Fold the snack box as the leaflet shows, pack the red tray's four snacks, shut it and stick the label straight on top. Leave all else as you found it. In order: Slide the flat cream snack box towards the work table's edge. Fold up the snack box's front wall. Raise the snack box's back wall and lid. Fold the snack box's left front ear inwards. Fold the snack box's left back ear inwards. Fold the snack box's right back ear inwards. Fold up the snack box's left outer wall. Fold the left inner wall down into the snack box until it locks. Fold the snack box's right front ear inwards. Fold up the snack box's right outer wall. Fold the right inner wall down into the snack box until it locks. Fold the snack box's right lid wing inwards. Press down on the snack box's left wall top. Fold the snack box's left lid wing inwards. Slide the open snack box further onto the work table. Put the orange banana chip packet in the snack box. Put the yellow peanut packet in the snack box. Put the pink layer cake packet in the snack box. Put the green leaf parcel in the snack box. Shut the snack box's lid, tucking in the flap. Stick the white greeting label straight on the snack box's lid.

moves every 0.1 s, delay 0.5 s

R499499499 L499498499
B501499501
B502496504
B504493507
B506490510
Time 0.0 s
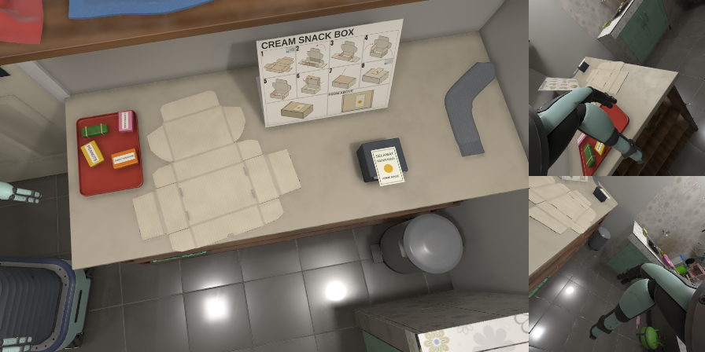C575 R356730218500600500600500495080t513490603i518589604m503590605e320658150 L337746306500600500400500505081t513510603i518411604m503411605e263677355

B508486514
B510482518
B513479521
B515476524
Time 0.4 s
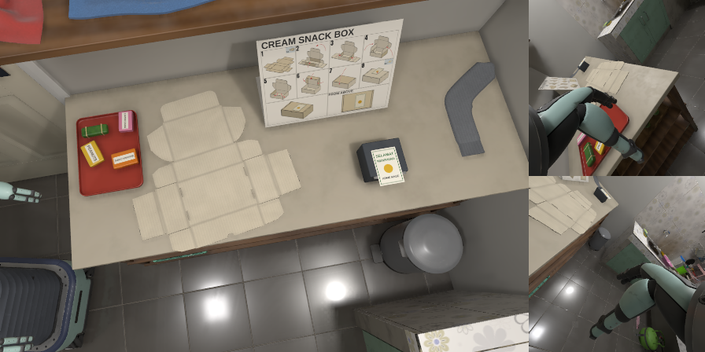C575 R357730218500600500600500496080t513490603i518589604m503590605e322658149 L337746305500600499400500504081t513510603i518411604m503411605e262677354

B517472527
B518469531
R499498498 B520467534
B522464536
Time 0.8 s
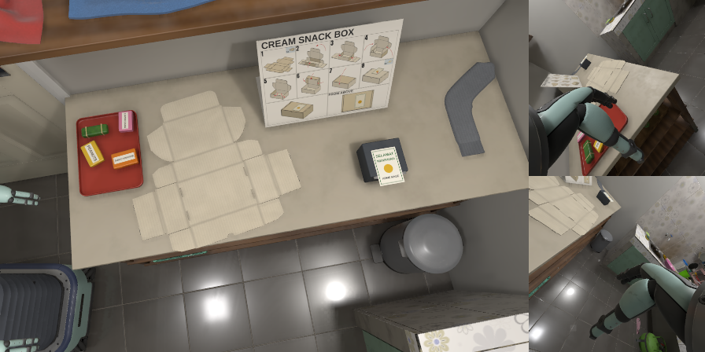C575 R361730216500600500600500501080t513490603i518589604m503590605e330658146 L337746303500600500400500499081t513510603i518411604m503411605e259677347

B524461539
B526458542
B528455545
B530453547
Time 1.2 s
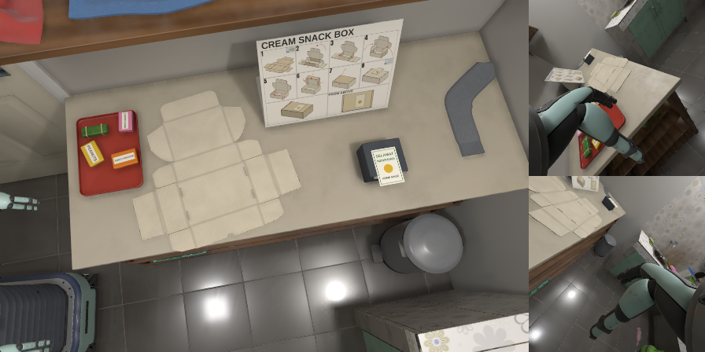C575 R369730214500600500599500511080t513490603i518589604m503590605e345658141 L336746298500600500401500489081t513510603i518411604m503411605e255677335

B531452549
B532450552
B533448553
B534445555
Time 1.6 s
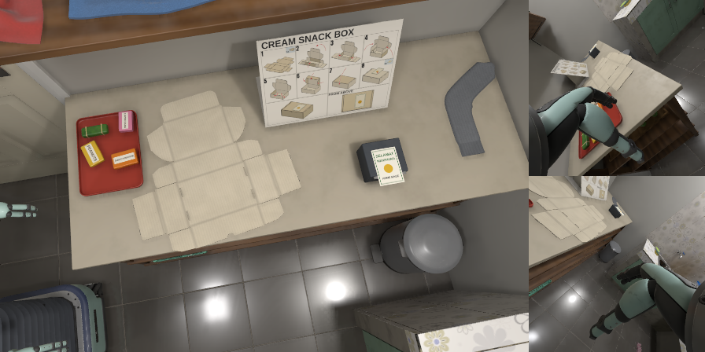C575 R380729212500600500597500524080t513490603i518589604m503590605e366658137 L337746291500600499403500476081t513510603i518411604m503411605e252677317

B536444557
B537443559
B537442559
B538440560
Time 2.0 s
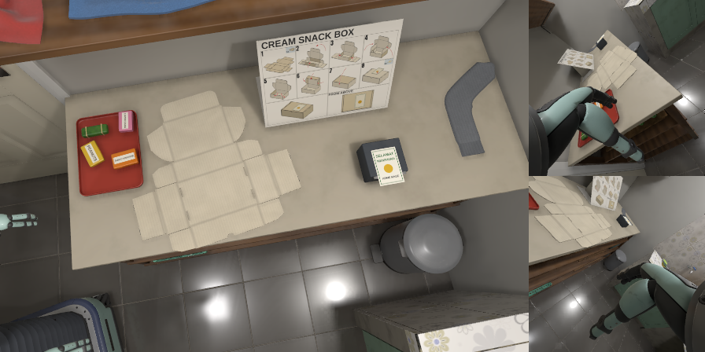C575 R394730213500600500592500539080t513490603i518589604m503590605e392658136 L339746283500600499408500461081t513510603i518411604m503411605e251677296

B539439562
B540439563
B540439563
B540439563
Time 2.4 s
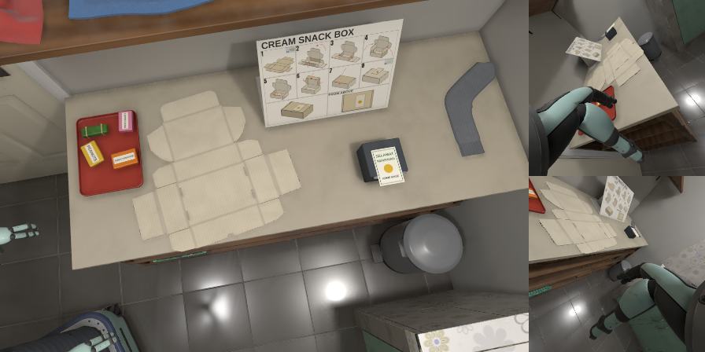C575 R412730215500600500582500557080t513490603i518589604m503590605e421658139 L343746273500600500418500443081t513510603i518411604m503411605e253677271

B540438563
B540438563
B540439562
B540439562
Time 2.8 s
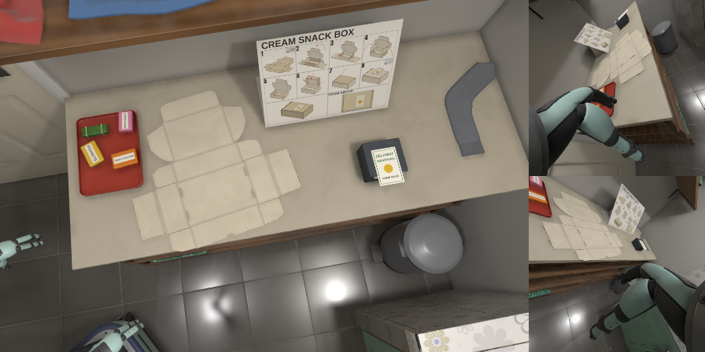C575 R426729221500600500571500570080t513490603i518589604m503590605e452658149 L348746266500600500429500430081t513510603i518411604m503411605e261677245

B539440562
B538441561
B538442559
B537443558
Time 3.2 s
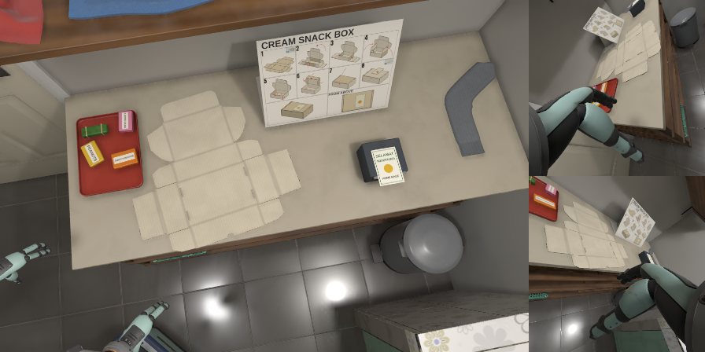C575 R442729231500600500554500584080t513490603i518589604m503590605e480658165 L356746258500600500446500416081t513510603i518411604m503411605e274677222

B535444557
B535445556
B534447553
B532449551
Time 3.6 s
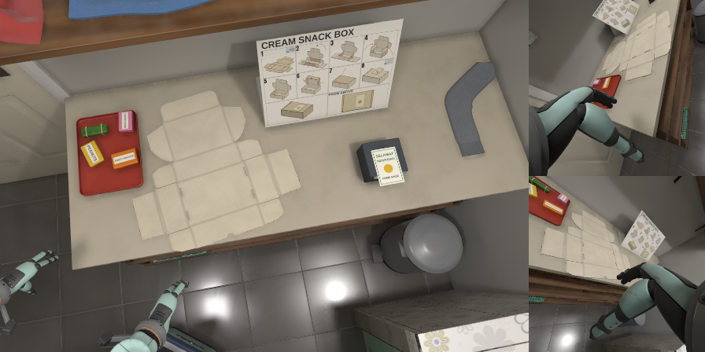C575 R452729241500600500539500592080t513490603i518589604m503590605e504658185 L364746254500600500461500408081t513510603i518411604m503411605e291677202

B530452549
B529454548
B528456545
B526458542
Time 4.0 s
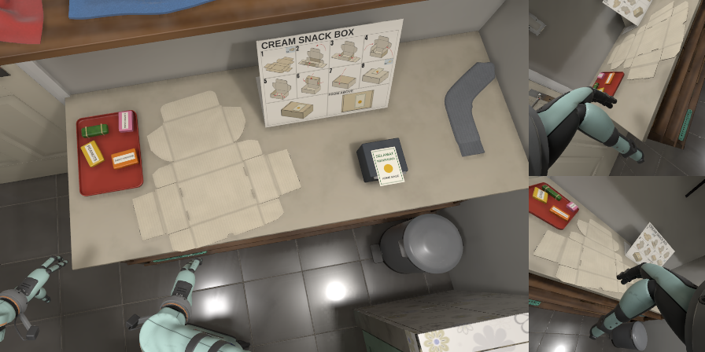C575 R462729253500600500523500597080t513490603i518589604m503590605e522658207 L372746251500600500477500403081t513510603i518411604m503411605e310677186

B524461539
B523464537
B521466534
B518469531
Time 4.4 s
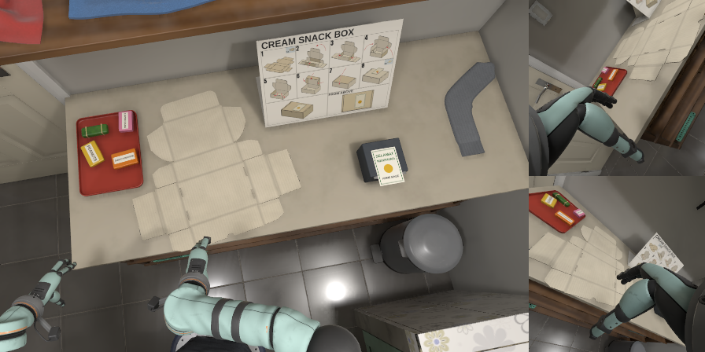C575 R468729266500600500507500600080t513490603i518589604m503590605e534658228 L380746249500600500494500400081t513510603i518411604m503411605e327677176

B516473527
B515476524
B513479521
B510482518
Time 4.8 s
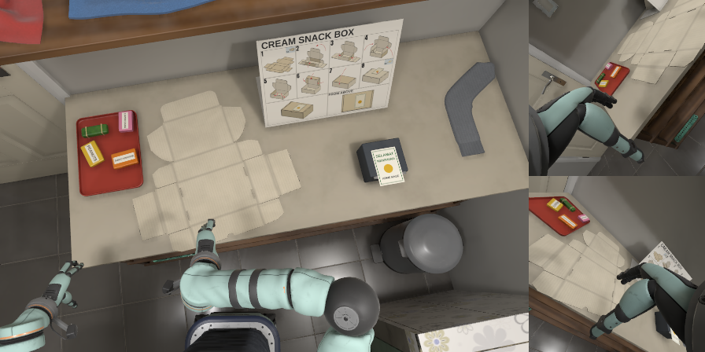C575 R471730275500600500496500600080t513490603i518589604m503590605e541658245 L385746248500600500504500400081t513510603i518411604m503411605e342677170

B508486514
B507489511
B505493507
B502496504
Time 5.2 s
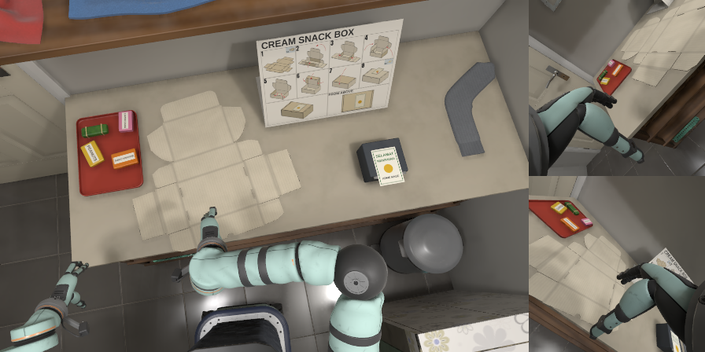C575 R472730281500600500489500599080t513490603i518589604m503590605e545658257 L389746248500600500511500401081t513510603i518411604m503411605e352678166

hold
hold
hold
hold
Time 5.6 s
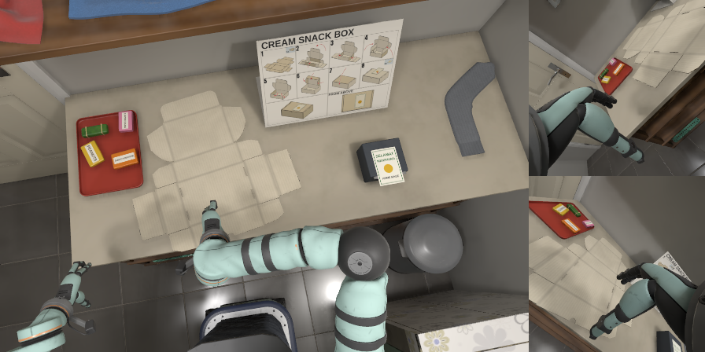C575 R473730284500600500485500599080t513490603i518589604m503590605e546658263 L391746249500600500515500401081t513510603i518411604m503411605e356678165

hold
hold
hold
hold
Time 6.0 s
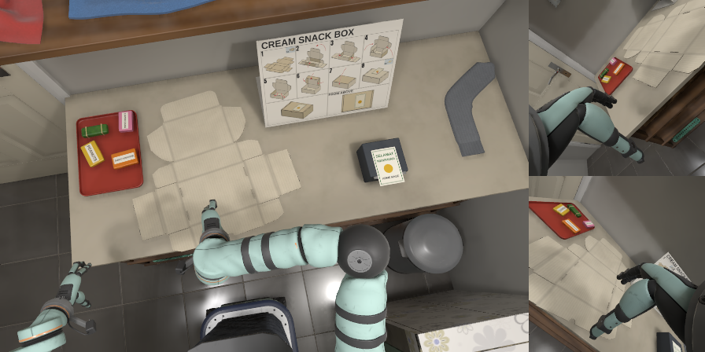C575 R473729284500600500485500599080t513490603i518589604m503590605e546658263 L391746248500600500515500401081t513510603i518411604m503411605e357678165

L501497499
R501492499e498490496 L501492499e499497500
R502483499e497478491 L501483498e499491499
R502477498501500500500e496473490 L501477498501500500500e500481500
R501479498e496474491 L501479498e501472504
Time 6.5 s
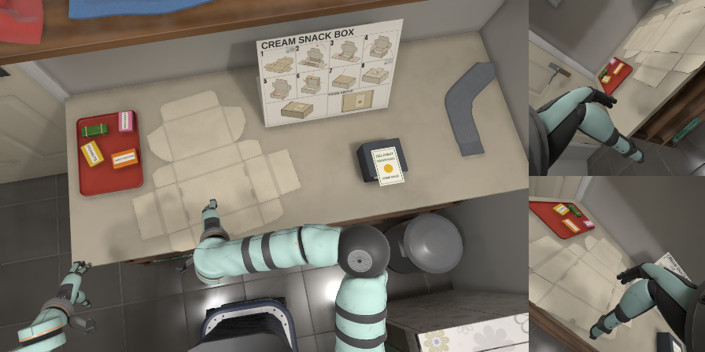C575 R473730284500600500485500599080t513490603i518589604m503590605e546658263 L391746248500600500515500401081t513510603i518411604m503411605e357677165

R501485499e495480493 L501484498e502472506
R501494501499500500500e496490496 L500492499499500500500e502484505
Re498498499 L500499501e500498503
R501500501
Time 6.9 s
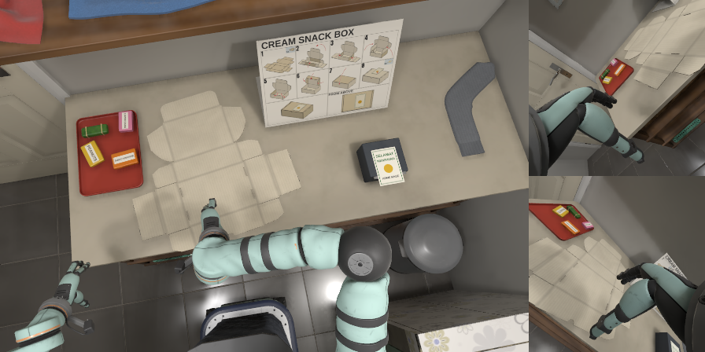C575 R473723284500600500485500599080t513490603i518589604m503590605e546650260 L391740249501600500515500401081t513510603i518411604m503411605e356675164

hold
hold
hold
R500499497499500501500
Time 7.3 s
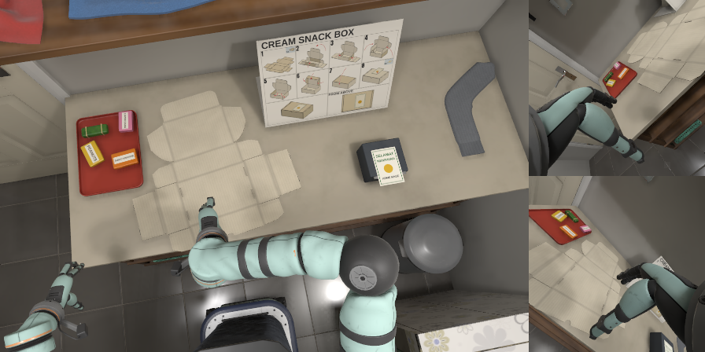C575 R473720284500600500485500599080t513490603i518589604m503590605e544644258 L391736248501600500515500401081t513510603i518411604m503411605e357667166

R495502496496502505500
R489506492491504509500e499508504
R482510487485507514500e499512506
R474510482479511520500e500519509
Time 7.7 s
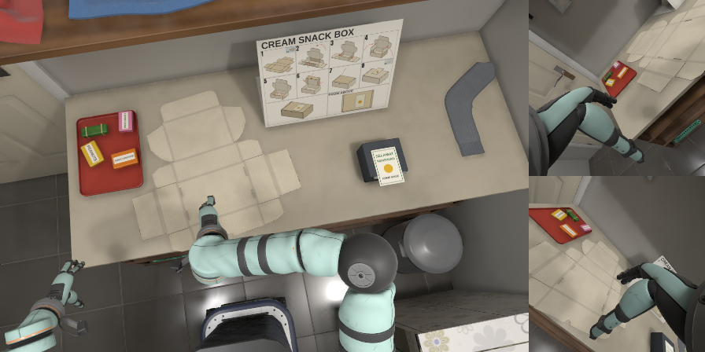C575 R473720284500600500485500599080t513490603i518589604m503590605e544644258 L391737249501600500515500401081t513510603i518411604m503411605e357668166

R466508478472515526500e500523510
R460503477466519530500e502530512
R455494481461524534500e503535512
R453483489454530538500e504538511
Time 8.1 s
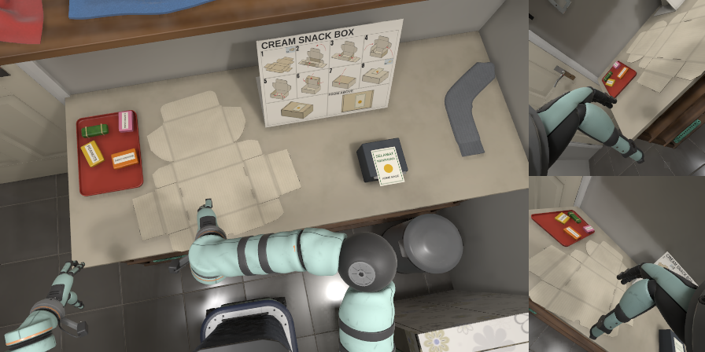C575 R468723281490599490489509599080t513490603i518589604m503590605e544647260 L391737249501600500515500401081t513510603i518411604m503411605e357668166

R454473502447536540500e505544510
R461464522441541542500e507548508
R474462547436545544500e508552505
R494469572431549545500e508555502
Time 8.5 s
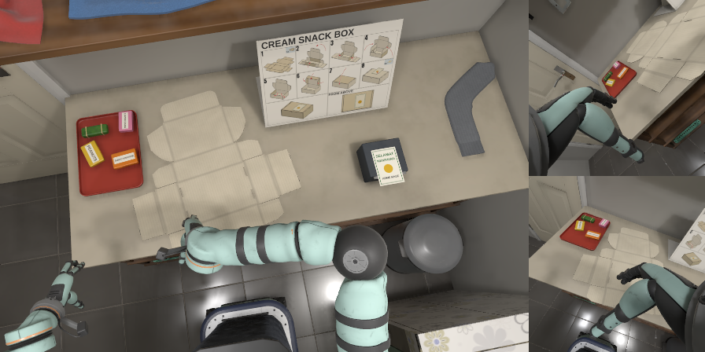C575 R450725271447573457501551586080t513490603i518589604m503590605e544659264 L391737249501600500515500401081t513510603i518411604m503411605e357668166

R520485593428552546500
R547512605427555547500
R573543604428558549500e509559488
R595572591431562550500e507559483
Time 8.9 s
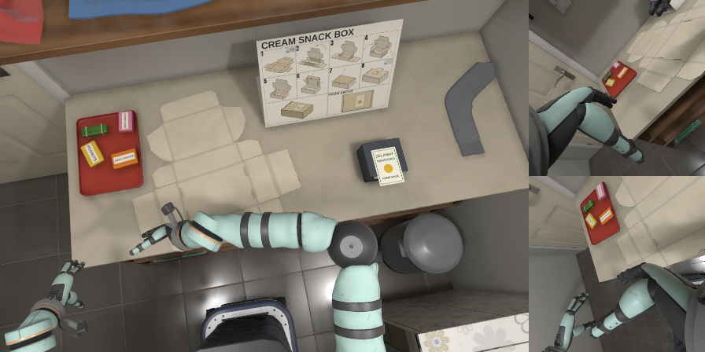C575 R428707281403480488479597510080t513490603i518589604m503590605e546679268 L391737249501600500515500401081t513510603i518411604m503411605e357668166

R599568569440559546500e505545484
R588544546452550538500e503523491
R575530528459543533500e501510495
R564529513462538531500e501506497
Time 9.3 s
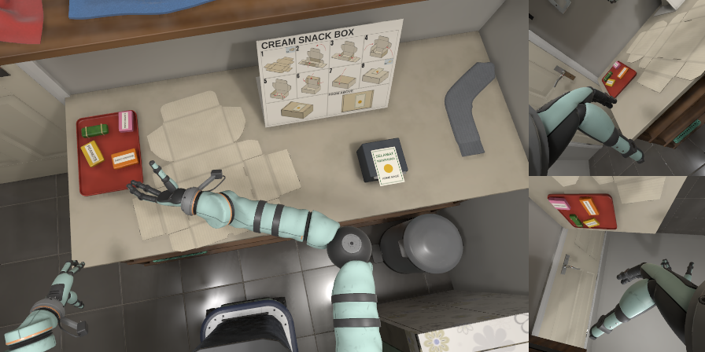C575 R443708323451466580417548470080t513490603i518589604m503590605e551703265 L391737249501600500515500401081t513510603i518411604m503411605e357669165

R552530500464534528500e501504498
R541529490466529525500
R531525485468524523500
R522520482472519520500
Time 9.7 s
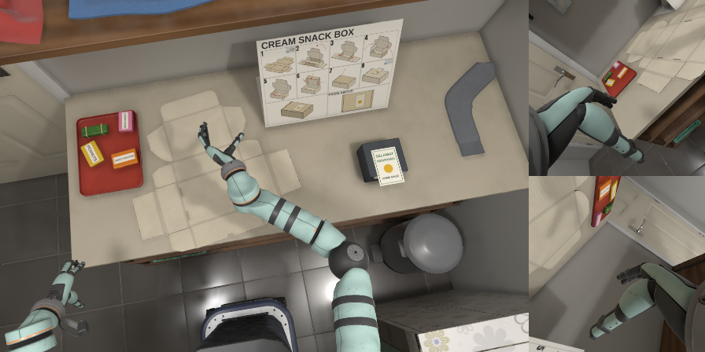C575 R489737352531550581413482545080t513490603i518589604m503590605e554716260 L391737249501600500515500401081t513510603i518411604m503411605e357669165

R515514482476514517500
R510510483480511514500
R506506486485508511500
R504502490490505507500
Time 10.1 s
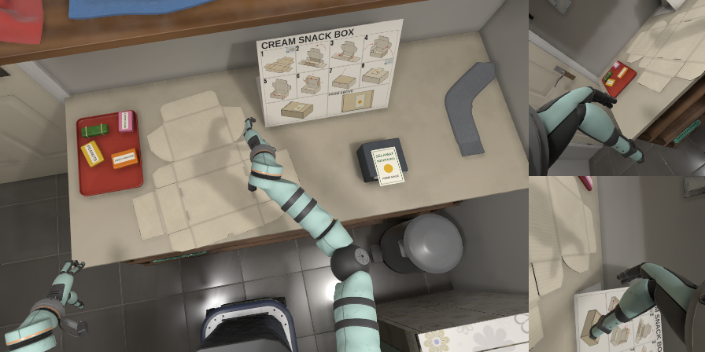C575 R507751349530589534446487583080t513490603i518589604m503590605e555718259 L391737249501600500515500401081t513510603i518411604m503411605e357669165

R502500494494503504500
R501499497
hold
hold
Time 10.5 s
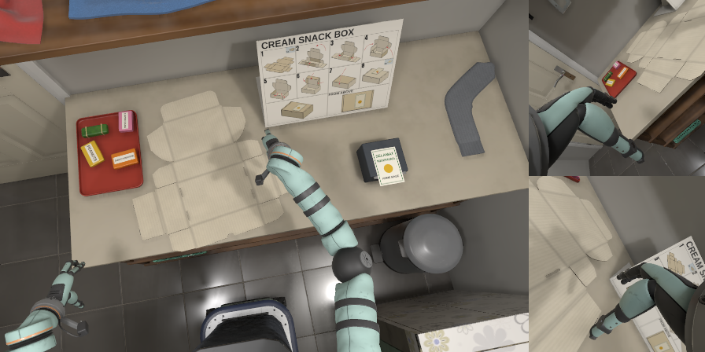C575 R512758340509599496465507594080t513490603i518589604m503590605e556719259 L391737249501600500515500401081t513510603i518411604m503411605e357669165

hold
hold
R501497499
R502497498
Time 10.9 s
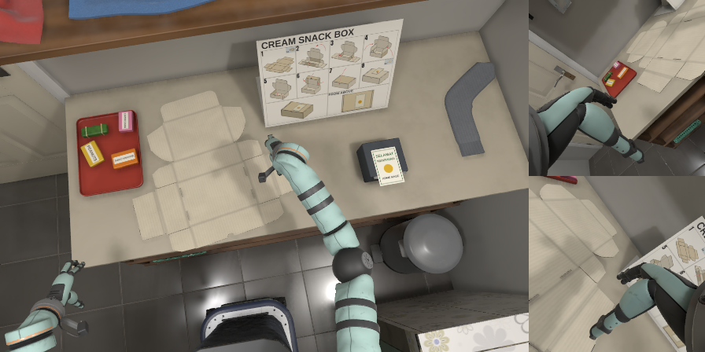C575 R512759338504599488468512594080t513490603i518589604m503590605e556719258 L391737249501600500515500401081t513510603i518411604m503411605e357669165

hold
R501498499
hold
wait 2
Le498510499
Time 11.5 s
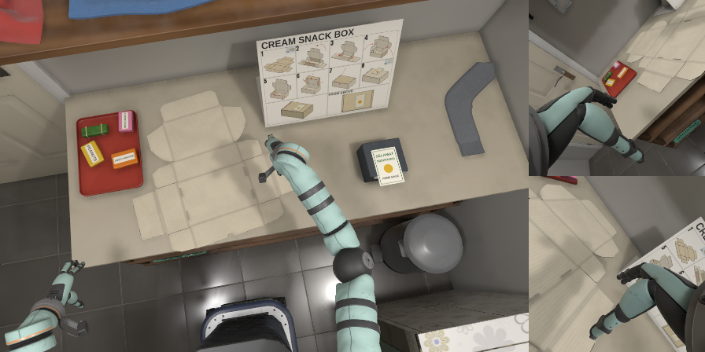C575 R512758338504599488468512594080t513490603i518589604m503590605e556719258 L391737249501600500515500401081t513510603i518411604m503411605e357669165

Le495524495
Le495530494
L502500503500499500500e496532504
Re498498500 L508504515499498500500e496538521
L513508524498498500500e498543534
L517511533498497500500e504547546
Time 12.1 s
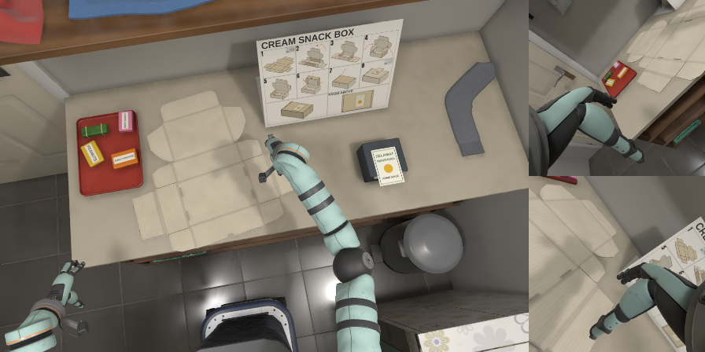C575 R512758338504599488468512594080t513490603i518589604m503590605e556719258 L391737249501600500515500401081t513510603i518411604m503411605e355674164

L521512541498496500500e511548554
L523513544498496500500
L524514545499496500500
L524514545499496499500
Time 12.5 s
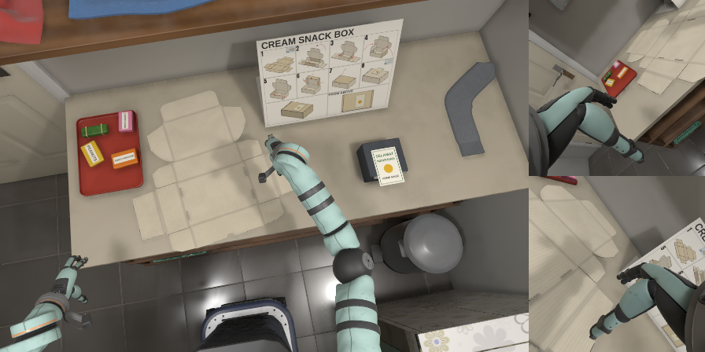C575 R512758338504599488468512594080t513490603i518589604m503590605e556719258 L393739255501600498517498402081t513510603i518411604m503411605e354691171

L523514544498496499500
L522515544498496500500
L522515544499496500500
L520514542499496499500
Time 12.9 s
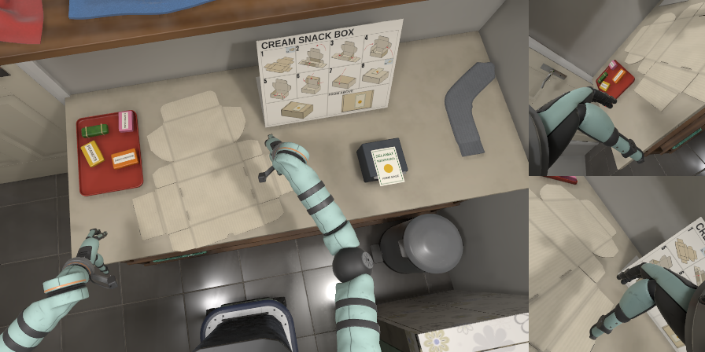C575 R512758338504599488468512594080t513490603i518589604m503590605e556719258 L403746274501600494523494403081t513510603i518411604m503411605e361709195

L518513539499496499500
L512508525
L504502509
L499499500
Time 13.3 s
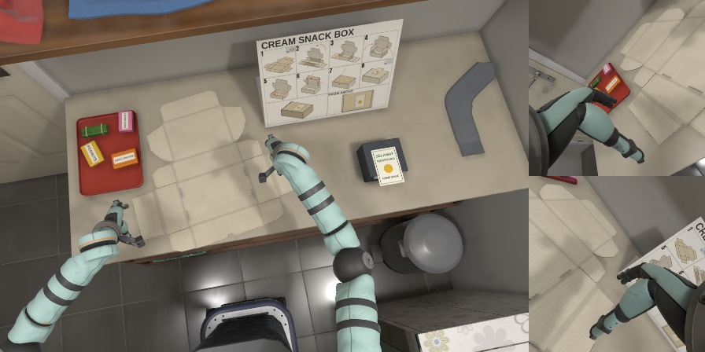C575 R512758338504599488468512594080t513490603i518589604m503590605e556719258 L413754294502599489528489405081t513510603i518411604m503411605e375717216

hold
hold
hold
hold
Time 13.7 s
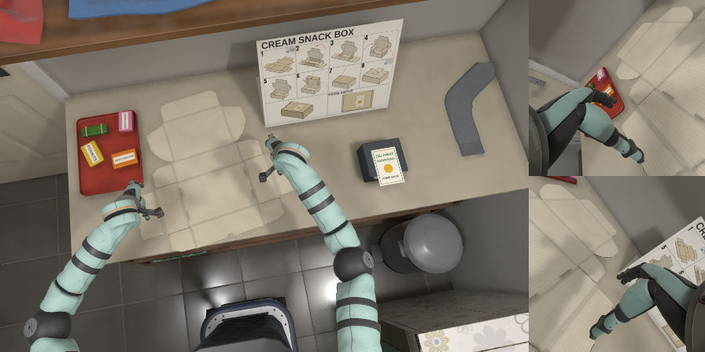C575 R512758338504599488468512594080t513490603i518589604m503590605e556719258 L419758306503599488531487406081t513510603i518411604m503411605e385718225

L500497499
hold
hold
hold
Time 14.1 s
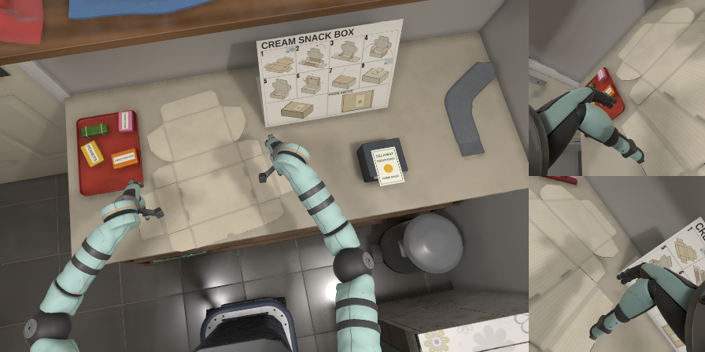C575 R512758338504599488468512594080t513490603i518589604m503590605e556719258 L418758306503599489532488406081t513510603i518411604m503411605e385718225

R500515503 L499512503500499500500
R498532508 L499525507
R497537510 L498531509
R498534508 L497532508
R499526503 L498526505
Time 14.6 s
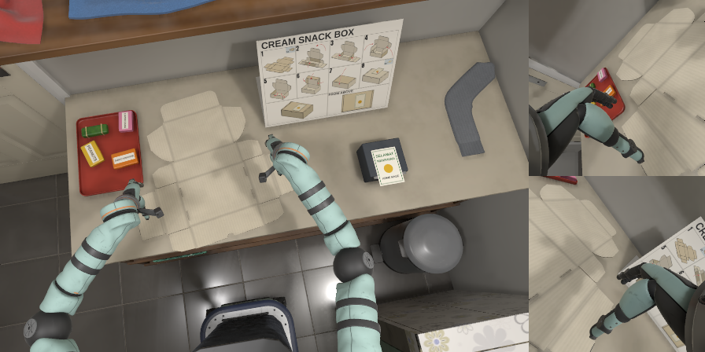C575 R512758338504599488468512594080t513490603i518589604m503590605e556719258 L418758306504599489532488406081t513510603i518411604m503411605e385718225

R500517500 L500519502
R501514498 L501514500
R501512497 L501512499
R500506497 L500512499
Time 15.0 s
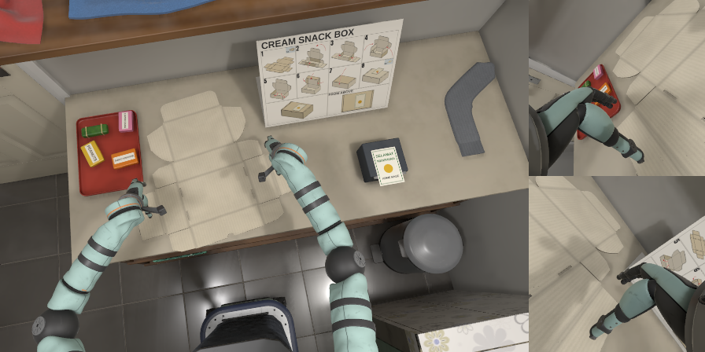C575 R511772342504599488468513594080t513490603i518589604m503590605e548719259 L417769309504599488532487406081t513510603i518411604m503411605e389723226

R501501498 L500510499
L500505499
hold
hold
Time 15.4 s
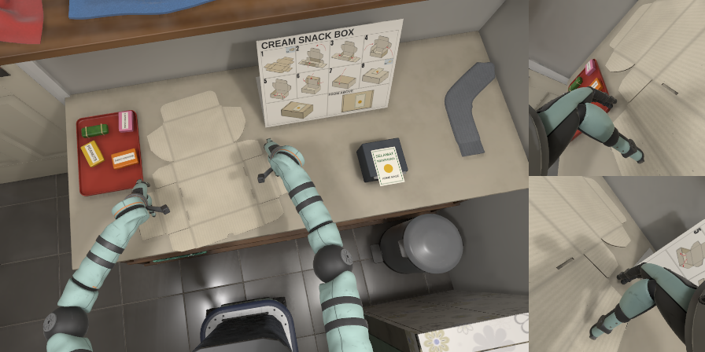C575 R511782343504599488468512594080t513490603i518589604m503589605e543719259 L417779311504599488532488406081t513510603i518411604m503411605e392725226

R500500495 L502500498t500495501i500505501m500506500
R500500492m500501501 L504500495t500489501i500511501m500511500
R498500490 L505500493t500489501i500513501m500513501
R496500487 L504499492t500488500i500511500m500513501
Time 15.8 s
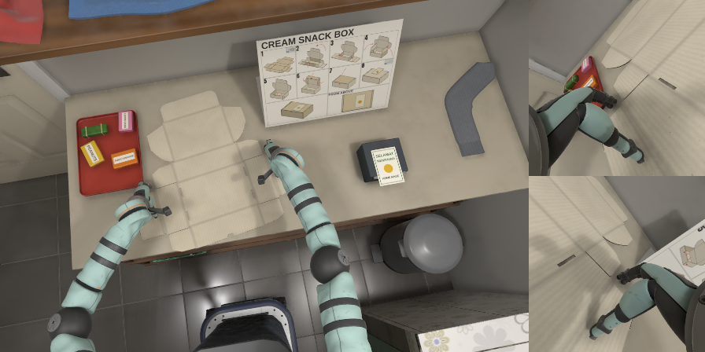C575 R511782343504599489468511594080t513490603i518589604m504589605e543719259 L417782311504599489532488406081t513510603i518411604m504411605e393726225

R498500484 L503499491499501499500t500498500i500501500m500502500
R502500481499501500500m502496501 L502499489499502499500t500491500i500505500m500504500
R504500477498503500500m501495501 L502499486499502500500i500505500m500504500
R506500472498503500500m501495501 L502499483499503500500
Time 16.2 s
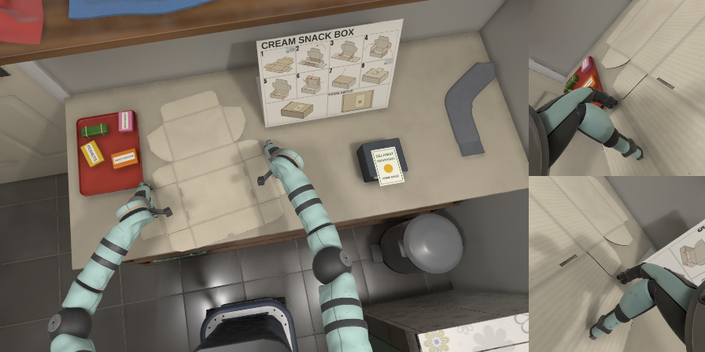C575 R511782342504599490468511594080t513490603i518589604m502592605e546722258 L418782310503599489532489406072t513503605i518420606m503416605e392727224

R506500470499503500500m500494501e523515486 L502499482500503500500t500495500i500504500m500505500
R506500470499503500500 L502499482500503500500t500495500i500505500m500505500
R506500471498503500500 L503498482499503500500t500503500i500499500
R506500471498504500500 L502498482499503500500m500501500
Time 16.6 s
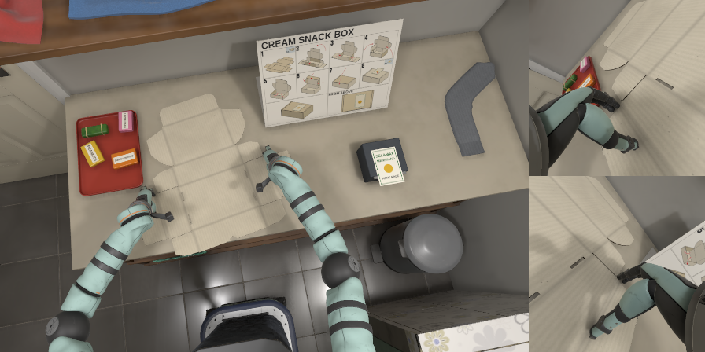C575 R510782334503599490470511595080t513490603i518590604m504593605e554729253 L419782305503599489530488405054t513492605i518428606m503424605e390728221

R506500471498504499500i500499500 L502498483500504499500i500498500
R505500471499503499500 L503499483500504499500
R505500471499503500500 L503499483500503500500
R506500472498503500500 L502499483499503500500
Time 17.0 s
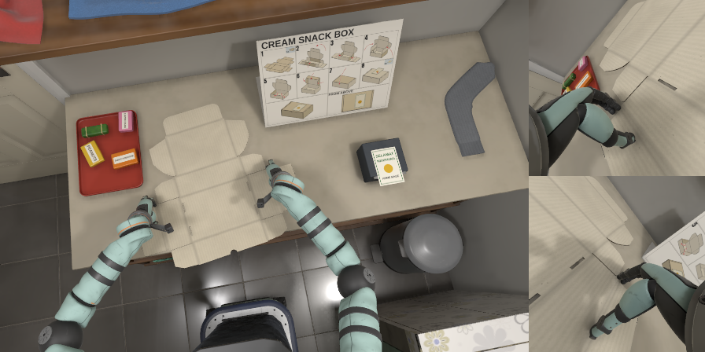C575 R512782323503599490474511596080t513490603i518590604m504589605e564735246 L420782298503599489526488404044t513487605i518432606m503429605e385730216

R505500476498503500500i500499501m499498500 L502498487
R503500483 L502499491500501500500
R502500490 L501499495
R501498496 L501496497e497496502
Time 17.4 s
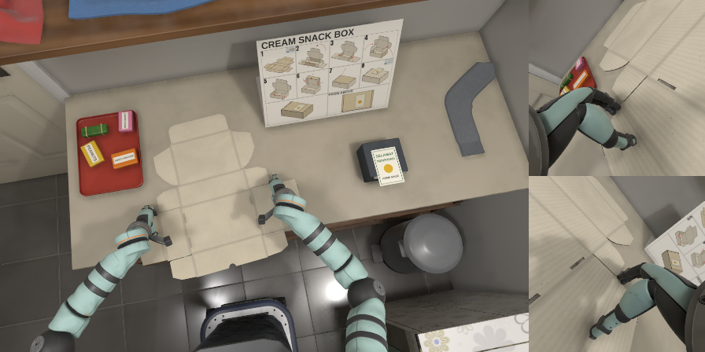C575 R514782311503599490479511597080t513490603i518589604m504589605e570741238 L421782291503599489521488403050t513492605i518429606m503429605e382730211

R497488500m500499500 L502484497
R492476501500499500500 L504472494501501500500
R482474498500492500500m500501500 L515469483505503500500
R474480495501484501500i500501500m500502500 L528474472510506500500
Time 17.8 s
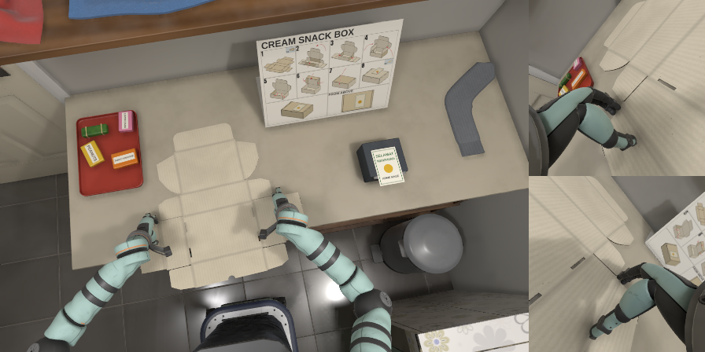C575 R516782303502599489482511598080t513489603i518589604m503589605e573743233 L422782286502599488518488402050t513492605i518429606m503429605e380731208

R472491495501475502500 L536488466516509500500
R472500497501469502500 L542501464520511499500
R473504499502467503500 L545505463522513499500
R473505499502467503500 L544506463523513499500
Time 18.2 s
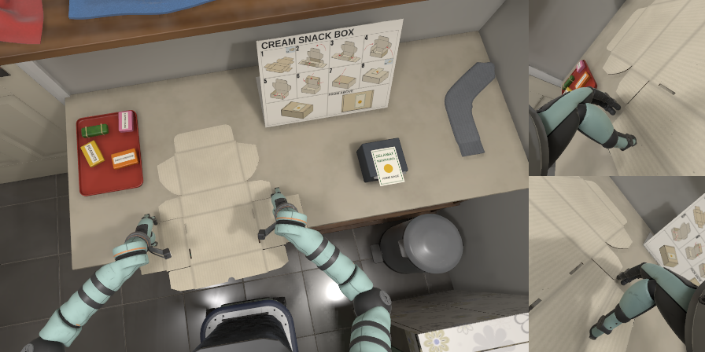C575 R513776303502599488480512597080t513489603i518588604m503588605e571742237 L423774284502599490517490402050t513492605i518429606m503429605e377728207

R473505499502467503500 L544506464523513499500e511522470
R473505499502467503500 L544506465522513499500e512518474
R473505499502467503500 L541506467520512499500e512516477
R473505499502467503500 L535506471518510498500e511513482
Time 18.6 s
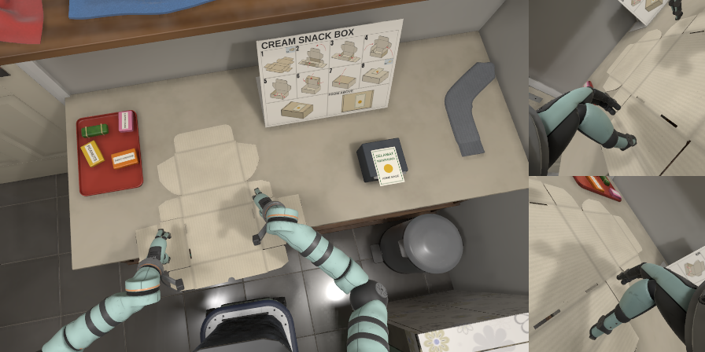C575 R499774302504600492438509578080t513489603i518588605m503589605e568738241 L442771268503598520500520402050t513492605i518429606m503429605e378737195

R473505498501468503500 L520503482511507499500
R475504498501470503500 L507500494
R482506499502478502500
R490509499502487501500
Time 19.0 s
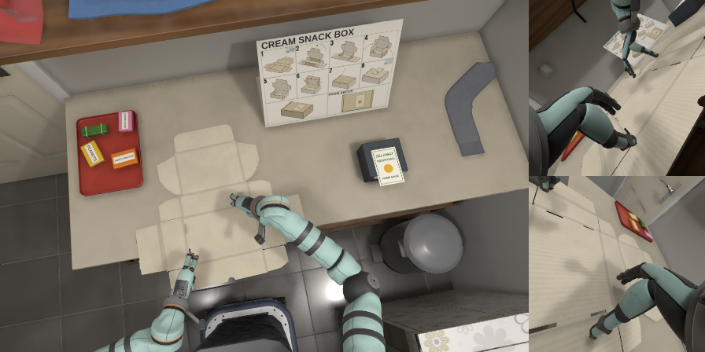C575 R487776302503600497407504538080t513489603i518588605m503589605e561735247 L461773254511586550484551415050t513492605i518429606m503429605e383746183

R496510499501494500500 L500499499
R500511499500498500500
R501507499
hold
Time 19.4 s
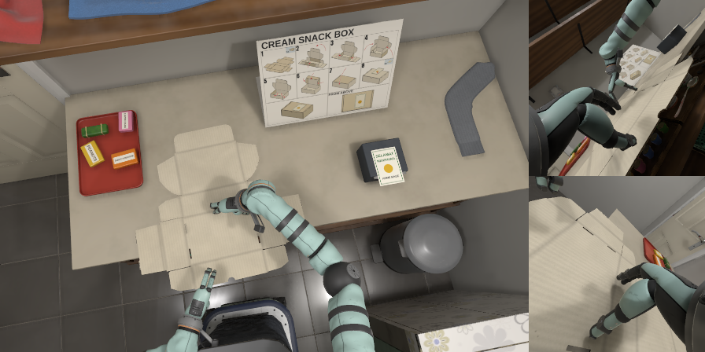C575 R477779301500600499400500498080t513489603i518588605m503589605e547731252 L466774250515581557479559422050t513492605i518429606m503429605e385747181

R501505499m501500501
hold
hold
Rm501500502
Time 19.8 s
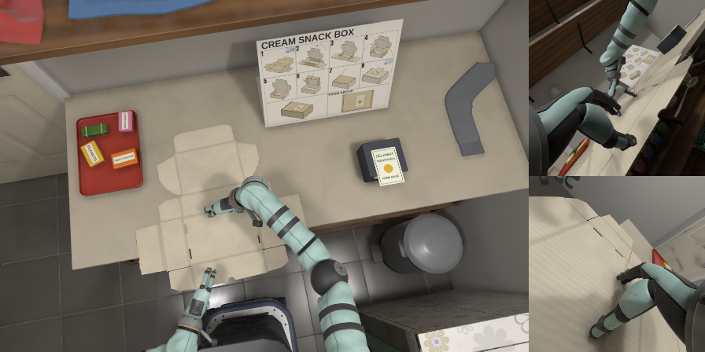C575 R475783301499600500401499489080t513489603i518588605m503590604e544731251 L466774250515581557479559422050t513492605i518429606m503429605e385747181

L502508498502499499500
L505524496506497498500
L506530501507497498500
Rm501501501 L503526510506498499500e514508502
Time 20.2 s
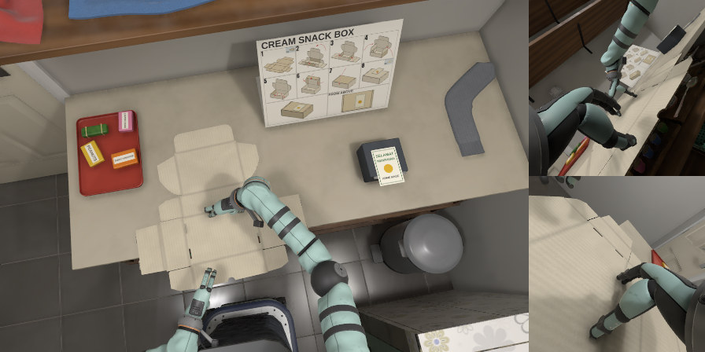C575 R475783302498600500401498489080t513489603i518588605m503589604e544731251 L466774250515581557479559422050t513492605i518429606m503429605e385747181

L500509514503498499500e506503509
L498487512501499500500
L497474510
Rt500501500 L497468510499500500500
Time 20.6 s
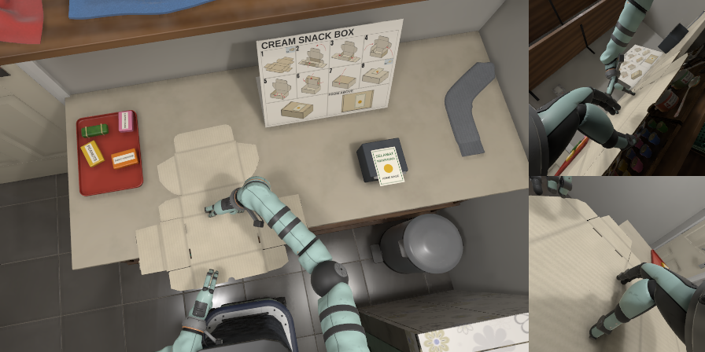C575 R475783301498600500401498490080t513489603i518588605m503589605e544732251 L468783250515576563483564425050t513492605i518429606m503429605e389751177

L497469515496500501500e494493516
Rm501501501 L496472522490500502500t498496500e496491526
L495478529485500503500t498494500e499490534
L495486534480500505500t497492500e502488542
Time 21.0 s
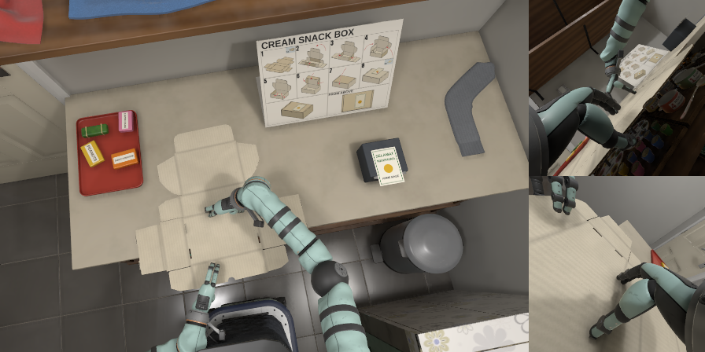C575 R475783302498600500401498490080t513489603i518588605m504590605e544732251 L468780255514575565484567427052t514494605i518429606m503429605e390751180

Rt503503502m503500501 L495494537478500505500t497492500e505485545
Ri502501500m503500501 L495501537479500505500t498492500e506483543
Rt503503501 L495506534483500504500t498490500e506483536
Rt503502501i501501500m504499501 L494512531488500502500t498486500e505486528
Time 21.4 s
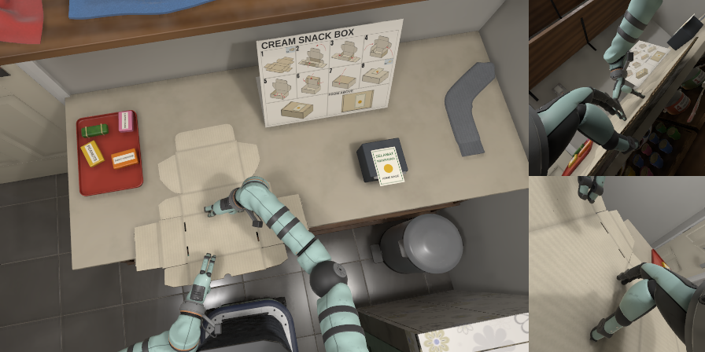C575 R474782302500600500401500490080t511488602i517588604m502590606e543731252 L466769263512583554483555418055t514497604i518429606m503429605e388748190

L495511523493500501500t498485500e504491517
Rt503502501m505497501 L497505512t497484500
Rt502501500m505497500 Lt498486500
Rm505496501 Lt498485499
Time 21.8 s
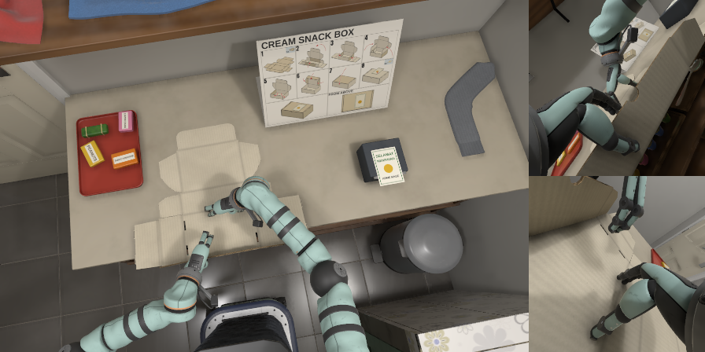C575 R475783302498600500401498490080t512489603i518589604m502591606e544731252 L463770277505596526480527406058t513499604i518429606m503429605e391741208

Lt498484499
Rm503495501
Rt501501500 Lt497485499
Rm502494501 Lt498484499
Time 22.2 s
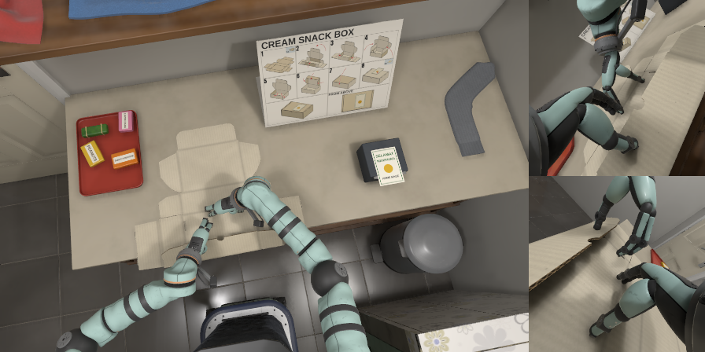C575 R475783302498600500401498490080t513490604i518589604m503592605e544731251 L462773282505598520480520404054t513496604i518429606m503429605e392739212

Rm501494502 Lt498484499
Rt501502500
Rt501502500
Rt501502500m501493502
Rt501503501 L501497496503501500500t499485498
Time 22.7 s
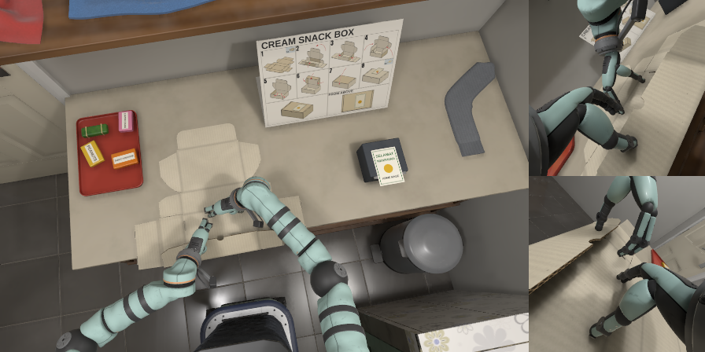C575 R474783302498600500401498490080t513490603i518589604m505592604e544731251 L462773282505598520480520404052t513494604i518429606m503429605e392739212

Rt501504501 L503490486507501499500
Rm501492503 L505486477510500498500
L506486471511500498500t500496499
Rt500503501 L507488469508500499500t501500500
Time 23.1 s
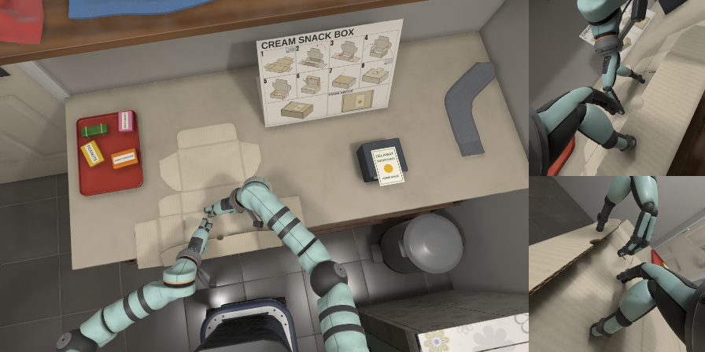C575 R474783302498600500401498490080t514491603i518589604m504592604e544731251 L462773282505598520480521404049t512491605i518429606m503429605e392739212

Rt499503500m500492502 L507490470t501503501e500509484
Rm500491502 L506489476497500500500t501505501
L505485485490500502500t501509501
L504487492489500502500t501509501
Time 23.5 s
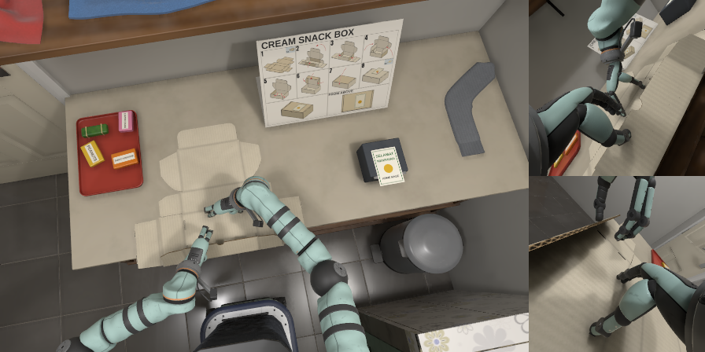C575 R474783302498600500401498490080t514492603i518589604m504591605e544731251 L464768273507594532480533408038t511480603i518429606m503429605e390743204

L502494497
L500498499499500501500
Rm500491502
Rt499502501m500490502
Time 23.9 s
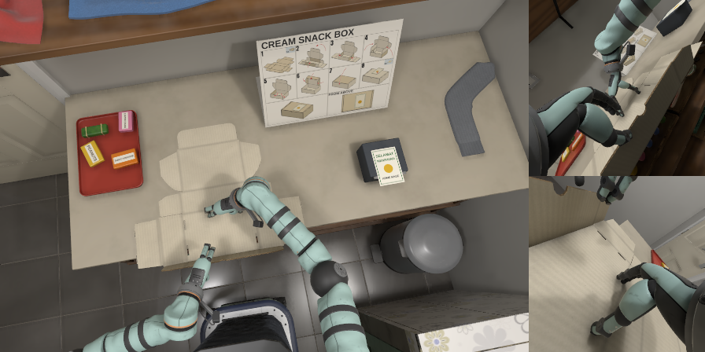C575 R474783301498600500401498489080t514493603i518589604m504591605e544731251 L467762262506596526480527406045t512487604i518429606m503429605e393746200

hold
hold
R503489499t499507503i499498501m500492501 Li500501500m500501500
R507473501498503498500t499513502i499492501m500490500 Lt500496500i500502500
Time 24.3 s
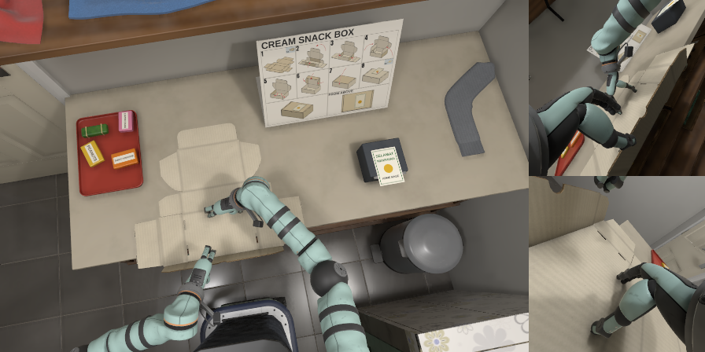C575 R474783301498600500401498489080t514493603i518589604m504590605e544731251 L467761262505597524480524405050t513491605i518429606m503429605e394747201

R518469507492511501500t500513501i500488501m500491499 L501498500t500499500i500501500
R531475513485519504500t500508499i500488500m500490499 L502498501499500500500
R541480518480525506500t500505499i500490500m500489500 L508498511495495500500t500501500
R546483521478529507500t500506499i500489500m500489500 L515498524491490501500
R548484522477530507500t500510499i500493500m500496500 L519498533488488502500e547502531
R547485521477529507500t500501500i500500499m500499500 L520499534488487501500e548496532
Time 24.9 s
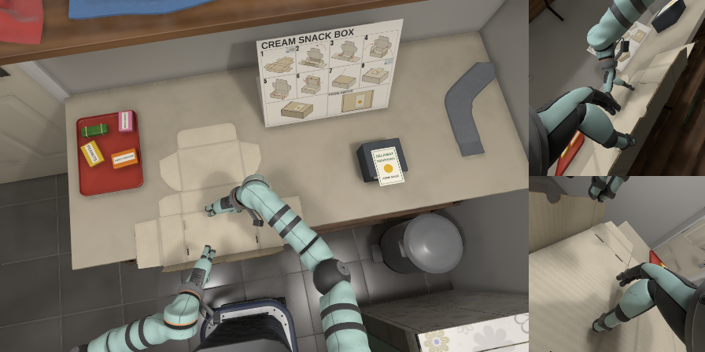C575 R476776302499600497400498494067t513502606i517583606m504581606e549729253 L467762262505597524480524405047t513490605i518431606m503430605e394747201

R539488518477529506500t500501500i500498500m500498500 L517509525492489501500
R530492515477530505500t500508499i500492499m500495499 L511520514498493501500
R519497513477530504500t500501500i500498500m500498500 L504527504504497501500
R510502511476529503500t500498500 L500530498507499501500
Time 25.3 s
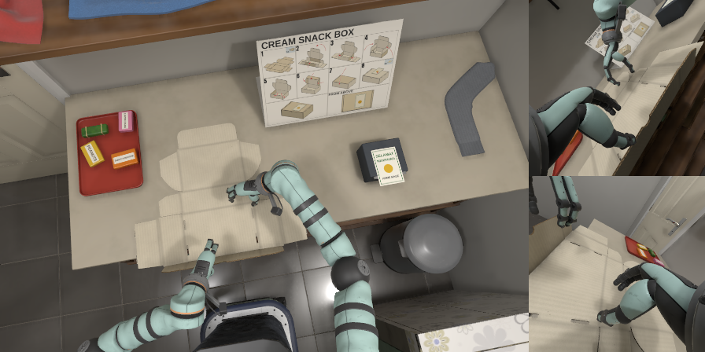C575 R497766311480592467409494540042t513512604i518567606m504568605e561726254 L472761272502599511492511401047t513490605i518431606m503430605e408748210

R506505510475529503500 L499525497508500501500
R505505510475529503500i500501500 L499518498509500501500e490500497
R506505509476529503500 L499514498509500502500
R506505509476529503500 L499511498508500502500
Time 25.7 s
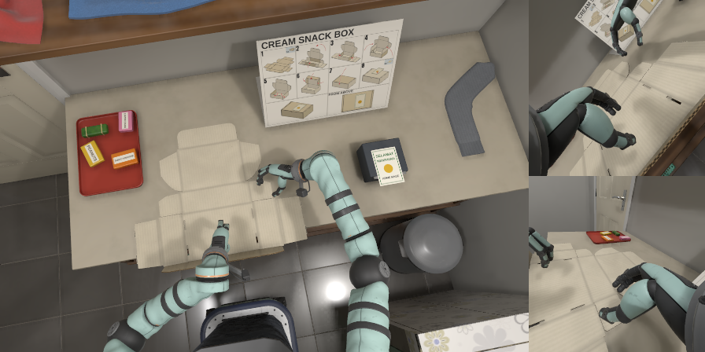C575 R510763319453574452436509577034t513517604i518563605m504565605e568724253 L478770279499600506503506400047t513490605i518431606m503430605e417748215

R505505508476529504500 L500510498508500501500
R505504508475529504500 L500510498507500501500
R505504508475529503500 L499507499505500501500
R504504508476529503500 Lt501501500
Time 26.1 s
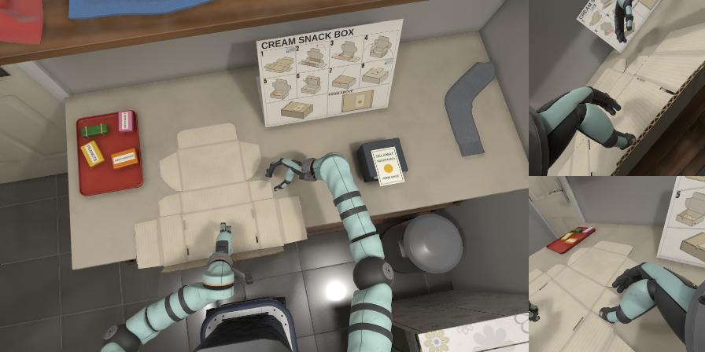C575 R512765323431554453468536588040t513513604i518566605m504565605e570724252 L477778279497598517504517402047t513490605i518431606m503430605e414749212

R504504508475529503500
R504504508476528503500
R503503507481524503500 L499503500
R499502504486517502500
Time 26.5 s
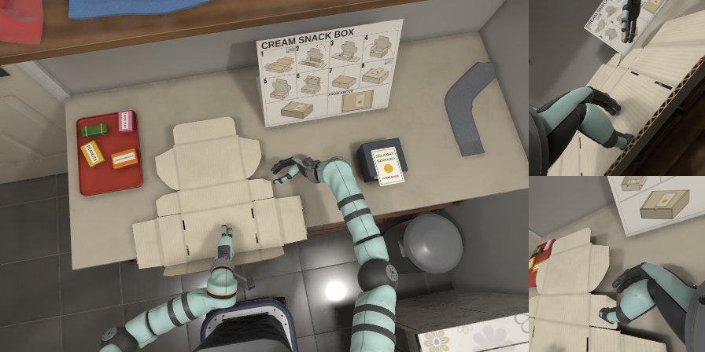C575 R514767328411535471502567574040t513513604i518566605m504565605e572724252 L478782279495596528503528404048t512490605i517431606m503430605e413750211

R484502499492509501500
R470503495 Li501499499
R464503494
R463502493 Lt502501500i501499500
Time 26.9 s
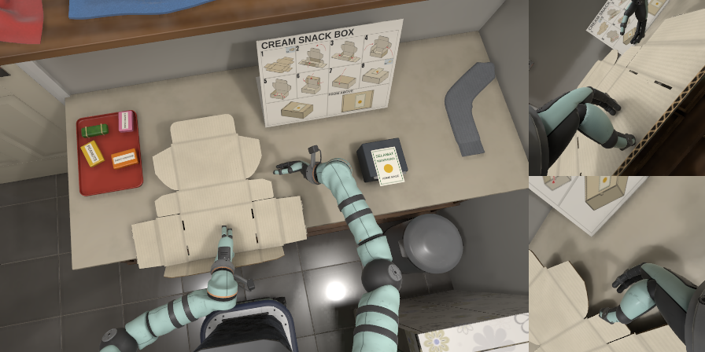C575 R516769333403525502524589539040t513513604i518566605m504565605e574723252 L477782279495596529503529404048t512491605i517431606m503430605e413750211

R468500494
R473499494 Li499500501
R476499495e489497504 Lm500500501
R478499496 Lt502501500
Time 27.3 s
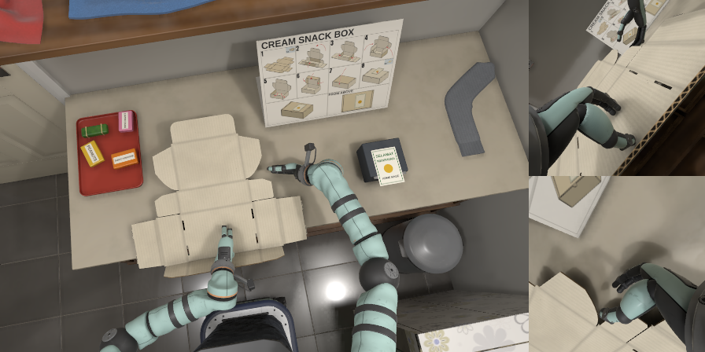C575 R505771332404524511526593527040t513513604i518566605m504565605e569723253 L478782279495596529503529404048t512491605i518431605m503430605e413750211

R486498497
R495499498
hold
Li500500499
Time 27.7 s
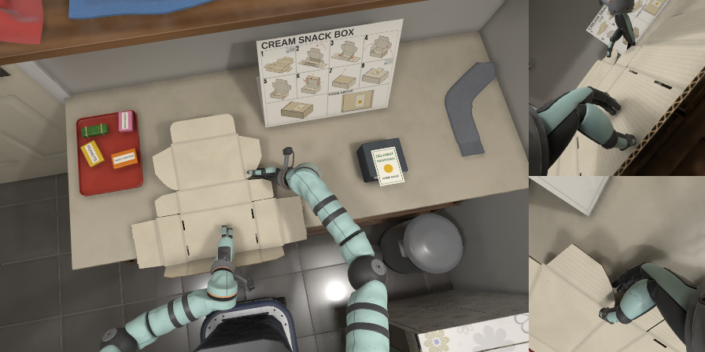C575 R494771330404524511526593527040t513513604i518566605m504565605e564724255 L478782279495596529503529404048t512491604i518430605m503430605e413750211

hold
Lt503501500
hold
R499499500
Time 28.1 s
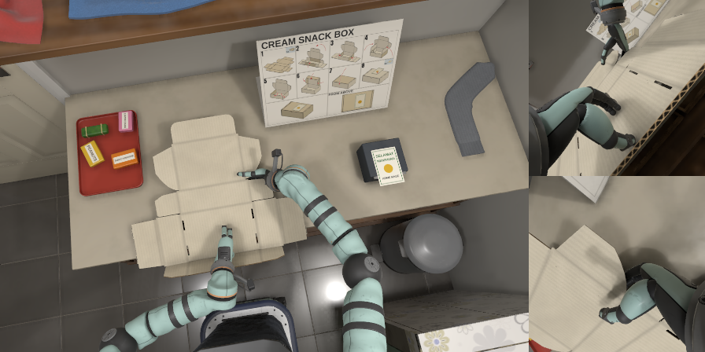C575 R489771329404524510526593527040t513513604i518566605m504565605e562723255 L477782279495596529503529404048t512491604i518430605m504430605e413749211

Lt503501501i500500501
R499499499
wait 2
Rt500503500i500497500m500496500 Lm500499500
Rt500505500i500495500m500495500
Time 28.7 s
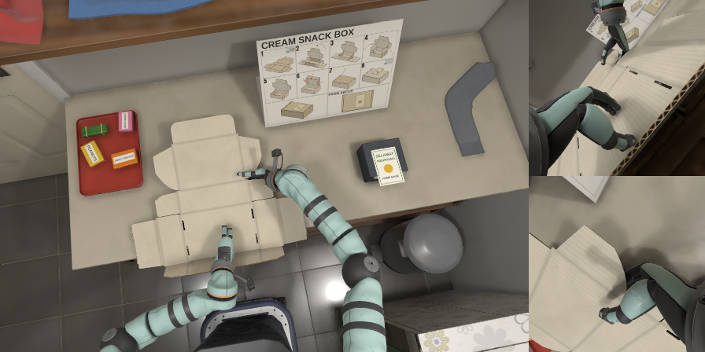C575 R489771329404524510526593527040t513513604i518566605m504565605e562723255 L477782279495596529503529404048t512491604i518430605m504431605e413749211

Rt500505500m500495500 Li500501499
Rt500504500i500495500m500495500
Rt500504500i500496500m500495500 Lm499499500
Rt500504500i500496500m500495500
Rt500504500i500496500m500494500
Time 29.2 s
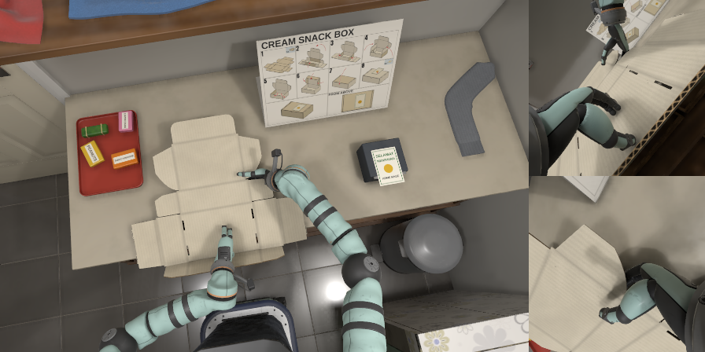C575 R489771329404524510526593527037t513514604i518564605m504563605e562723255 L477782279495596529503529404048t512491605i518430606m504431605e413749211

Rt500504500i500496500m500494500
Rt500504500i500496500m500494500
Rt500504500i500496500m500494500
Rt500504500i500496500m500494500 Li500499501
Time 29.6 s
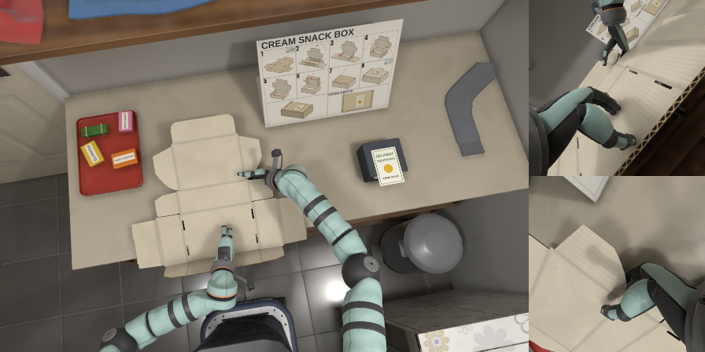C575 R489771329404524510526593527026t513519604i518558605m504557605e562723255 L477782279495596529503529404048t512491605i518431605m504430605e413749211

Rt500505500i500495500m500500499
Rt500505500i500495500
Rt500505500i500495500
Rt500505500i500495500m500501500
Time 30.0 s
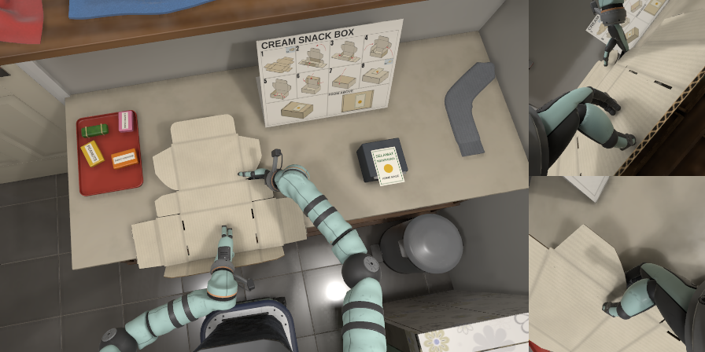C575 R489771329404524510526593527014t513524605i518553605m504549606e562723255 L477782279495596529503529404048t512491605i518431605m503430605e413749211

Rt499505500i500500499 Li500499500m501500501
Rt499505500i500501500 Lt504501500
Rt500506498i500494498m500499500
Rt502516493i499485495m500495498
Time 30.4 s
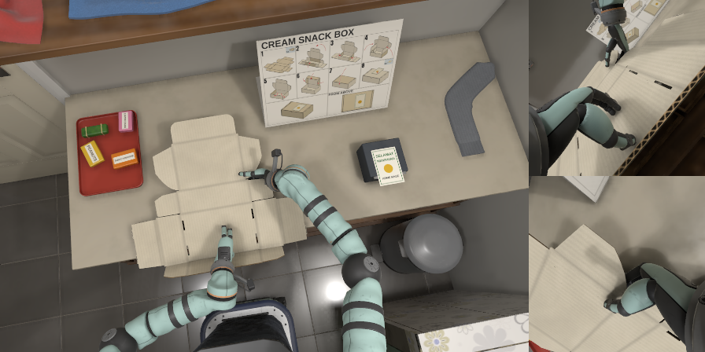C575 R489771329404524510526593527006t513529605i518548605m504549605e562723255 L477782279495595529503529404048t512491605i518431606m503430605e413749211

Rt503525487i498478490m500491496 Lt503501500
Rt503523488i498480491
Rt502518491i498484492m500496498
hold
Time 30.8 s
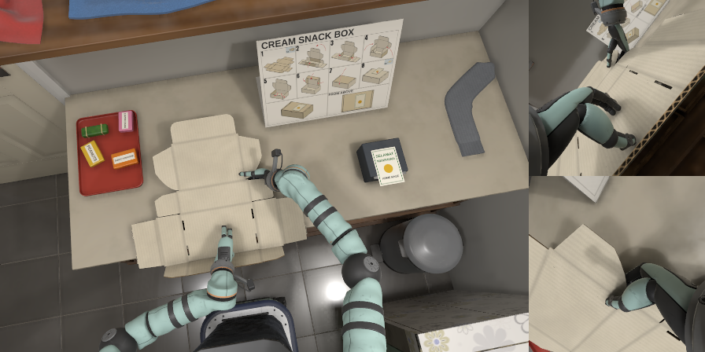C575 R489771329404524510526593527001t513535605i518548606m504549605e562723255 L477782279495595529503529404048t513491604i518430606m504430605e413749211

Lm500501500
Ri497485493
R500498500501500500500 L500503500498500499500t503505500i500497500m500497500
R500496499508497501500 L500503501494500498500i500496500m500496500
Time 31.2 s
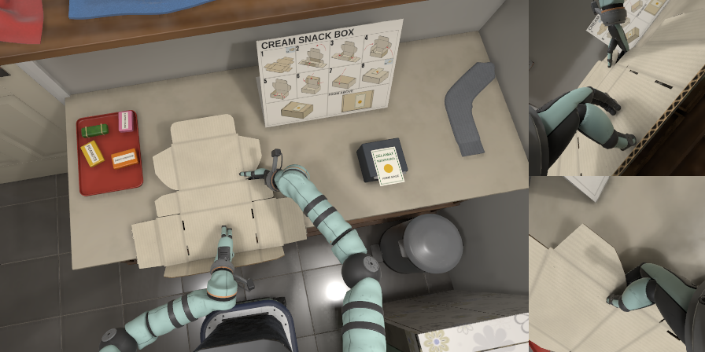C575 R489771329403524510526593527000t513536604i518546606m504546604e562723255 L477782279495595529503530404049t513491604i518430606m504430605e413749211

R500494496515493501500t504521490i501483492m500495498 L499503503489500498500t502506500m500495500
R500494494520489502500t505523488i502481490m500494497 L499504504487500498500i500495500
R501494493522487504500t505525486i501479489m501493496 L499504505486500498500t500502500m500496500
R501494492523487505500m501492496 L499504505486500498500t498499500i501493500
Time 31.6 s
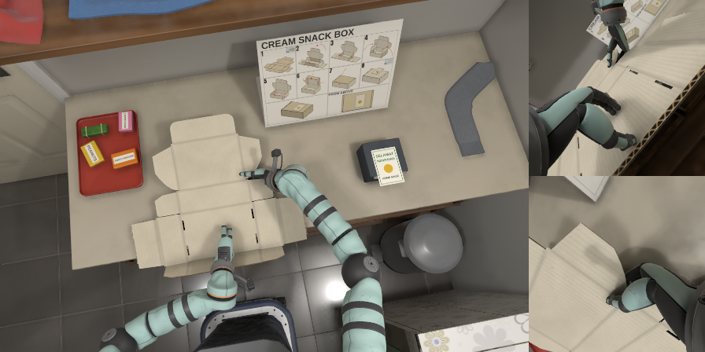C575 R489771329403524510526593527000t513535604i516545605m504547604e562723255 L477782279495596529503529404049t513491604i518430606m504430605e413749211

R501495491523487505500t504524487 L499504504487500498500t498498500m500497501e504494510
R501494488523487506500 L499505502491500499500i502491500m500497501
R501492486524488508500 Li502490500
R502491484525491508500 Li502490500
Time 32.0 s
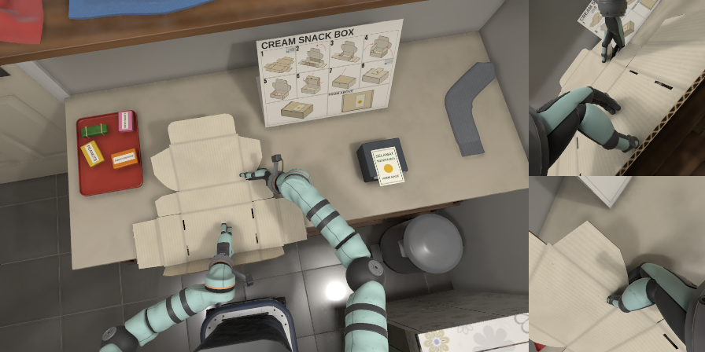C575 R489769328402520503519584551000t513536603i518546605m503547605e566728251 L477782280498599515503515401055t515497604i517430605m503428605e415748213

R503491481525493508500 Lt499499500
R503493480525495508500 Lt499498500
R503494480525496508500 Lt499496500i499500500m500499501
R503496481522498507500 Lt500492500i499505500m500502500
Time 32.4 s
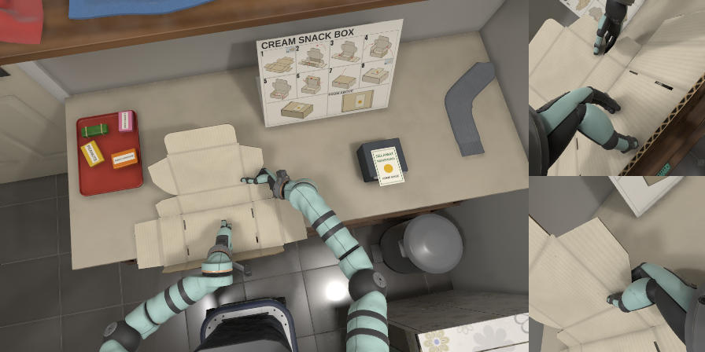C575 R490767322401512488497557582000t513536603i517545605m504547605e567737243 L477782281500600501503501400056t513496604i518428605m503427605e416747216

R502497484518499506500 Lt500487500i499509501m500504501
R501498491511499503500 Lt500485499i499510500m500505500
Rt503521489i499482491m500494496 Lt500490500m500503501
Rt502517492i499485493m500495497 Lt500497500i500507500m500502500
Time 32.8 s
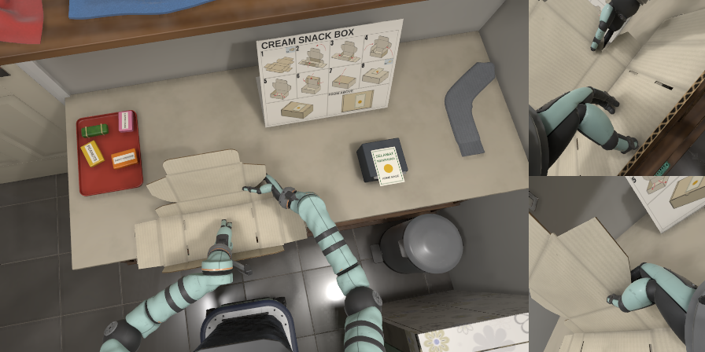C575 R491764315401506484486526596000t513536603i517545605m504547604e565748231 L477783281500600501503501400060t513496604i519421605m503427605e416747216

Rt503519490i499483492 Lt500502500i500505500m500500501
R500499496501499498500t503524487i497481490m500493496 Lt500504500i500502500m500499500
R501500487507499493500t503526486i496481490 Lt500505500
R503503478513498489500 Li500501500
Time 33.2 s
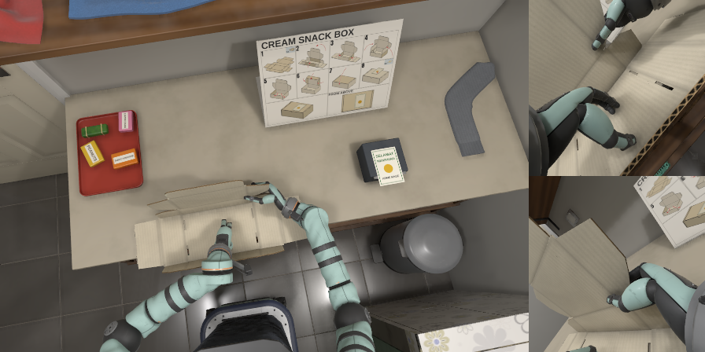C575 R492763310401503484484503599000t513536604i517545605m504547604e561752225 L477782281500600501503501400047t513487604i518425605m503429605e416747216

R504506472516497486500 Lt500506500
R504510471516497486500 Lt500506501m500499501
R503516473511497489500
R503518478506498492500t505526486m500490495 Lt500506501i500501501
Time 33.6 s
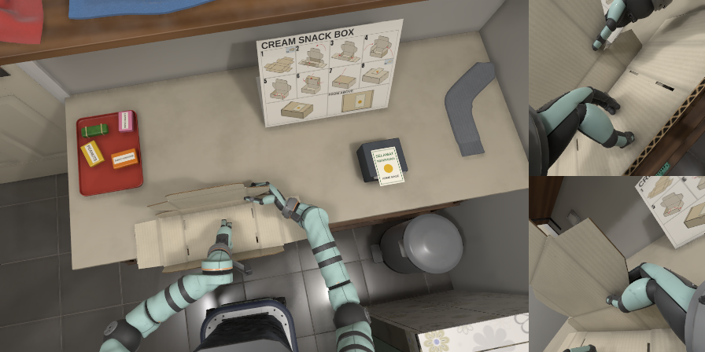C575 R493763308402509483483499599000t513535604i518544605m504547604e562753223 L477783281500600501503501400046t513487604i518428605m503429605e416747216

R501513488503499495500t506527485i498485492
Rt505525486i498481490m500489495
R499509495
R499506497 Li500500499
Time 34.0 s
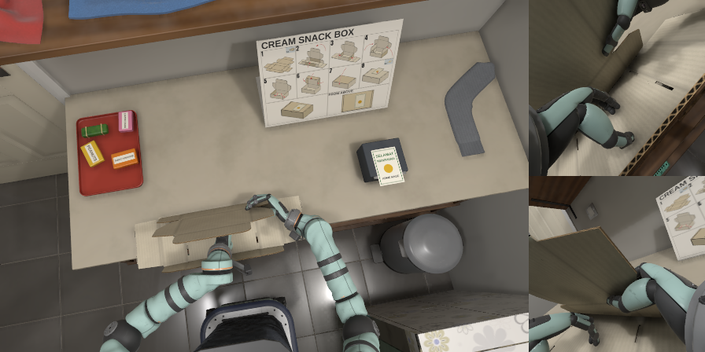C575 R494766297405528484479483596000t512535604i518542604m504549605e568756214 L477782281500600500503500400047t513487604i518427605m503428605e416747216

R497499505497499500500
R496491514495500504500
R495488523490502508500t505526485i498483491m500490495 L499504500
R495490528485503510500 Lt500506500m500499500
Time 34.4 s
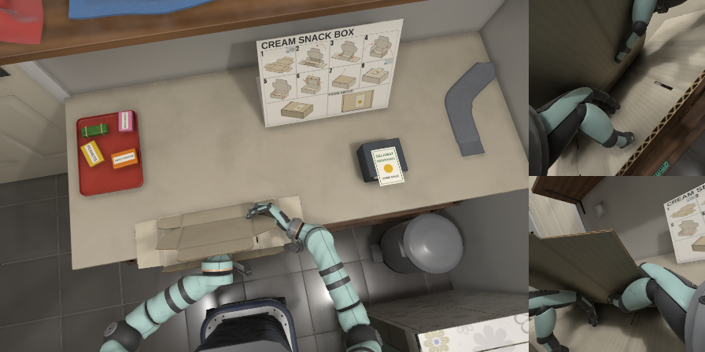C575 R495769294407533485477479595000t513538603i519546605m504552606e568756212 L477782281500600501503501400047t513487604i517428606m503427605e416747216

R494494529482503510500t505528484i498484492m501493497
R494498529480503509500
R495502526478502505500i498482491m501495498
R495504521478502501500
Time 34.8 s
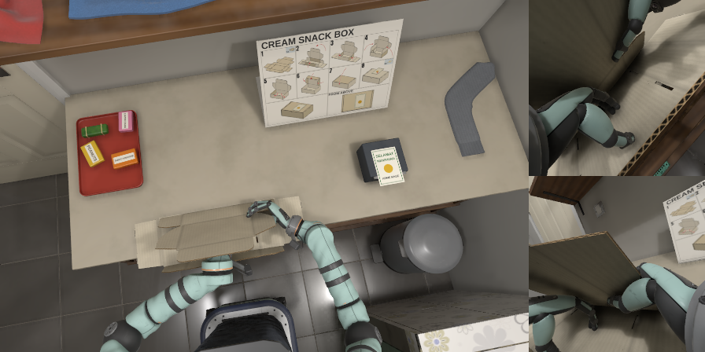C575 R494766298405527484478482596000t511535604i518543604m503549605e566755217 L477782281500600500503500400048t513488604i518428605m503428605e416747216

R496504517481502499500i498480489m500496498
R496504514484501499500
R497502508491501499500
hold
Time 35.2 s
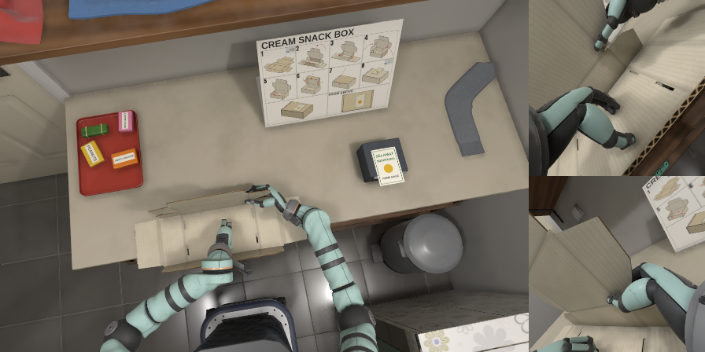C575 R492763311402508482483507598000t513536603i519545605m504547604e563750229 L477782281500600500503500400049t513489604i518428605m503429605e416747216

R499499499500500500500
Ri499479489m500497499
hold
Rt501519490i499485493m500498499
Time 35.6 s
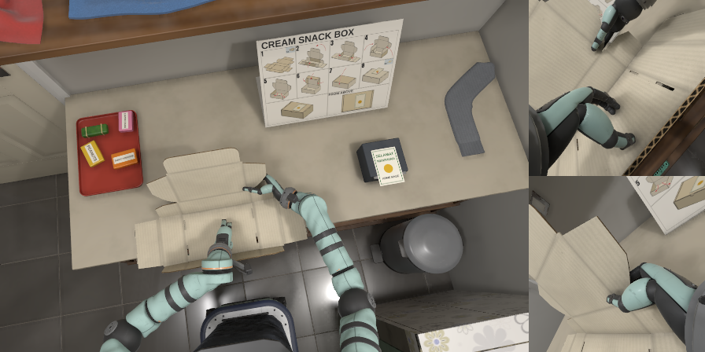C575 R491765319402504483485534593000t513536603i517546605m504546604e563745236 L477783281500600500503500400049t513489604i518428605m503429605e416747216

Rt500506498i499495499m500499500
Rt500499500i499501500m500501500
Rt500499500i499501500m500501500
Rt500498500i500501500m500502500
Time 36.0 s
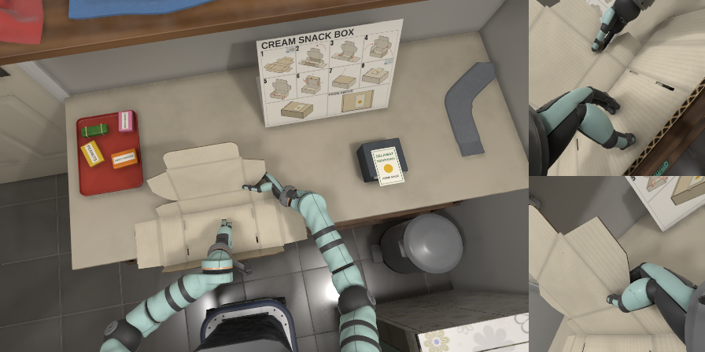C575 R491765319402504483485534593000t513536603i518547606m504547604e563745236 L477782281500600500503500400049t513489604i518428605m503429605e416747216

R499498499t500498500i500502500m500503500
Rt500492500i500507499m500507500
Rt499486501i500513499m500512501
Rt499482501i501516500m500517501
Rt499481501i501517500m500518501
Rt500482500i501515500m500517500
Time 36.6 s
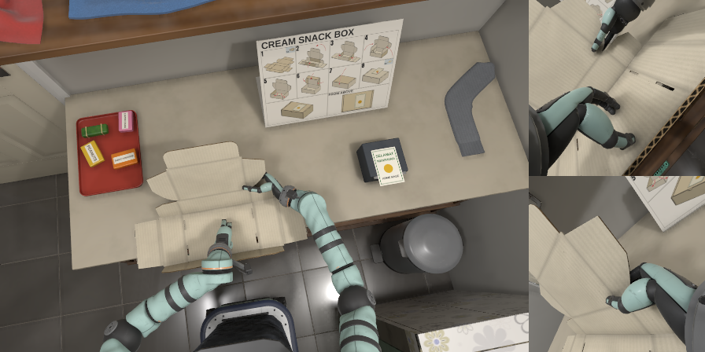C575 R491765318402503483485534593004t513533604i517549606m504550604e563745236 L477782281500600500503500400049t513489604i518428605m503429605e416747216

Rm500510500
Ri500505500m500504500
Rt500497500
hold
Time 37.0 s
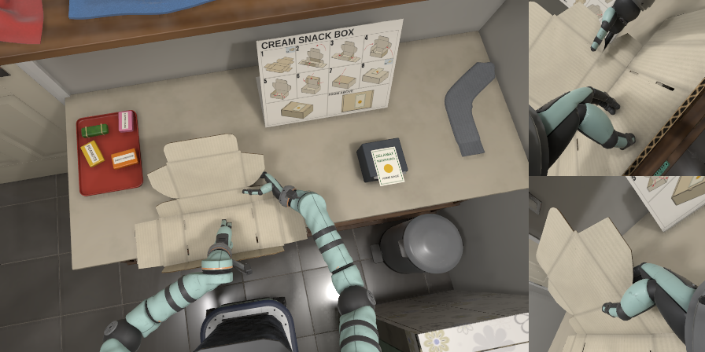C575 R491765318402503483485534593038t512516605i518566606m504567605e563745236 L477782281500600500503500400049t513489604i518428605m503429605e416747216

hold
hold
hold
R502499500500500498500
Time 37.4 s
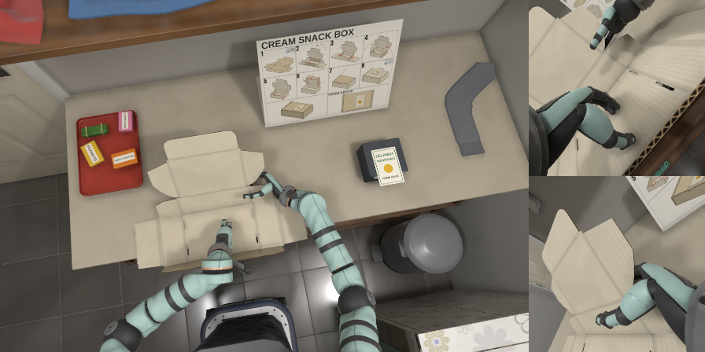C575 R491765318402503483485534593060t512503605i518576605m504576605e563745236 L477782281500600500503500400049t513489604i518428605m503429605e416747216

R512498503501500493500
R523497506502500488500
R530496508503500485500
R533495507504499483500
R532494501508496483500
R528491495512491485500
R520489489516486490500
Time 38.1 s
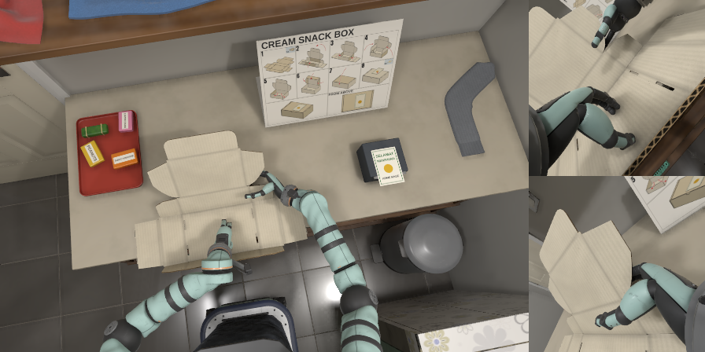C575 R495765320402511483488534593060t512503605i518576605m504576605e568742237 L477782281500600500503500400049t513489604i518428605m504429605e416747216

R513488484518483494500
R509489484517484496500
R507490487514486497500
R504494492508492498500
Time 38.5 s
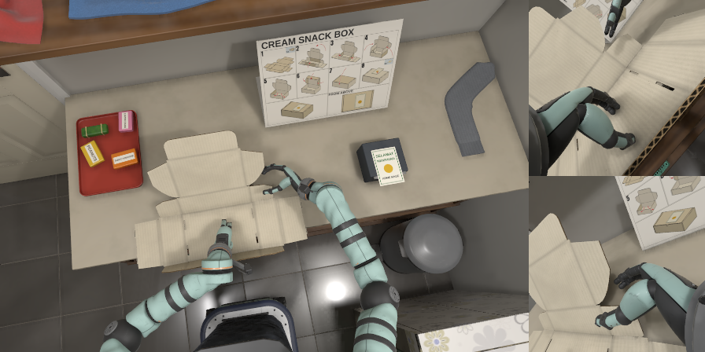C575 R509764321409536482491527596060t512503605i518576605m504576605e579736238 L477782281500600500503500400049t513489604i518428605m503429605e416747216

hold
hold
hold
hold
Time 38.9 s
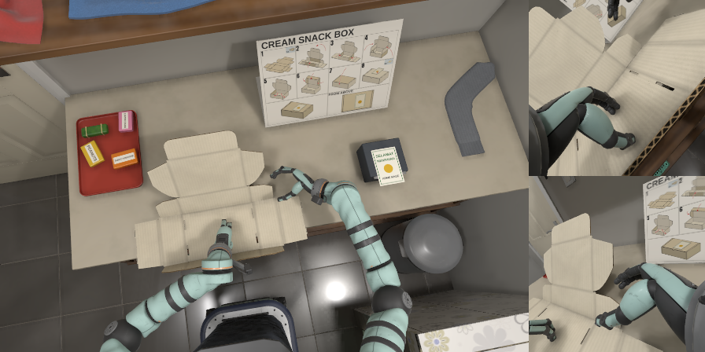C575 R515760315418551473470504595060t512503605i518576605m504576605e583736236 L477782281500600500503500400049t513489604i518428605m503429605e416747216

hold
R498498499
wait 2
R499499498500499499500t500499500i500501500m500501500 L499501498t500501501m500501501
R496497492503493494500t500493500i500507500m500507500 L497489502t500493500i500505501m500505501
R491495485507486489500t500488499i500510500m500512500 L494474504500499498500t501482497i500512500m500509499
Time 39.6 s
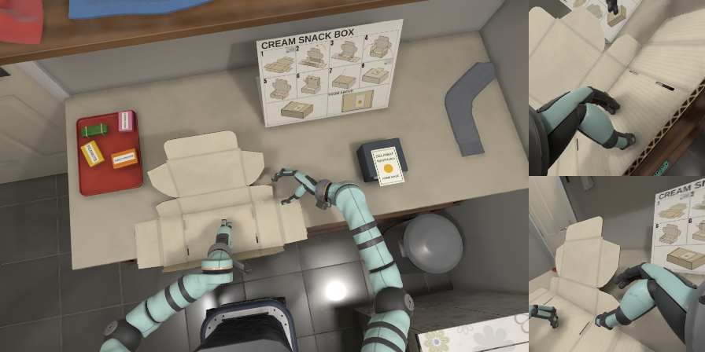C575 R516760314420553471466500594060t512503605i518576605m504576605e583736235 L477783281500600500503500400049t513489604i518428605m503429605e416747216

R486494480510480484500t500489499i500509500m500512500 L482465499501498494500t502471493i500518498m500512498
R482494476513475482500i500506499 L470465493501497489500t502476493i500517497m500510498e470499489
R476497478516474483500t500497499i500503499 L462467489501496486500t499514502i500495500m500497501e463498483
R472499483518475485500 L460470487501496485500i500489502e462499478
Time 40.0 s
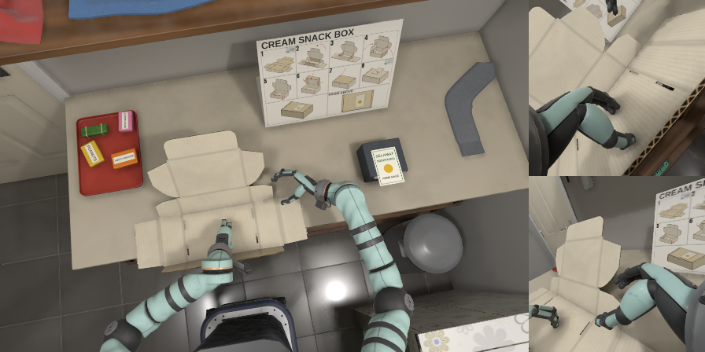C575 R516760313422555470464500593061t512502605i518576606m504577605e583735236 L477782281500600500503500400049t513490605i518428605m504429605e416746216

R480499491513483491500 L473482490501498490500
R493499497
L500498499
hold
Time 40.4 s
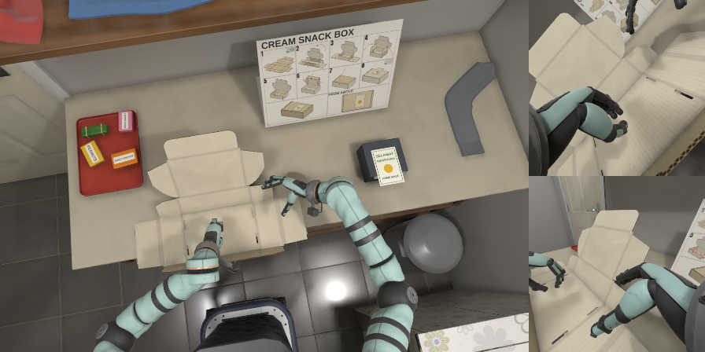C575 R510759304449577461436497577080t512491604i518587605m504589606e582730241 L468768281512599501507500400007t515463599i518446603m504442604e405746212

hold
hold
R497498498502498499500 L496498498500500499500
R486500494509490495500 L480495493501499492500
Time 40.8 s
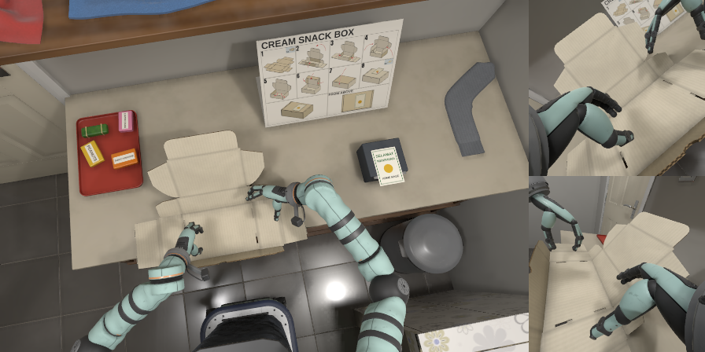C575 R504759301466587465421494562080t512489603i518589604m504590605e580729244 L459762278524597503510500400039t513486604i518434606m503435605e398746208

R474502491516481491500 L462493487502498485500
R467502488520476489500 L452497483502498481500
R465503487521475489500 L450502483503497479500
R466508488520475490500 L451504483503497478500
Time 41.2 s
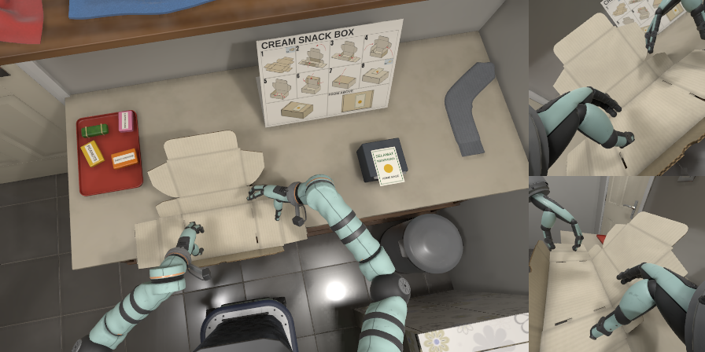C575 R504760301467588465421494561080t512490603i518589604m504590605e579729244 L459762278524597502510500400040t513487604i518434606m503435605e398746207

R468515490517476492500 L454506483503498479500
R473525492510480495500 L462516481503498481500e488491452
R477532494504485499500 L472527478503498483500e498497458
R482532496501489500500 L484533478502498487500e504502468
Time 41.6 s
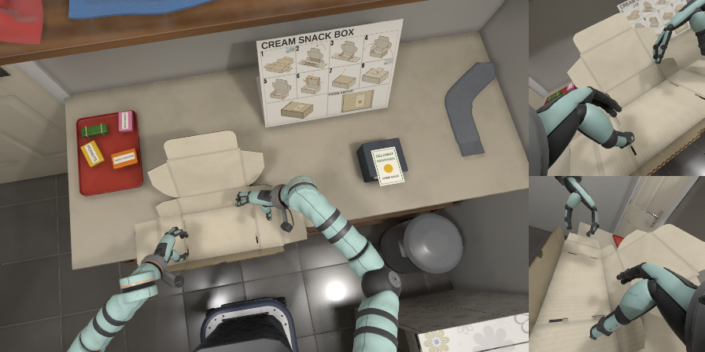C575 R493761298487597481406494534080t512490603i518589604m504590605e570729249 L443760273545589506512500401040t513487604i518434606m504435605e381744186

R488529497500492500500 L495533482502499490500e510507479
R494522498 L514522492502500489500
R499515498 L529509502502500488500
R502508499 L528504512502500489500
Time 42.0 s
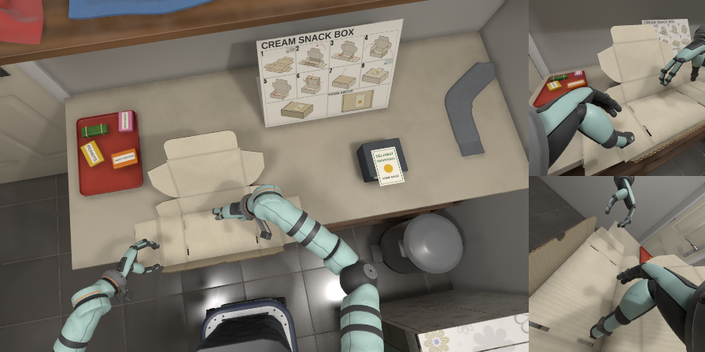C575 R480771295500600500400500500080t512490603i518589604m504590605e557732251 L426766265570570511516500401040t513487604i518434606m504435605e375739165

R502506499500500499500 L520503520502501492500
Rm500499501 L510499526501500496500
L505494528
Rt501500500 L509492526
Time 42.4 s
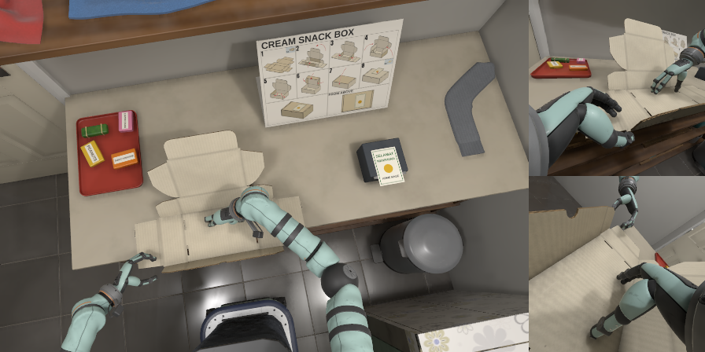C575 R475782294500600500401500490080t512490603i518589604m504590605e551734249 L427777259582556514517500401040t513487604i518434606m504435605e381744160

L517492523
L524494517500500500500t501498501
Rm500500502 L528496511
L530499502t502497501
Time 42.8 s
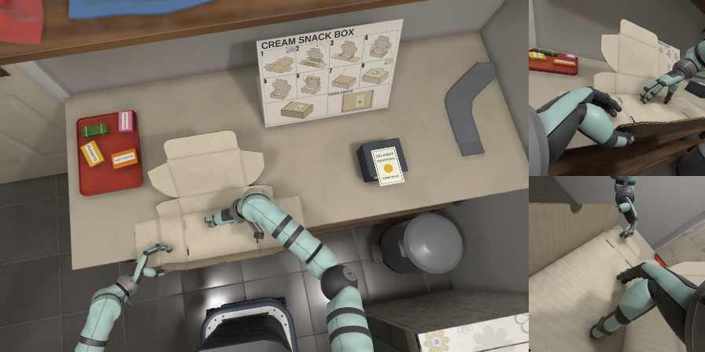C575 R475783294498600500401498490080t513489603i518589604m504590604e550735249 L434777269587547515517501401041t512488604i518434606m504435605e385748170

Rt500501500 L527502495
Rm499499502 L516501495t501499500
Rt500501500m499499502 L505500498
Rt500501500
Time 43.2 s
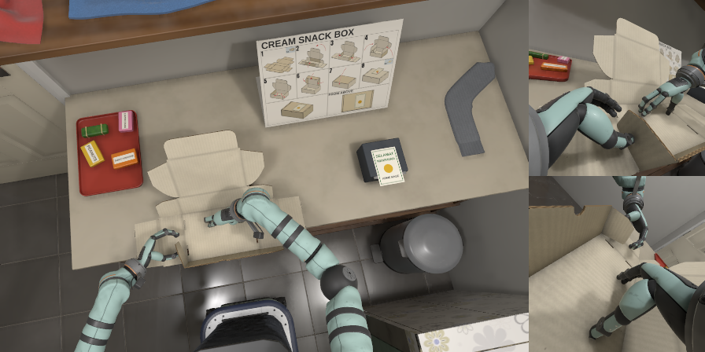C575 R475783294498600500401498490080t513489603i518589604m504590604e551735249 L443775278587547515517500401042t512488605i518434606m504435605e389750179

L497499501t500501499
Rt500502500 L484497503e491495501
Rt500502500 L469495504t500502499e483490501
Rt500503501 L461497498e479487495
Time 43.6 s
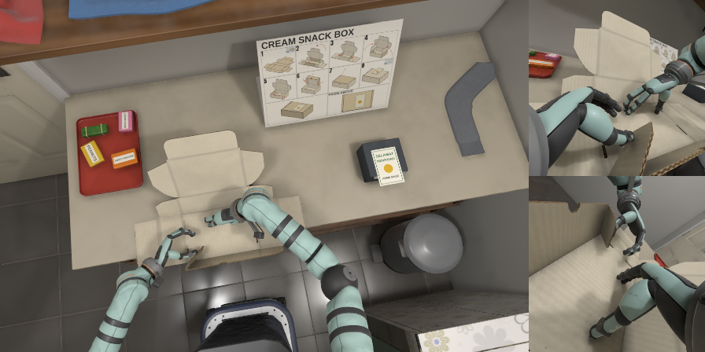C575 R475783294498600500401498490080t513489603i518589604m504590605e551735249 L452776277587547515517500401038t513485605i518434606m504435605e393753178

Rt500503501 L458499494t500502500e481488490
Rt500504501 L456498503e485489499
L455497516500500501500e490491512
L460501527499500503500
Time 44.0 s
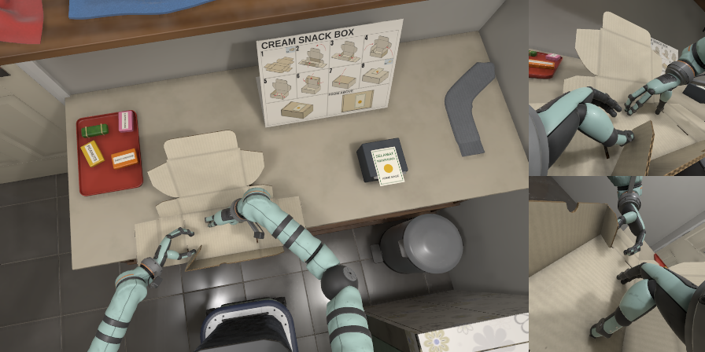C575 R475783294497600500401497490080t513491603i518589604m504590605e551735249 L447775278587547515517500401038t513485604i518434606m504435605e389751178

L468506534498500506500
Rm499499501 L483508541498500509500
L498508544499499510500
L518507532500499502500
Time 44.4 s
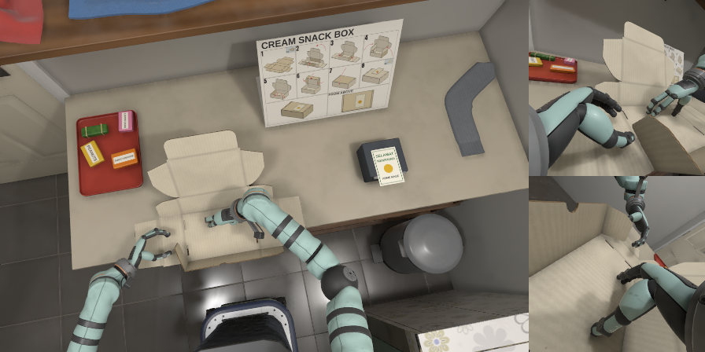C575 R475783294498600500401498490080t513493603i518589604m503590606e551735249 L428774279587547515517501401040t513487604i518434606m504435605e383746178

L533505515501500492500
Rt500502500 L529502495502500491500
L518498481501499495500
Rm499499501 L514491476
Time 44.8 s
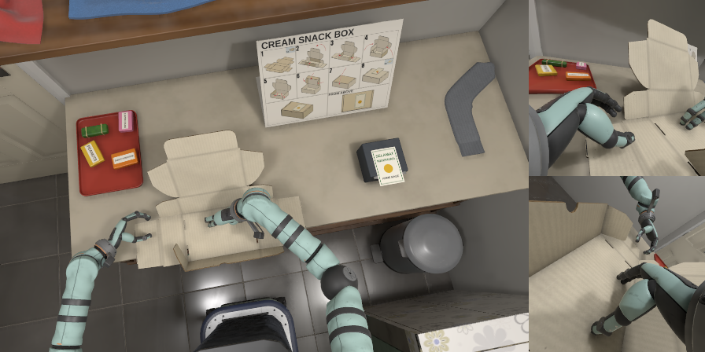C575 R475783294498600500401498490080t513493603i518589604m504590605e551735249 L417778297581556514516500401041t513487604i518434606m504435605e385743196

L515486477500500499500
L521486482
L527488488i501502499
L530492496
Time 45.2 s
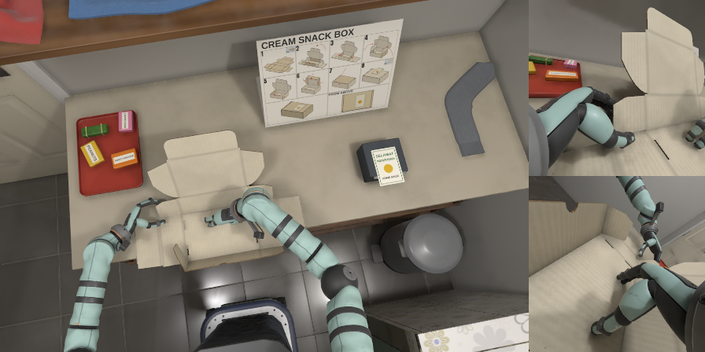C575 R475783294498600500401498489080t513493603i518589604m504590605e551735249 L428779298586548515517500401041t513487604i518434606m504435605e390747195

L530497503i501503500
L528503511
Rt501501501 L524507515
Rm499499501 L514504510
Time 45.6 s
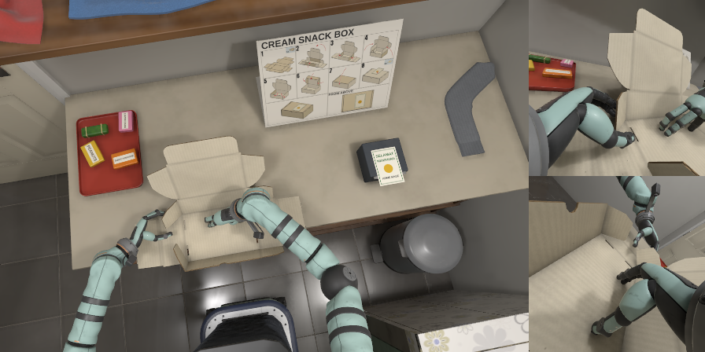C575 R475783294498600500401498490080t513493603i518589604m503590605e551735249 L437774289587547515517500402041t513487604i517433605m504435605e387747188

Li500499500m500499500
hold
hold
Rt501501500
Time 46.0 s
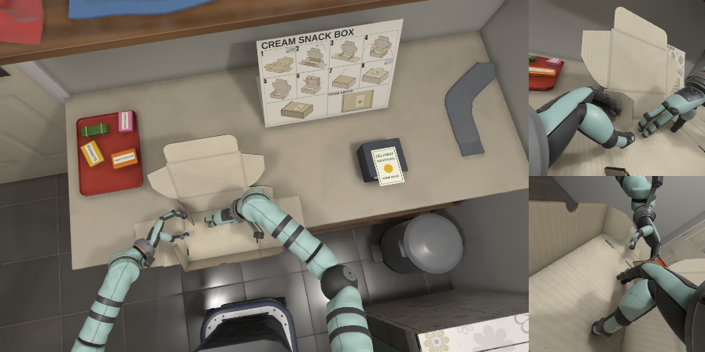C575 R475783294498600500401498490080t513494603i518589604m503590605e551735249 L449775293587547515517500401040t513488604i518436605m504435605e393749194

L498499499
L488495492
Rt501500500 L476492485
L467495487m500499501
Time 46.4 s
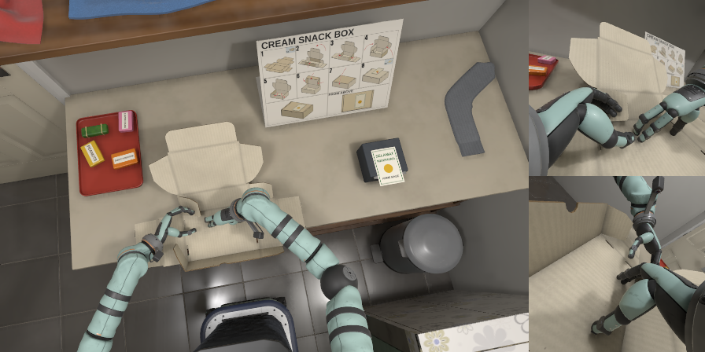C575 R475783294498600500401498489080t513494604i518589604m503590605e550734249 L450775293587547515517500401040t513488604i518435605m504435605e394749194

L462497493500500501500
L463490496499500508500
L469482497498500514500m500501499
L482487498498500510500
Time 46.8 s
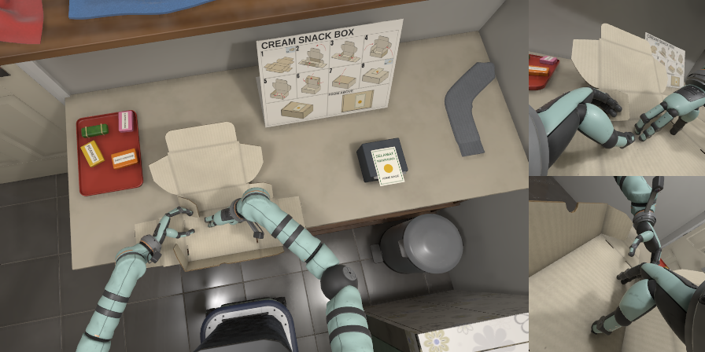C575 R475783294498600500401498489080t513494604i518589604m503590605e550734249 L446774291587547515517500401041t513488604i518435605m504434605e389748190

L494495499
Rm499500501
hold
Rt501500500
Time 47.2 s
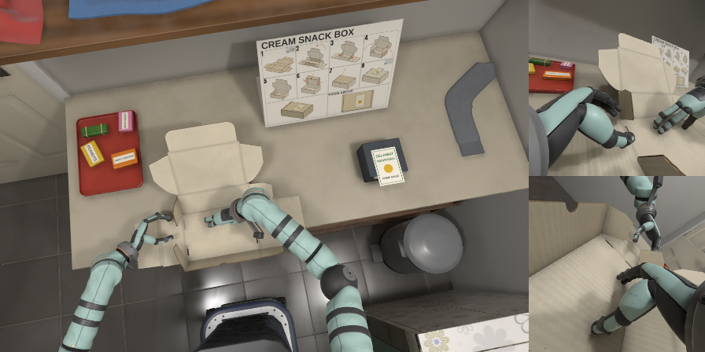C575 R475783294498600500401498489080t513494604i518589604m503589605e551734249 L429770288581557514517501401041t513488604i518435605m504434606e379741187

hold
L501499500
L502500500
hold
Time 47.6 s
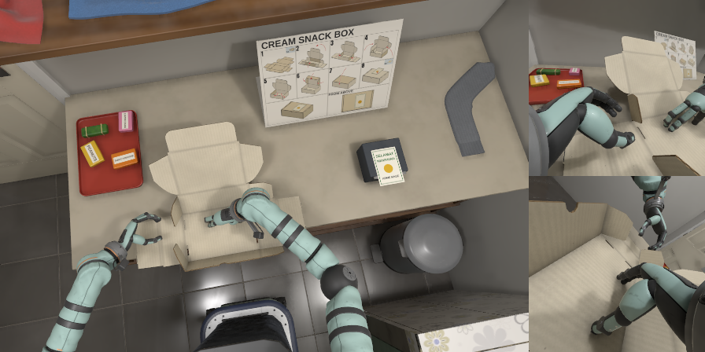C575 R475783294498600500401498489080t513494603i518589604m503589605e550734249 L427769287579559514517500401040t513488604i518435605m504435605e377739187

L500499500
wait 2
L493489498498500509500
L487480497497500515500e484482503
L491485498498500511500
hold
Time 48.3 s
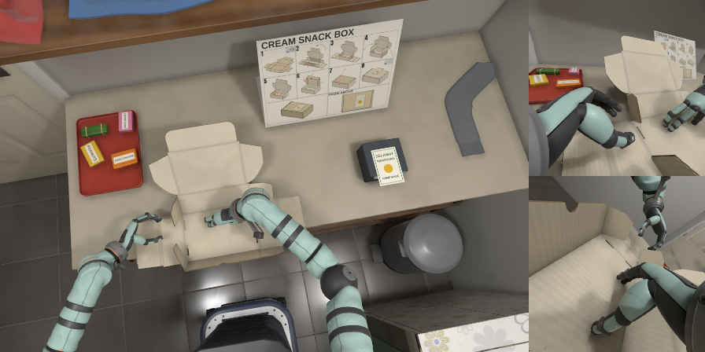C575 R475783294498600500401498489080t513494603i518589604m503589605e551734249 L427769287579559514517500401040t513488604i518435605m504435605e377739187

Rt500501500
hold
hold
hold
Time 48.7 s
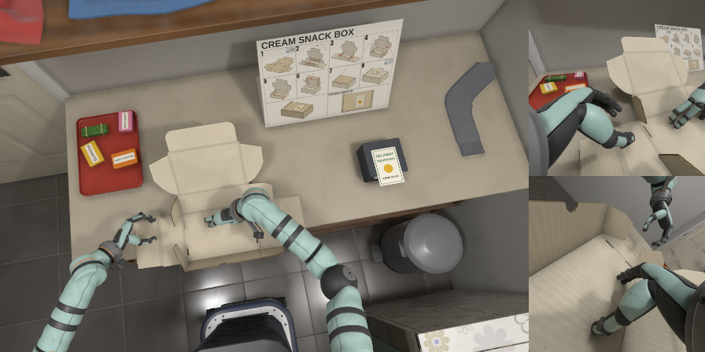C575 R475783294498600500401498489080t513493603i518589604m503589605e551735249 L423764286570570512517500402040t513488604i518435605m504435605e373734188

Rm499500501
L504504502501500496500
L511514506502501488500
L517520508503500482500
L521521509503500481500
L526515508503500486500
L530504504502500494500
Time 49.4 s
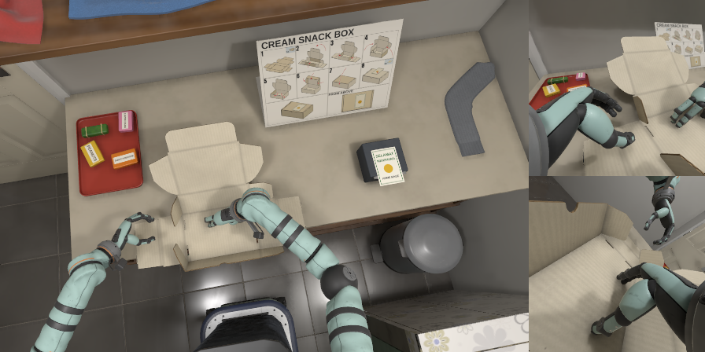C575 R475783294498600500401498490080t513494603i518589604m503590605e551735249 L423764287570570512517500401040t513488604i518435605m504435605e374735188

L531498502
L530499505
L527505510i499500500
L523510515
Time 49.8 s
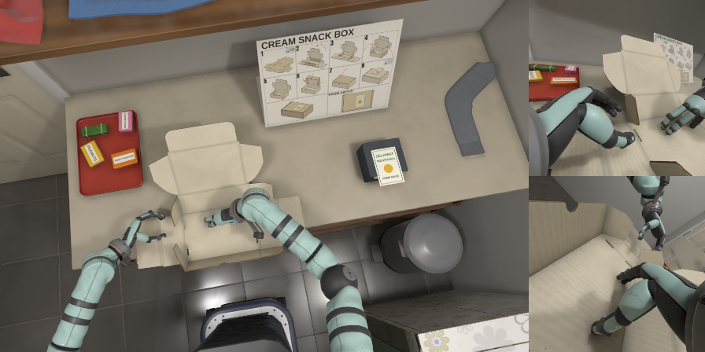C575 R475783294498600500401498490080t513493603i518589604m503590605e551735249 L432772290586550514516500401040t513488604i518435605m504435605e384745190

L516510514
L507505508m500499501
hold
L500499500
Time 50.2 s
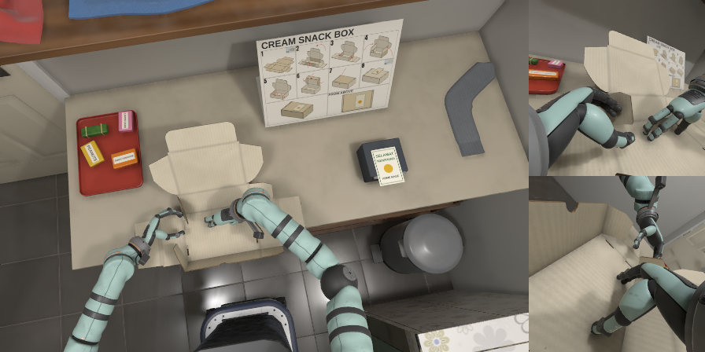C575 R475783294498600500401498490080t513494603i518589604m503590605e551735249 L447774293587547515516500401040t513488604i518435605m504435605e390747195

Rm500500502
Lm500499500
Rt501500500
hold
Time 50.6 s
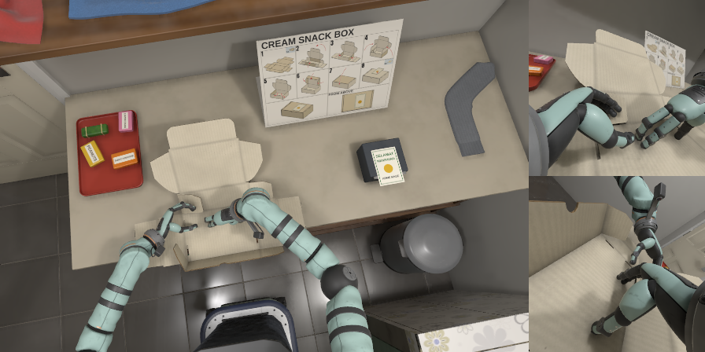C575 R475783294498600500401498489080t513494603i518589604m503590605e551735249 L451777297587547514516500401040t513488604i517435605m504435605e394748199

Rm499500501 L495496495
L485489487
L474487483
L466492487500500499500
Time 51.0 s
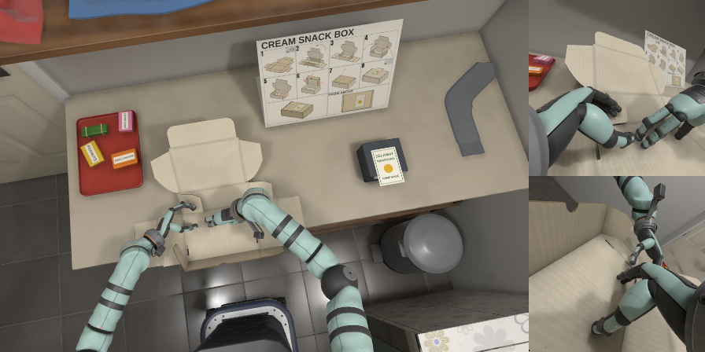C575 R475783294498600500401498490080t513494603i518589604m504590606e551735249 L451776297587547515516501401041t513488604i517435605m504435605e394748199

L463493490499500503500
L463486491498500511500
Rm499500500 L467481491497500516500
L474479492497500518500e475474498
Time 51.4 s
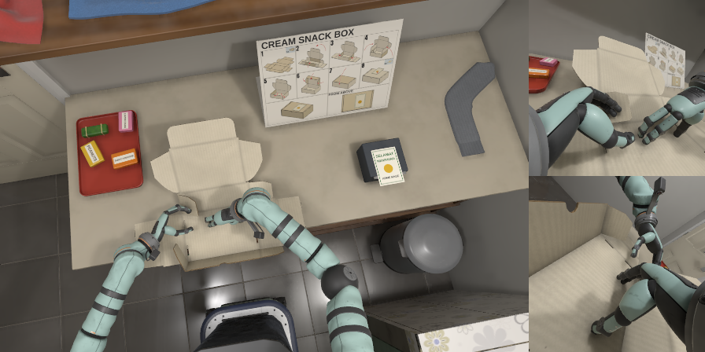C575 R475783294498600500401498490080t514494603i518589604m504590606e551735249 L443773292587547515517500401041t513488604i517435605m504434605e388746193

Rt500501500 L482482494497500516500
Rt500501500
L499497500
hold
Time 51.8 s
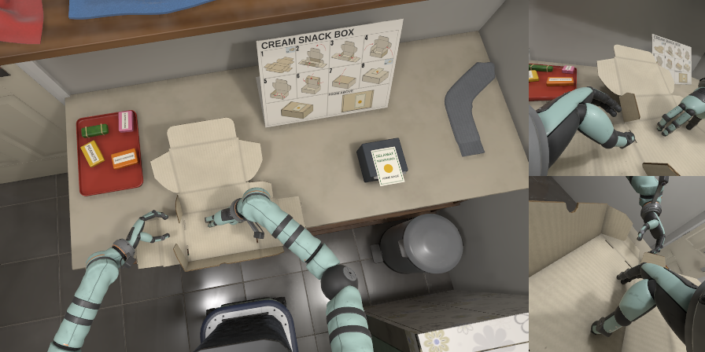C575 R475783294498600500401498490080t514493603i518589604m504590605e551735249 L427767288577562513517500401041t513488604i517435605m504434605e376737189

hold
hold
hold
R501490499t499503502i500499500m499498501 L509494499501509505500t500501501i500498500m500499500
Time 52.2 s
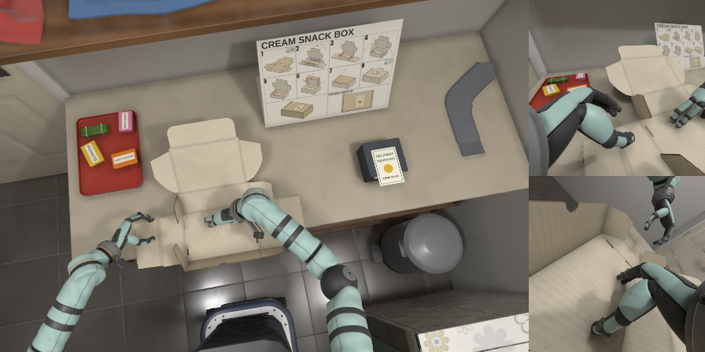C575 R475783294498600500401498490080t514493603i518589604m503590605e551735249 L423764287570570512517500401041t513488604i517435605m504434605e371732189

R503474500499502498500t499513503i500494501m500492501 L517490498502518510500t500506501i500493500m500493500
R513466502495508500500t499516501i500489501m501488500 L522486497502523512500t500512500i500487500m500488500
R524468502490515501500t500511500i500486501m501489500 L526484496502526513500t500516500i500484500m500484500
R533472504485522502500t500506499i500489500m500489500 L529483495502528514500t500517498i500484499m500483499
R539476506483526503500i500490500m500488500 L529484496503528514500t500512498m500488500
R540480507483527504500t500504500i500496500m500490500 L528489498505528514500i500495499m500494500
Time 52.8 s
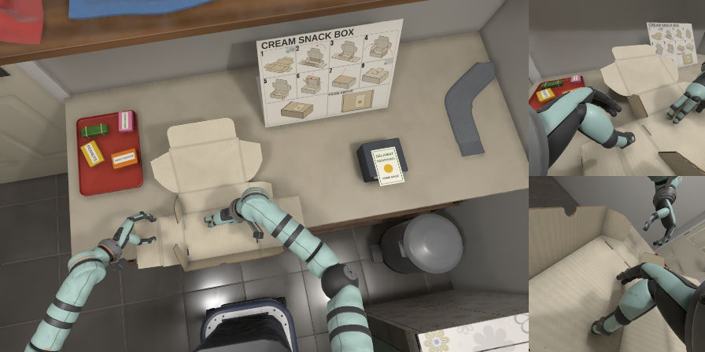C575 R476776294499600499400499492071t513500605i518584605m503585606e552733250 L427762286564577501499503400049t513491605i517430605m504430606e370729193

R537484508484527506500i500496500m500495500 L528494500507527513500m500498500
R533491509486528509500t500505499i500497499m500499499 L528500502510527512500
R530497510488528511500t501517497i500488498m500495498 L528504504512526511500
R528502510490528512500t500501500i500498500m500498500 L529506504513526511500
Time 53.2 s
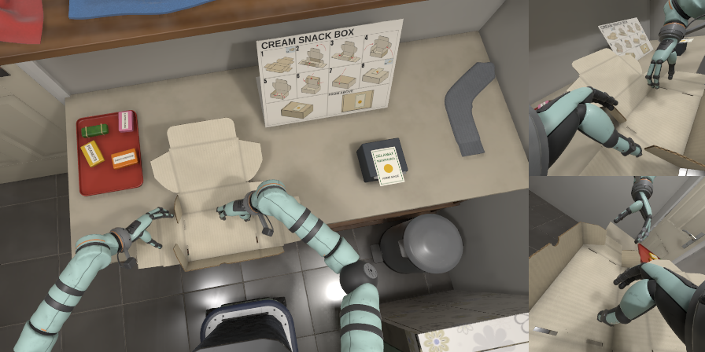C575 R490765296492597478404498528047t513510605i518570606m503570606e566729250 L439756284542589482457503410081t513509603i517412605m504411605e372722206

R527504510491529512500t500496501m500500501e517515475 L528508504513526511500
R526504510491529512500 L526512503512524510500
R525504510491528512500i500502500m500501500 L523519502511522508500
R524506512491527512500 L515530502507516505500
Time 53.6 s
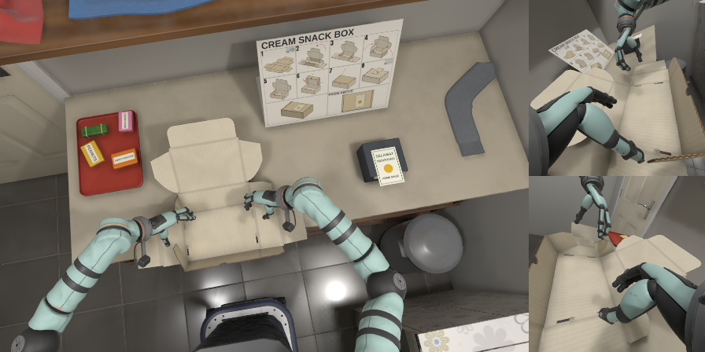C575 R504761300465588467425495566030t513520603i518562605m504565604e580729244 L451758286517597485423504436081t513511603i517411604m503410605e380721218

R521510515492525512500 L508538501502510502500
R511519523494517509500 L504538500500506500500
R501528532497508507500 L503533499500504499500
R496530533499503505500 L501524499
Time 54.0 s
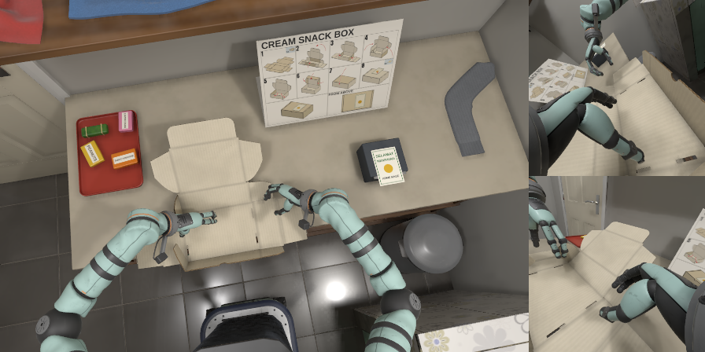C575 R515763306437574477462496592039t513514605i518565605m504566605e588735232 L461765288500600499405500468081t513511603i517411604m503410605e391724226

R492526528500501504500 L499515499501500500500
R480516513500500507500 L499506498
R469508498499499510500 L499505498
R472504488498500510500 L499505499
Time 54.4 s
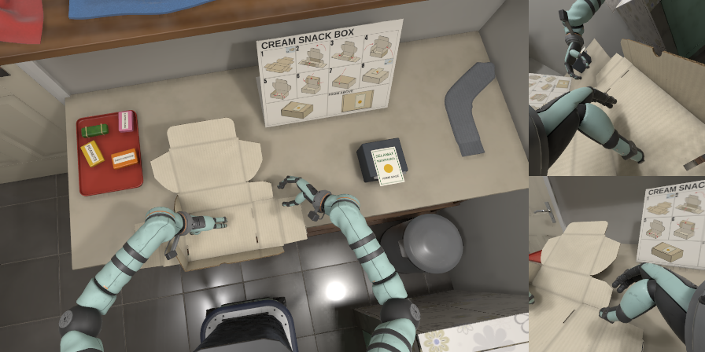C575 R519771316424564486482500598039t513513605i518566605m504566605e583740231 L463780288500600499403500476081t513511603i517411604m503410605e399731226

R481501481499500508500
R492498475500500505500 Lm500501502
R500495472
R499489473
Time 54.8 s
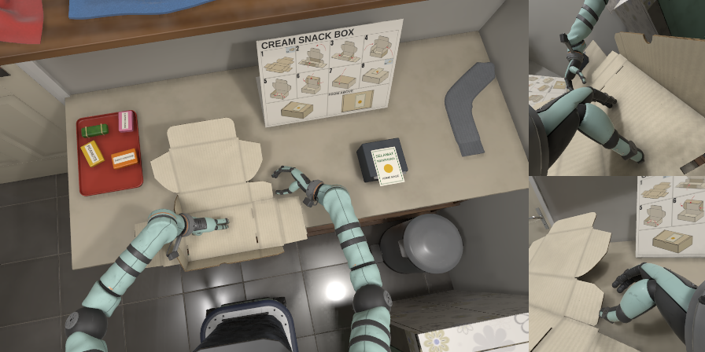C575 R511779323417554485483500599040t513513605i518566605m504566605e569742237 L463783288502600501403502476081t513511603i517411604m503410604e399732225

R493484476
R485484481 Lt500499500
R478486485i500498500
R472492490
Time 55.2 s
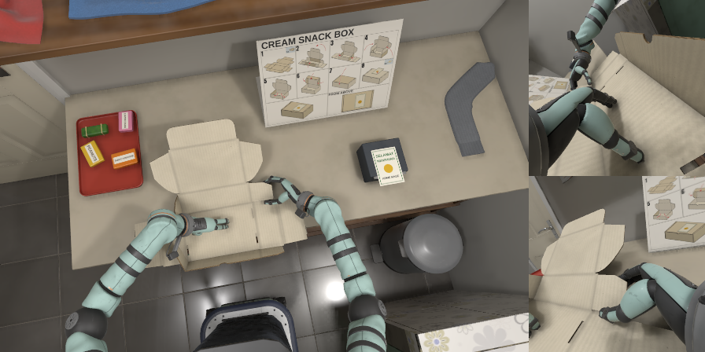C575 R507779312413547486484500599040t513513605i518566605m504566605e572748227 L463783288502600501403502476081t513511603i517411604m504410605e399732225

R469497494 Lm499500502
R469504499i502496500
R474509503 Lm500498502
R485506503i501500500 Lt501499500m500498501
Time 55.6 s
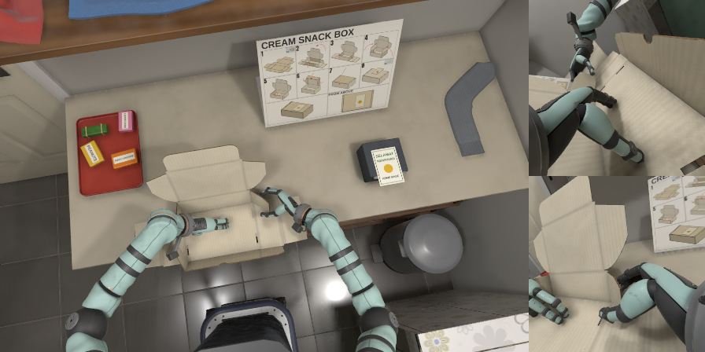C575 R500773303413547486484500599042t514512605i516568605m504566605e577749222 L463783288502600502403503476081t513511603i517411604m503412605e399732225

R496502502i500501500 Lt501498500
hold
R501499500 Lt500497500m500498500
Lt500496501
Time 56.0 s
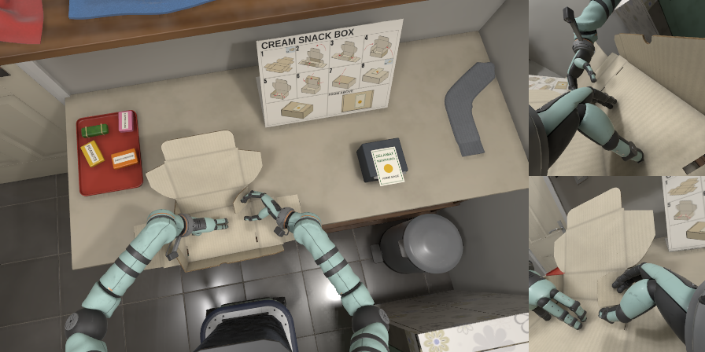C575 R488774303413547485483500599039t513513605i518564605m504565605e570750225 L463783288503600502403503476081t513510603i517411604m503411606e399732225

R503498500
R516493498 Lm501498501
R530489497
R539493502
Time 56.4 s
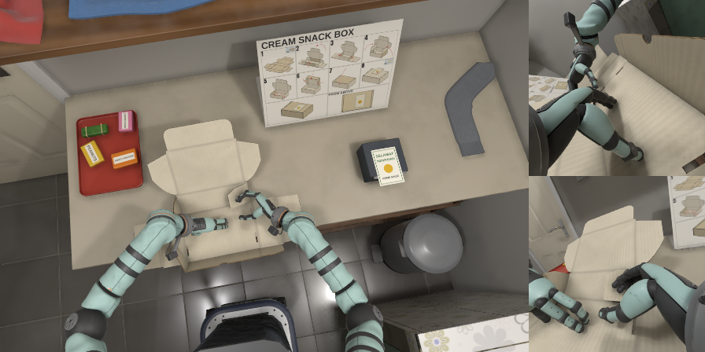C575 R487775303413547485483500599039t513513605i518565605m504565605e569750225 L463783288503600502403503476081t513509603i517411604m503411605e399733225

R540498507500498499500 Lm501498501
R530495506502491494500 Lm501497501
R518488503505484489500
R510485499506481486500
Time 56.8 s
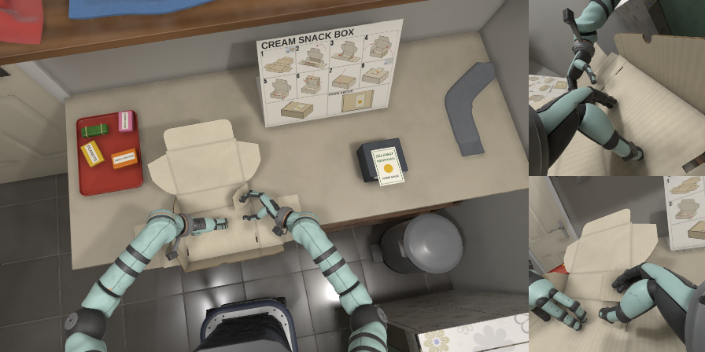C575 R496772303413547485483500599040t513513605i518565605m504566605e574749223 L463783288502600502403502476081t513508603i517411604m503411605e399732225

R506484497506480484500 Lm500497500
R504485497505481485500
R503486498505484488500 Lm500497500
R502491499503491493500
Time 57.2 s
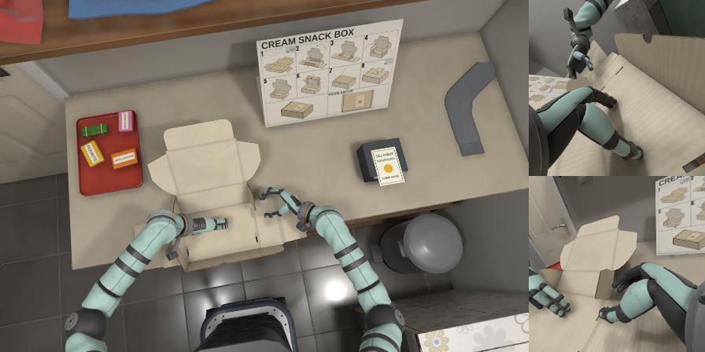C575 R507770304420555477470498596040t513513605i518565605m504566605e581744227 L463783288502600502403503476081t513507603i517411604m504411606e399732225

Lm500496500
R500499500
hold
hold
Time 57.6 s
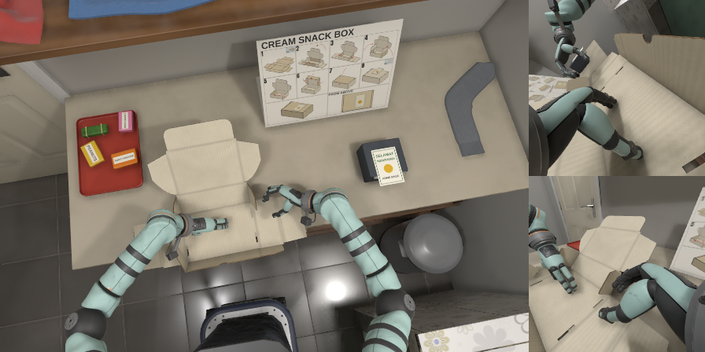C575 R510764303444574463444499583040t513513605i518565605m504566605e584734236 L463783288502600501403502476081t513507603i517411604m503411605e399732225

hold
hold
R501500501
Lm501496501
hold
Lt499498500
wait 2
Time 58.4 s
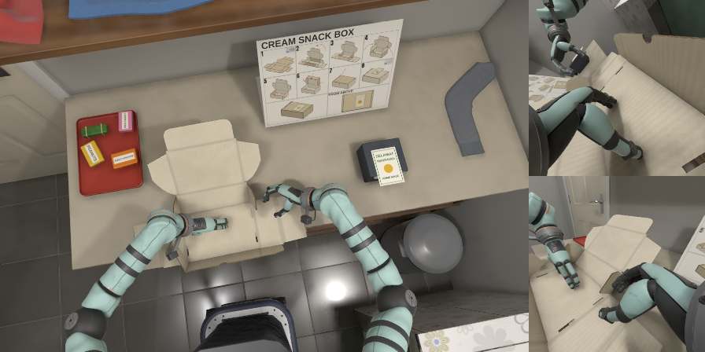C575 R510764303445575462443500582040t513513605i518565605m504566605e584733237 L463783288502600501403502476081t513507603i517411604m503411605e399732225

hold
R497496502505492499500t500503500i500498500m500497500 Lm501496500
R492494504511484497500t500508499i500496500m500498500
R488492506515478496500t500502500i500498500
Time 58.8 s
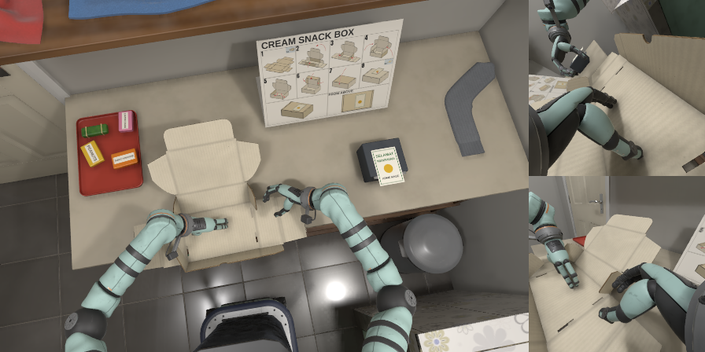C575 R510764303445575462443500582040t513513605i518565605m504566605e584733237 L463783288502600502403503476081t513507603i517411604m504410606e399732225

R486490507518474495500t500506499i500496500m500498500 Lm500495500
R485489506519472495500t500498500i500501500m500499500
R486490506519471495500i500501500
R486490506519471495500
R486490506519472495500
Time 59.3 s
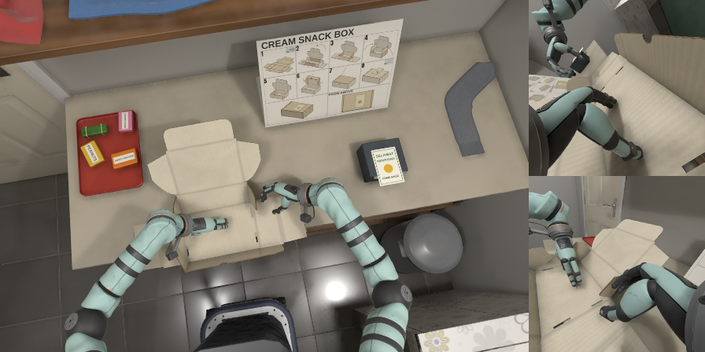C575 R508763305456582463427492567033t513518604i518562605m504564605e579732243 L463783288502600502403502476081t513507603i517411604m504411605e399732225

R486490506519473495500
R487492506518474495500
R491499504515479496500
R494508502510486497500
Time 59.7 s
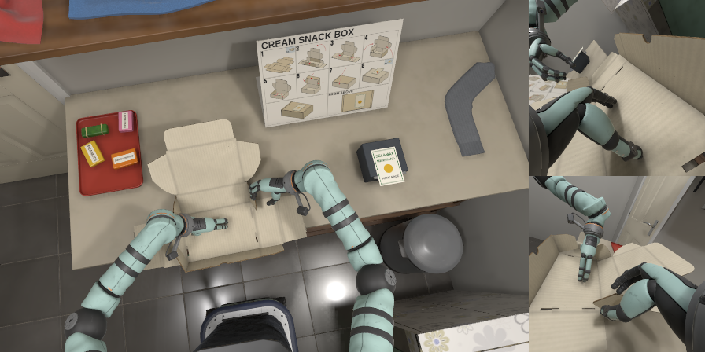C575 R501758308480595477403484519034t513516604i518563605m504563605e568726252 L463783288502600502403502476081t513507603i517411604m503410605e399732225

R498516501 Lm500495499
R500520500501499500500
R501522500
R501521500500500500500
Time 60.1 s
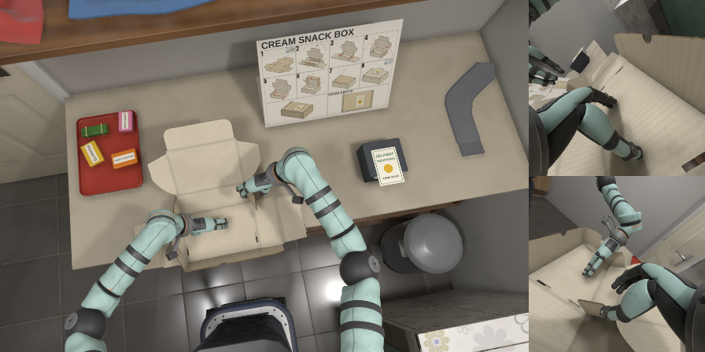C575 R496758311491600496402490481034t513516604i518563605m504563605e559721257 L463783288502600501403502476081t513507603i517411604m503410605e399732225

R501513500
Lm501497501
hold
hold
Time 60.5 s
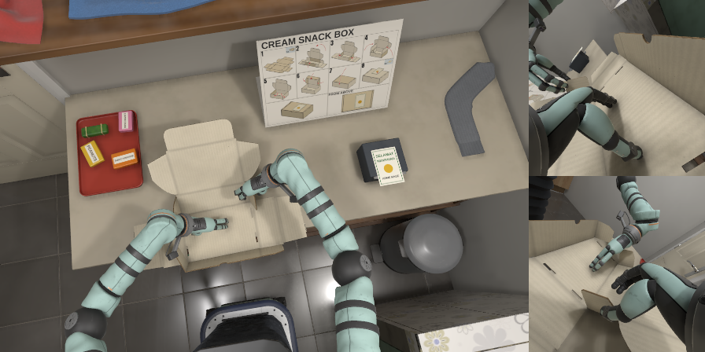C575 R495766311492600498403491477034t513516604i518563605m504563605e555723257 L463783288501600501403502476081t513507603i517411604m503409604e399732225

hold
Lm500498501
hold
R501499500
hold
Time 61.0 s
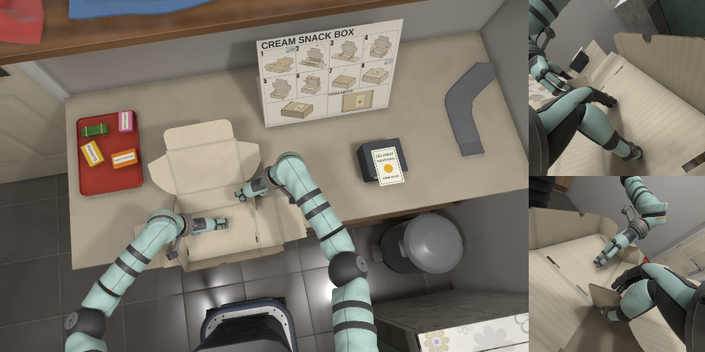C575 R496769311492600498403492477034t513516604i518563605m504563605e554724256 L463783288502600501403502476081t513507603i517411604m503409605e399732225

hold
Rt500501500
Rt500505500i500495500m500495500 Lm500498500
hold
Rt500505500i500495500m500495500
Rt500504500i500495500m500495500 Lm500499501
Rt500504500i500495500m500495500
Rt499504500i500495500m500495500
Rt499504500i500495500m500495500
Rt500504500i500495500m500495500
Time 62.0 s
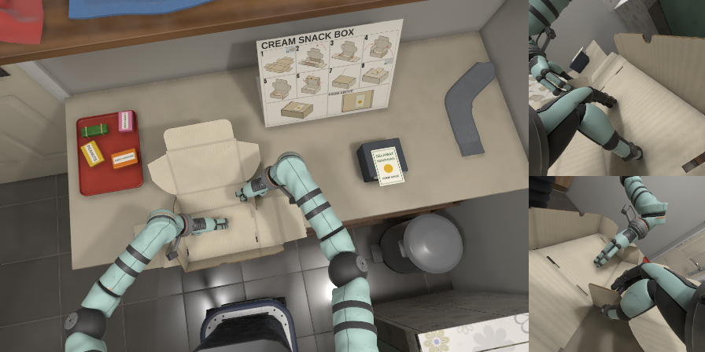C575 R496769311492600498403492477024t513521604i518558605m504558605e554724256 L463783288502600501403502476081t513507603i517411604m503410605e399732225

Rt500504500i500495500m500495500
Rt500504500i500495500m500495500 Lm501500501
Rt500505500i500495500m500495500
Rt500505500i500494500m500495500
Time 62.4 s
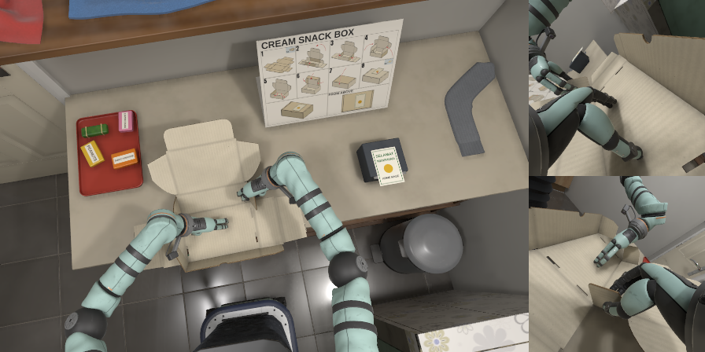C575 R496769311492600498403492477015t513525604i518553605m504553605e554724256 L463783288502600501403502476081t513507603i517411604m503410605e399732225

Rt500505500m500496500 Lt500498501
Rt500506498i500496498m500498498
Rt502515494i499492496m500495497
Rt503523489i498487493m500493495
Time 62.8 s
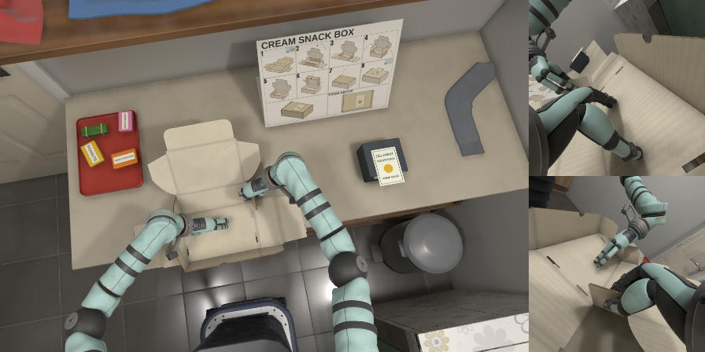C575 R496769311492600498403492477004t513529605i518547606m504547605e554724256 L463783288502600501403502476081t513507603i517411604m503410605e399732225

Ri498486493m500492495
Rt503523489i497485493m501490495
Ri495487493m501491496 Lm500500501
Ri497486493 Lt499498500
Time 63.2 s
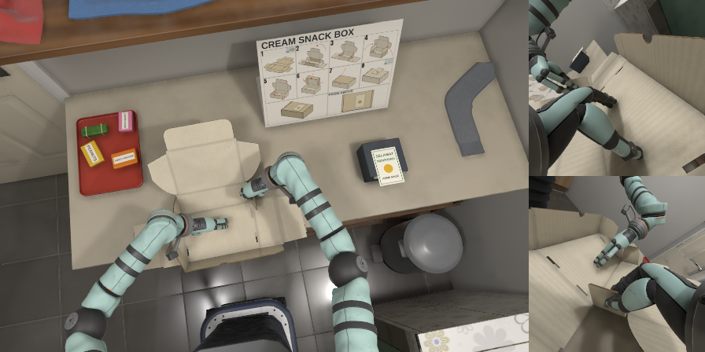C575 R496769311492600498403492477000t513531605i518543605m504545606e554724256 L463783288502600501403502476081t513508603i517411604m504410605e399732225

hold
R501499497500501499500t504526487i499484492m502490495
R499500488501505495500t505528485i499482491m502489494
R497502480502510491500i499482490
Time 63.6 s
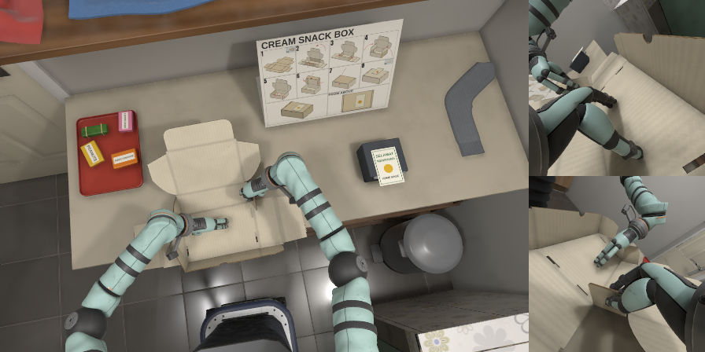C575 R496769311492600498403492477000t513533604i518542605m503544605e554724256 L463783288502600501403502476081t513507603i517411604m504410605e399732225

R496505478501514492500 Lm500501501
R496508479500516496500
R496510482499516500500t505529485
R496509487499517503500
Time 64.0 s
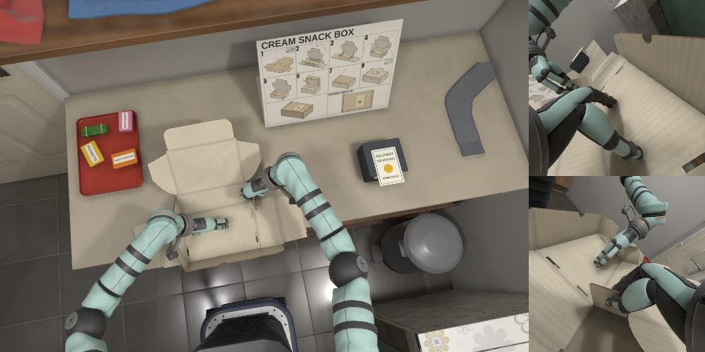C575 R495769309495600499402495481000t512533604i517542605m506544605e557726255 L463783288502600501403502476081t513507603i517411604m503410605e399732225

R495505494497517502500
R494502499496517501500e497507495
R493501501496517500500t507529484i498483491e495506496 Lm501501501
R494501501496517500500
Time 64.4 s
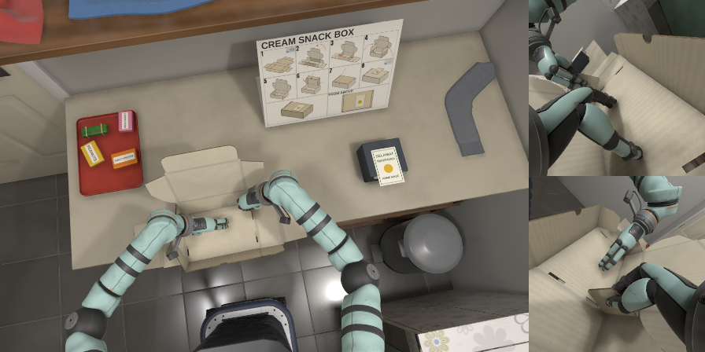C575 R494772301503600501400503501000t512533604i518542605m507543604e565732249 L463783288502600501403502476081t513507603i517411604m503410605e399732225

R494501501496517500500
R494502501496517500500
R495505500497513502500
R498507498498508503500t508529484m497489494
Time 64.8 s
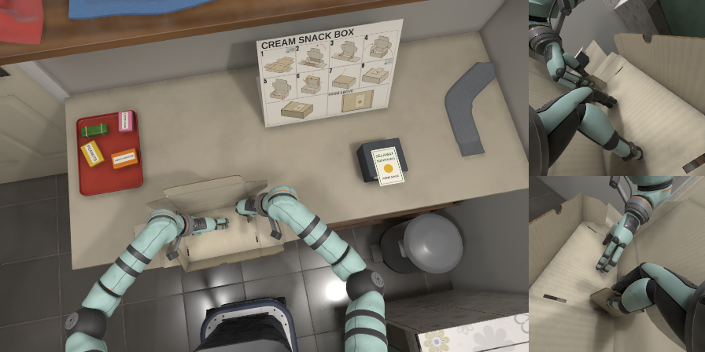C575 R492774299500600497404501527000t511533604i518542605m507543604e565735246 L463783288502600501403502476081t513508603i517411604m503410605e399732225

R500506498498504502500
Lm501502502
Lt500498501
hold
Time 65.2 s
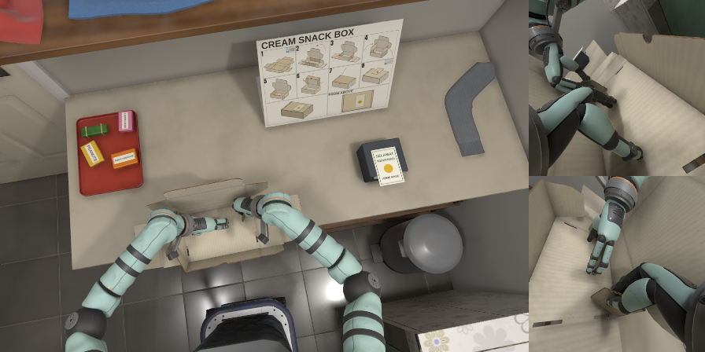C575 R489775300498600492414502552000t511533604i518542605m507543604e564737244 L463783288502600501403502476081t513508603i517411604m503410605e399732225

hold
Rt510529484m499490495 Lt501498500m501502501
hold
R500505500 L499497496t500497501i500504501m500506500
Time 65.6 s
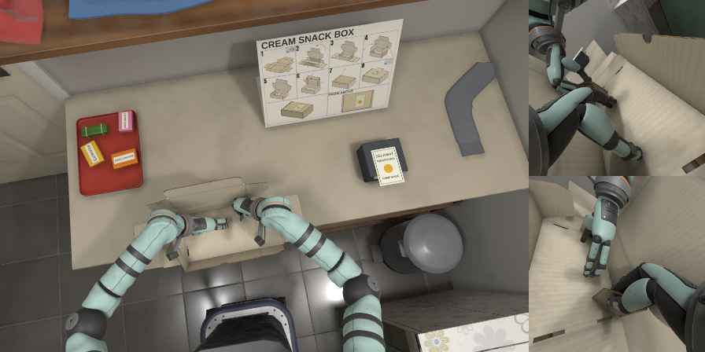C575 R489775300496600492416501554000t511533604i518542605m505543604e565738244 L463783288502600502403502476081t513507604i517411604m503410605e399732225

R500507500 L498481491498499502500t500494502i500503501m500502500
L497462490499496501500t500491503i500505502m500503500e483488499
R501508499t505528485i498482490 L493451490500493501500t500501500i500501500m500502499e479483499
L486453487499488501500m500502500
L476462481499482500500
L467472475499478499500
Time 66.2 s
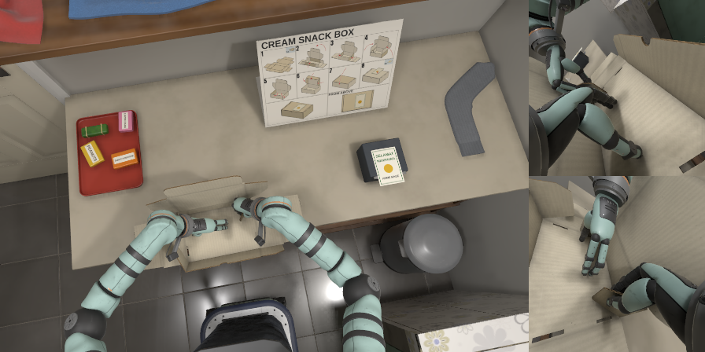C575 R489775300495600492416500554000t512533604i518542605m506543604e565738243 L463777286501600500403501475078t513504605i517414605m503413605e397731224

L460481471499475499500
L458487469499473500500
L458489469499472500500e467488455
L460493469498472496500e472490451
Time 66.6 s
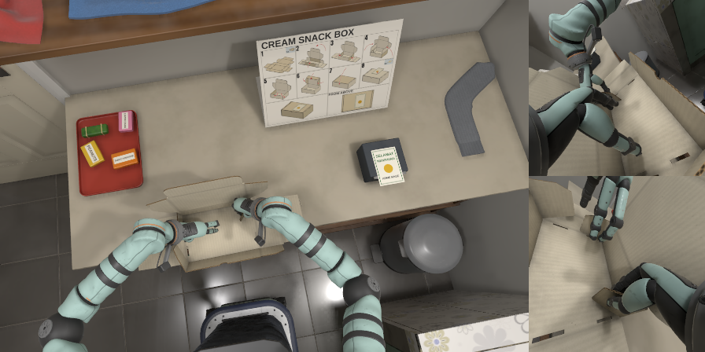C575 R489775300495600492416500554000t511533604i518541605m506543604e565738243 L457760280500600501409500458076t513505604i517418606m503415605e384724220

L466499469497471490500
L476507471497472484500
L487516475496476478500
L495522478496478474500
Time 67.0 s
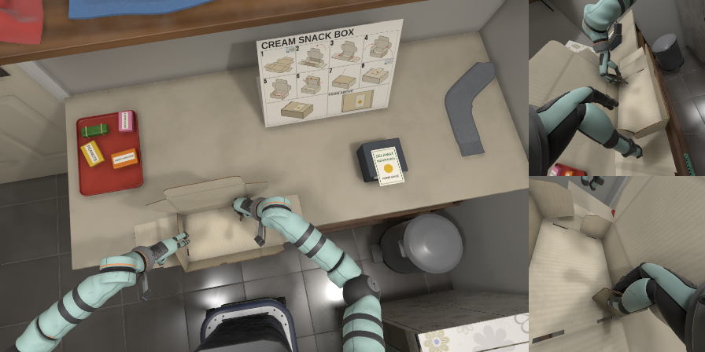C575 R489775300495600492416500555000t511533604i518541605m506543604e565738243 L437753265501600500437501422076t513506604i517419606m503415605e368718202

L497523479497478473500
L497523479497478473500e518525442
L498523479497478473500
L499526479497480472500
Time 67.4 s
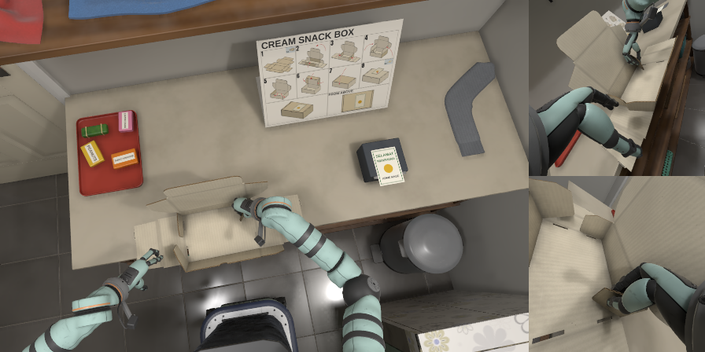C575 R489775300495600492416500555000t511533604i518541605m506543604e565738243 L429757254525597500470508405076t513506604i517419607m503415605e361718178

L500530481499482471500
L503530488501488473500
L505529496503494478500
R500507500 L499528502504497482500e471477556
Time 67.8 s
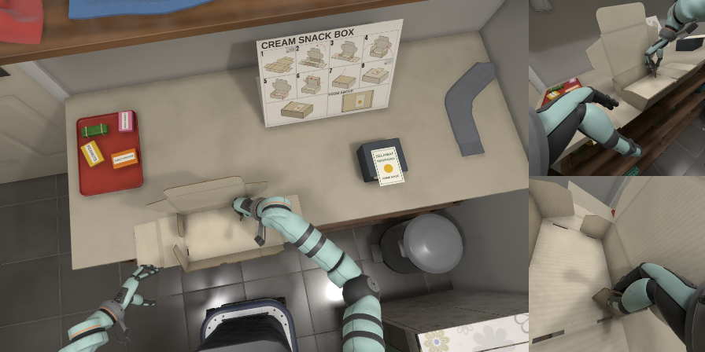C575 R489775300495600492416500555000t511533604i518541605m506543604e565738243 L428766245561578511508508401076t513506604i517419607m503415605e368728153

L495527503504498484500e486493549
L499524506504500484500
L501522514505500484500
L501515523504500487500
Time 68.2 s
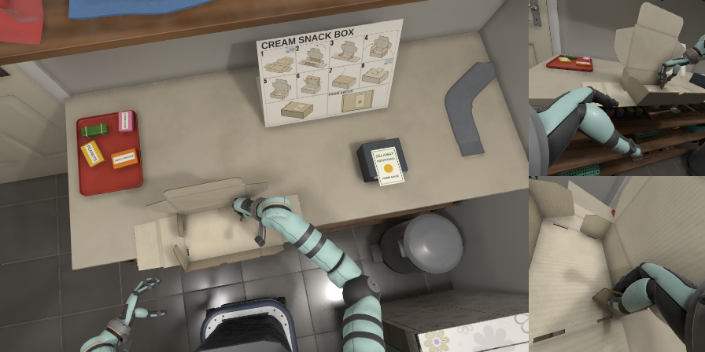C575 R489775300496600492416500555000t510533604i518541605m506543604e564738243 L431779239584548524527501404076t513506604i517419607m503415605e367726151

L499506531501500494500
L500493528500501499500
L504481518499503502500
L505474510499502509500
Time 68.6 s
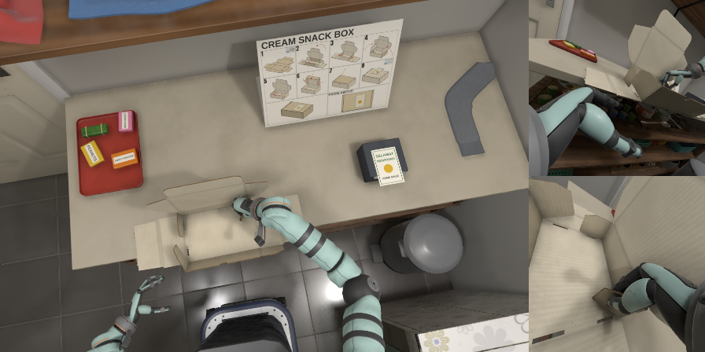C575 R488775300495600492416500555000t511533604i518541605m506543604e565738244 L430790243593524529529501404076t513506604i517419607m503415605e366729170

L506472505499500519500i501495498
L511474502501499525500i501494498
L516478501505499526500i501494497
L515482500508498527500i502494497e562560439
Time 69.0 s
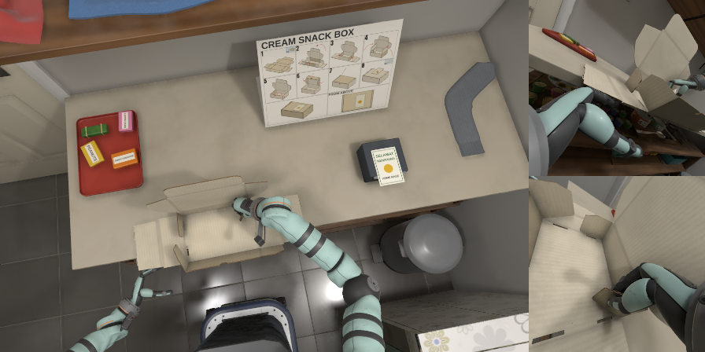C575 R488775300495600492416500555000t511533604i518541605m506543604e565738244 L430788254595519526527500404076t513506604i517419607m503415605e367730179

L513488501512495530500i502495497e575554455
L515491505514492530500i503495497e578543471
L517493506512492525500i503494496
L517495506510493519500i503493495
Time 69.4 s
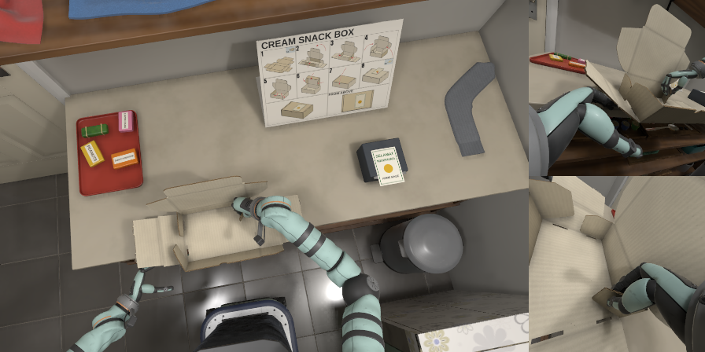C575 R488775300496600492416501555000t511533604i518541605m506543604e565738244 L435778256583549528526512404077t513506604i517416606m503415605e372736161

L511498504506496510500i502494495
L505499501502499503500i502495497
Li502500500
L501499501i501502502
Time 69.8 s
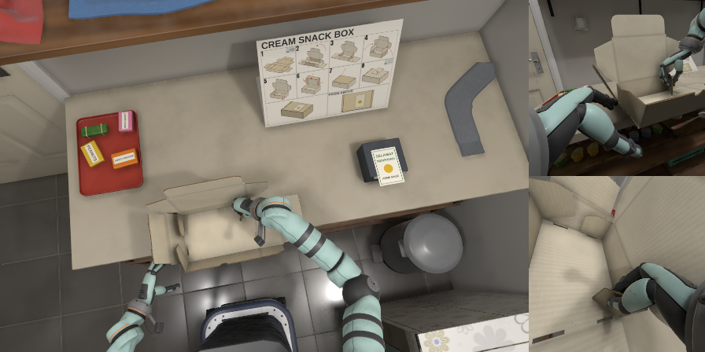C575 R488775300496600492416501555000t510533604i518541605m506543604e564738244 L439775258553572545524539411078t513506604i517415605m503415605e403754146

L502498502501500500500t500496500i500511503m500503500
L507494504503496500500t500494500i499512503m500505500
L512491506505491500500t500494500
L514490506506483501500m500505500
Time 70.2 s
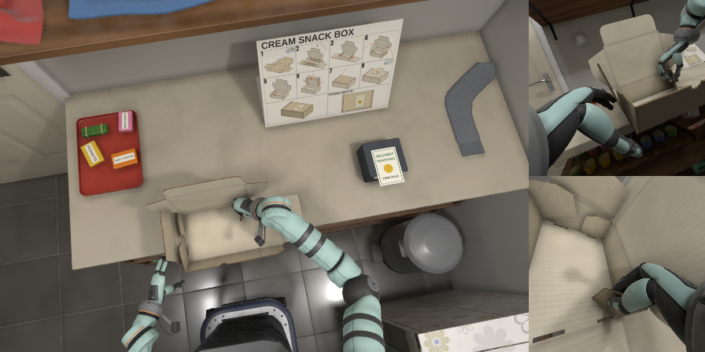C575 R488775300496600492416501555000t510533604i518541605m506543604e564738244 L442774258544574551523545414080t513506604i518410601m503415605e412757145

L511490505507479501500t500497500i501504501m500501500
L506489507507486502500t500499500i502500501m500503500e552494501
L502490510506495502500e512500507
L500492510505499502500i502497500e499503508
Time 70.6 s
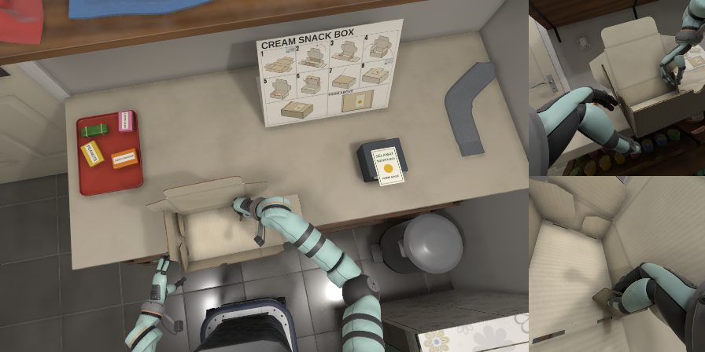C575 R488775300495600492416500555000t510533604i518541605m506543604e565738243 L444772260541572557529549418067t513500604i517421604m503420605e422758144

L500493510504500502500i503497500e498503507
L501494510504500503500t500499500e498503508
L502494510504502505500e488504508
L504495508504513508500t501498501i503499500
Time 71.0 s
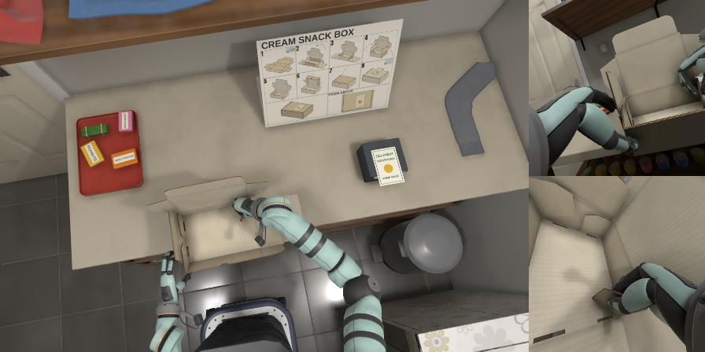C575 R489775300495600492416500555000t510533604i518541605m506543604e564738244 L446768263525566571544557431062t513498604i516426606m503423605e445757144

L506496507504523510500t501497501
L507499507501529510500
L508500507496531509500i502501500
L508501507487527510500t501492501i500505501m500502500
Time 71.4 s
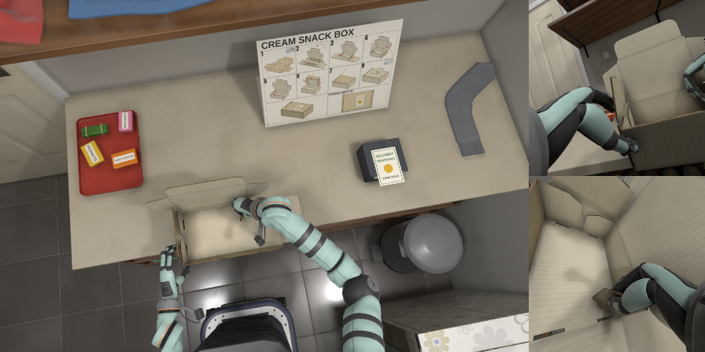C575 R489775300495600492416500555000t510533604i518541605m506543604e564738244 L446766267522563574541563434064t512500604i517423605m503423605e443758147

L508503508480521513500
L507505507476514515500
L506505505477508516500t500495500i500502500e475473554
L504503502486504511500
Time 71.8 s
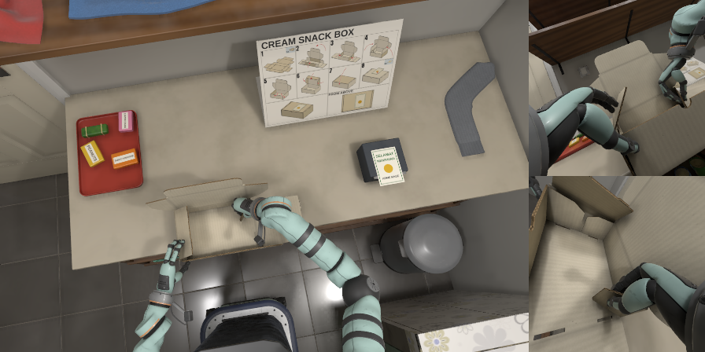C575 R488775300496600492416501555000t510533604i518541605m506543604e564738243 L449765270542569559499565424065t512499605i518421605m503424605e402757159

Lt500495500i500502500m500502500
Lt500494500i500503500m500504500
Lt500493500i500503500m500505500
L500501500t500496500i500501500m500504500
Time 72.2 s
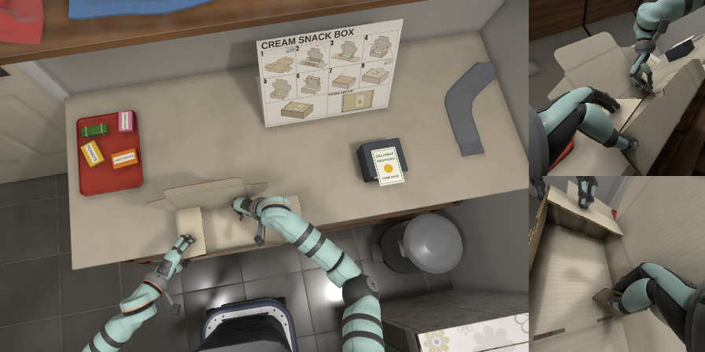C575 R488775300496600492416501555000t510533604i518541605m506543604e564738244 L452767271535589529475539411058t513495605i518426606m503424605e380743184

L499501497497500502500t500502500i500495500m500499500
L498502495495501503500t500512500i500489500m500492501
L496502495496507504500t500516498i500484498m500490500
L495502496498513505500t500514497m500490500
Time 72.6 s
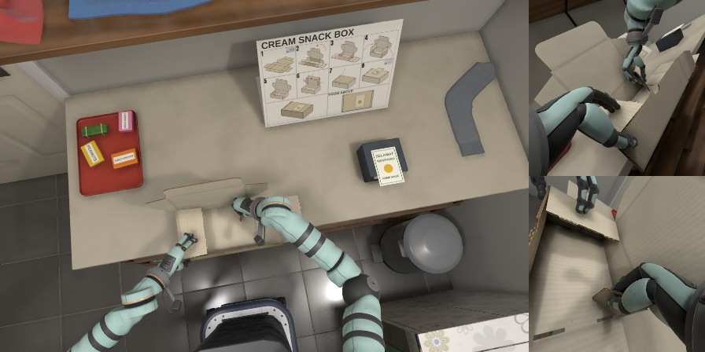C575 R488775300496600492416501555000t510533604i518541605m506543604e564738244 L452768271532591525472535410054t513493605i518429606m503424605e380742187

L494502497499515506500t500508498m500492500
L493502498500515507500
L494502500502515508500i500499500m501498500
L494502502503514507500m501501500
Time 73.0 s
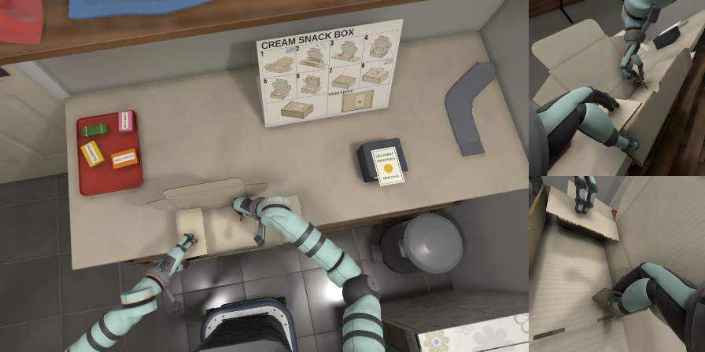C575 R488775300496600492416501555000t510533604i518541605m506543604e564738244 L451768269530593520467530411074t513503605i518418606m503416605e377739188

L495501504502510505500m501503501
L496501506501506505500
L496501507501504505500m500504501
L497501507501503504500m499505501
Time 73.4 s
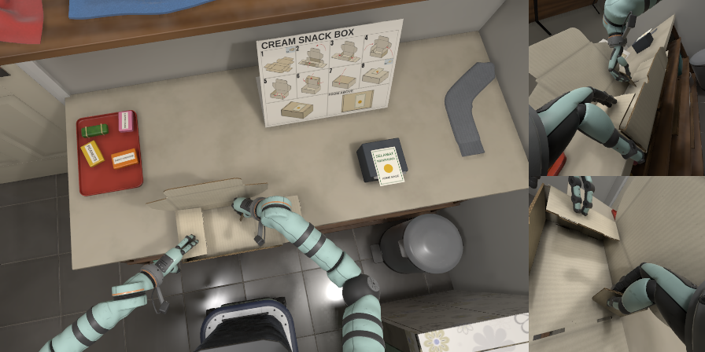C575 R488775300496600492416501555000t510533604i518541605m506543604e564738244 L448769268524596516444527422081t513511603i518411604m503406605e370727194

L498501505
Lm498505501
Lm498505501
Lm498506501
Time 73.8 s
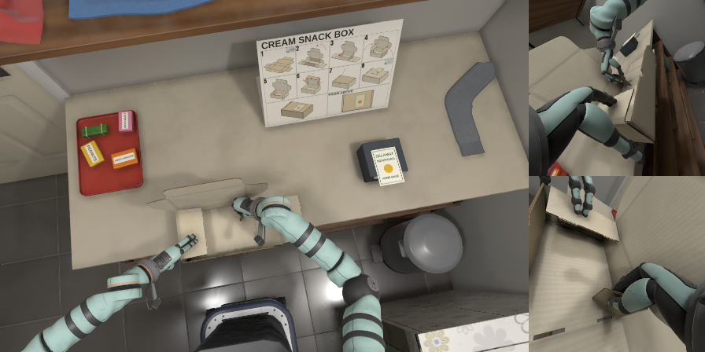C575 R488775300496600492416501555000t510533604i518541605m506543604e564738244 L446769270519597517433525430081t513511603i518411604m505407605e368722199

L499500501499502500500t500497501i500506501m498507501
L498500506499508501500t500495501i500508501
L497500511499513501500i500507500m500506500
L496500513499515501500t499495500i500506500m500506500
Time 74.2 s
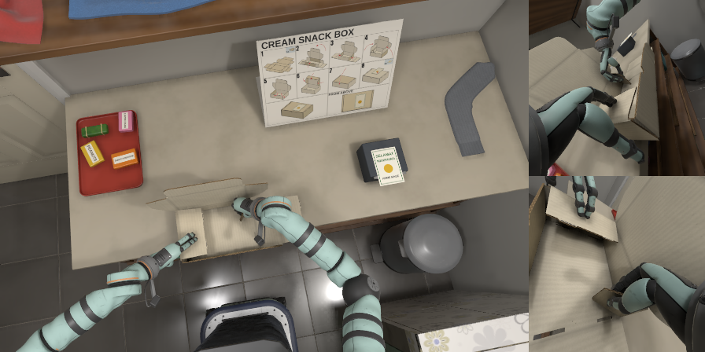C575 R488775300496600492416501555000t510533604i518541605m506543604e564738244 L446769271517597518432525431081t513511603i518411604m504408605e368721200

L496500514499515501500t499494500i500507500m500506500
L497499515499515501500t500494500i500508500m499506500
L498499514499515501500t500494500i499508500m499506500
L499499513499516501500t500494501i499508501m500506501
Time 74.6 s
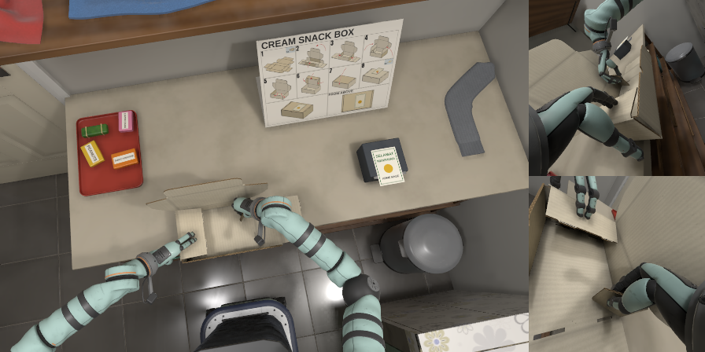C575 R488775300496600492416501555000t510533604i518541605m506543604e564738244 L445769273519597515424524440079t513507604i518418605m504413605e367715205

L500499512499515501500t500494500i499507501m500506501
L502500508499510502500t500495500i499507500m500506500
L504501505499504503500m500505500
L505501504499502503500t500496500i500505500m500505500
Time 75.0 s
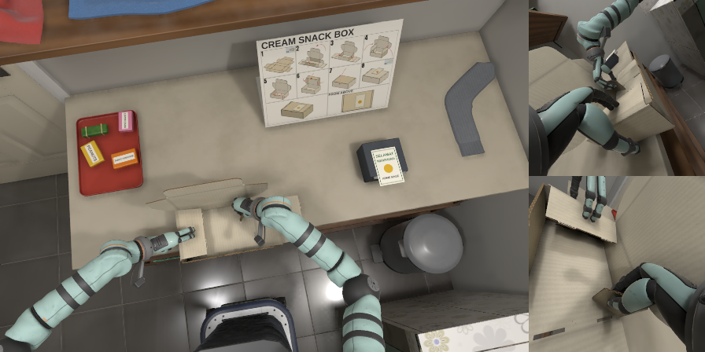C575 R488775300496600492416501555000t510533604i518541605m506543604e564738244 L444769279521597510412523459066t513499604i518424605m504419605e370711213

L504501503499502503500t500496500i500505500m500505500
L505502503499502504500t500496500i500505500m500505500
L505503503499502504500t500496500i499505500m500505500
L503507503498501506500t500496500i499505500m500505500
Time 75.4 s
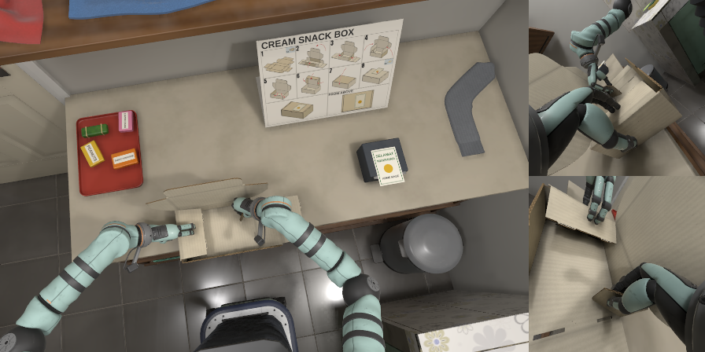C575 R488775300496600492416501555000t510533604i518541605m506543604e564738244 L445769283520598506406521473053t513493604i518430605m504426605e375713218

L501510504498500508500t500496500i500499500m499500500
L501511504498500508500t500496500m500499500
L500511503498500507500t500501500i500500501m500501500
L499510501t500495500i500506500m500504500
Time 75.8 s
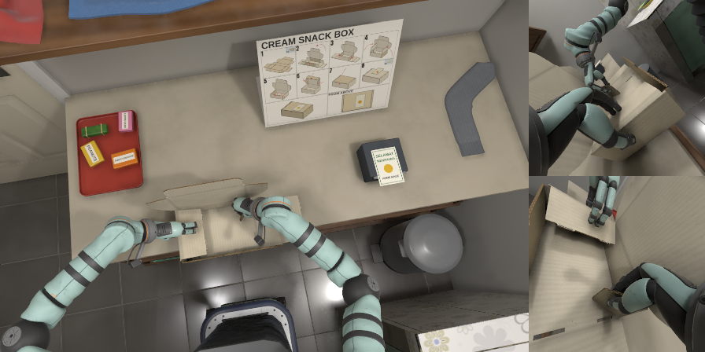C575 R488775300496600492416501555000t510533604i518541605m506543604e564738244 L446769285516599505404517476043t513489605i518435605m504432605e377712221

L498509499t500495499i499507499
L497508499500499500500t500493499m500503500
L496507499500499499500t500494499i500504500m500503500
L496505499500500499500t500495499i500504500
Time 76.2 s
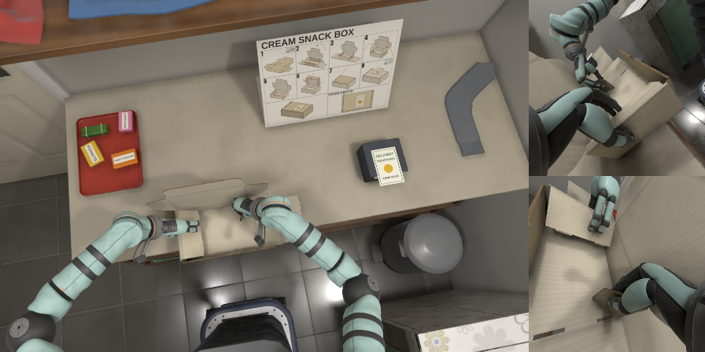C575 R488775300496600492416501555000t510533604i518541605m506543604e564738244 L446774286505600501403505476040t513487605i518435605m504433605e381711225

L497504499500500499500t500495500i500505500m500503500
L497503499t500494499i500507499m500503499
L497502499501500498500t500493499i500507499m500504499
L496500498501500495500t501493498i500507498m500504499e497504495
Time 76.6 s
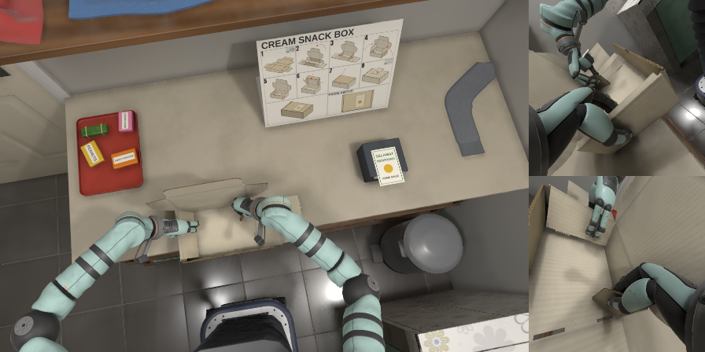C575 R488775300496600492416501555000t510533604i518541605m506543604e564738244 L445777286505600501403505476030t513481604i517440605m503437605e381713225

L496499498502500493500t501493499i500507499m500504500
L496498499502500492500t501493498i500508498
L497497499502500491500t500493499i500509498m500503500
L498496499502500491500t500492498i500509497m500504499
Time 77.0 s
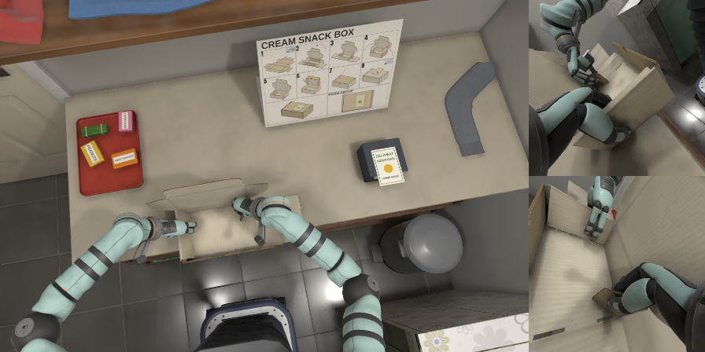C575 R488775300496600492416501555000t510533604i518541605m506543604e564738244 L444779286507600502403508476021t513476603i517444605m503441604e381715223

L498496499502500491500t501491498i499510497m500504499
L499496499503500491500t501490497i499511497m500505499
L499496499503500492500t501489496i499512496
L499497500501500495500t502487495i500512496m500505499
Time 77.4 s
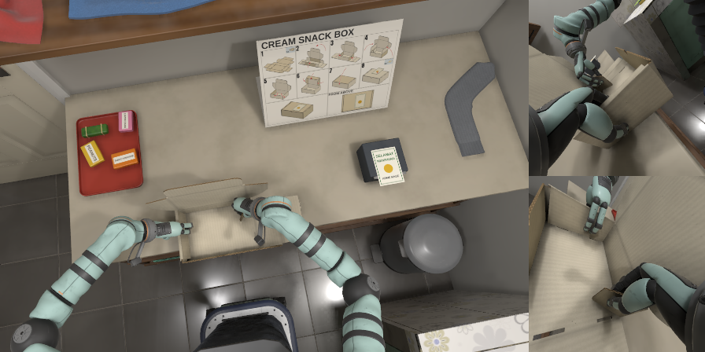C575 R488775300496600492416501555000t510533604i518541605m506543604e565738244 L443778285519598505405520476012t513471602i518448604m503445604e379718219

Lt502485495i500511496
Lt502484494i500512495
Lt502482493i499513495m500505498
Lt502481492i498514494m500506498
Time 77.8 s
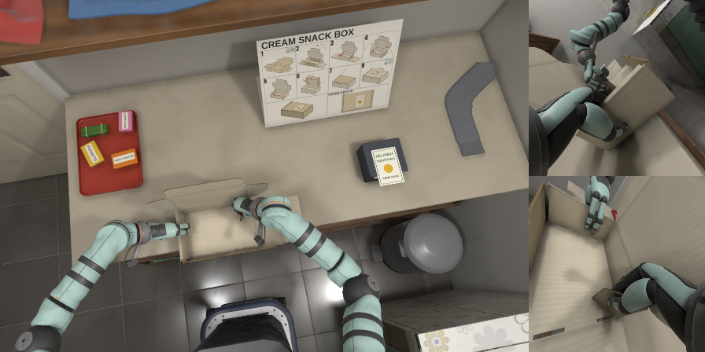C575 R488775300495600492416501555000t510533604i518541605m506543604e565738243 L442777285532594509408533477007t513469603i517452604m503449604e379723215

Lt503480492i498515494
Lt503479491
Lt504478490i501516493m501506497
L500497499
L499497499t503476489i497516492m501507497
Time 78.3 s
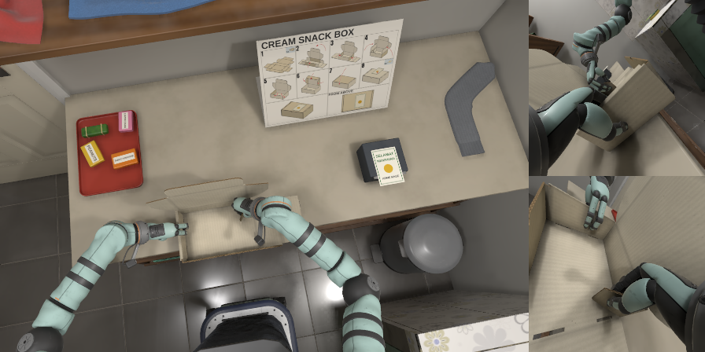C575 R488775300495600492416501555000t510533604i518541605m506543604e565738243 L442777285533594508409534477005t512469603i517452604m503450604e379723215

L499497499t502474487
hold
hold
Rt505527486i498483491m498491496 L499498499500501500500
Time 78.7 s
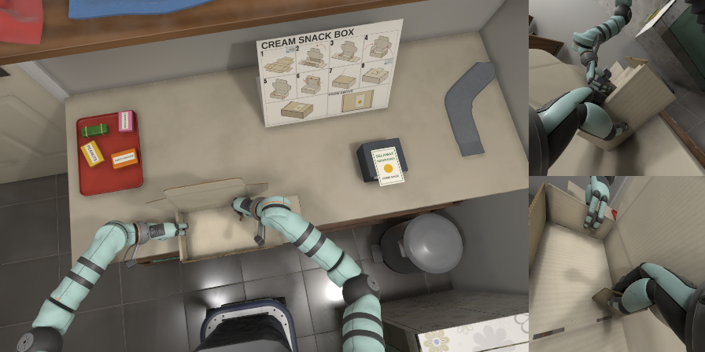C575 R488775300496600492416501555000t511533604i518541605m506543604e565738243 L442777285533594508409534477005t514470603i524454604m504451604e379723215

Rt502514495i499492496m499495498 L500499499499501506500t502476488i492515492
Rt501500500i500501500m501500500 L502501499498501513500
Rt501499500m501501500 L503502500497501516500
R502503500t501499500i500502500m501502500 L503502500497500515500t502477490e503479518
R501490500t501499500i500502500m501502500 L502502499498500509500t502478490m500505497
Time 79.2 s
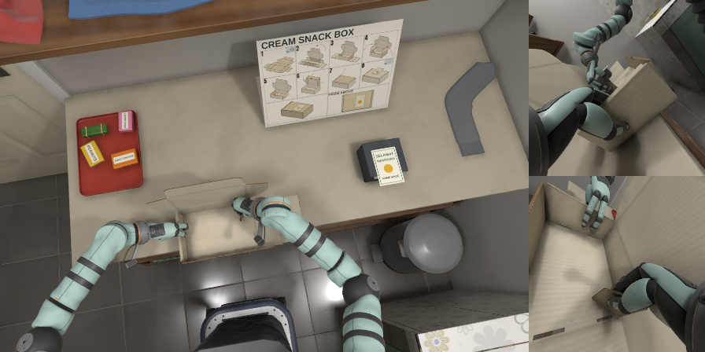C575 R488775300495600492416501555000t510533604i518541605m505543604e565738244 L442777285530595508408531476004t514469603i524454604m504451604e379723215

R500476499t500498500i500504500m501503500 L500502499
R498467493500499500500t501492500i500512501m500509501 Lt502477489i494514493m500504498
R495467484501497500500t502486500i500512501m499513501
R486475473502491501500i500515501m498512501
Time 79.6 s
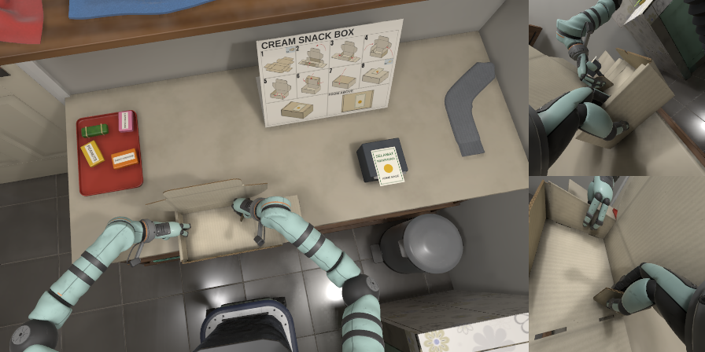C575 R488777300496600491416501555001t510530604i518543605m506545604e564738243 L443778285511599505404512476004t514470603i522454604m504452603e379714221

R477485464504485502500t501493500m498509500
R473492460505482503500m498505500
R472494458505482503500 Lt503476489i493515493
R472494458504482502500i500501500m499501500e486509496
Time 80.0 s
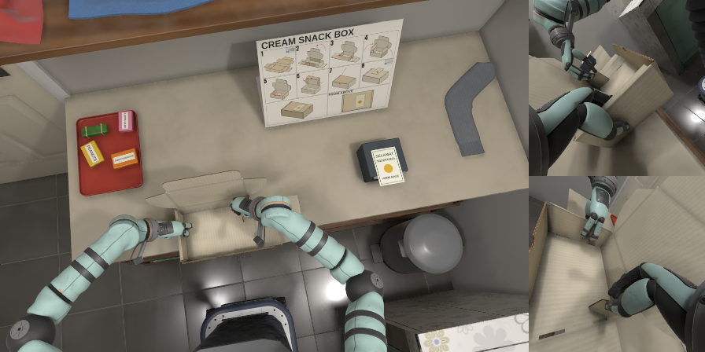C575 R488765296496600492415501553018t511522604i518552605m507554605e567734246 L443778286509600504403509476004t515470604i524455603m504452603e379713222

R472496460503482502500
R473499464502485502500 Li500512494
R474502467501488501500
R476506470500490501500
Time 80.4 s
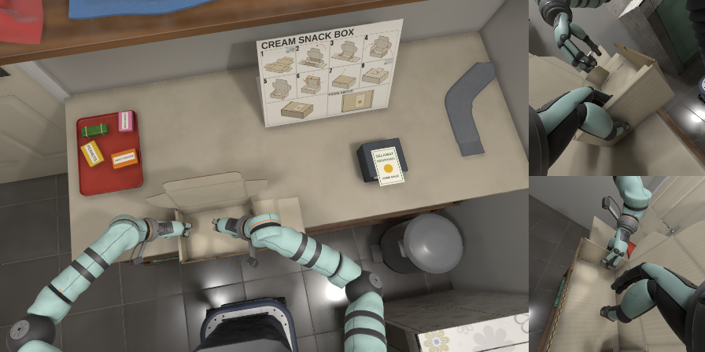C575 R475760277494600499404494527034t512515604i518562606m504562605e565737245 L443778285508600504403509476004t514470603i518454604m504452603e379713222

R479512475500492501500
R485519485500495500500
R492523496
R496516505
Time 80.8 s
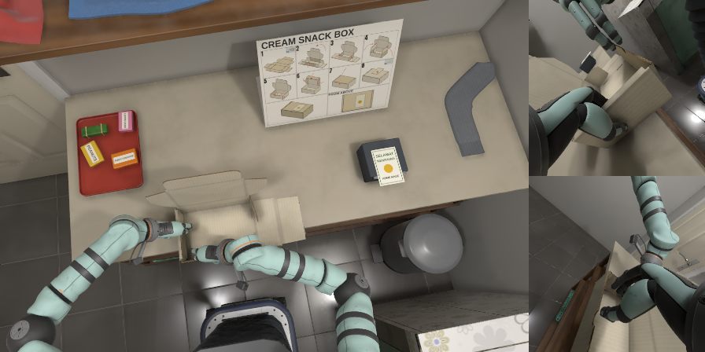C575 R462760262492600501400492505034t512515604i518562606m504563605e557740244 L442778285508600504403509476004t512469603i515454604m504452603e379713222

R498505510
R499500511
R499497508
R500489501
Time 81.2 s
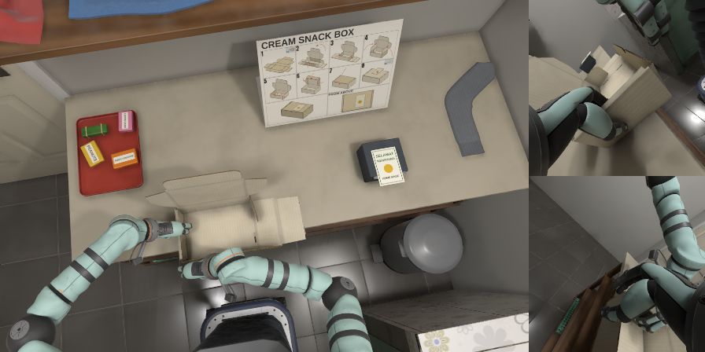C575 R456769257492600500400492499034t512515604i518562606m504563605e552743241 L442778285509600504403509476004t512469603i515453604m504452603e379713222

R500482497m499500500e498497504
R497481506e494493507
R494484518
R493490526
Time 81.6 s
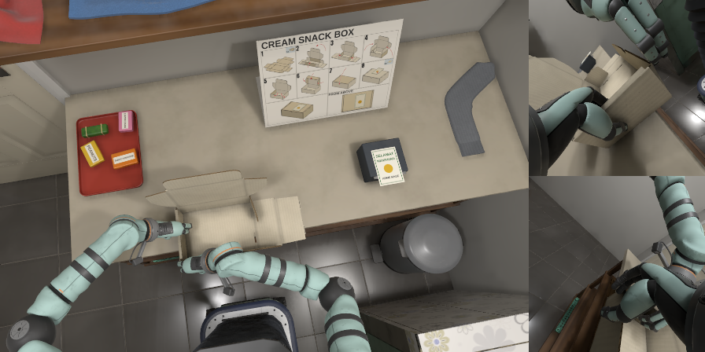C575 R455769261492600500400492499034t512515604i518562606m504562605e550742242 L442778285509600504403509476004t512469603i515453604m504451603e379713222

R494497528
R496504520
R498509509
R500509503
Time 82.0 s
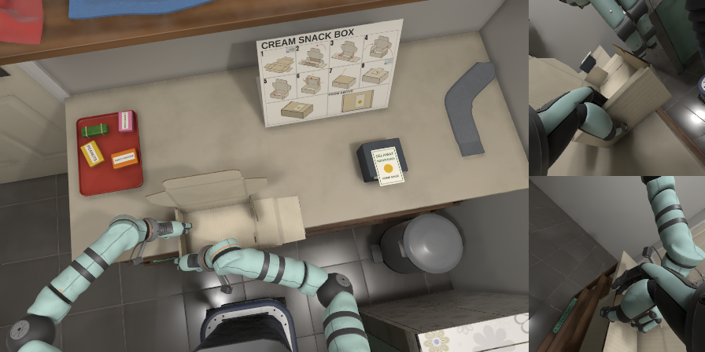C575 R454762264492600500400492499034t512515604i518562606m503563605e548739245 L442778285508600504403509476004t512469603i515453604m504451603e379713222

R501507500
Ri500501500
R501504499
R501504500
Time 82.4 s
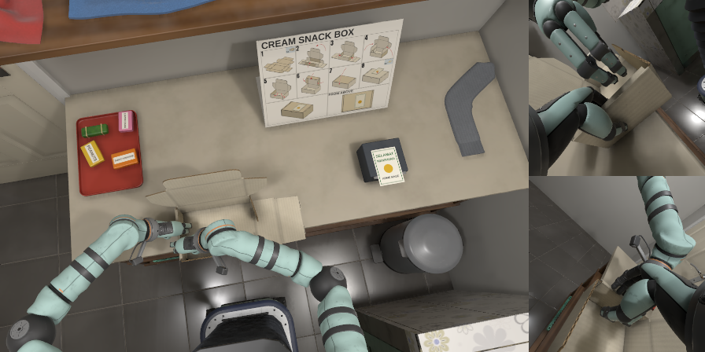C575 R451764273492600500400492499034t512515604i518562606m503563605e544736248 L442778285509600504403509476004t512469603i515453604m504451603e379713222

Ri500502500
hold
R501505499 Lt506478490
R501507499i500502501 L501503499
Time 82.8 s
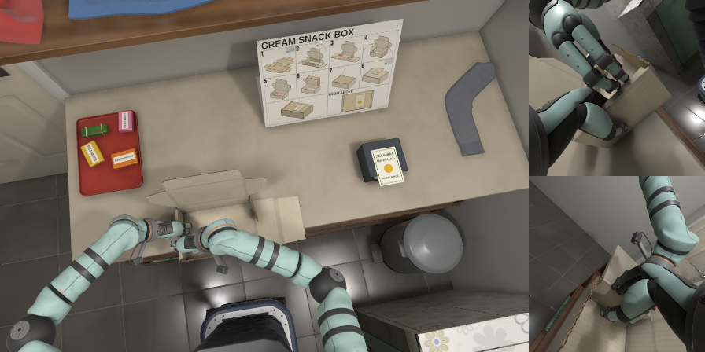C575 R451765273491600500400491499034t512515604i517561605m503563605e544737247 L442778285508600504403509476004t512469603i515453604m504451603e379713222

R501508499
R500507499i500504501
Ri501505501m501502501
Ri501506501
L501502499
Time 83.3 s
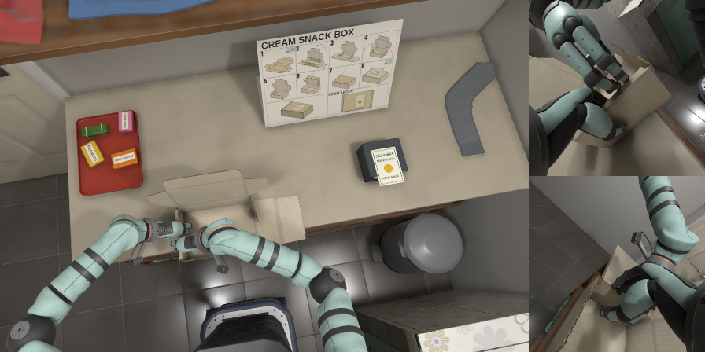C575 R452766273490600500400490499033t512515604i518561605m503562605e544737247 L442778285508600504403509476004t512469603i515453604m504451603e379713222

Rm500503501
R501502499m500503501
Ri500503500
Rm500503501 Lt506481492i502511496
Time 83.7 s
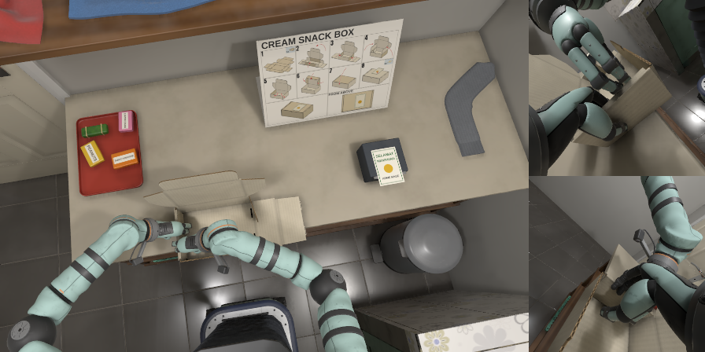C575 R452767273491600500400491499033t512515604i518562605m503561604e544738246 L442778285508600504403509476004t511469603i515454604m504452603e379713222

R500504499 L502504499t506485494i502508497m499503499
R500506499m500502501 L502506499t505488496i501506498m499502499
R500508499i499501500 Lt505490497i500503499m499500500
R501510499 Lt504492498i500502500m500499501
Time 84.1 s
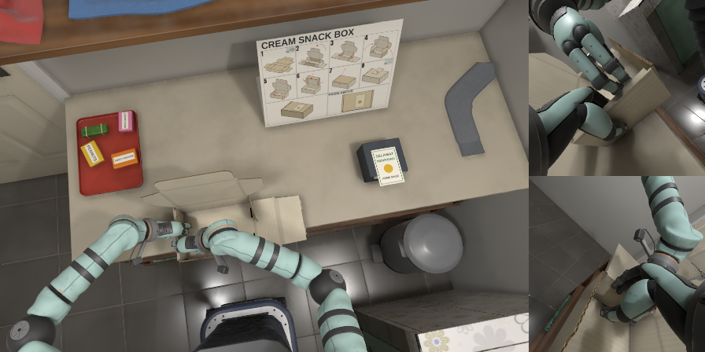C575 R452767273491600500400491499035t512515604i518563606m504562605e544738246 L442778285508600504403509476004t511469603i515454604m504452603e379713222

Ri500499500 Lt504493498i500501500
Ri500498500m500498501
Rm500497501 Lt503494498
Ri500498500 Lt502495499i500501500
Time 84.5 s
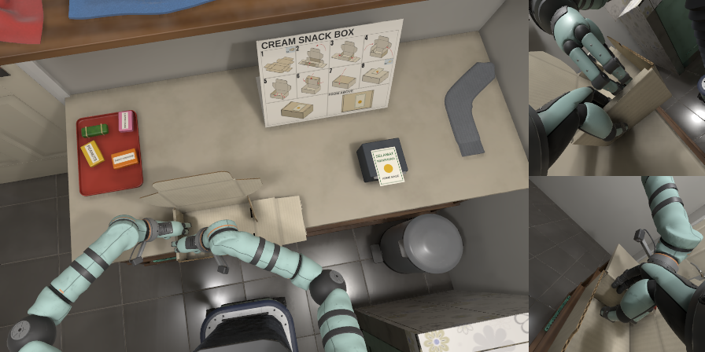C575 R451768273490599500401490499036t512515604i518565606m504564605e544738246 L442779285508600504403509476005t512471603i517454604m503452603e379714222

hold
hold
R500499499m500501500
Lt501495499i500502499
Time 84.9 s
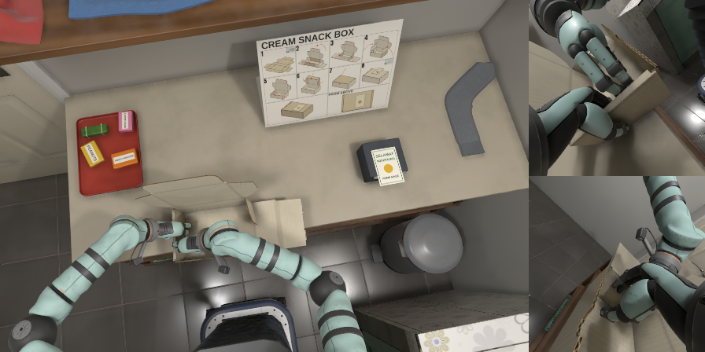C575 R452771273491600500400491499035t512515604i518564606m504563606e544739245 L442780286508600504403509476007t514471604i518453604m503450604e379714222

R501498499m500502499 Lt501492498i500504499
R502494499 L501499499t502484494i499508497m500504498
R503490500 L501498499t504477489i499514494m501507497
R502486500m500503500
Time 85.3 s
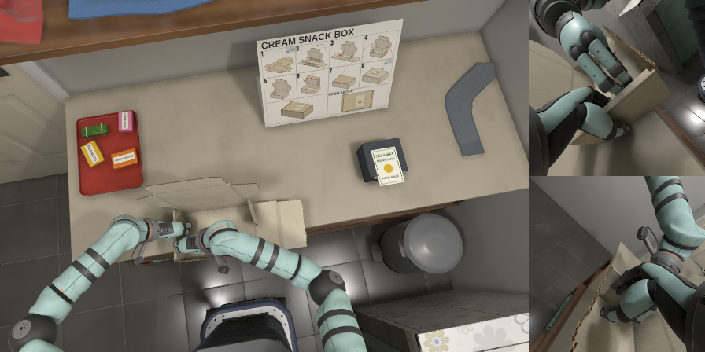C575 R452771273492600500400492499034t512515604i518562606m503561606e544739245 L442780285508600504403509476007t514471604i518452605m503450604e379714222

R499484499 Lt504478490i499514494m500509496
R497486498m500501500 Lt504479491
R496490498
R497494499m500499500
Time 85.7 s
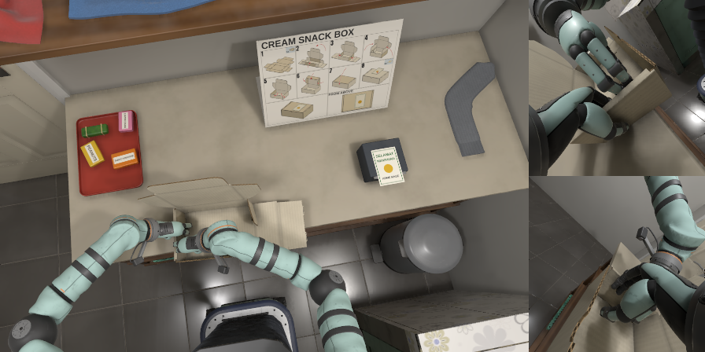C575 R452769273492600500400492499034t512515605i518562606m503561605e545738246 L442780285508600504403509476006t513469604i518453605m503450604e379714222

hold
hold
hold
hold
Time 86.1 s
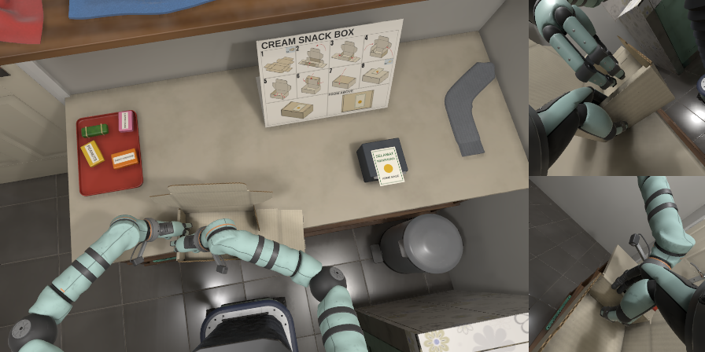C575 R451764273492600500400492499035t512515605i518562606m503564605e544735248 L442780285509600504403509476005t513468603i520453605m503449604e379714222

hold
R501499498 L501499498
hold
hold
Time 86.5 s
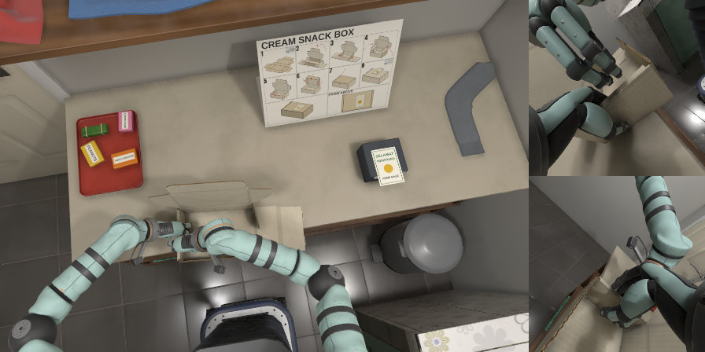C575 R450763273492600500400492499034t512515605i518562606m503563605e543735248 L442780285509600504403509476005t514468603i520453605m503450604e379714222

R501498499
hold
R501499499 Li496515493m501510495
R499502499
R498504499
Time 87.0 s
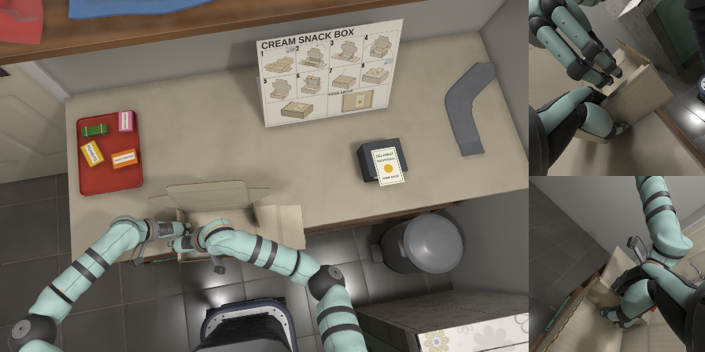C575 R450763273492600500400492499034t512515605i518562606m503563605e543735248 L442780285509600504403509476005t514468603i520453605m503450604e379714222

R499504499
R500504499
R501505499
R501505499
R501505499
Rm500501502
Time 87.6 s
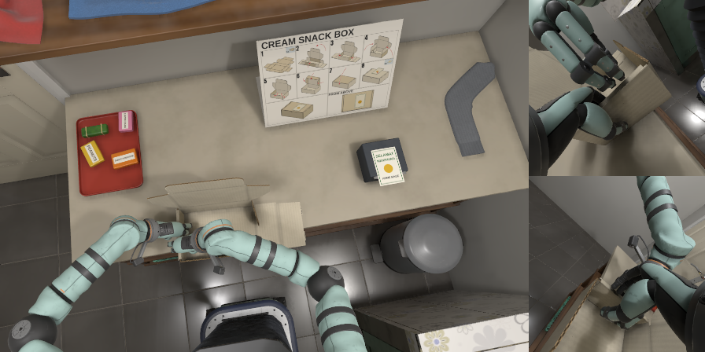C575 R450765273492600500400492499034t512515605i518562606m503563605e542736248 L442780285509600504403509476004t513468603i516453605m503450604e379714222

Ri500501500
Rm500502503 Lt503480491
R502505499
R502508499m500503503 L501499499
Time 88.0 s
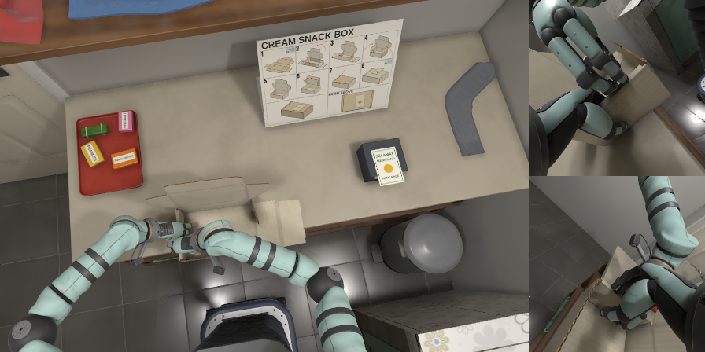C575 R449765273491600500400491499034t512515605i518562605m503562604e542736247 L442780285508600504403509476004t513468603i516453605m503450604e379714222

R502510500 L501500499
R503510500m501504504
R503510499e498505496 L501500500
Rm501505505
hold
Rm500506505
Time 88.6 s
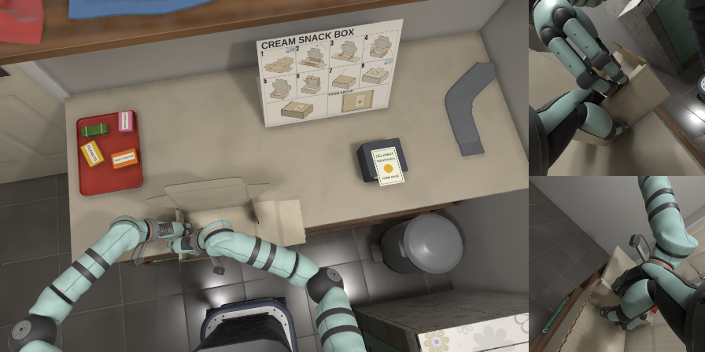C575 R449766273490599501401490499033t512515605i518562605m503561603e542737247 L442780285508600504403509476004t512468603i516453605m503450604e379714222

hold
Rm500507505 Lt503483493i501513494
L501502500t502488496i501510496m501507497
R503511500m501508506 L501503500t502491497i501508497m501506497
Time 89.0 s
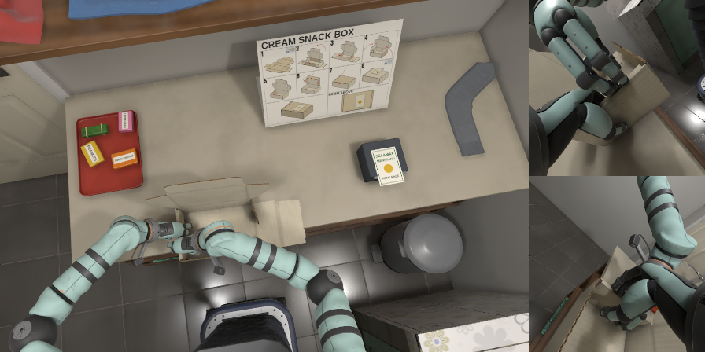C575 R449766273489599501401489499033t512515605i518563605m503561604e542738246 L442780285508600504403509476004t512468603i516453605m503451604e380714222

Lt501492498i500506498m501505498
Rm501508505 Lt501494498i500505498m501504498
Rm501508505 Li500504498m501503498
Rm501509505 L500502499t501495499m500502499
Li500503499
Lt501495499m500501500
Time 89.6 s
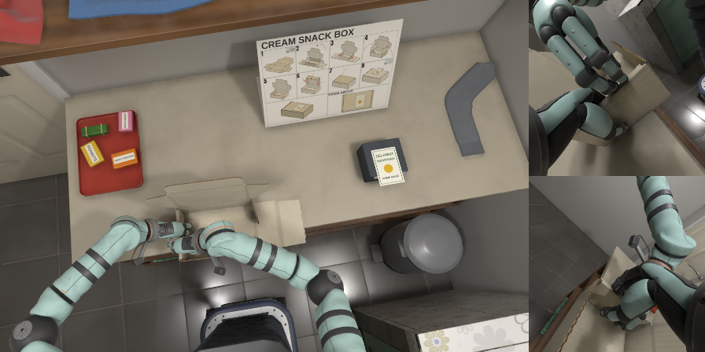C575 R449765273489599501401489499034t512515605i518563605m504562605e542738246 L443780285508600504403509476006t512470604i518453605m503451604e380715222

Rm500508504 Li499502500
Lt501495499
R501510499t500498500i500502500m500511504 Lt501496499i500502499
R501501499t500492500i500508500m500519503 Lt500499500i500501500m500501500
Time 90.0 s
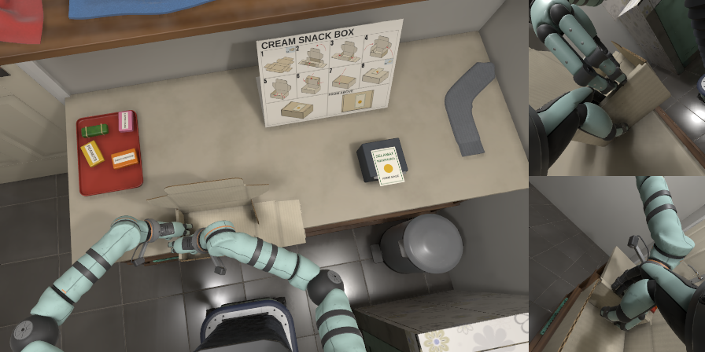C575 R450765273489599501401489499034t512515605i518563605m504562605e543738246 L443780285508600504403509476006t512471604i518453604m503451604e380715222

R503491500499500497500t501488500i500512500m500524502 Lt500501500i501500500m500499500
R511483501497504497500i500510500m500523499 Lt500501500i500498500m500498500
R522478502495510498500m500502498 Lt500502500i500498500m500497500
R535481504492516498500m500492498 Lt500503500i500497500m500497500
R546486507489521498500t500499500m500490499 Lt501506500i500493500m500494500
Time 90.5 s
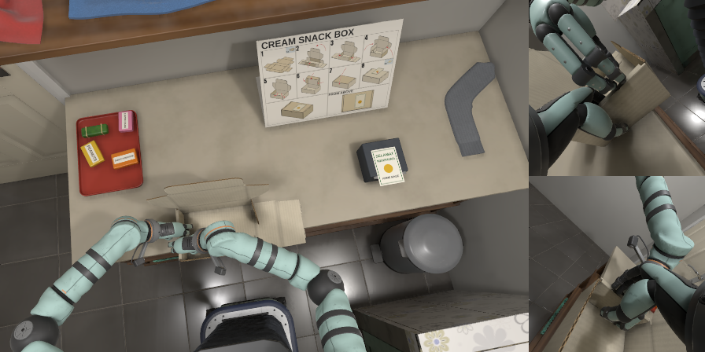C575 R450765273490599501401490499040t512513605i518566606m504567607e543737247 L443781285508600504403509476007t512471604i518453605m504451604e380715222

R550491509488523499500m500494499e540501492 Lt501511500i500487500m500489501
R550494510488525502500 Lt501515500i500483500m500485501
R548498509488525507500 Lt500517500i500482500m500483501
R546502508489525510500 L500497499t500518500i500482500m500481500
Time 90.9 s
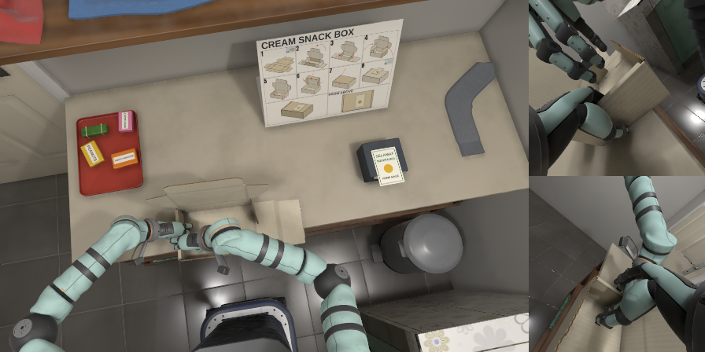C575 R459757274492600494401493514062t513504605i518575606m504581606e551735249 L442781285509600504403509476012t512473604i518450605m504448604e380715222

R544504508490525511500 L499484499t500517500i500482500m500481500
R542504508491525512500e530514464 L499470499t501515499i500487500m500484500
R542504507491524512500e525513462 L501463498500501501500t500511499
R542505507490524512500e523510462 L506463498499501502500i500496499
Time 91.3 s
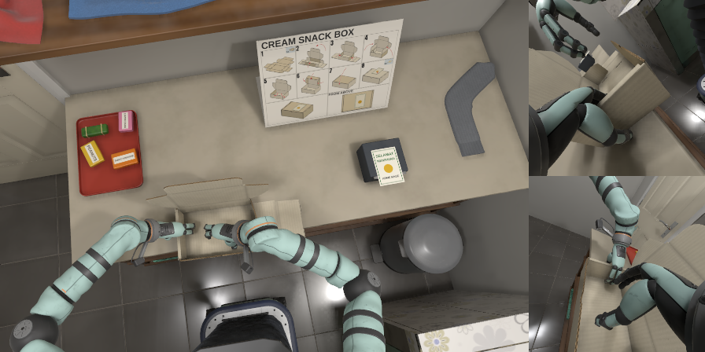C575 R480755278483597480414495551060t513503605i518575606m504576605e570736243 L443781285509600504403509476044t512488605i518433605m504432605e380715222

R541505507490525512500e519508463 L520472500498502505500
R541506506491525512500e515508463 L533483502497503507500
R541511502491523512500e512509460 L539497505498502504500
R539518496492519513500e508509457 L538512507499501502500
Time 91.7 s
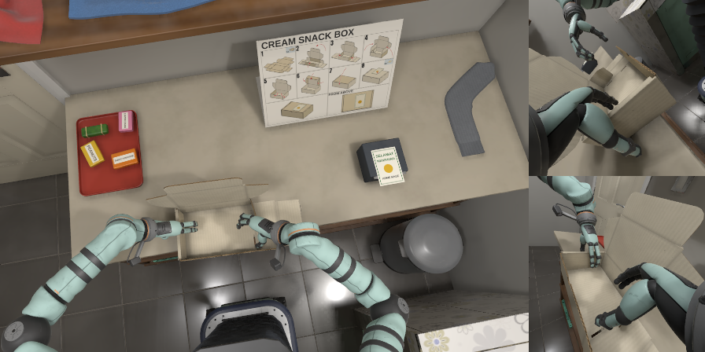C575 R499756282457588478441491580060t513503605i518575606m504576605e585742227 L442770285508600504403508477081t513508604i518414605m503411606e377708222

R530525488495512511500e503508459 L524525504
R519528483497505508500e500507465 L509534500
R508518487499501504500 L501535499
L499531499
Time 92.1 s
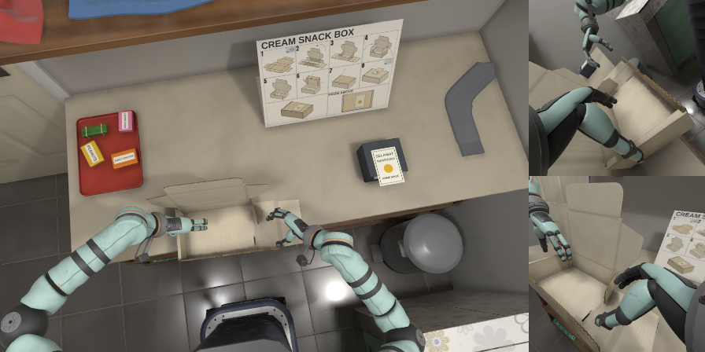C575 R517760285434574486476497597060t513503605i518575606m504576605e592745209 L455763286500600500402501479081t512510603i518411604m503410605e383702231

L500523499
L500515499
L500506499
L499505498
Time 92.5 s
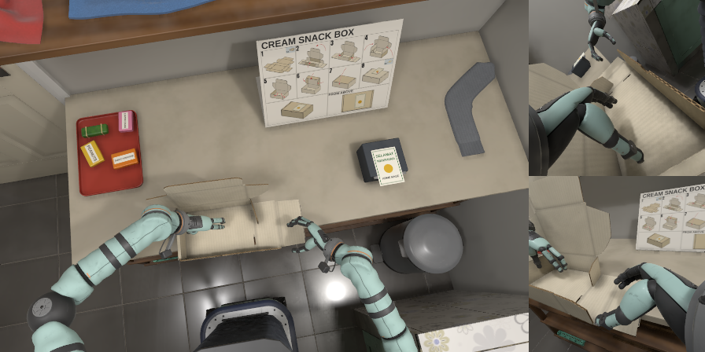C575 R526770280424564490487500599060t513503605i518575606m504576605e593748194 L461777288500600500402500480081t512510603i518411604m503410605e392711234

hold
hold
hold
Lt501500500
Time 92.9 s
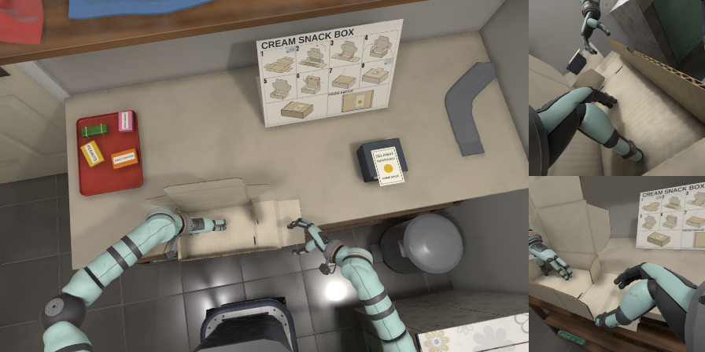C575 R526770279424564490487500599060t513503605i518575606m504576605e593748194 L462783288501600501402501480081t512510603i518411604m504411605e393716233

R499499500
hold
hold
R500499500 Lm500499502
hold
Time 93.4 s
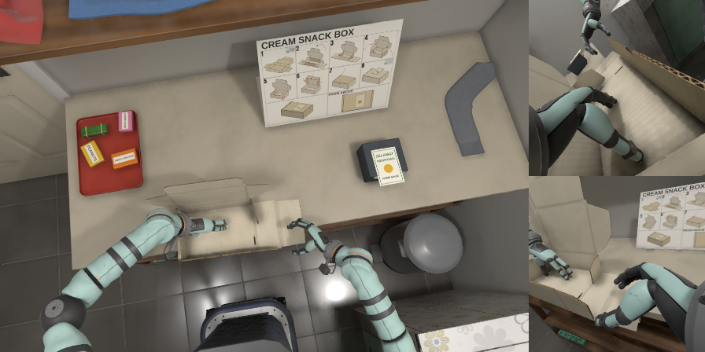C575 R526770280424564490487500599060t513503605i518575606m504576605e593748194 L462783288502600501402502480081t513511603i518411604m504411605e393716233

hold
R489510496499500505500 Lm499499501
R478519493499500510500
R470515494499500513500
R467507499498500513500 Lm499498501
R476502512499500509500
R488499525
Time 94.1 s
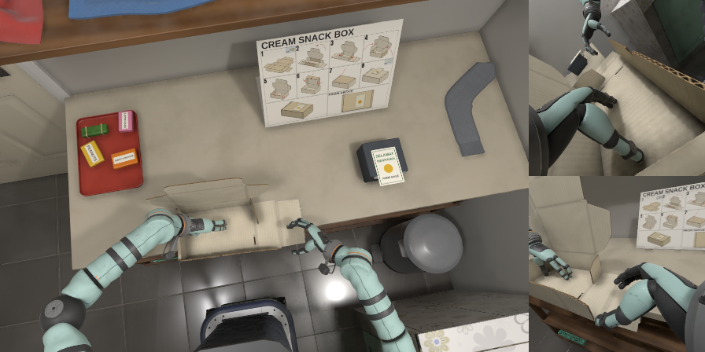C575 R525770280424564490487500599060t513503605i518575606m504576605e591749194 L462783288502600501402502480081t513511603i518411604m504411606e393716233

R489499528
R484499525e483503524 Lm500499500
R477498518e480504519 Lm500498500
R472498510e480504514
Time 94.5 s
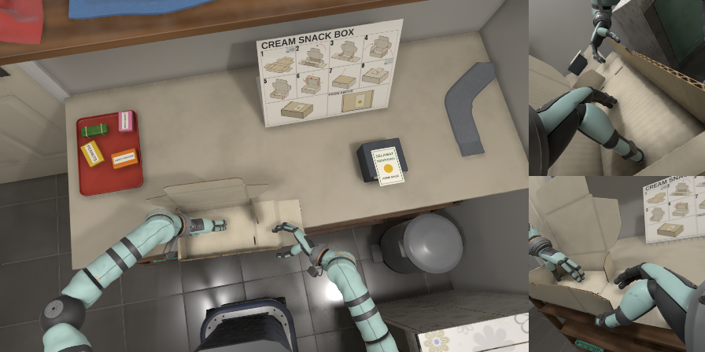C575 R511776280413547488487500599060t513503605i518575606m504576605e582755195 L461783288502600501402502480081t513510603i518411604m503410606e393716233

R470498501t500503500e481505506
R472499492e482507498
R475499484t500503500
R480499480 Lt499500500
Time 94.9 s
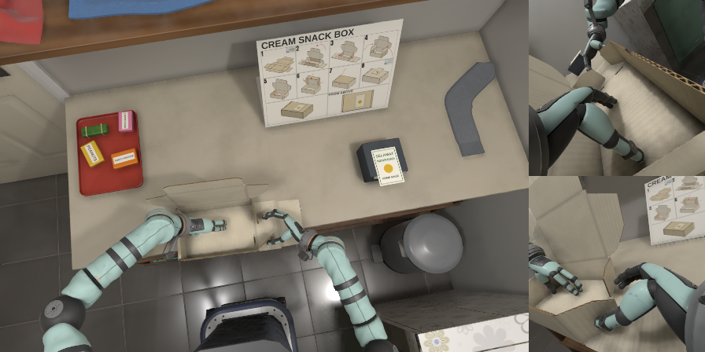C575 R505776290412547488486500599062t513501604i518575606m504576605e575756206 L462783288502600501402502480081t513510603i518411604m503411605e393716232

R489499487
Rt501500501
hold
R501499500t501498500
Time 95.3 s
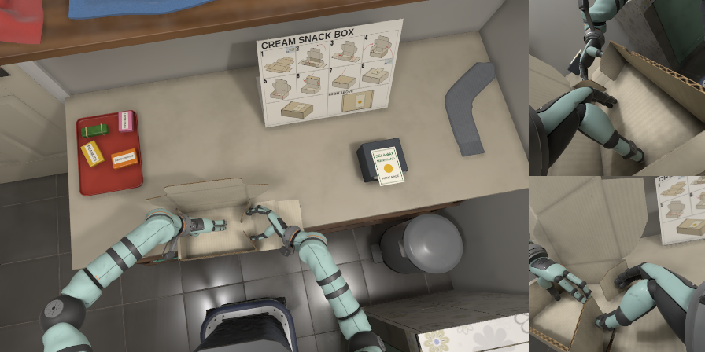C575 R491776288413547488487500599059t512504604i517575606m504576605e568759205 L461783288502600501402502480081t513511603i518411604m504410605e393716233

hold
R502499501
R511499510t501497500
R522498520 Lt500500499m499499501
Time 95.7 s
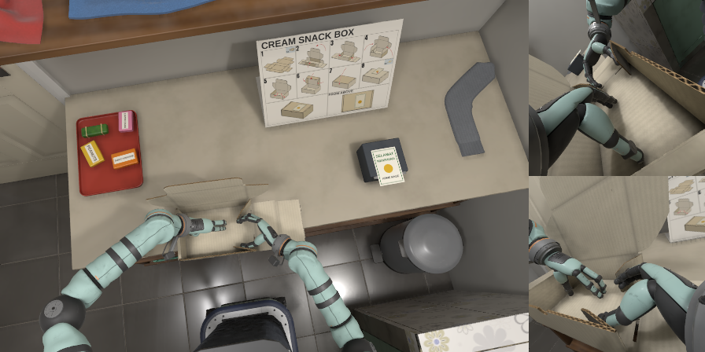C575 R488776285413547489487500599057t512505605i518575606m504576605e566759203 L461783288502600501402502480081t513510603i518411604m504410605e393716233

R534496518
R540494510
R528498502
R509503497t499501500 Lt500500501
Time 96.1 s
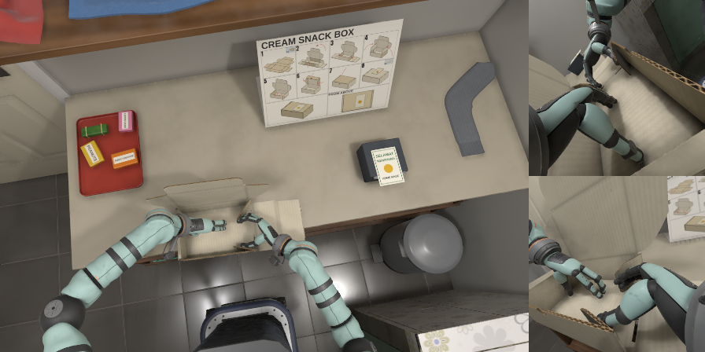C575 R490776286413547489487499599058t513504605i518575606m504576605e568759204 L461783288502600501402502480081t512510603i518411604m503410605e393716233

R491503494e491504495
R477501492
R472499495
R471499502
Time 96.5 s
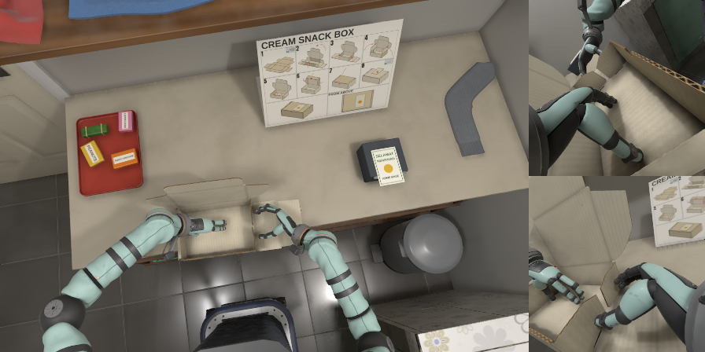C575 R504775291413547488487500599060t513502605i518575606m504576605e577755207 L462783288502600501402502480081t513510602i518411604m503411605e393716232

R474500509t501504500i500497500m500498500
R478499513t501508500i500494500m500497500
R487499509t501509500i500494500 Lt500501500
Rt501504500i500498500
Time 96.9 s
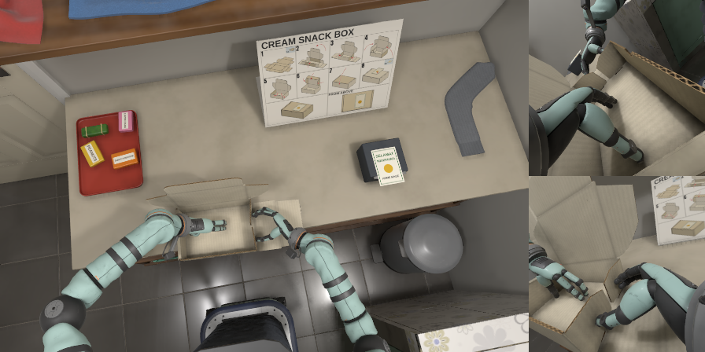C575 R496776289413547489487499599060t512503605i517576605m504576605e571757206 L462783288502600501402502480081t513510603i518411604m503411605e393716232

R500499500t500499500i500501500m500501500
Rt500496500i500503500m500502500 Lm499498500
Rt500495500i500503500
R502499499t500495500i500503500m500503500
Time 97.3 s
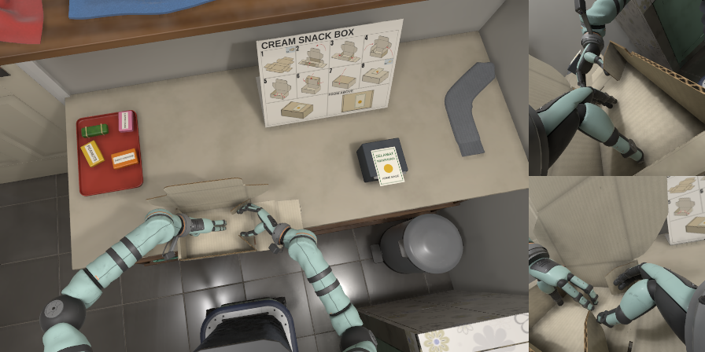C575 R487776293413547488487500599049t513510605i517570606m504572605e565757211 L462783288502600501402502480081t513510603i518411604m503410605e393716232

R512499493t500495500
R524498488t499494500
R533496491i500501500 Lm499499501
R538494499e524494494 L500504499499500502500
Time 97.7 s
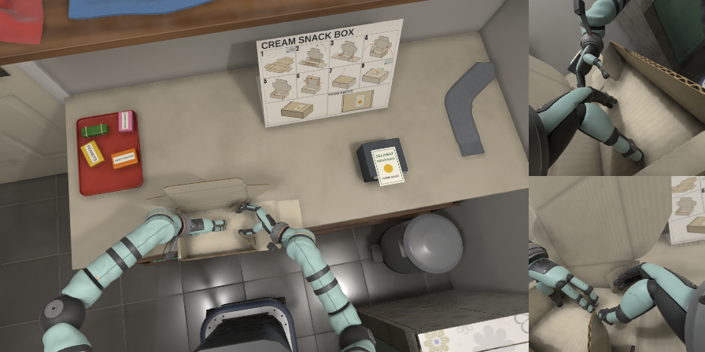C575 R487776293413547489487500599049t513510605i517572606m504572605e564758211 L461783288502600501402502480081t513511603i518411604m503410605e393716232

R538493505
R533494507t500498500i500501500m500501500 Lt501500500m500499501
R519496505
R506498502
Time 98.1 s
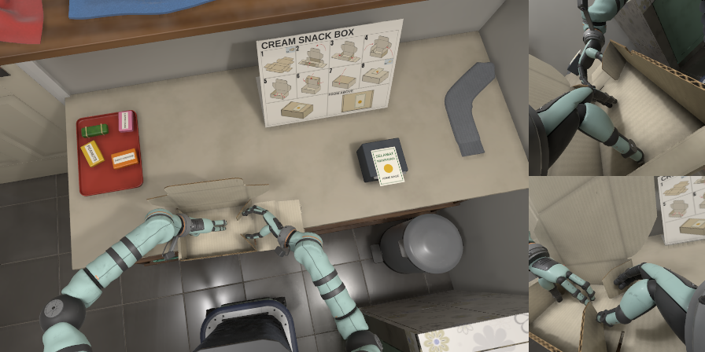C575 R498775290413547489487499599056t513505605i518574606m504575605e572757207 L462783287502600501402502480081t512511603i518411604m503410605e393716233

hold
Lm499500502
hold
R506498492499502500500t500493500i500507500m500507500
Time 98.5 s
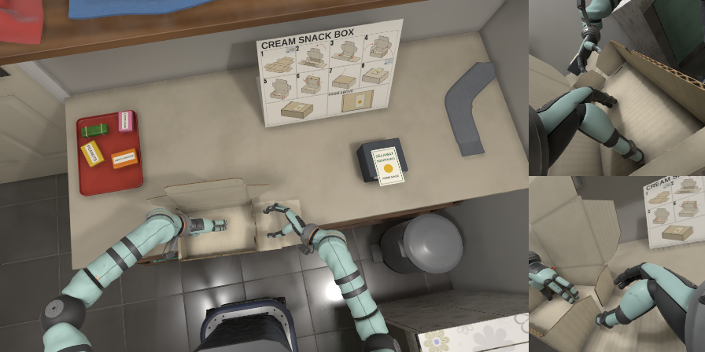C575 R510773292413547489487499599059t513504605i518575606m504576605e580754207 L462783288502600501402502480081t513511603i518411604m504410605e393716233

R518498477499504500500t500487499i500510500m500512500 Lm499500501
R525498465500505500500t500488498i500510499m500512500
R528498459500506501500i500507498e515497448
R524499454500505502500e510495445
R517502451500502504500e507492446 Lm499500500
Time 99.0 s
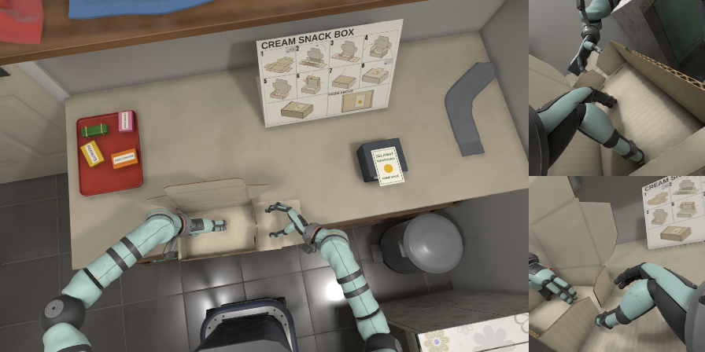C575 R511773291412547489488500599063t513502605i518577606m504577605e581754205 L462783288502600501402503480081t513511603i518411604m504410606e393716232

R511510453500501507500e499493450 Lt500499500
R506520458500500509500e488497456
R501531470499499512500e475506472
R495542488499499516500 Lt500498500
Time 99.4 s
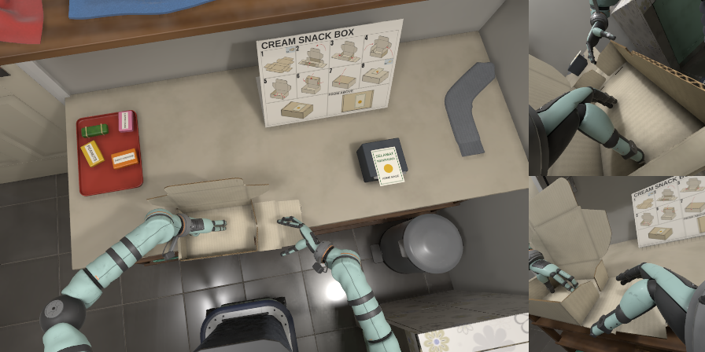C575 R521772276412547496496500600080t513490603i518586605m504589606e588752183 L462783288502600501402503480081t513511603i518411604m503410606e393716232

R491538506500500515500
R490519522500500509500
R490503528499499504500 Lt500498501m500501501
R490494527 Lt500498501
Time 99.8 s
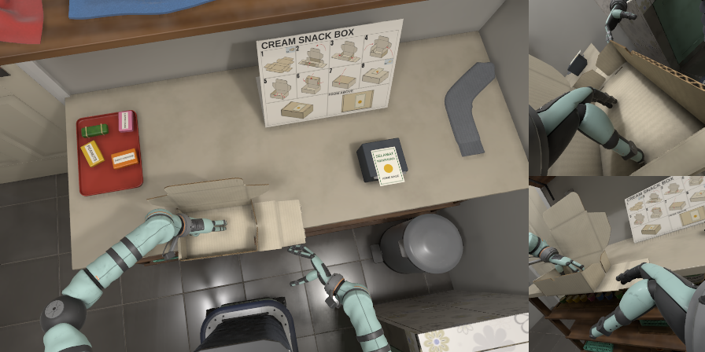C575 R525779257407537498498500600080t513490603i517586605m504589606e582751165 L462783288502600501402502480081t513511603i518411604m503410605e393716233

R491485519500499497500 Lt500497501
R493477508502498491500 Lt500496501
R494474500504498484500i500504499
R493475498508499477500i501505498 Lt500496501m499501502
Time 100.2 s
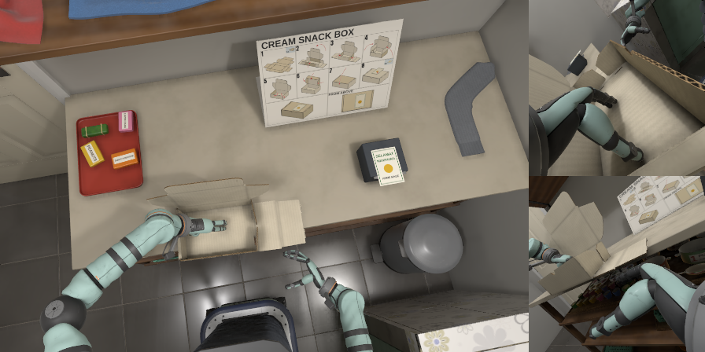C575 R520791263402518497496500600080t513490603i517586605m504589606e572758174 L462783288502600501402502480081t513510603i518411604m504410605e393716233

R491478499512499474500e518492502
R489481499515499475500i501504499e498501498 Lt500497500
R489485500517498476500i502504499e486506494 Lm499501501
R488489501519497476500e480508494 Lt500499499
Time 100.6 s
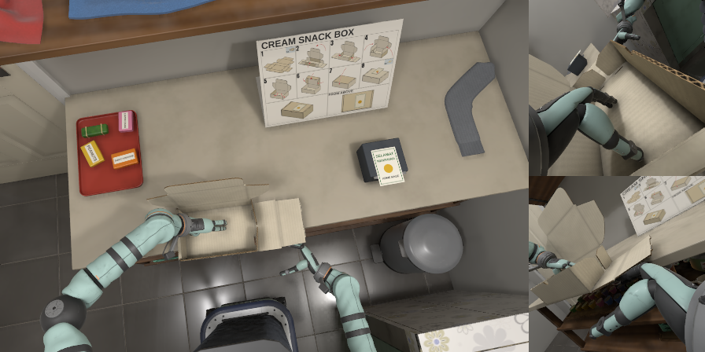C575 R517784268404527495494499600080t513490603i517586605m504589606e579756178 L462783288502600501402502480081t513509603i518411604m504410605e393716233

R487491501520497477500 Lt500498500
R486492502520496478500
R489489505520493479500i502501500
R494483508520490480500
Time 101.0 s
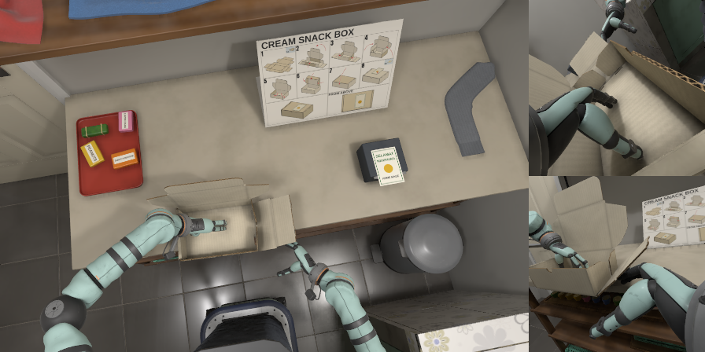C575 R513776268424565504488480597080t513490603i517590604m504589606e581755177 L462783288502600501402502480081t513507603i518411604m503410605e393716233

R497479512519487480500i502500500
R496480513517485482500
R492484515513481487500 Lm500502501
R486491518506474494500e537474564 Lt501498501
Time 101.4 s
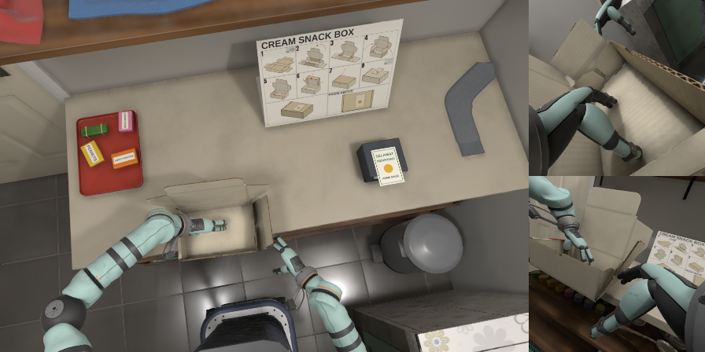C575 R509774269446582521474461588080t513490603i517591604m504589606e573758177 L462783288502600501402502480081t513507603i518411604m503410605e394716233

R485498519500471496500
R488502519496472494500
R491503518494473490500e510457569
R492505517495473487500e492468557
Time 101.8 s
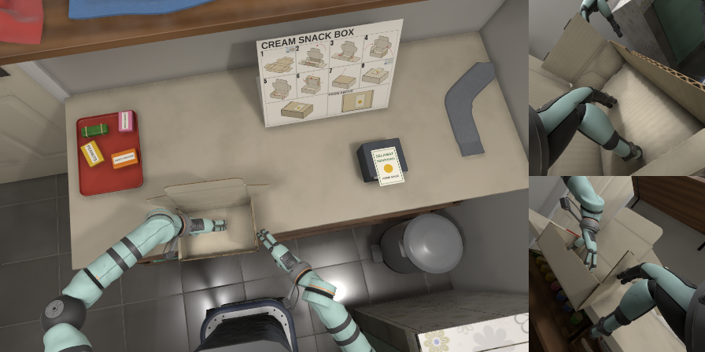C575 R507766275464587535445450567080t513490603i518589604m504589606e583755192 L462783288502600501402502480081t513507603i518411604m503410605e394716233

R492506514496475487500 Lt500498500
R494505511496478489500i499499500m500501500
R496504507498485492500
R498501502499494496500
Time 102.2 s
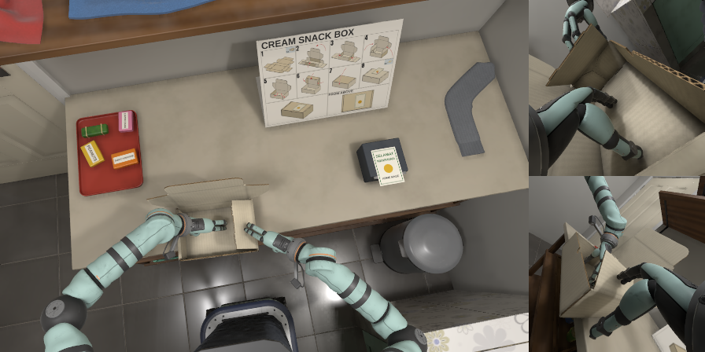C575 R501766284462591516415459533080t513490603i519590604m504589605e593737224 L462783288502600501402502480081t514507603i518411604m504411605e393716233

Ri499500500
R500500499 Lm499502501
R500500500500500500500
Rm500499500
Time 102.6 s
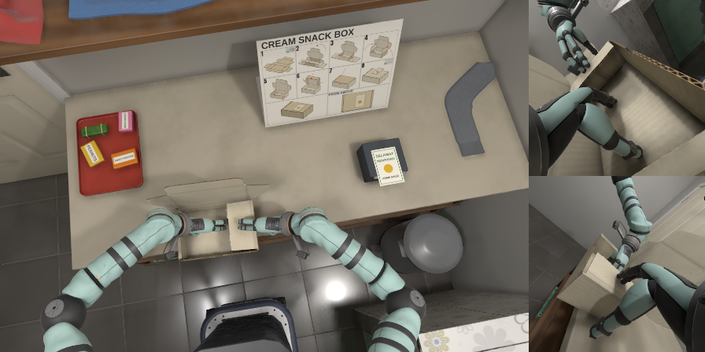C575 R499768288474596502404474507080t513490603i519589604m504590605e586729239 L462783288502600501402502480081t514507603i518411604m504410605e393716233

hold
hold
Rm500498500
R499500500t500508501i500492501m500495500
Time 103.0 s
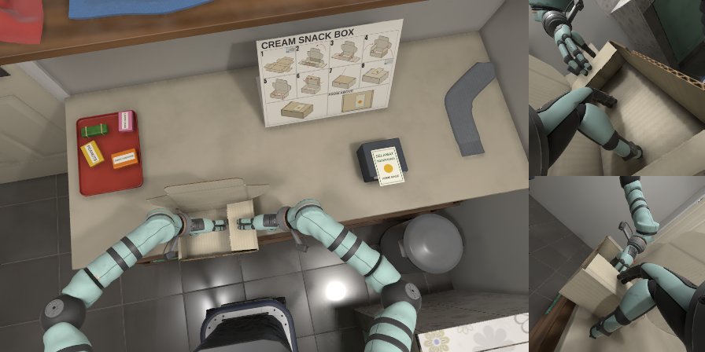C575 R499769288476597501403475504080t513490603i518589604m503591605e586729240 L462783288502600501402502480081t513507603i518411604m503410605e393716233

R498500500500499499500t500510501i500490501m500494500 Lm499502502
R497500501500498499500t500509501m500493501
R497500501500498499500t500507501i500492501m500494501
R497500501500498499500t500507500i500492500m500494500
R497500501500498499500i500493500m500495500 Lm499502501
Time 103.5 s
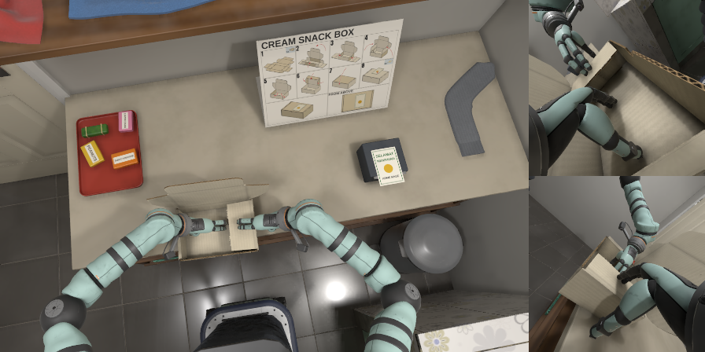C575 R499769288475597501403475504080t513491603i518587604m503590605e585729240 L462783288502600501402502480081t513507603i518411604m503410605e393716233

R498499501500498499500t500505500i500494500m500495500
R498499501t500505500i500493500m500495500
R497500501500498499500t500505500i500493500m500495500
R496500502500498498500t500504500i500493500m500495500
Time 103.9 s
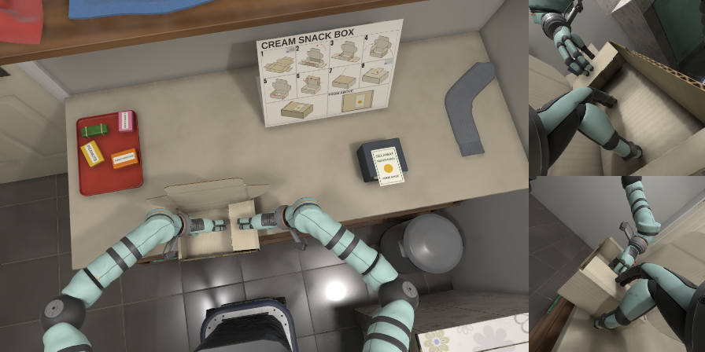C575 R498769289476597500403476501064t513502605i518578605m503581605e584729241 L462783288502600501402502480081t513507603i518411604m503410606e393716233

R495501502500498497500t500504500m500495500
R495501502500498496500t500504500i500494500m500495500
R495501502500498496500i500495500m500495500
R495501503500498497500t500503500i500495500m500495500 Lm500502501
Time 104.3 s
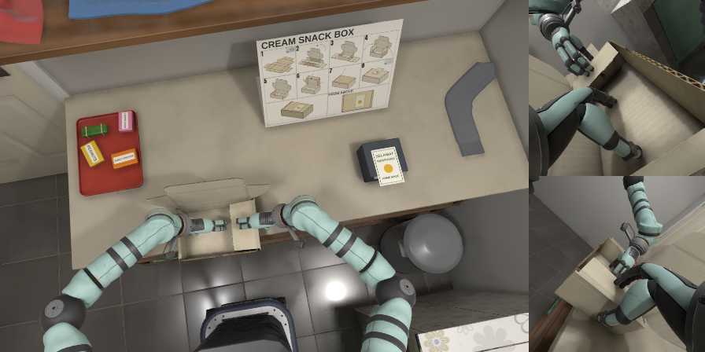C575 R496769289478597500403478498051t513509604i518571605m503575605e582729243 L462783288502600501402502480081t513507603i518411604m503410605e393716233

R495502503500498496500t500499500i499496500m500495500
R496506503501499494500i499496501m500495501
R497511503501500493500t499500500i499496501
R498511504501500492500t499501500i500501500m500501500
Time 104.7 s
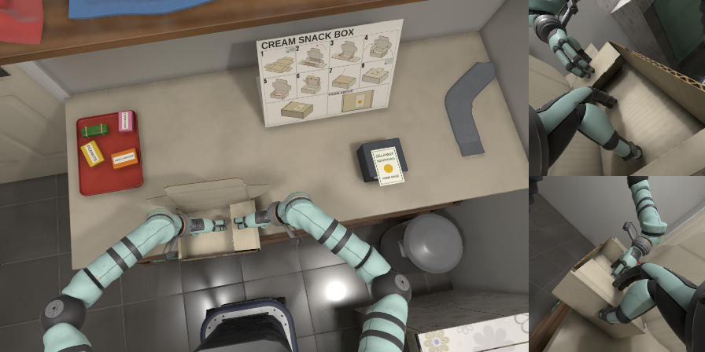C575 R495769290482598499402482495042t513513604i518566605m503570605e579727246 L462783288502600501402502480081t513507603i518411604m503410605e393716233

R499511503500500492500t500508499i500497499m500499499
R501509502
R503508501t500507500i500496500m500497500
R504508500501500501500t500506500i500496500
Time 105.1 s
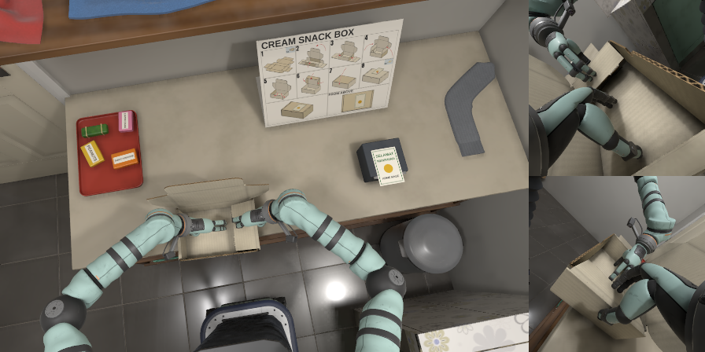C575 R493771291489599499401489493040t513510605i518562606m504565606e575726249 L462783288502600501402502480081t513507603i518411604m503410605e393716233

R504507500t500505500i500496500m500497500
R504505500500500501500t500505499i500495499m500497499
R504504500t500506499i500494499m500496499 Lm500503501
R504503500500500501500t500506499i500493499
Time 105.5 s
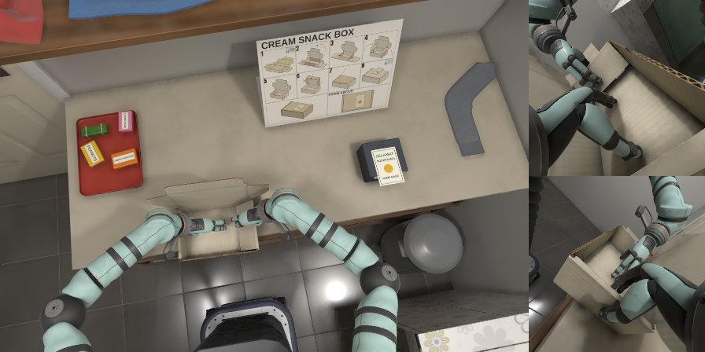C575 R494776292496600499400496493034t513515604i518560605m504564605e573726250 L462783288502600501402502480081t513507603i518411604m503410605e393716233

R504502500500501502500t500506499m500497500
R505500500499501505500t500506499i499493499m500497500 Lm499503501
R506499500499500508500t500507499i499490498m500496500
R506499500500500509500t501507499i499488497m500495499
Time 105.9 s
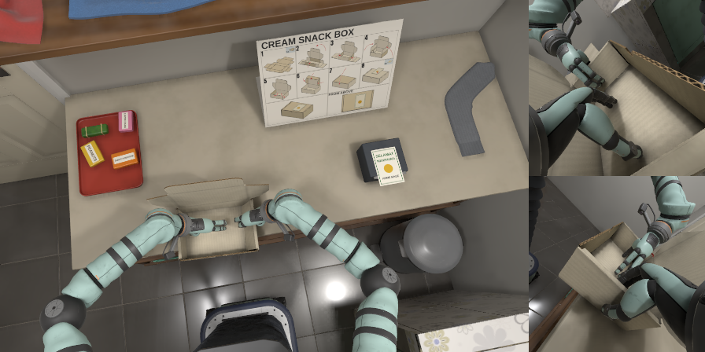C575 R495778292495600500400495493025t513521604i518557604m504560604e574727248 L462783288502600501402502480081t513507603i518411604m504410605e393716233

R505498501500500509500t501507498i500487496m500494498
R505497500499500509500t501507498i500486496m500493498
R504497500499500509500t501508498i500485496
R504496500500500509500t501509497i499485495
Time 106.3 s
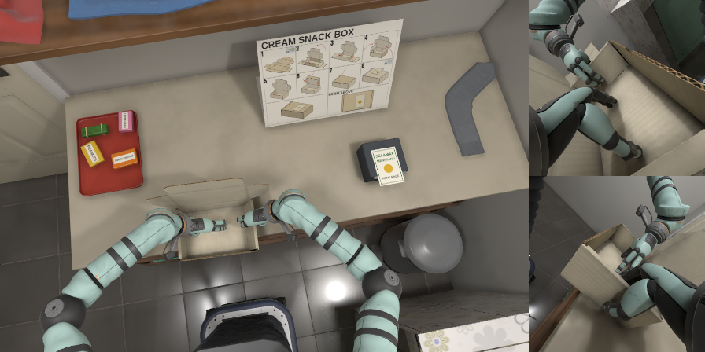C575 R496778292487599499401487493020t513525603i517557605m504559605e575729246 L462783288502600501402502480081t513506603i518411604m504410605e393716233

R504496500500500509500t501510497i499485495 Lm499505501
Rt501511496i499484494m500493497
Rt502512496
Rt502513496i499483494m500492497 Lm499506502
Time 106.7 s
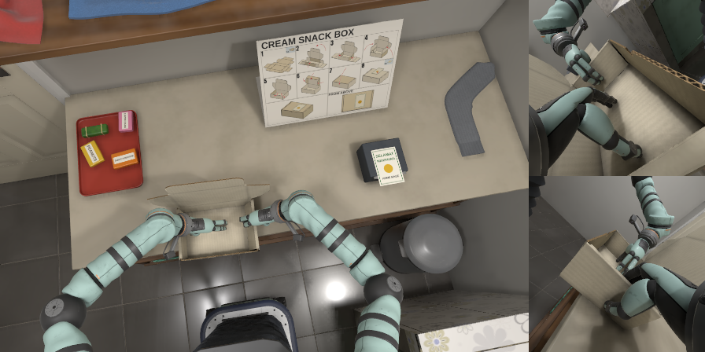C575 R497778292474596497404474493018t513525603i518556606m503558605e577733243 L462783288501600501402501480081t513506603i518411604m504409605e394716233

Rt502514496 Lm499507502
Rt502515495i499482493m501492497
Rt502516494
Rt502517494i499481493 Lm499508502
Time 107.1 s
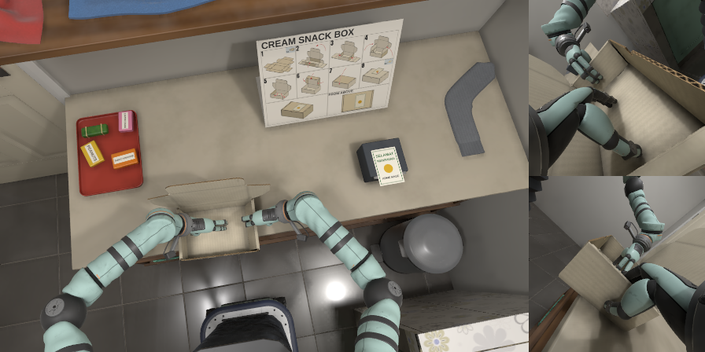C575 R497778292467594497406467493018t513526603i518556605m503557605e577735241 L462783288501600501402501480081t513505603i518411604m504409605e394715233

R502496500500500502500t502518493i499481492m500491496
R502495500500500504500
R503495501500501505500t503520492i500479491 Lm499509502
R503494501500501506500t503523491i500477490m500488495
R502493500499500506500
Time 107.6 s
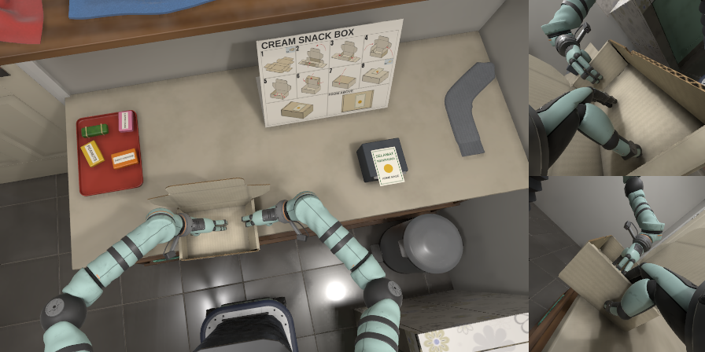C575 R497778292467594497406467493017t513526603i518555605m504557605e577735241 L462783288501600501402501480081t513505603i518411604m503409605e394716233

R502493500499500505500
R501494500500500504500t505523490i503483493m501493498 Lm500509502
hold
Rt505525490 Lm500510502
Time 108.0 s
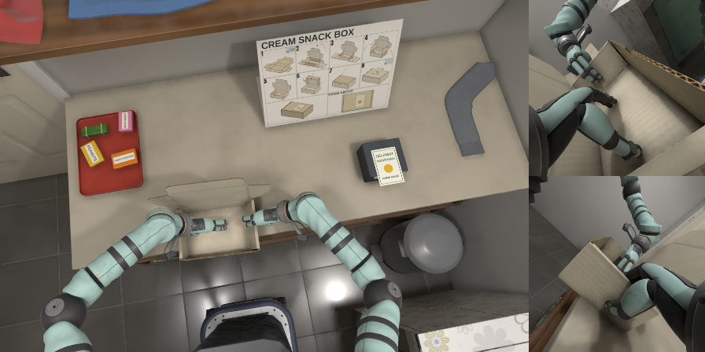C575 R497777293462592497408462494013t513527603i519552605m503554604e577736239 L462783288501600501402502480081t513505603i518411604m503409605e394716233

R501494500
hold
hold
R499496500501501495500 Lm500511502
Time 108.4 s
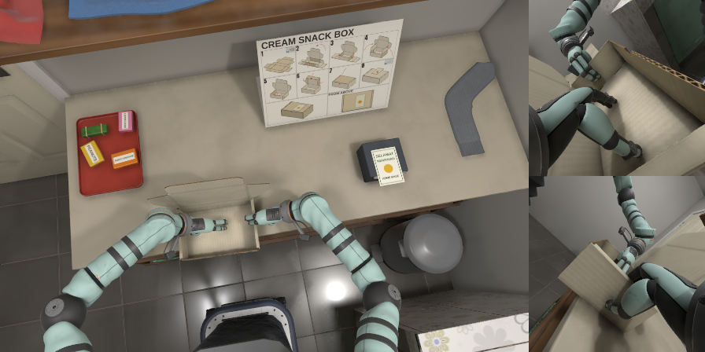C575 R497777292457590496410457494006t512528603i514546603m504548602e577737238 L462783288502600501402502480081t513506603i518411604m503409605e394716233

R498498500502501489500
R498499499502500486500
R497501498502499484500t504526488i502482492m500492497 Lm501511502
R496503499502500484500
R497504499502500486500
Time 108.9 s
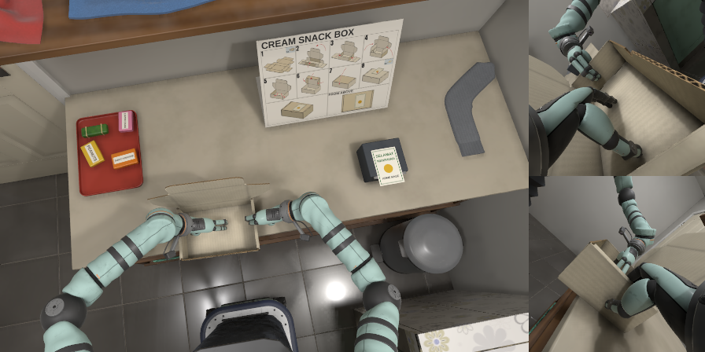C575 R497777293461592497408461494006t512528604i514546603m504548603e577736239 L462783288502600501402502480081t513506603i518411604m503409605e394716233

R498504498501500492500i499484493
hold
hold
Lm502512502
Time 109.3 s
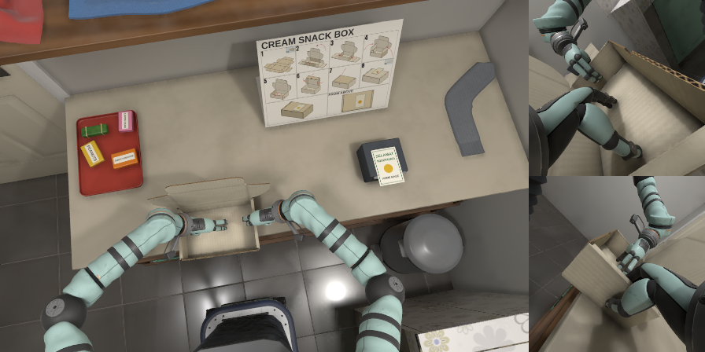C575 R497778293484599501402484493004t512529603i517545604m504547603e577730245 L462783288502600501402502480081t513506603i518411604m503410605e394716233

R500506499t503520492i500488495m500497499
R500510499t502515495i500492497m500498500 Lt501499500
R500512498t502512496i500494497m500499500
R499510498t501510497i499495498m500499501
Rt502508498i499496498m500499500 Lm501509502
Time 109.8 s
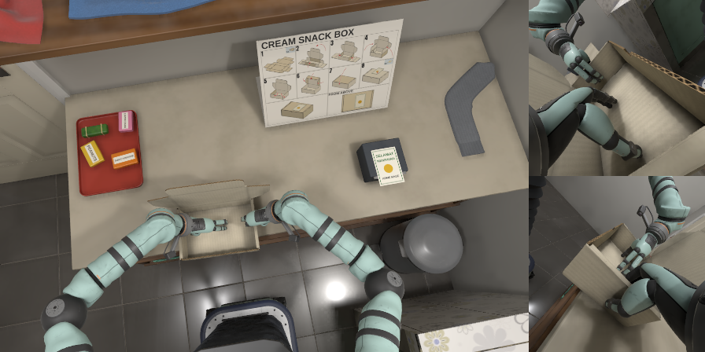C575 R497778293490600502401491493004t512529604i517545604m504546603e576728247 L462783288502600501402502480081t513506603i518411604m503410605e394716233

Rt502506498i499497499 Lm501507502
Rt502506499m500500499 Lm501505502
Rt502505499i500498499m500501500 Lm501504502
Lm500503502
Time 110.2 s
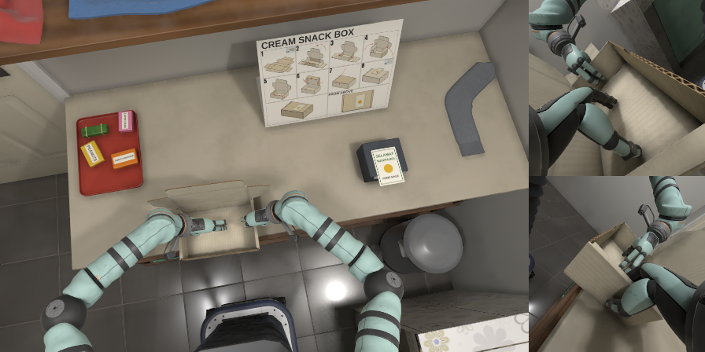C575 R497780293491600502401491493004t512529603i518546604m503548604e575729246 L462783288502600501402502480081t513506603i518411604m504413605e394716233

Lm500502502
Rt501505499i500498500 Lm500501502
Lt499503501m500500502
Lt499504500m500499501
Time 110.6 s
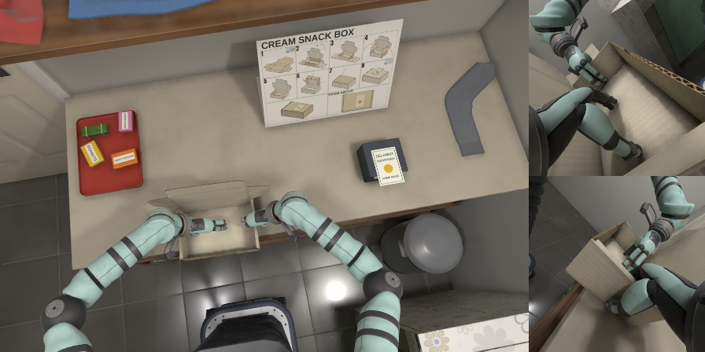C575 R497781293491600502401491493006t512528604i518546604m503548604e575730246 L462783288502600501402503480080t514505603i518411604m504415606e393716233

Lt499504500
Rt501505499i500499500 Lt499503499m500498500
Lt500503499m500497500
Lt500502499
Lm500496501
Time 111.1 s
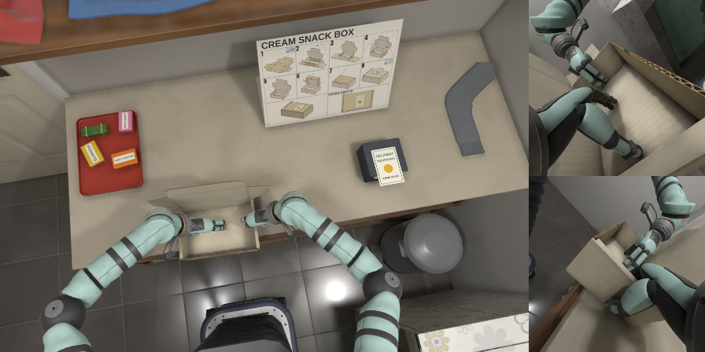C575 R497781293491600502401491493007t512528604i518546605m503548604e575730246 L462783288502600501402503480081t513509604i518411604m504414606e393716232

hold
Lt500500501m499495501
Lm499495500
Lm499494500
Rt501504499
Rt501502500 Lm499494500
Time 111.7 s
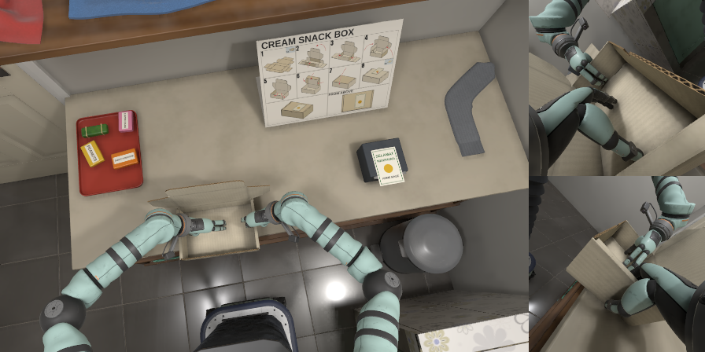C575 R497781293491600502401491493007t512528604i518546605m503548604e575730246 L462783288502600501402503480081t513511603i518411604m504413606e393716232

Rt500499500i500501500 L500505499m499493499
Rt500499500m500501500
Rt500499500i500503500m500503500 Lm499493499
Rt500498500i500503500m500503500 Lm499493500
Rt500496500i500506500m500505500
Rt501490500i500513500m500511501 Lt500499500
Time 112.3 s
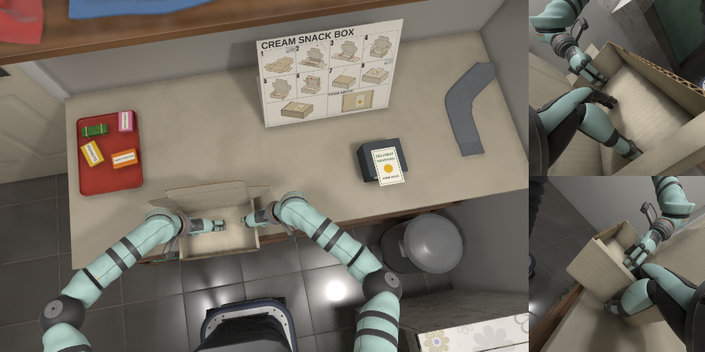C575 R497781292491600502401491493008t512527604i518546605m503548604e575730246 L461783288502600501402503480081t513511603i518411604m504412606e393716232

Rt501488500i500515500m500513501
Rt501492500m500510501 Lm500501501
Ri500506500 Lm500502501
Lt500498501m500503501
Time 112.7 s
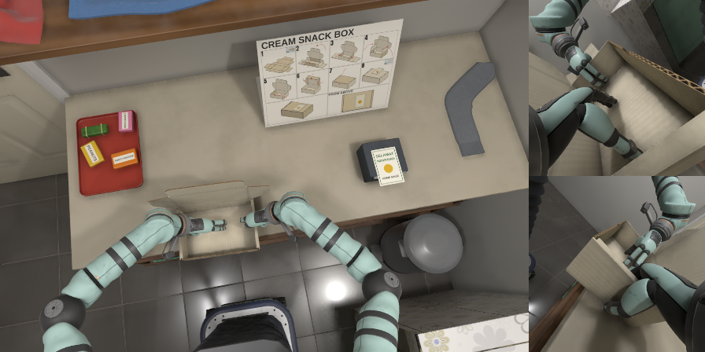C575 R497781292491600501401491493014t511524605i518550605m503552604e575730246 L461783288502600501402502480081t513511603i518411604m503407605e393716232

Rm500501500 Lm500504501
Lm500505501
R501498500 Lm500506502
R501486499499500499500 Lt500497501m500506502
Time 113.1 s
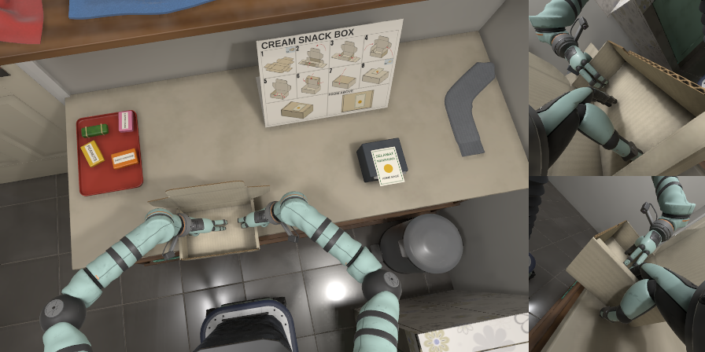C575 R497781292491600501401491493039t512513605i518565605m503565605e575730246 L461783288502600501402502480081t513512603i518411604m503405605e393716233

R501471498 Lm500507502
R502463497499501499500 Lm500508502
R505461496 Lm500509502
R511470496499500500500 Lt500496501
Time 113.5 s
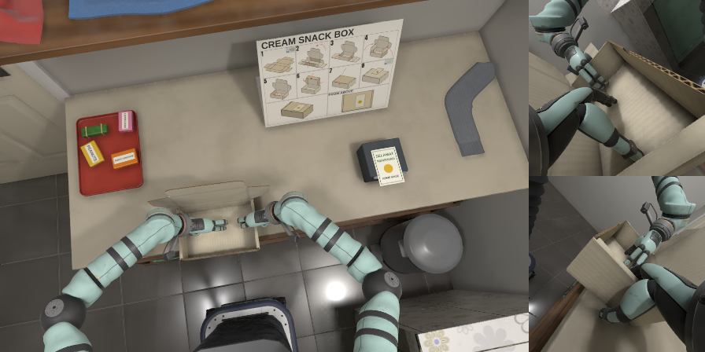C575 R497780292491600501401491493040t512513605i518565605m503565605e575730246 L462783288502600501402502480081t513512603i518411604m503406604e393716233

R517484497499500501500 Lm501510502
R514497499 Lm501511502
R507507500
R502510500 Lm501512503
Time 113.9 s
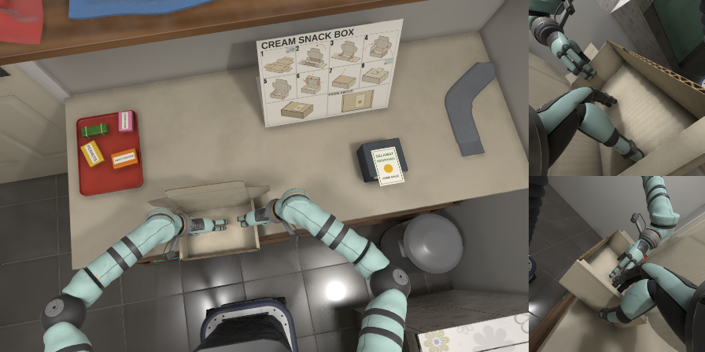C575 R498767291492600500400492494040t512513605i518565605m503566605e580722249 L462783288502600501402502480081t513511603i518411604m503406604e393716233

R499508499
R500508499 Lm501513503
R500511499 Lm501513502
R501511499m500501502 Lt500497501m501514502
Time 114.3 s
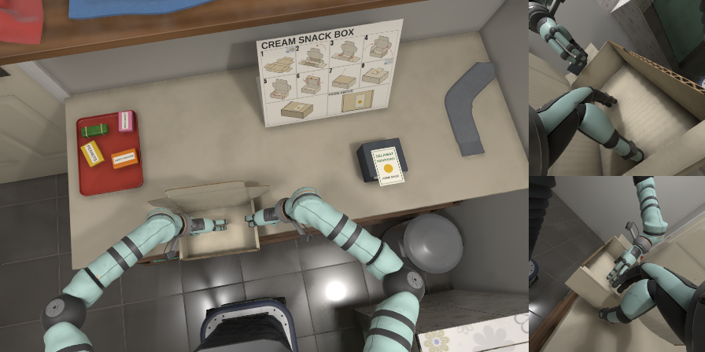C575 R504764291491600500401491494040t512513605i518565605m503566605e585721247 L462783288502600501402502480081t513510603i518411604m503407604e393716233

hold
Ri500501501m500502503 Lt500497500
Rm500502504 Lm502512502
hold
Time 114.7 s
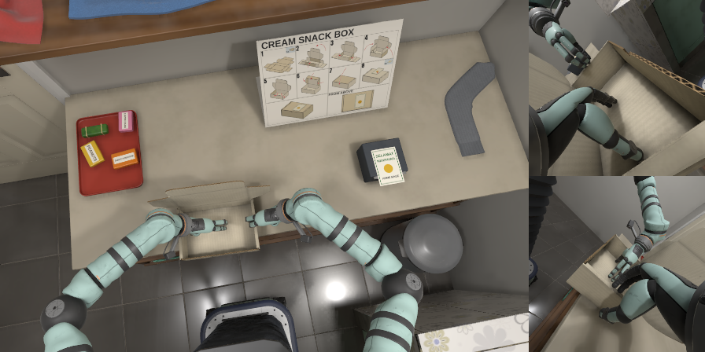C575 R503766291490599500401490494039t512513605i518565605m503565603e584722246 L462783288502600501402502480081t513509603i518411604m503409605e394716233

Ri500501500 Lm502509502
R501510500m501502504 Lt501499500m501507502
Ri500502500m501503504 Lt501501501m501504502
Lt500503500m501503501
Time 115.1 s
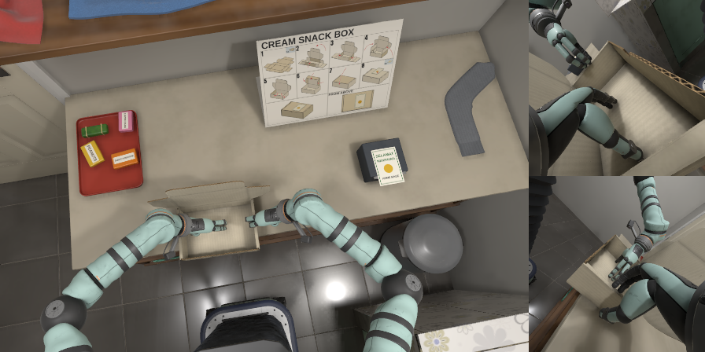C575 R504766291489599500401489494039t512513605i518565605m503565603e584723246 L462783288502600501402502480081t512508603i518411604m503413605e394716233

Lt500503500m501502501
Rm500504505 Lt500503499m501501501
R501507499t500497500i499504500m500508505 Lt500503499m501500501
R503496500499500498500t500491500i500508500m500516504 Lm501499501
R509486502499502501500t500491500i500508500m500519503 Lm500498501
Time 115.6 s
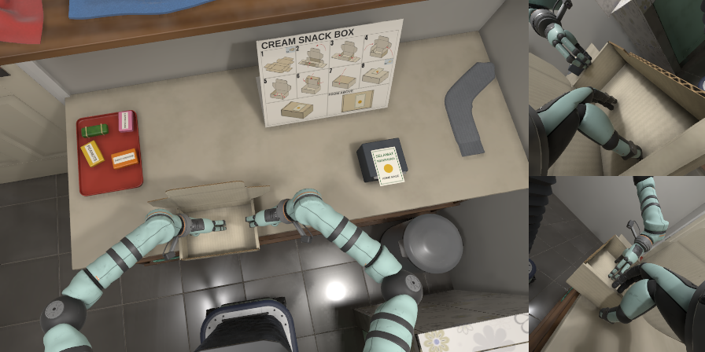C575 R504766291489599500401489494039t512513605i518566605m504565604e584723246 L462783288502600501402503480081t513508604i518411604m504416606e394716233

R522485505500508509500t500493500m500512499 Lt500499500m500497501
R535491506500513515500m500499498 Lt500499500m499496501
R540496505500515518500m500495498 Lm499496501
R537499506498516519500m500495498 Lm499496501
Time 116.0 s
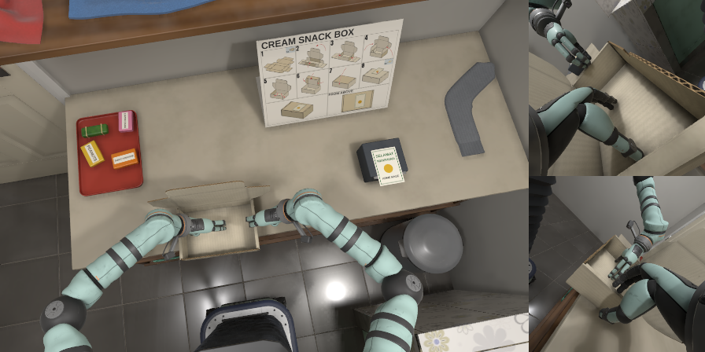C575 R505764291489599500401489495053t512508605i517572606m504575608e585722246 L462783288502600501402503480081t513511603i518411604m505415605e393716233

R525499509492516518500 Lm499495501
R513499511487516515500 Lm499494501
R503499512483514513500 Lm499492500
R497499513481512513500
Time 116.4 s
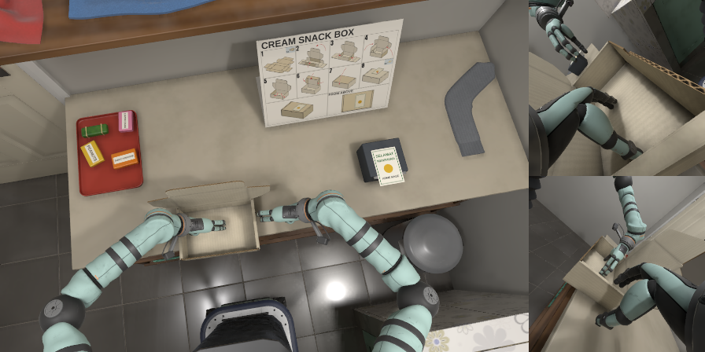C575 R517760293470595503405470511061t512503605i518575606m504578606e596724235 L461783288502600501402502480081t513510603i518411604m504414605e393716232

R496499513481512513500 Lm499491500
R496499512481512512500
R497499512481512512500 Lm498490499
R497499512481512512500 Lm499495499
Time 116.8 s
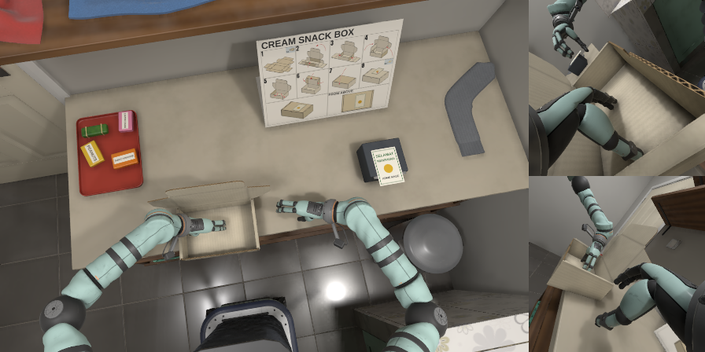C575 R523760298446584494423453542060t512503605i518575606m504576605e598729228 L461783288502600501402503480081t513510603i518411604m504414606e393716232

R496498511480512512500 Lm499499500
R495498511481512512500 Lm500503501
R495499511481512512500 Lm500505501
R495499510481512512500e491509500 Lt500499500m501506501
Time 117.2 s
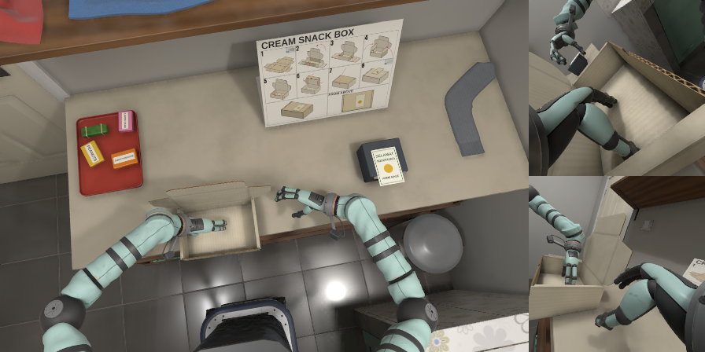C575 R521759303431570484439456566060t512503605i518575606m504576605e594731230 L462783288502600501402502480081t513510603i518411604m503405605e393716232

R495499510481512512500e489512497 Li499499500m501508502
R494499511481512512500e490510499 Lm501509502
R492500515481512511500 Lm501511502
R489501520484510510500 Lt500497500m501512502
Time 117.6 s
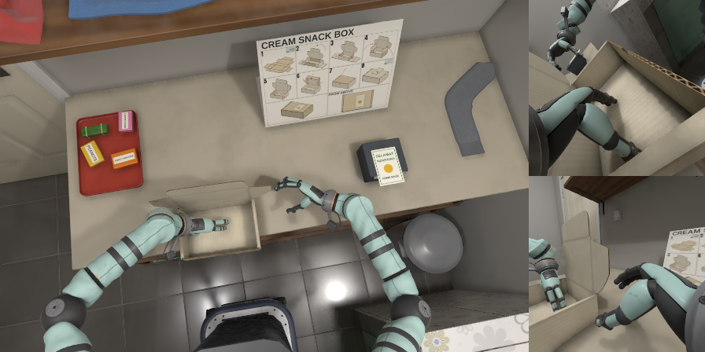C575 R518758309414547479463472589060t512503605i518575606m504576605e591733231 L462783288501600501402502480081t513511603i518411604m502403604e394716233

R485502527491506506500 Lt500496501i500498499m501513503
R480504529e463502524 Lm501513503
R473505516 Lt500496501
R472504499 Lt500495501m501512503
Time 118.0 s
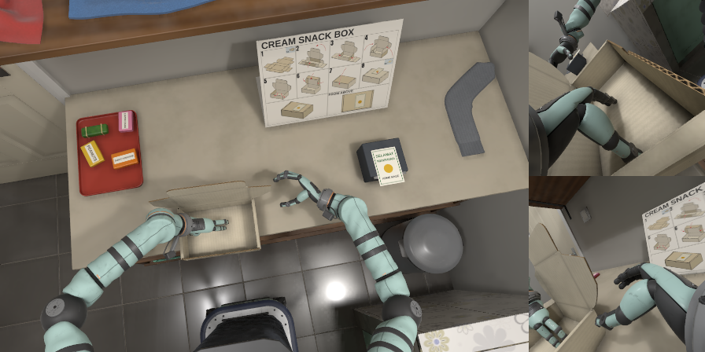C575 R515758314405527484481493598060t512503605i518575606m504576605e587737231 L462783288501600501402501480081t513511602i518412605m503404604e393716233

R483502484 Lt500495501i500496498m501512502
R493502475 Li500497499m501513502
R493500474500500500500 Lm501512502
R488497476 Lt500498500i500498499
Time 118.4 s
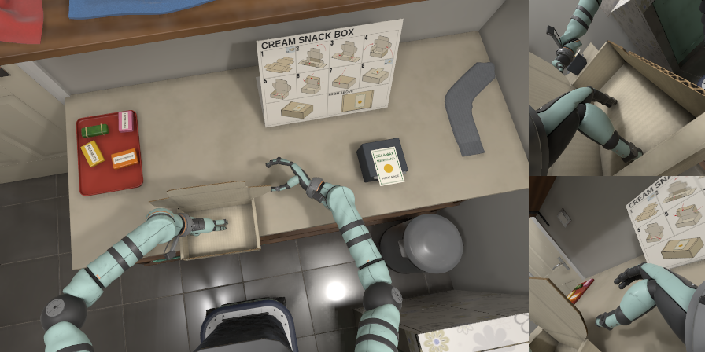C575 R507760325403520487486500599060t512503605i518575606m504576605e574738239 L462783288502600501402502480081t513509603i517413605m503408604e393716233

R481496480
R475495485t501493499 Lm498505502
R471496494t501491499 Lt499503500m498502502
R471497503t501490499 Lt499504500m498499502
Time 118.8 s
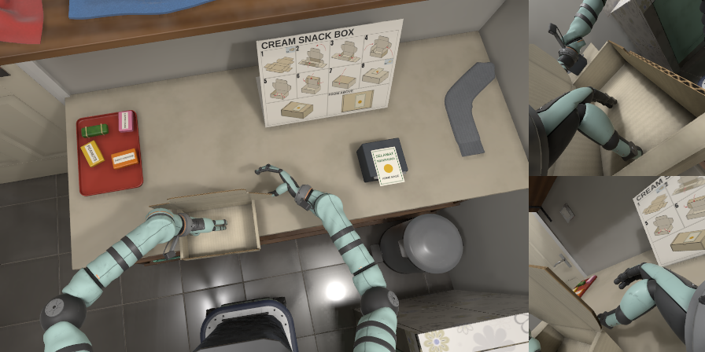C575 R501761316403521487487500599056t512506605i518575606m504576605e577741234 L462783288502600501402502480081t513507603i517411604m505413605e393716233

R476498513t501490499 Lt500504500m497497502
R483499517 Lm497496502
R491499512t501496500 Lm496495501
Rt500502501 Lm497495501
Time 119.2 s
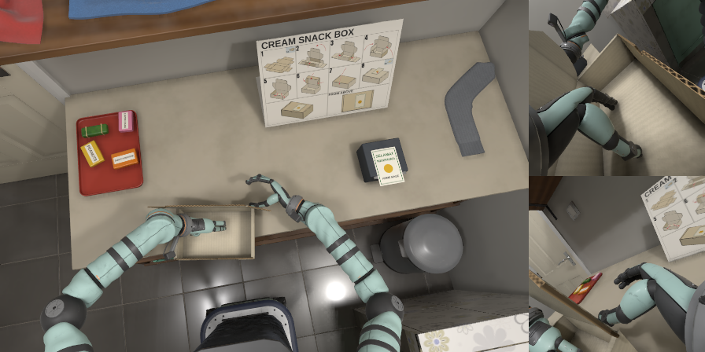C575 R491759311403521487487500599056t512506604i518575606m504576605e577742233 L462783288502600501402502480079t513507603i517414605m506418605e393716233

Rt500504501 Lm497495500
Rt500504500
Rt500503500 Lm497495500
R503500498 Lm498494500
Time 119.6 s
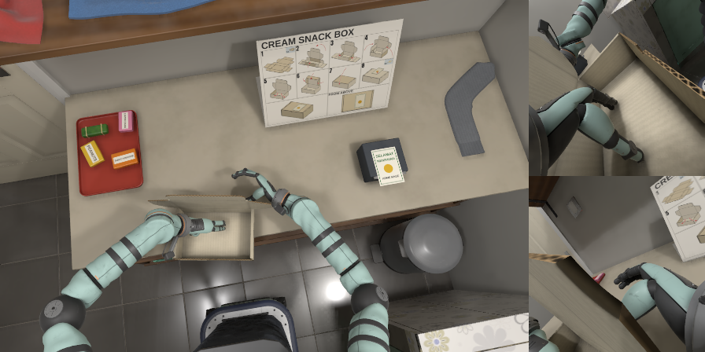C575 R485759316403521487486500599064t513498604i518575606m504576605e569741238 L461783287503600501402503480081t513510603i517414605m504415606e393716232

R511499489 Lm498493500
R520499481
R530499482 Lm498493500
R536499488e525499483 Lm497493500
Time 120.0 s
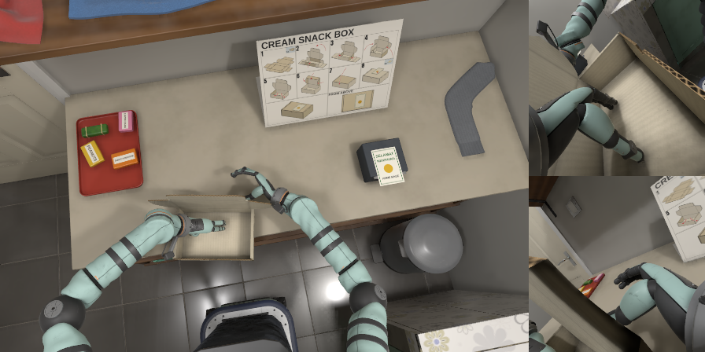C575 R485759316403521487487500599060t513503604i518575606m504576605e569741238 L461783287502600501402503480081t513510603i517414605m503414606e393716232

R538500493t499496500e521498485
R535499496 Lm498499500
R520499498t498494499 Lm499501500
R505499499t498495499 Lm500502501
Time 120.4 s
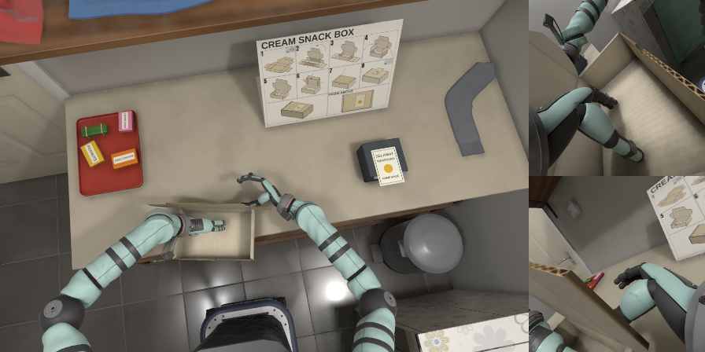C575 R493759310403521487487500599056t514506605i518575606m504576605e578742232 L461783288502600501402503480081t513510603i517414605m503409605e393716232

R500499500t499495499 Lm500503501
Li501496499m500504502
hold
Li501496499m500506502
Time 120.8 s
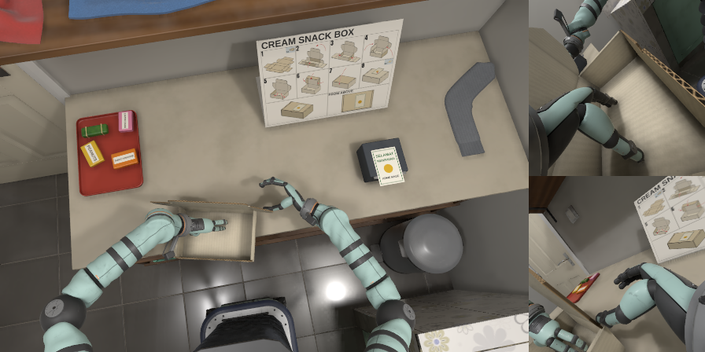C575 R507759308403521487487500599058t513505605i518575606m504576605e586741227 L462783288502600501402502480081t513511603i517413605m502406605e393716233

Li500499500
L499505499t500500499i500501500m501507501
L498507499m501508501
R499500495500506500500 L498507498
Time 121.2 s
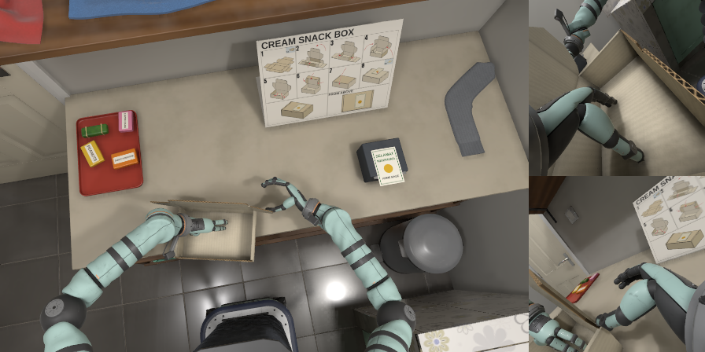C575 R507759309403521487487500599060t512503604i518575606m504576605e586741227 L462783288502600501402502480081t513511603i518411604m502406605e393716233

R499501490500512500500 L498507498t499496501m501509502
R498501486500511500500 Lt500495502
R494501485500507500500 Lt500493502m501510503
R491502487 Lt500491502m501511503
R489502488500501500500 Lt500490502
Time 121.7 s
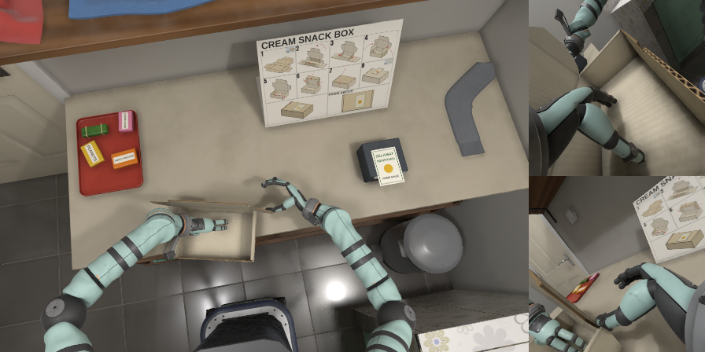C575 R507759308403521491490500600060t512502604i518575606m504576605e587741226 L462783288502600501402502480081t513512602i518411604m503407604e394716233

R491500491t499496500 Lt500490502m501512503
Lt500492502m501513504
Lt500494501m501514503
Lt499495501m501514504
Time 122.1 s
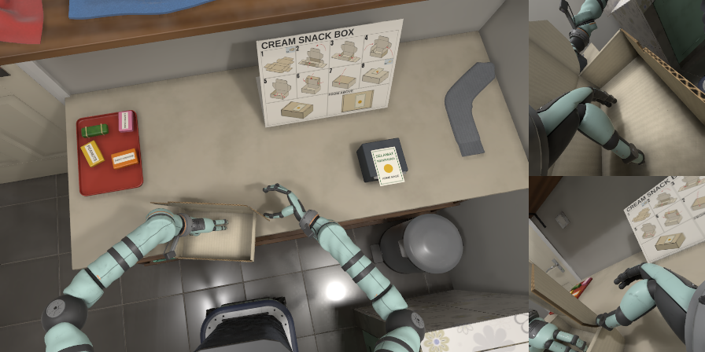C575 R506760303402521502502500600059t513503604i518575606m504576605e591740222 L462783288502600501402502480081t513512602i518411604m503407604e394716233

Lt499496500m501515503
Lt499497500
Lm500516503
R495498498500501500500
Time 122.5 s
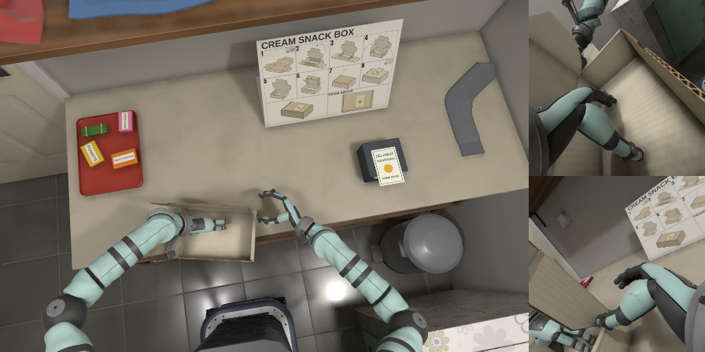C575 R504760301402521502502500600060t513503604i518575606m504576605e592740222 L462783288502600501402502480081t513509603i518411604m503407604e394716233

R487495496500502500500 Lm501517503
R481493496500502500500t500497500
R479494500 Lm501517502
R479496507
R480499513t502499500 Lm501517502
R483500518t502501500 Lm501518502
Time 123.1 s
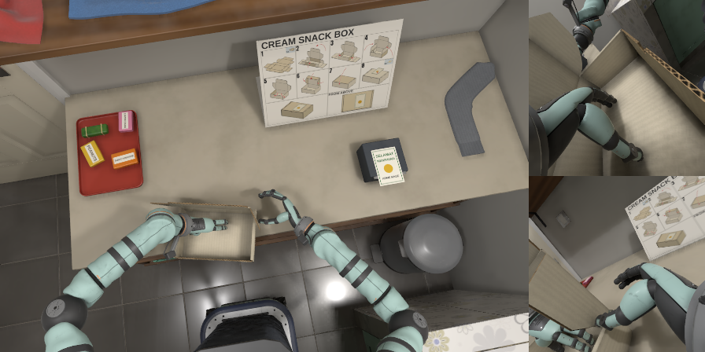C575 R502760300402521503503500600060t512503604i518575606m504576605e593737224 L462783288502600501402502480081t513509603i518411604m503408605e394716233

R487501522t502503501
R491501519t501505501 Lm501518502
R496500510t500506501
R498500503t500507501 Lt500497501m501519502
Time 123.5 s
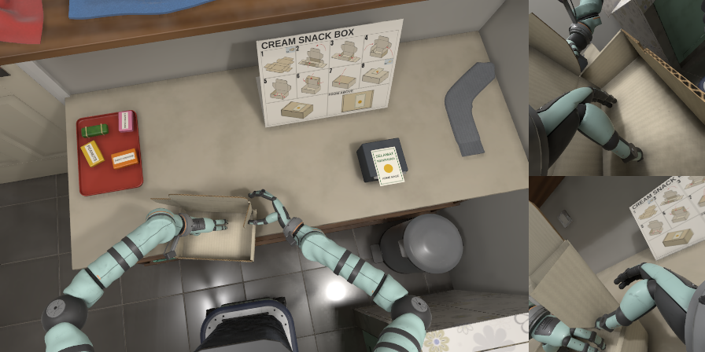C575 R493758303402520504504500600064t512499604i518575606m504576605e589733233 L462783288502600501402503480081t513509603i518411604m503409605e394716233

R499500501t500507500
Rt499507500
Rt499507500 Lm501519502
R501499496
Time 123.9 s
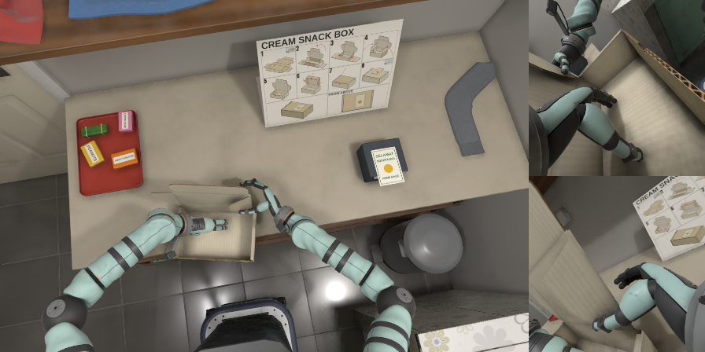C575 R489759310402520504504500600065t514498604i518575606m504576605e583735236 L462783288502600501402503480081t513509603i518411604m503409605e394716233

R508499485t498506500 Lt501497500m501520501
R517499478
R525498477
R530498480t499501500 Lm501516502
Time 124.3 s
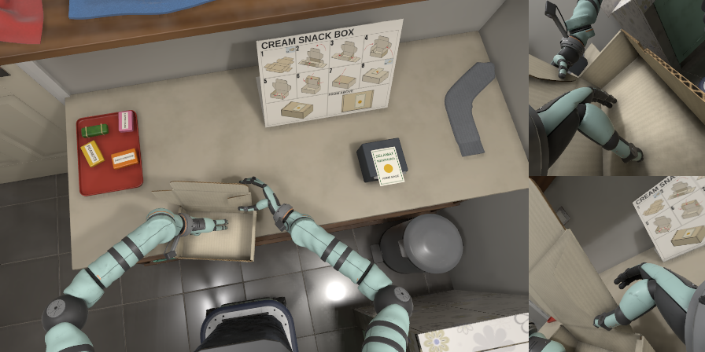C575 R489759310402521504504500600061t514502604i518575606m504576605e583735237 L463783288502600501402503480081t513509603i518411604m503409605e394716233

R533499485t500497500 Lm501513503
R529499490t500496500
R515499495 Lm500510503
Lm500509503
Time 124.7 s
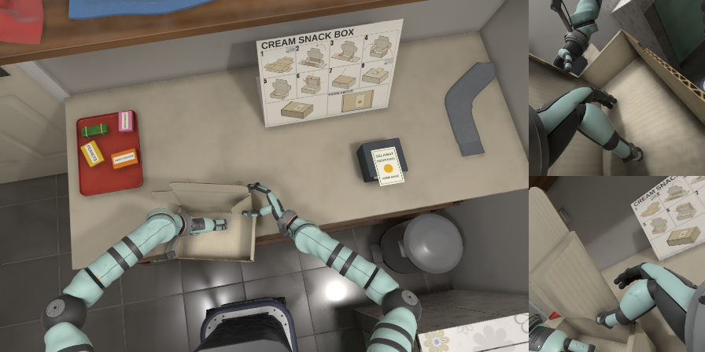C575 R495759304402521505505500600056t512507604i518575606m504576605e591734231 L462783288502600501402502480081t513508602i518411604m504414605e394716233

Rt501499500 Lm500508502
Lm500506502
Lm500506502
Lm500504502
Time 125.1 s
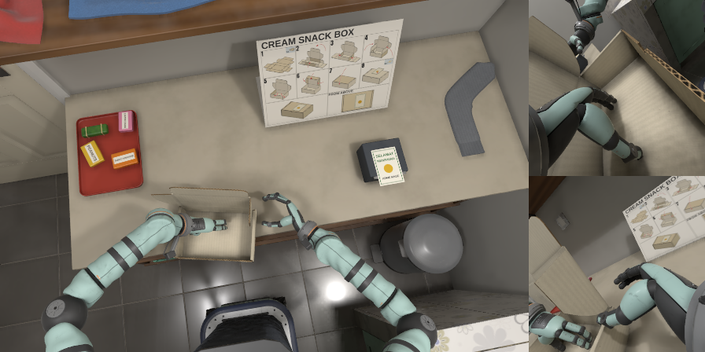C575 R508759298402521504504500600058t512504605i518575606m504576605e596738218 L462783288503600502402503480081t513507603i518411604m504416606e394716233

Lm500503502
R498499501 Lm500502502
Lm500501502
R499499500 Lm500501502
Lm500500501
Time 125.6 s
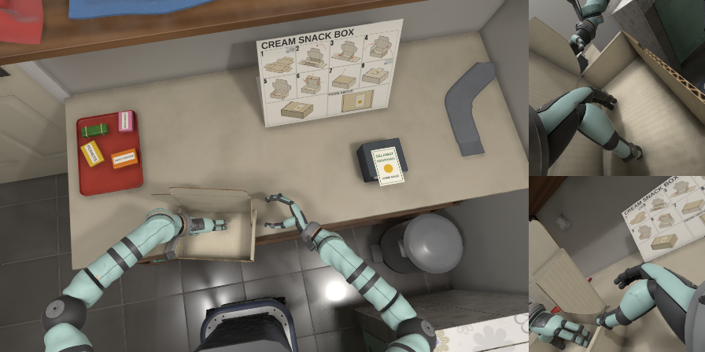C575 R508759298402521504504500600059t513503605i518575606m504576605e596739218 L462783288503600502402503480081t513507603i518411604m504415606e393716232

Lm500499501
Lm500498501
Lm500498501
Lm499497501
Lm499496501
Lm499495501
Lt501501500
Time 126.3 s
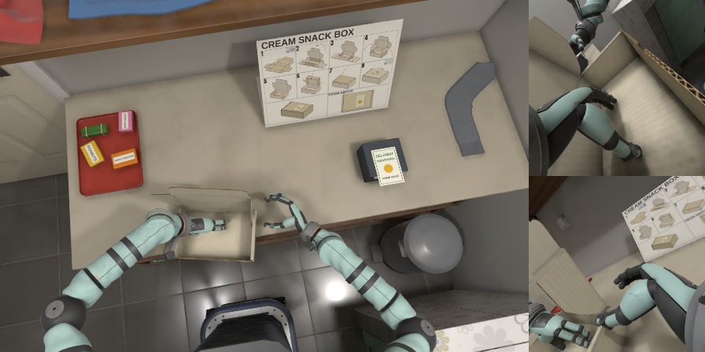C575 R508759298402521504504500600059t513503605i518575606m504576605e596738218 L462783288502600501402503480081t513505603i518411604m504414606e393716232

Lm499494500
hold
Lm499493500
hold
Lm499492500
Lm499491500
Lt502501500
Lm499490500
hold
Lm499490499
Lm499491499
Lm499494499
Lt501501500m499497500
Lm499500500
Lm499503501
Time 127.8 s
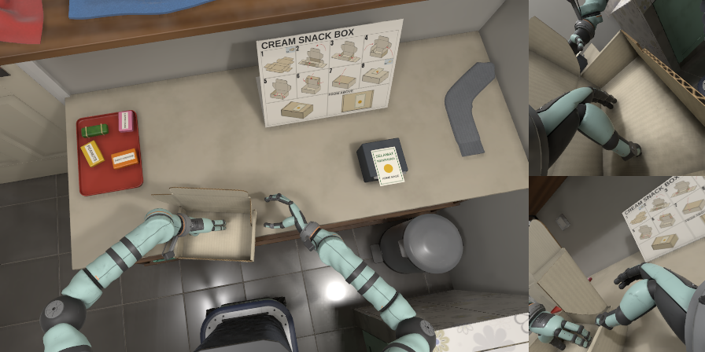C575 R507759298402521504504500600059t513503605i518575606m504576605e596738218 L461783288502600501402502480081t513505603i518411604m504409606e394716233

Lm500504501
Lm500506501
Lm500507501
Lm500508502
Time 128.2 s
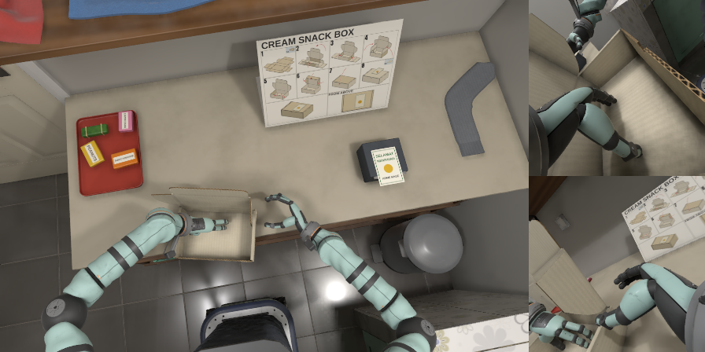C575 R508759298402521504504500600059t513503605i518575606m504576605e596738218 L462783288501600501402501480081t513506603i518411604m503403604e394716233

Lm500509502
Lm500511503
Li499500500m501512503
Lm501513503
Lm501514503
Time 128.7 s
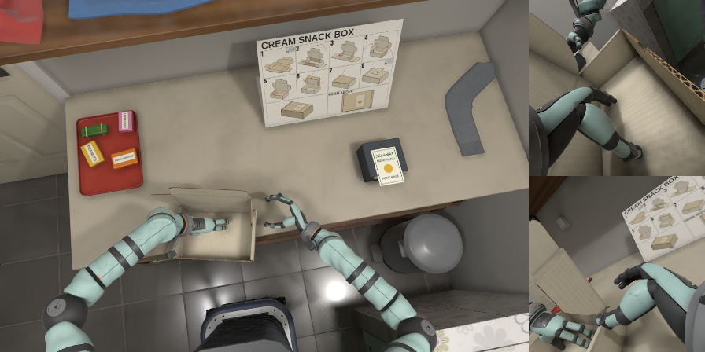C575 R508759298402521504504500600059t513503605i518575606m504576605e596738218 L462783288501600501402501480081t514507603i517411604m503404604e394716233

Lm501515503
Lm501516503
Lm501518503
hold
Lt500499500m501517503
Lm501516503
Lm501516503
hold
Lm501512503
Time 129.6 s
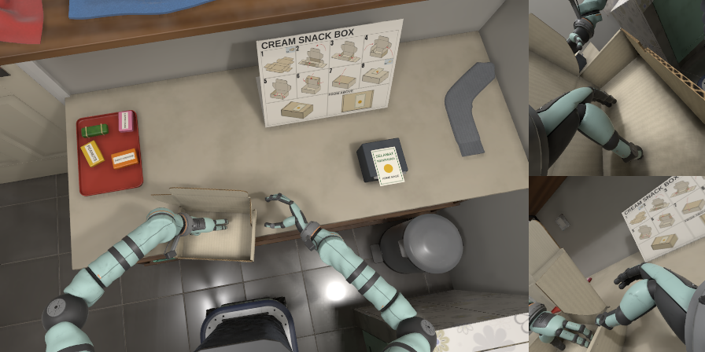C575 R508759298402521504504500600059t513503605i518575606m504576605e596738218 L462783288501600501402502480081t514507603i517411604m503409604e394716233

hold
Lm502510503
Lm502509502
Lt499499500m502508502
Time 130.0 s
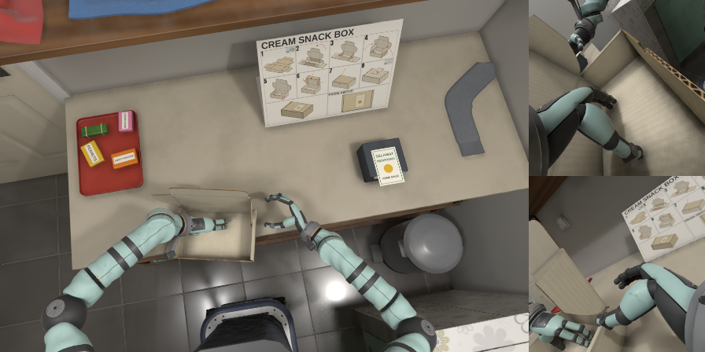C575 R508759298402521504504500600059t513503605i518575606m504576605e596738218 L462783288503600502402503480081t514507602i517411604m503414605e394716233

Lm502507502
hold
Lm502506502
Lm502505502
hold
Lm502504502
hold
Lm502503502
Lm502502502
Lt498499500
Lm502502501
Lm502501501
Lm502501501
Lm502501501
Lm502500501
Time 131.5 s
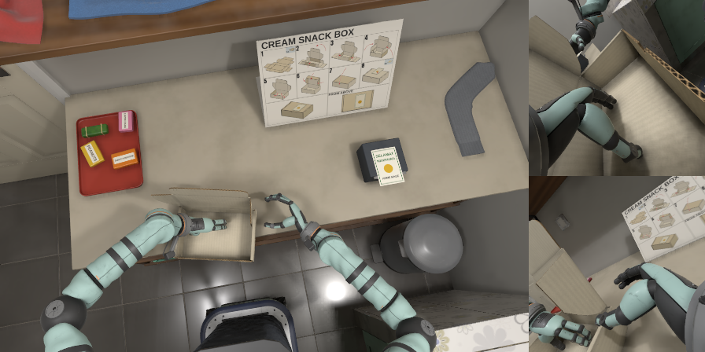C575 R508759298402521504504500600059t513503605i518575606m504576605e596738218 L462783288503600502402503479081t514506602i517411604m503413606e393716232

hold
Lm502499501
hold
hold
Lm502499501
Lm502498501
hold
hold
Lm502497501
hold
Lt497500500
Lm502496501
hold
hold
hold
Lm502496501
Lm502495501
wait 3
Lt499500500m502495500
hold
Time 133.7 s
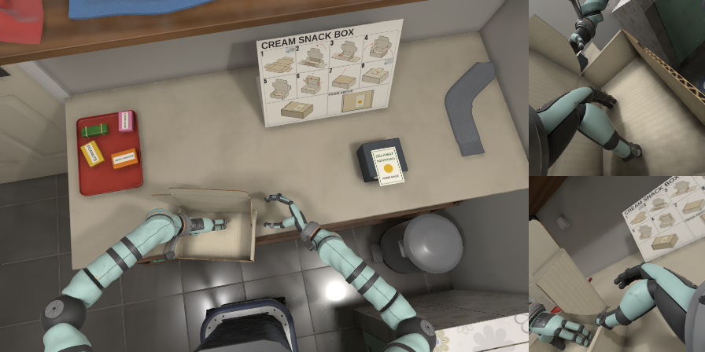C575 R508759298402521504504500600059t513503605i518575606m504576605e596738218 L462783288502600502402503479081t513505602i517411604m503411605e393716233

hold
Lt500500501
Lm502495500
Lt501500500
Lt501500500
Lt502500500m501497500
Lm500499500
Lm500501500
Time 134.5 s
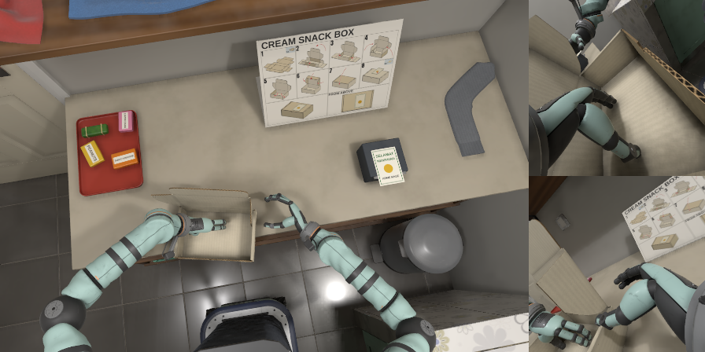C575 R508759298402521504504500600059t513503605i518575606m504576605e596738218 L461783288502600502402503479081t512505603i517411604m504411606e393716233

Lm499502501
Lt503499500m499503501
Lm499504502
Lm499505502
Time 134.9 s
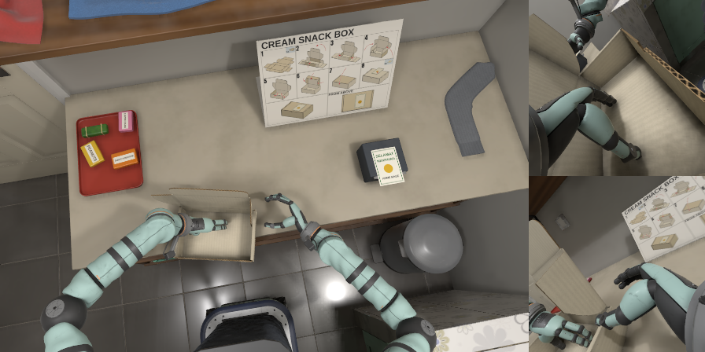C575 R508759298402521504504500600059t513503605i518575606m504576605e596738218 L462783288501600501402501480081t512507603i517411604m505406605e394716233

Lt504499500m499506502
Lm498507502
Lm498508502
Lt504499501m498509503
Lt505499501m498510503
Lm498510503
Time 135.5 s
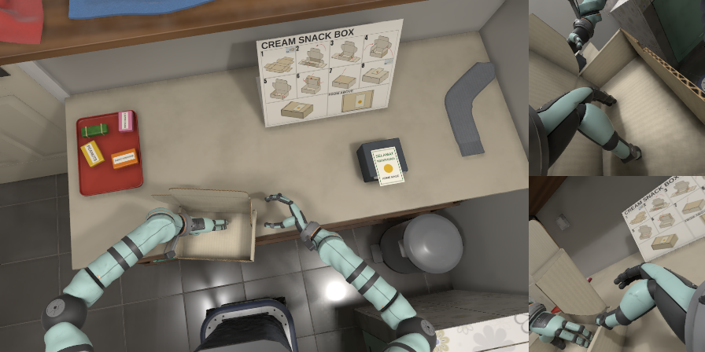C575 R508759298402521504504500600059t513503605i518575606m504576605e596738218 L462783288501600501402501480081t512507602i517411604m504406604e394716233

Lm498511503
hold
Lt506499500m498512502
hold
Lm498513502
hold
Lm498514503
hold
R501498498500497498500t500494500i500505500m500505500 L496501498499501502500t501488503i500510501m500511501
R504496494501490493500t500489499i500511499m500511500e509486507 L495488498499506502500t499489503m500514501
R506494490502484488500t500487499i500512499m500513500e514477513 L495470497499509502500t498491502i501508501m501513500
R507492486503480484500i500508499e514473515 L494454495500508501500i501506501m500504500
R504492481504480481500e514468518 L489453492500507500500t499502500i500502501
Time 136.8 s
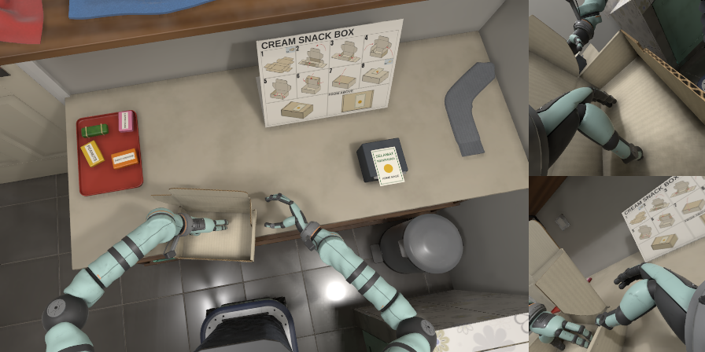C575 R508759298402521504504500600059t513503605i518575606m504576605e596738218 L462783288502600501402502481081t514508602i517411604m503408605e394716233

R498493476507482479500e513460521 L479460491500506499500t500492500i500508500m500503500
R494495474510484477500e511455523 L470473493499504497500t500501500i500500499m500502500
R492495474512485476500e506458522 L462487495499502496500t500497500i500501500m500502500
R492496473512485477500 L458498496500501496500t500503499i500498500m500501500
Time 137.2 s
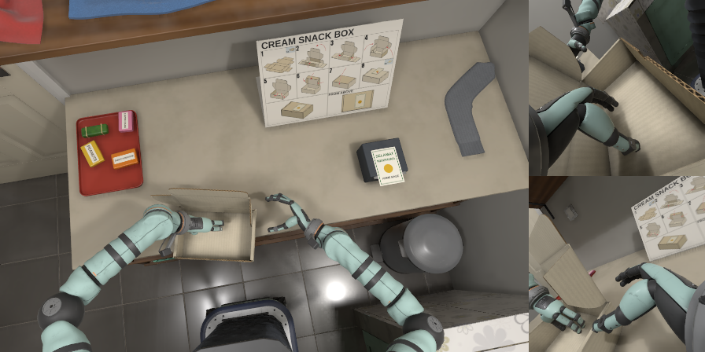C575 R510758295407534488487499599080t513492604i518587605m503587605e601729222 L460775287500600500400500490064t513498605i518421605m503421605e390709234

R491495473511486477500 L459501496500500496500
R488496474512486477500 L466505496500500497500
R483497477513486477500 L479510498
R473499483514487478500 L491511499
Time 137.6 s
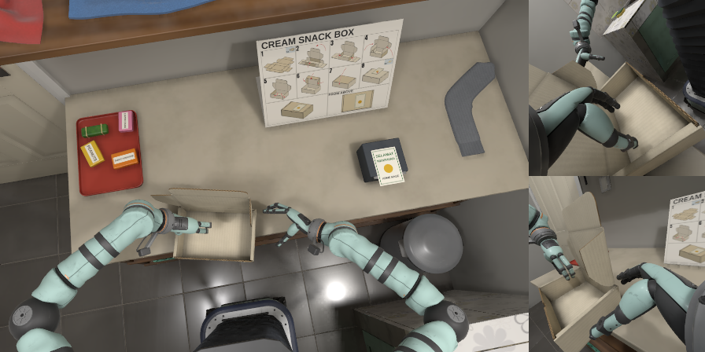C575 R510757284429564472461496592080t513489603i518589604m503589605e606711231 L450760285503600500400503498059t513495605i518426605m503423605e381703229

R460500490516487479500 L497506499
R451501498516488482500
R450502507514491486500
R454503516510493490500
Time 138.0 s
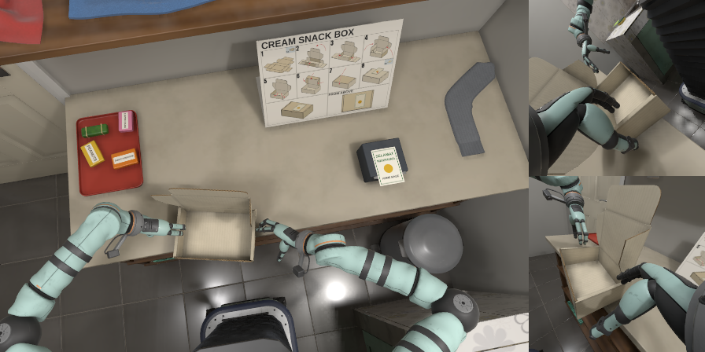C575 R505757272467591476439498579080t513489603i518588604m504589605e603706238 L434763283509600501400509498061t513497604i518425605m503424605e375706222

R460504526505495495500
R469510529502497499500
R478521524 L502499499
R488530516
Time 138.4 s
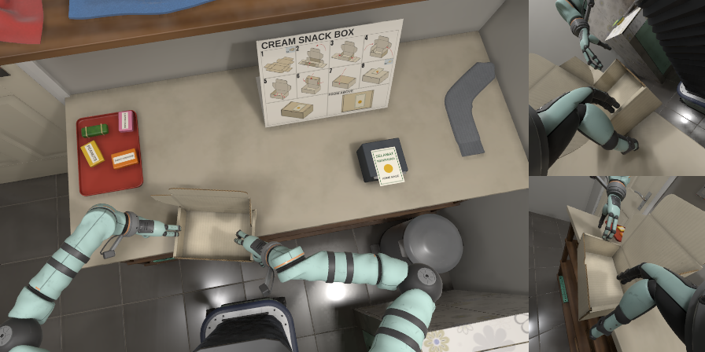C575 R486758272496600495426500567080t513489603i518588604m504589605e580712254 L433765284508600501400508498061t513497604i518425605m503424605e375707222

R496537509500500501500
R500537504
R502530502
R502523501 L501500499
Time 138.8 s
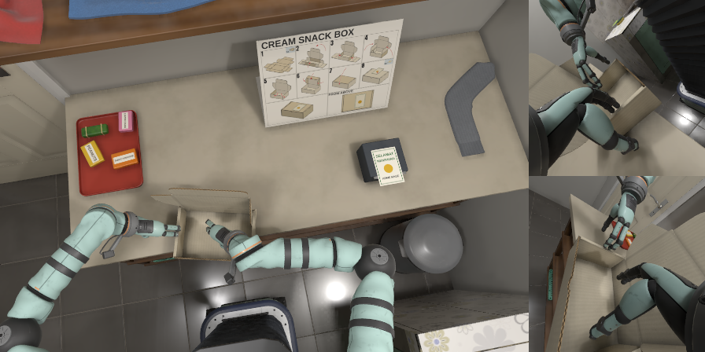C575 R472762282501600500422501563080t513489603i518588604m504589605e563715259 L433765283508600501400508498061t513497604i518425605m503424605e375707222

R502518500 L501503499
R502512499 L500506499e503502503
L500508499
L500510500
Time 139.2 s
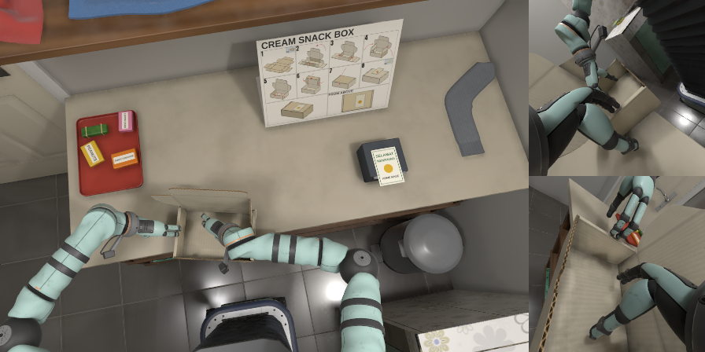C575 R470779286501600500422501563080t513489603i518588604m504589605e559723256 L433765283508600501400508498061t513497604i518425605m503424605e375707222

Rm500499502 Lm501501501
Lm501501502
R501507500
Lm501501503
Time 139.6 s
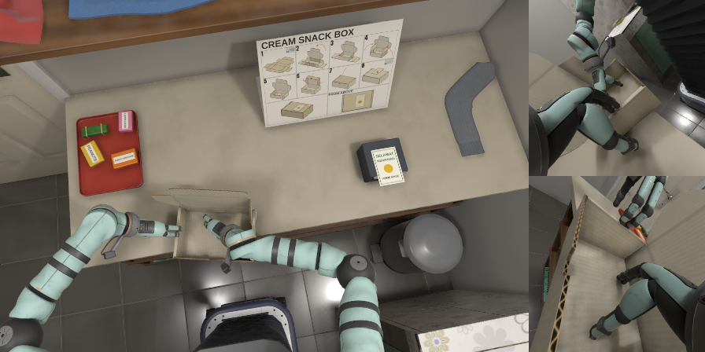C575 R470783286499600502422498563080t513489603i518588604m503590604e559726254 L433766283509600501400509498061t513497604i518425605m503424604e376707222

Rm501499502
hold
Rt501501500 Li500499500m501501503
Rm501499502
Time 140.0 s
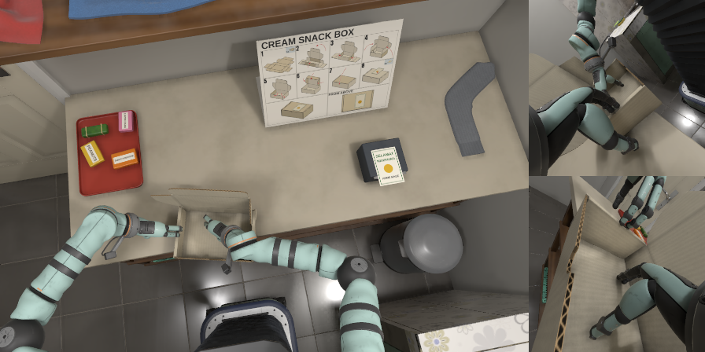C575 R470783286499600502422498563080t513489603i518588604m503590604e559726254 L433766283511599502401511498061t513497604i518425605m503424603e376708222

Lm501500504
hold
Rm500499502
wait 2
Rt501501500
Rt501502500m501498502
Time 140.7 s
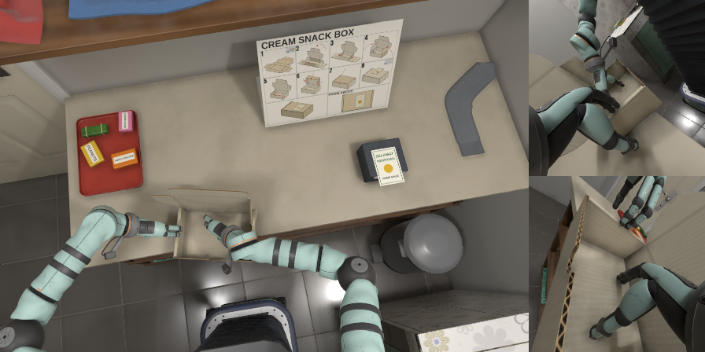C575 R470783286498600503422497563080t513490603i518588604m503590605e559726254 L433766283511599502401511498061t513497604i518424605m504425606e376708222

Lm500499502
Rt501503500
Rt501503500
Rt501504501
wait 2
Lm501499501
hold
Rm500497502
Lm500499502
Rt500503501 Li500501500
Rt500503500m500497501
L498501500498500502500
R501509500 L498488501498499501500
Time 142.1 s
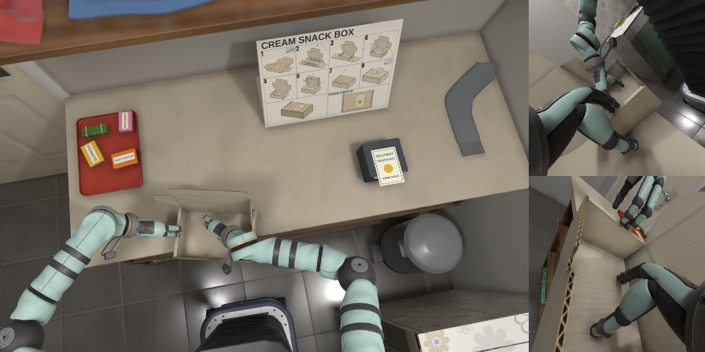C575 R470783286498600502422497563080t513491603i518588604m503590606e559726254 L433766283511599502401511498061t513497604i518424605m503424605e376708222

R501509500 L491482504500495496500
L477486506502489488500m500501499
L466494505502485482500
Rt499502501m500499502 L462499504501484480500e490524471
L469500505497483481500e498528477
L481500508492483482500e506526488
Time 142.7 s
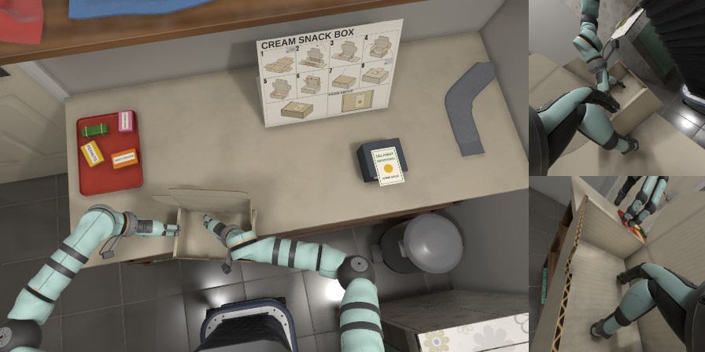C575 R470783287498600502422497563080t514492603i518588604m504589605e559726254 L432762284514599501401514494061t513497604i518425605m503423607e374706221

L492500511487485483500e512522498
L500500513484486485500e514520505
L503500513482487485500e515518506
Rt499502500m500500501 L503499513482487485500e515516506
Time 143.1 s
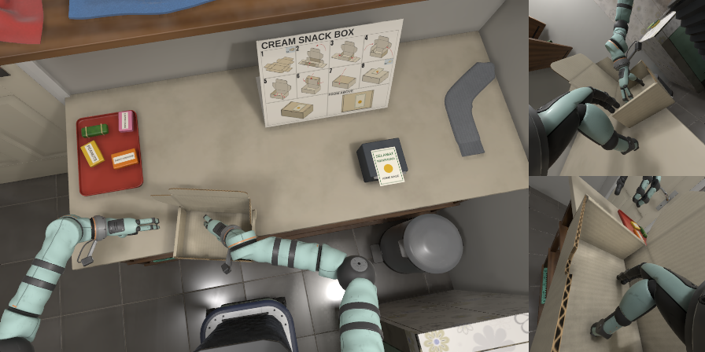C575 R470783287498600502422497563080t513492603i518588604m503589605e559726254 L418760287540591508413540471060t513497604i518425605m503424606e370715209

L503499513483487486500e515514505
L504499512483487485500e515514503
Rm500501501 L504499512482486485500e514514502
L504500513482487486500e514514501
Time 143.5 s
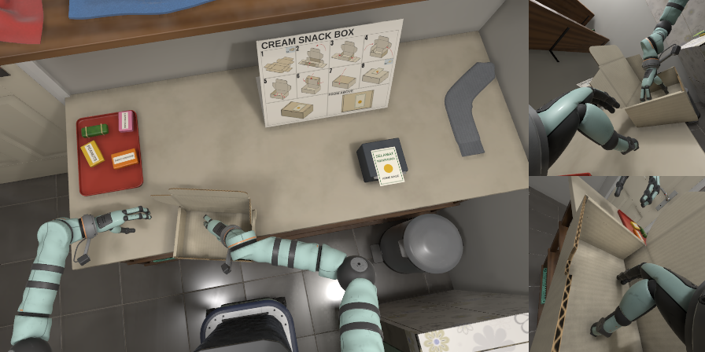C575 R470783287498600502422497563080t513492603i518588604m503589605e559726254 L417759292563578497437549440060t513497604i518425605m503424606e376724211

L504500513483487485500e513513501
L504500512483486485500e511512498
L503499511482486485500e508509497
L503499511482487485500e504506497
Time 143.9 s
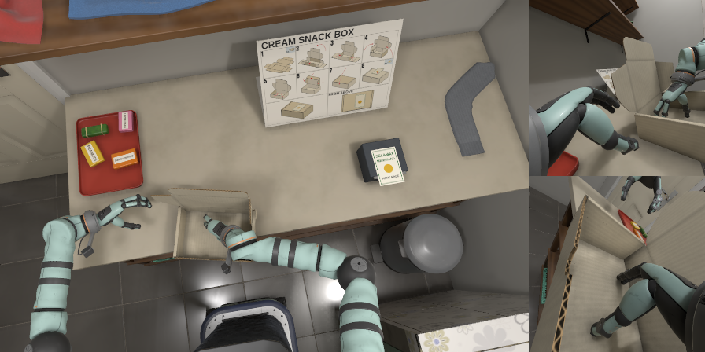C575 R470783286499600502422498563080t513492603i518588604m503589605e559726254 L419758297580560493462540417060t513497604i518425605m503424606e382730212

L505500514483487486500
L507501519484487487500
L510503525488490490500
Rm501501502 L515505532495495495500
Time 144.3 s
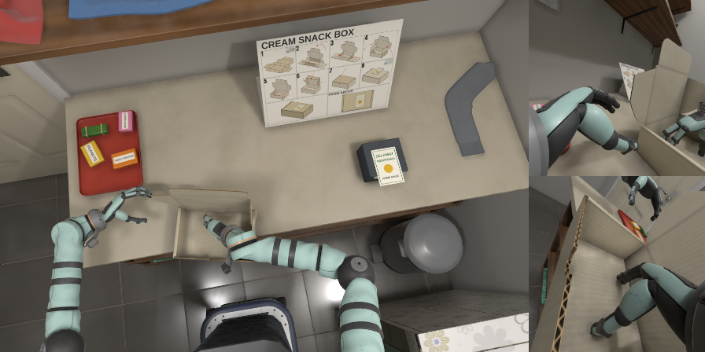C575 R470783287499600502422498563080t513492603i518588604m503589605e559726254 L421758302591540496485524404060t513497604i518425605m503424606e387735212

L521505526499501499500
L527504509500506500500
L521502494500507501500
Rt499502500m500502501 L508499484500506501500e497509489
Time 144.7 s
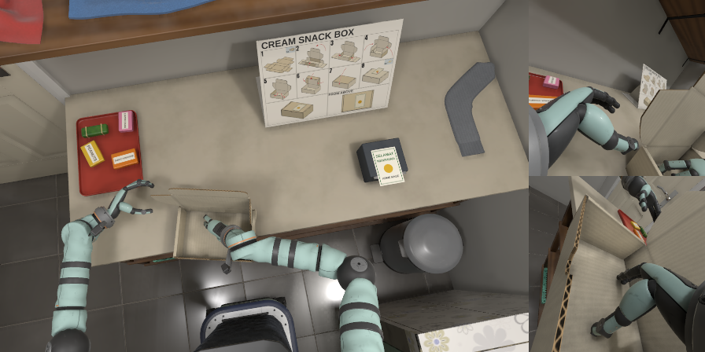C575 R470783286499600502422498563080t513492603i518588604m503589605e559726254 L424758311597522506505501400060t513497604i518425605m503424606e390736215

L500498479500504500500
L500499478500502500500t500501500
L504501479
L508502480t500506500
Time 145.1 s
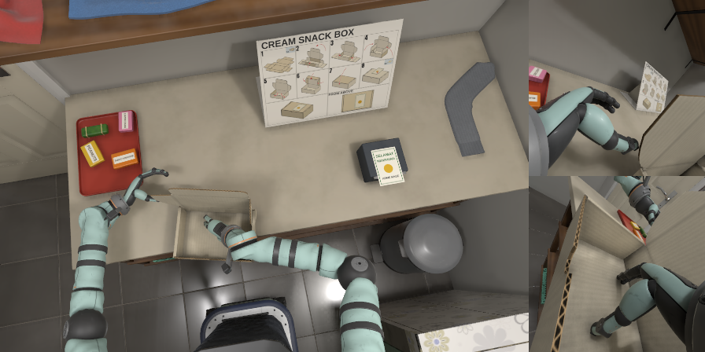C575 R470783287498600502422497563080t514492603i518588604m504589606e559726254 L434760316598521500499500400060t513497604i518425605m503424606e399733223

Rt499502500 L508501485t500508500
Rm499502500 L505500493t500509500
L502500499t500509500
hold
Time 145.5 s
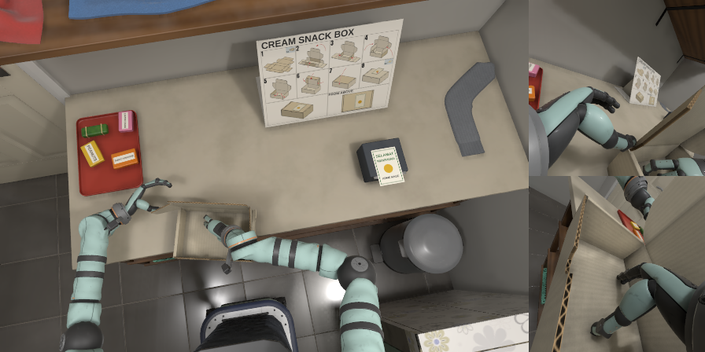C575 R470783286498600502422497563080t513492603i518588604m504590606e560726254 L435760305598521496496500400054t513491604i518425605m503424606e394739214

Lt500506499
Lt501502499
Lt500498500
Lt500496500
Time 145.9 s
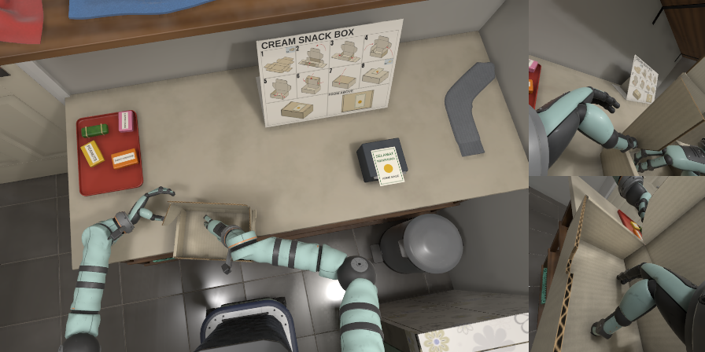C575 R470783286499600502422498563080t513492602i518588604m503590605e559726254 L437760302598521496496500400061t512498605i518425605m503424606e393741209

hold
L499500500
L490499501
Rm500501502 L478499503500501500500
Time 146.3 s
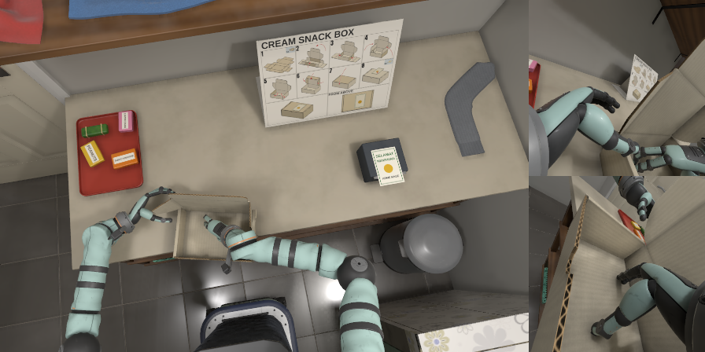C575 R470783286499600502422498563080t513492602i518588604m503590605e559726254 L437760302598521496496500400064t513501604i518425605m503424606e393741209

L476497511
L482493518500501500500
L495492518
L508493514
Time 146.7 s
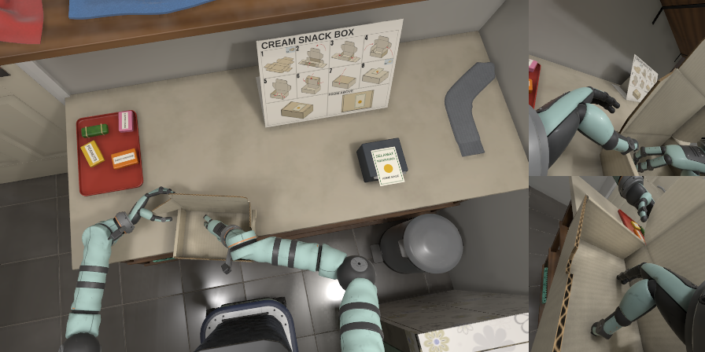C575 R470783286499600502422498563080t513493602i518588604m503590605e559726254 L435760302598521496496500400061t513497604i518425605m503424606e392741210

L515495506
L517497498
L514500491
L510503487
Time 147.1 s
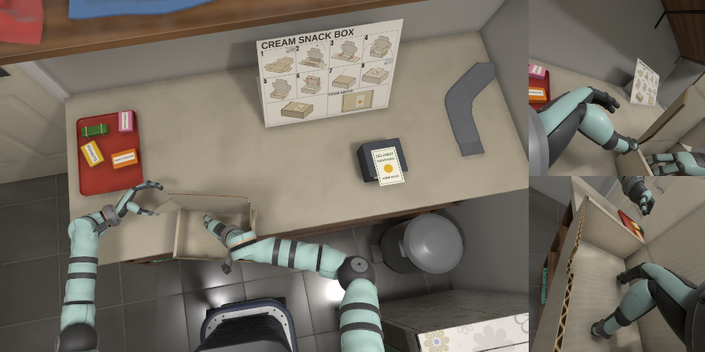C575 R470783286498600502422497563080t513492602i518588604m503590605e559726254 L429757309598521494494500400061t513497604i518425605m503424606e394735218

L511504486
Rm500501501 L512504487
L509502492
hold
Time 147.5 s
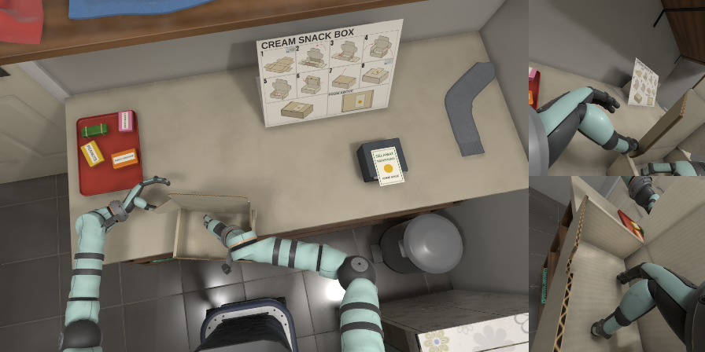C575 R470783286498600502422497563080t513492602i518588604m503590605e559726254 L435756308598521494494500400060t513497604i518425605m503424606e394737216

L501500500
Lt500503501
hold
Rm500502500 Lt500504500
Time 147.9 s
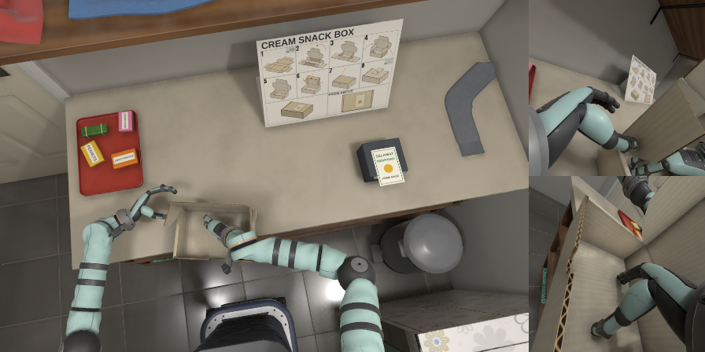C575 R470783286498600502422497563080t513492602i518588604m503590605e559726254 L439758303598521494494500400058t513495604i518425605m503424606e393741210

hold
hold
hold
L511499501e500500501
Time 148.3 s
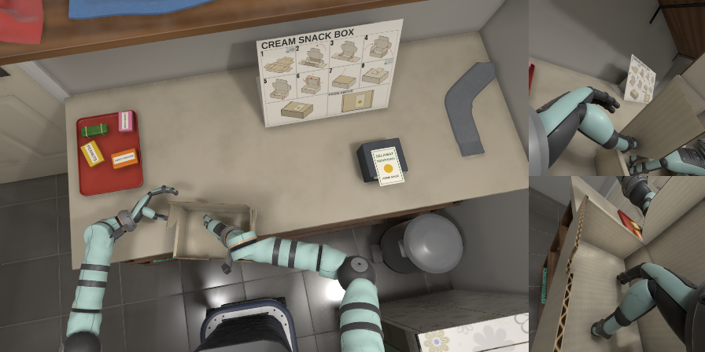C575 R470783286498600502422497563080t513492602i518588604m503590605e559726254 L439758303598521494494500400059t513496605i518425605m503424606e393741210

L522499502
L525500506
L524502513
Rm500501502 L519502519t500499500
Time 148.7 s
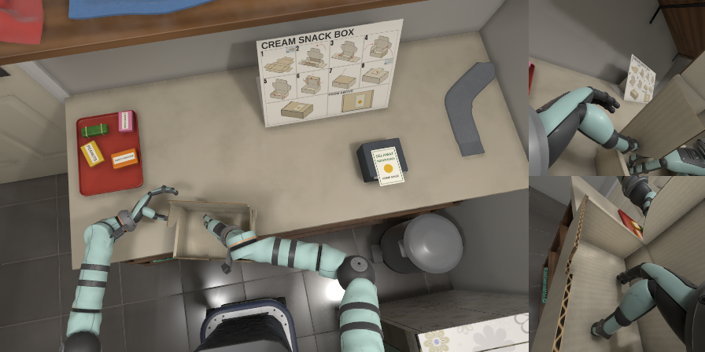C575 R470783286499600502422498563080t513492602i518588604m503590605e559726254 L439758303598521494494500400061t513498605i518425605m503424606e393741210

L514501522t500497500
L508501515t499496500
Lt499495500
Lt499495500
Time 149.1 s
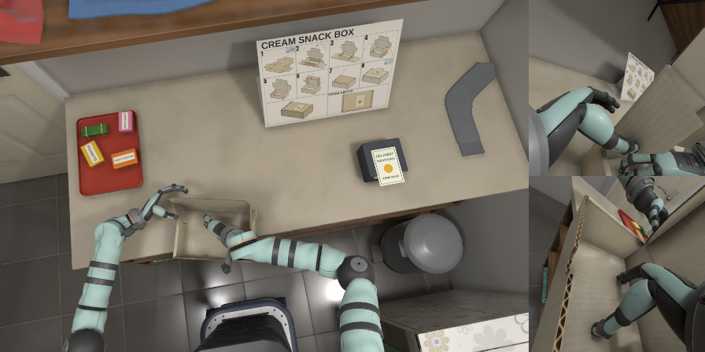C575 R470783286499600502422498563080t513492602i518588604m503590605e559726254 L450758307598521494494500400064t513501604i518425605m503424606e397741214

Lt499495501
Rm501501501 Lt499495501
L498500500
L492500491t499495500
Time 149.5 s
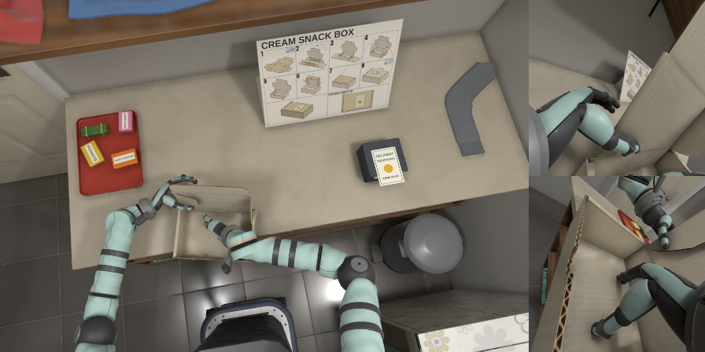C575 R470783286498600502422497563080t513493602i518588604m503590605e559726254 L453759311598521494494500400063t513500604i518425605m503424606e403739220

L484499481t499495500
Rm500501501 L474499479
L467500483
L464500488t500501500
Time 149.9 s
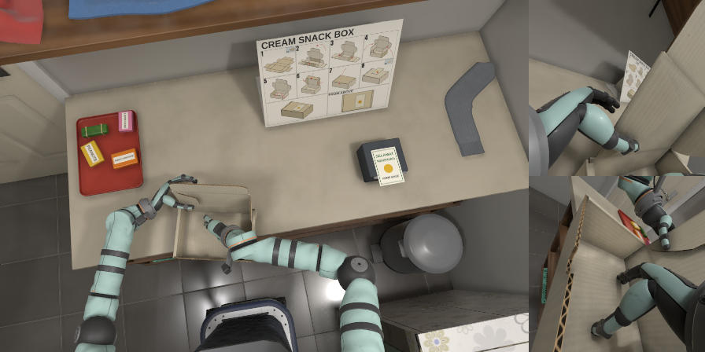C575 R470783286498600502422497563080t513493602i518588604m504590605e559726254 L453759311598521494494500400061t513498605i518425605m503424606e402739219

Rm500501501 L466500493t500503500
L479500497
Lt501502500
hold
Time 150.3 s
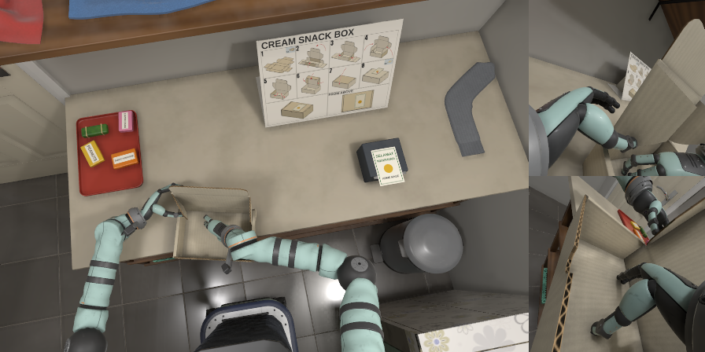C575 R470783286498600502422497563080t513493602i518588604m504590605e559726254 L442759303598521495495500400057t512494605i518425605m503424606e394742210

hold
hold
hold
L499500501
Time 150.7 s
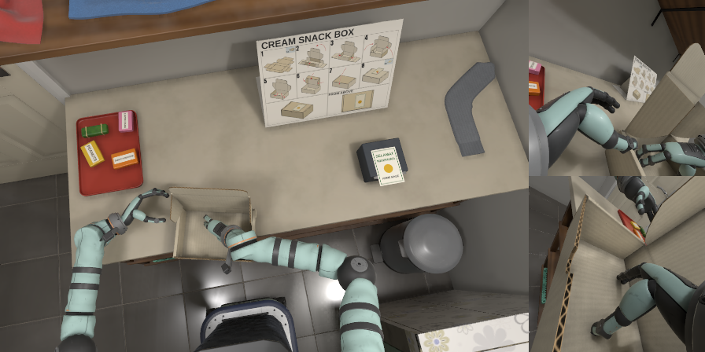C575 R470783286498600502422497563080t513492602i518588604m504590605e559726254 L433759301598521495494501400059t512496605i518425605m503424606e391741209

L498501502
hold
hold
Rm499501501 L500499500
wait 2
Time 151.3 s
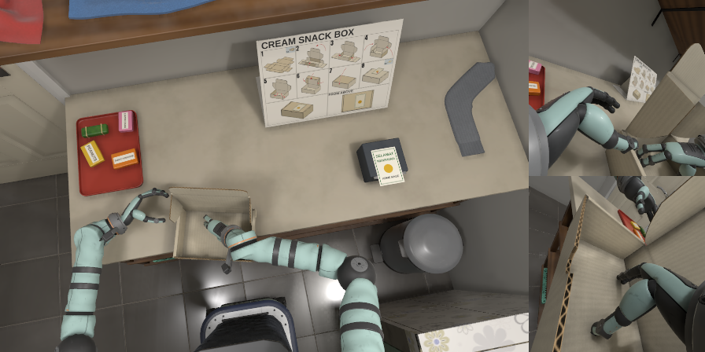C575 R470783286498600502422497563080t513492602i518588604m504590605e559726254 L432759301598521494494500400060t513496605i518425605m503424606e391740209

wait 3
R501494498t499507504i500498501m500498501 L495496495501500508500t500503500i500497500m500498500
R502477494498499498500t500515503i500492501m500492500 L489492489501499516500t500507500i500494500m500494500
R503459487499495499500t500516501i500488500m500487499 L486489484502498520500t500506500
R507451480499491500500t500509499i500489500 L487488480502499523500e465476481
R516456478499487500500t500505499i500490500m500489500 L488487478502499524500e466470484
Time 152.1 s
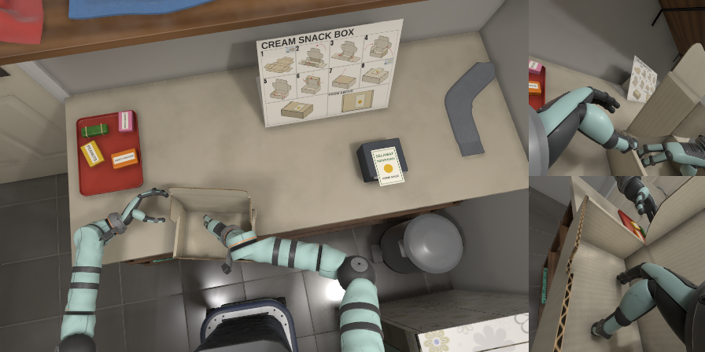C575 R470783286499600502422498563080t513493603i518588604m503591605e559726254 L432759301597523494494501400060t513497605i518425605m503424606e391740209

R525466479499482499500t500508499i500488500m500488500 L489488480502497524500
R534481483499479499500i500488500m500488500 L492490483501496523500
R541494487499477500500t500510500i500489500m500488500 L494492483501495523500
R543502490499477500500t500503500i500495500m500490500 L495492483501494523500
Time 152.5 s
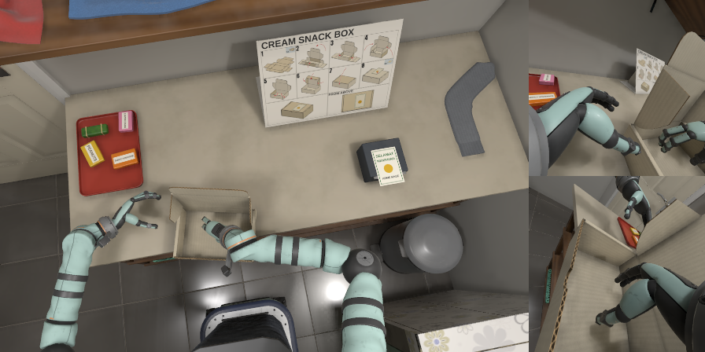C575 R472766280499600501416499555055t513508605i518575605m503578605e564718258 L425756294585553498496501400072t513503605i518419605m503419606e377733201

R539509491499479500500t500502500i500495500m500495500 L496491483501494523500
R524520497499487500500t500502500m500497500 L496491483501493523500
R510529506t500501500i500499500m501500500 L495492483501493523500
R503527512500499500500t501510498i500493498m500496499 L495493483501493523500
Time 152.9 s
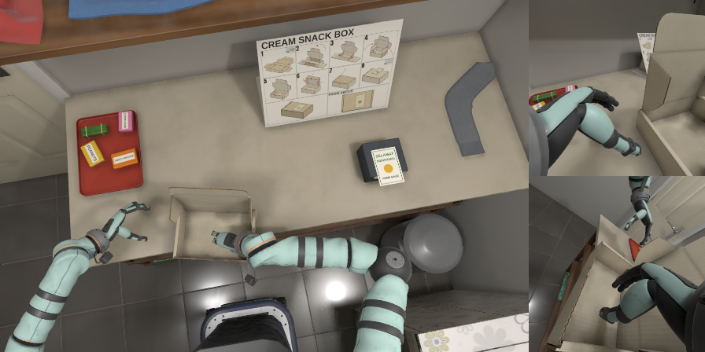C575 R487760274500600501403500525031t513518604i518561606m503563605e579708256 L421753287560580505503504400072t513503605i518419605m503418606e365719194

R501519513t500501500i500499500m500499500 L496493484501493522500
R501509508t500505499i500496499m500498499 L496493485501494521500
R501502502t499498501i500503501m500501501 L497494487501495518500
L499496492500497510500
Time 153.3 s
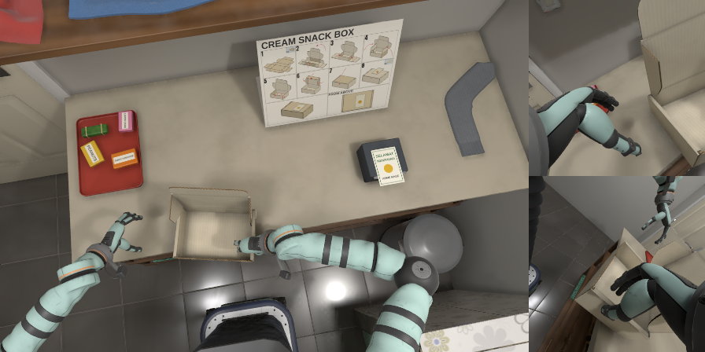C575 R496768274500600500400500510027t513519604i518558605m503559605e587709252 L418751280532594510510507401072t513503605i518419605m503418606e361712192

hold
Rt500499500
hold
hold
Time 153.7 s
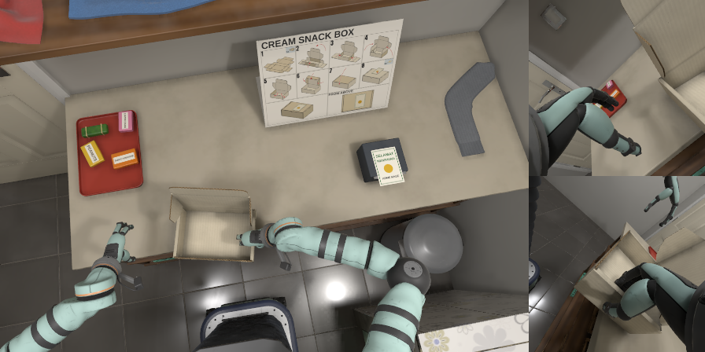C575 R496774278500600500400500509021t513523604i518556605m503557605e585711252 L415748274499599515517515403072t513503605i518419605m503418606e362712195

hold
R502498498 L501498498
L501498497
hold
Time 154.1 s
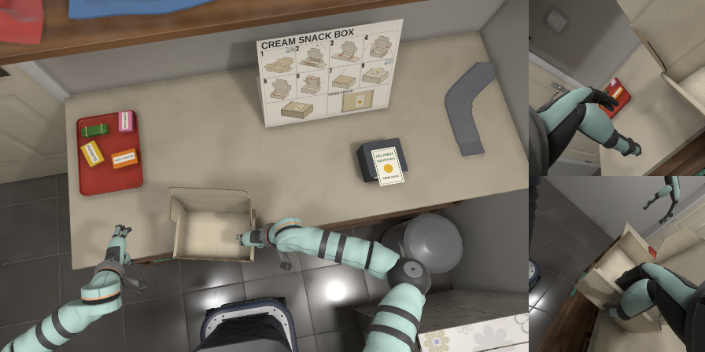C575 R496774278500600500400500509023t512521604i518557606m503558606e585711252 L414748274498599514517514402072t513503605i518419605m503418606e362712196

hold
hold
Rt500504501i500494500m500494500
hold
Rt500505500i500494500m500494500
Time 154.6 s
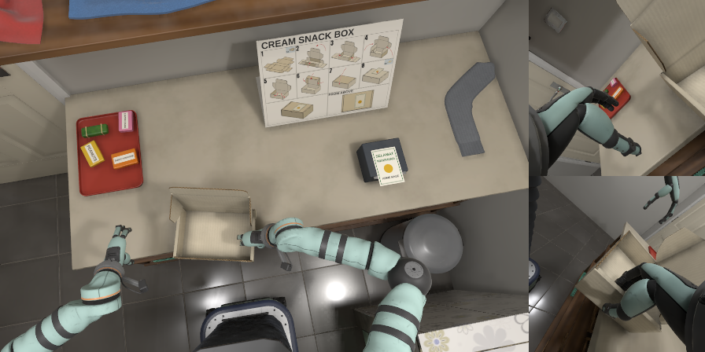C575 R496773277500600500400500509024t512521604i518557606m503558606e585711251 L415748273498599514517514402072t513503605i518419605m503418606e362712196

Rt500507500i500494500m500494500
Ri500494500m500494500
Rt500506499i500493499m500493499
Rt500503499i500497499m500498499
Rt501511497i500494498m500497498
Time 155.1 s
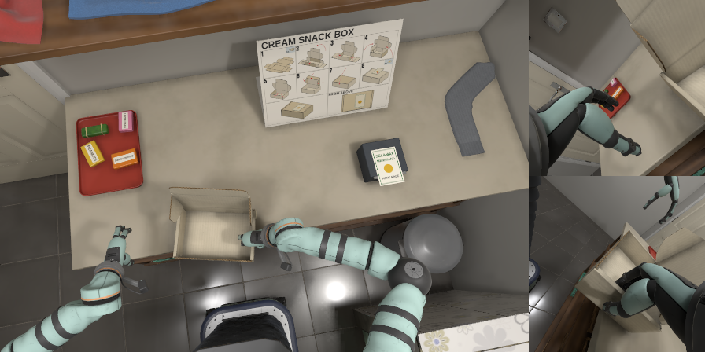C575 R496774277500600500400500509014t513525605i518552606m503552606e585711251 L415748273498599514517514402072t513503605i518419605m503418606e362712196

Rt502518493i499490496m500495497
Rt503523490i499487494m500493496
Rt502521491
Ri499486494m501492496
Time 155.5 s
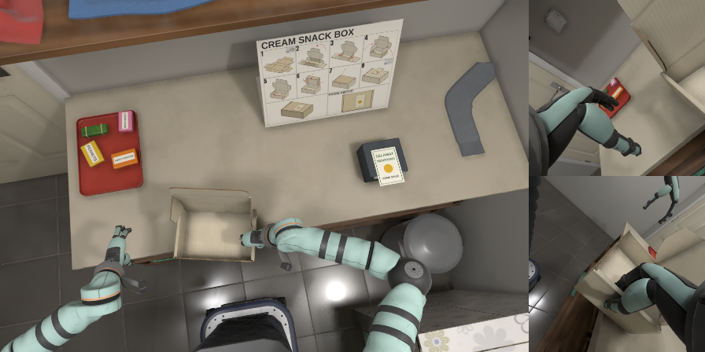C575 R496773277500600500400500509007t512528605i518547606m503548606e585711251 L415748273498599514517514402072t513503605i518419605m503418606e362712196

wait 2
B503502498
B513506491
B526512481
B537518473
B546523467
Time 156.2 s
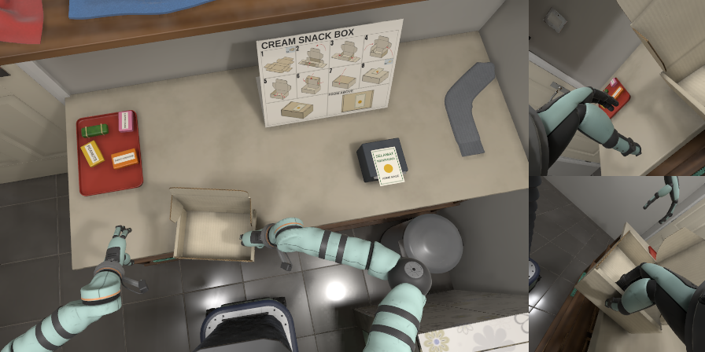C575 R496774277500600500400500509004t512530604i518547605m503548605e585711251 L415748273498599514517514402072t513503605i518419605m503418606e362712196

B550524464
B550524464
Rt504521491 B546522466
B538518472
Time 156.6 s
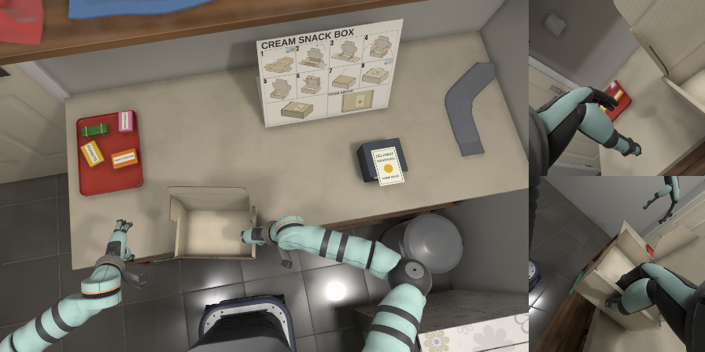C575 R497773283500600501401499513004t511530604i518546605m504548605e583711256 L415747282498599515513515402072t513503605i518419605m503418606e357712212

B527513480
B514507490
hold
hold
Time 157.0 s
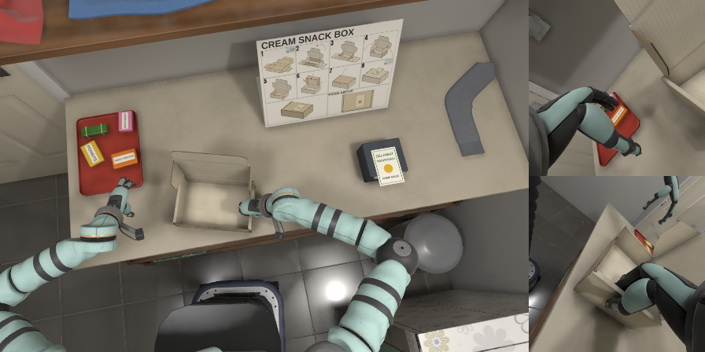C575 R495774304500600500403500524004t511530604i518546605m504548605e579711265 L413749312500599514502514401072t513503605i518419605m503418606e350712247

hold
hold
hold
hold
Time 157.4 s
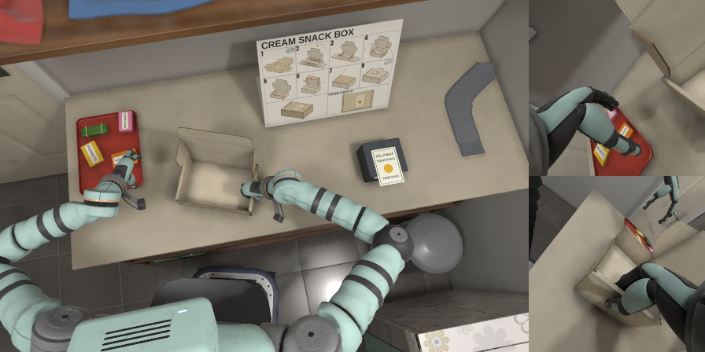C575 R496774313500600500404500529004t512530604i518546605m504548605e579711269 L415749325501599514497514401072t513503605i518419605m503418606e348711259

Rt505521492m500492497
hold
hold
R499498500 L498499501500499500500
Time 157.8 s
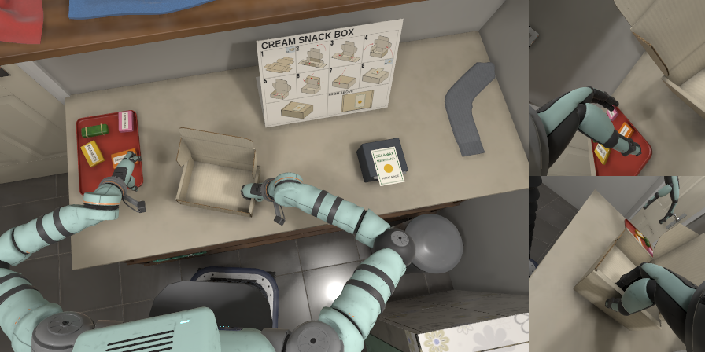C575 R496774312500600500404500529004t512530604i518546605m504548605e578711269 L415748324501599514497514401072t513503605i518419605m503418606e348712259

R495499504500497500500 L487502512498495500500
R490499508500494500500 L475504523495490499500
R487498509500493500500 L468505530494487499500
R487498509500493500500 L465507533494486500500
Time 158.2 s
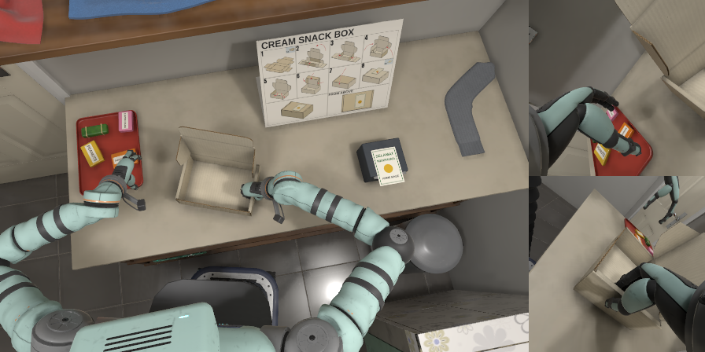C575 R496774312500600500404500529004t512530605i518546605m503548606e578711269 L415748324501599514497514401072t513503605i518419605m503418606e348712259

R487499509500493500500 L467512531494486500500
R488498508501493500500t502522491m501494497 L472517526495488500500
R493498505501495500500 L483525515498493500500
R498498501 L494529505500497500500
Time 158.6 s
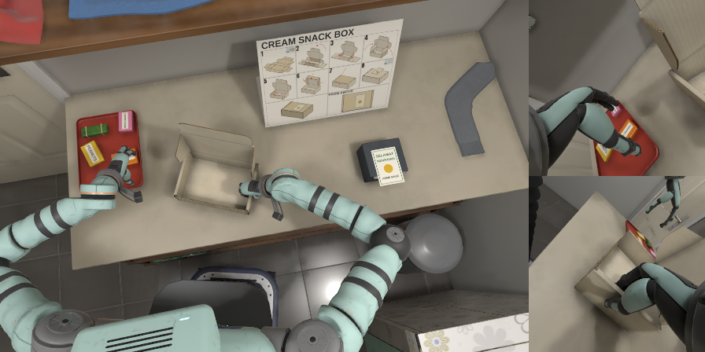C575 R492774315500600500402500522004t513530605i518546605m503547605e574712272 L405751333500600508510507401072t513503605i518419605m503418606e348710260

L499519499
L501505498
hold
hold
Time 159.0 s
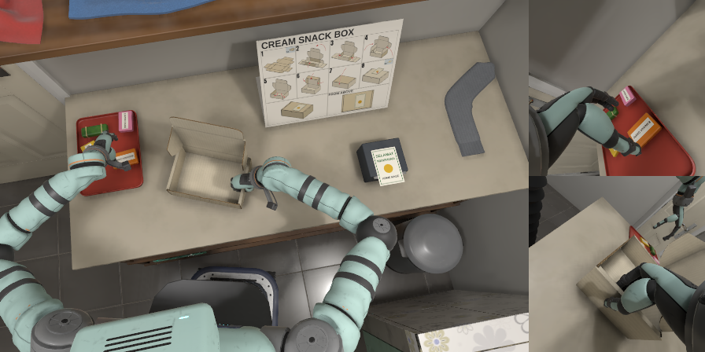C575 R488774319500600500401500513004t514530605i518546606m503546605e568713276 L394757344500600500526500404072t513503605i518419605m503418606e352713264

hold
hold
hold
L500497499
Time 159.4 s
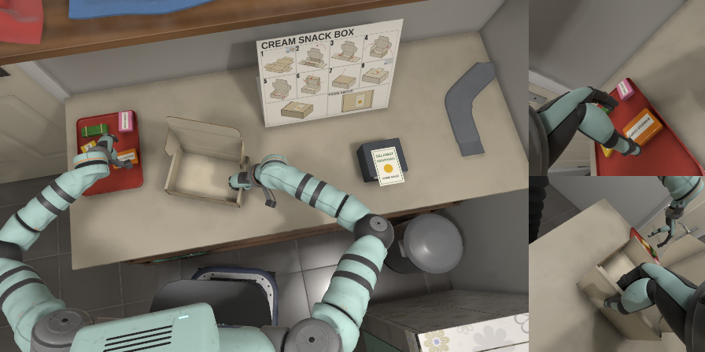C575 R487773319500600500401500512004t514530605i518546606m504546605e568713276 L393765344500600500528500404072t513503605i518419605m503418606e353715263

hold
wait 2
L500512501i500499500
Rt500522491 L499526503
L499529502
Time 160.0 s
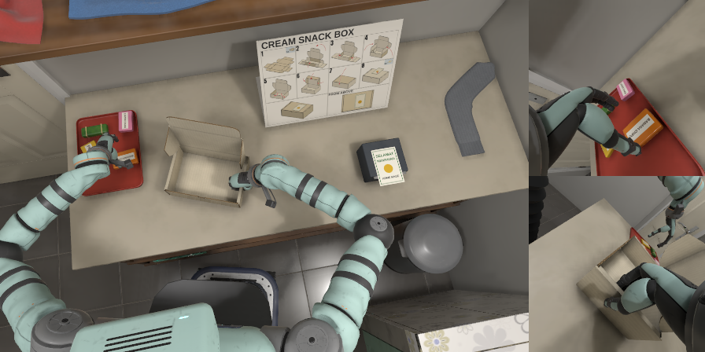C575 R487773319500600500401500512004t514530605i518546606m504546605e568713276 L393764345500600500528500404072t513503605i518419605m503418606e353715263

L499527501
L499522500
L500516499
L501508498
hold
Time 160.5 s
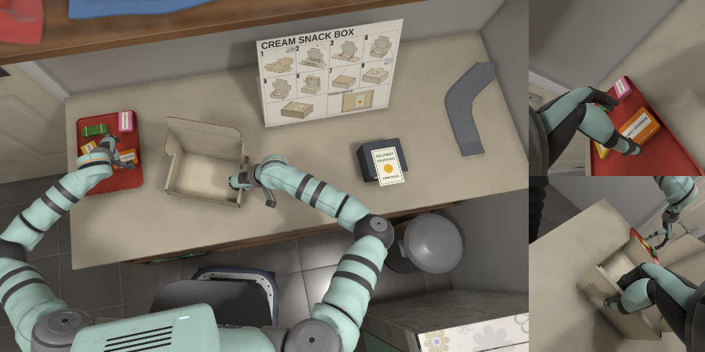C575 R487773319500600500401500512004t514530605i518546606m504546605e568713276 L393772346500600500528500404073t513503605i518418605m503418606e355720263

hold
hold
Lt500496500i500505500m500504500
hold
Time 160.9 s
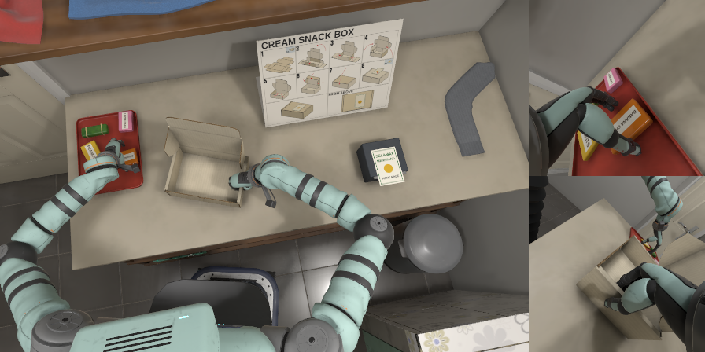C575 R487773319500600500401500512004t513530605i518546606m504546605e568713276 L392782346500600500528500404073t513503605i518418605m503418606e357724262

Lt500496500i500505500m500504500
Lt500496500i500505500m500505500
Lt500496500i500505500
Lt500496500i500505500m500505500
Lt500496500i500505500m500505500
Lt500496500i500505500m500505500
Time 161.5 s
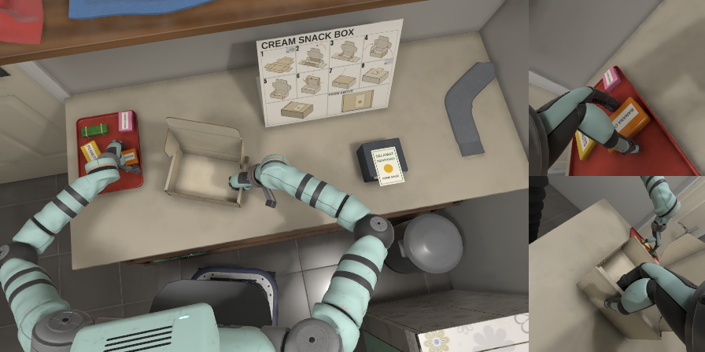C575 R487773319500600500401500512004t513530605i518546606m504546605e568713276 L392782346500600500528500404064t513499605i518423605m503422606e357724262

Lt500496500i500505500m500505500
Lt500501500i499500500m500505500
Lt500501500i500501500m500501500
Lt500495500i500503500
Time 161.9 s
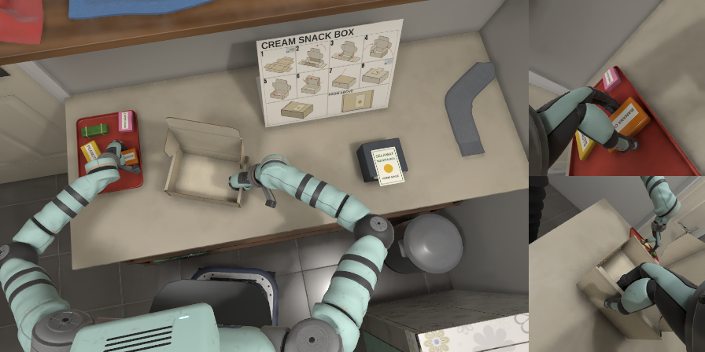C575 R487773319500600500401500512004t513530605i518546606m504546605e568713276 L392782346500600500528500404054t513495605i518429605m503428606e357724262

Rt500522491m500495498 Lt500489499i500506499m500501499
Lt500490499m500502499
Li500506499m500504499
hold
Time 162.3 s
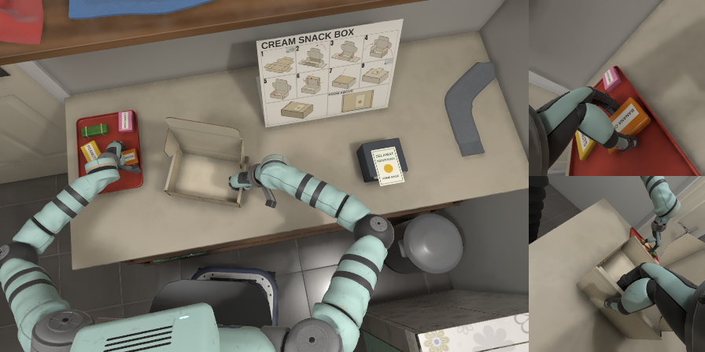C575 R487773319500600500401500512004t513530605i518546606m504546605e568713276 L392782346500600500528500404051t513495605i517431605m503432606e357724262

Li500506500
hold
hold
L500483499
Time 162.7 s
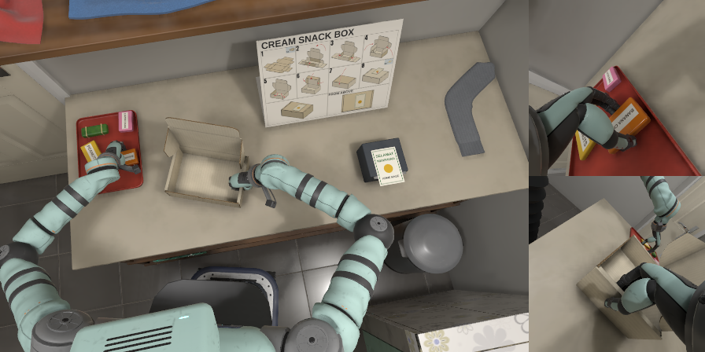C575 R487773319500600500401500512004t513530605i518547606m504547606e568713276 L392782346500600500528500404048t513492604i518432605m503431605e357724262

L501466499e493483505
L504455497500502500500
L509451493500506500500
L522462482500515500500
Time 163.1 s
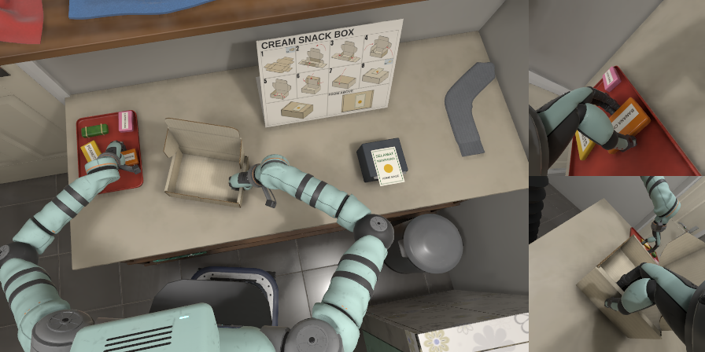C575 R487773319500600500401500512004t513530605i518547606m503547606e568713276 L392782346500600500528500404048t513493604i518433605m503432605e357724262

L535477472500524500500
L541488467499529500500
L543493465499531500500
L544495465500530500500
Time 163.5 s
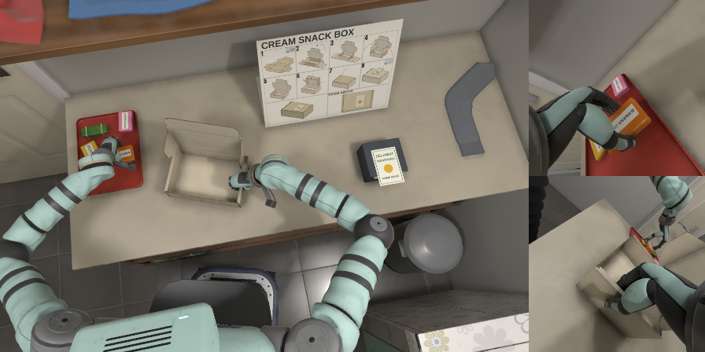C575 R487773319500600500401500512004t513530605i518547606m503547606e568713276 L393767345500600500525500403048t513493604i518433605m503432605e352715263

L545496467500528500500
L549497473499520499500
L552498481499509499500
L554499489499499500500
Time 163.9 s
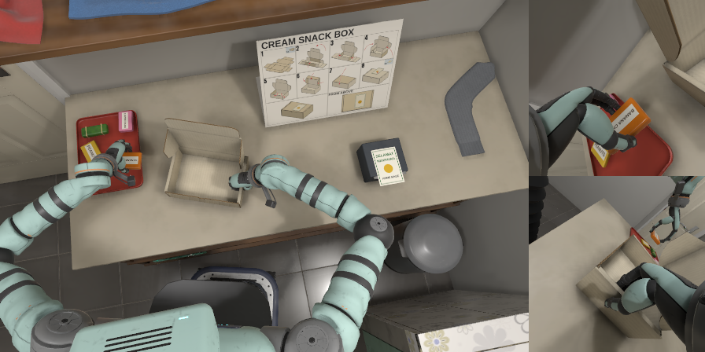C575 R487773319500600500401500512004t513530605i518547606m503547606e568713276 L409758333500600500489500401048t513493604i518433605m503432605e349711260

L556499493500493500500
L556499495500490499500
L554499497500489499500
L551500504500489500500
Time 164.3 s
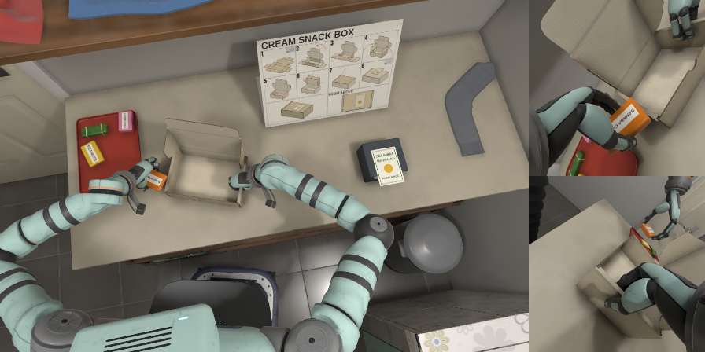C575 R487773319500600500401500512004t513530605i518547606m503547606e568713276 L432757320500600500455500411048t513493604i518433605m503432605e355716266

L545504512500490500500t501491500
L531515522501492499500
L516526526501494499500
L506537517
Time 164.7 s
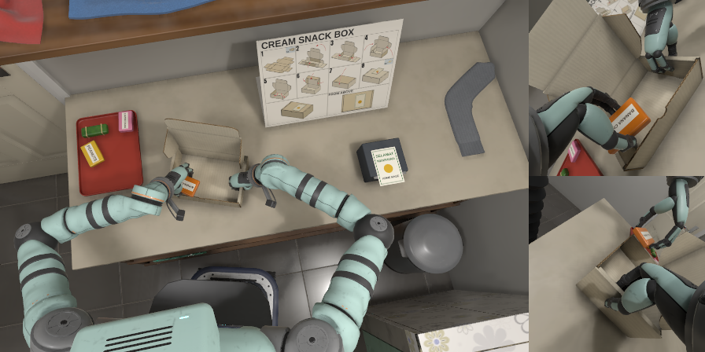C575 R487774319500600500401500512004t513530605i518547606m503547606e568713276 L453757318500600500466500406048t513493604i518433605m503432605e377726279

L500543506e504511493
L498537500e501509494
L498527499
L498514499t502491499i499506499m500500501
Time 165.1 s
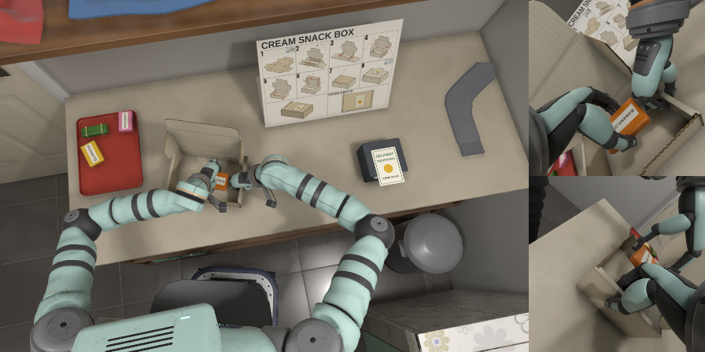C575 R488774319500600500401500512004t513530605i518546606m503547606e568713276 L471763326500600500480500402048t511493604i518433605m503432605e395729283

Lt500490500i500504500m500503501
L498507499
hold
L498507499498499501500t500493500i500503500m500502501
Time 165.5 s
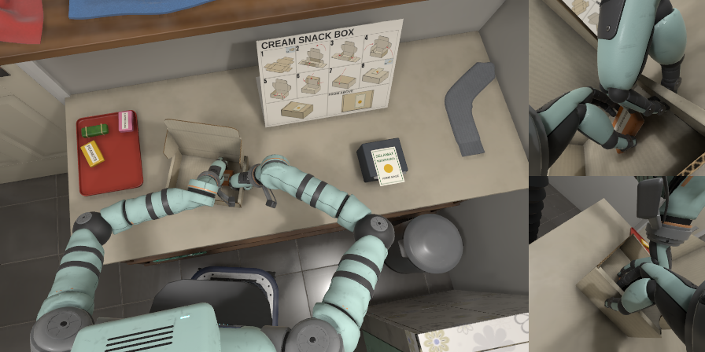C575 R487774319500600500401500512004t513530605i518547606m503547606e568713276 L472779329500600500481500402045t513491604i518434605m503434605e396733281

Lt500497500i500501500m500501500
Lt500500499i500499500m500499500
Lt500501500i500498500m500498500
Lt500501500i500497500m500497500
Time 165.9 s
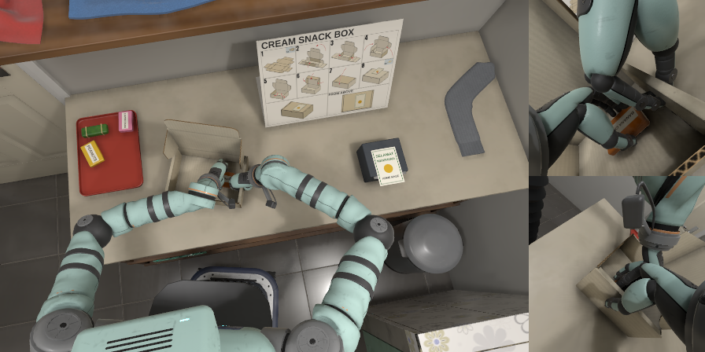C575 R487774319500600500401500512004t512530605i518547606m503547606e568713276 L472780329501600502481502402045t513492605i518436605m503434604e396733281

Lt500502500i500496501m500496501
Lt500505500i500492501m500493502
Lt500507500i500488500m500489501
Lt500505500i500491500m500492501
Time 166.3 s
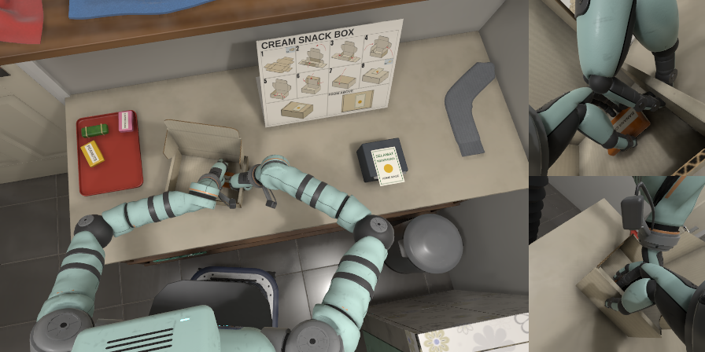C575 R487774319500600500401500512004t512530605i518547606m503547606e568713276 L472780329500600502482502402047t513494604i518435605m503434603e396734280

Lt500502500
hold
hold
L499496499
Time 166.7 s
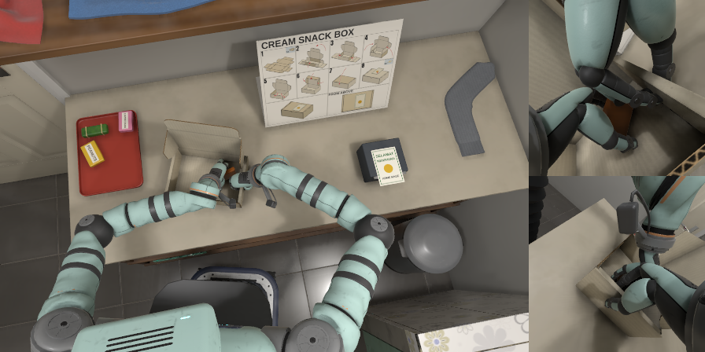C575 R488774319500600500401500512004t512530605i518547606m503547606e568713276 L472782329500600500482500402057t513497605i518428606m503428605e396734280

L499482499
L500467499
L499456496e497487509
L496453490500501500500e493486509
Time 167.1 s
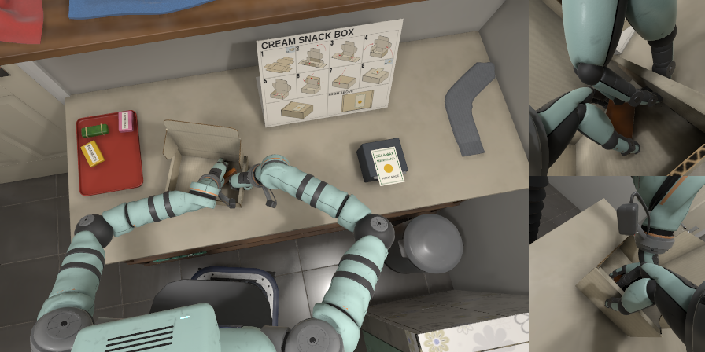C575 R488773319500600500401500512004t512530605i518547606m503547606e568713276 L471782329500600500482500402067t513501605i518421605m503421605e396734280

L487465476500503500500e483493501
L476481466500506500500
L462490477500509500500
L450496493499511500500
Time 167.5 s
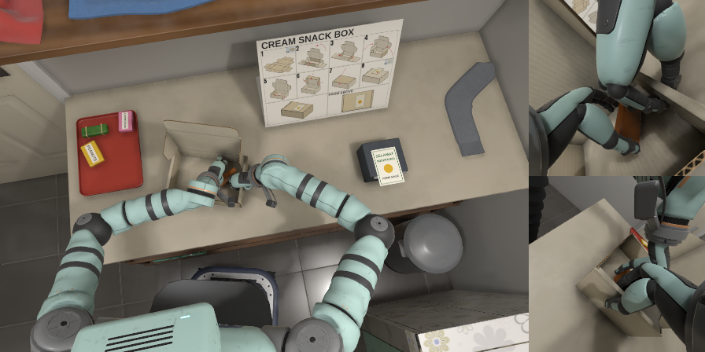C575 R488773319500600500401500512004t512530605i518547606m503547606e568713276 L471769328500600500482500402067t513501605i518421605m503421605e395731282

L445499500499511501500
L445499502500511501500
L446499503500512500500
L447499504499512500500
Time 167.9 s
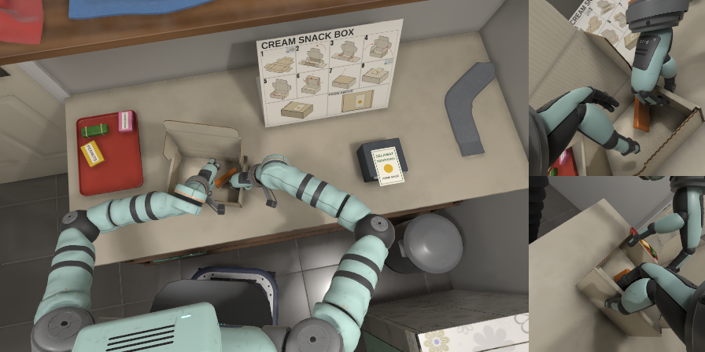C575 R488773319500600500401500512004t512530605i518547606m503547606e568713276 L461759318500600501473501404067t513501605i518421605m503421605e382728280

L448499509500512501500
L450499515500511501500
L452500520501511501500
L453500522502512502500
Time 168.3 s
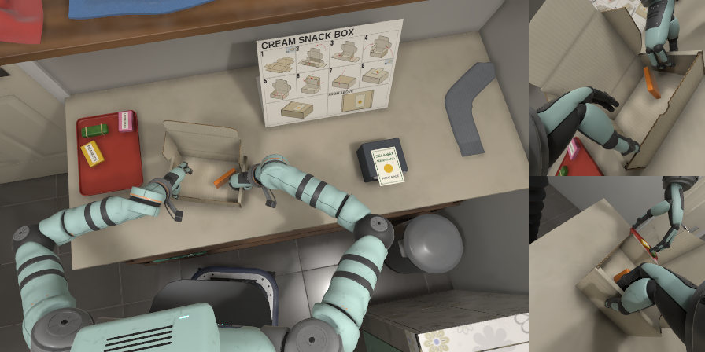C575 R487773319500600500401500512004t512530605i518547606m503547606e568713276 L440759319500600501458501409067t513501605i518421605m503421605e358719268

L452499523502512502500
L452499523501511502500
L453500522501512502500
L453500522502512501500
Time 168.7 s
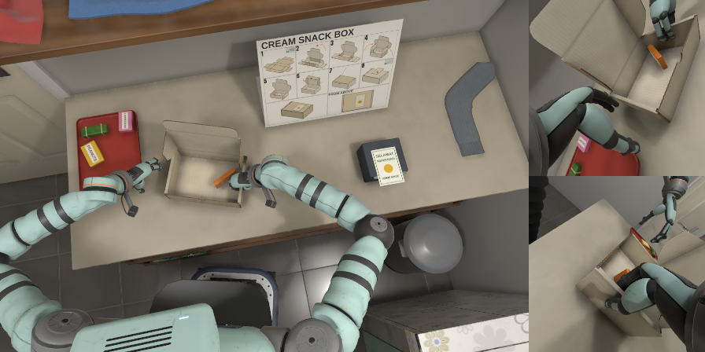C575 R487773319500600500401500512004t512530605i518547606m503547606e568713276 L414759326500600501441500419067t513501605i518421605m503421605e346706258

L453500523502512502500
L454501522501511502500
L462507518501510502500
L473512513501508502500
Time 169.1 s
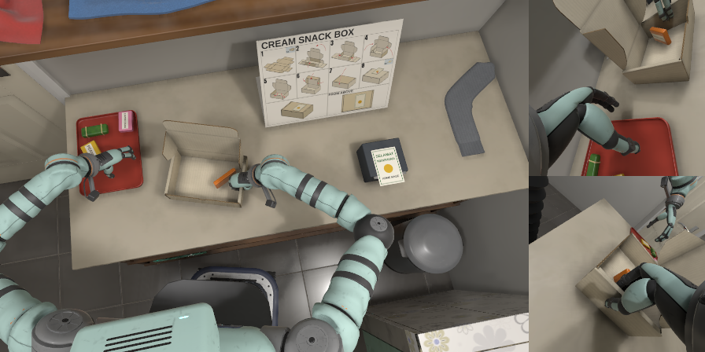C575 R487773319500600500401500512004t512530605i518547606m503547606e568713276 L395760335498600502429500429067t513501605i518421605m503421605e343701256

L486508506
hold
L501498498501500501500
hold
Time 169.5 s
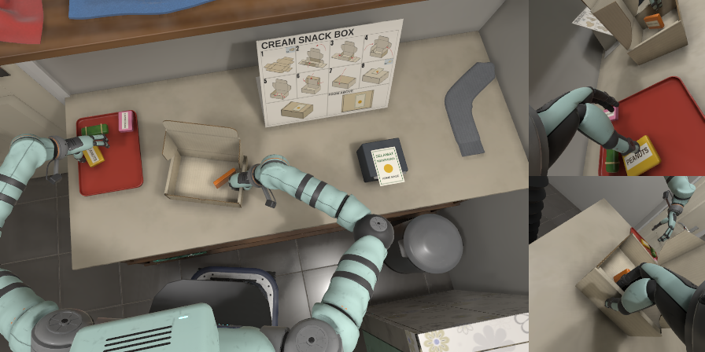C575 R487773319500600500401500512004t512530605i518547606m503547606e568713276 L374761346498600505418501442067t513501605i518421605m503421605e348706262

hold
L500512501500501500500
L500526501t500495500i500503500m501502500
L500529501500501501500t500499500i500501500m500501500
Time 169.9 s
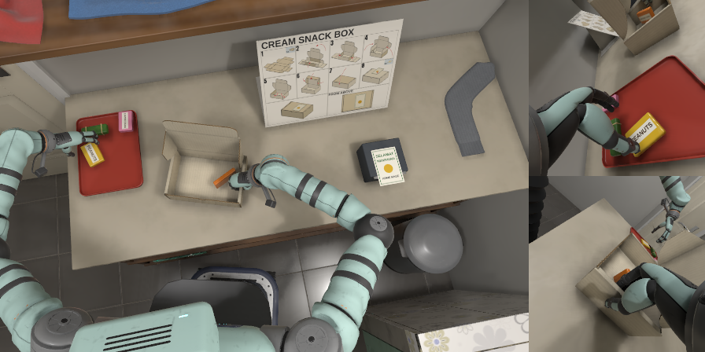C575 R487773319500600500401500512004t512530605i518547606m503547606e568713276 L368764348497600506415500447067t513501605i518421605m503421605e350708264

L500526500500501501500t500495500i500503500m500502500
L500522499t500501500i500499500m500499500
L501516499i500499500
L501508499i500499500m500499500
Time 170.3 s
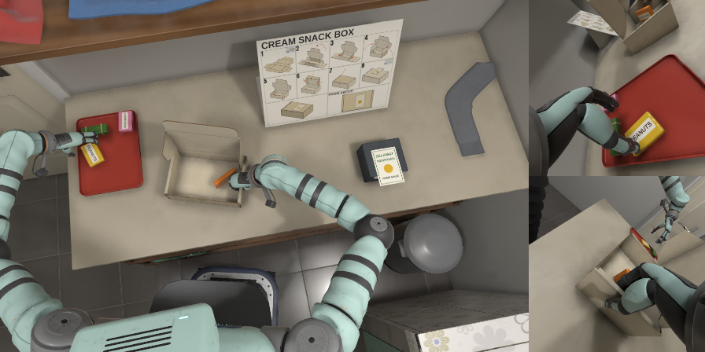C575 R487773319500600500401500512004t512530605i518547606m503547606e568713276 L368771349497600506415501448066t513500605i518421605m503422605e352711265

hold
hold
hold
hold
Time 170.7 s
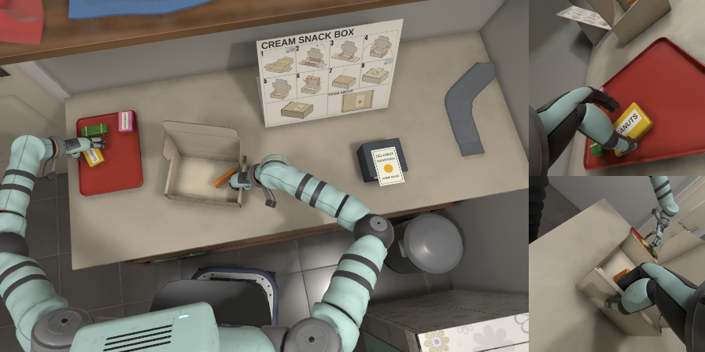C575 R487773319500600500401500512004t512530605i518547606m503547606e568713276 L367780349497600506414500449063t513498605i518422605m503422605e357717268

Lt500498500i500502500m500503500
Lt500496500i500505500m500505500
Lt500496500m500505500
Lt500496500i500505500m500505500
Lt500496500i500505500m500505500
Lt500496500i500505500m500505500
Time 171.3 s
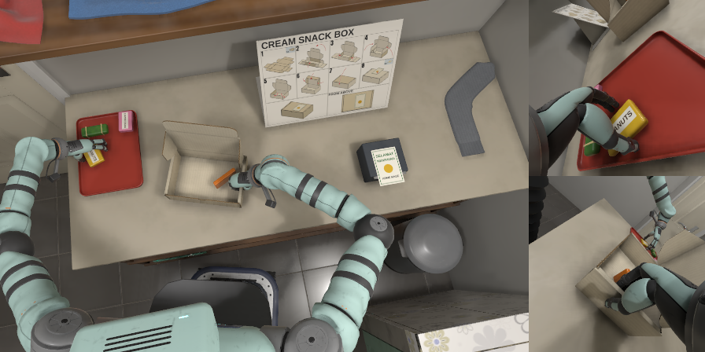C575 R487773319500600500401500512004t512530605i518547606m503547606e568713276 L367782349496600506414500449065t513499605i518422605m503422605e357717268

Lt500496500i500505500m500505500
Rm500493496 Lt500496500i500505500m500505500
Lt500499500i500501500m500501500
Lt500495500i500502500
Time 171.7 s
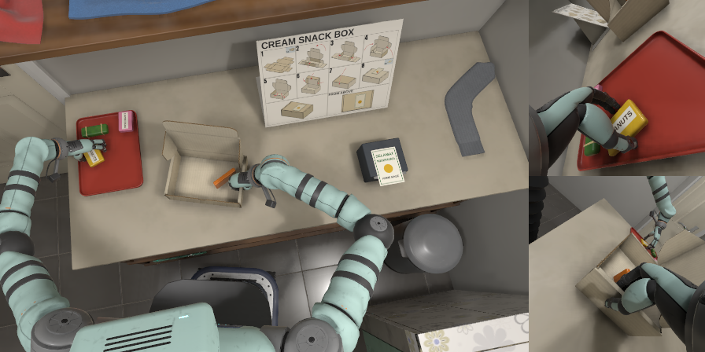C575 R487773319500600500401500512004t512530605i518547606m503547606e568713276 L367782349496600506414500449053t513494605i518429605m503429605e357717268

Lt500491499i500504499m500501499
Lm500502499
Lt500491499i500506499m500504499
hold
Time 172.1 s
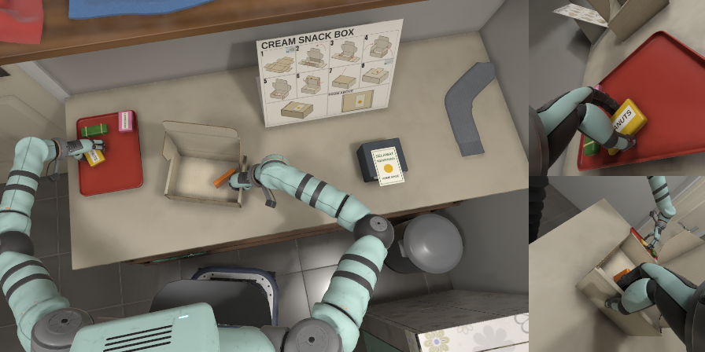C575 R487773319500600500401500512004t512530605i518547606m503547605e568713276 L367782349496600506414500449048t513493605i518432605m503432606e357717268

Li500506500
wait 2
L501483498
L501467498
L503457497
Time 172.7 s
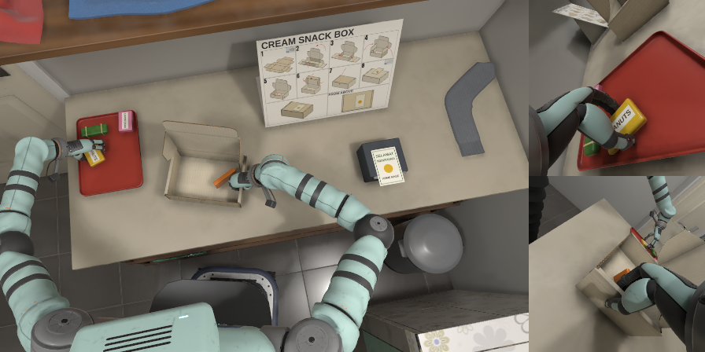C575 R487773319500600500401500512004t512530605i518547606m503547605e568713276 L367782349496600506414500449046t512491604i518433605m503432605e357717268

L508453495500498500500
L521461488500494500500
L535475480500490499500e482480482
L543487475500489499500e485481483
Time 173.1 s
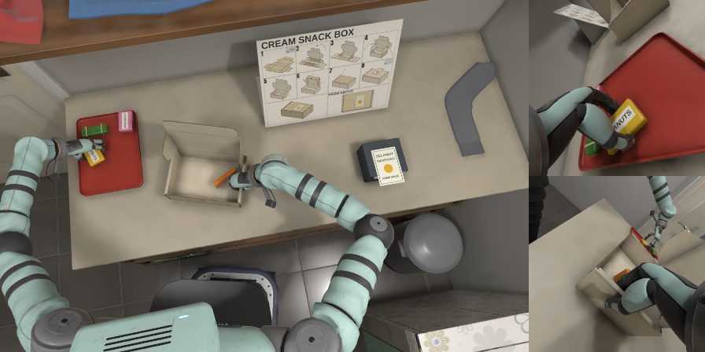C575 R487774319500600500401500512004t512530605i518547606m503547605e568713276 L367777349496600506414500449046t512491604i518433605m503432605e354714266

L546494473500488499500
L547497473500488499500
L547497474500488499500
L547497474500488499500t502491500
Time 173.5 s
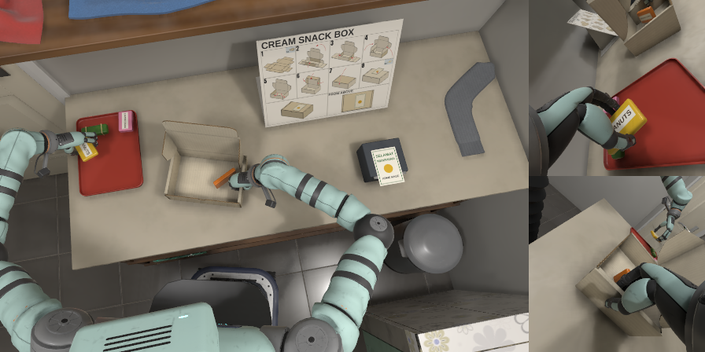C575 R487773319500600500401500512004t512530605i518547606m503547605e568713276 L376760344495600506419499441046t512491604i518433605m503432605e346704259

L546497473499488499500
L546496473499487499500
L546497474500487499500
L547497478500486499500
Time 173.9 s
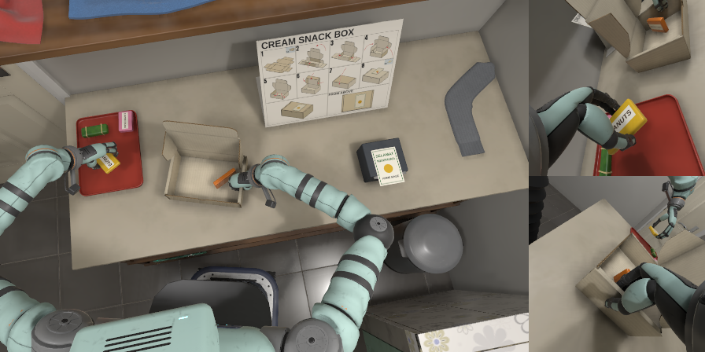C575 R487773319500600500401500512004t512530605i518547606m503547605e568713276 L393758334494600505430499429046t512491604i518433605m503432605e342698255

L549497484500485500500
L550498493500483500500
L551499502500481499500t499491500
L546502514500482500500
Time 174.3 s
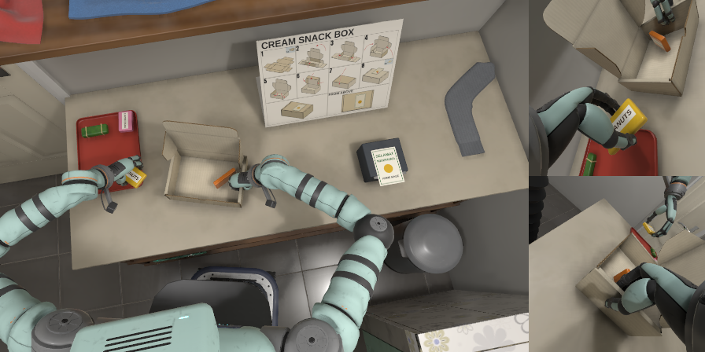C575 R487773319500600500401500512004t512530605i518547606m503547605e568713276 L414758323494600504445500417046t514491605i518433605m503433605e346704259

L537506523500485500500
L523517526500489500500
L511529523500494500500
L503538513501497500500
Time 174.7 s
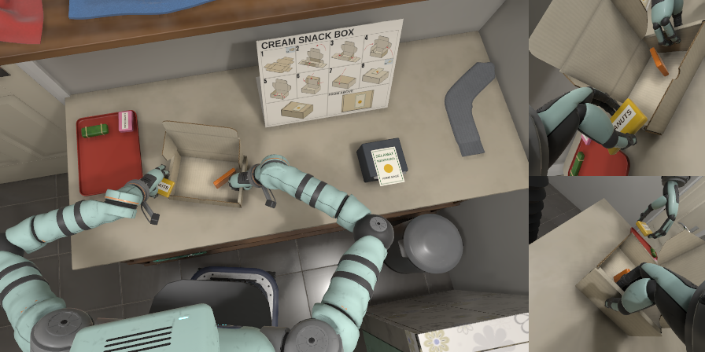C575 R487773319500600500401500512004t512530605i518547606m503547605e568713276 L436757318494600502467500406046t514491605i518433605m503433605e363718273

L498541504501499500500
L497535500
L497525499
L498512499
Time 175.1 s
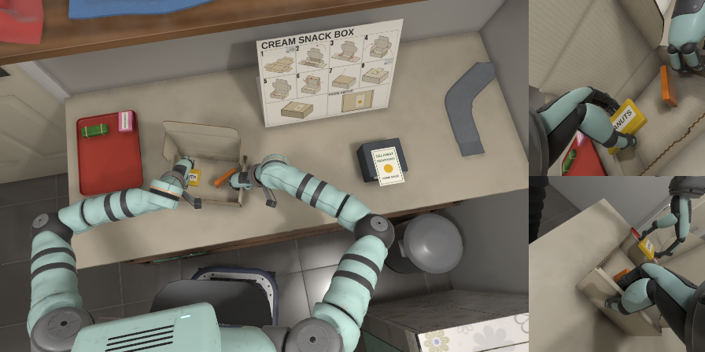C575 R488774319500600500401500512004t512530605i518547606m503547605e568713276 L450763328493600500486499401046t513491605i518433605m503433605e380725280

hold
hold
hold
L500499499
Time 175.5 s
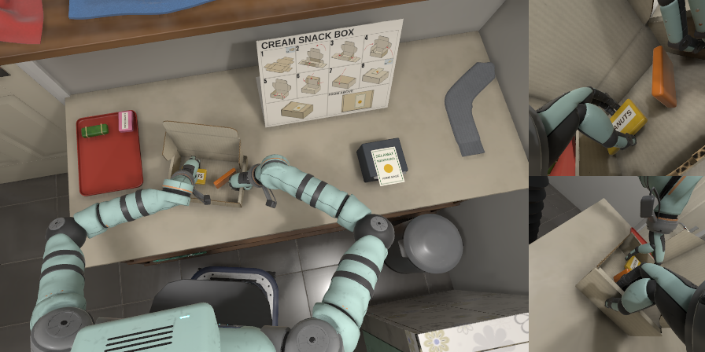C575 R487773319500600500401500512004t512530605i518547606m503547605e568713276 L451780330493600500488500401046t513491605i518433605m503433605e382731277

Lt500493499i500504500m500502500
Lt500498500i500501500m500501500
Lt500501500i500499500m500499500
Lt500501500i500499500m500499500
Lt500502500i500498500m500498500
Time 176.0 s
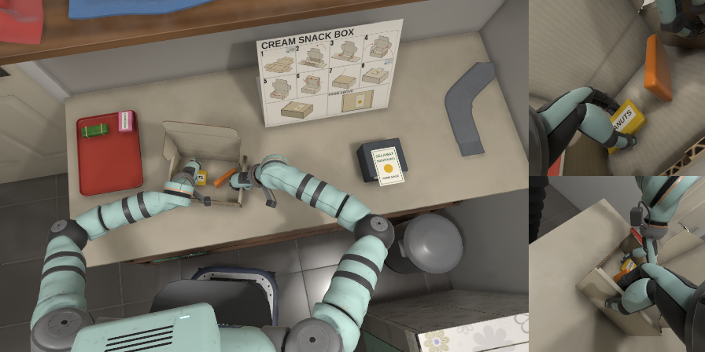C575 R487773319500600500401500512004t512530605i518547606m503547605e568713276 L450782330493600501488500401046t513491605i518433605m503433605e382732277

Lt500502500i500497500m500497500
Lt500506500i500493500m500493500
Lt500511500i500488500m500488500
Lt500515498i500485499m500484500
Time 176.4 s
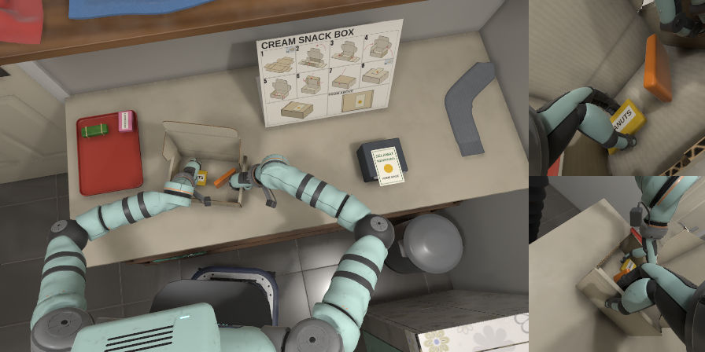C575 R487773319500600500401500512004t512530605i518547606m503547605e568713276 L450782330493600501488500401049t513493605i518432605m503432605e382732277

Lt500510499i500489499
Rm501494497
hold
hold
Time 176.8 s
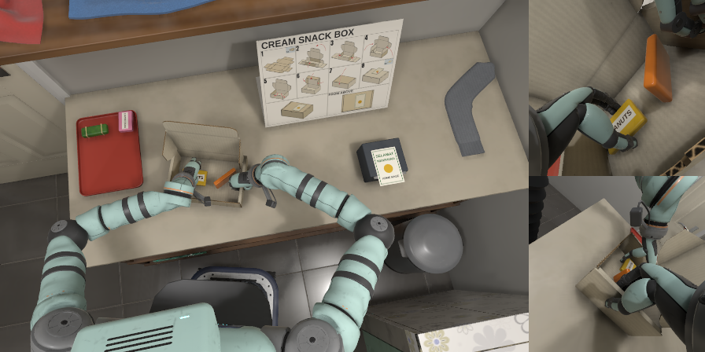C575 R487773319500600500401500512004t512530605i518547606m503547605e568713276 L450782330493600501488500401063t513499605i518424606m503424605e382732277

hold
hold
hold
L500496499
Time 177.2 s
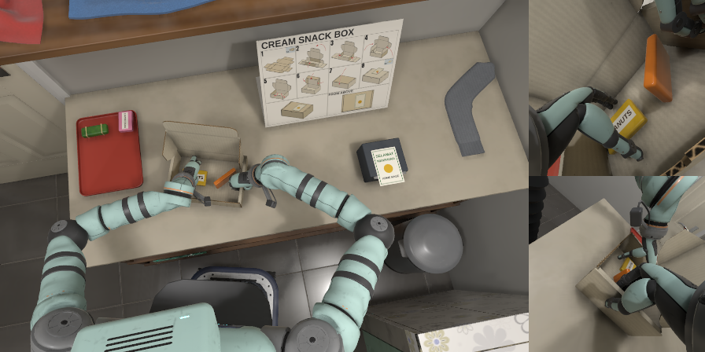C575 R487773319500600500401500512004t512530605i518547606m503547605e568713276 L450782330493600501488500401081t513509604i518413605m503412605e382732277

L500482499
L499467499
L499456496500500499500e494484509
L496453489e490482508
L489465474500502497500
L479480462499504494500
L464490468499506496500
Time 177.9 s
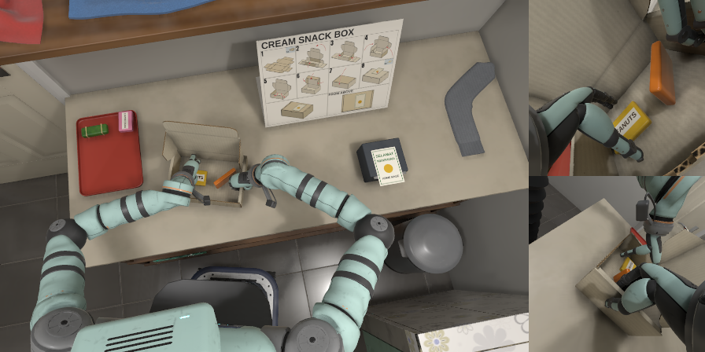C575 R487773319500600500401500512004t512530605i518547606m503547605e568713276 L450775330493600501487500401081t513509604i518413605m503412605e381730278

L452496481499508499500
L449498497499507500500
L452499511
L461499528500498500500
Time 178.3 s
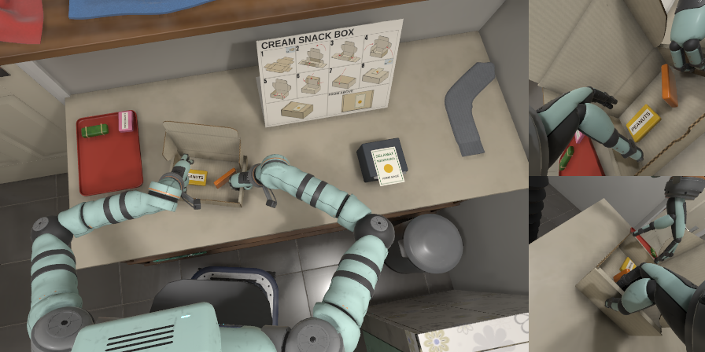C575 R488774319500600500401500512004t512530605i518547606m503547605e568713276 L444759318499600501483501401081t513509604i518413605m503412605e370724275

L470499541500494500500
L475500546500492500500
L476500546500491500500
L475499546500491500500
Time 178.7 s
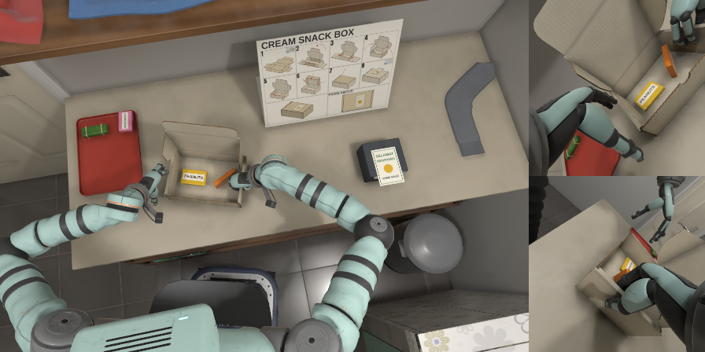C575 R487773319500600500401500512004t512530605i518547606m503547605e568713276 L424759318500600500476500403081t513509604i518413605m503412605e351714262

L475499546501491501500
L475500546501491501500
L476500546501491500500
L476500546501491500500
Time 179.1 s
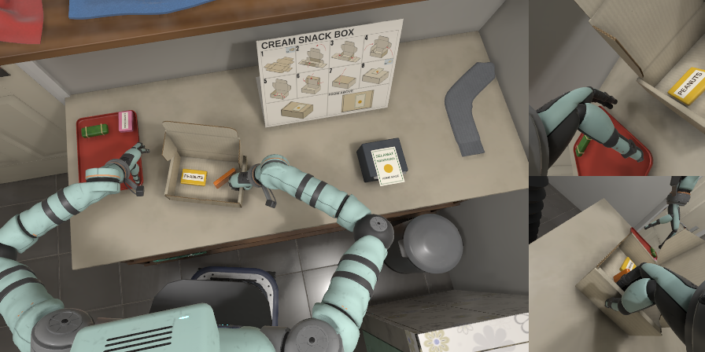C575 R487774319500600500401500512004t512530605i518547606m503547605e568713276 L412760338500600499486499401081t513509604i518413605m503412605e352712265

L477501544501491501500
L481507537501492501500
L487511528501494501500
L493508515
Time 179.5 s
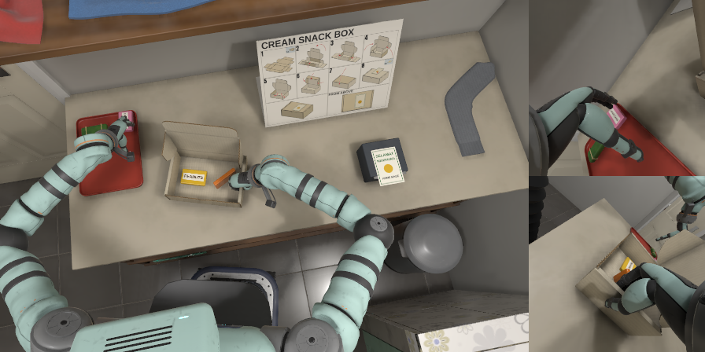C575 R487773319500600500401500512004t512530605i518547606m503547605e568713276 L400760359501600499500499400081t513509604i518413605m503412605e359712273

hold
L501499499
hold
hold
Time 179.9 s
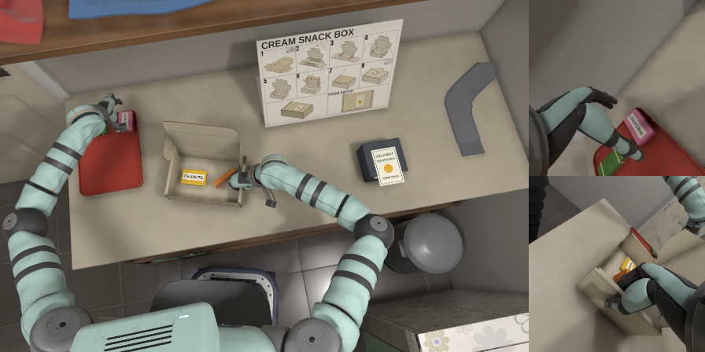C575 R487774319500600500401500512004t512530605i518547606m503547605e568713276 L390764377501600499511499401081t513509604i518413605m503412605e370712282

hold
hold
L501498498
hold
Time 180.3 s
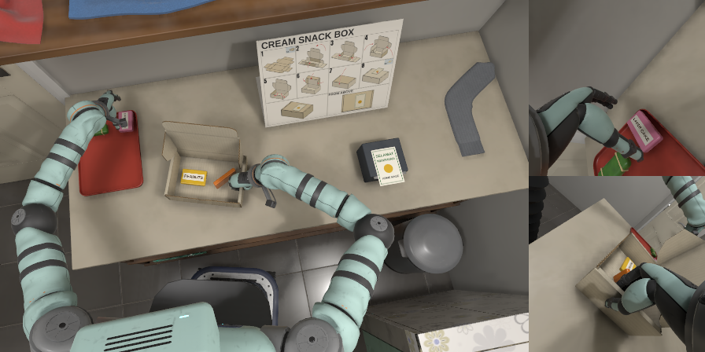C575 R487773319500600500401500512004t512530605i518547606m503547605e568713276 L390764378500600500512500401081t513509604i518413605m503412605e372712283

L501498498
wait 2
L501510498
L502521498
L503524498
L503522498
L502519498
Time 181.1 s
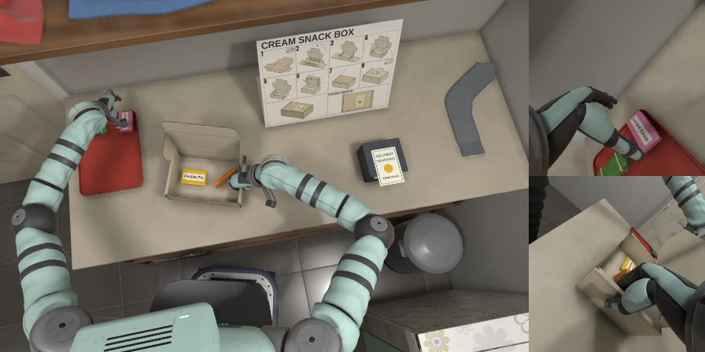C575 R487773319500600500401500512004t512530605i518547606m503547605e568713276 L391765377500600500512500401081t513509604i518413605m503412605e372712283

L500515498
L501508492
L502501486
L502498485e488500492
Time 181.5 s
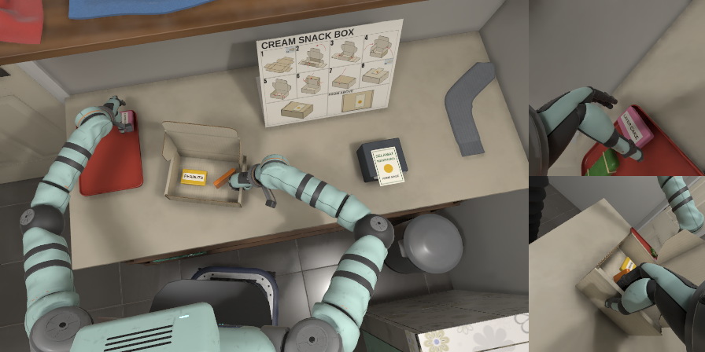C575 R487774319500600500401500512004t512530605i518547606m503547605e568713276 L392775377500600500512500401081t513509604i518413605m503412605e375717283

Rt502522491i499485493m501494498 L502498486m500501500
L501502492
L500506499
hold
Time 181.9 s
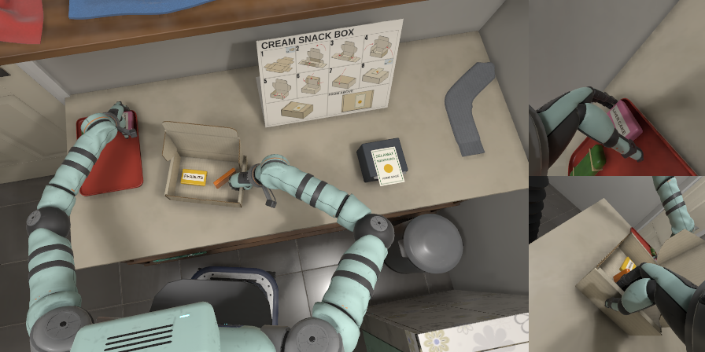C575 R487773319500600500401500512004t512530605i518547606m503547605e568713276 L392780374500600500512500401081t513509604i518412605m503412605e374719281

hold
L501498498
hold
L500498499t500494501i500505501m500503500
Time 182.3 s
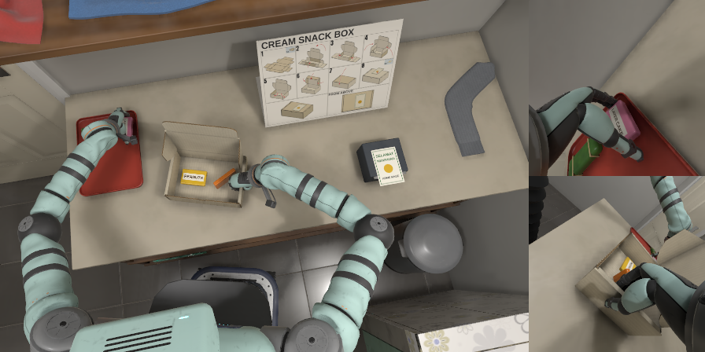C575 R487773319500600500401500512004t513530605i518546605m504547606e568713276 L392782371500600500512500401081t513509604i518412605m503412605e372720279

Lt500492501i500507501m500505500
Lm500505500
Lt500495500i500504500m500505500
Lt500496500i500504500m500505500
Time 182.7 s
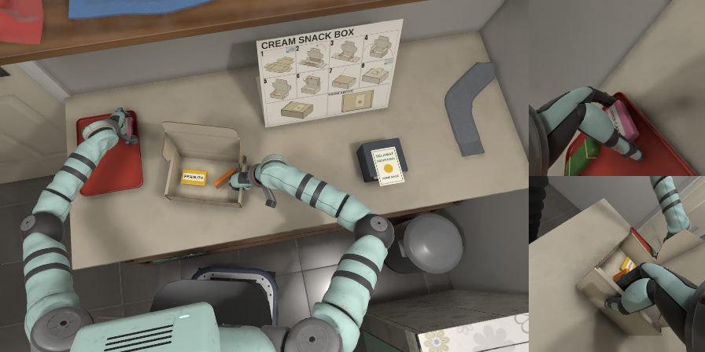C575 R487773319500600500401500512004t513530605i518546605m504547606e568713276 L392782371500600500512500401081t513509604i518412605m503412605e372720279

Lt500501500m500505500
Lt500498500i499500500m500501500
Lt500492501i500502500
Lt500489501i500503501m500501500
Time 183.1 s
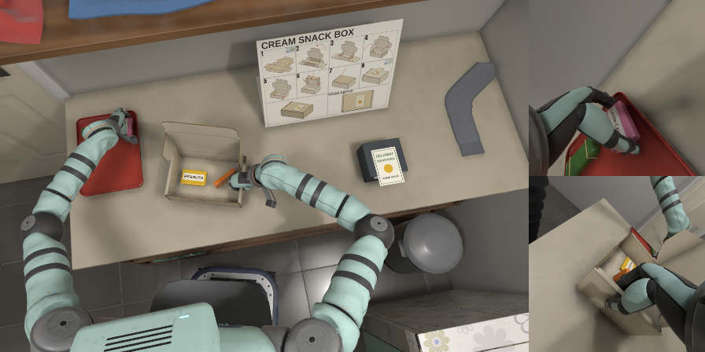C575 R487774319500600500401500512004t513530605i518546605m504547606e568713276 L392782372500600500512500401069t513501605i518420606m503419605e372720279

Lt500491501i500504501
Li500506500m500504500
Li500506500
hold
L501496498
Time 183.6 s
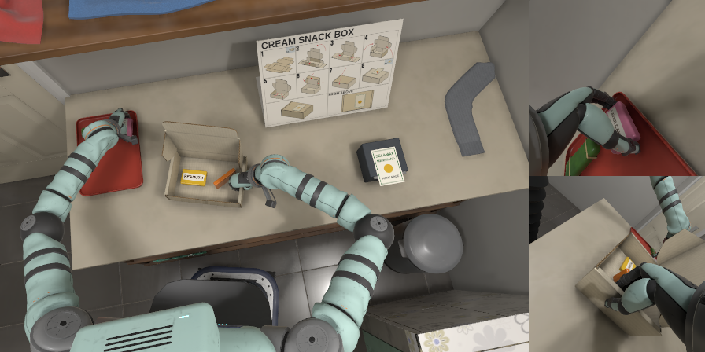C575 R487773319500600500401500512004t513530605i518546605m504547606e568713276 L392782372500600500512500401067t513500605i518421605m503419605e372720279

L501483499
L500468499
L501456496
L505452490500502500500
L514462476500507500500
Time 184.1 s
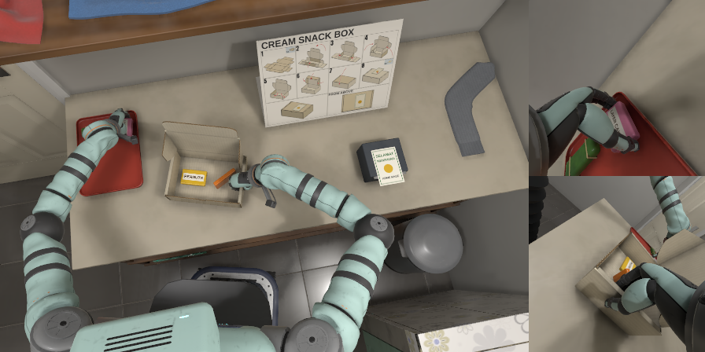C575 R487773319500600500401500512004t513530605i518546605m504547606e568713276 L392782371500600500512500401065t513498605i518422605m503420605e372720279

L522477463500511500500
L526488456499513500500e479494482
L528494453499514499500e482495483
L528497453499514499500
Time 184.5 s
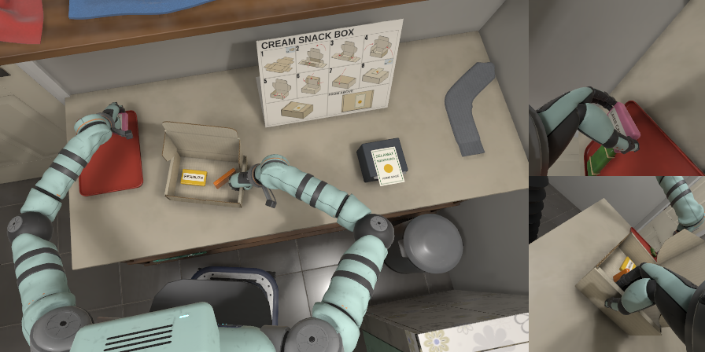C575 R487773319500600500401500512004t513530605i518546605m504547606e568713276 L393765370500600501510501401064t513498605i518422605m503421605e366713278

L528497453499514500500
Rt503522491 L529497453499514500500
L529497452499514499500
L529498453499514499500
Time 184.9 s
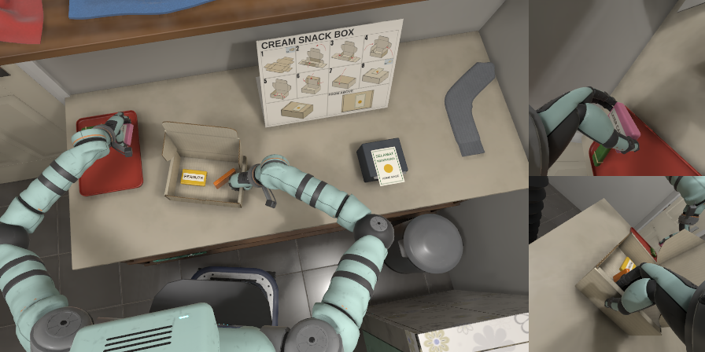C575 R487773319500600500401500512004t513530605i518546605m504547606e568713276 L404758352500600501492501400064t513498605i518422605m503421605e356711270

L530498455499512500500
L538498466499504500500
L546499481499495500500
L551501496499487500500
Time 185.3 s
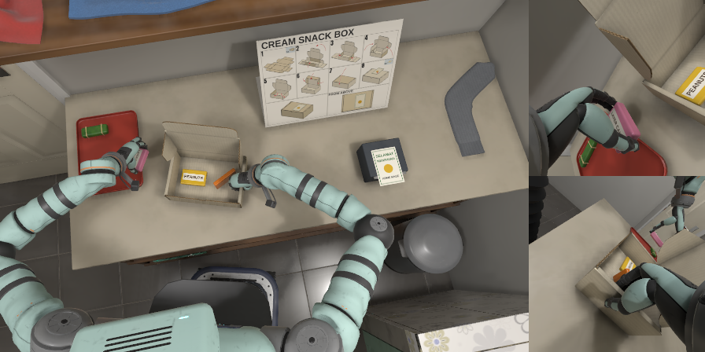C575 R487773319500600500401500512004t513530605i518546605m504547606e568713276 L418757329500600501468501405064t513498605i518422605m503421605e350710263

L549503509499483500500
L537509524500485500500
L522518532501489500500
L509531522
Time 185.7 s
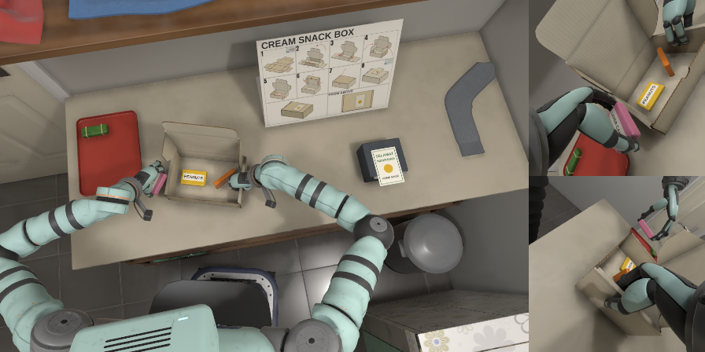C575 R487773319500600500401500512004t513530605i518546605m504547606e568713276 L432757317500600500465500406064t513498605i518422605m503421605e356716267

L501540507
L499535500501499499500
L498525499e502508495
L499513499
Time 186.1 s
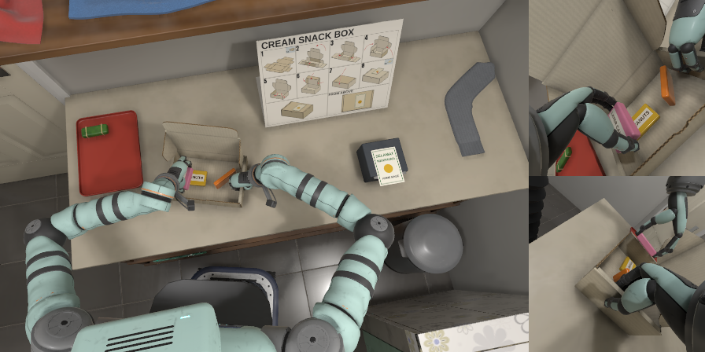C575 R488774319500600500401500512004t513530605i518546605m504547606e568713276 L449762327499600500487499401064t513498605i518422605m503421605e375725278

L499503500500501500500
hold
hold
L500499499t501495500i499503500m500501500
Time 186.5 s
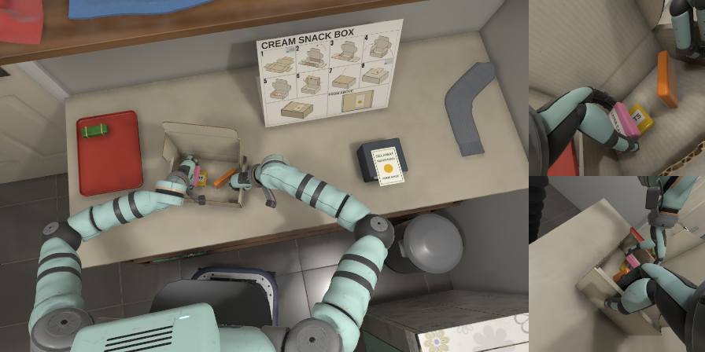C575 R487773319500600500401500512004t513530605i518546605m504547606e568713276 L450778329500600500489500401064t513498605i518422605m503421605e378731275

Lt500498500i500501500
Lt500501500i500499500m500499500
Lt500501500i500499500
Lt500502500i500498500m500498500
Lt500502500i500497500m500497500
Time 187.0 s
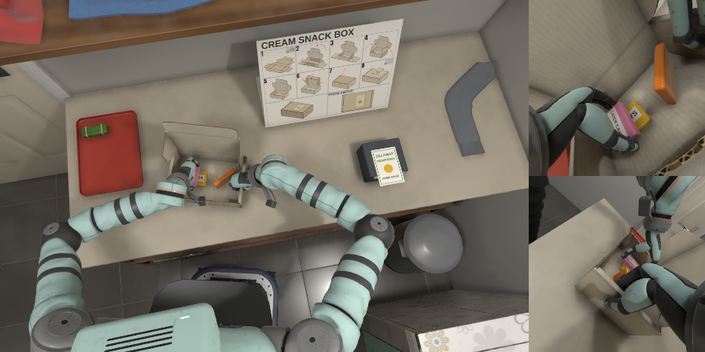C575 R487774319500600500401500512004t513530605i518546605m504547606e568713276 L449779329500600500488500401069t513501605i518420605m503419605e378731275

Lt500503500i500496500m500496500
Li500497500m500496500
Lt500502500i500498500m500498500
Lt500502500
hold
Lt500501500
L500496499
L500484499
L499470498
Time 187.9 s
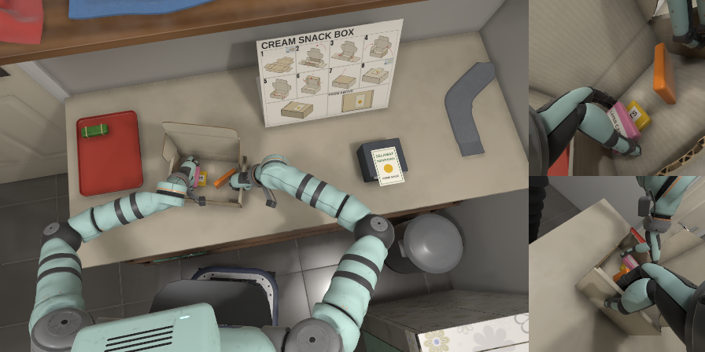C575 R487773319500600500401500512004t513530605i518546605m504547606e568713276 L449779329500600500488500401077t512505605i518416605m503416605e378731275

L497461492
L494459484500501500500
L486471473500503500500e479487495
L476485465500505500500
L463493472499507500500
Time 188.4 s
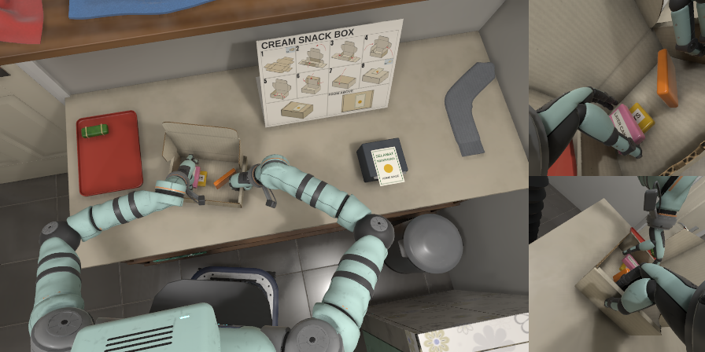C575 R487774319500600500401500512004t513530605i518546605m504547606e568713276 L449770328500600500488500401078t512506605i518416605m503416605e377729276

L454496485499508500500
L451498498500506500500
L452499509
L457500521499497501500
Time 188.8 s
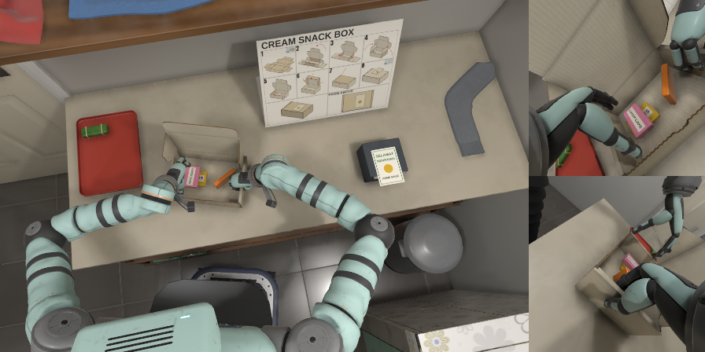C575 R487774319500600500401500512004t513530605i518546605m504547606e568713276 L441759317500600501482501402078t512506605i518416605m503416605e367724273

L462500531499493501500
L464499535500491500500
L464499535501491500500
L465499534501491500500
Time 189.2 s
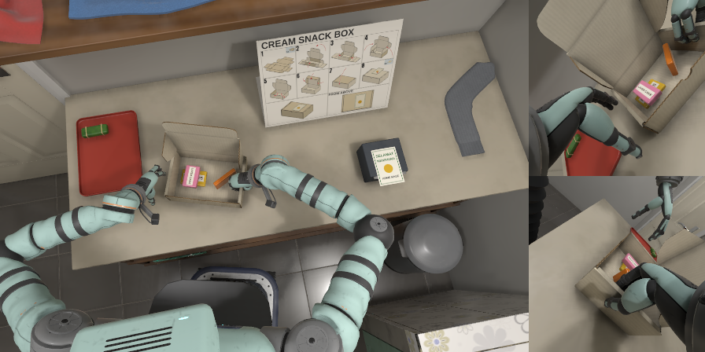C575 R487773319500600500401500512004t513530605i518546605m504547606e568713276 L422759317501600501475501403078t512506605i518416605m503416605e349713260

L464500534500491501500
L464500534500491501500
L465499534501491501500
L466499534501491500500
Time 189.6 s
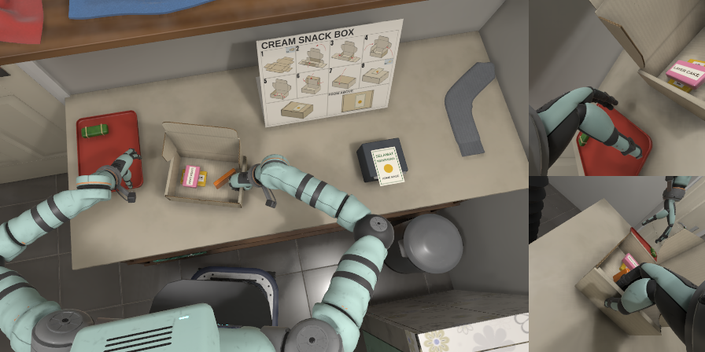C575 R487774319500600500401500512004t513530605i518546605m504547606e568713276 L403760334501600500489500401078t512506605i518416605m503416605e347708259

L465500535501491500500
Ri498486494m500493497 L465500535501491501500
L466500533501492501500
L472506527501493501500
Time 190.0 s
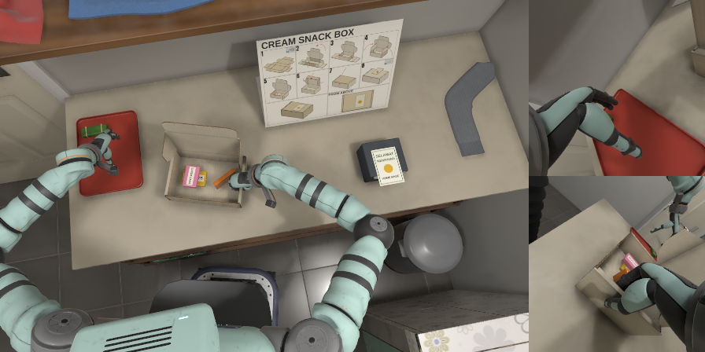C575 R487773319500600500401500512004t513530605i518546605m504547606e568713276 L389760348500600499501499400078t512506605i518416605m503416605e349707262

L480512520500494501500
L490509510
hold
hold
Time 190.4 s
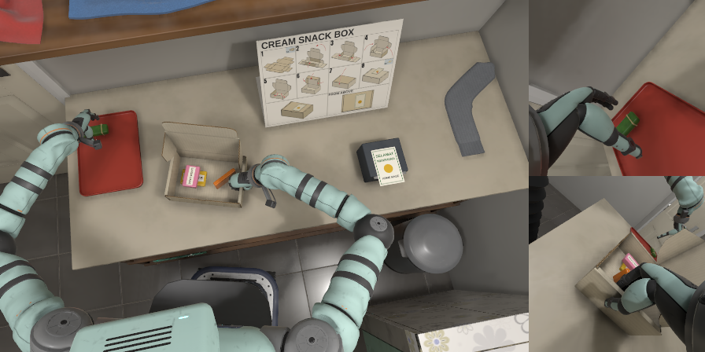C575 R487773319500600500401500512004t512530605i515547605m504547606e568713276 L371761365501600500515500401078t512506605i518416605m503416605e354708270

hold
L501513498501499500500t500498500i500503500m500503500
L501527497t500492500i500509500m500509500
L500529497500499500500t500489500i500512500m500512500
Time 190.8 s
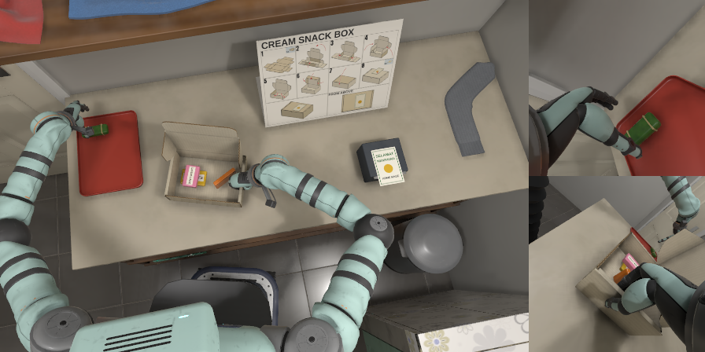C575 R487774319500600500401500512004t512530605i515547605m504547606e568713276 L367765370500600499519499402078t512506605i518416605m503416605e359710274

L500526498t500490500i500509500m500507500
L500521499t500498499m500505500
L501516500t500497500i500502500m500503500
L501508499i500502500m500501500
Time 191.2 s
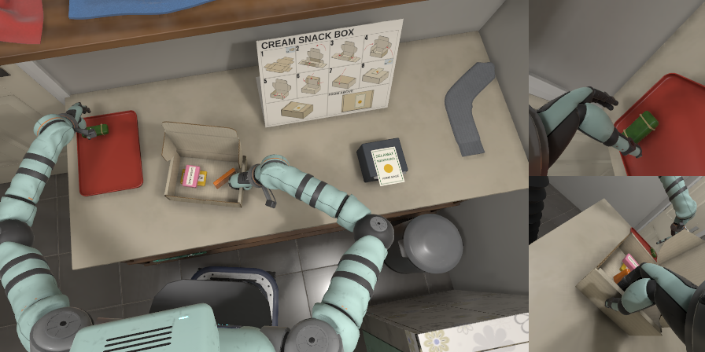C575 R487773319500600500401500512004t512530605i515547605m504547606e568713276 L367771369500600500520500402071t513502605i518420605m503419605e360713274

Lt501488500i500508500m500504500
Lt500499500i500501500m500501500
Lt500493499i500504499m500504499
Lt500499500i500503500m500503500
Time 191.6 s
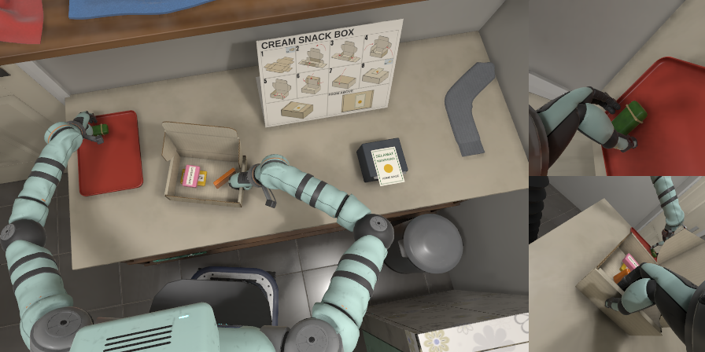C575 R487773319500600500401500512004t512530605i515547605m504547606e568713276 L367782369501600500520500402054t513495605i518429605m503428605e365718275

Rt502521491m499493496 Lt500496500i500505500m500505500
Lt500496500i500505500m500504500
Li500505500m500505500
Lt500496500i500505500m500504500
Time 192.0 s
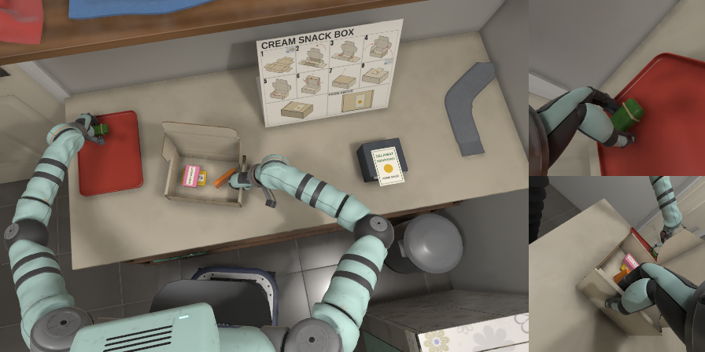C575 R487773319500600500401500512004t512530605i515547605m504547606e568713276 L366782369500600500520500402044t513488605i518433605m503431605e365718275

Lt500501500i500499500m500504500
Li500499500m500504500
Lm500504500
Lt500496500i500502500m500499500
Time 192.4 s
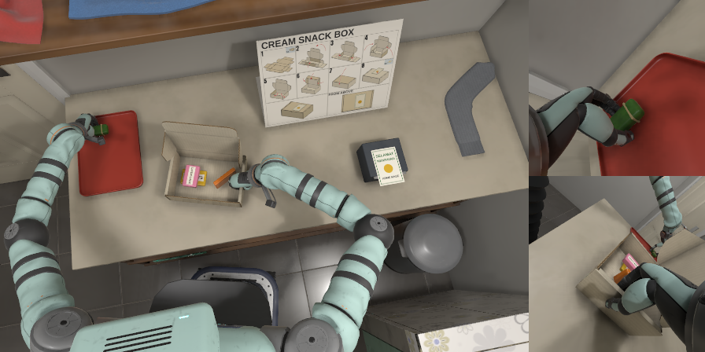C575 R487773319500600500401500512004t511530604i515547605m502547605e568713276 L366782369500600500520500402034t513484605i518439605m503436605e365718275

Lt500491499i500505499m500499500
Lt500489498i500506499m500500499
Lt500492498m500503499
Lt501492499i500506499m500504499
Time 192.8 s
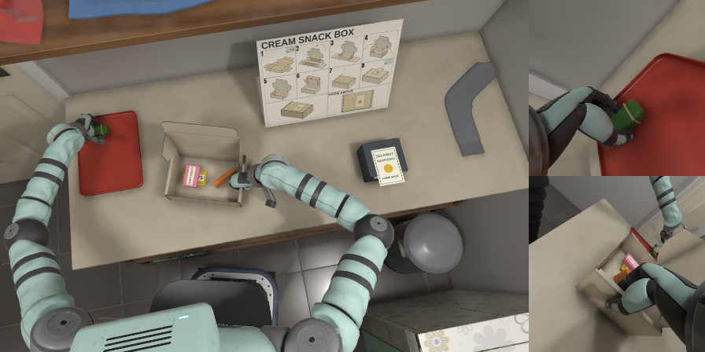C575 R487773319500600500401500512004t511530604i514547605m502547605e568713276 L366782369500600500520500402034t513485605i518439605m503441605e365718275

hold
Lt501492499
L501495499
L501483499
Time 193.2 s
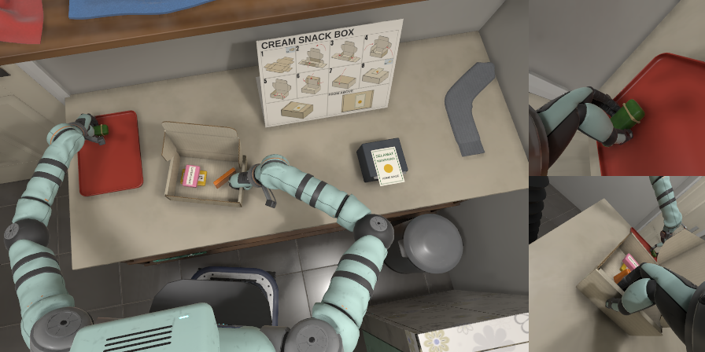C575 R487773319500600500401500512004t511530604i514547605m502547605e568713276 L366782369500600500520500402031t513482604i518440605m503439605e365718275

L501468498
L502455496e485479497
L507451492500502500500e483477495
Rt502521491m501494497 L520462481500506500500e481484489
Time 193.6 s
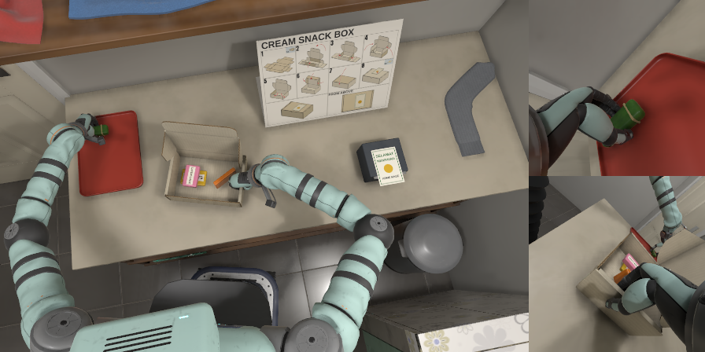C575 R487774319500600500401500512004t511530604i514547605m502547605e568713276 L367781369500600500520500402030t513483605i518440605m503440605e365718275

L532477471500510500500e481490484
L538488465500512500500
L540494463499513500500
L540497463499513499500
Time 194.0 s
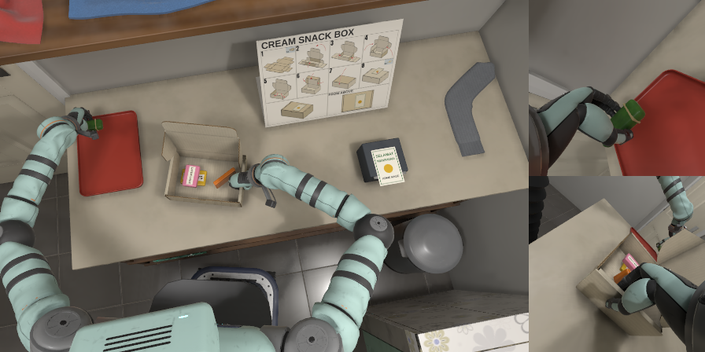C575 R487773319500600500401500512004t511530604i514547605m502547605e568713276 L368765368500600500519500402030t513483605i518440605m503440605e358710272

L541497463499513499500
L541497462499513500500
L541497462499513500500
L541497463499513499500
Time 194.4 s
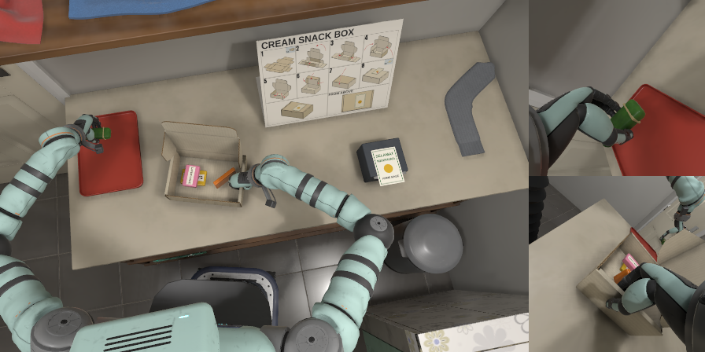C575 R487773319500600500401500512004t511530604i514547605m502548606e568713276 L383759354499600501502501400030t513483605i518440605m503440605e350706264

L540498463499513499500
L541498463499513499500
L542497464500512500500
L544497469500508500500
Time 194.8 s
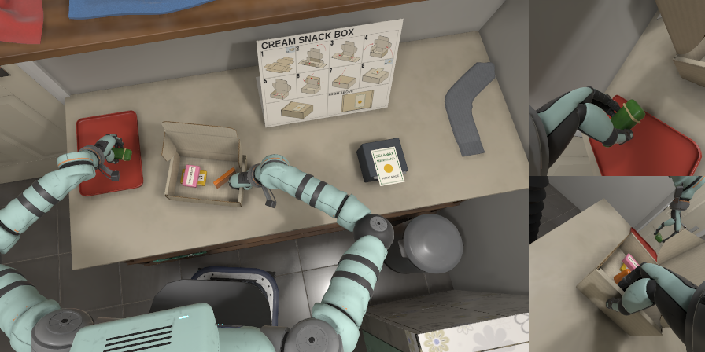C575 R487773319500600500401500512004t511530604i514547605m502548606e568713276 L401758338499600501483500401030t513483605i518440605m503440605e347706260

L547498478499501499500
L551500491499492499500
L552500504500484500500
L544503520500483500500
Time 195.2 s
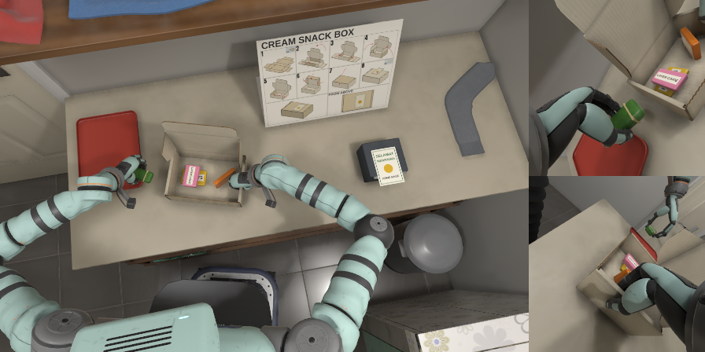C575 R487773319500600500401500512004t511530604i514547605m502548606e568713276 L419757322499600501465500406030t513483605i518440605m503440605e348709260

L532509531500487500500
Ri502485493 L517522527500492500500
L506533517501496499500
R499498498 L501531508501498499500
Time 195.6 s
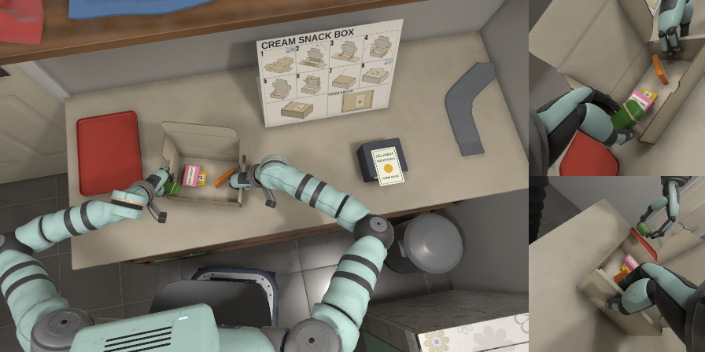C575 R487773319500600500401500512004t511530604i514547605m502548605e568713276 L440758318500600500475500403030t513483605i518440605m503440605e363720272

L499524501
L498513499
hold
hold
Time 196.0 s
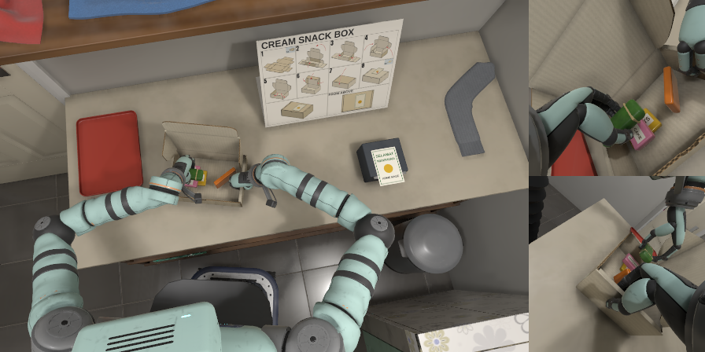C575 R488774319500600500401500512004t511530604i515547605m503547605e568713276 L450768329500600499489499401030t513483605i518440605m503440605e377727278

hold
hold
L499499499
hold
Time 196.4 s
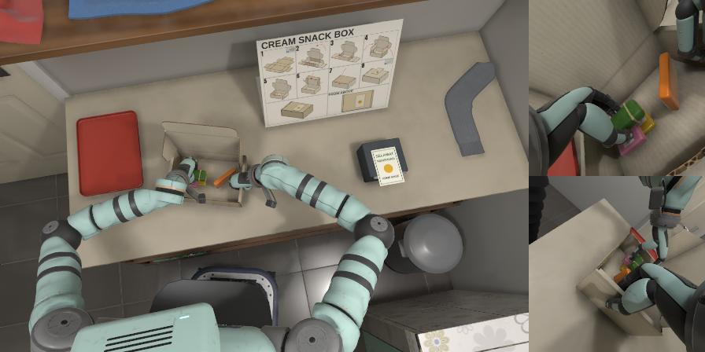C575 R487774319500600500401500512004t511530604i515547605m503547605e568713276 L450774330500600500489500401030t513483605i518440605m503440605e378730276

hold
L499499500t500494499i499504499m500502500
Lt500498500i500501500m500501500
Lt500501500i500499500m500499500
Lt500501500i500499500
Lt500502500i500498500m500498500
Lt500502500i500497500m500497500
Lt500506500i500494500m500494500
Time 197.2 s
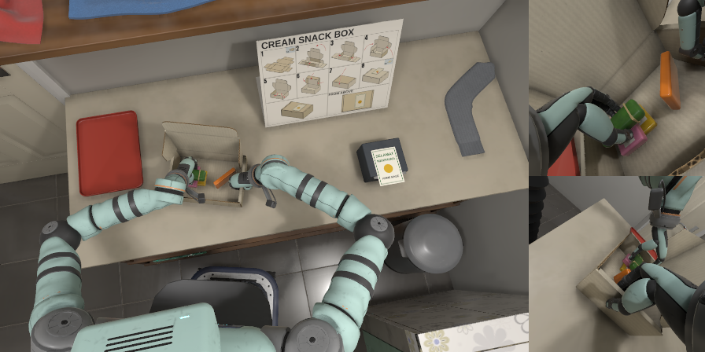C575 R487774319500600500401500512004t511530604i515547605m503547605e568713276 L449775330500600500489500401033t513484605i518439605m503439605e378730276

Lt500511499i500490500m500490500
Lt500512499i500491500
Lt500506500i500492500
Lt500501500
Lt500498500i500499500
Lt500498500i500501500
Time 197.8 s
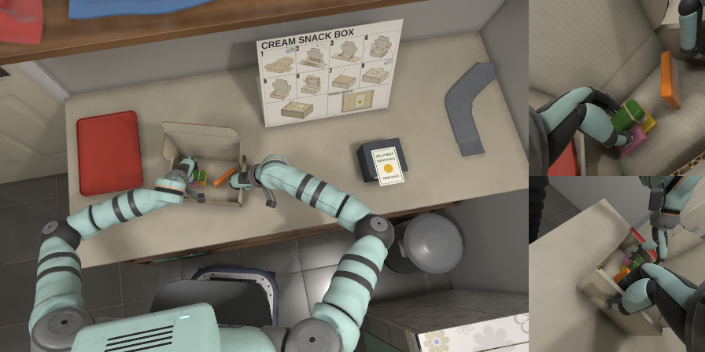C575 R487774319500600500401500512004t511530604i515547605m503547605e568713276 L449775330500600500489500401045t513490605i518433605m503432605e378730276

hold
L500496499i500501500
L500483498m500499500e499492505
L500467498e497486509
L501456494500500498500e496484509
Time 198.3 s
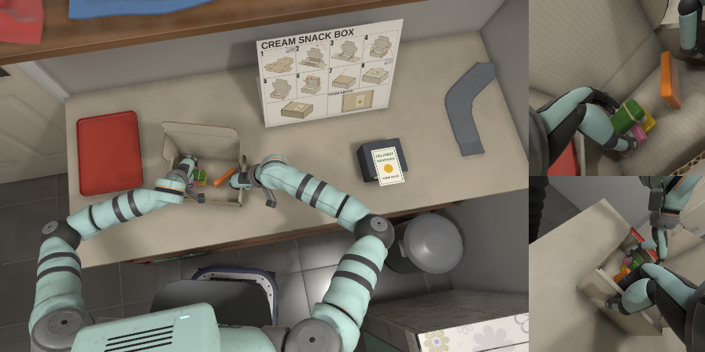C575 R487774319500600500401500512004t511530604i515547605m503547605e568713276 L449775330500600500489500401055t513494604i518426605m503428605e378730276

L503451489500500496500e495483509
L504449484499500494500
L507451481499500493500
L511451485500500491500
L515450492500501489500
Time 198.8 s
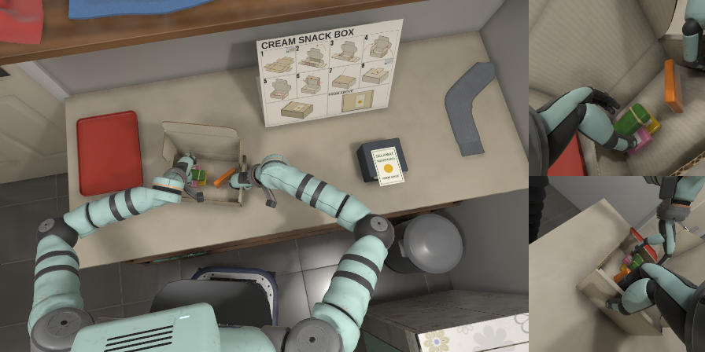C575 R487774319500600500401500512004t511530604i515547605m503547605e568713276 L449765329501600500489500401055t513494604i518427605m503427605e376725279

L520453502501501488500
L524455510502501488500
L526456514503501488500
L526458516503500488500
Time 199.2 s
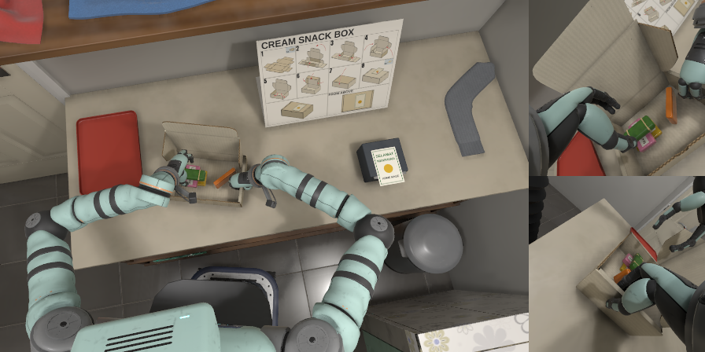C575 R487774319500600500401500512004t511530604i515547605m503547605e568713276 L452743323511599500489501401055t513494604i518427605m503427605e374717283

L525463521503500489500
L524470528503501491500
L522481537502500494500
L520492545
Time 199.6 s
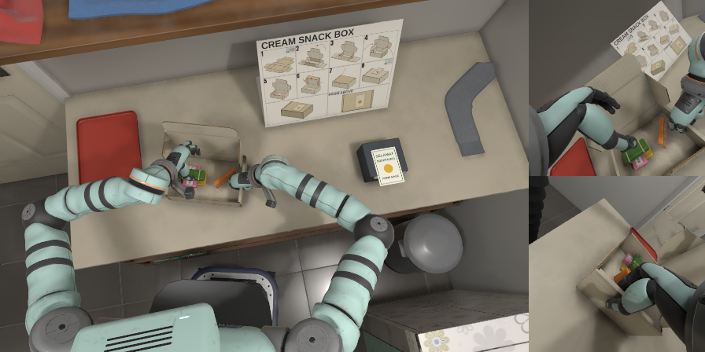C575 R487774319500600500401500512004t511530604i515547605m503547605e568713276 L464721326530595502488506401055t513494604i518427605m503427605e380710289

L519499547
L516504543
L510515529
L504525512
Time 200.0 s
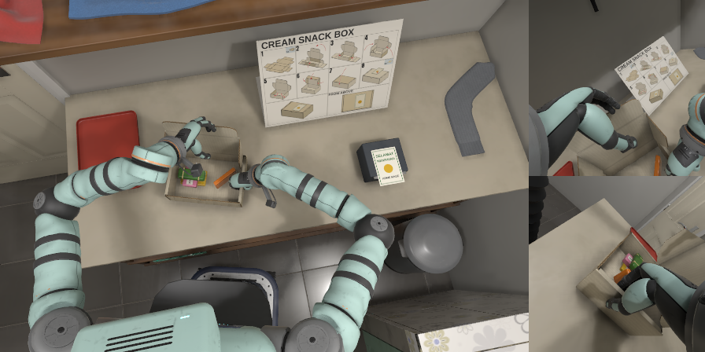C575 R487774319500600500401500512004t511530604i515547605m503547605e568713276 L474708337542591504489510401055t513494604i518427605m503427605e391706294

L500522497
L497512486
L496504480
L497499479
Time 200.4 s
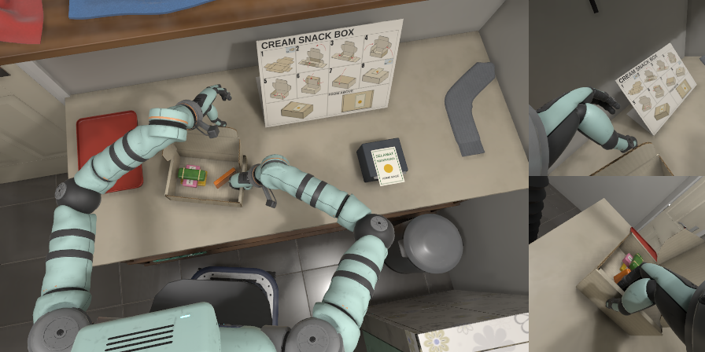C575 R488774319500600500401500512004t511530604i515547605m503547605e568713276 L482711357543590504489510401055t513494604i518427605m503427605e402704297

L498498478
L497499478
L497501478
L497502477501501500500
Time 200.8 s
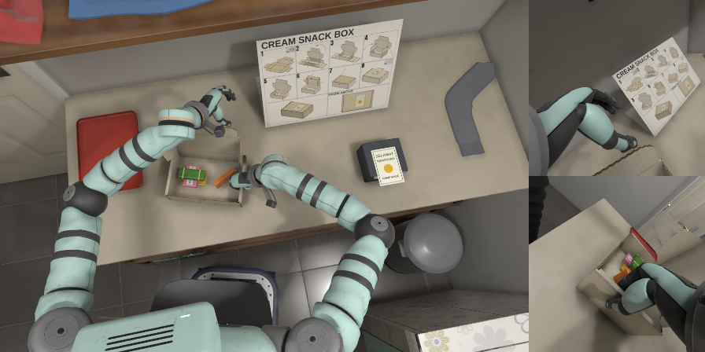C575 R487774319500600500401500512004t511530604i515547605m503547605e568713276 L482717353543590505489511401055t513494604i518427605m503427605e400709295

L497504477
L498506479
L498510481501500500500t499503500
L498514482
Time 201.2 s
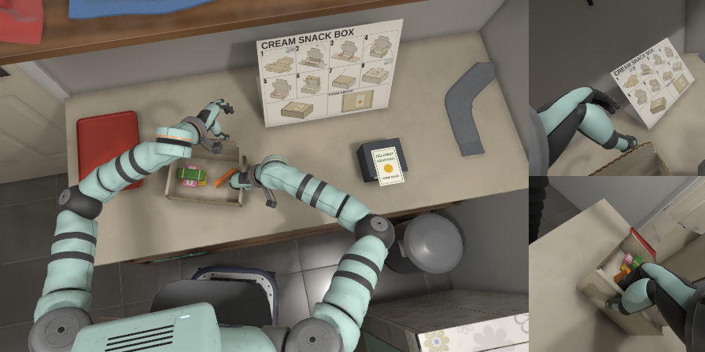C575 R487774319500600500401500512004t511530604i515546605m503547605e568713276 L481717344543590505490511401054t513493604i518427605m503427605e396712293

L499517485501500500500t499508500
L500519489t499510500
L500521494t499511500
L501522498498500500500t499512500
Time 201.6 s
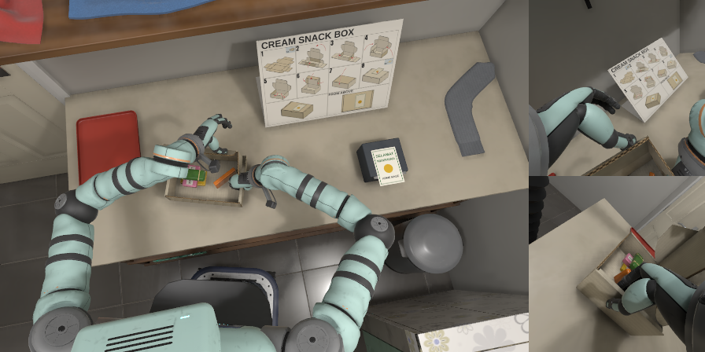C575 R487774319500600501401500512004t510530604i515546605m503548605e568713276 L480720336543590506489512401050t513489604i518427605m503427605e393716291

L501522502494500501500t498512500
L501520505491500501500
L501511504494500501500
L500503501t498500499
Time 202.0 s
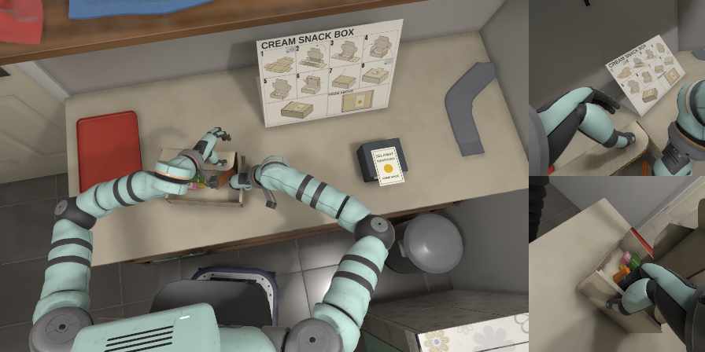C575 R487774319500600501401500512004t510530604i515546605m502548605e568713276 L479727331543590508489514402049t513489604i518427605m503427605e391721288

Lt498498499
Lt498496500
Rt503516494i502488495m501495498 Lt497495500
Rt501506498i501496499m500498499 Lt497495500
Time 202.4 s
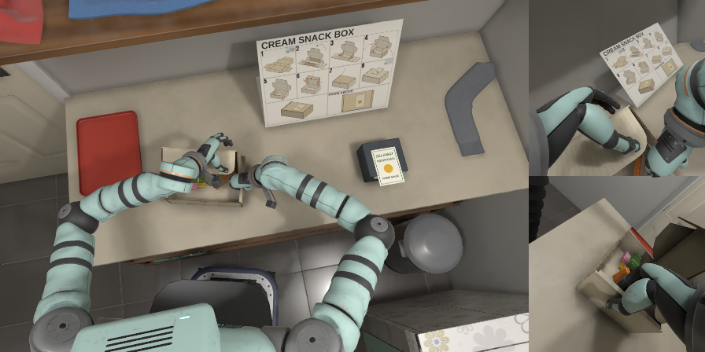C575 R487774319500600501401500512004t510530604i515546605m502548605e568713276 L480736332542591498489503401062t513501605i518427605m503427605e392723287

Rt500499500i499500500m500501500 Lt497494500
Rt499499500i498501500m500501500
Rt499499500i499502500m500502500 Lt498495500
Rt500498500i499502500m500502500
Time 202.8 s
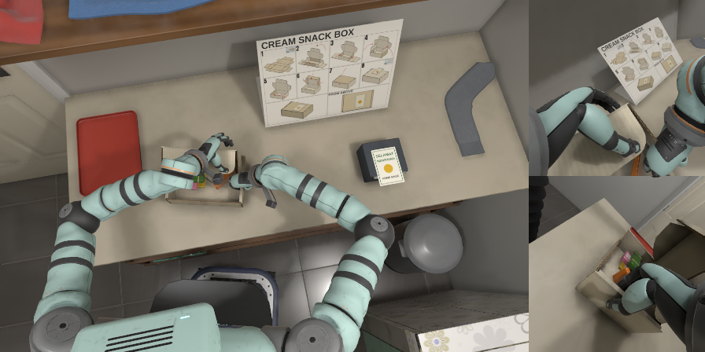C575 R487774319500600501401500512004t510530604i516546605m503548606e568713276 L480736332542591498489503401060t513499604i518427605m503427605e392723287

Rt500495499i499505499m500506499
Rt502494500i501507500m500507500 Lt498497501
Ri502506500m501505500
hold
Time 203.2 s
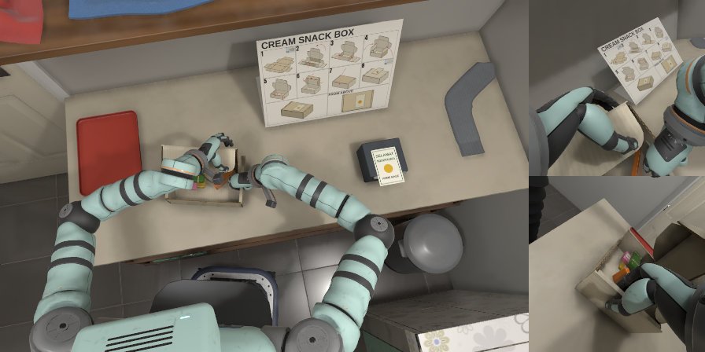C575 R487773319500600500401500512009t510528605i515549606m503550606e568713276 L480736332542591498489503401056t513495604i518427605m503427605e392723287

R500498497t501499500i502501500
R500493488500498500500t501500500
R500487478500496500500
R500476477500498502500
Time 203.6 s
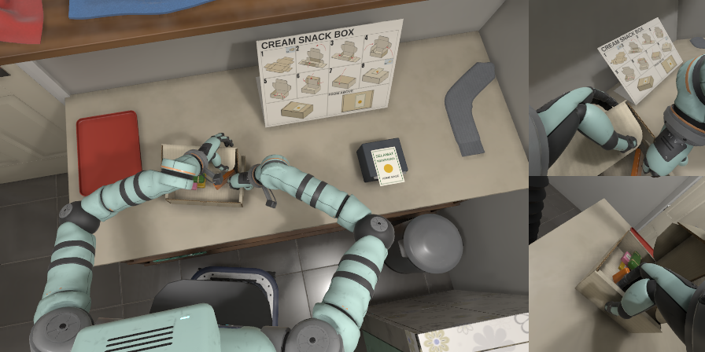C575 R487773319500600500401500512019t511523604i515554605m503556606e568713276 L480736332542591498489503401054t512494604i518427605m503427605e392723287

R501468480500500505500
R502477475501502513500 Lt498499499
R503492469502503520500
R504503472502502523500 Lt498500499
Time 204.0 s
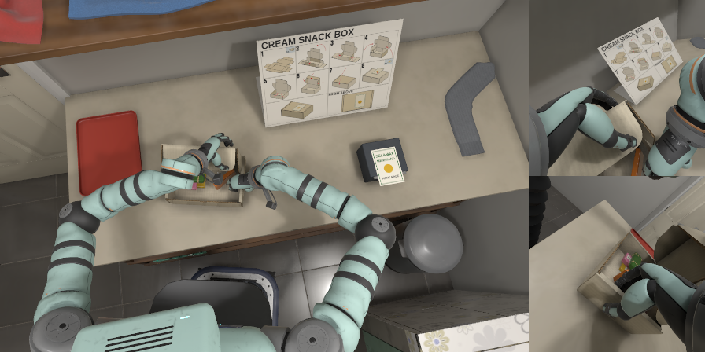C575 R487772315500600500400500510022t512522604i517556605m503557606e570711275 L480736332542591498489503401054t512493605i518427605m503427605e392723287

R503510479502502524500
R500518488502501524500
R498524496503500524500 Lt499501500
R498526500503501523500
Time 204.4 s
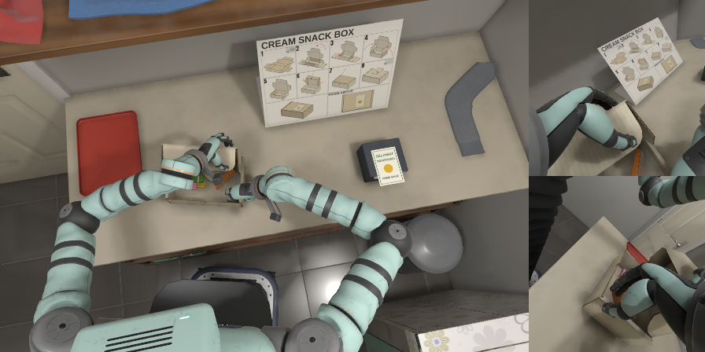C575 R488762305486599502402486511022t513522605i517556605m503557606e581711266 L480736332542591498489503401053t513493605i518427605m503427605e392723287

R499525501503501521500
R499519506503501514500 Lt499500501
R499512510502501507500
R499506508
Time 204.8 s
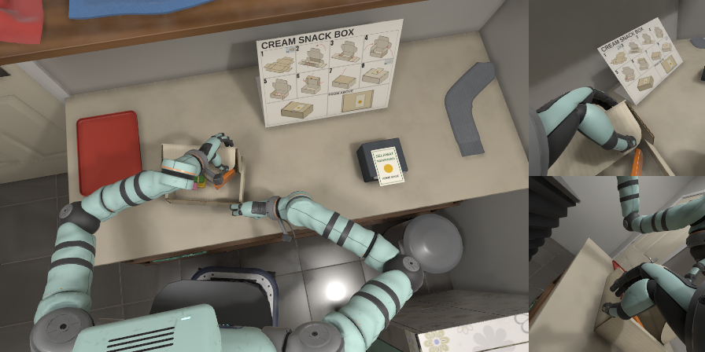C575 R488767297452588506413452511022t513522605i517556605m503557606e583730247 L480736332542591499489503401054t512493604i518427605m503427605e392723287

hold
hold
Lt499499500
hold
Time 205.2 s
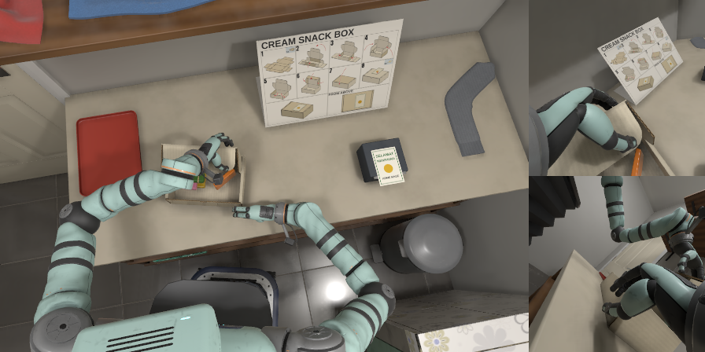C575 R487777300430571510430429510022t513522605i517556605m503557606e572745238 L480736332542591499489503401055t512494605i518427605m503427605e392723287

Lt500499499
hold
R499499500
hold
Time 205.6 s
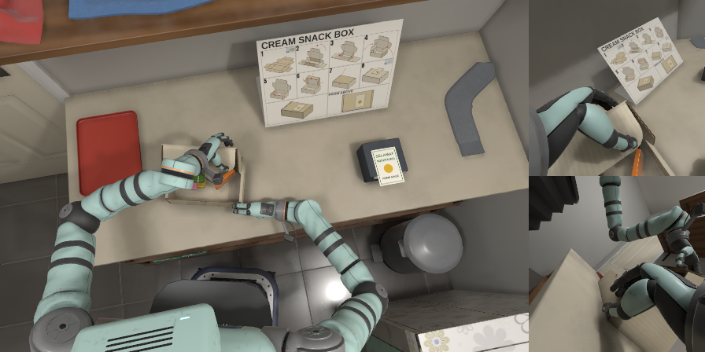C575 R487778301430571510430429510022t513522605i517556605m504557606e571746238 L480736332542591499489503401055t512494605i518427605m503427605e392723287

hold
L498508492500497499500
L497517484500495500500
L498521480501496500500t499499501
L498522480m500501500
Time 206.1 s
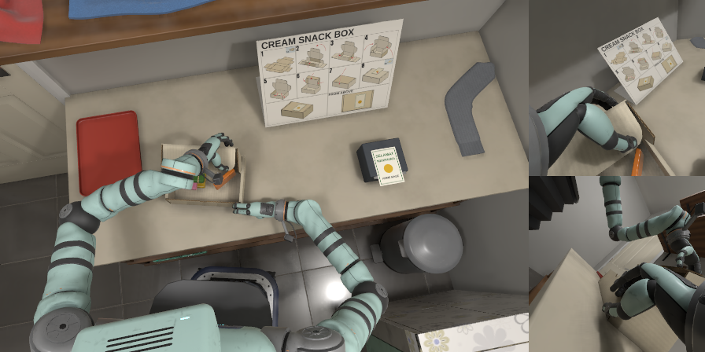C575 R486778301430571510430429510022t513522605i517556605m504557606e571746238 L480736332542591499489503401055t513494604i518427605m503427605e392723287

Rm500499499 L499524480502500500500
L499524482504500500500
L499523484509500500500t500494500i500503500
Rm500501500 L499522486514500499500t501491500i500504500m500504500
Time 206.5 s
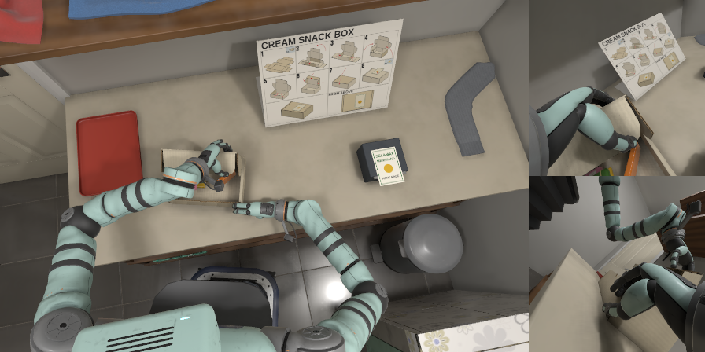C575 R486778301430571510430429510022t513522605i517556605m504557606e571746238 L479744326542591501494504400056t513495604i518427605m503426605e391728283

L499521487516500499500i500504500
L499520488515500499500
L500513492508500499500t500493500m499506500
hold
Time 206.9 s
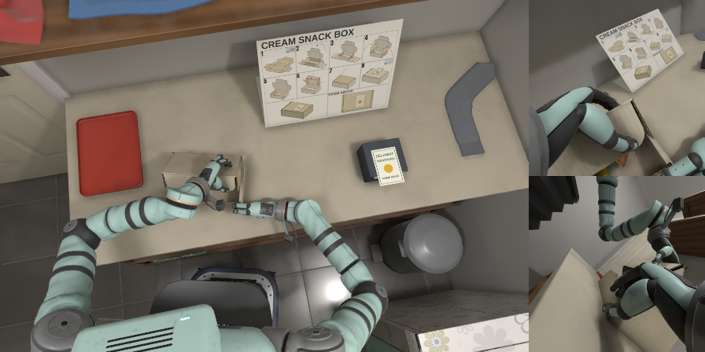C575 R486778301430571510430429510021t513522605i517556605m504556605e571746239 L479752320542590509494512401059t512497605i518427605m504423605e388736276

L500501499500500500500
Lt500493500m499506500
Rm500500501
L500500499498500500500
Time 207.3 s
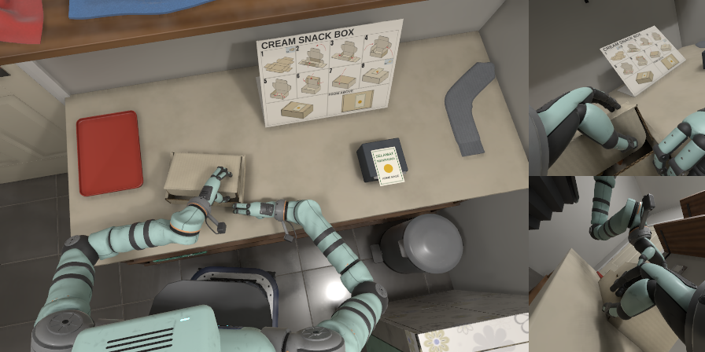C575 R486778301430571510430429510022t513522605i517556605m504557605e571746239 L478760316544586527495533406057t513495605i518429605m504423605e386743267

L499498494493501500500
L498497489488500500500
L497495487486500501500e502498503
Rm500499499 L497495486485500501500e502497505
L498497489485500501500t500505500i500496500
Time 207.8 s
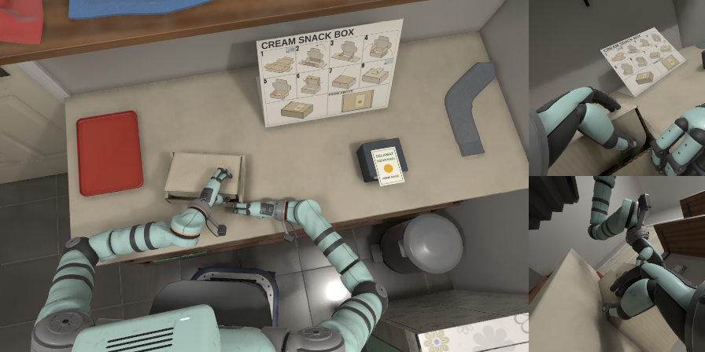C575 R486778301430571510430429510022t513522605i517556605m504557605e571746239 L478760316543586527495533406057t512495605i518429605m504423605e386743267

L499498492485500500500i500496500m500505501
L499498496490500500500m500505501
L500499498496500501500
hold
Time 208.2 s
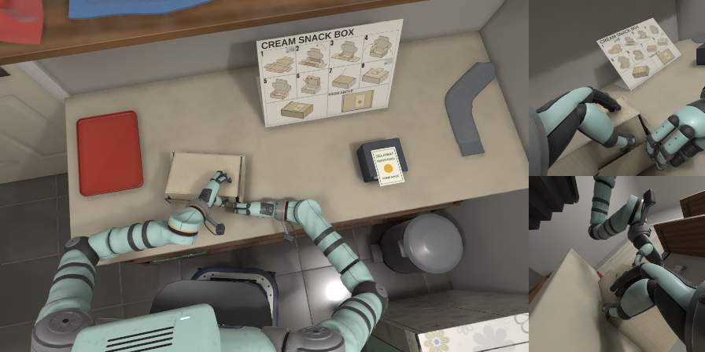C575 R487778301430571510430429510022t513522605i517556605m504557606e571745238 L477758311543590512494516401049t513489605i518431605m504423605e386742268

Rm499501501 Lm499504500
hold
L499499499496500500500
L499500500491500500500m500502499
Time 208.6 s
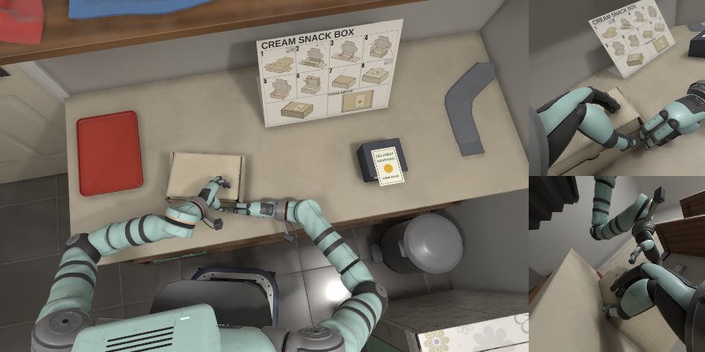C575 R486778301430571510430429510021t513522605i517556605m504556605e571746238 L477758308542591496494498400054t512494605i518427605m504427606e388741270

L499500504495504503500
L499498508503510507500
Rm500500499 L499496510507512508500m500499500
L499495510508513509500m500498501
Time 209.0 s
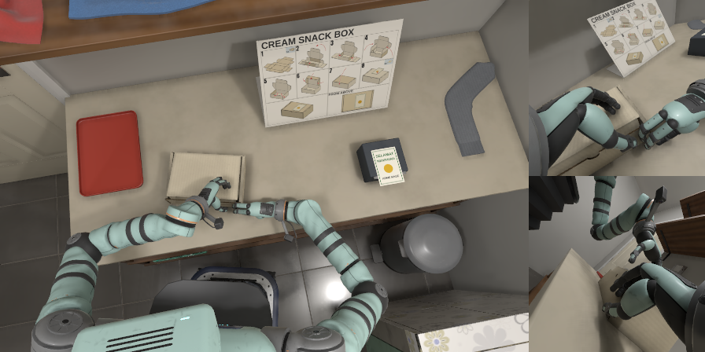C575 R486778301430571510430429510022t513522605i517556605m503557606e571746238 L477758308542591494494496400054t513494605i518427605m503429606e388741270

L498495510508514509500
L498495510507513508500m500498500
L491497509508510507500
L483497506510508505500
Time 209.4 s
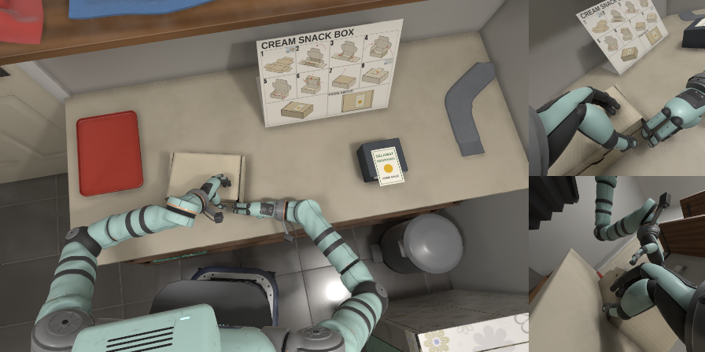C575 R486778302430571510430429510022t513522605i517556605m503557605e571746238 L476758312531595491480497402053t513494605i518427605m503429605e388737275

L475498504511504502500
L470499502510501500500
L474505501508500500500
L482511500506500500500
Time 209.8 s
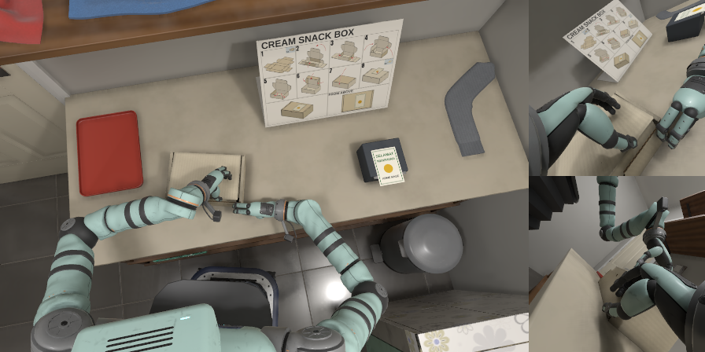C575 R487778302430571510430429510022t513522605i517556605m503557605e571746238 L473757317518598498463505407054t513494605i518427605m503427605e386732279

R500498499 L490513499503500500500
L497513499
R500499499 L500512499
L500510499
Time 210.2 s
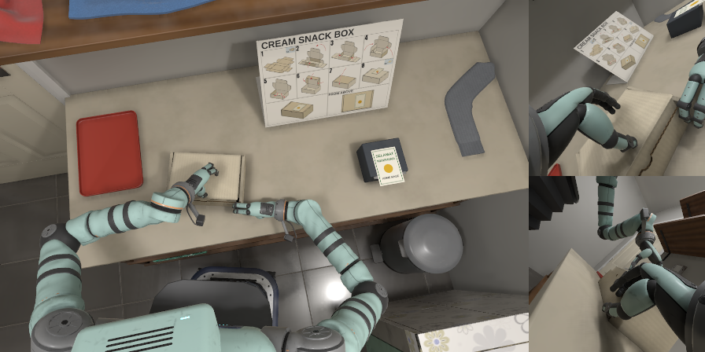C575 R486778301430571510430429510022t513522605i517556605m503557605e571746238 L463758318517598511461517410055t513494605i518427605m503427605e375731273

hold
L499504499
hold
hold
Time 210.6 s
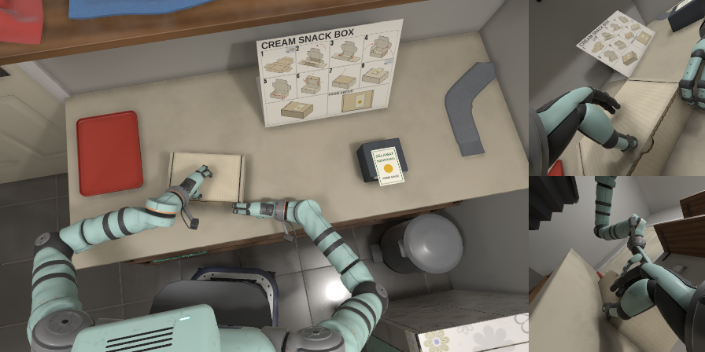C575 R486778301430571510430429510022t513522605i517556605m503557605e571745238 L461764318517598513460519410055t513494605i518427605m503427605e373734269

R508489488500501500500t500498500i500502500m500502501 L499493500t500495500i500505500m500505500e498497502
R519480478500503500500 L497484500501501500500t500490500i500510500m500511500e495491505
R533478484500509500500 L489481502501508501500t500498500i500501500m500501500e483479506
R545480495499516499500 L478485504501516503500t501488498i499507499m500504499e471466504
R550482501499519499500 L471489507500523504500t500498500i500504500m500504500e466457502
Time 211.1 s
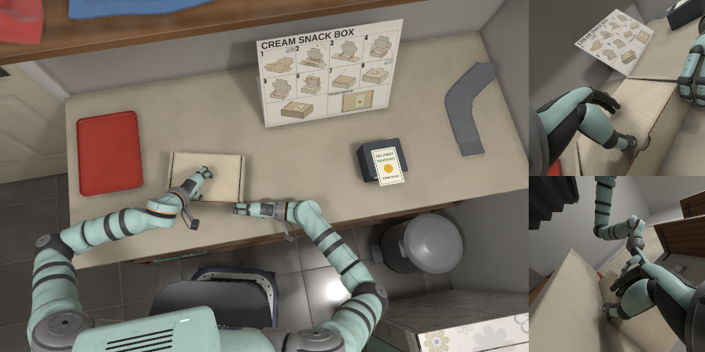C575 R486778301430571510430429510022t513522605i517556605m503557605e571746238 L461764318517598512460518410054t513493605i518427605m503427605e373734269

R551483503500519499500 L466492509499527505500t500497500i500505500m500505500e469452501
R551483504500520499500 L464493510499528505500t499500500i500503500m500504500e475452500
R551483505499520499500e508488464 L465493511499527505500t500489498i500507499e483457500
R551483504500520499500e505490466 L465493511499527506500t500499500i500501500e490468501
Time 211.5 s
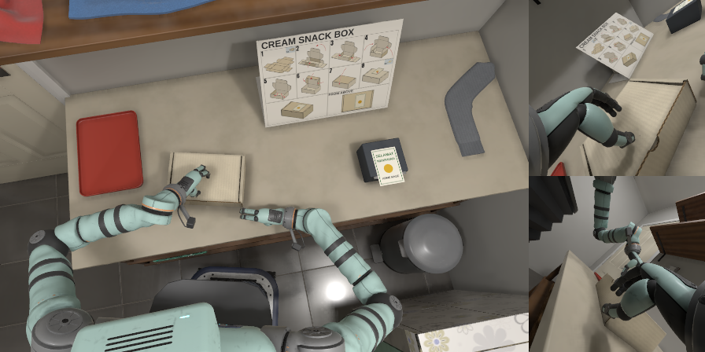C575 R498771296432571517431430517025t512520605i518558605m503559606e584739225 L457759319516598512452518414042t513487605i518433605m503433605e366725271

R551484504500520499500 L465493510499528506500t500494499i500504499m500503499e495482501
R552485505500519499500 L466493509499528505500t500504501i500498500m500501500
R552486506500518500500e498495477 L467493509499528505500
R552488507501517500500e496499482 L471494507500525505500i500497501m500499501
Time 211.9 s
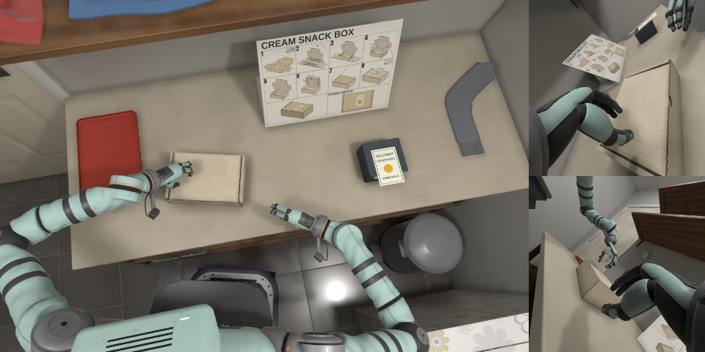C575 R521763298441573535438432538026t512520605i518558605m503559606e590731209 L442756323512599505421512440032t513483604i518439605m503438605e354704271

R553489508501517500500e498498487 L477495505500520504500
R553490508501516500500 L488496502500511502500
R553491508501515500500e496504495 L497498500
R553492508501515500500
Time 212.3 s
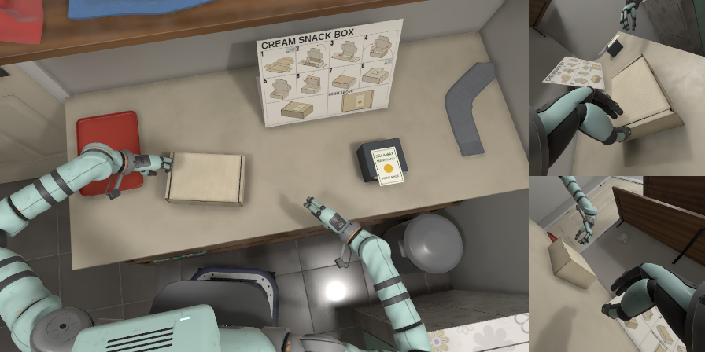C575 R544757301454574549450433555026t512520605i518558605m503559606e592726197 L426754328505600501403505477026t513479604i518441605m503440605e353699272

R553492509501516500500
R553491509501516500500
R551493508502515500500 L499499499
R543503506505512501500e492516508
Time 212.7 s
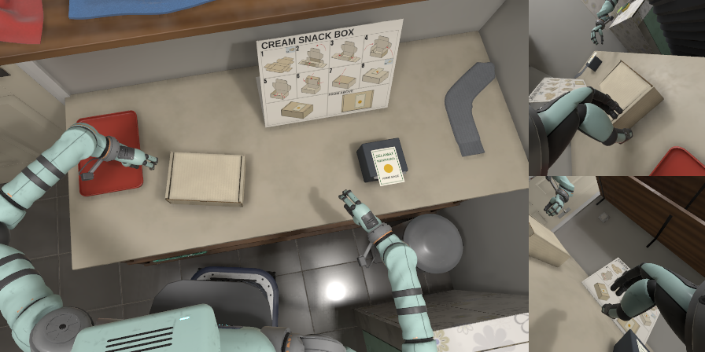C575 R567753305467573559464432564026t512520605i518558605m503559606e591726193 L418752330501600500400501501030t513482604i518439605m503439605e354699273

R531512504507509502500
R516510502505505501500
R504502500502502500500
hold
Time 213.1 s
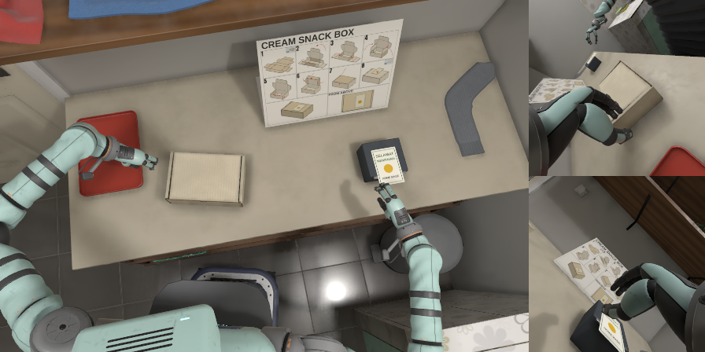C575 R591749309481572566480431570026t512520605i518558605m503559606e591727194 L418752330501600500400501501030t513482604i518439605m503439605e354699273

hold
R500499499
R500499499
R500504500504500501500
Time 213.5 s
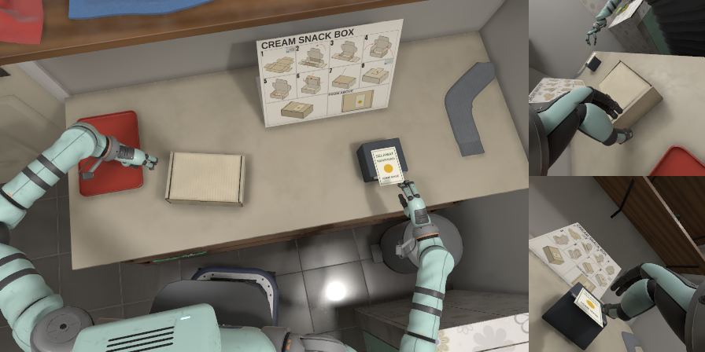C575 R602753311486567573488426566026t512520605i518558605m503559606e586734197 L418752330501600500400501501030t513482604i518439605m503439605e354699273

R500515501510500502500e470535516
R500524503515500502500e457545528
R499528505516500502500e455539538
R497524509513500502500e465526539
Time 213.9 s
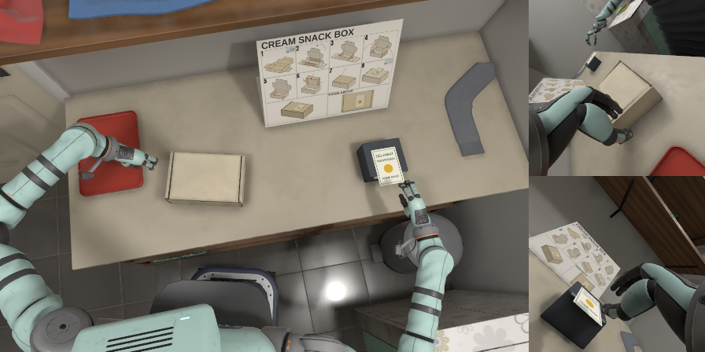C575 R602753311487567573488426566026t512520605i518558605m503559606e586735197 L418752330501600500400501501030t513482604i518439605m503439605e354699273

R495514514508500502500e479513534
R496506517e488505528
R497502517e493501523
R498500512e498500514
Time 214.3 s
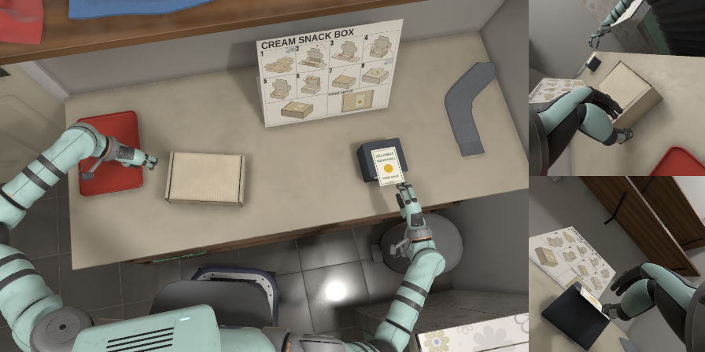C575 R603762313485551585491414550026t512520605i518558605m503559606e570751208 L418752330501600500400501501030t513482604i518439605m503439605e354699273

R499499505e500500506
Re500500502
hold
R500499499501500500500
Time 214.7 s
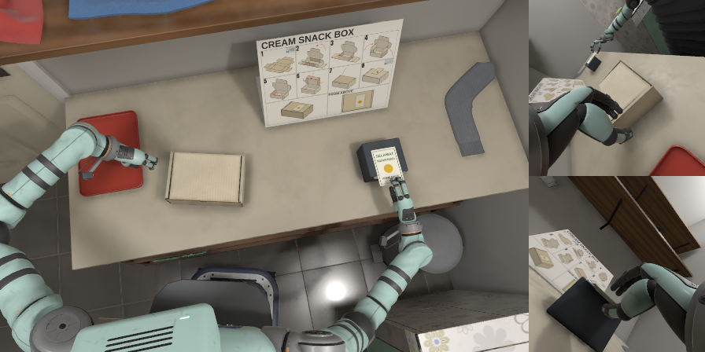C575 R601767321484544588492410543026t512520605i518558605m503559606e563754221 L418752330501600500400501501030t513482604i518439605m503439605e354699273

hold
hold
Rt500506500i500495500m500494500
hold
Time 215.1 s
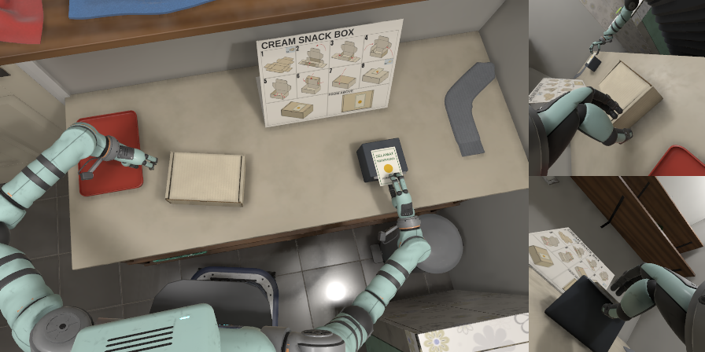C575 R601767322484544588492410544026t512520605i518558605m503559606e563754223 L418752330501600500400501501030t513482604i518439605m503439605e354699273

Ri500494500m500494500
Rt500505500i500494500m500494500
Rt500504500i500494500m500494500
Rt500505500i500494500m500493499
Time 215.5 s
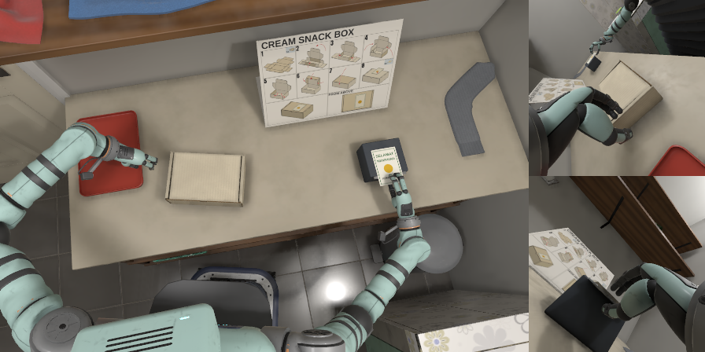C575 R601767322484544589492410543023t512521605i518557605m503558606e563754223 L418752330501600500400501501030t513482604i518439605m503439605e354699273

Rt500505500i500494500m500493499
Rt500505500i500494500m500498500
Rt500505500i500498499
Rt500504500i500498499m501498499
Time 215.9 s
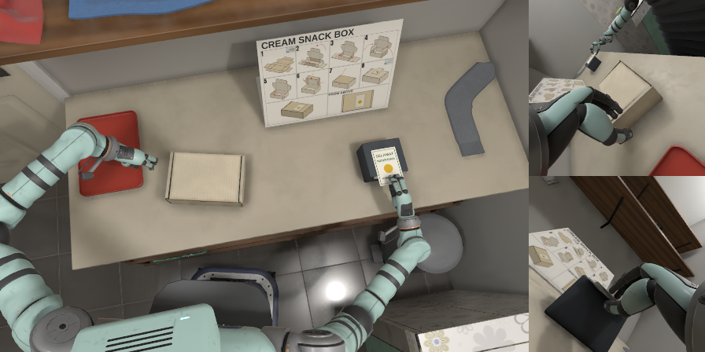C575 R601767322484544589492410543007t513528605i518549606m503549606e563754223 L418752330501600500400501501030t513482604i518439605m503439605e354699273

R500499499t501506498i500493498m501495498
Rt501511495i499488496m501493497
Rt502515493i498485494m500492496
Rm500492496
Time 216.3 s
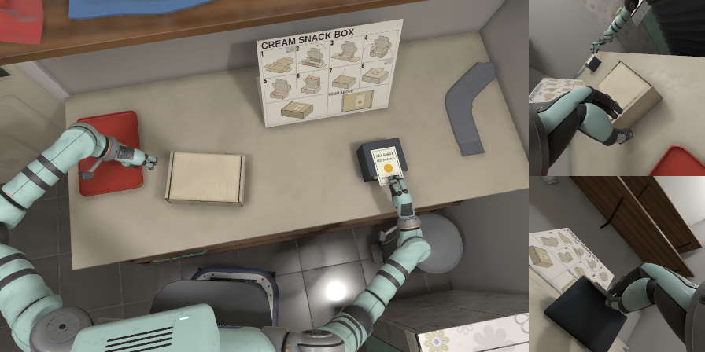C575 R601767322484544589492410543001t513532605i518546606m503547606e563754223 L418752330501600500400501501030t513482604i518439605m503439605e354699273

hold
hold
hold
Re505498495
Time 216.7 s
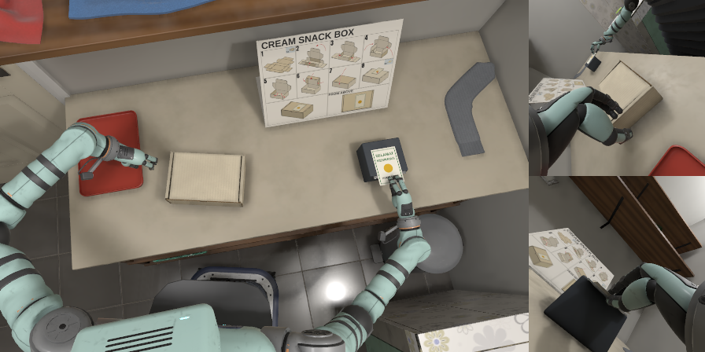C575 R601767322484543589492410543000t513535604i517545606m504546606e563754223 L418752330501600500400501501030t513482604i518439605m503439605e354699273

Re511495491
Re514493489
R501499496e513493488
R502497489e506497486
R504491481e498501484
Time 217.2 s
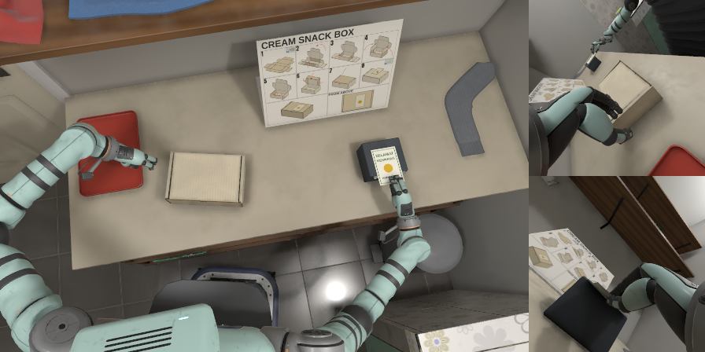C575 R600767322484543589492410542000t512535604i514544606m503545606e564754223 L418753330501600500400501501030t513482604i518439605m503439605e354699273

R504481477e495503481
R503471480e495503484
R502463485t501514494m501497498e499500486
R499459490500500500500
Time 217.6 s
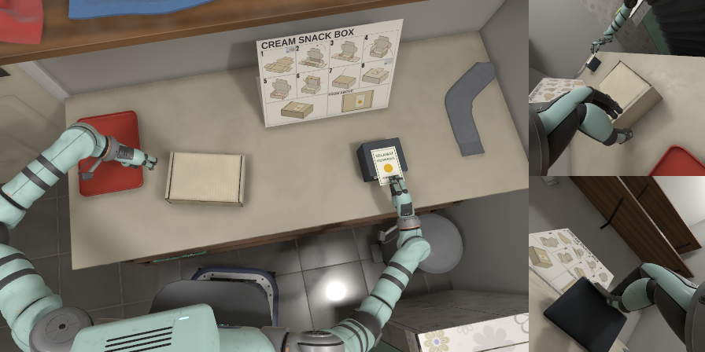C575 R600766322484543589492410543000t512535604i514544606m503545606e568752218 L418753330501600500400501501030t513482604i518439605m503439605e354699273

R489459494500501500500
R476464497500502500500
R461478500501502500500
R450492502501503500500
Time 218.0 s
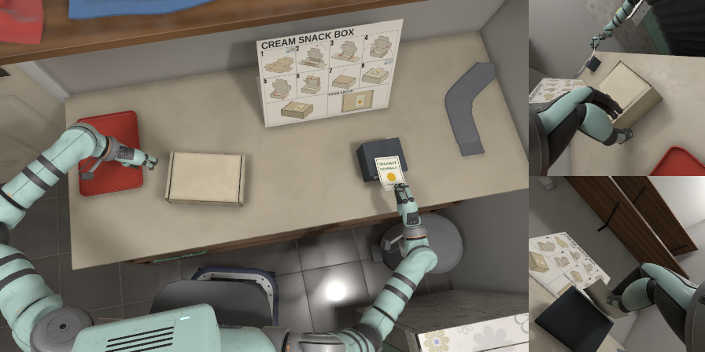C575 R602757313484544588492410543000t513535604i514543605m503542605e567753210 L418752330501600500400501501030t513482604i518439605m503439605e354699273

R446497503501504500500e480508486
R445498503501503500500
R446498503500503500500
R446497504500503500500e516489490
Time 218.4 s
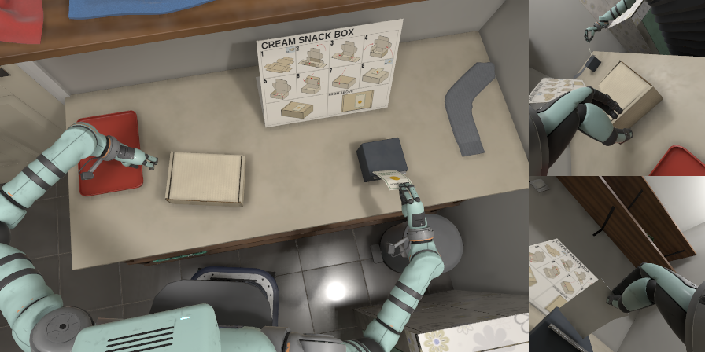C575 R595741312486545588493411544000t513535604i514543605m504543604e566752201 L418752330501600500400501501030t513482604i518439605m503439605e354699273

R446495504501503500500e549471498
R447497502501503500500e545474512
R448501501499503501500
R447499502500503501500 L500499499
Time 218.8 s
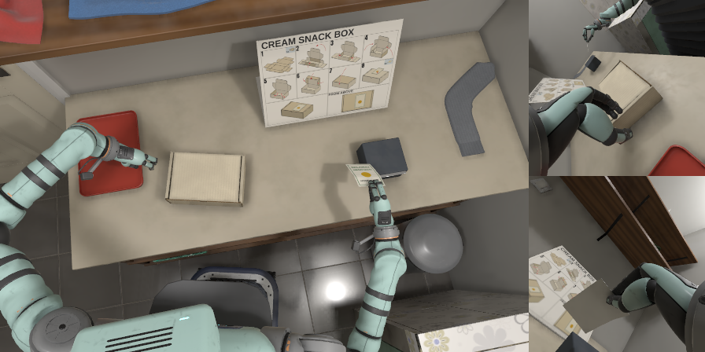C575 R571741313492544589496410544000t513535604i514543605m504543604e560754194 L418752330501600500400501501030t513482604i518439605m503439605e354699273

R446498503500503500500
R446498503500503499500e466524521
R447498503500503500500e457524518
R449498502499503500500m500497499e454521516
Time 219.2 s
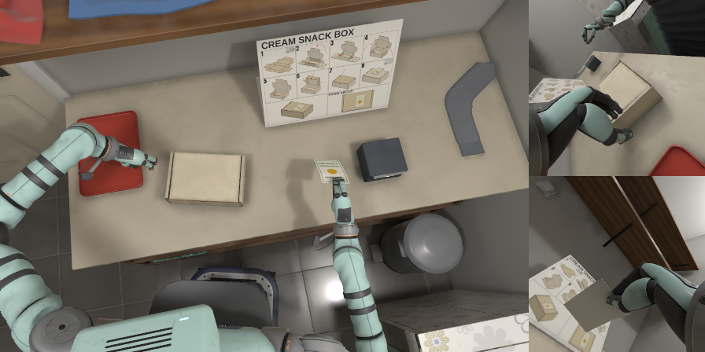C575 R547740315497543590498410543000t513535604i514543605m504543604e574746198 L418752330501600500400501501030t513482604i518439605m503439605e354699273

R451500502e455516513
R453501503500500500500e458512512
R455501502e470507516
R457502502e484502525
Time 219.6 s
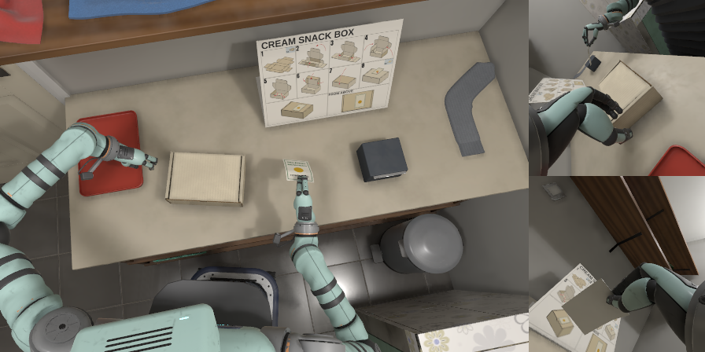C575 R523740317502543590501410543000t513535604i514543605m504543604e559757206 L418752330501600500400501501030t513482604i518439605m503439605e354699273

R458502502e491500533
R458502502e492498537
R458503502e489496538
R459503502500500500500e481496531
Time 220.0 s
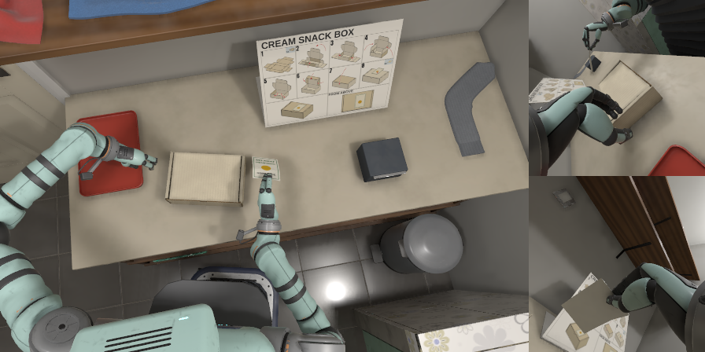C575 R501740318505544590502410544000t513535604i514543605m504543605e540762212 L418752330501600500400501501030t513482604i518439605m503439605e354699273

R460502501e472497519
R465501501
R481500500
hold
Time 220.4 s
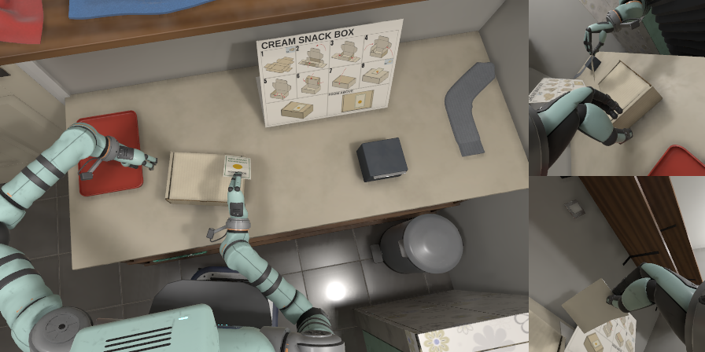C575 R481742320504544590502410544000t513535604i514543605m504543605e535762227 L418752330501600500400501501030t513482604i518439605m503439605e354699273

R501498499
hold
R501499499
R501501499500499497500
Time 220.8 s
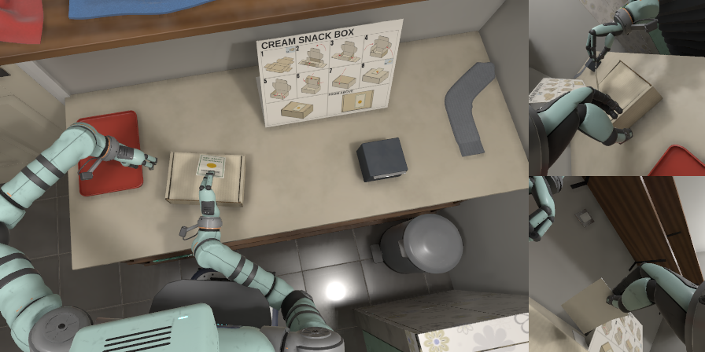C575 R465743321505543590502410543000t513535604i514543605m504543605e525761233 L418752330501600500400501501030t513482604i518439605m503439605e354699273

R502503499500498495500
R503503499500498494500
R503504499500498494500
R503504499499498494500
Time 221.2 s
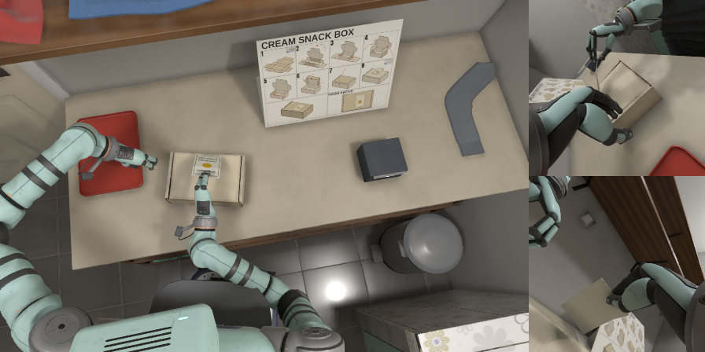C575 R464743321504544590502410544000t513535604i514543605m504543605e525761233 L418752330501600500400501501030t513482604i518439605m503439605e354699273

R502503500499499495500t500514494i502487494m499498499
R502501499500499497500
hold
R501499499i500488495
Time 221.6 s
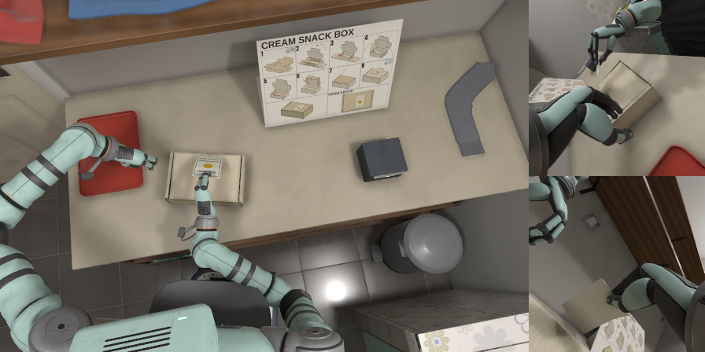C575 R465745321506543590494410544000t513535604i514543605m504543605e528761233 L418752330501600500400501501030t513482604i518439605m503439605e354699273

hold
R501498499500501500500
R500498500500503501500
R499498501500505502500
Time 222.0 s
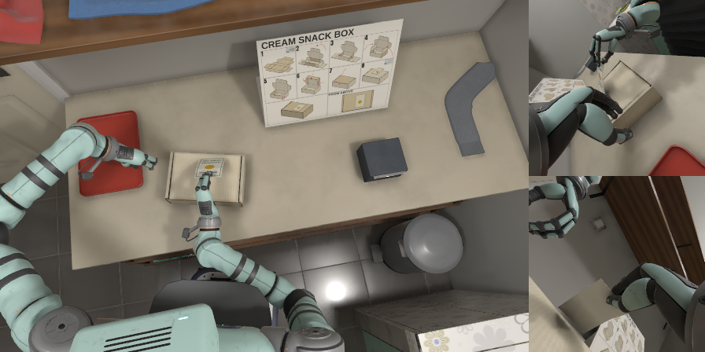C575 R465746321507544590487411544000t513535604i516543605m503544605e529761233 L418752330501600500400501501030t513482604i518439605m503439605e354699273

R499498501500506503500
R499498501500506503500
R499498501501505503500e489498504
R499498501501505502500e493498507
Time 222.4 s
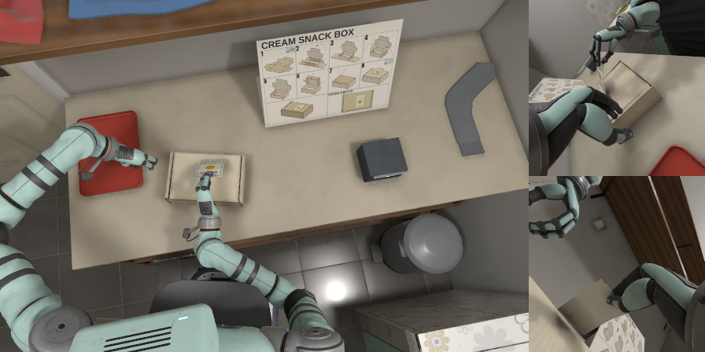C575 R465746321508544590488411544000t512535604i514543605m503544605e528761233 L418752330501600500400501501030t513482604i518439605m503439605e354699273

R500498500500503501500
hold
hold
hold
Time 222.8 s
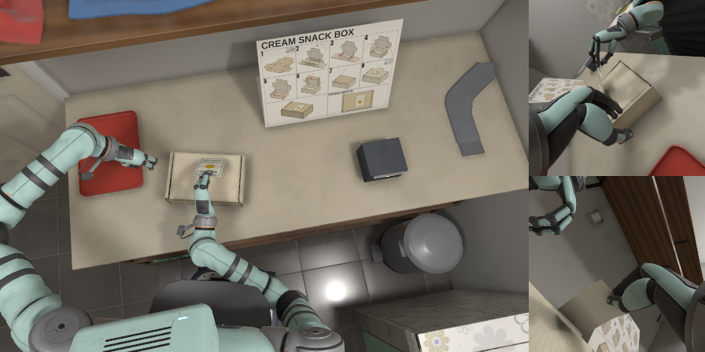C575 R465746322513544589496411545000t512535604i514543605m503544605e522760233 L418752330501600500400501501030t513482604i518439605m503439605e354699273

hold
R502499499
R503499499
hold
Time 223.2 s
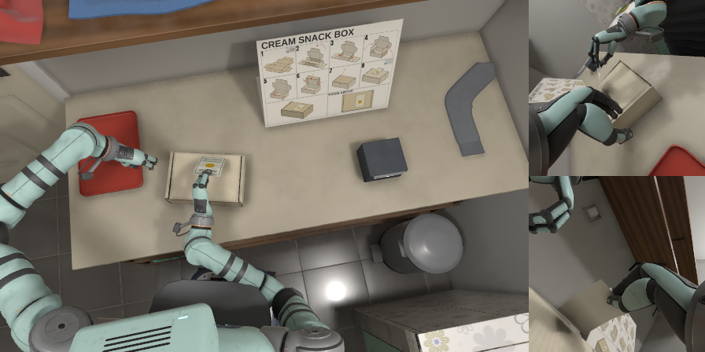C575 R464746322516544588498411545000t512535604i514543605m503544605e521760234 L418752330501600500400501501030t513482604i518439605m503439605e354699273

hold
hold
R500500498500498500500
R500502497500496500500
R501504498500497500500
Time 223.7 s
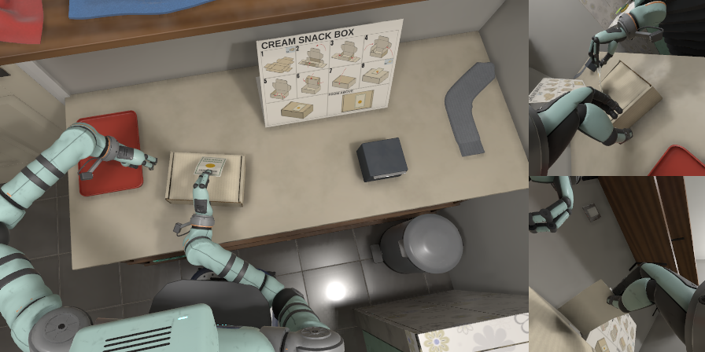C575 R465746322516544588498411545000t512535604i514543605m503544605e521760234 L418752330501600500400501501030t513482604i518439605m503439605e354699273

R501506498
R501508494
R501509491
R501506493500499500500
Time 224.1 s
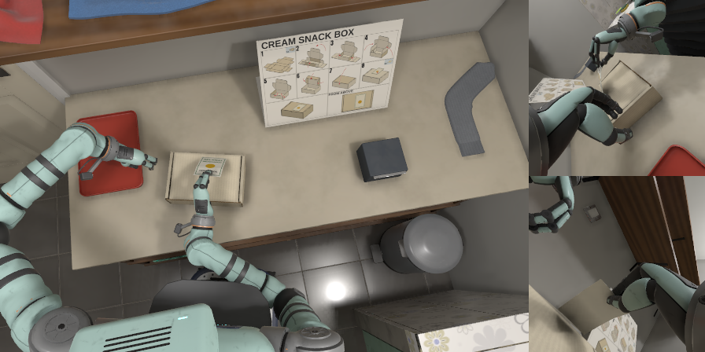C575 R465747322513544589497411545000t512535604i514543605m503544605e523760234 L418752330501600500400501501030t513482604i518439605m503439605e354699273

hold
hold
hold
R501503495 L517499502
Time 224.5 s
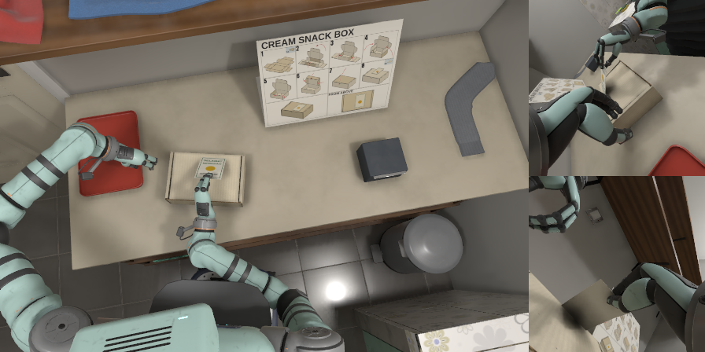C575 R465751320513544589497411545000t512535604i514543605m503544605e524761232 L418752330501600500400501501030t513482604i518439605m503439605e354699273

R501507490 L533499505
R502510490 L541499507500500501500
R501512491 L545500508
R501512492 L546500508
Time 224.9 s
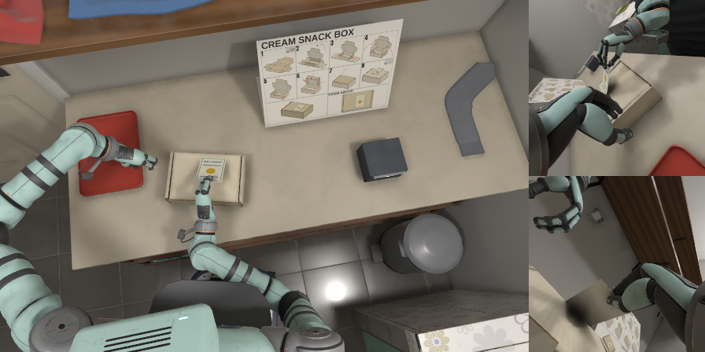C575 R465752319512544589496411545000t512535604i514543605m503544605e525761232 L419753330501600500400501501030t513482604i518439605m503439605e354699273

R501513494 L545500508
R500513495 L544500507
R500512495 L542503505
R500507497 L536508502
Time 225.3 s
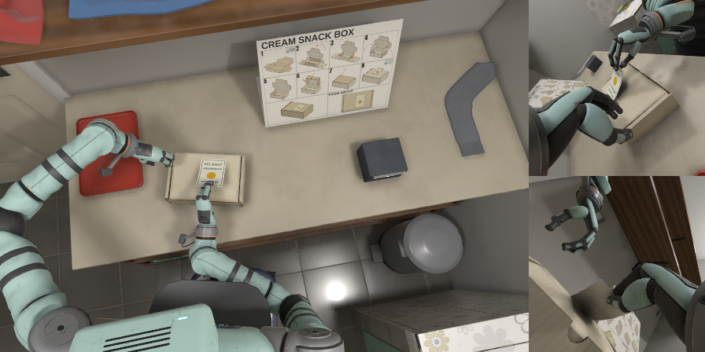C575 R465757315512544589496411545000t512535604i514543605m503544605e526762229 L435753333500600500400500501030t513482604i518439605m503439605e364701282

R501501498 L528512498
L523514496
L520514496e516507503
L512508497
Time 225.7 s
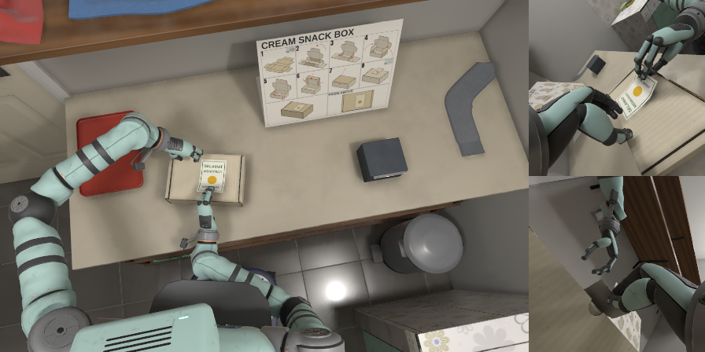C575 R465763313512544589496411545000t512535604i514543605m503544605e526762228 L454755337500600500400500501030t513482604i518439605m503439605e379704290

hold
hold
hold
L502505498
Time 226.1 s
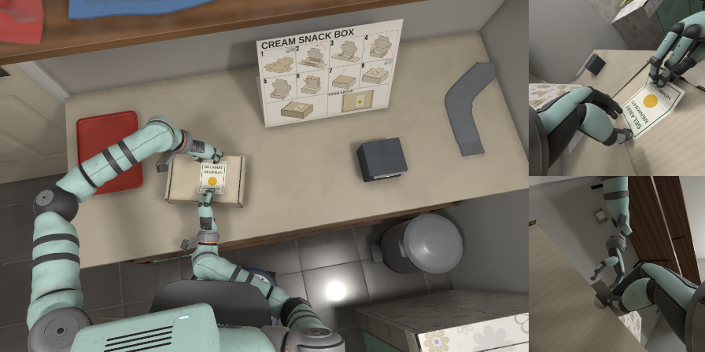C575 R465763313512544589496411545000t512535604i514543605m503544605e526762227 L465761336500600500400500501030t513482604i518439605m503439605e387708292

L502511495500501500500
L501509490
L500505485500501500500
L499504480
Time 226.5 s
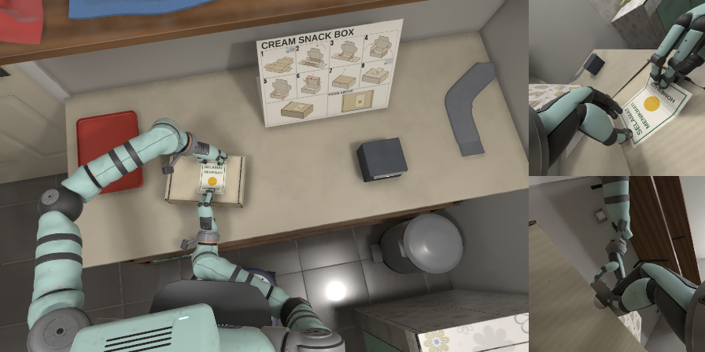C575 R465763313512544589496411545000t512535604i514543605m503544605e526762227 L466762336500600500400500501030t513482604i518439605m503439605e388708293

L499504479
L499504486
hold
Lt503501501m500499501
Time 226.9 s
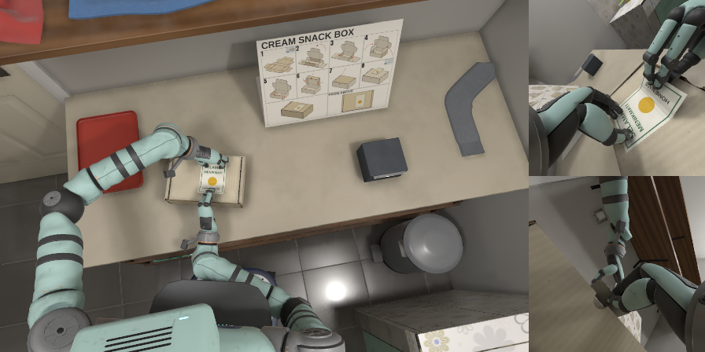C575 R465763313512544589496411545000t512535604i514543605m503544605e526762228 L466765333500600500400500502029t512481604i517439605m503440605e387710291

Rt500513494m501496498
R500498500499500500500t500510496i502490496m501497499 Lm500498501
R500495502493501501500t500503499i501497499m500499500e498500500 Lt504501500
R500491503486500501500t500499500i500501500m499501500 Lm501498501
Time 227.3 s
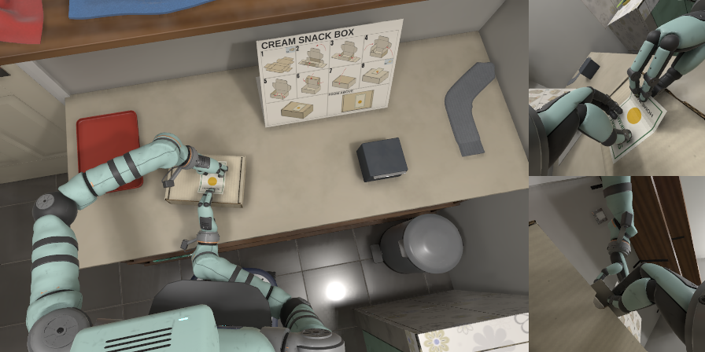C575 R465763313512544589496411545000t512535604i514543605m503544605e526762228 L466765327500600500400500502029t511482604i517440605m503440605e384710290

R500491503483500501500t500499500i499501500m499502500
R500493503482500501500t500499500i499502500m500503500 Lt504501500
R500495502482500501500t500498500i499503500m500503500e493499507 Lm500497501
R501496502482500501500t500494500i499507500m500507500e499497519
R501497502482500501500t501490500i501508500m500507500e499496521 Lt501501501
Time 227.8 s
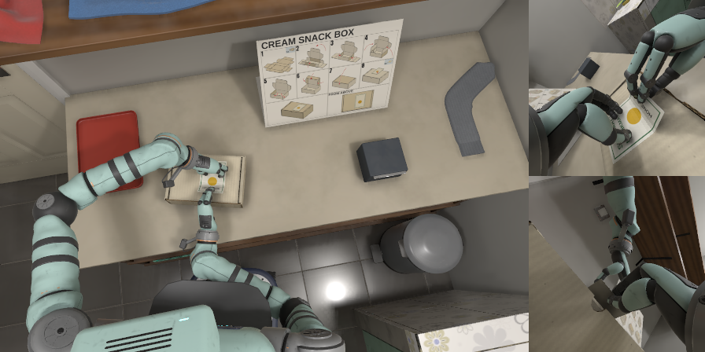C575 R465762314512554583497416555000t512534604i514544606m503544606e525762227 L466765327500600500400500503030t512482604i518440605m503440605e384710290

R501498501484500501500t501489500i502506500e498495519 Li501500500
R500498496490500501500t501491500m501503500e500497511 Lt500501500m500497501
R500497490i502502500m501501500e503499505 Lt500501500
R499495485t500496500i502501500e506500503 Lt498501500m500497501
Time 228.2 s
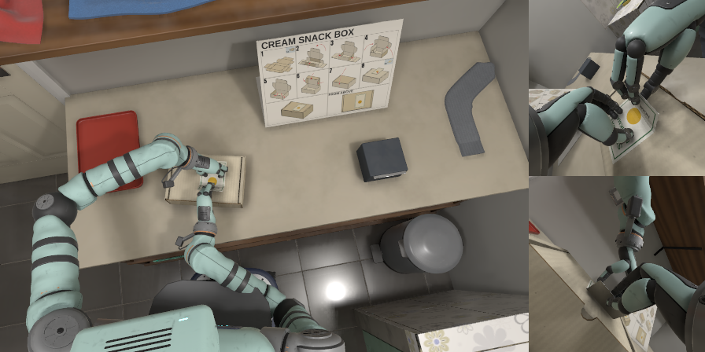C575 R465761315511575565498435576004t512531604i513547605m503548605e522761229 L466765327501600500400501503030t514482604i518439605m504440605e384710290

R499494483i502500500e507500504
R500496489t499500501e504499503 Lt496501500i499499500
Rt499504501 Lt496501500
Rt499505500 Lt496500500
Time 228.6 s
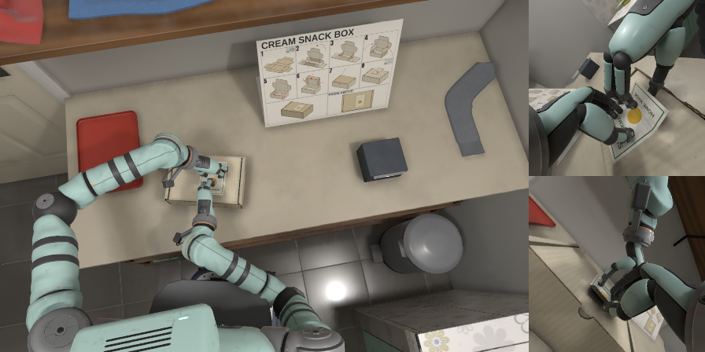C575 R465762314510585552499448585018t514522604i516553605m503554605e523760235 L466765327500600500400500503030t517482604i519440605m504440605e383710290

Rt500504500 Lt496500500
Lt496500500m500498502
hold
hold
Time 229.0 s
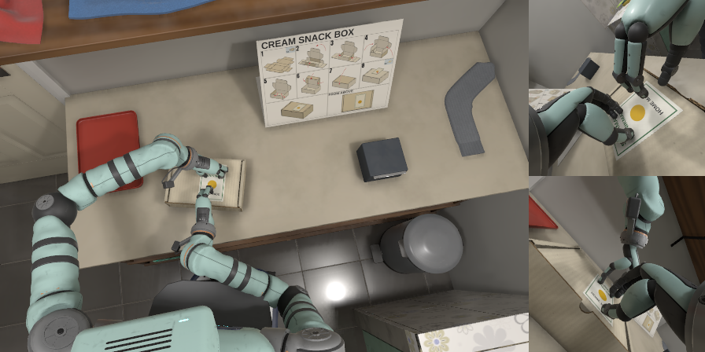C575 R464760309510584553499447585020t513521605i518553605m504554605e524760236 L466765327500600500400500502031t515482604i518439605m504439605e384710290

R500499500 Lt497500500
Lm499497502
hold
Lt498499500
L499504500
R508495498e509500504
R522489494e525498510 Lt499499500
R533484491e538494516 L499504496
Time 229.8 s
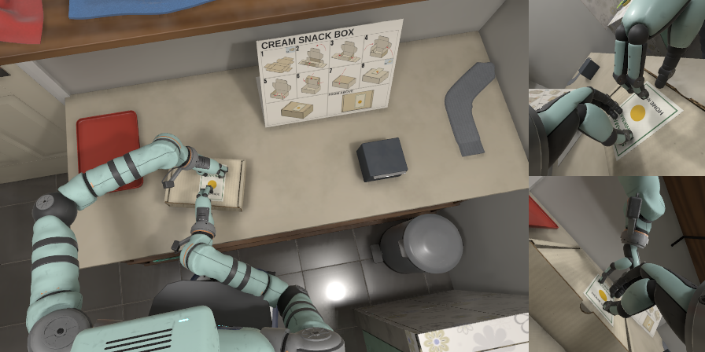C575 R464761309510585553499447585016t513525605i518553605m504554605e524760236 L466765327501600500400501503031t511483604i518439605m503439605e384710290

R537482490e543489519 L499504490t500499500
R539481489e540491509 L499504484t501500500m501498501
R539481488e534494496 L498504481
R537481488 L497504480t503500500
R535482490 L497504481
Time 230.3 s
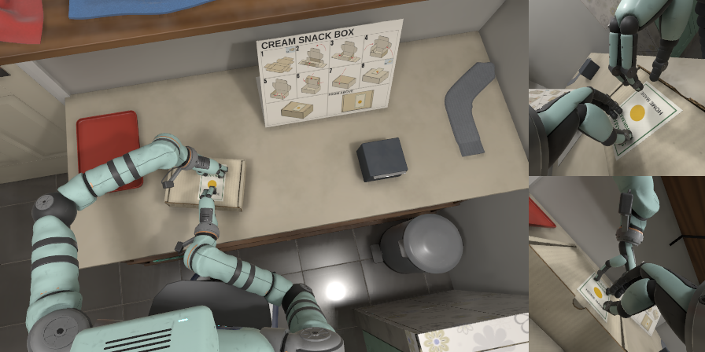C575 R472757307509585553499447585016t513525605i518553605m504554605e534759240 L466765327501600500400501503031t511482604i518439605m503439605e383710290

R526487493 L498504482t503501501
R512494496 L498503483
R503498499 L498503482t503501501i500501500
L497503482
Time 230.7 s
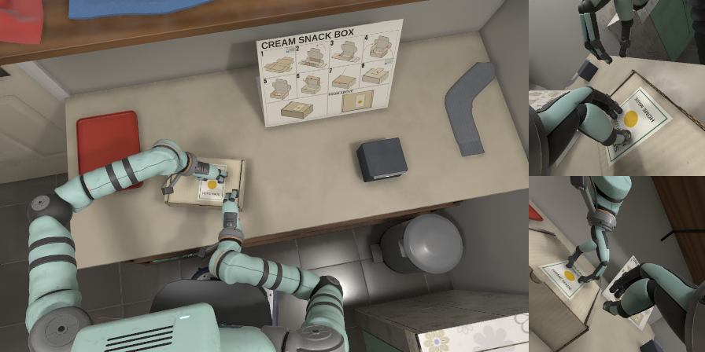C575 R489749302509585553499447585016t513525605i518553605m504554605e551755240 L466765320501600501400501502030t511481604i518439605m503439605e379710288

L497503485m501499501
Lt503501500
hold
L500503498
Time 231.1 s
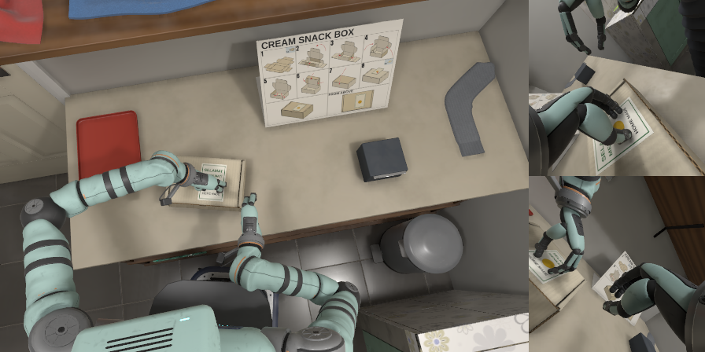C575 R496746300509585552499447585016t513525605i518553605m504554605e556754238 L465765314500600501400500503030t511482605i518439605m503439605e376710287

hold
R509498502503500500500t500495500i500505500m500505500 L499496498t501506499i500495500m500493501
R525496506507500499500t500489500i500511500m500511500 L498484498t501513499i500489500m500486500
R537494508511500499500t500485500i500516500m500514500 L489476501t499514499i500486500m500484499
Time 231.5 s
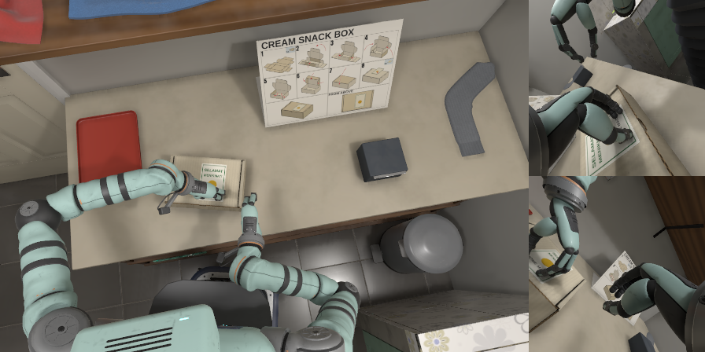C575 R496746300510585552499447585016t513525605i518553605m504554605e556754238 L465765310500600500400500503030t514482605i518440605m504439605e375710286

R541494509513500499500t500488500m500512500 L472479505t498510500m500491499
R541494509513500499500 L460483507t498504500m500497499
R538494509512500499500 L455485507500501500500i500498500m500501500
R528496506509500499500 L454487508
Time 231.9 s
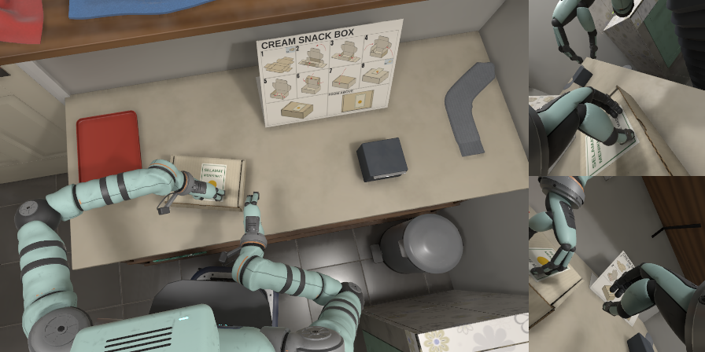C575 R503745303510580558499441581030t513518605i518561605m503561605e563751237 L463761310500600500400500503047t515490604i518432605m504429606e374708286

R512498502 L455488508
L455487508
R500499500 L455487508500501500500
L457487508
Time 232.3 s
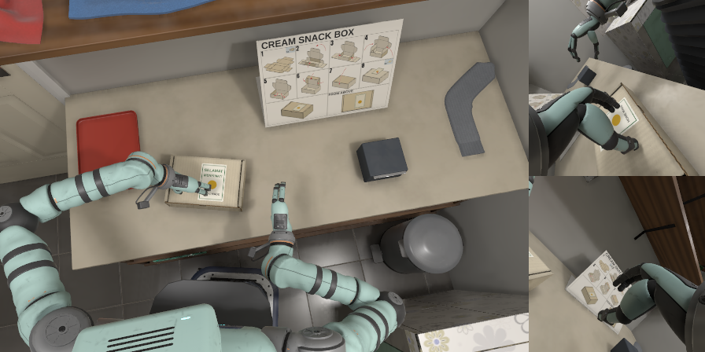C575 R521742307511568572497427569049t513509605i518570605m503570605e584737230 L446754313500600500400500503060t513497604i518425605m504424605e362701280

L461488507
L472491504
L488495502
L498498500
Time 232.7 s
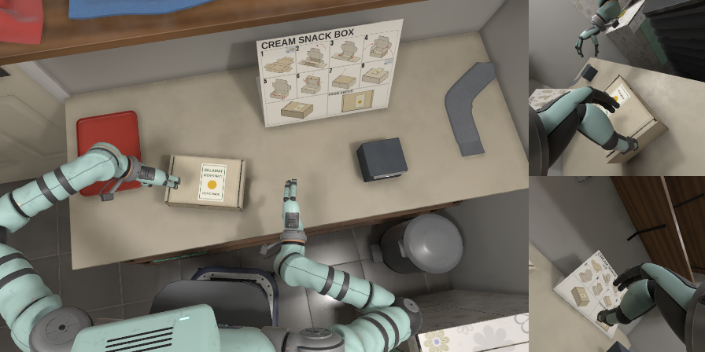C575 R523742308511567574497426567049t513508605i518570605m503570605e587734229 L426749317501600500400501504060t513497604i518425605m504424605e352695271

hold
hold
hold
R500498498
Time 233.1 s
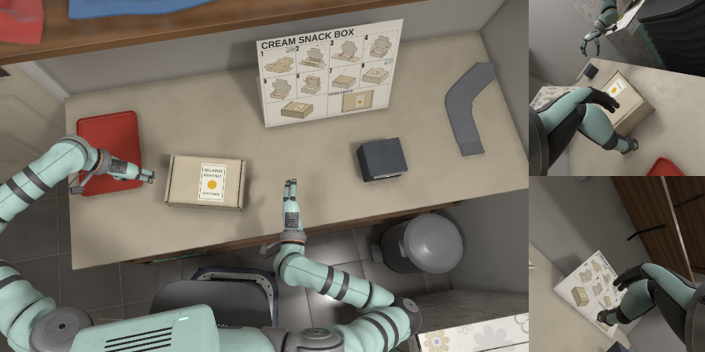C575 R522742308511567574497426567049t513508605i518570605m503570605e587734229 L416746319501600500400501504060t513497604i518425605m504424605e348692266

L501499499
hold
hold
L500499499
hold
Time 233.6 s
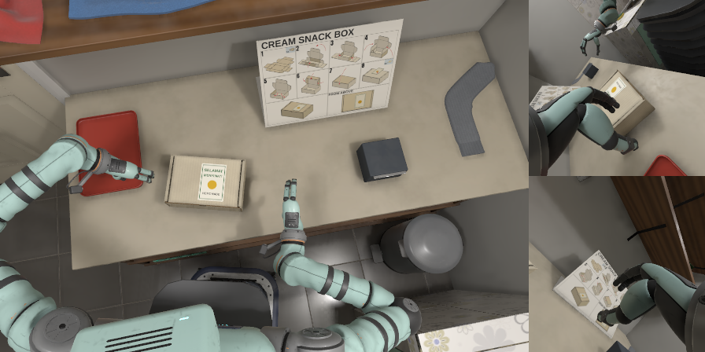C575 R522742308511567574497426567049t513508605i518570605m503570605e587734229 L416746319501600500400501504060t513497604i518425605m504424605e348692266

hold
hold
hold
hold
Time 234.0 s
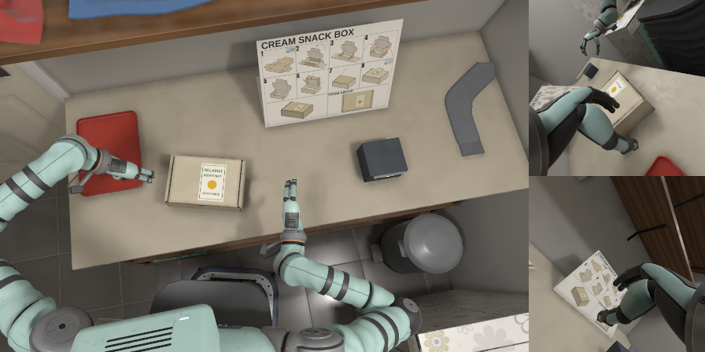C575 R523742308511567574497426567049t513508605i518570605m503570605e587734229 L416746319501600500400501504060t513497604i518425605m504424605e348692266

hold
hold
hold
hold
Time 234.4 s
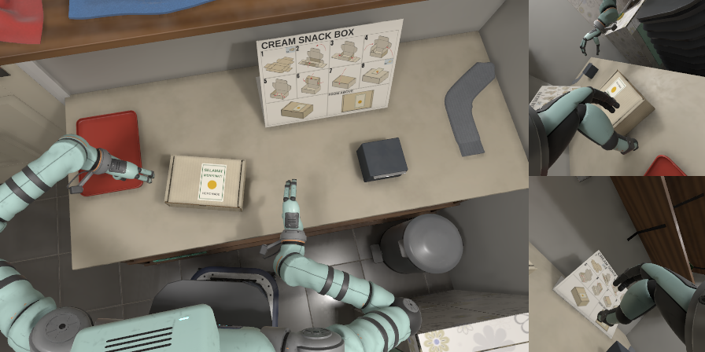C575 R522742308511567574497426567049t513508605i518570605m503570605e587734229 L416746319501600500400501504060t513497604i518425605m504424605e348692266

done
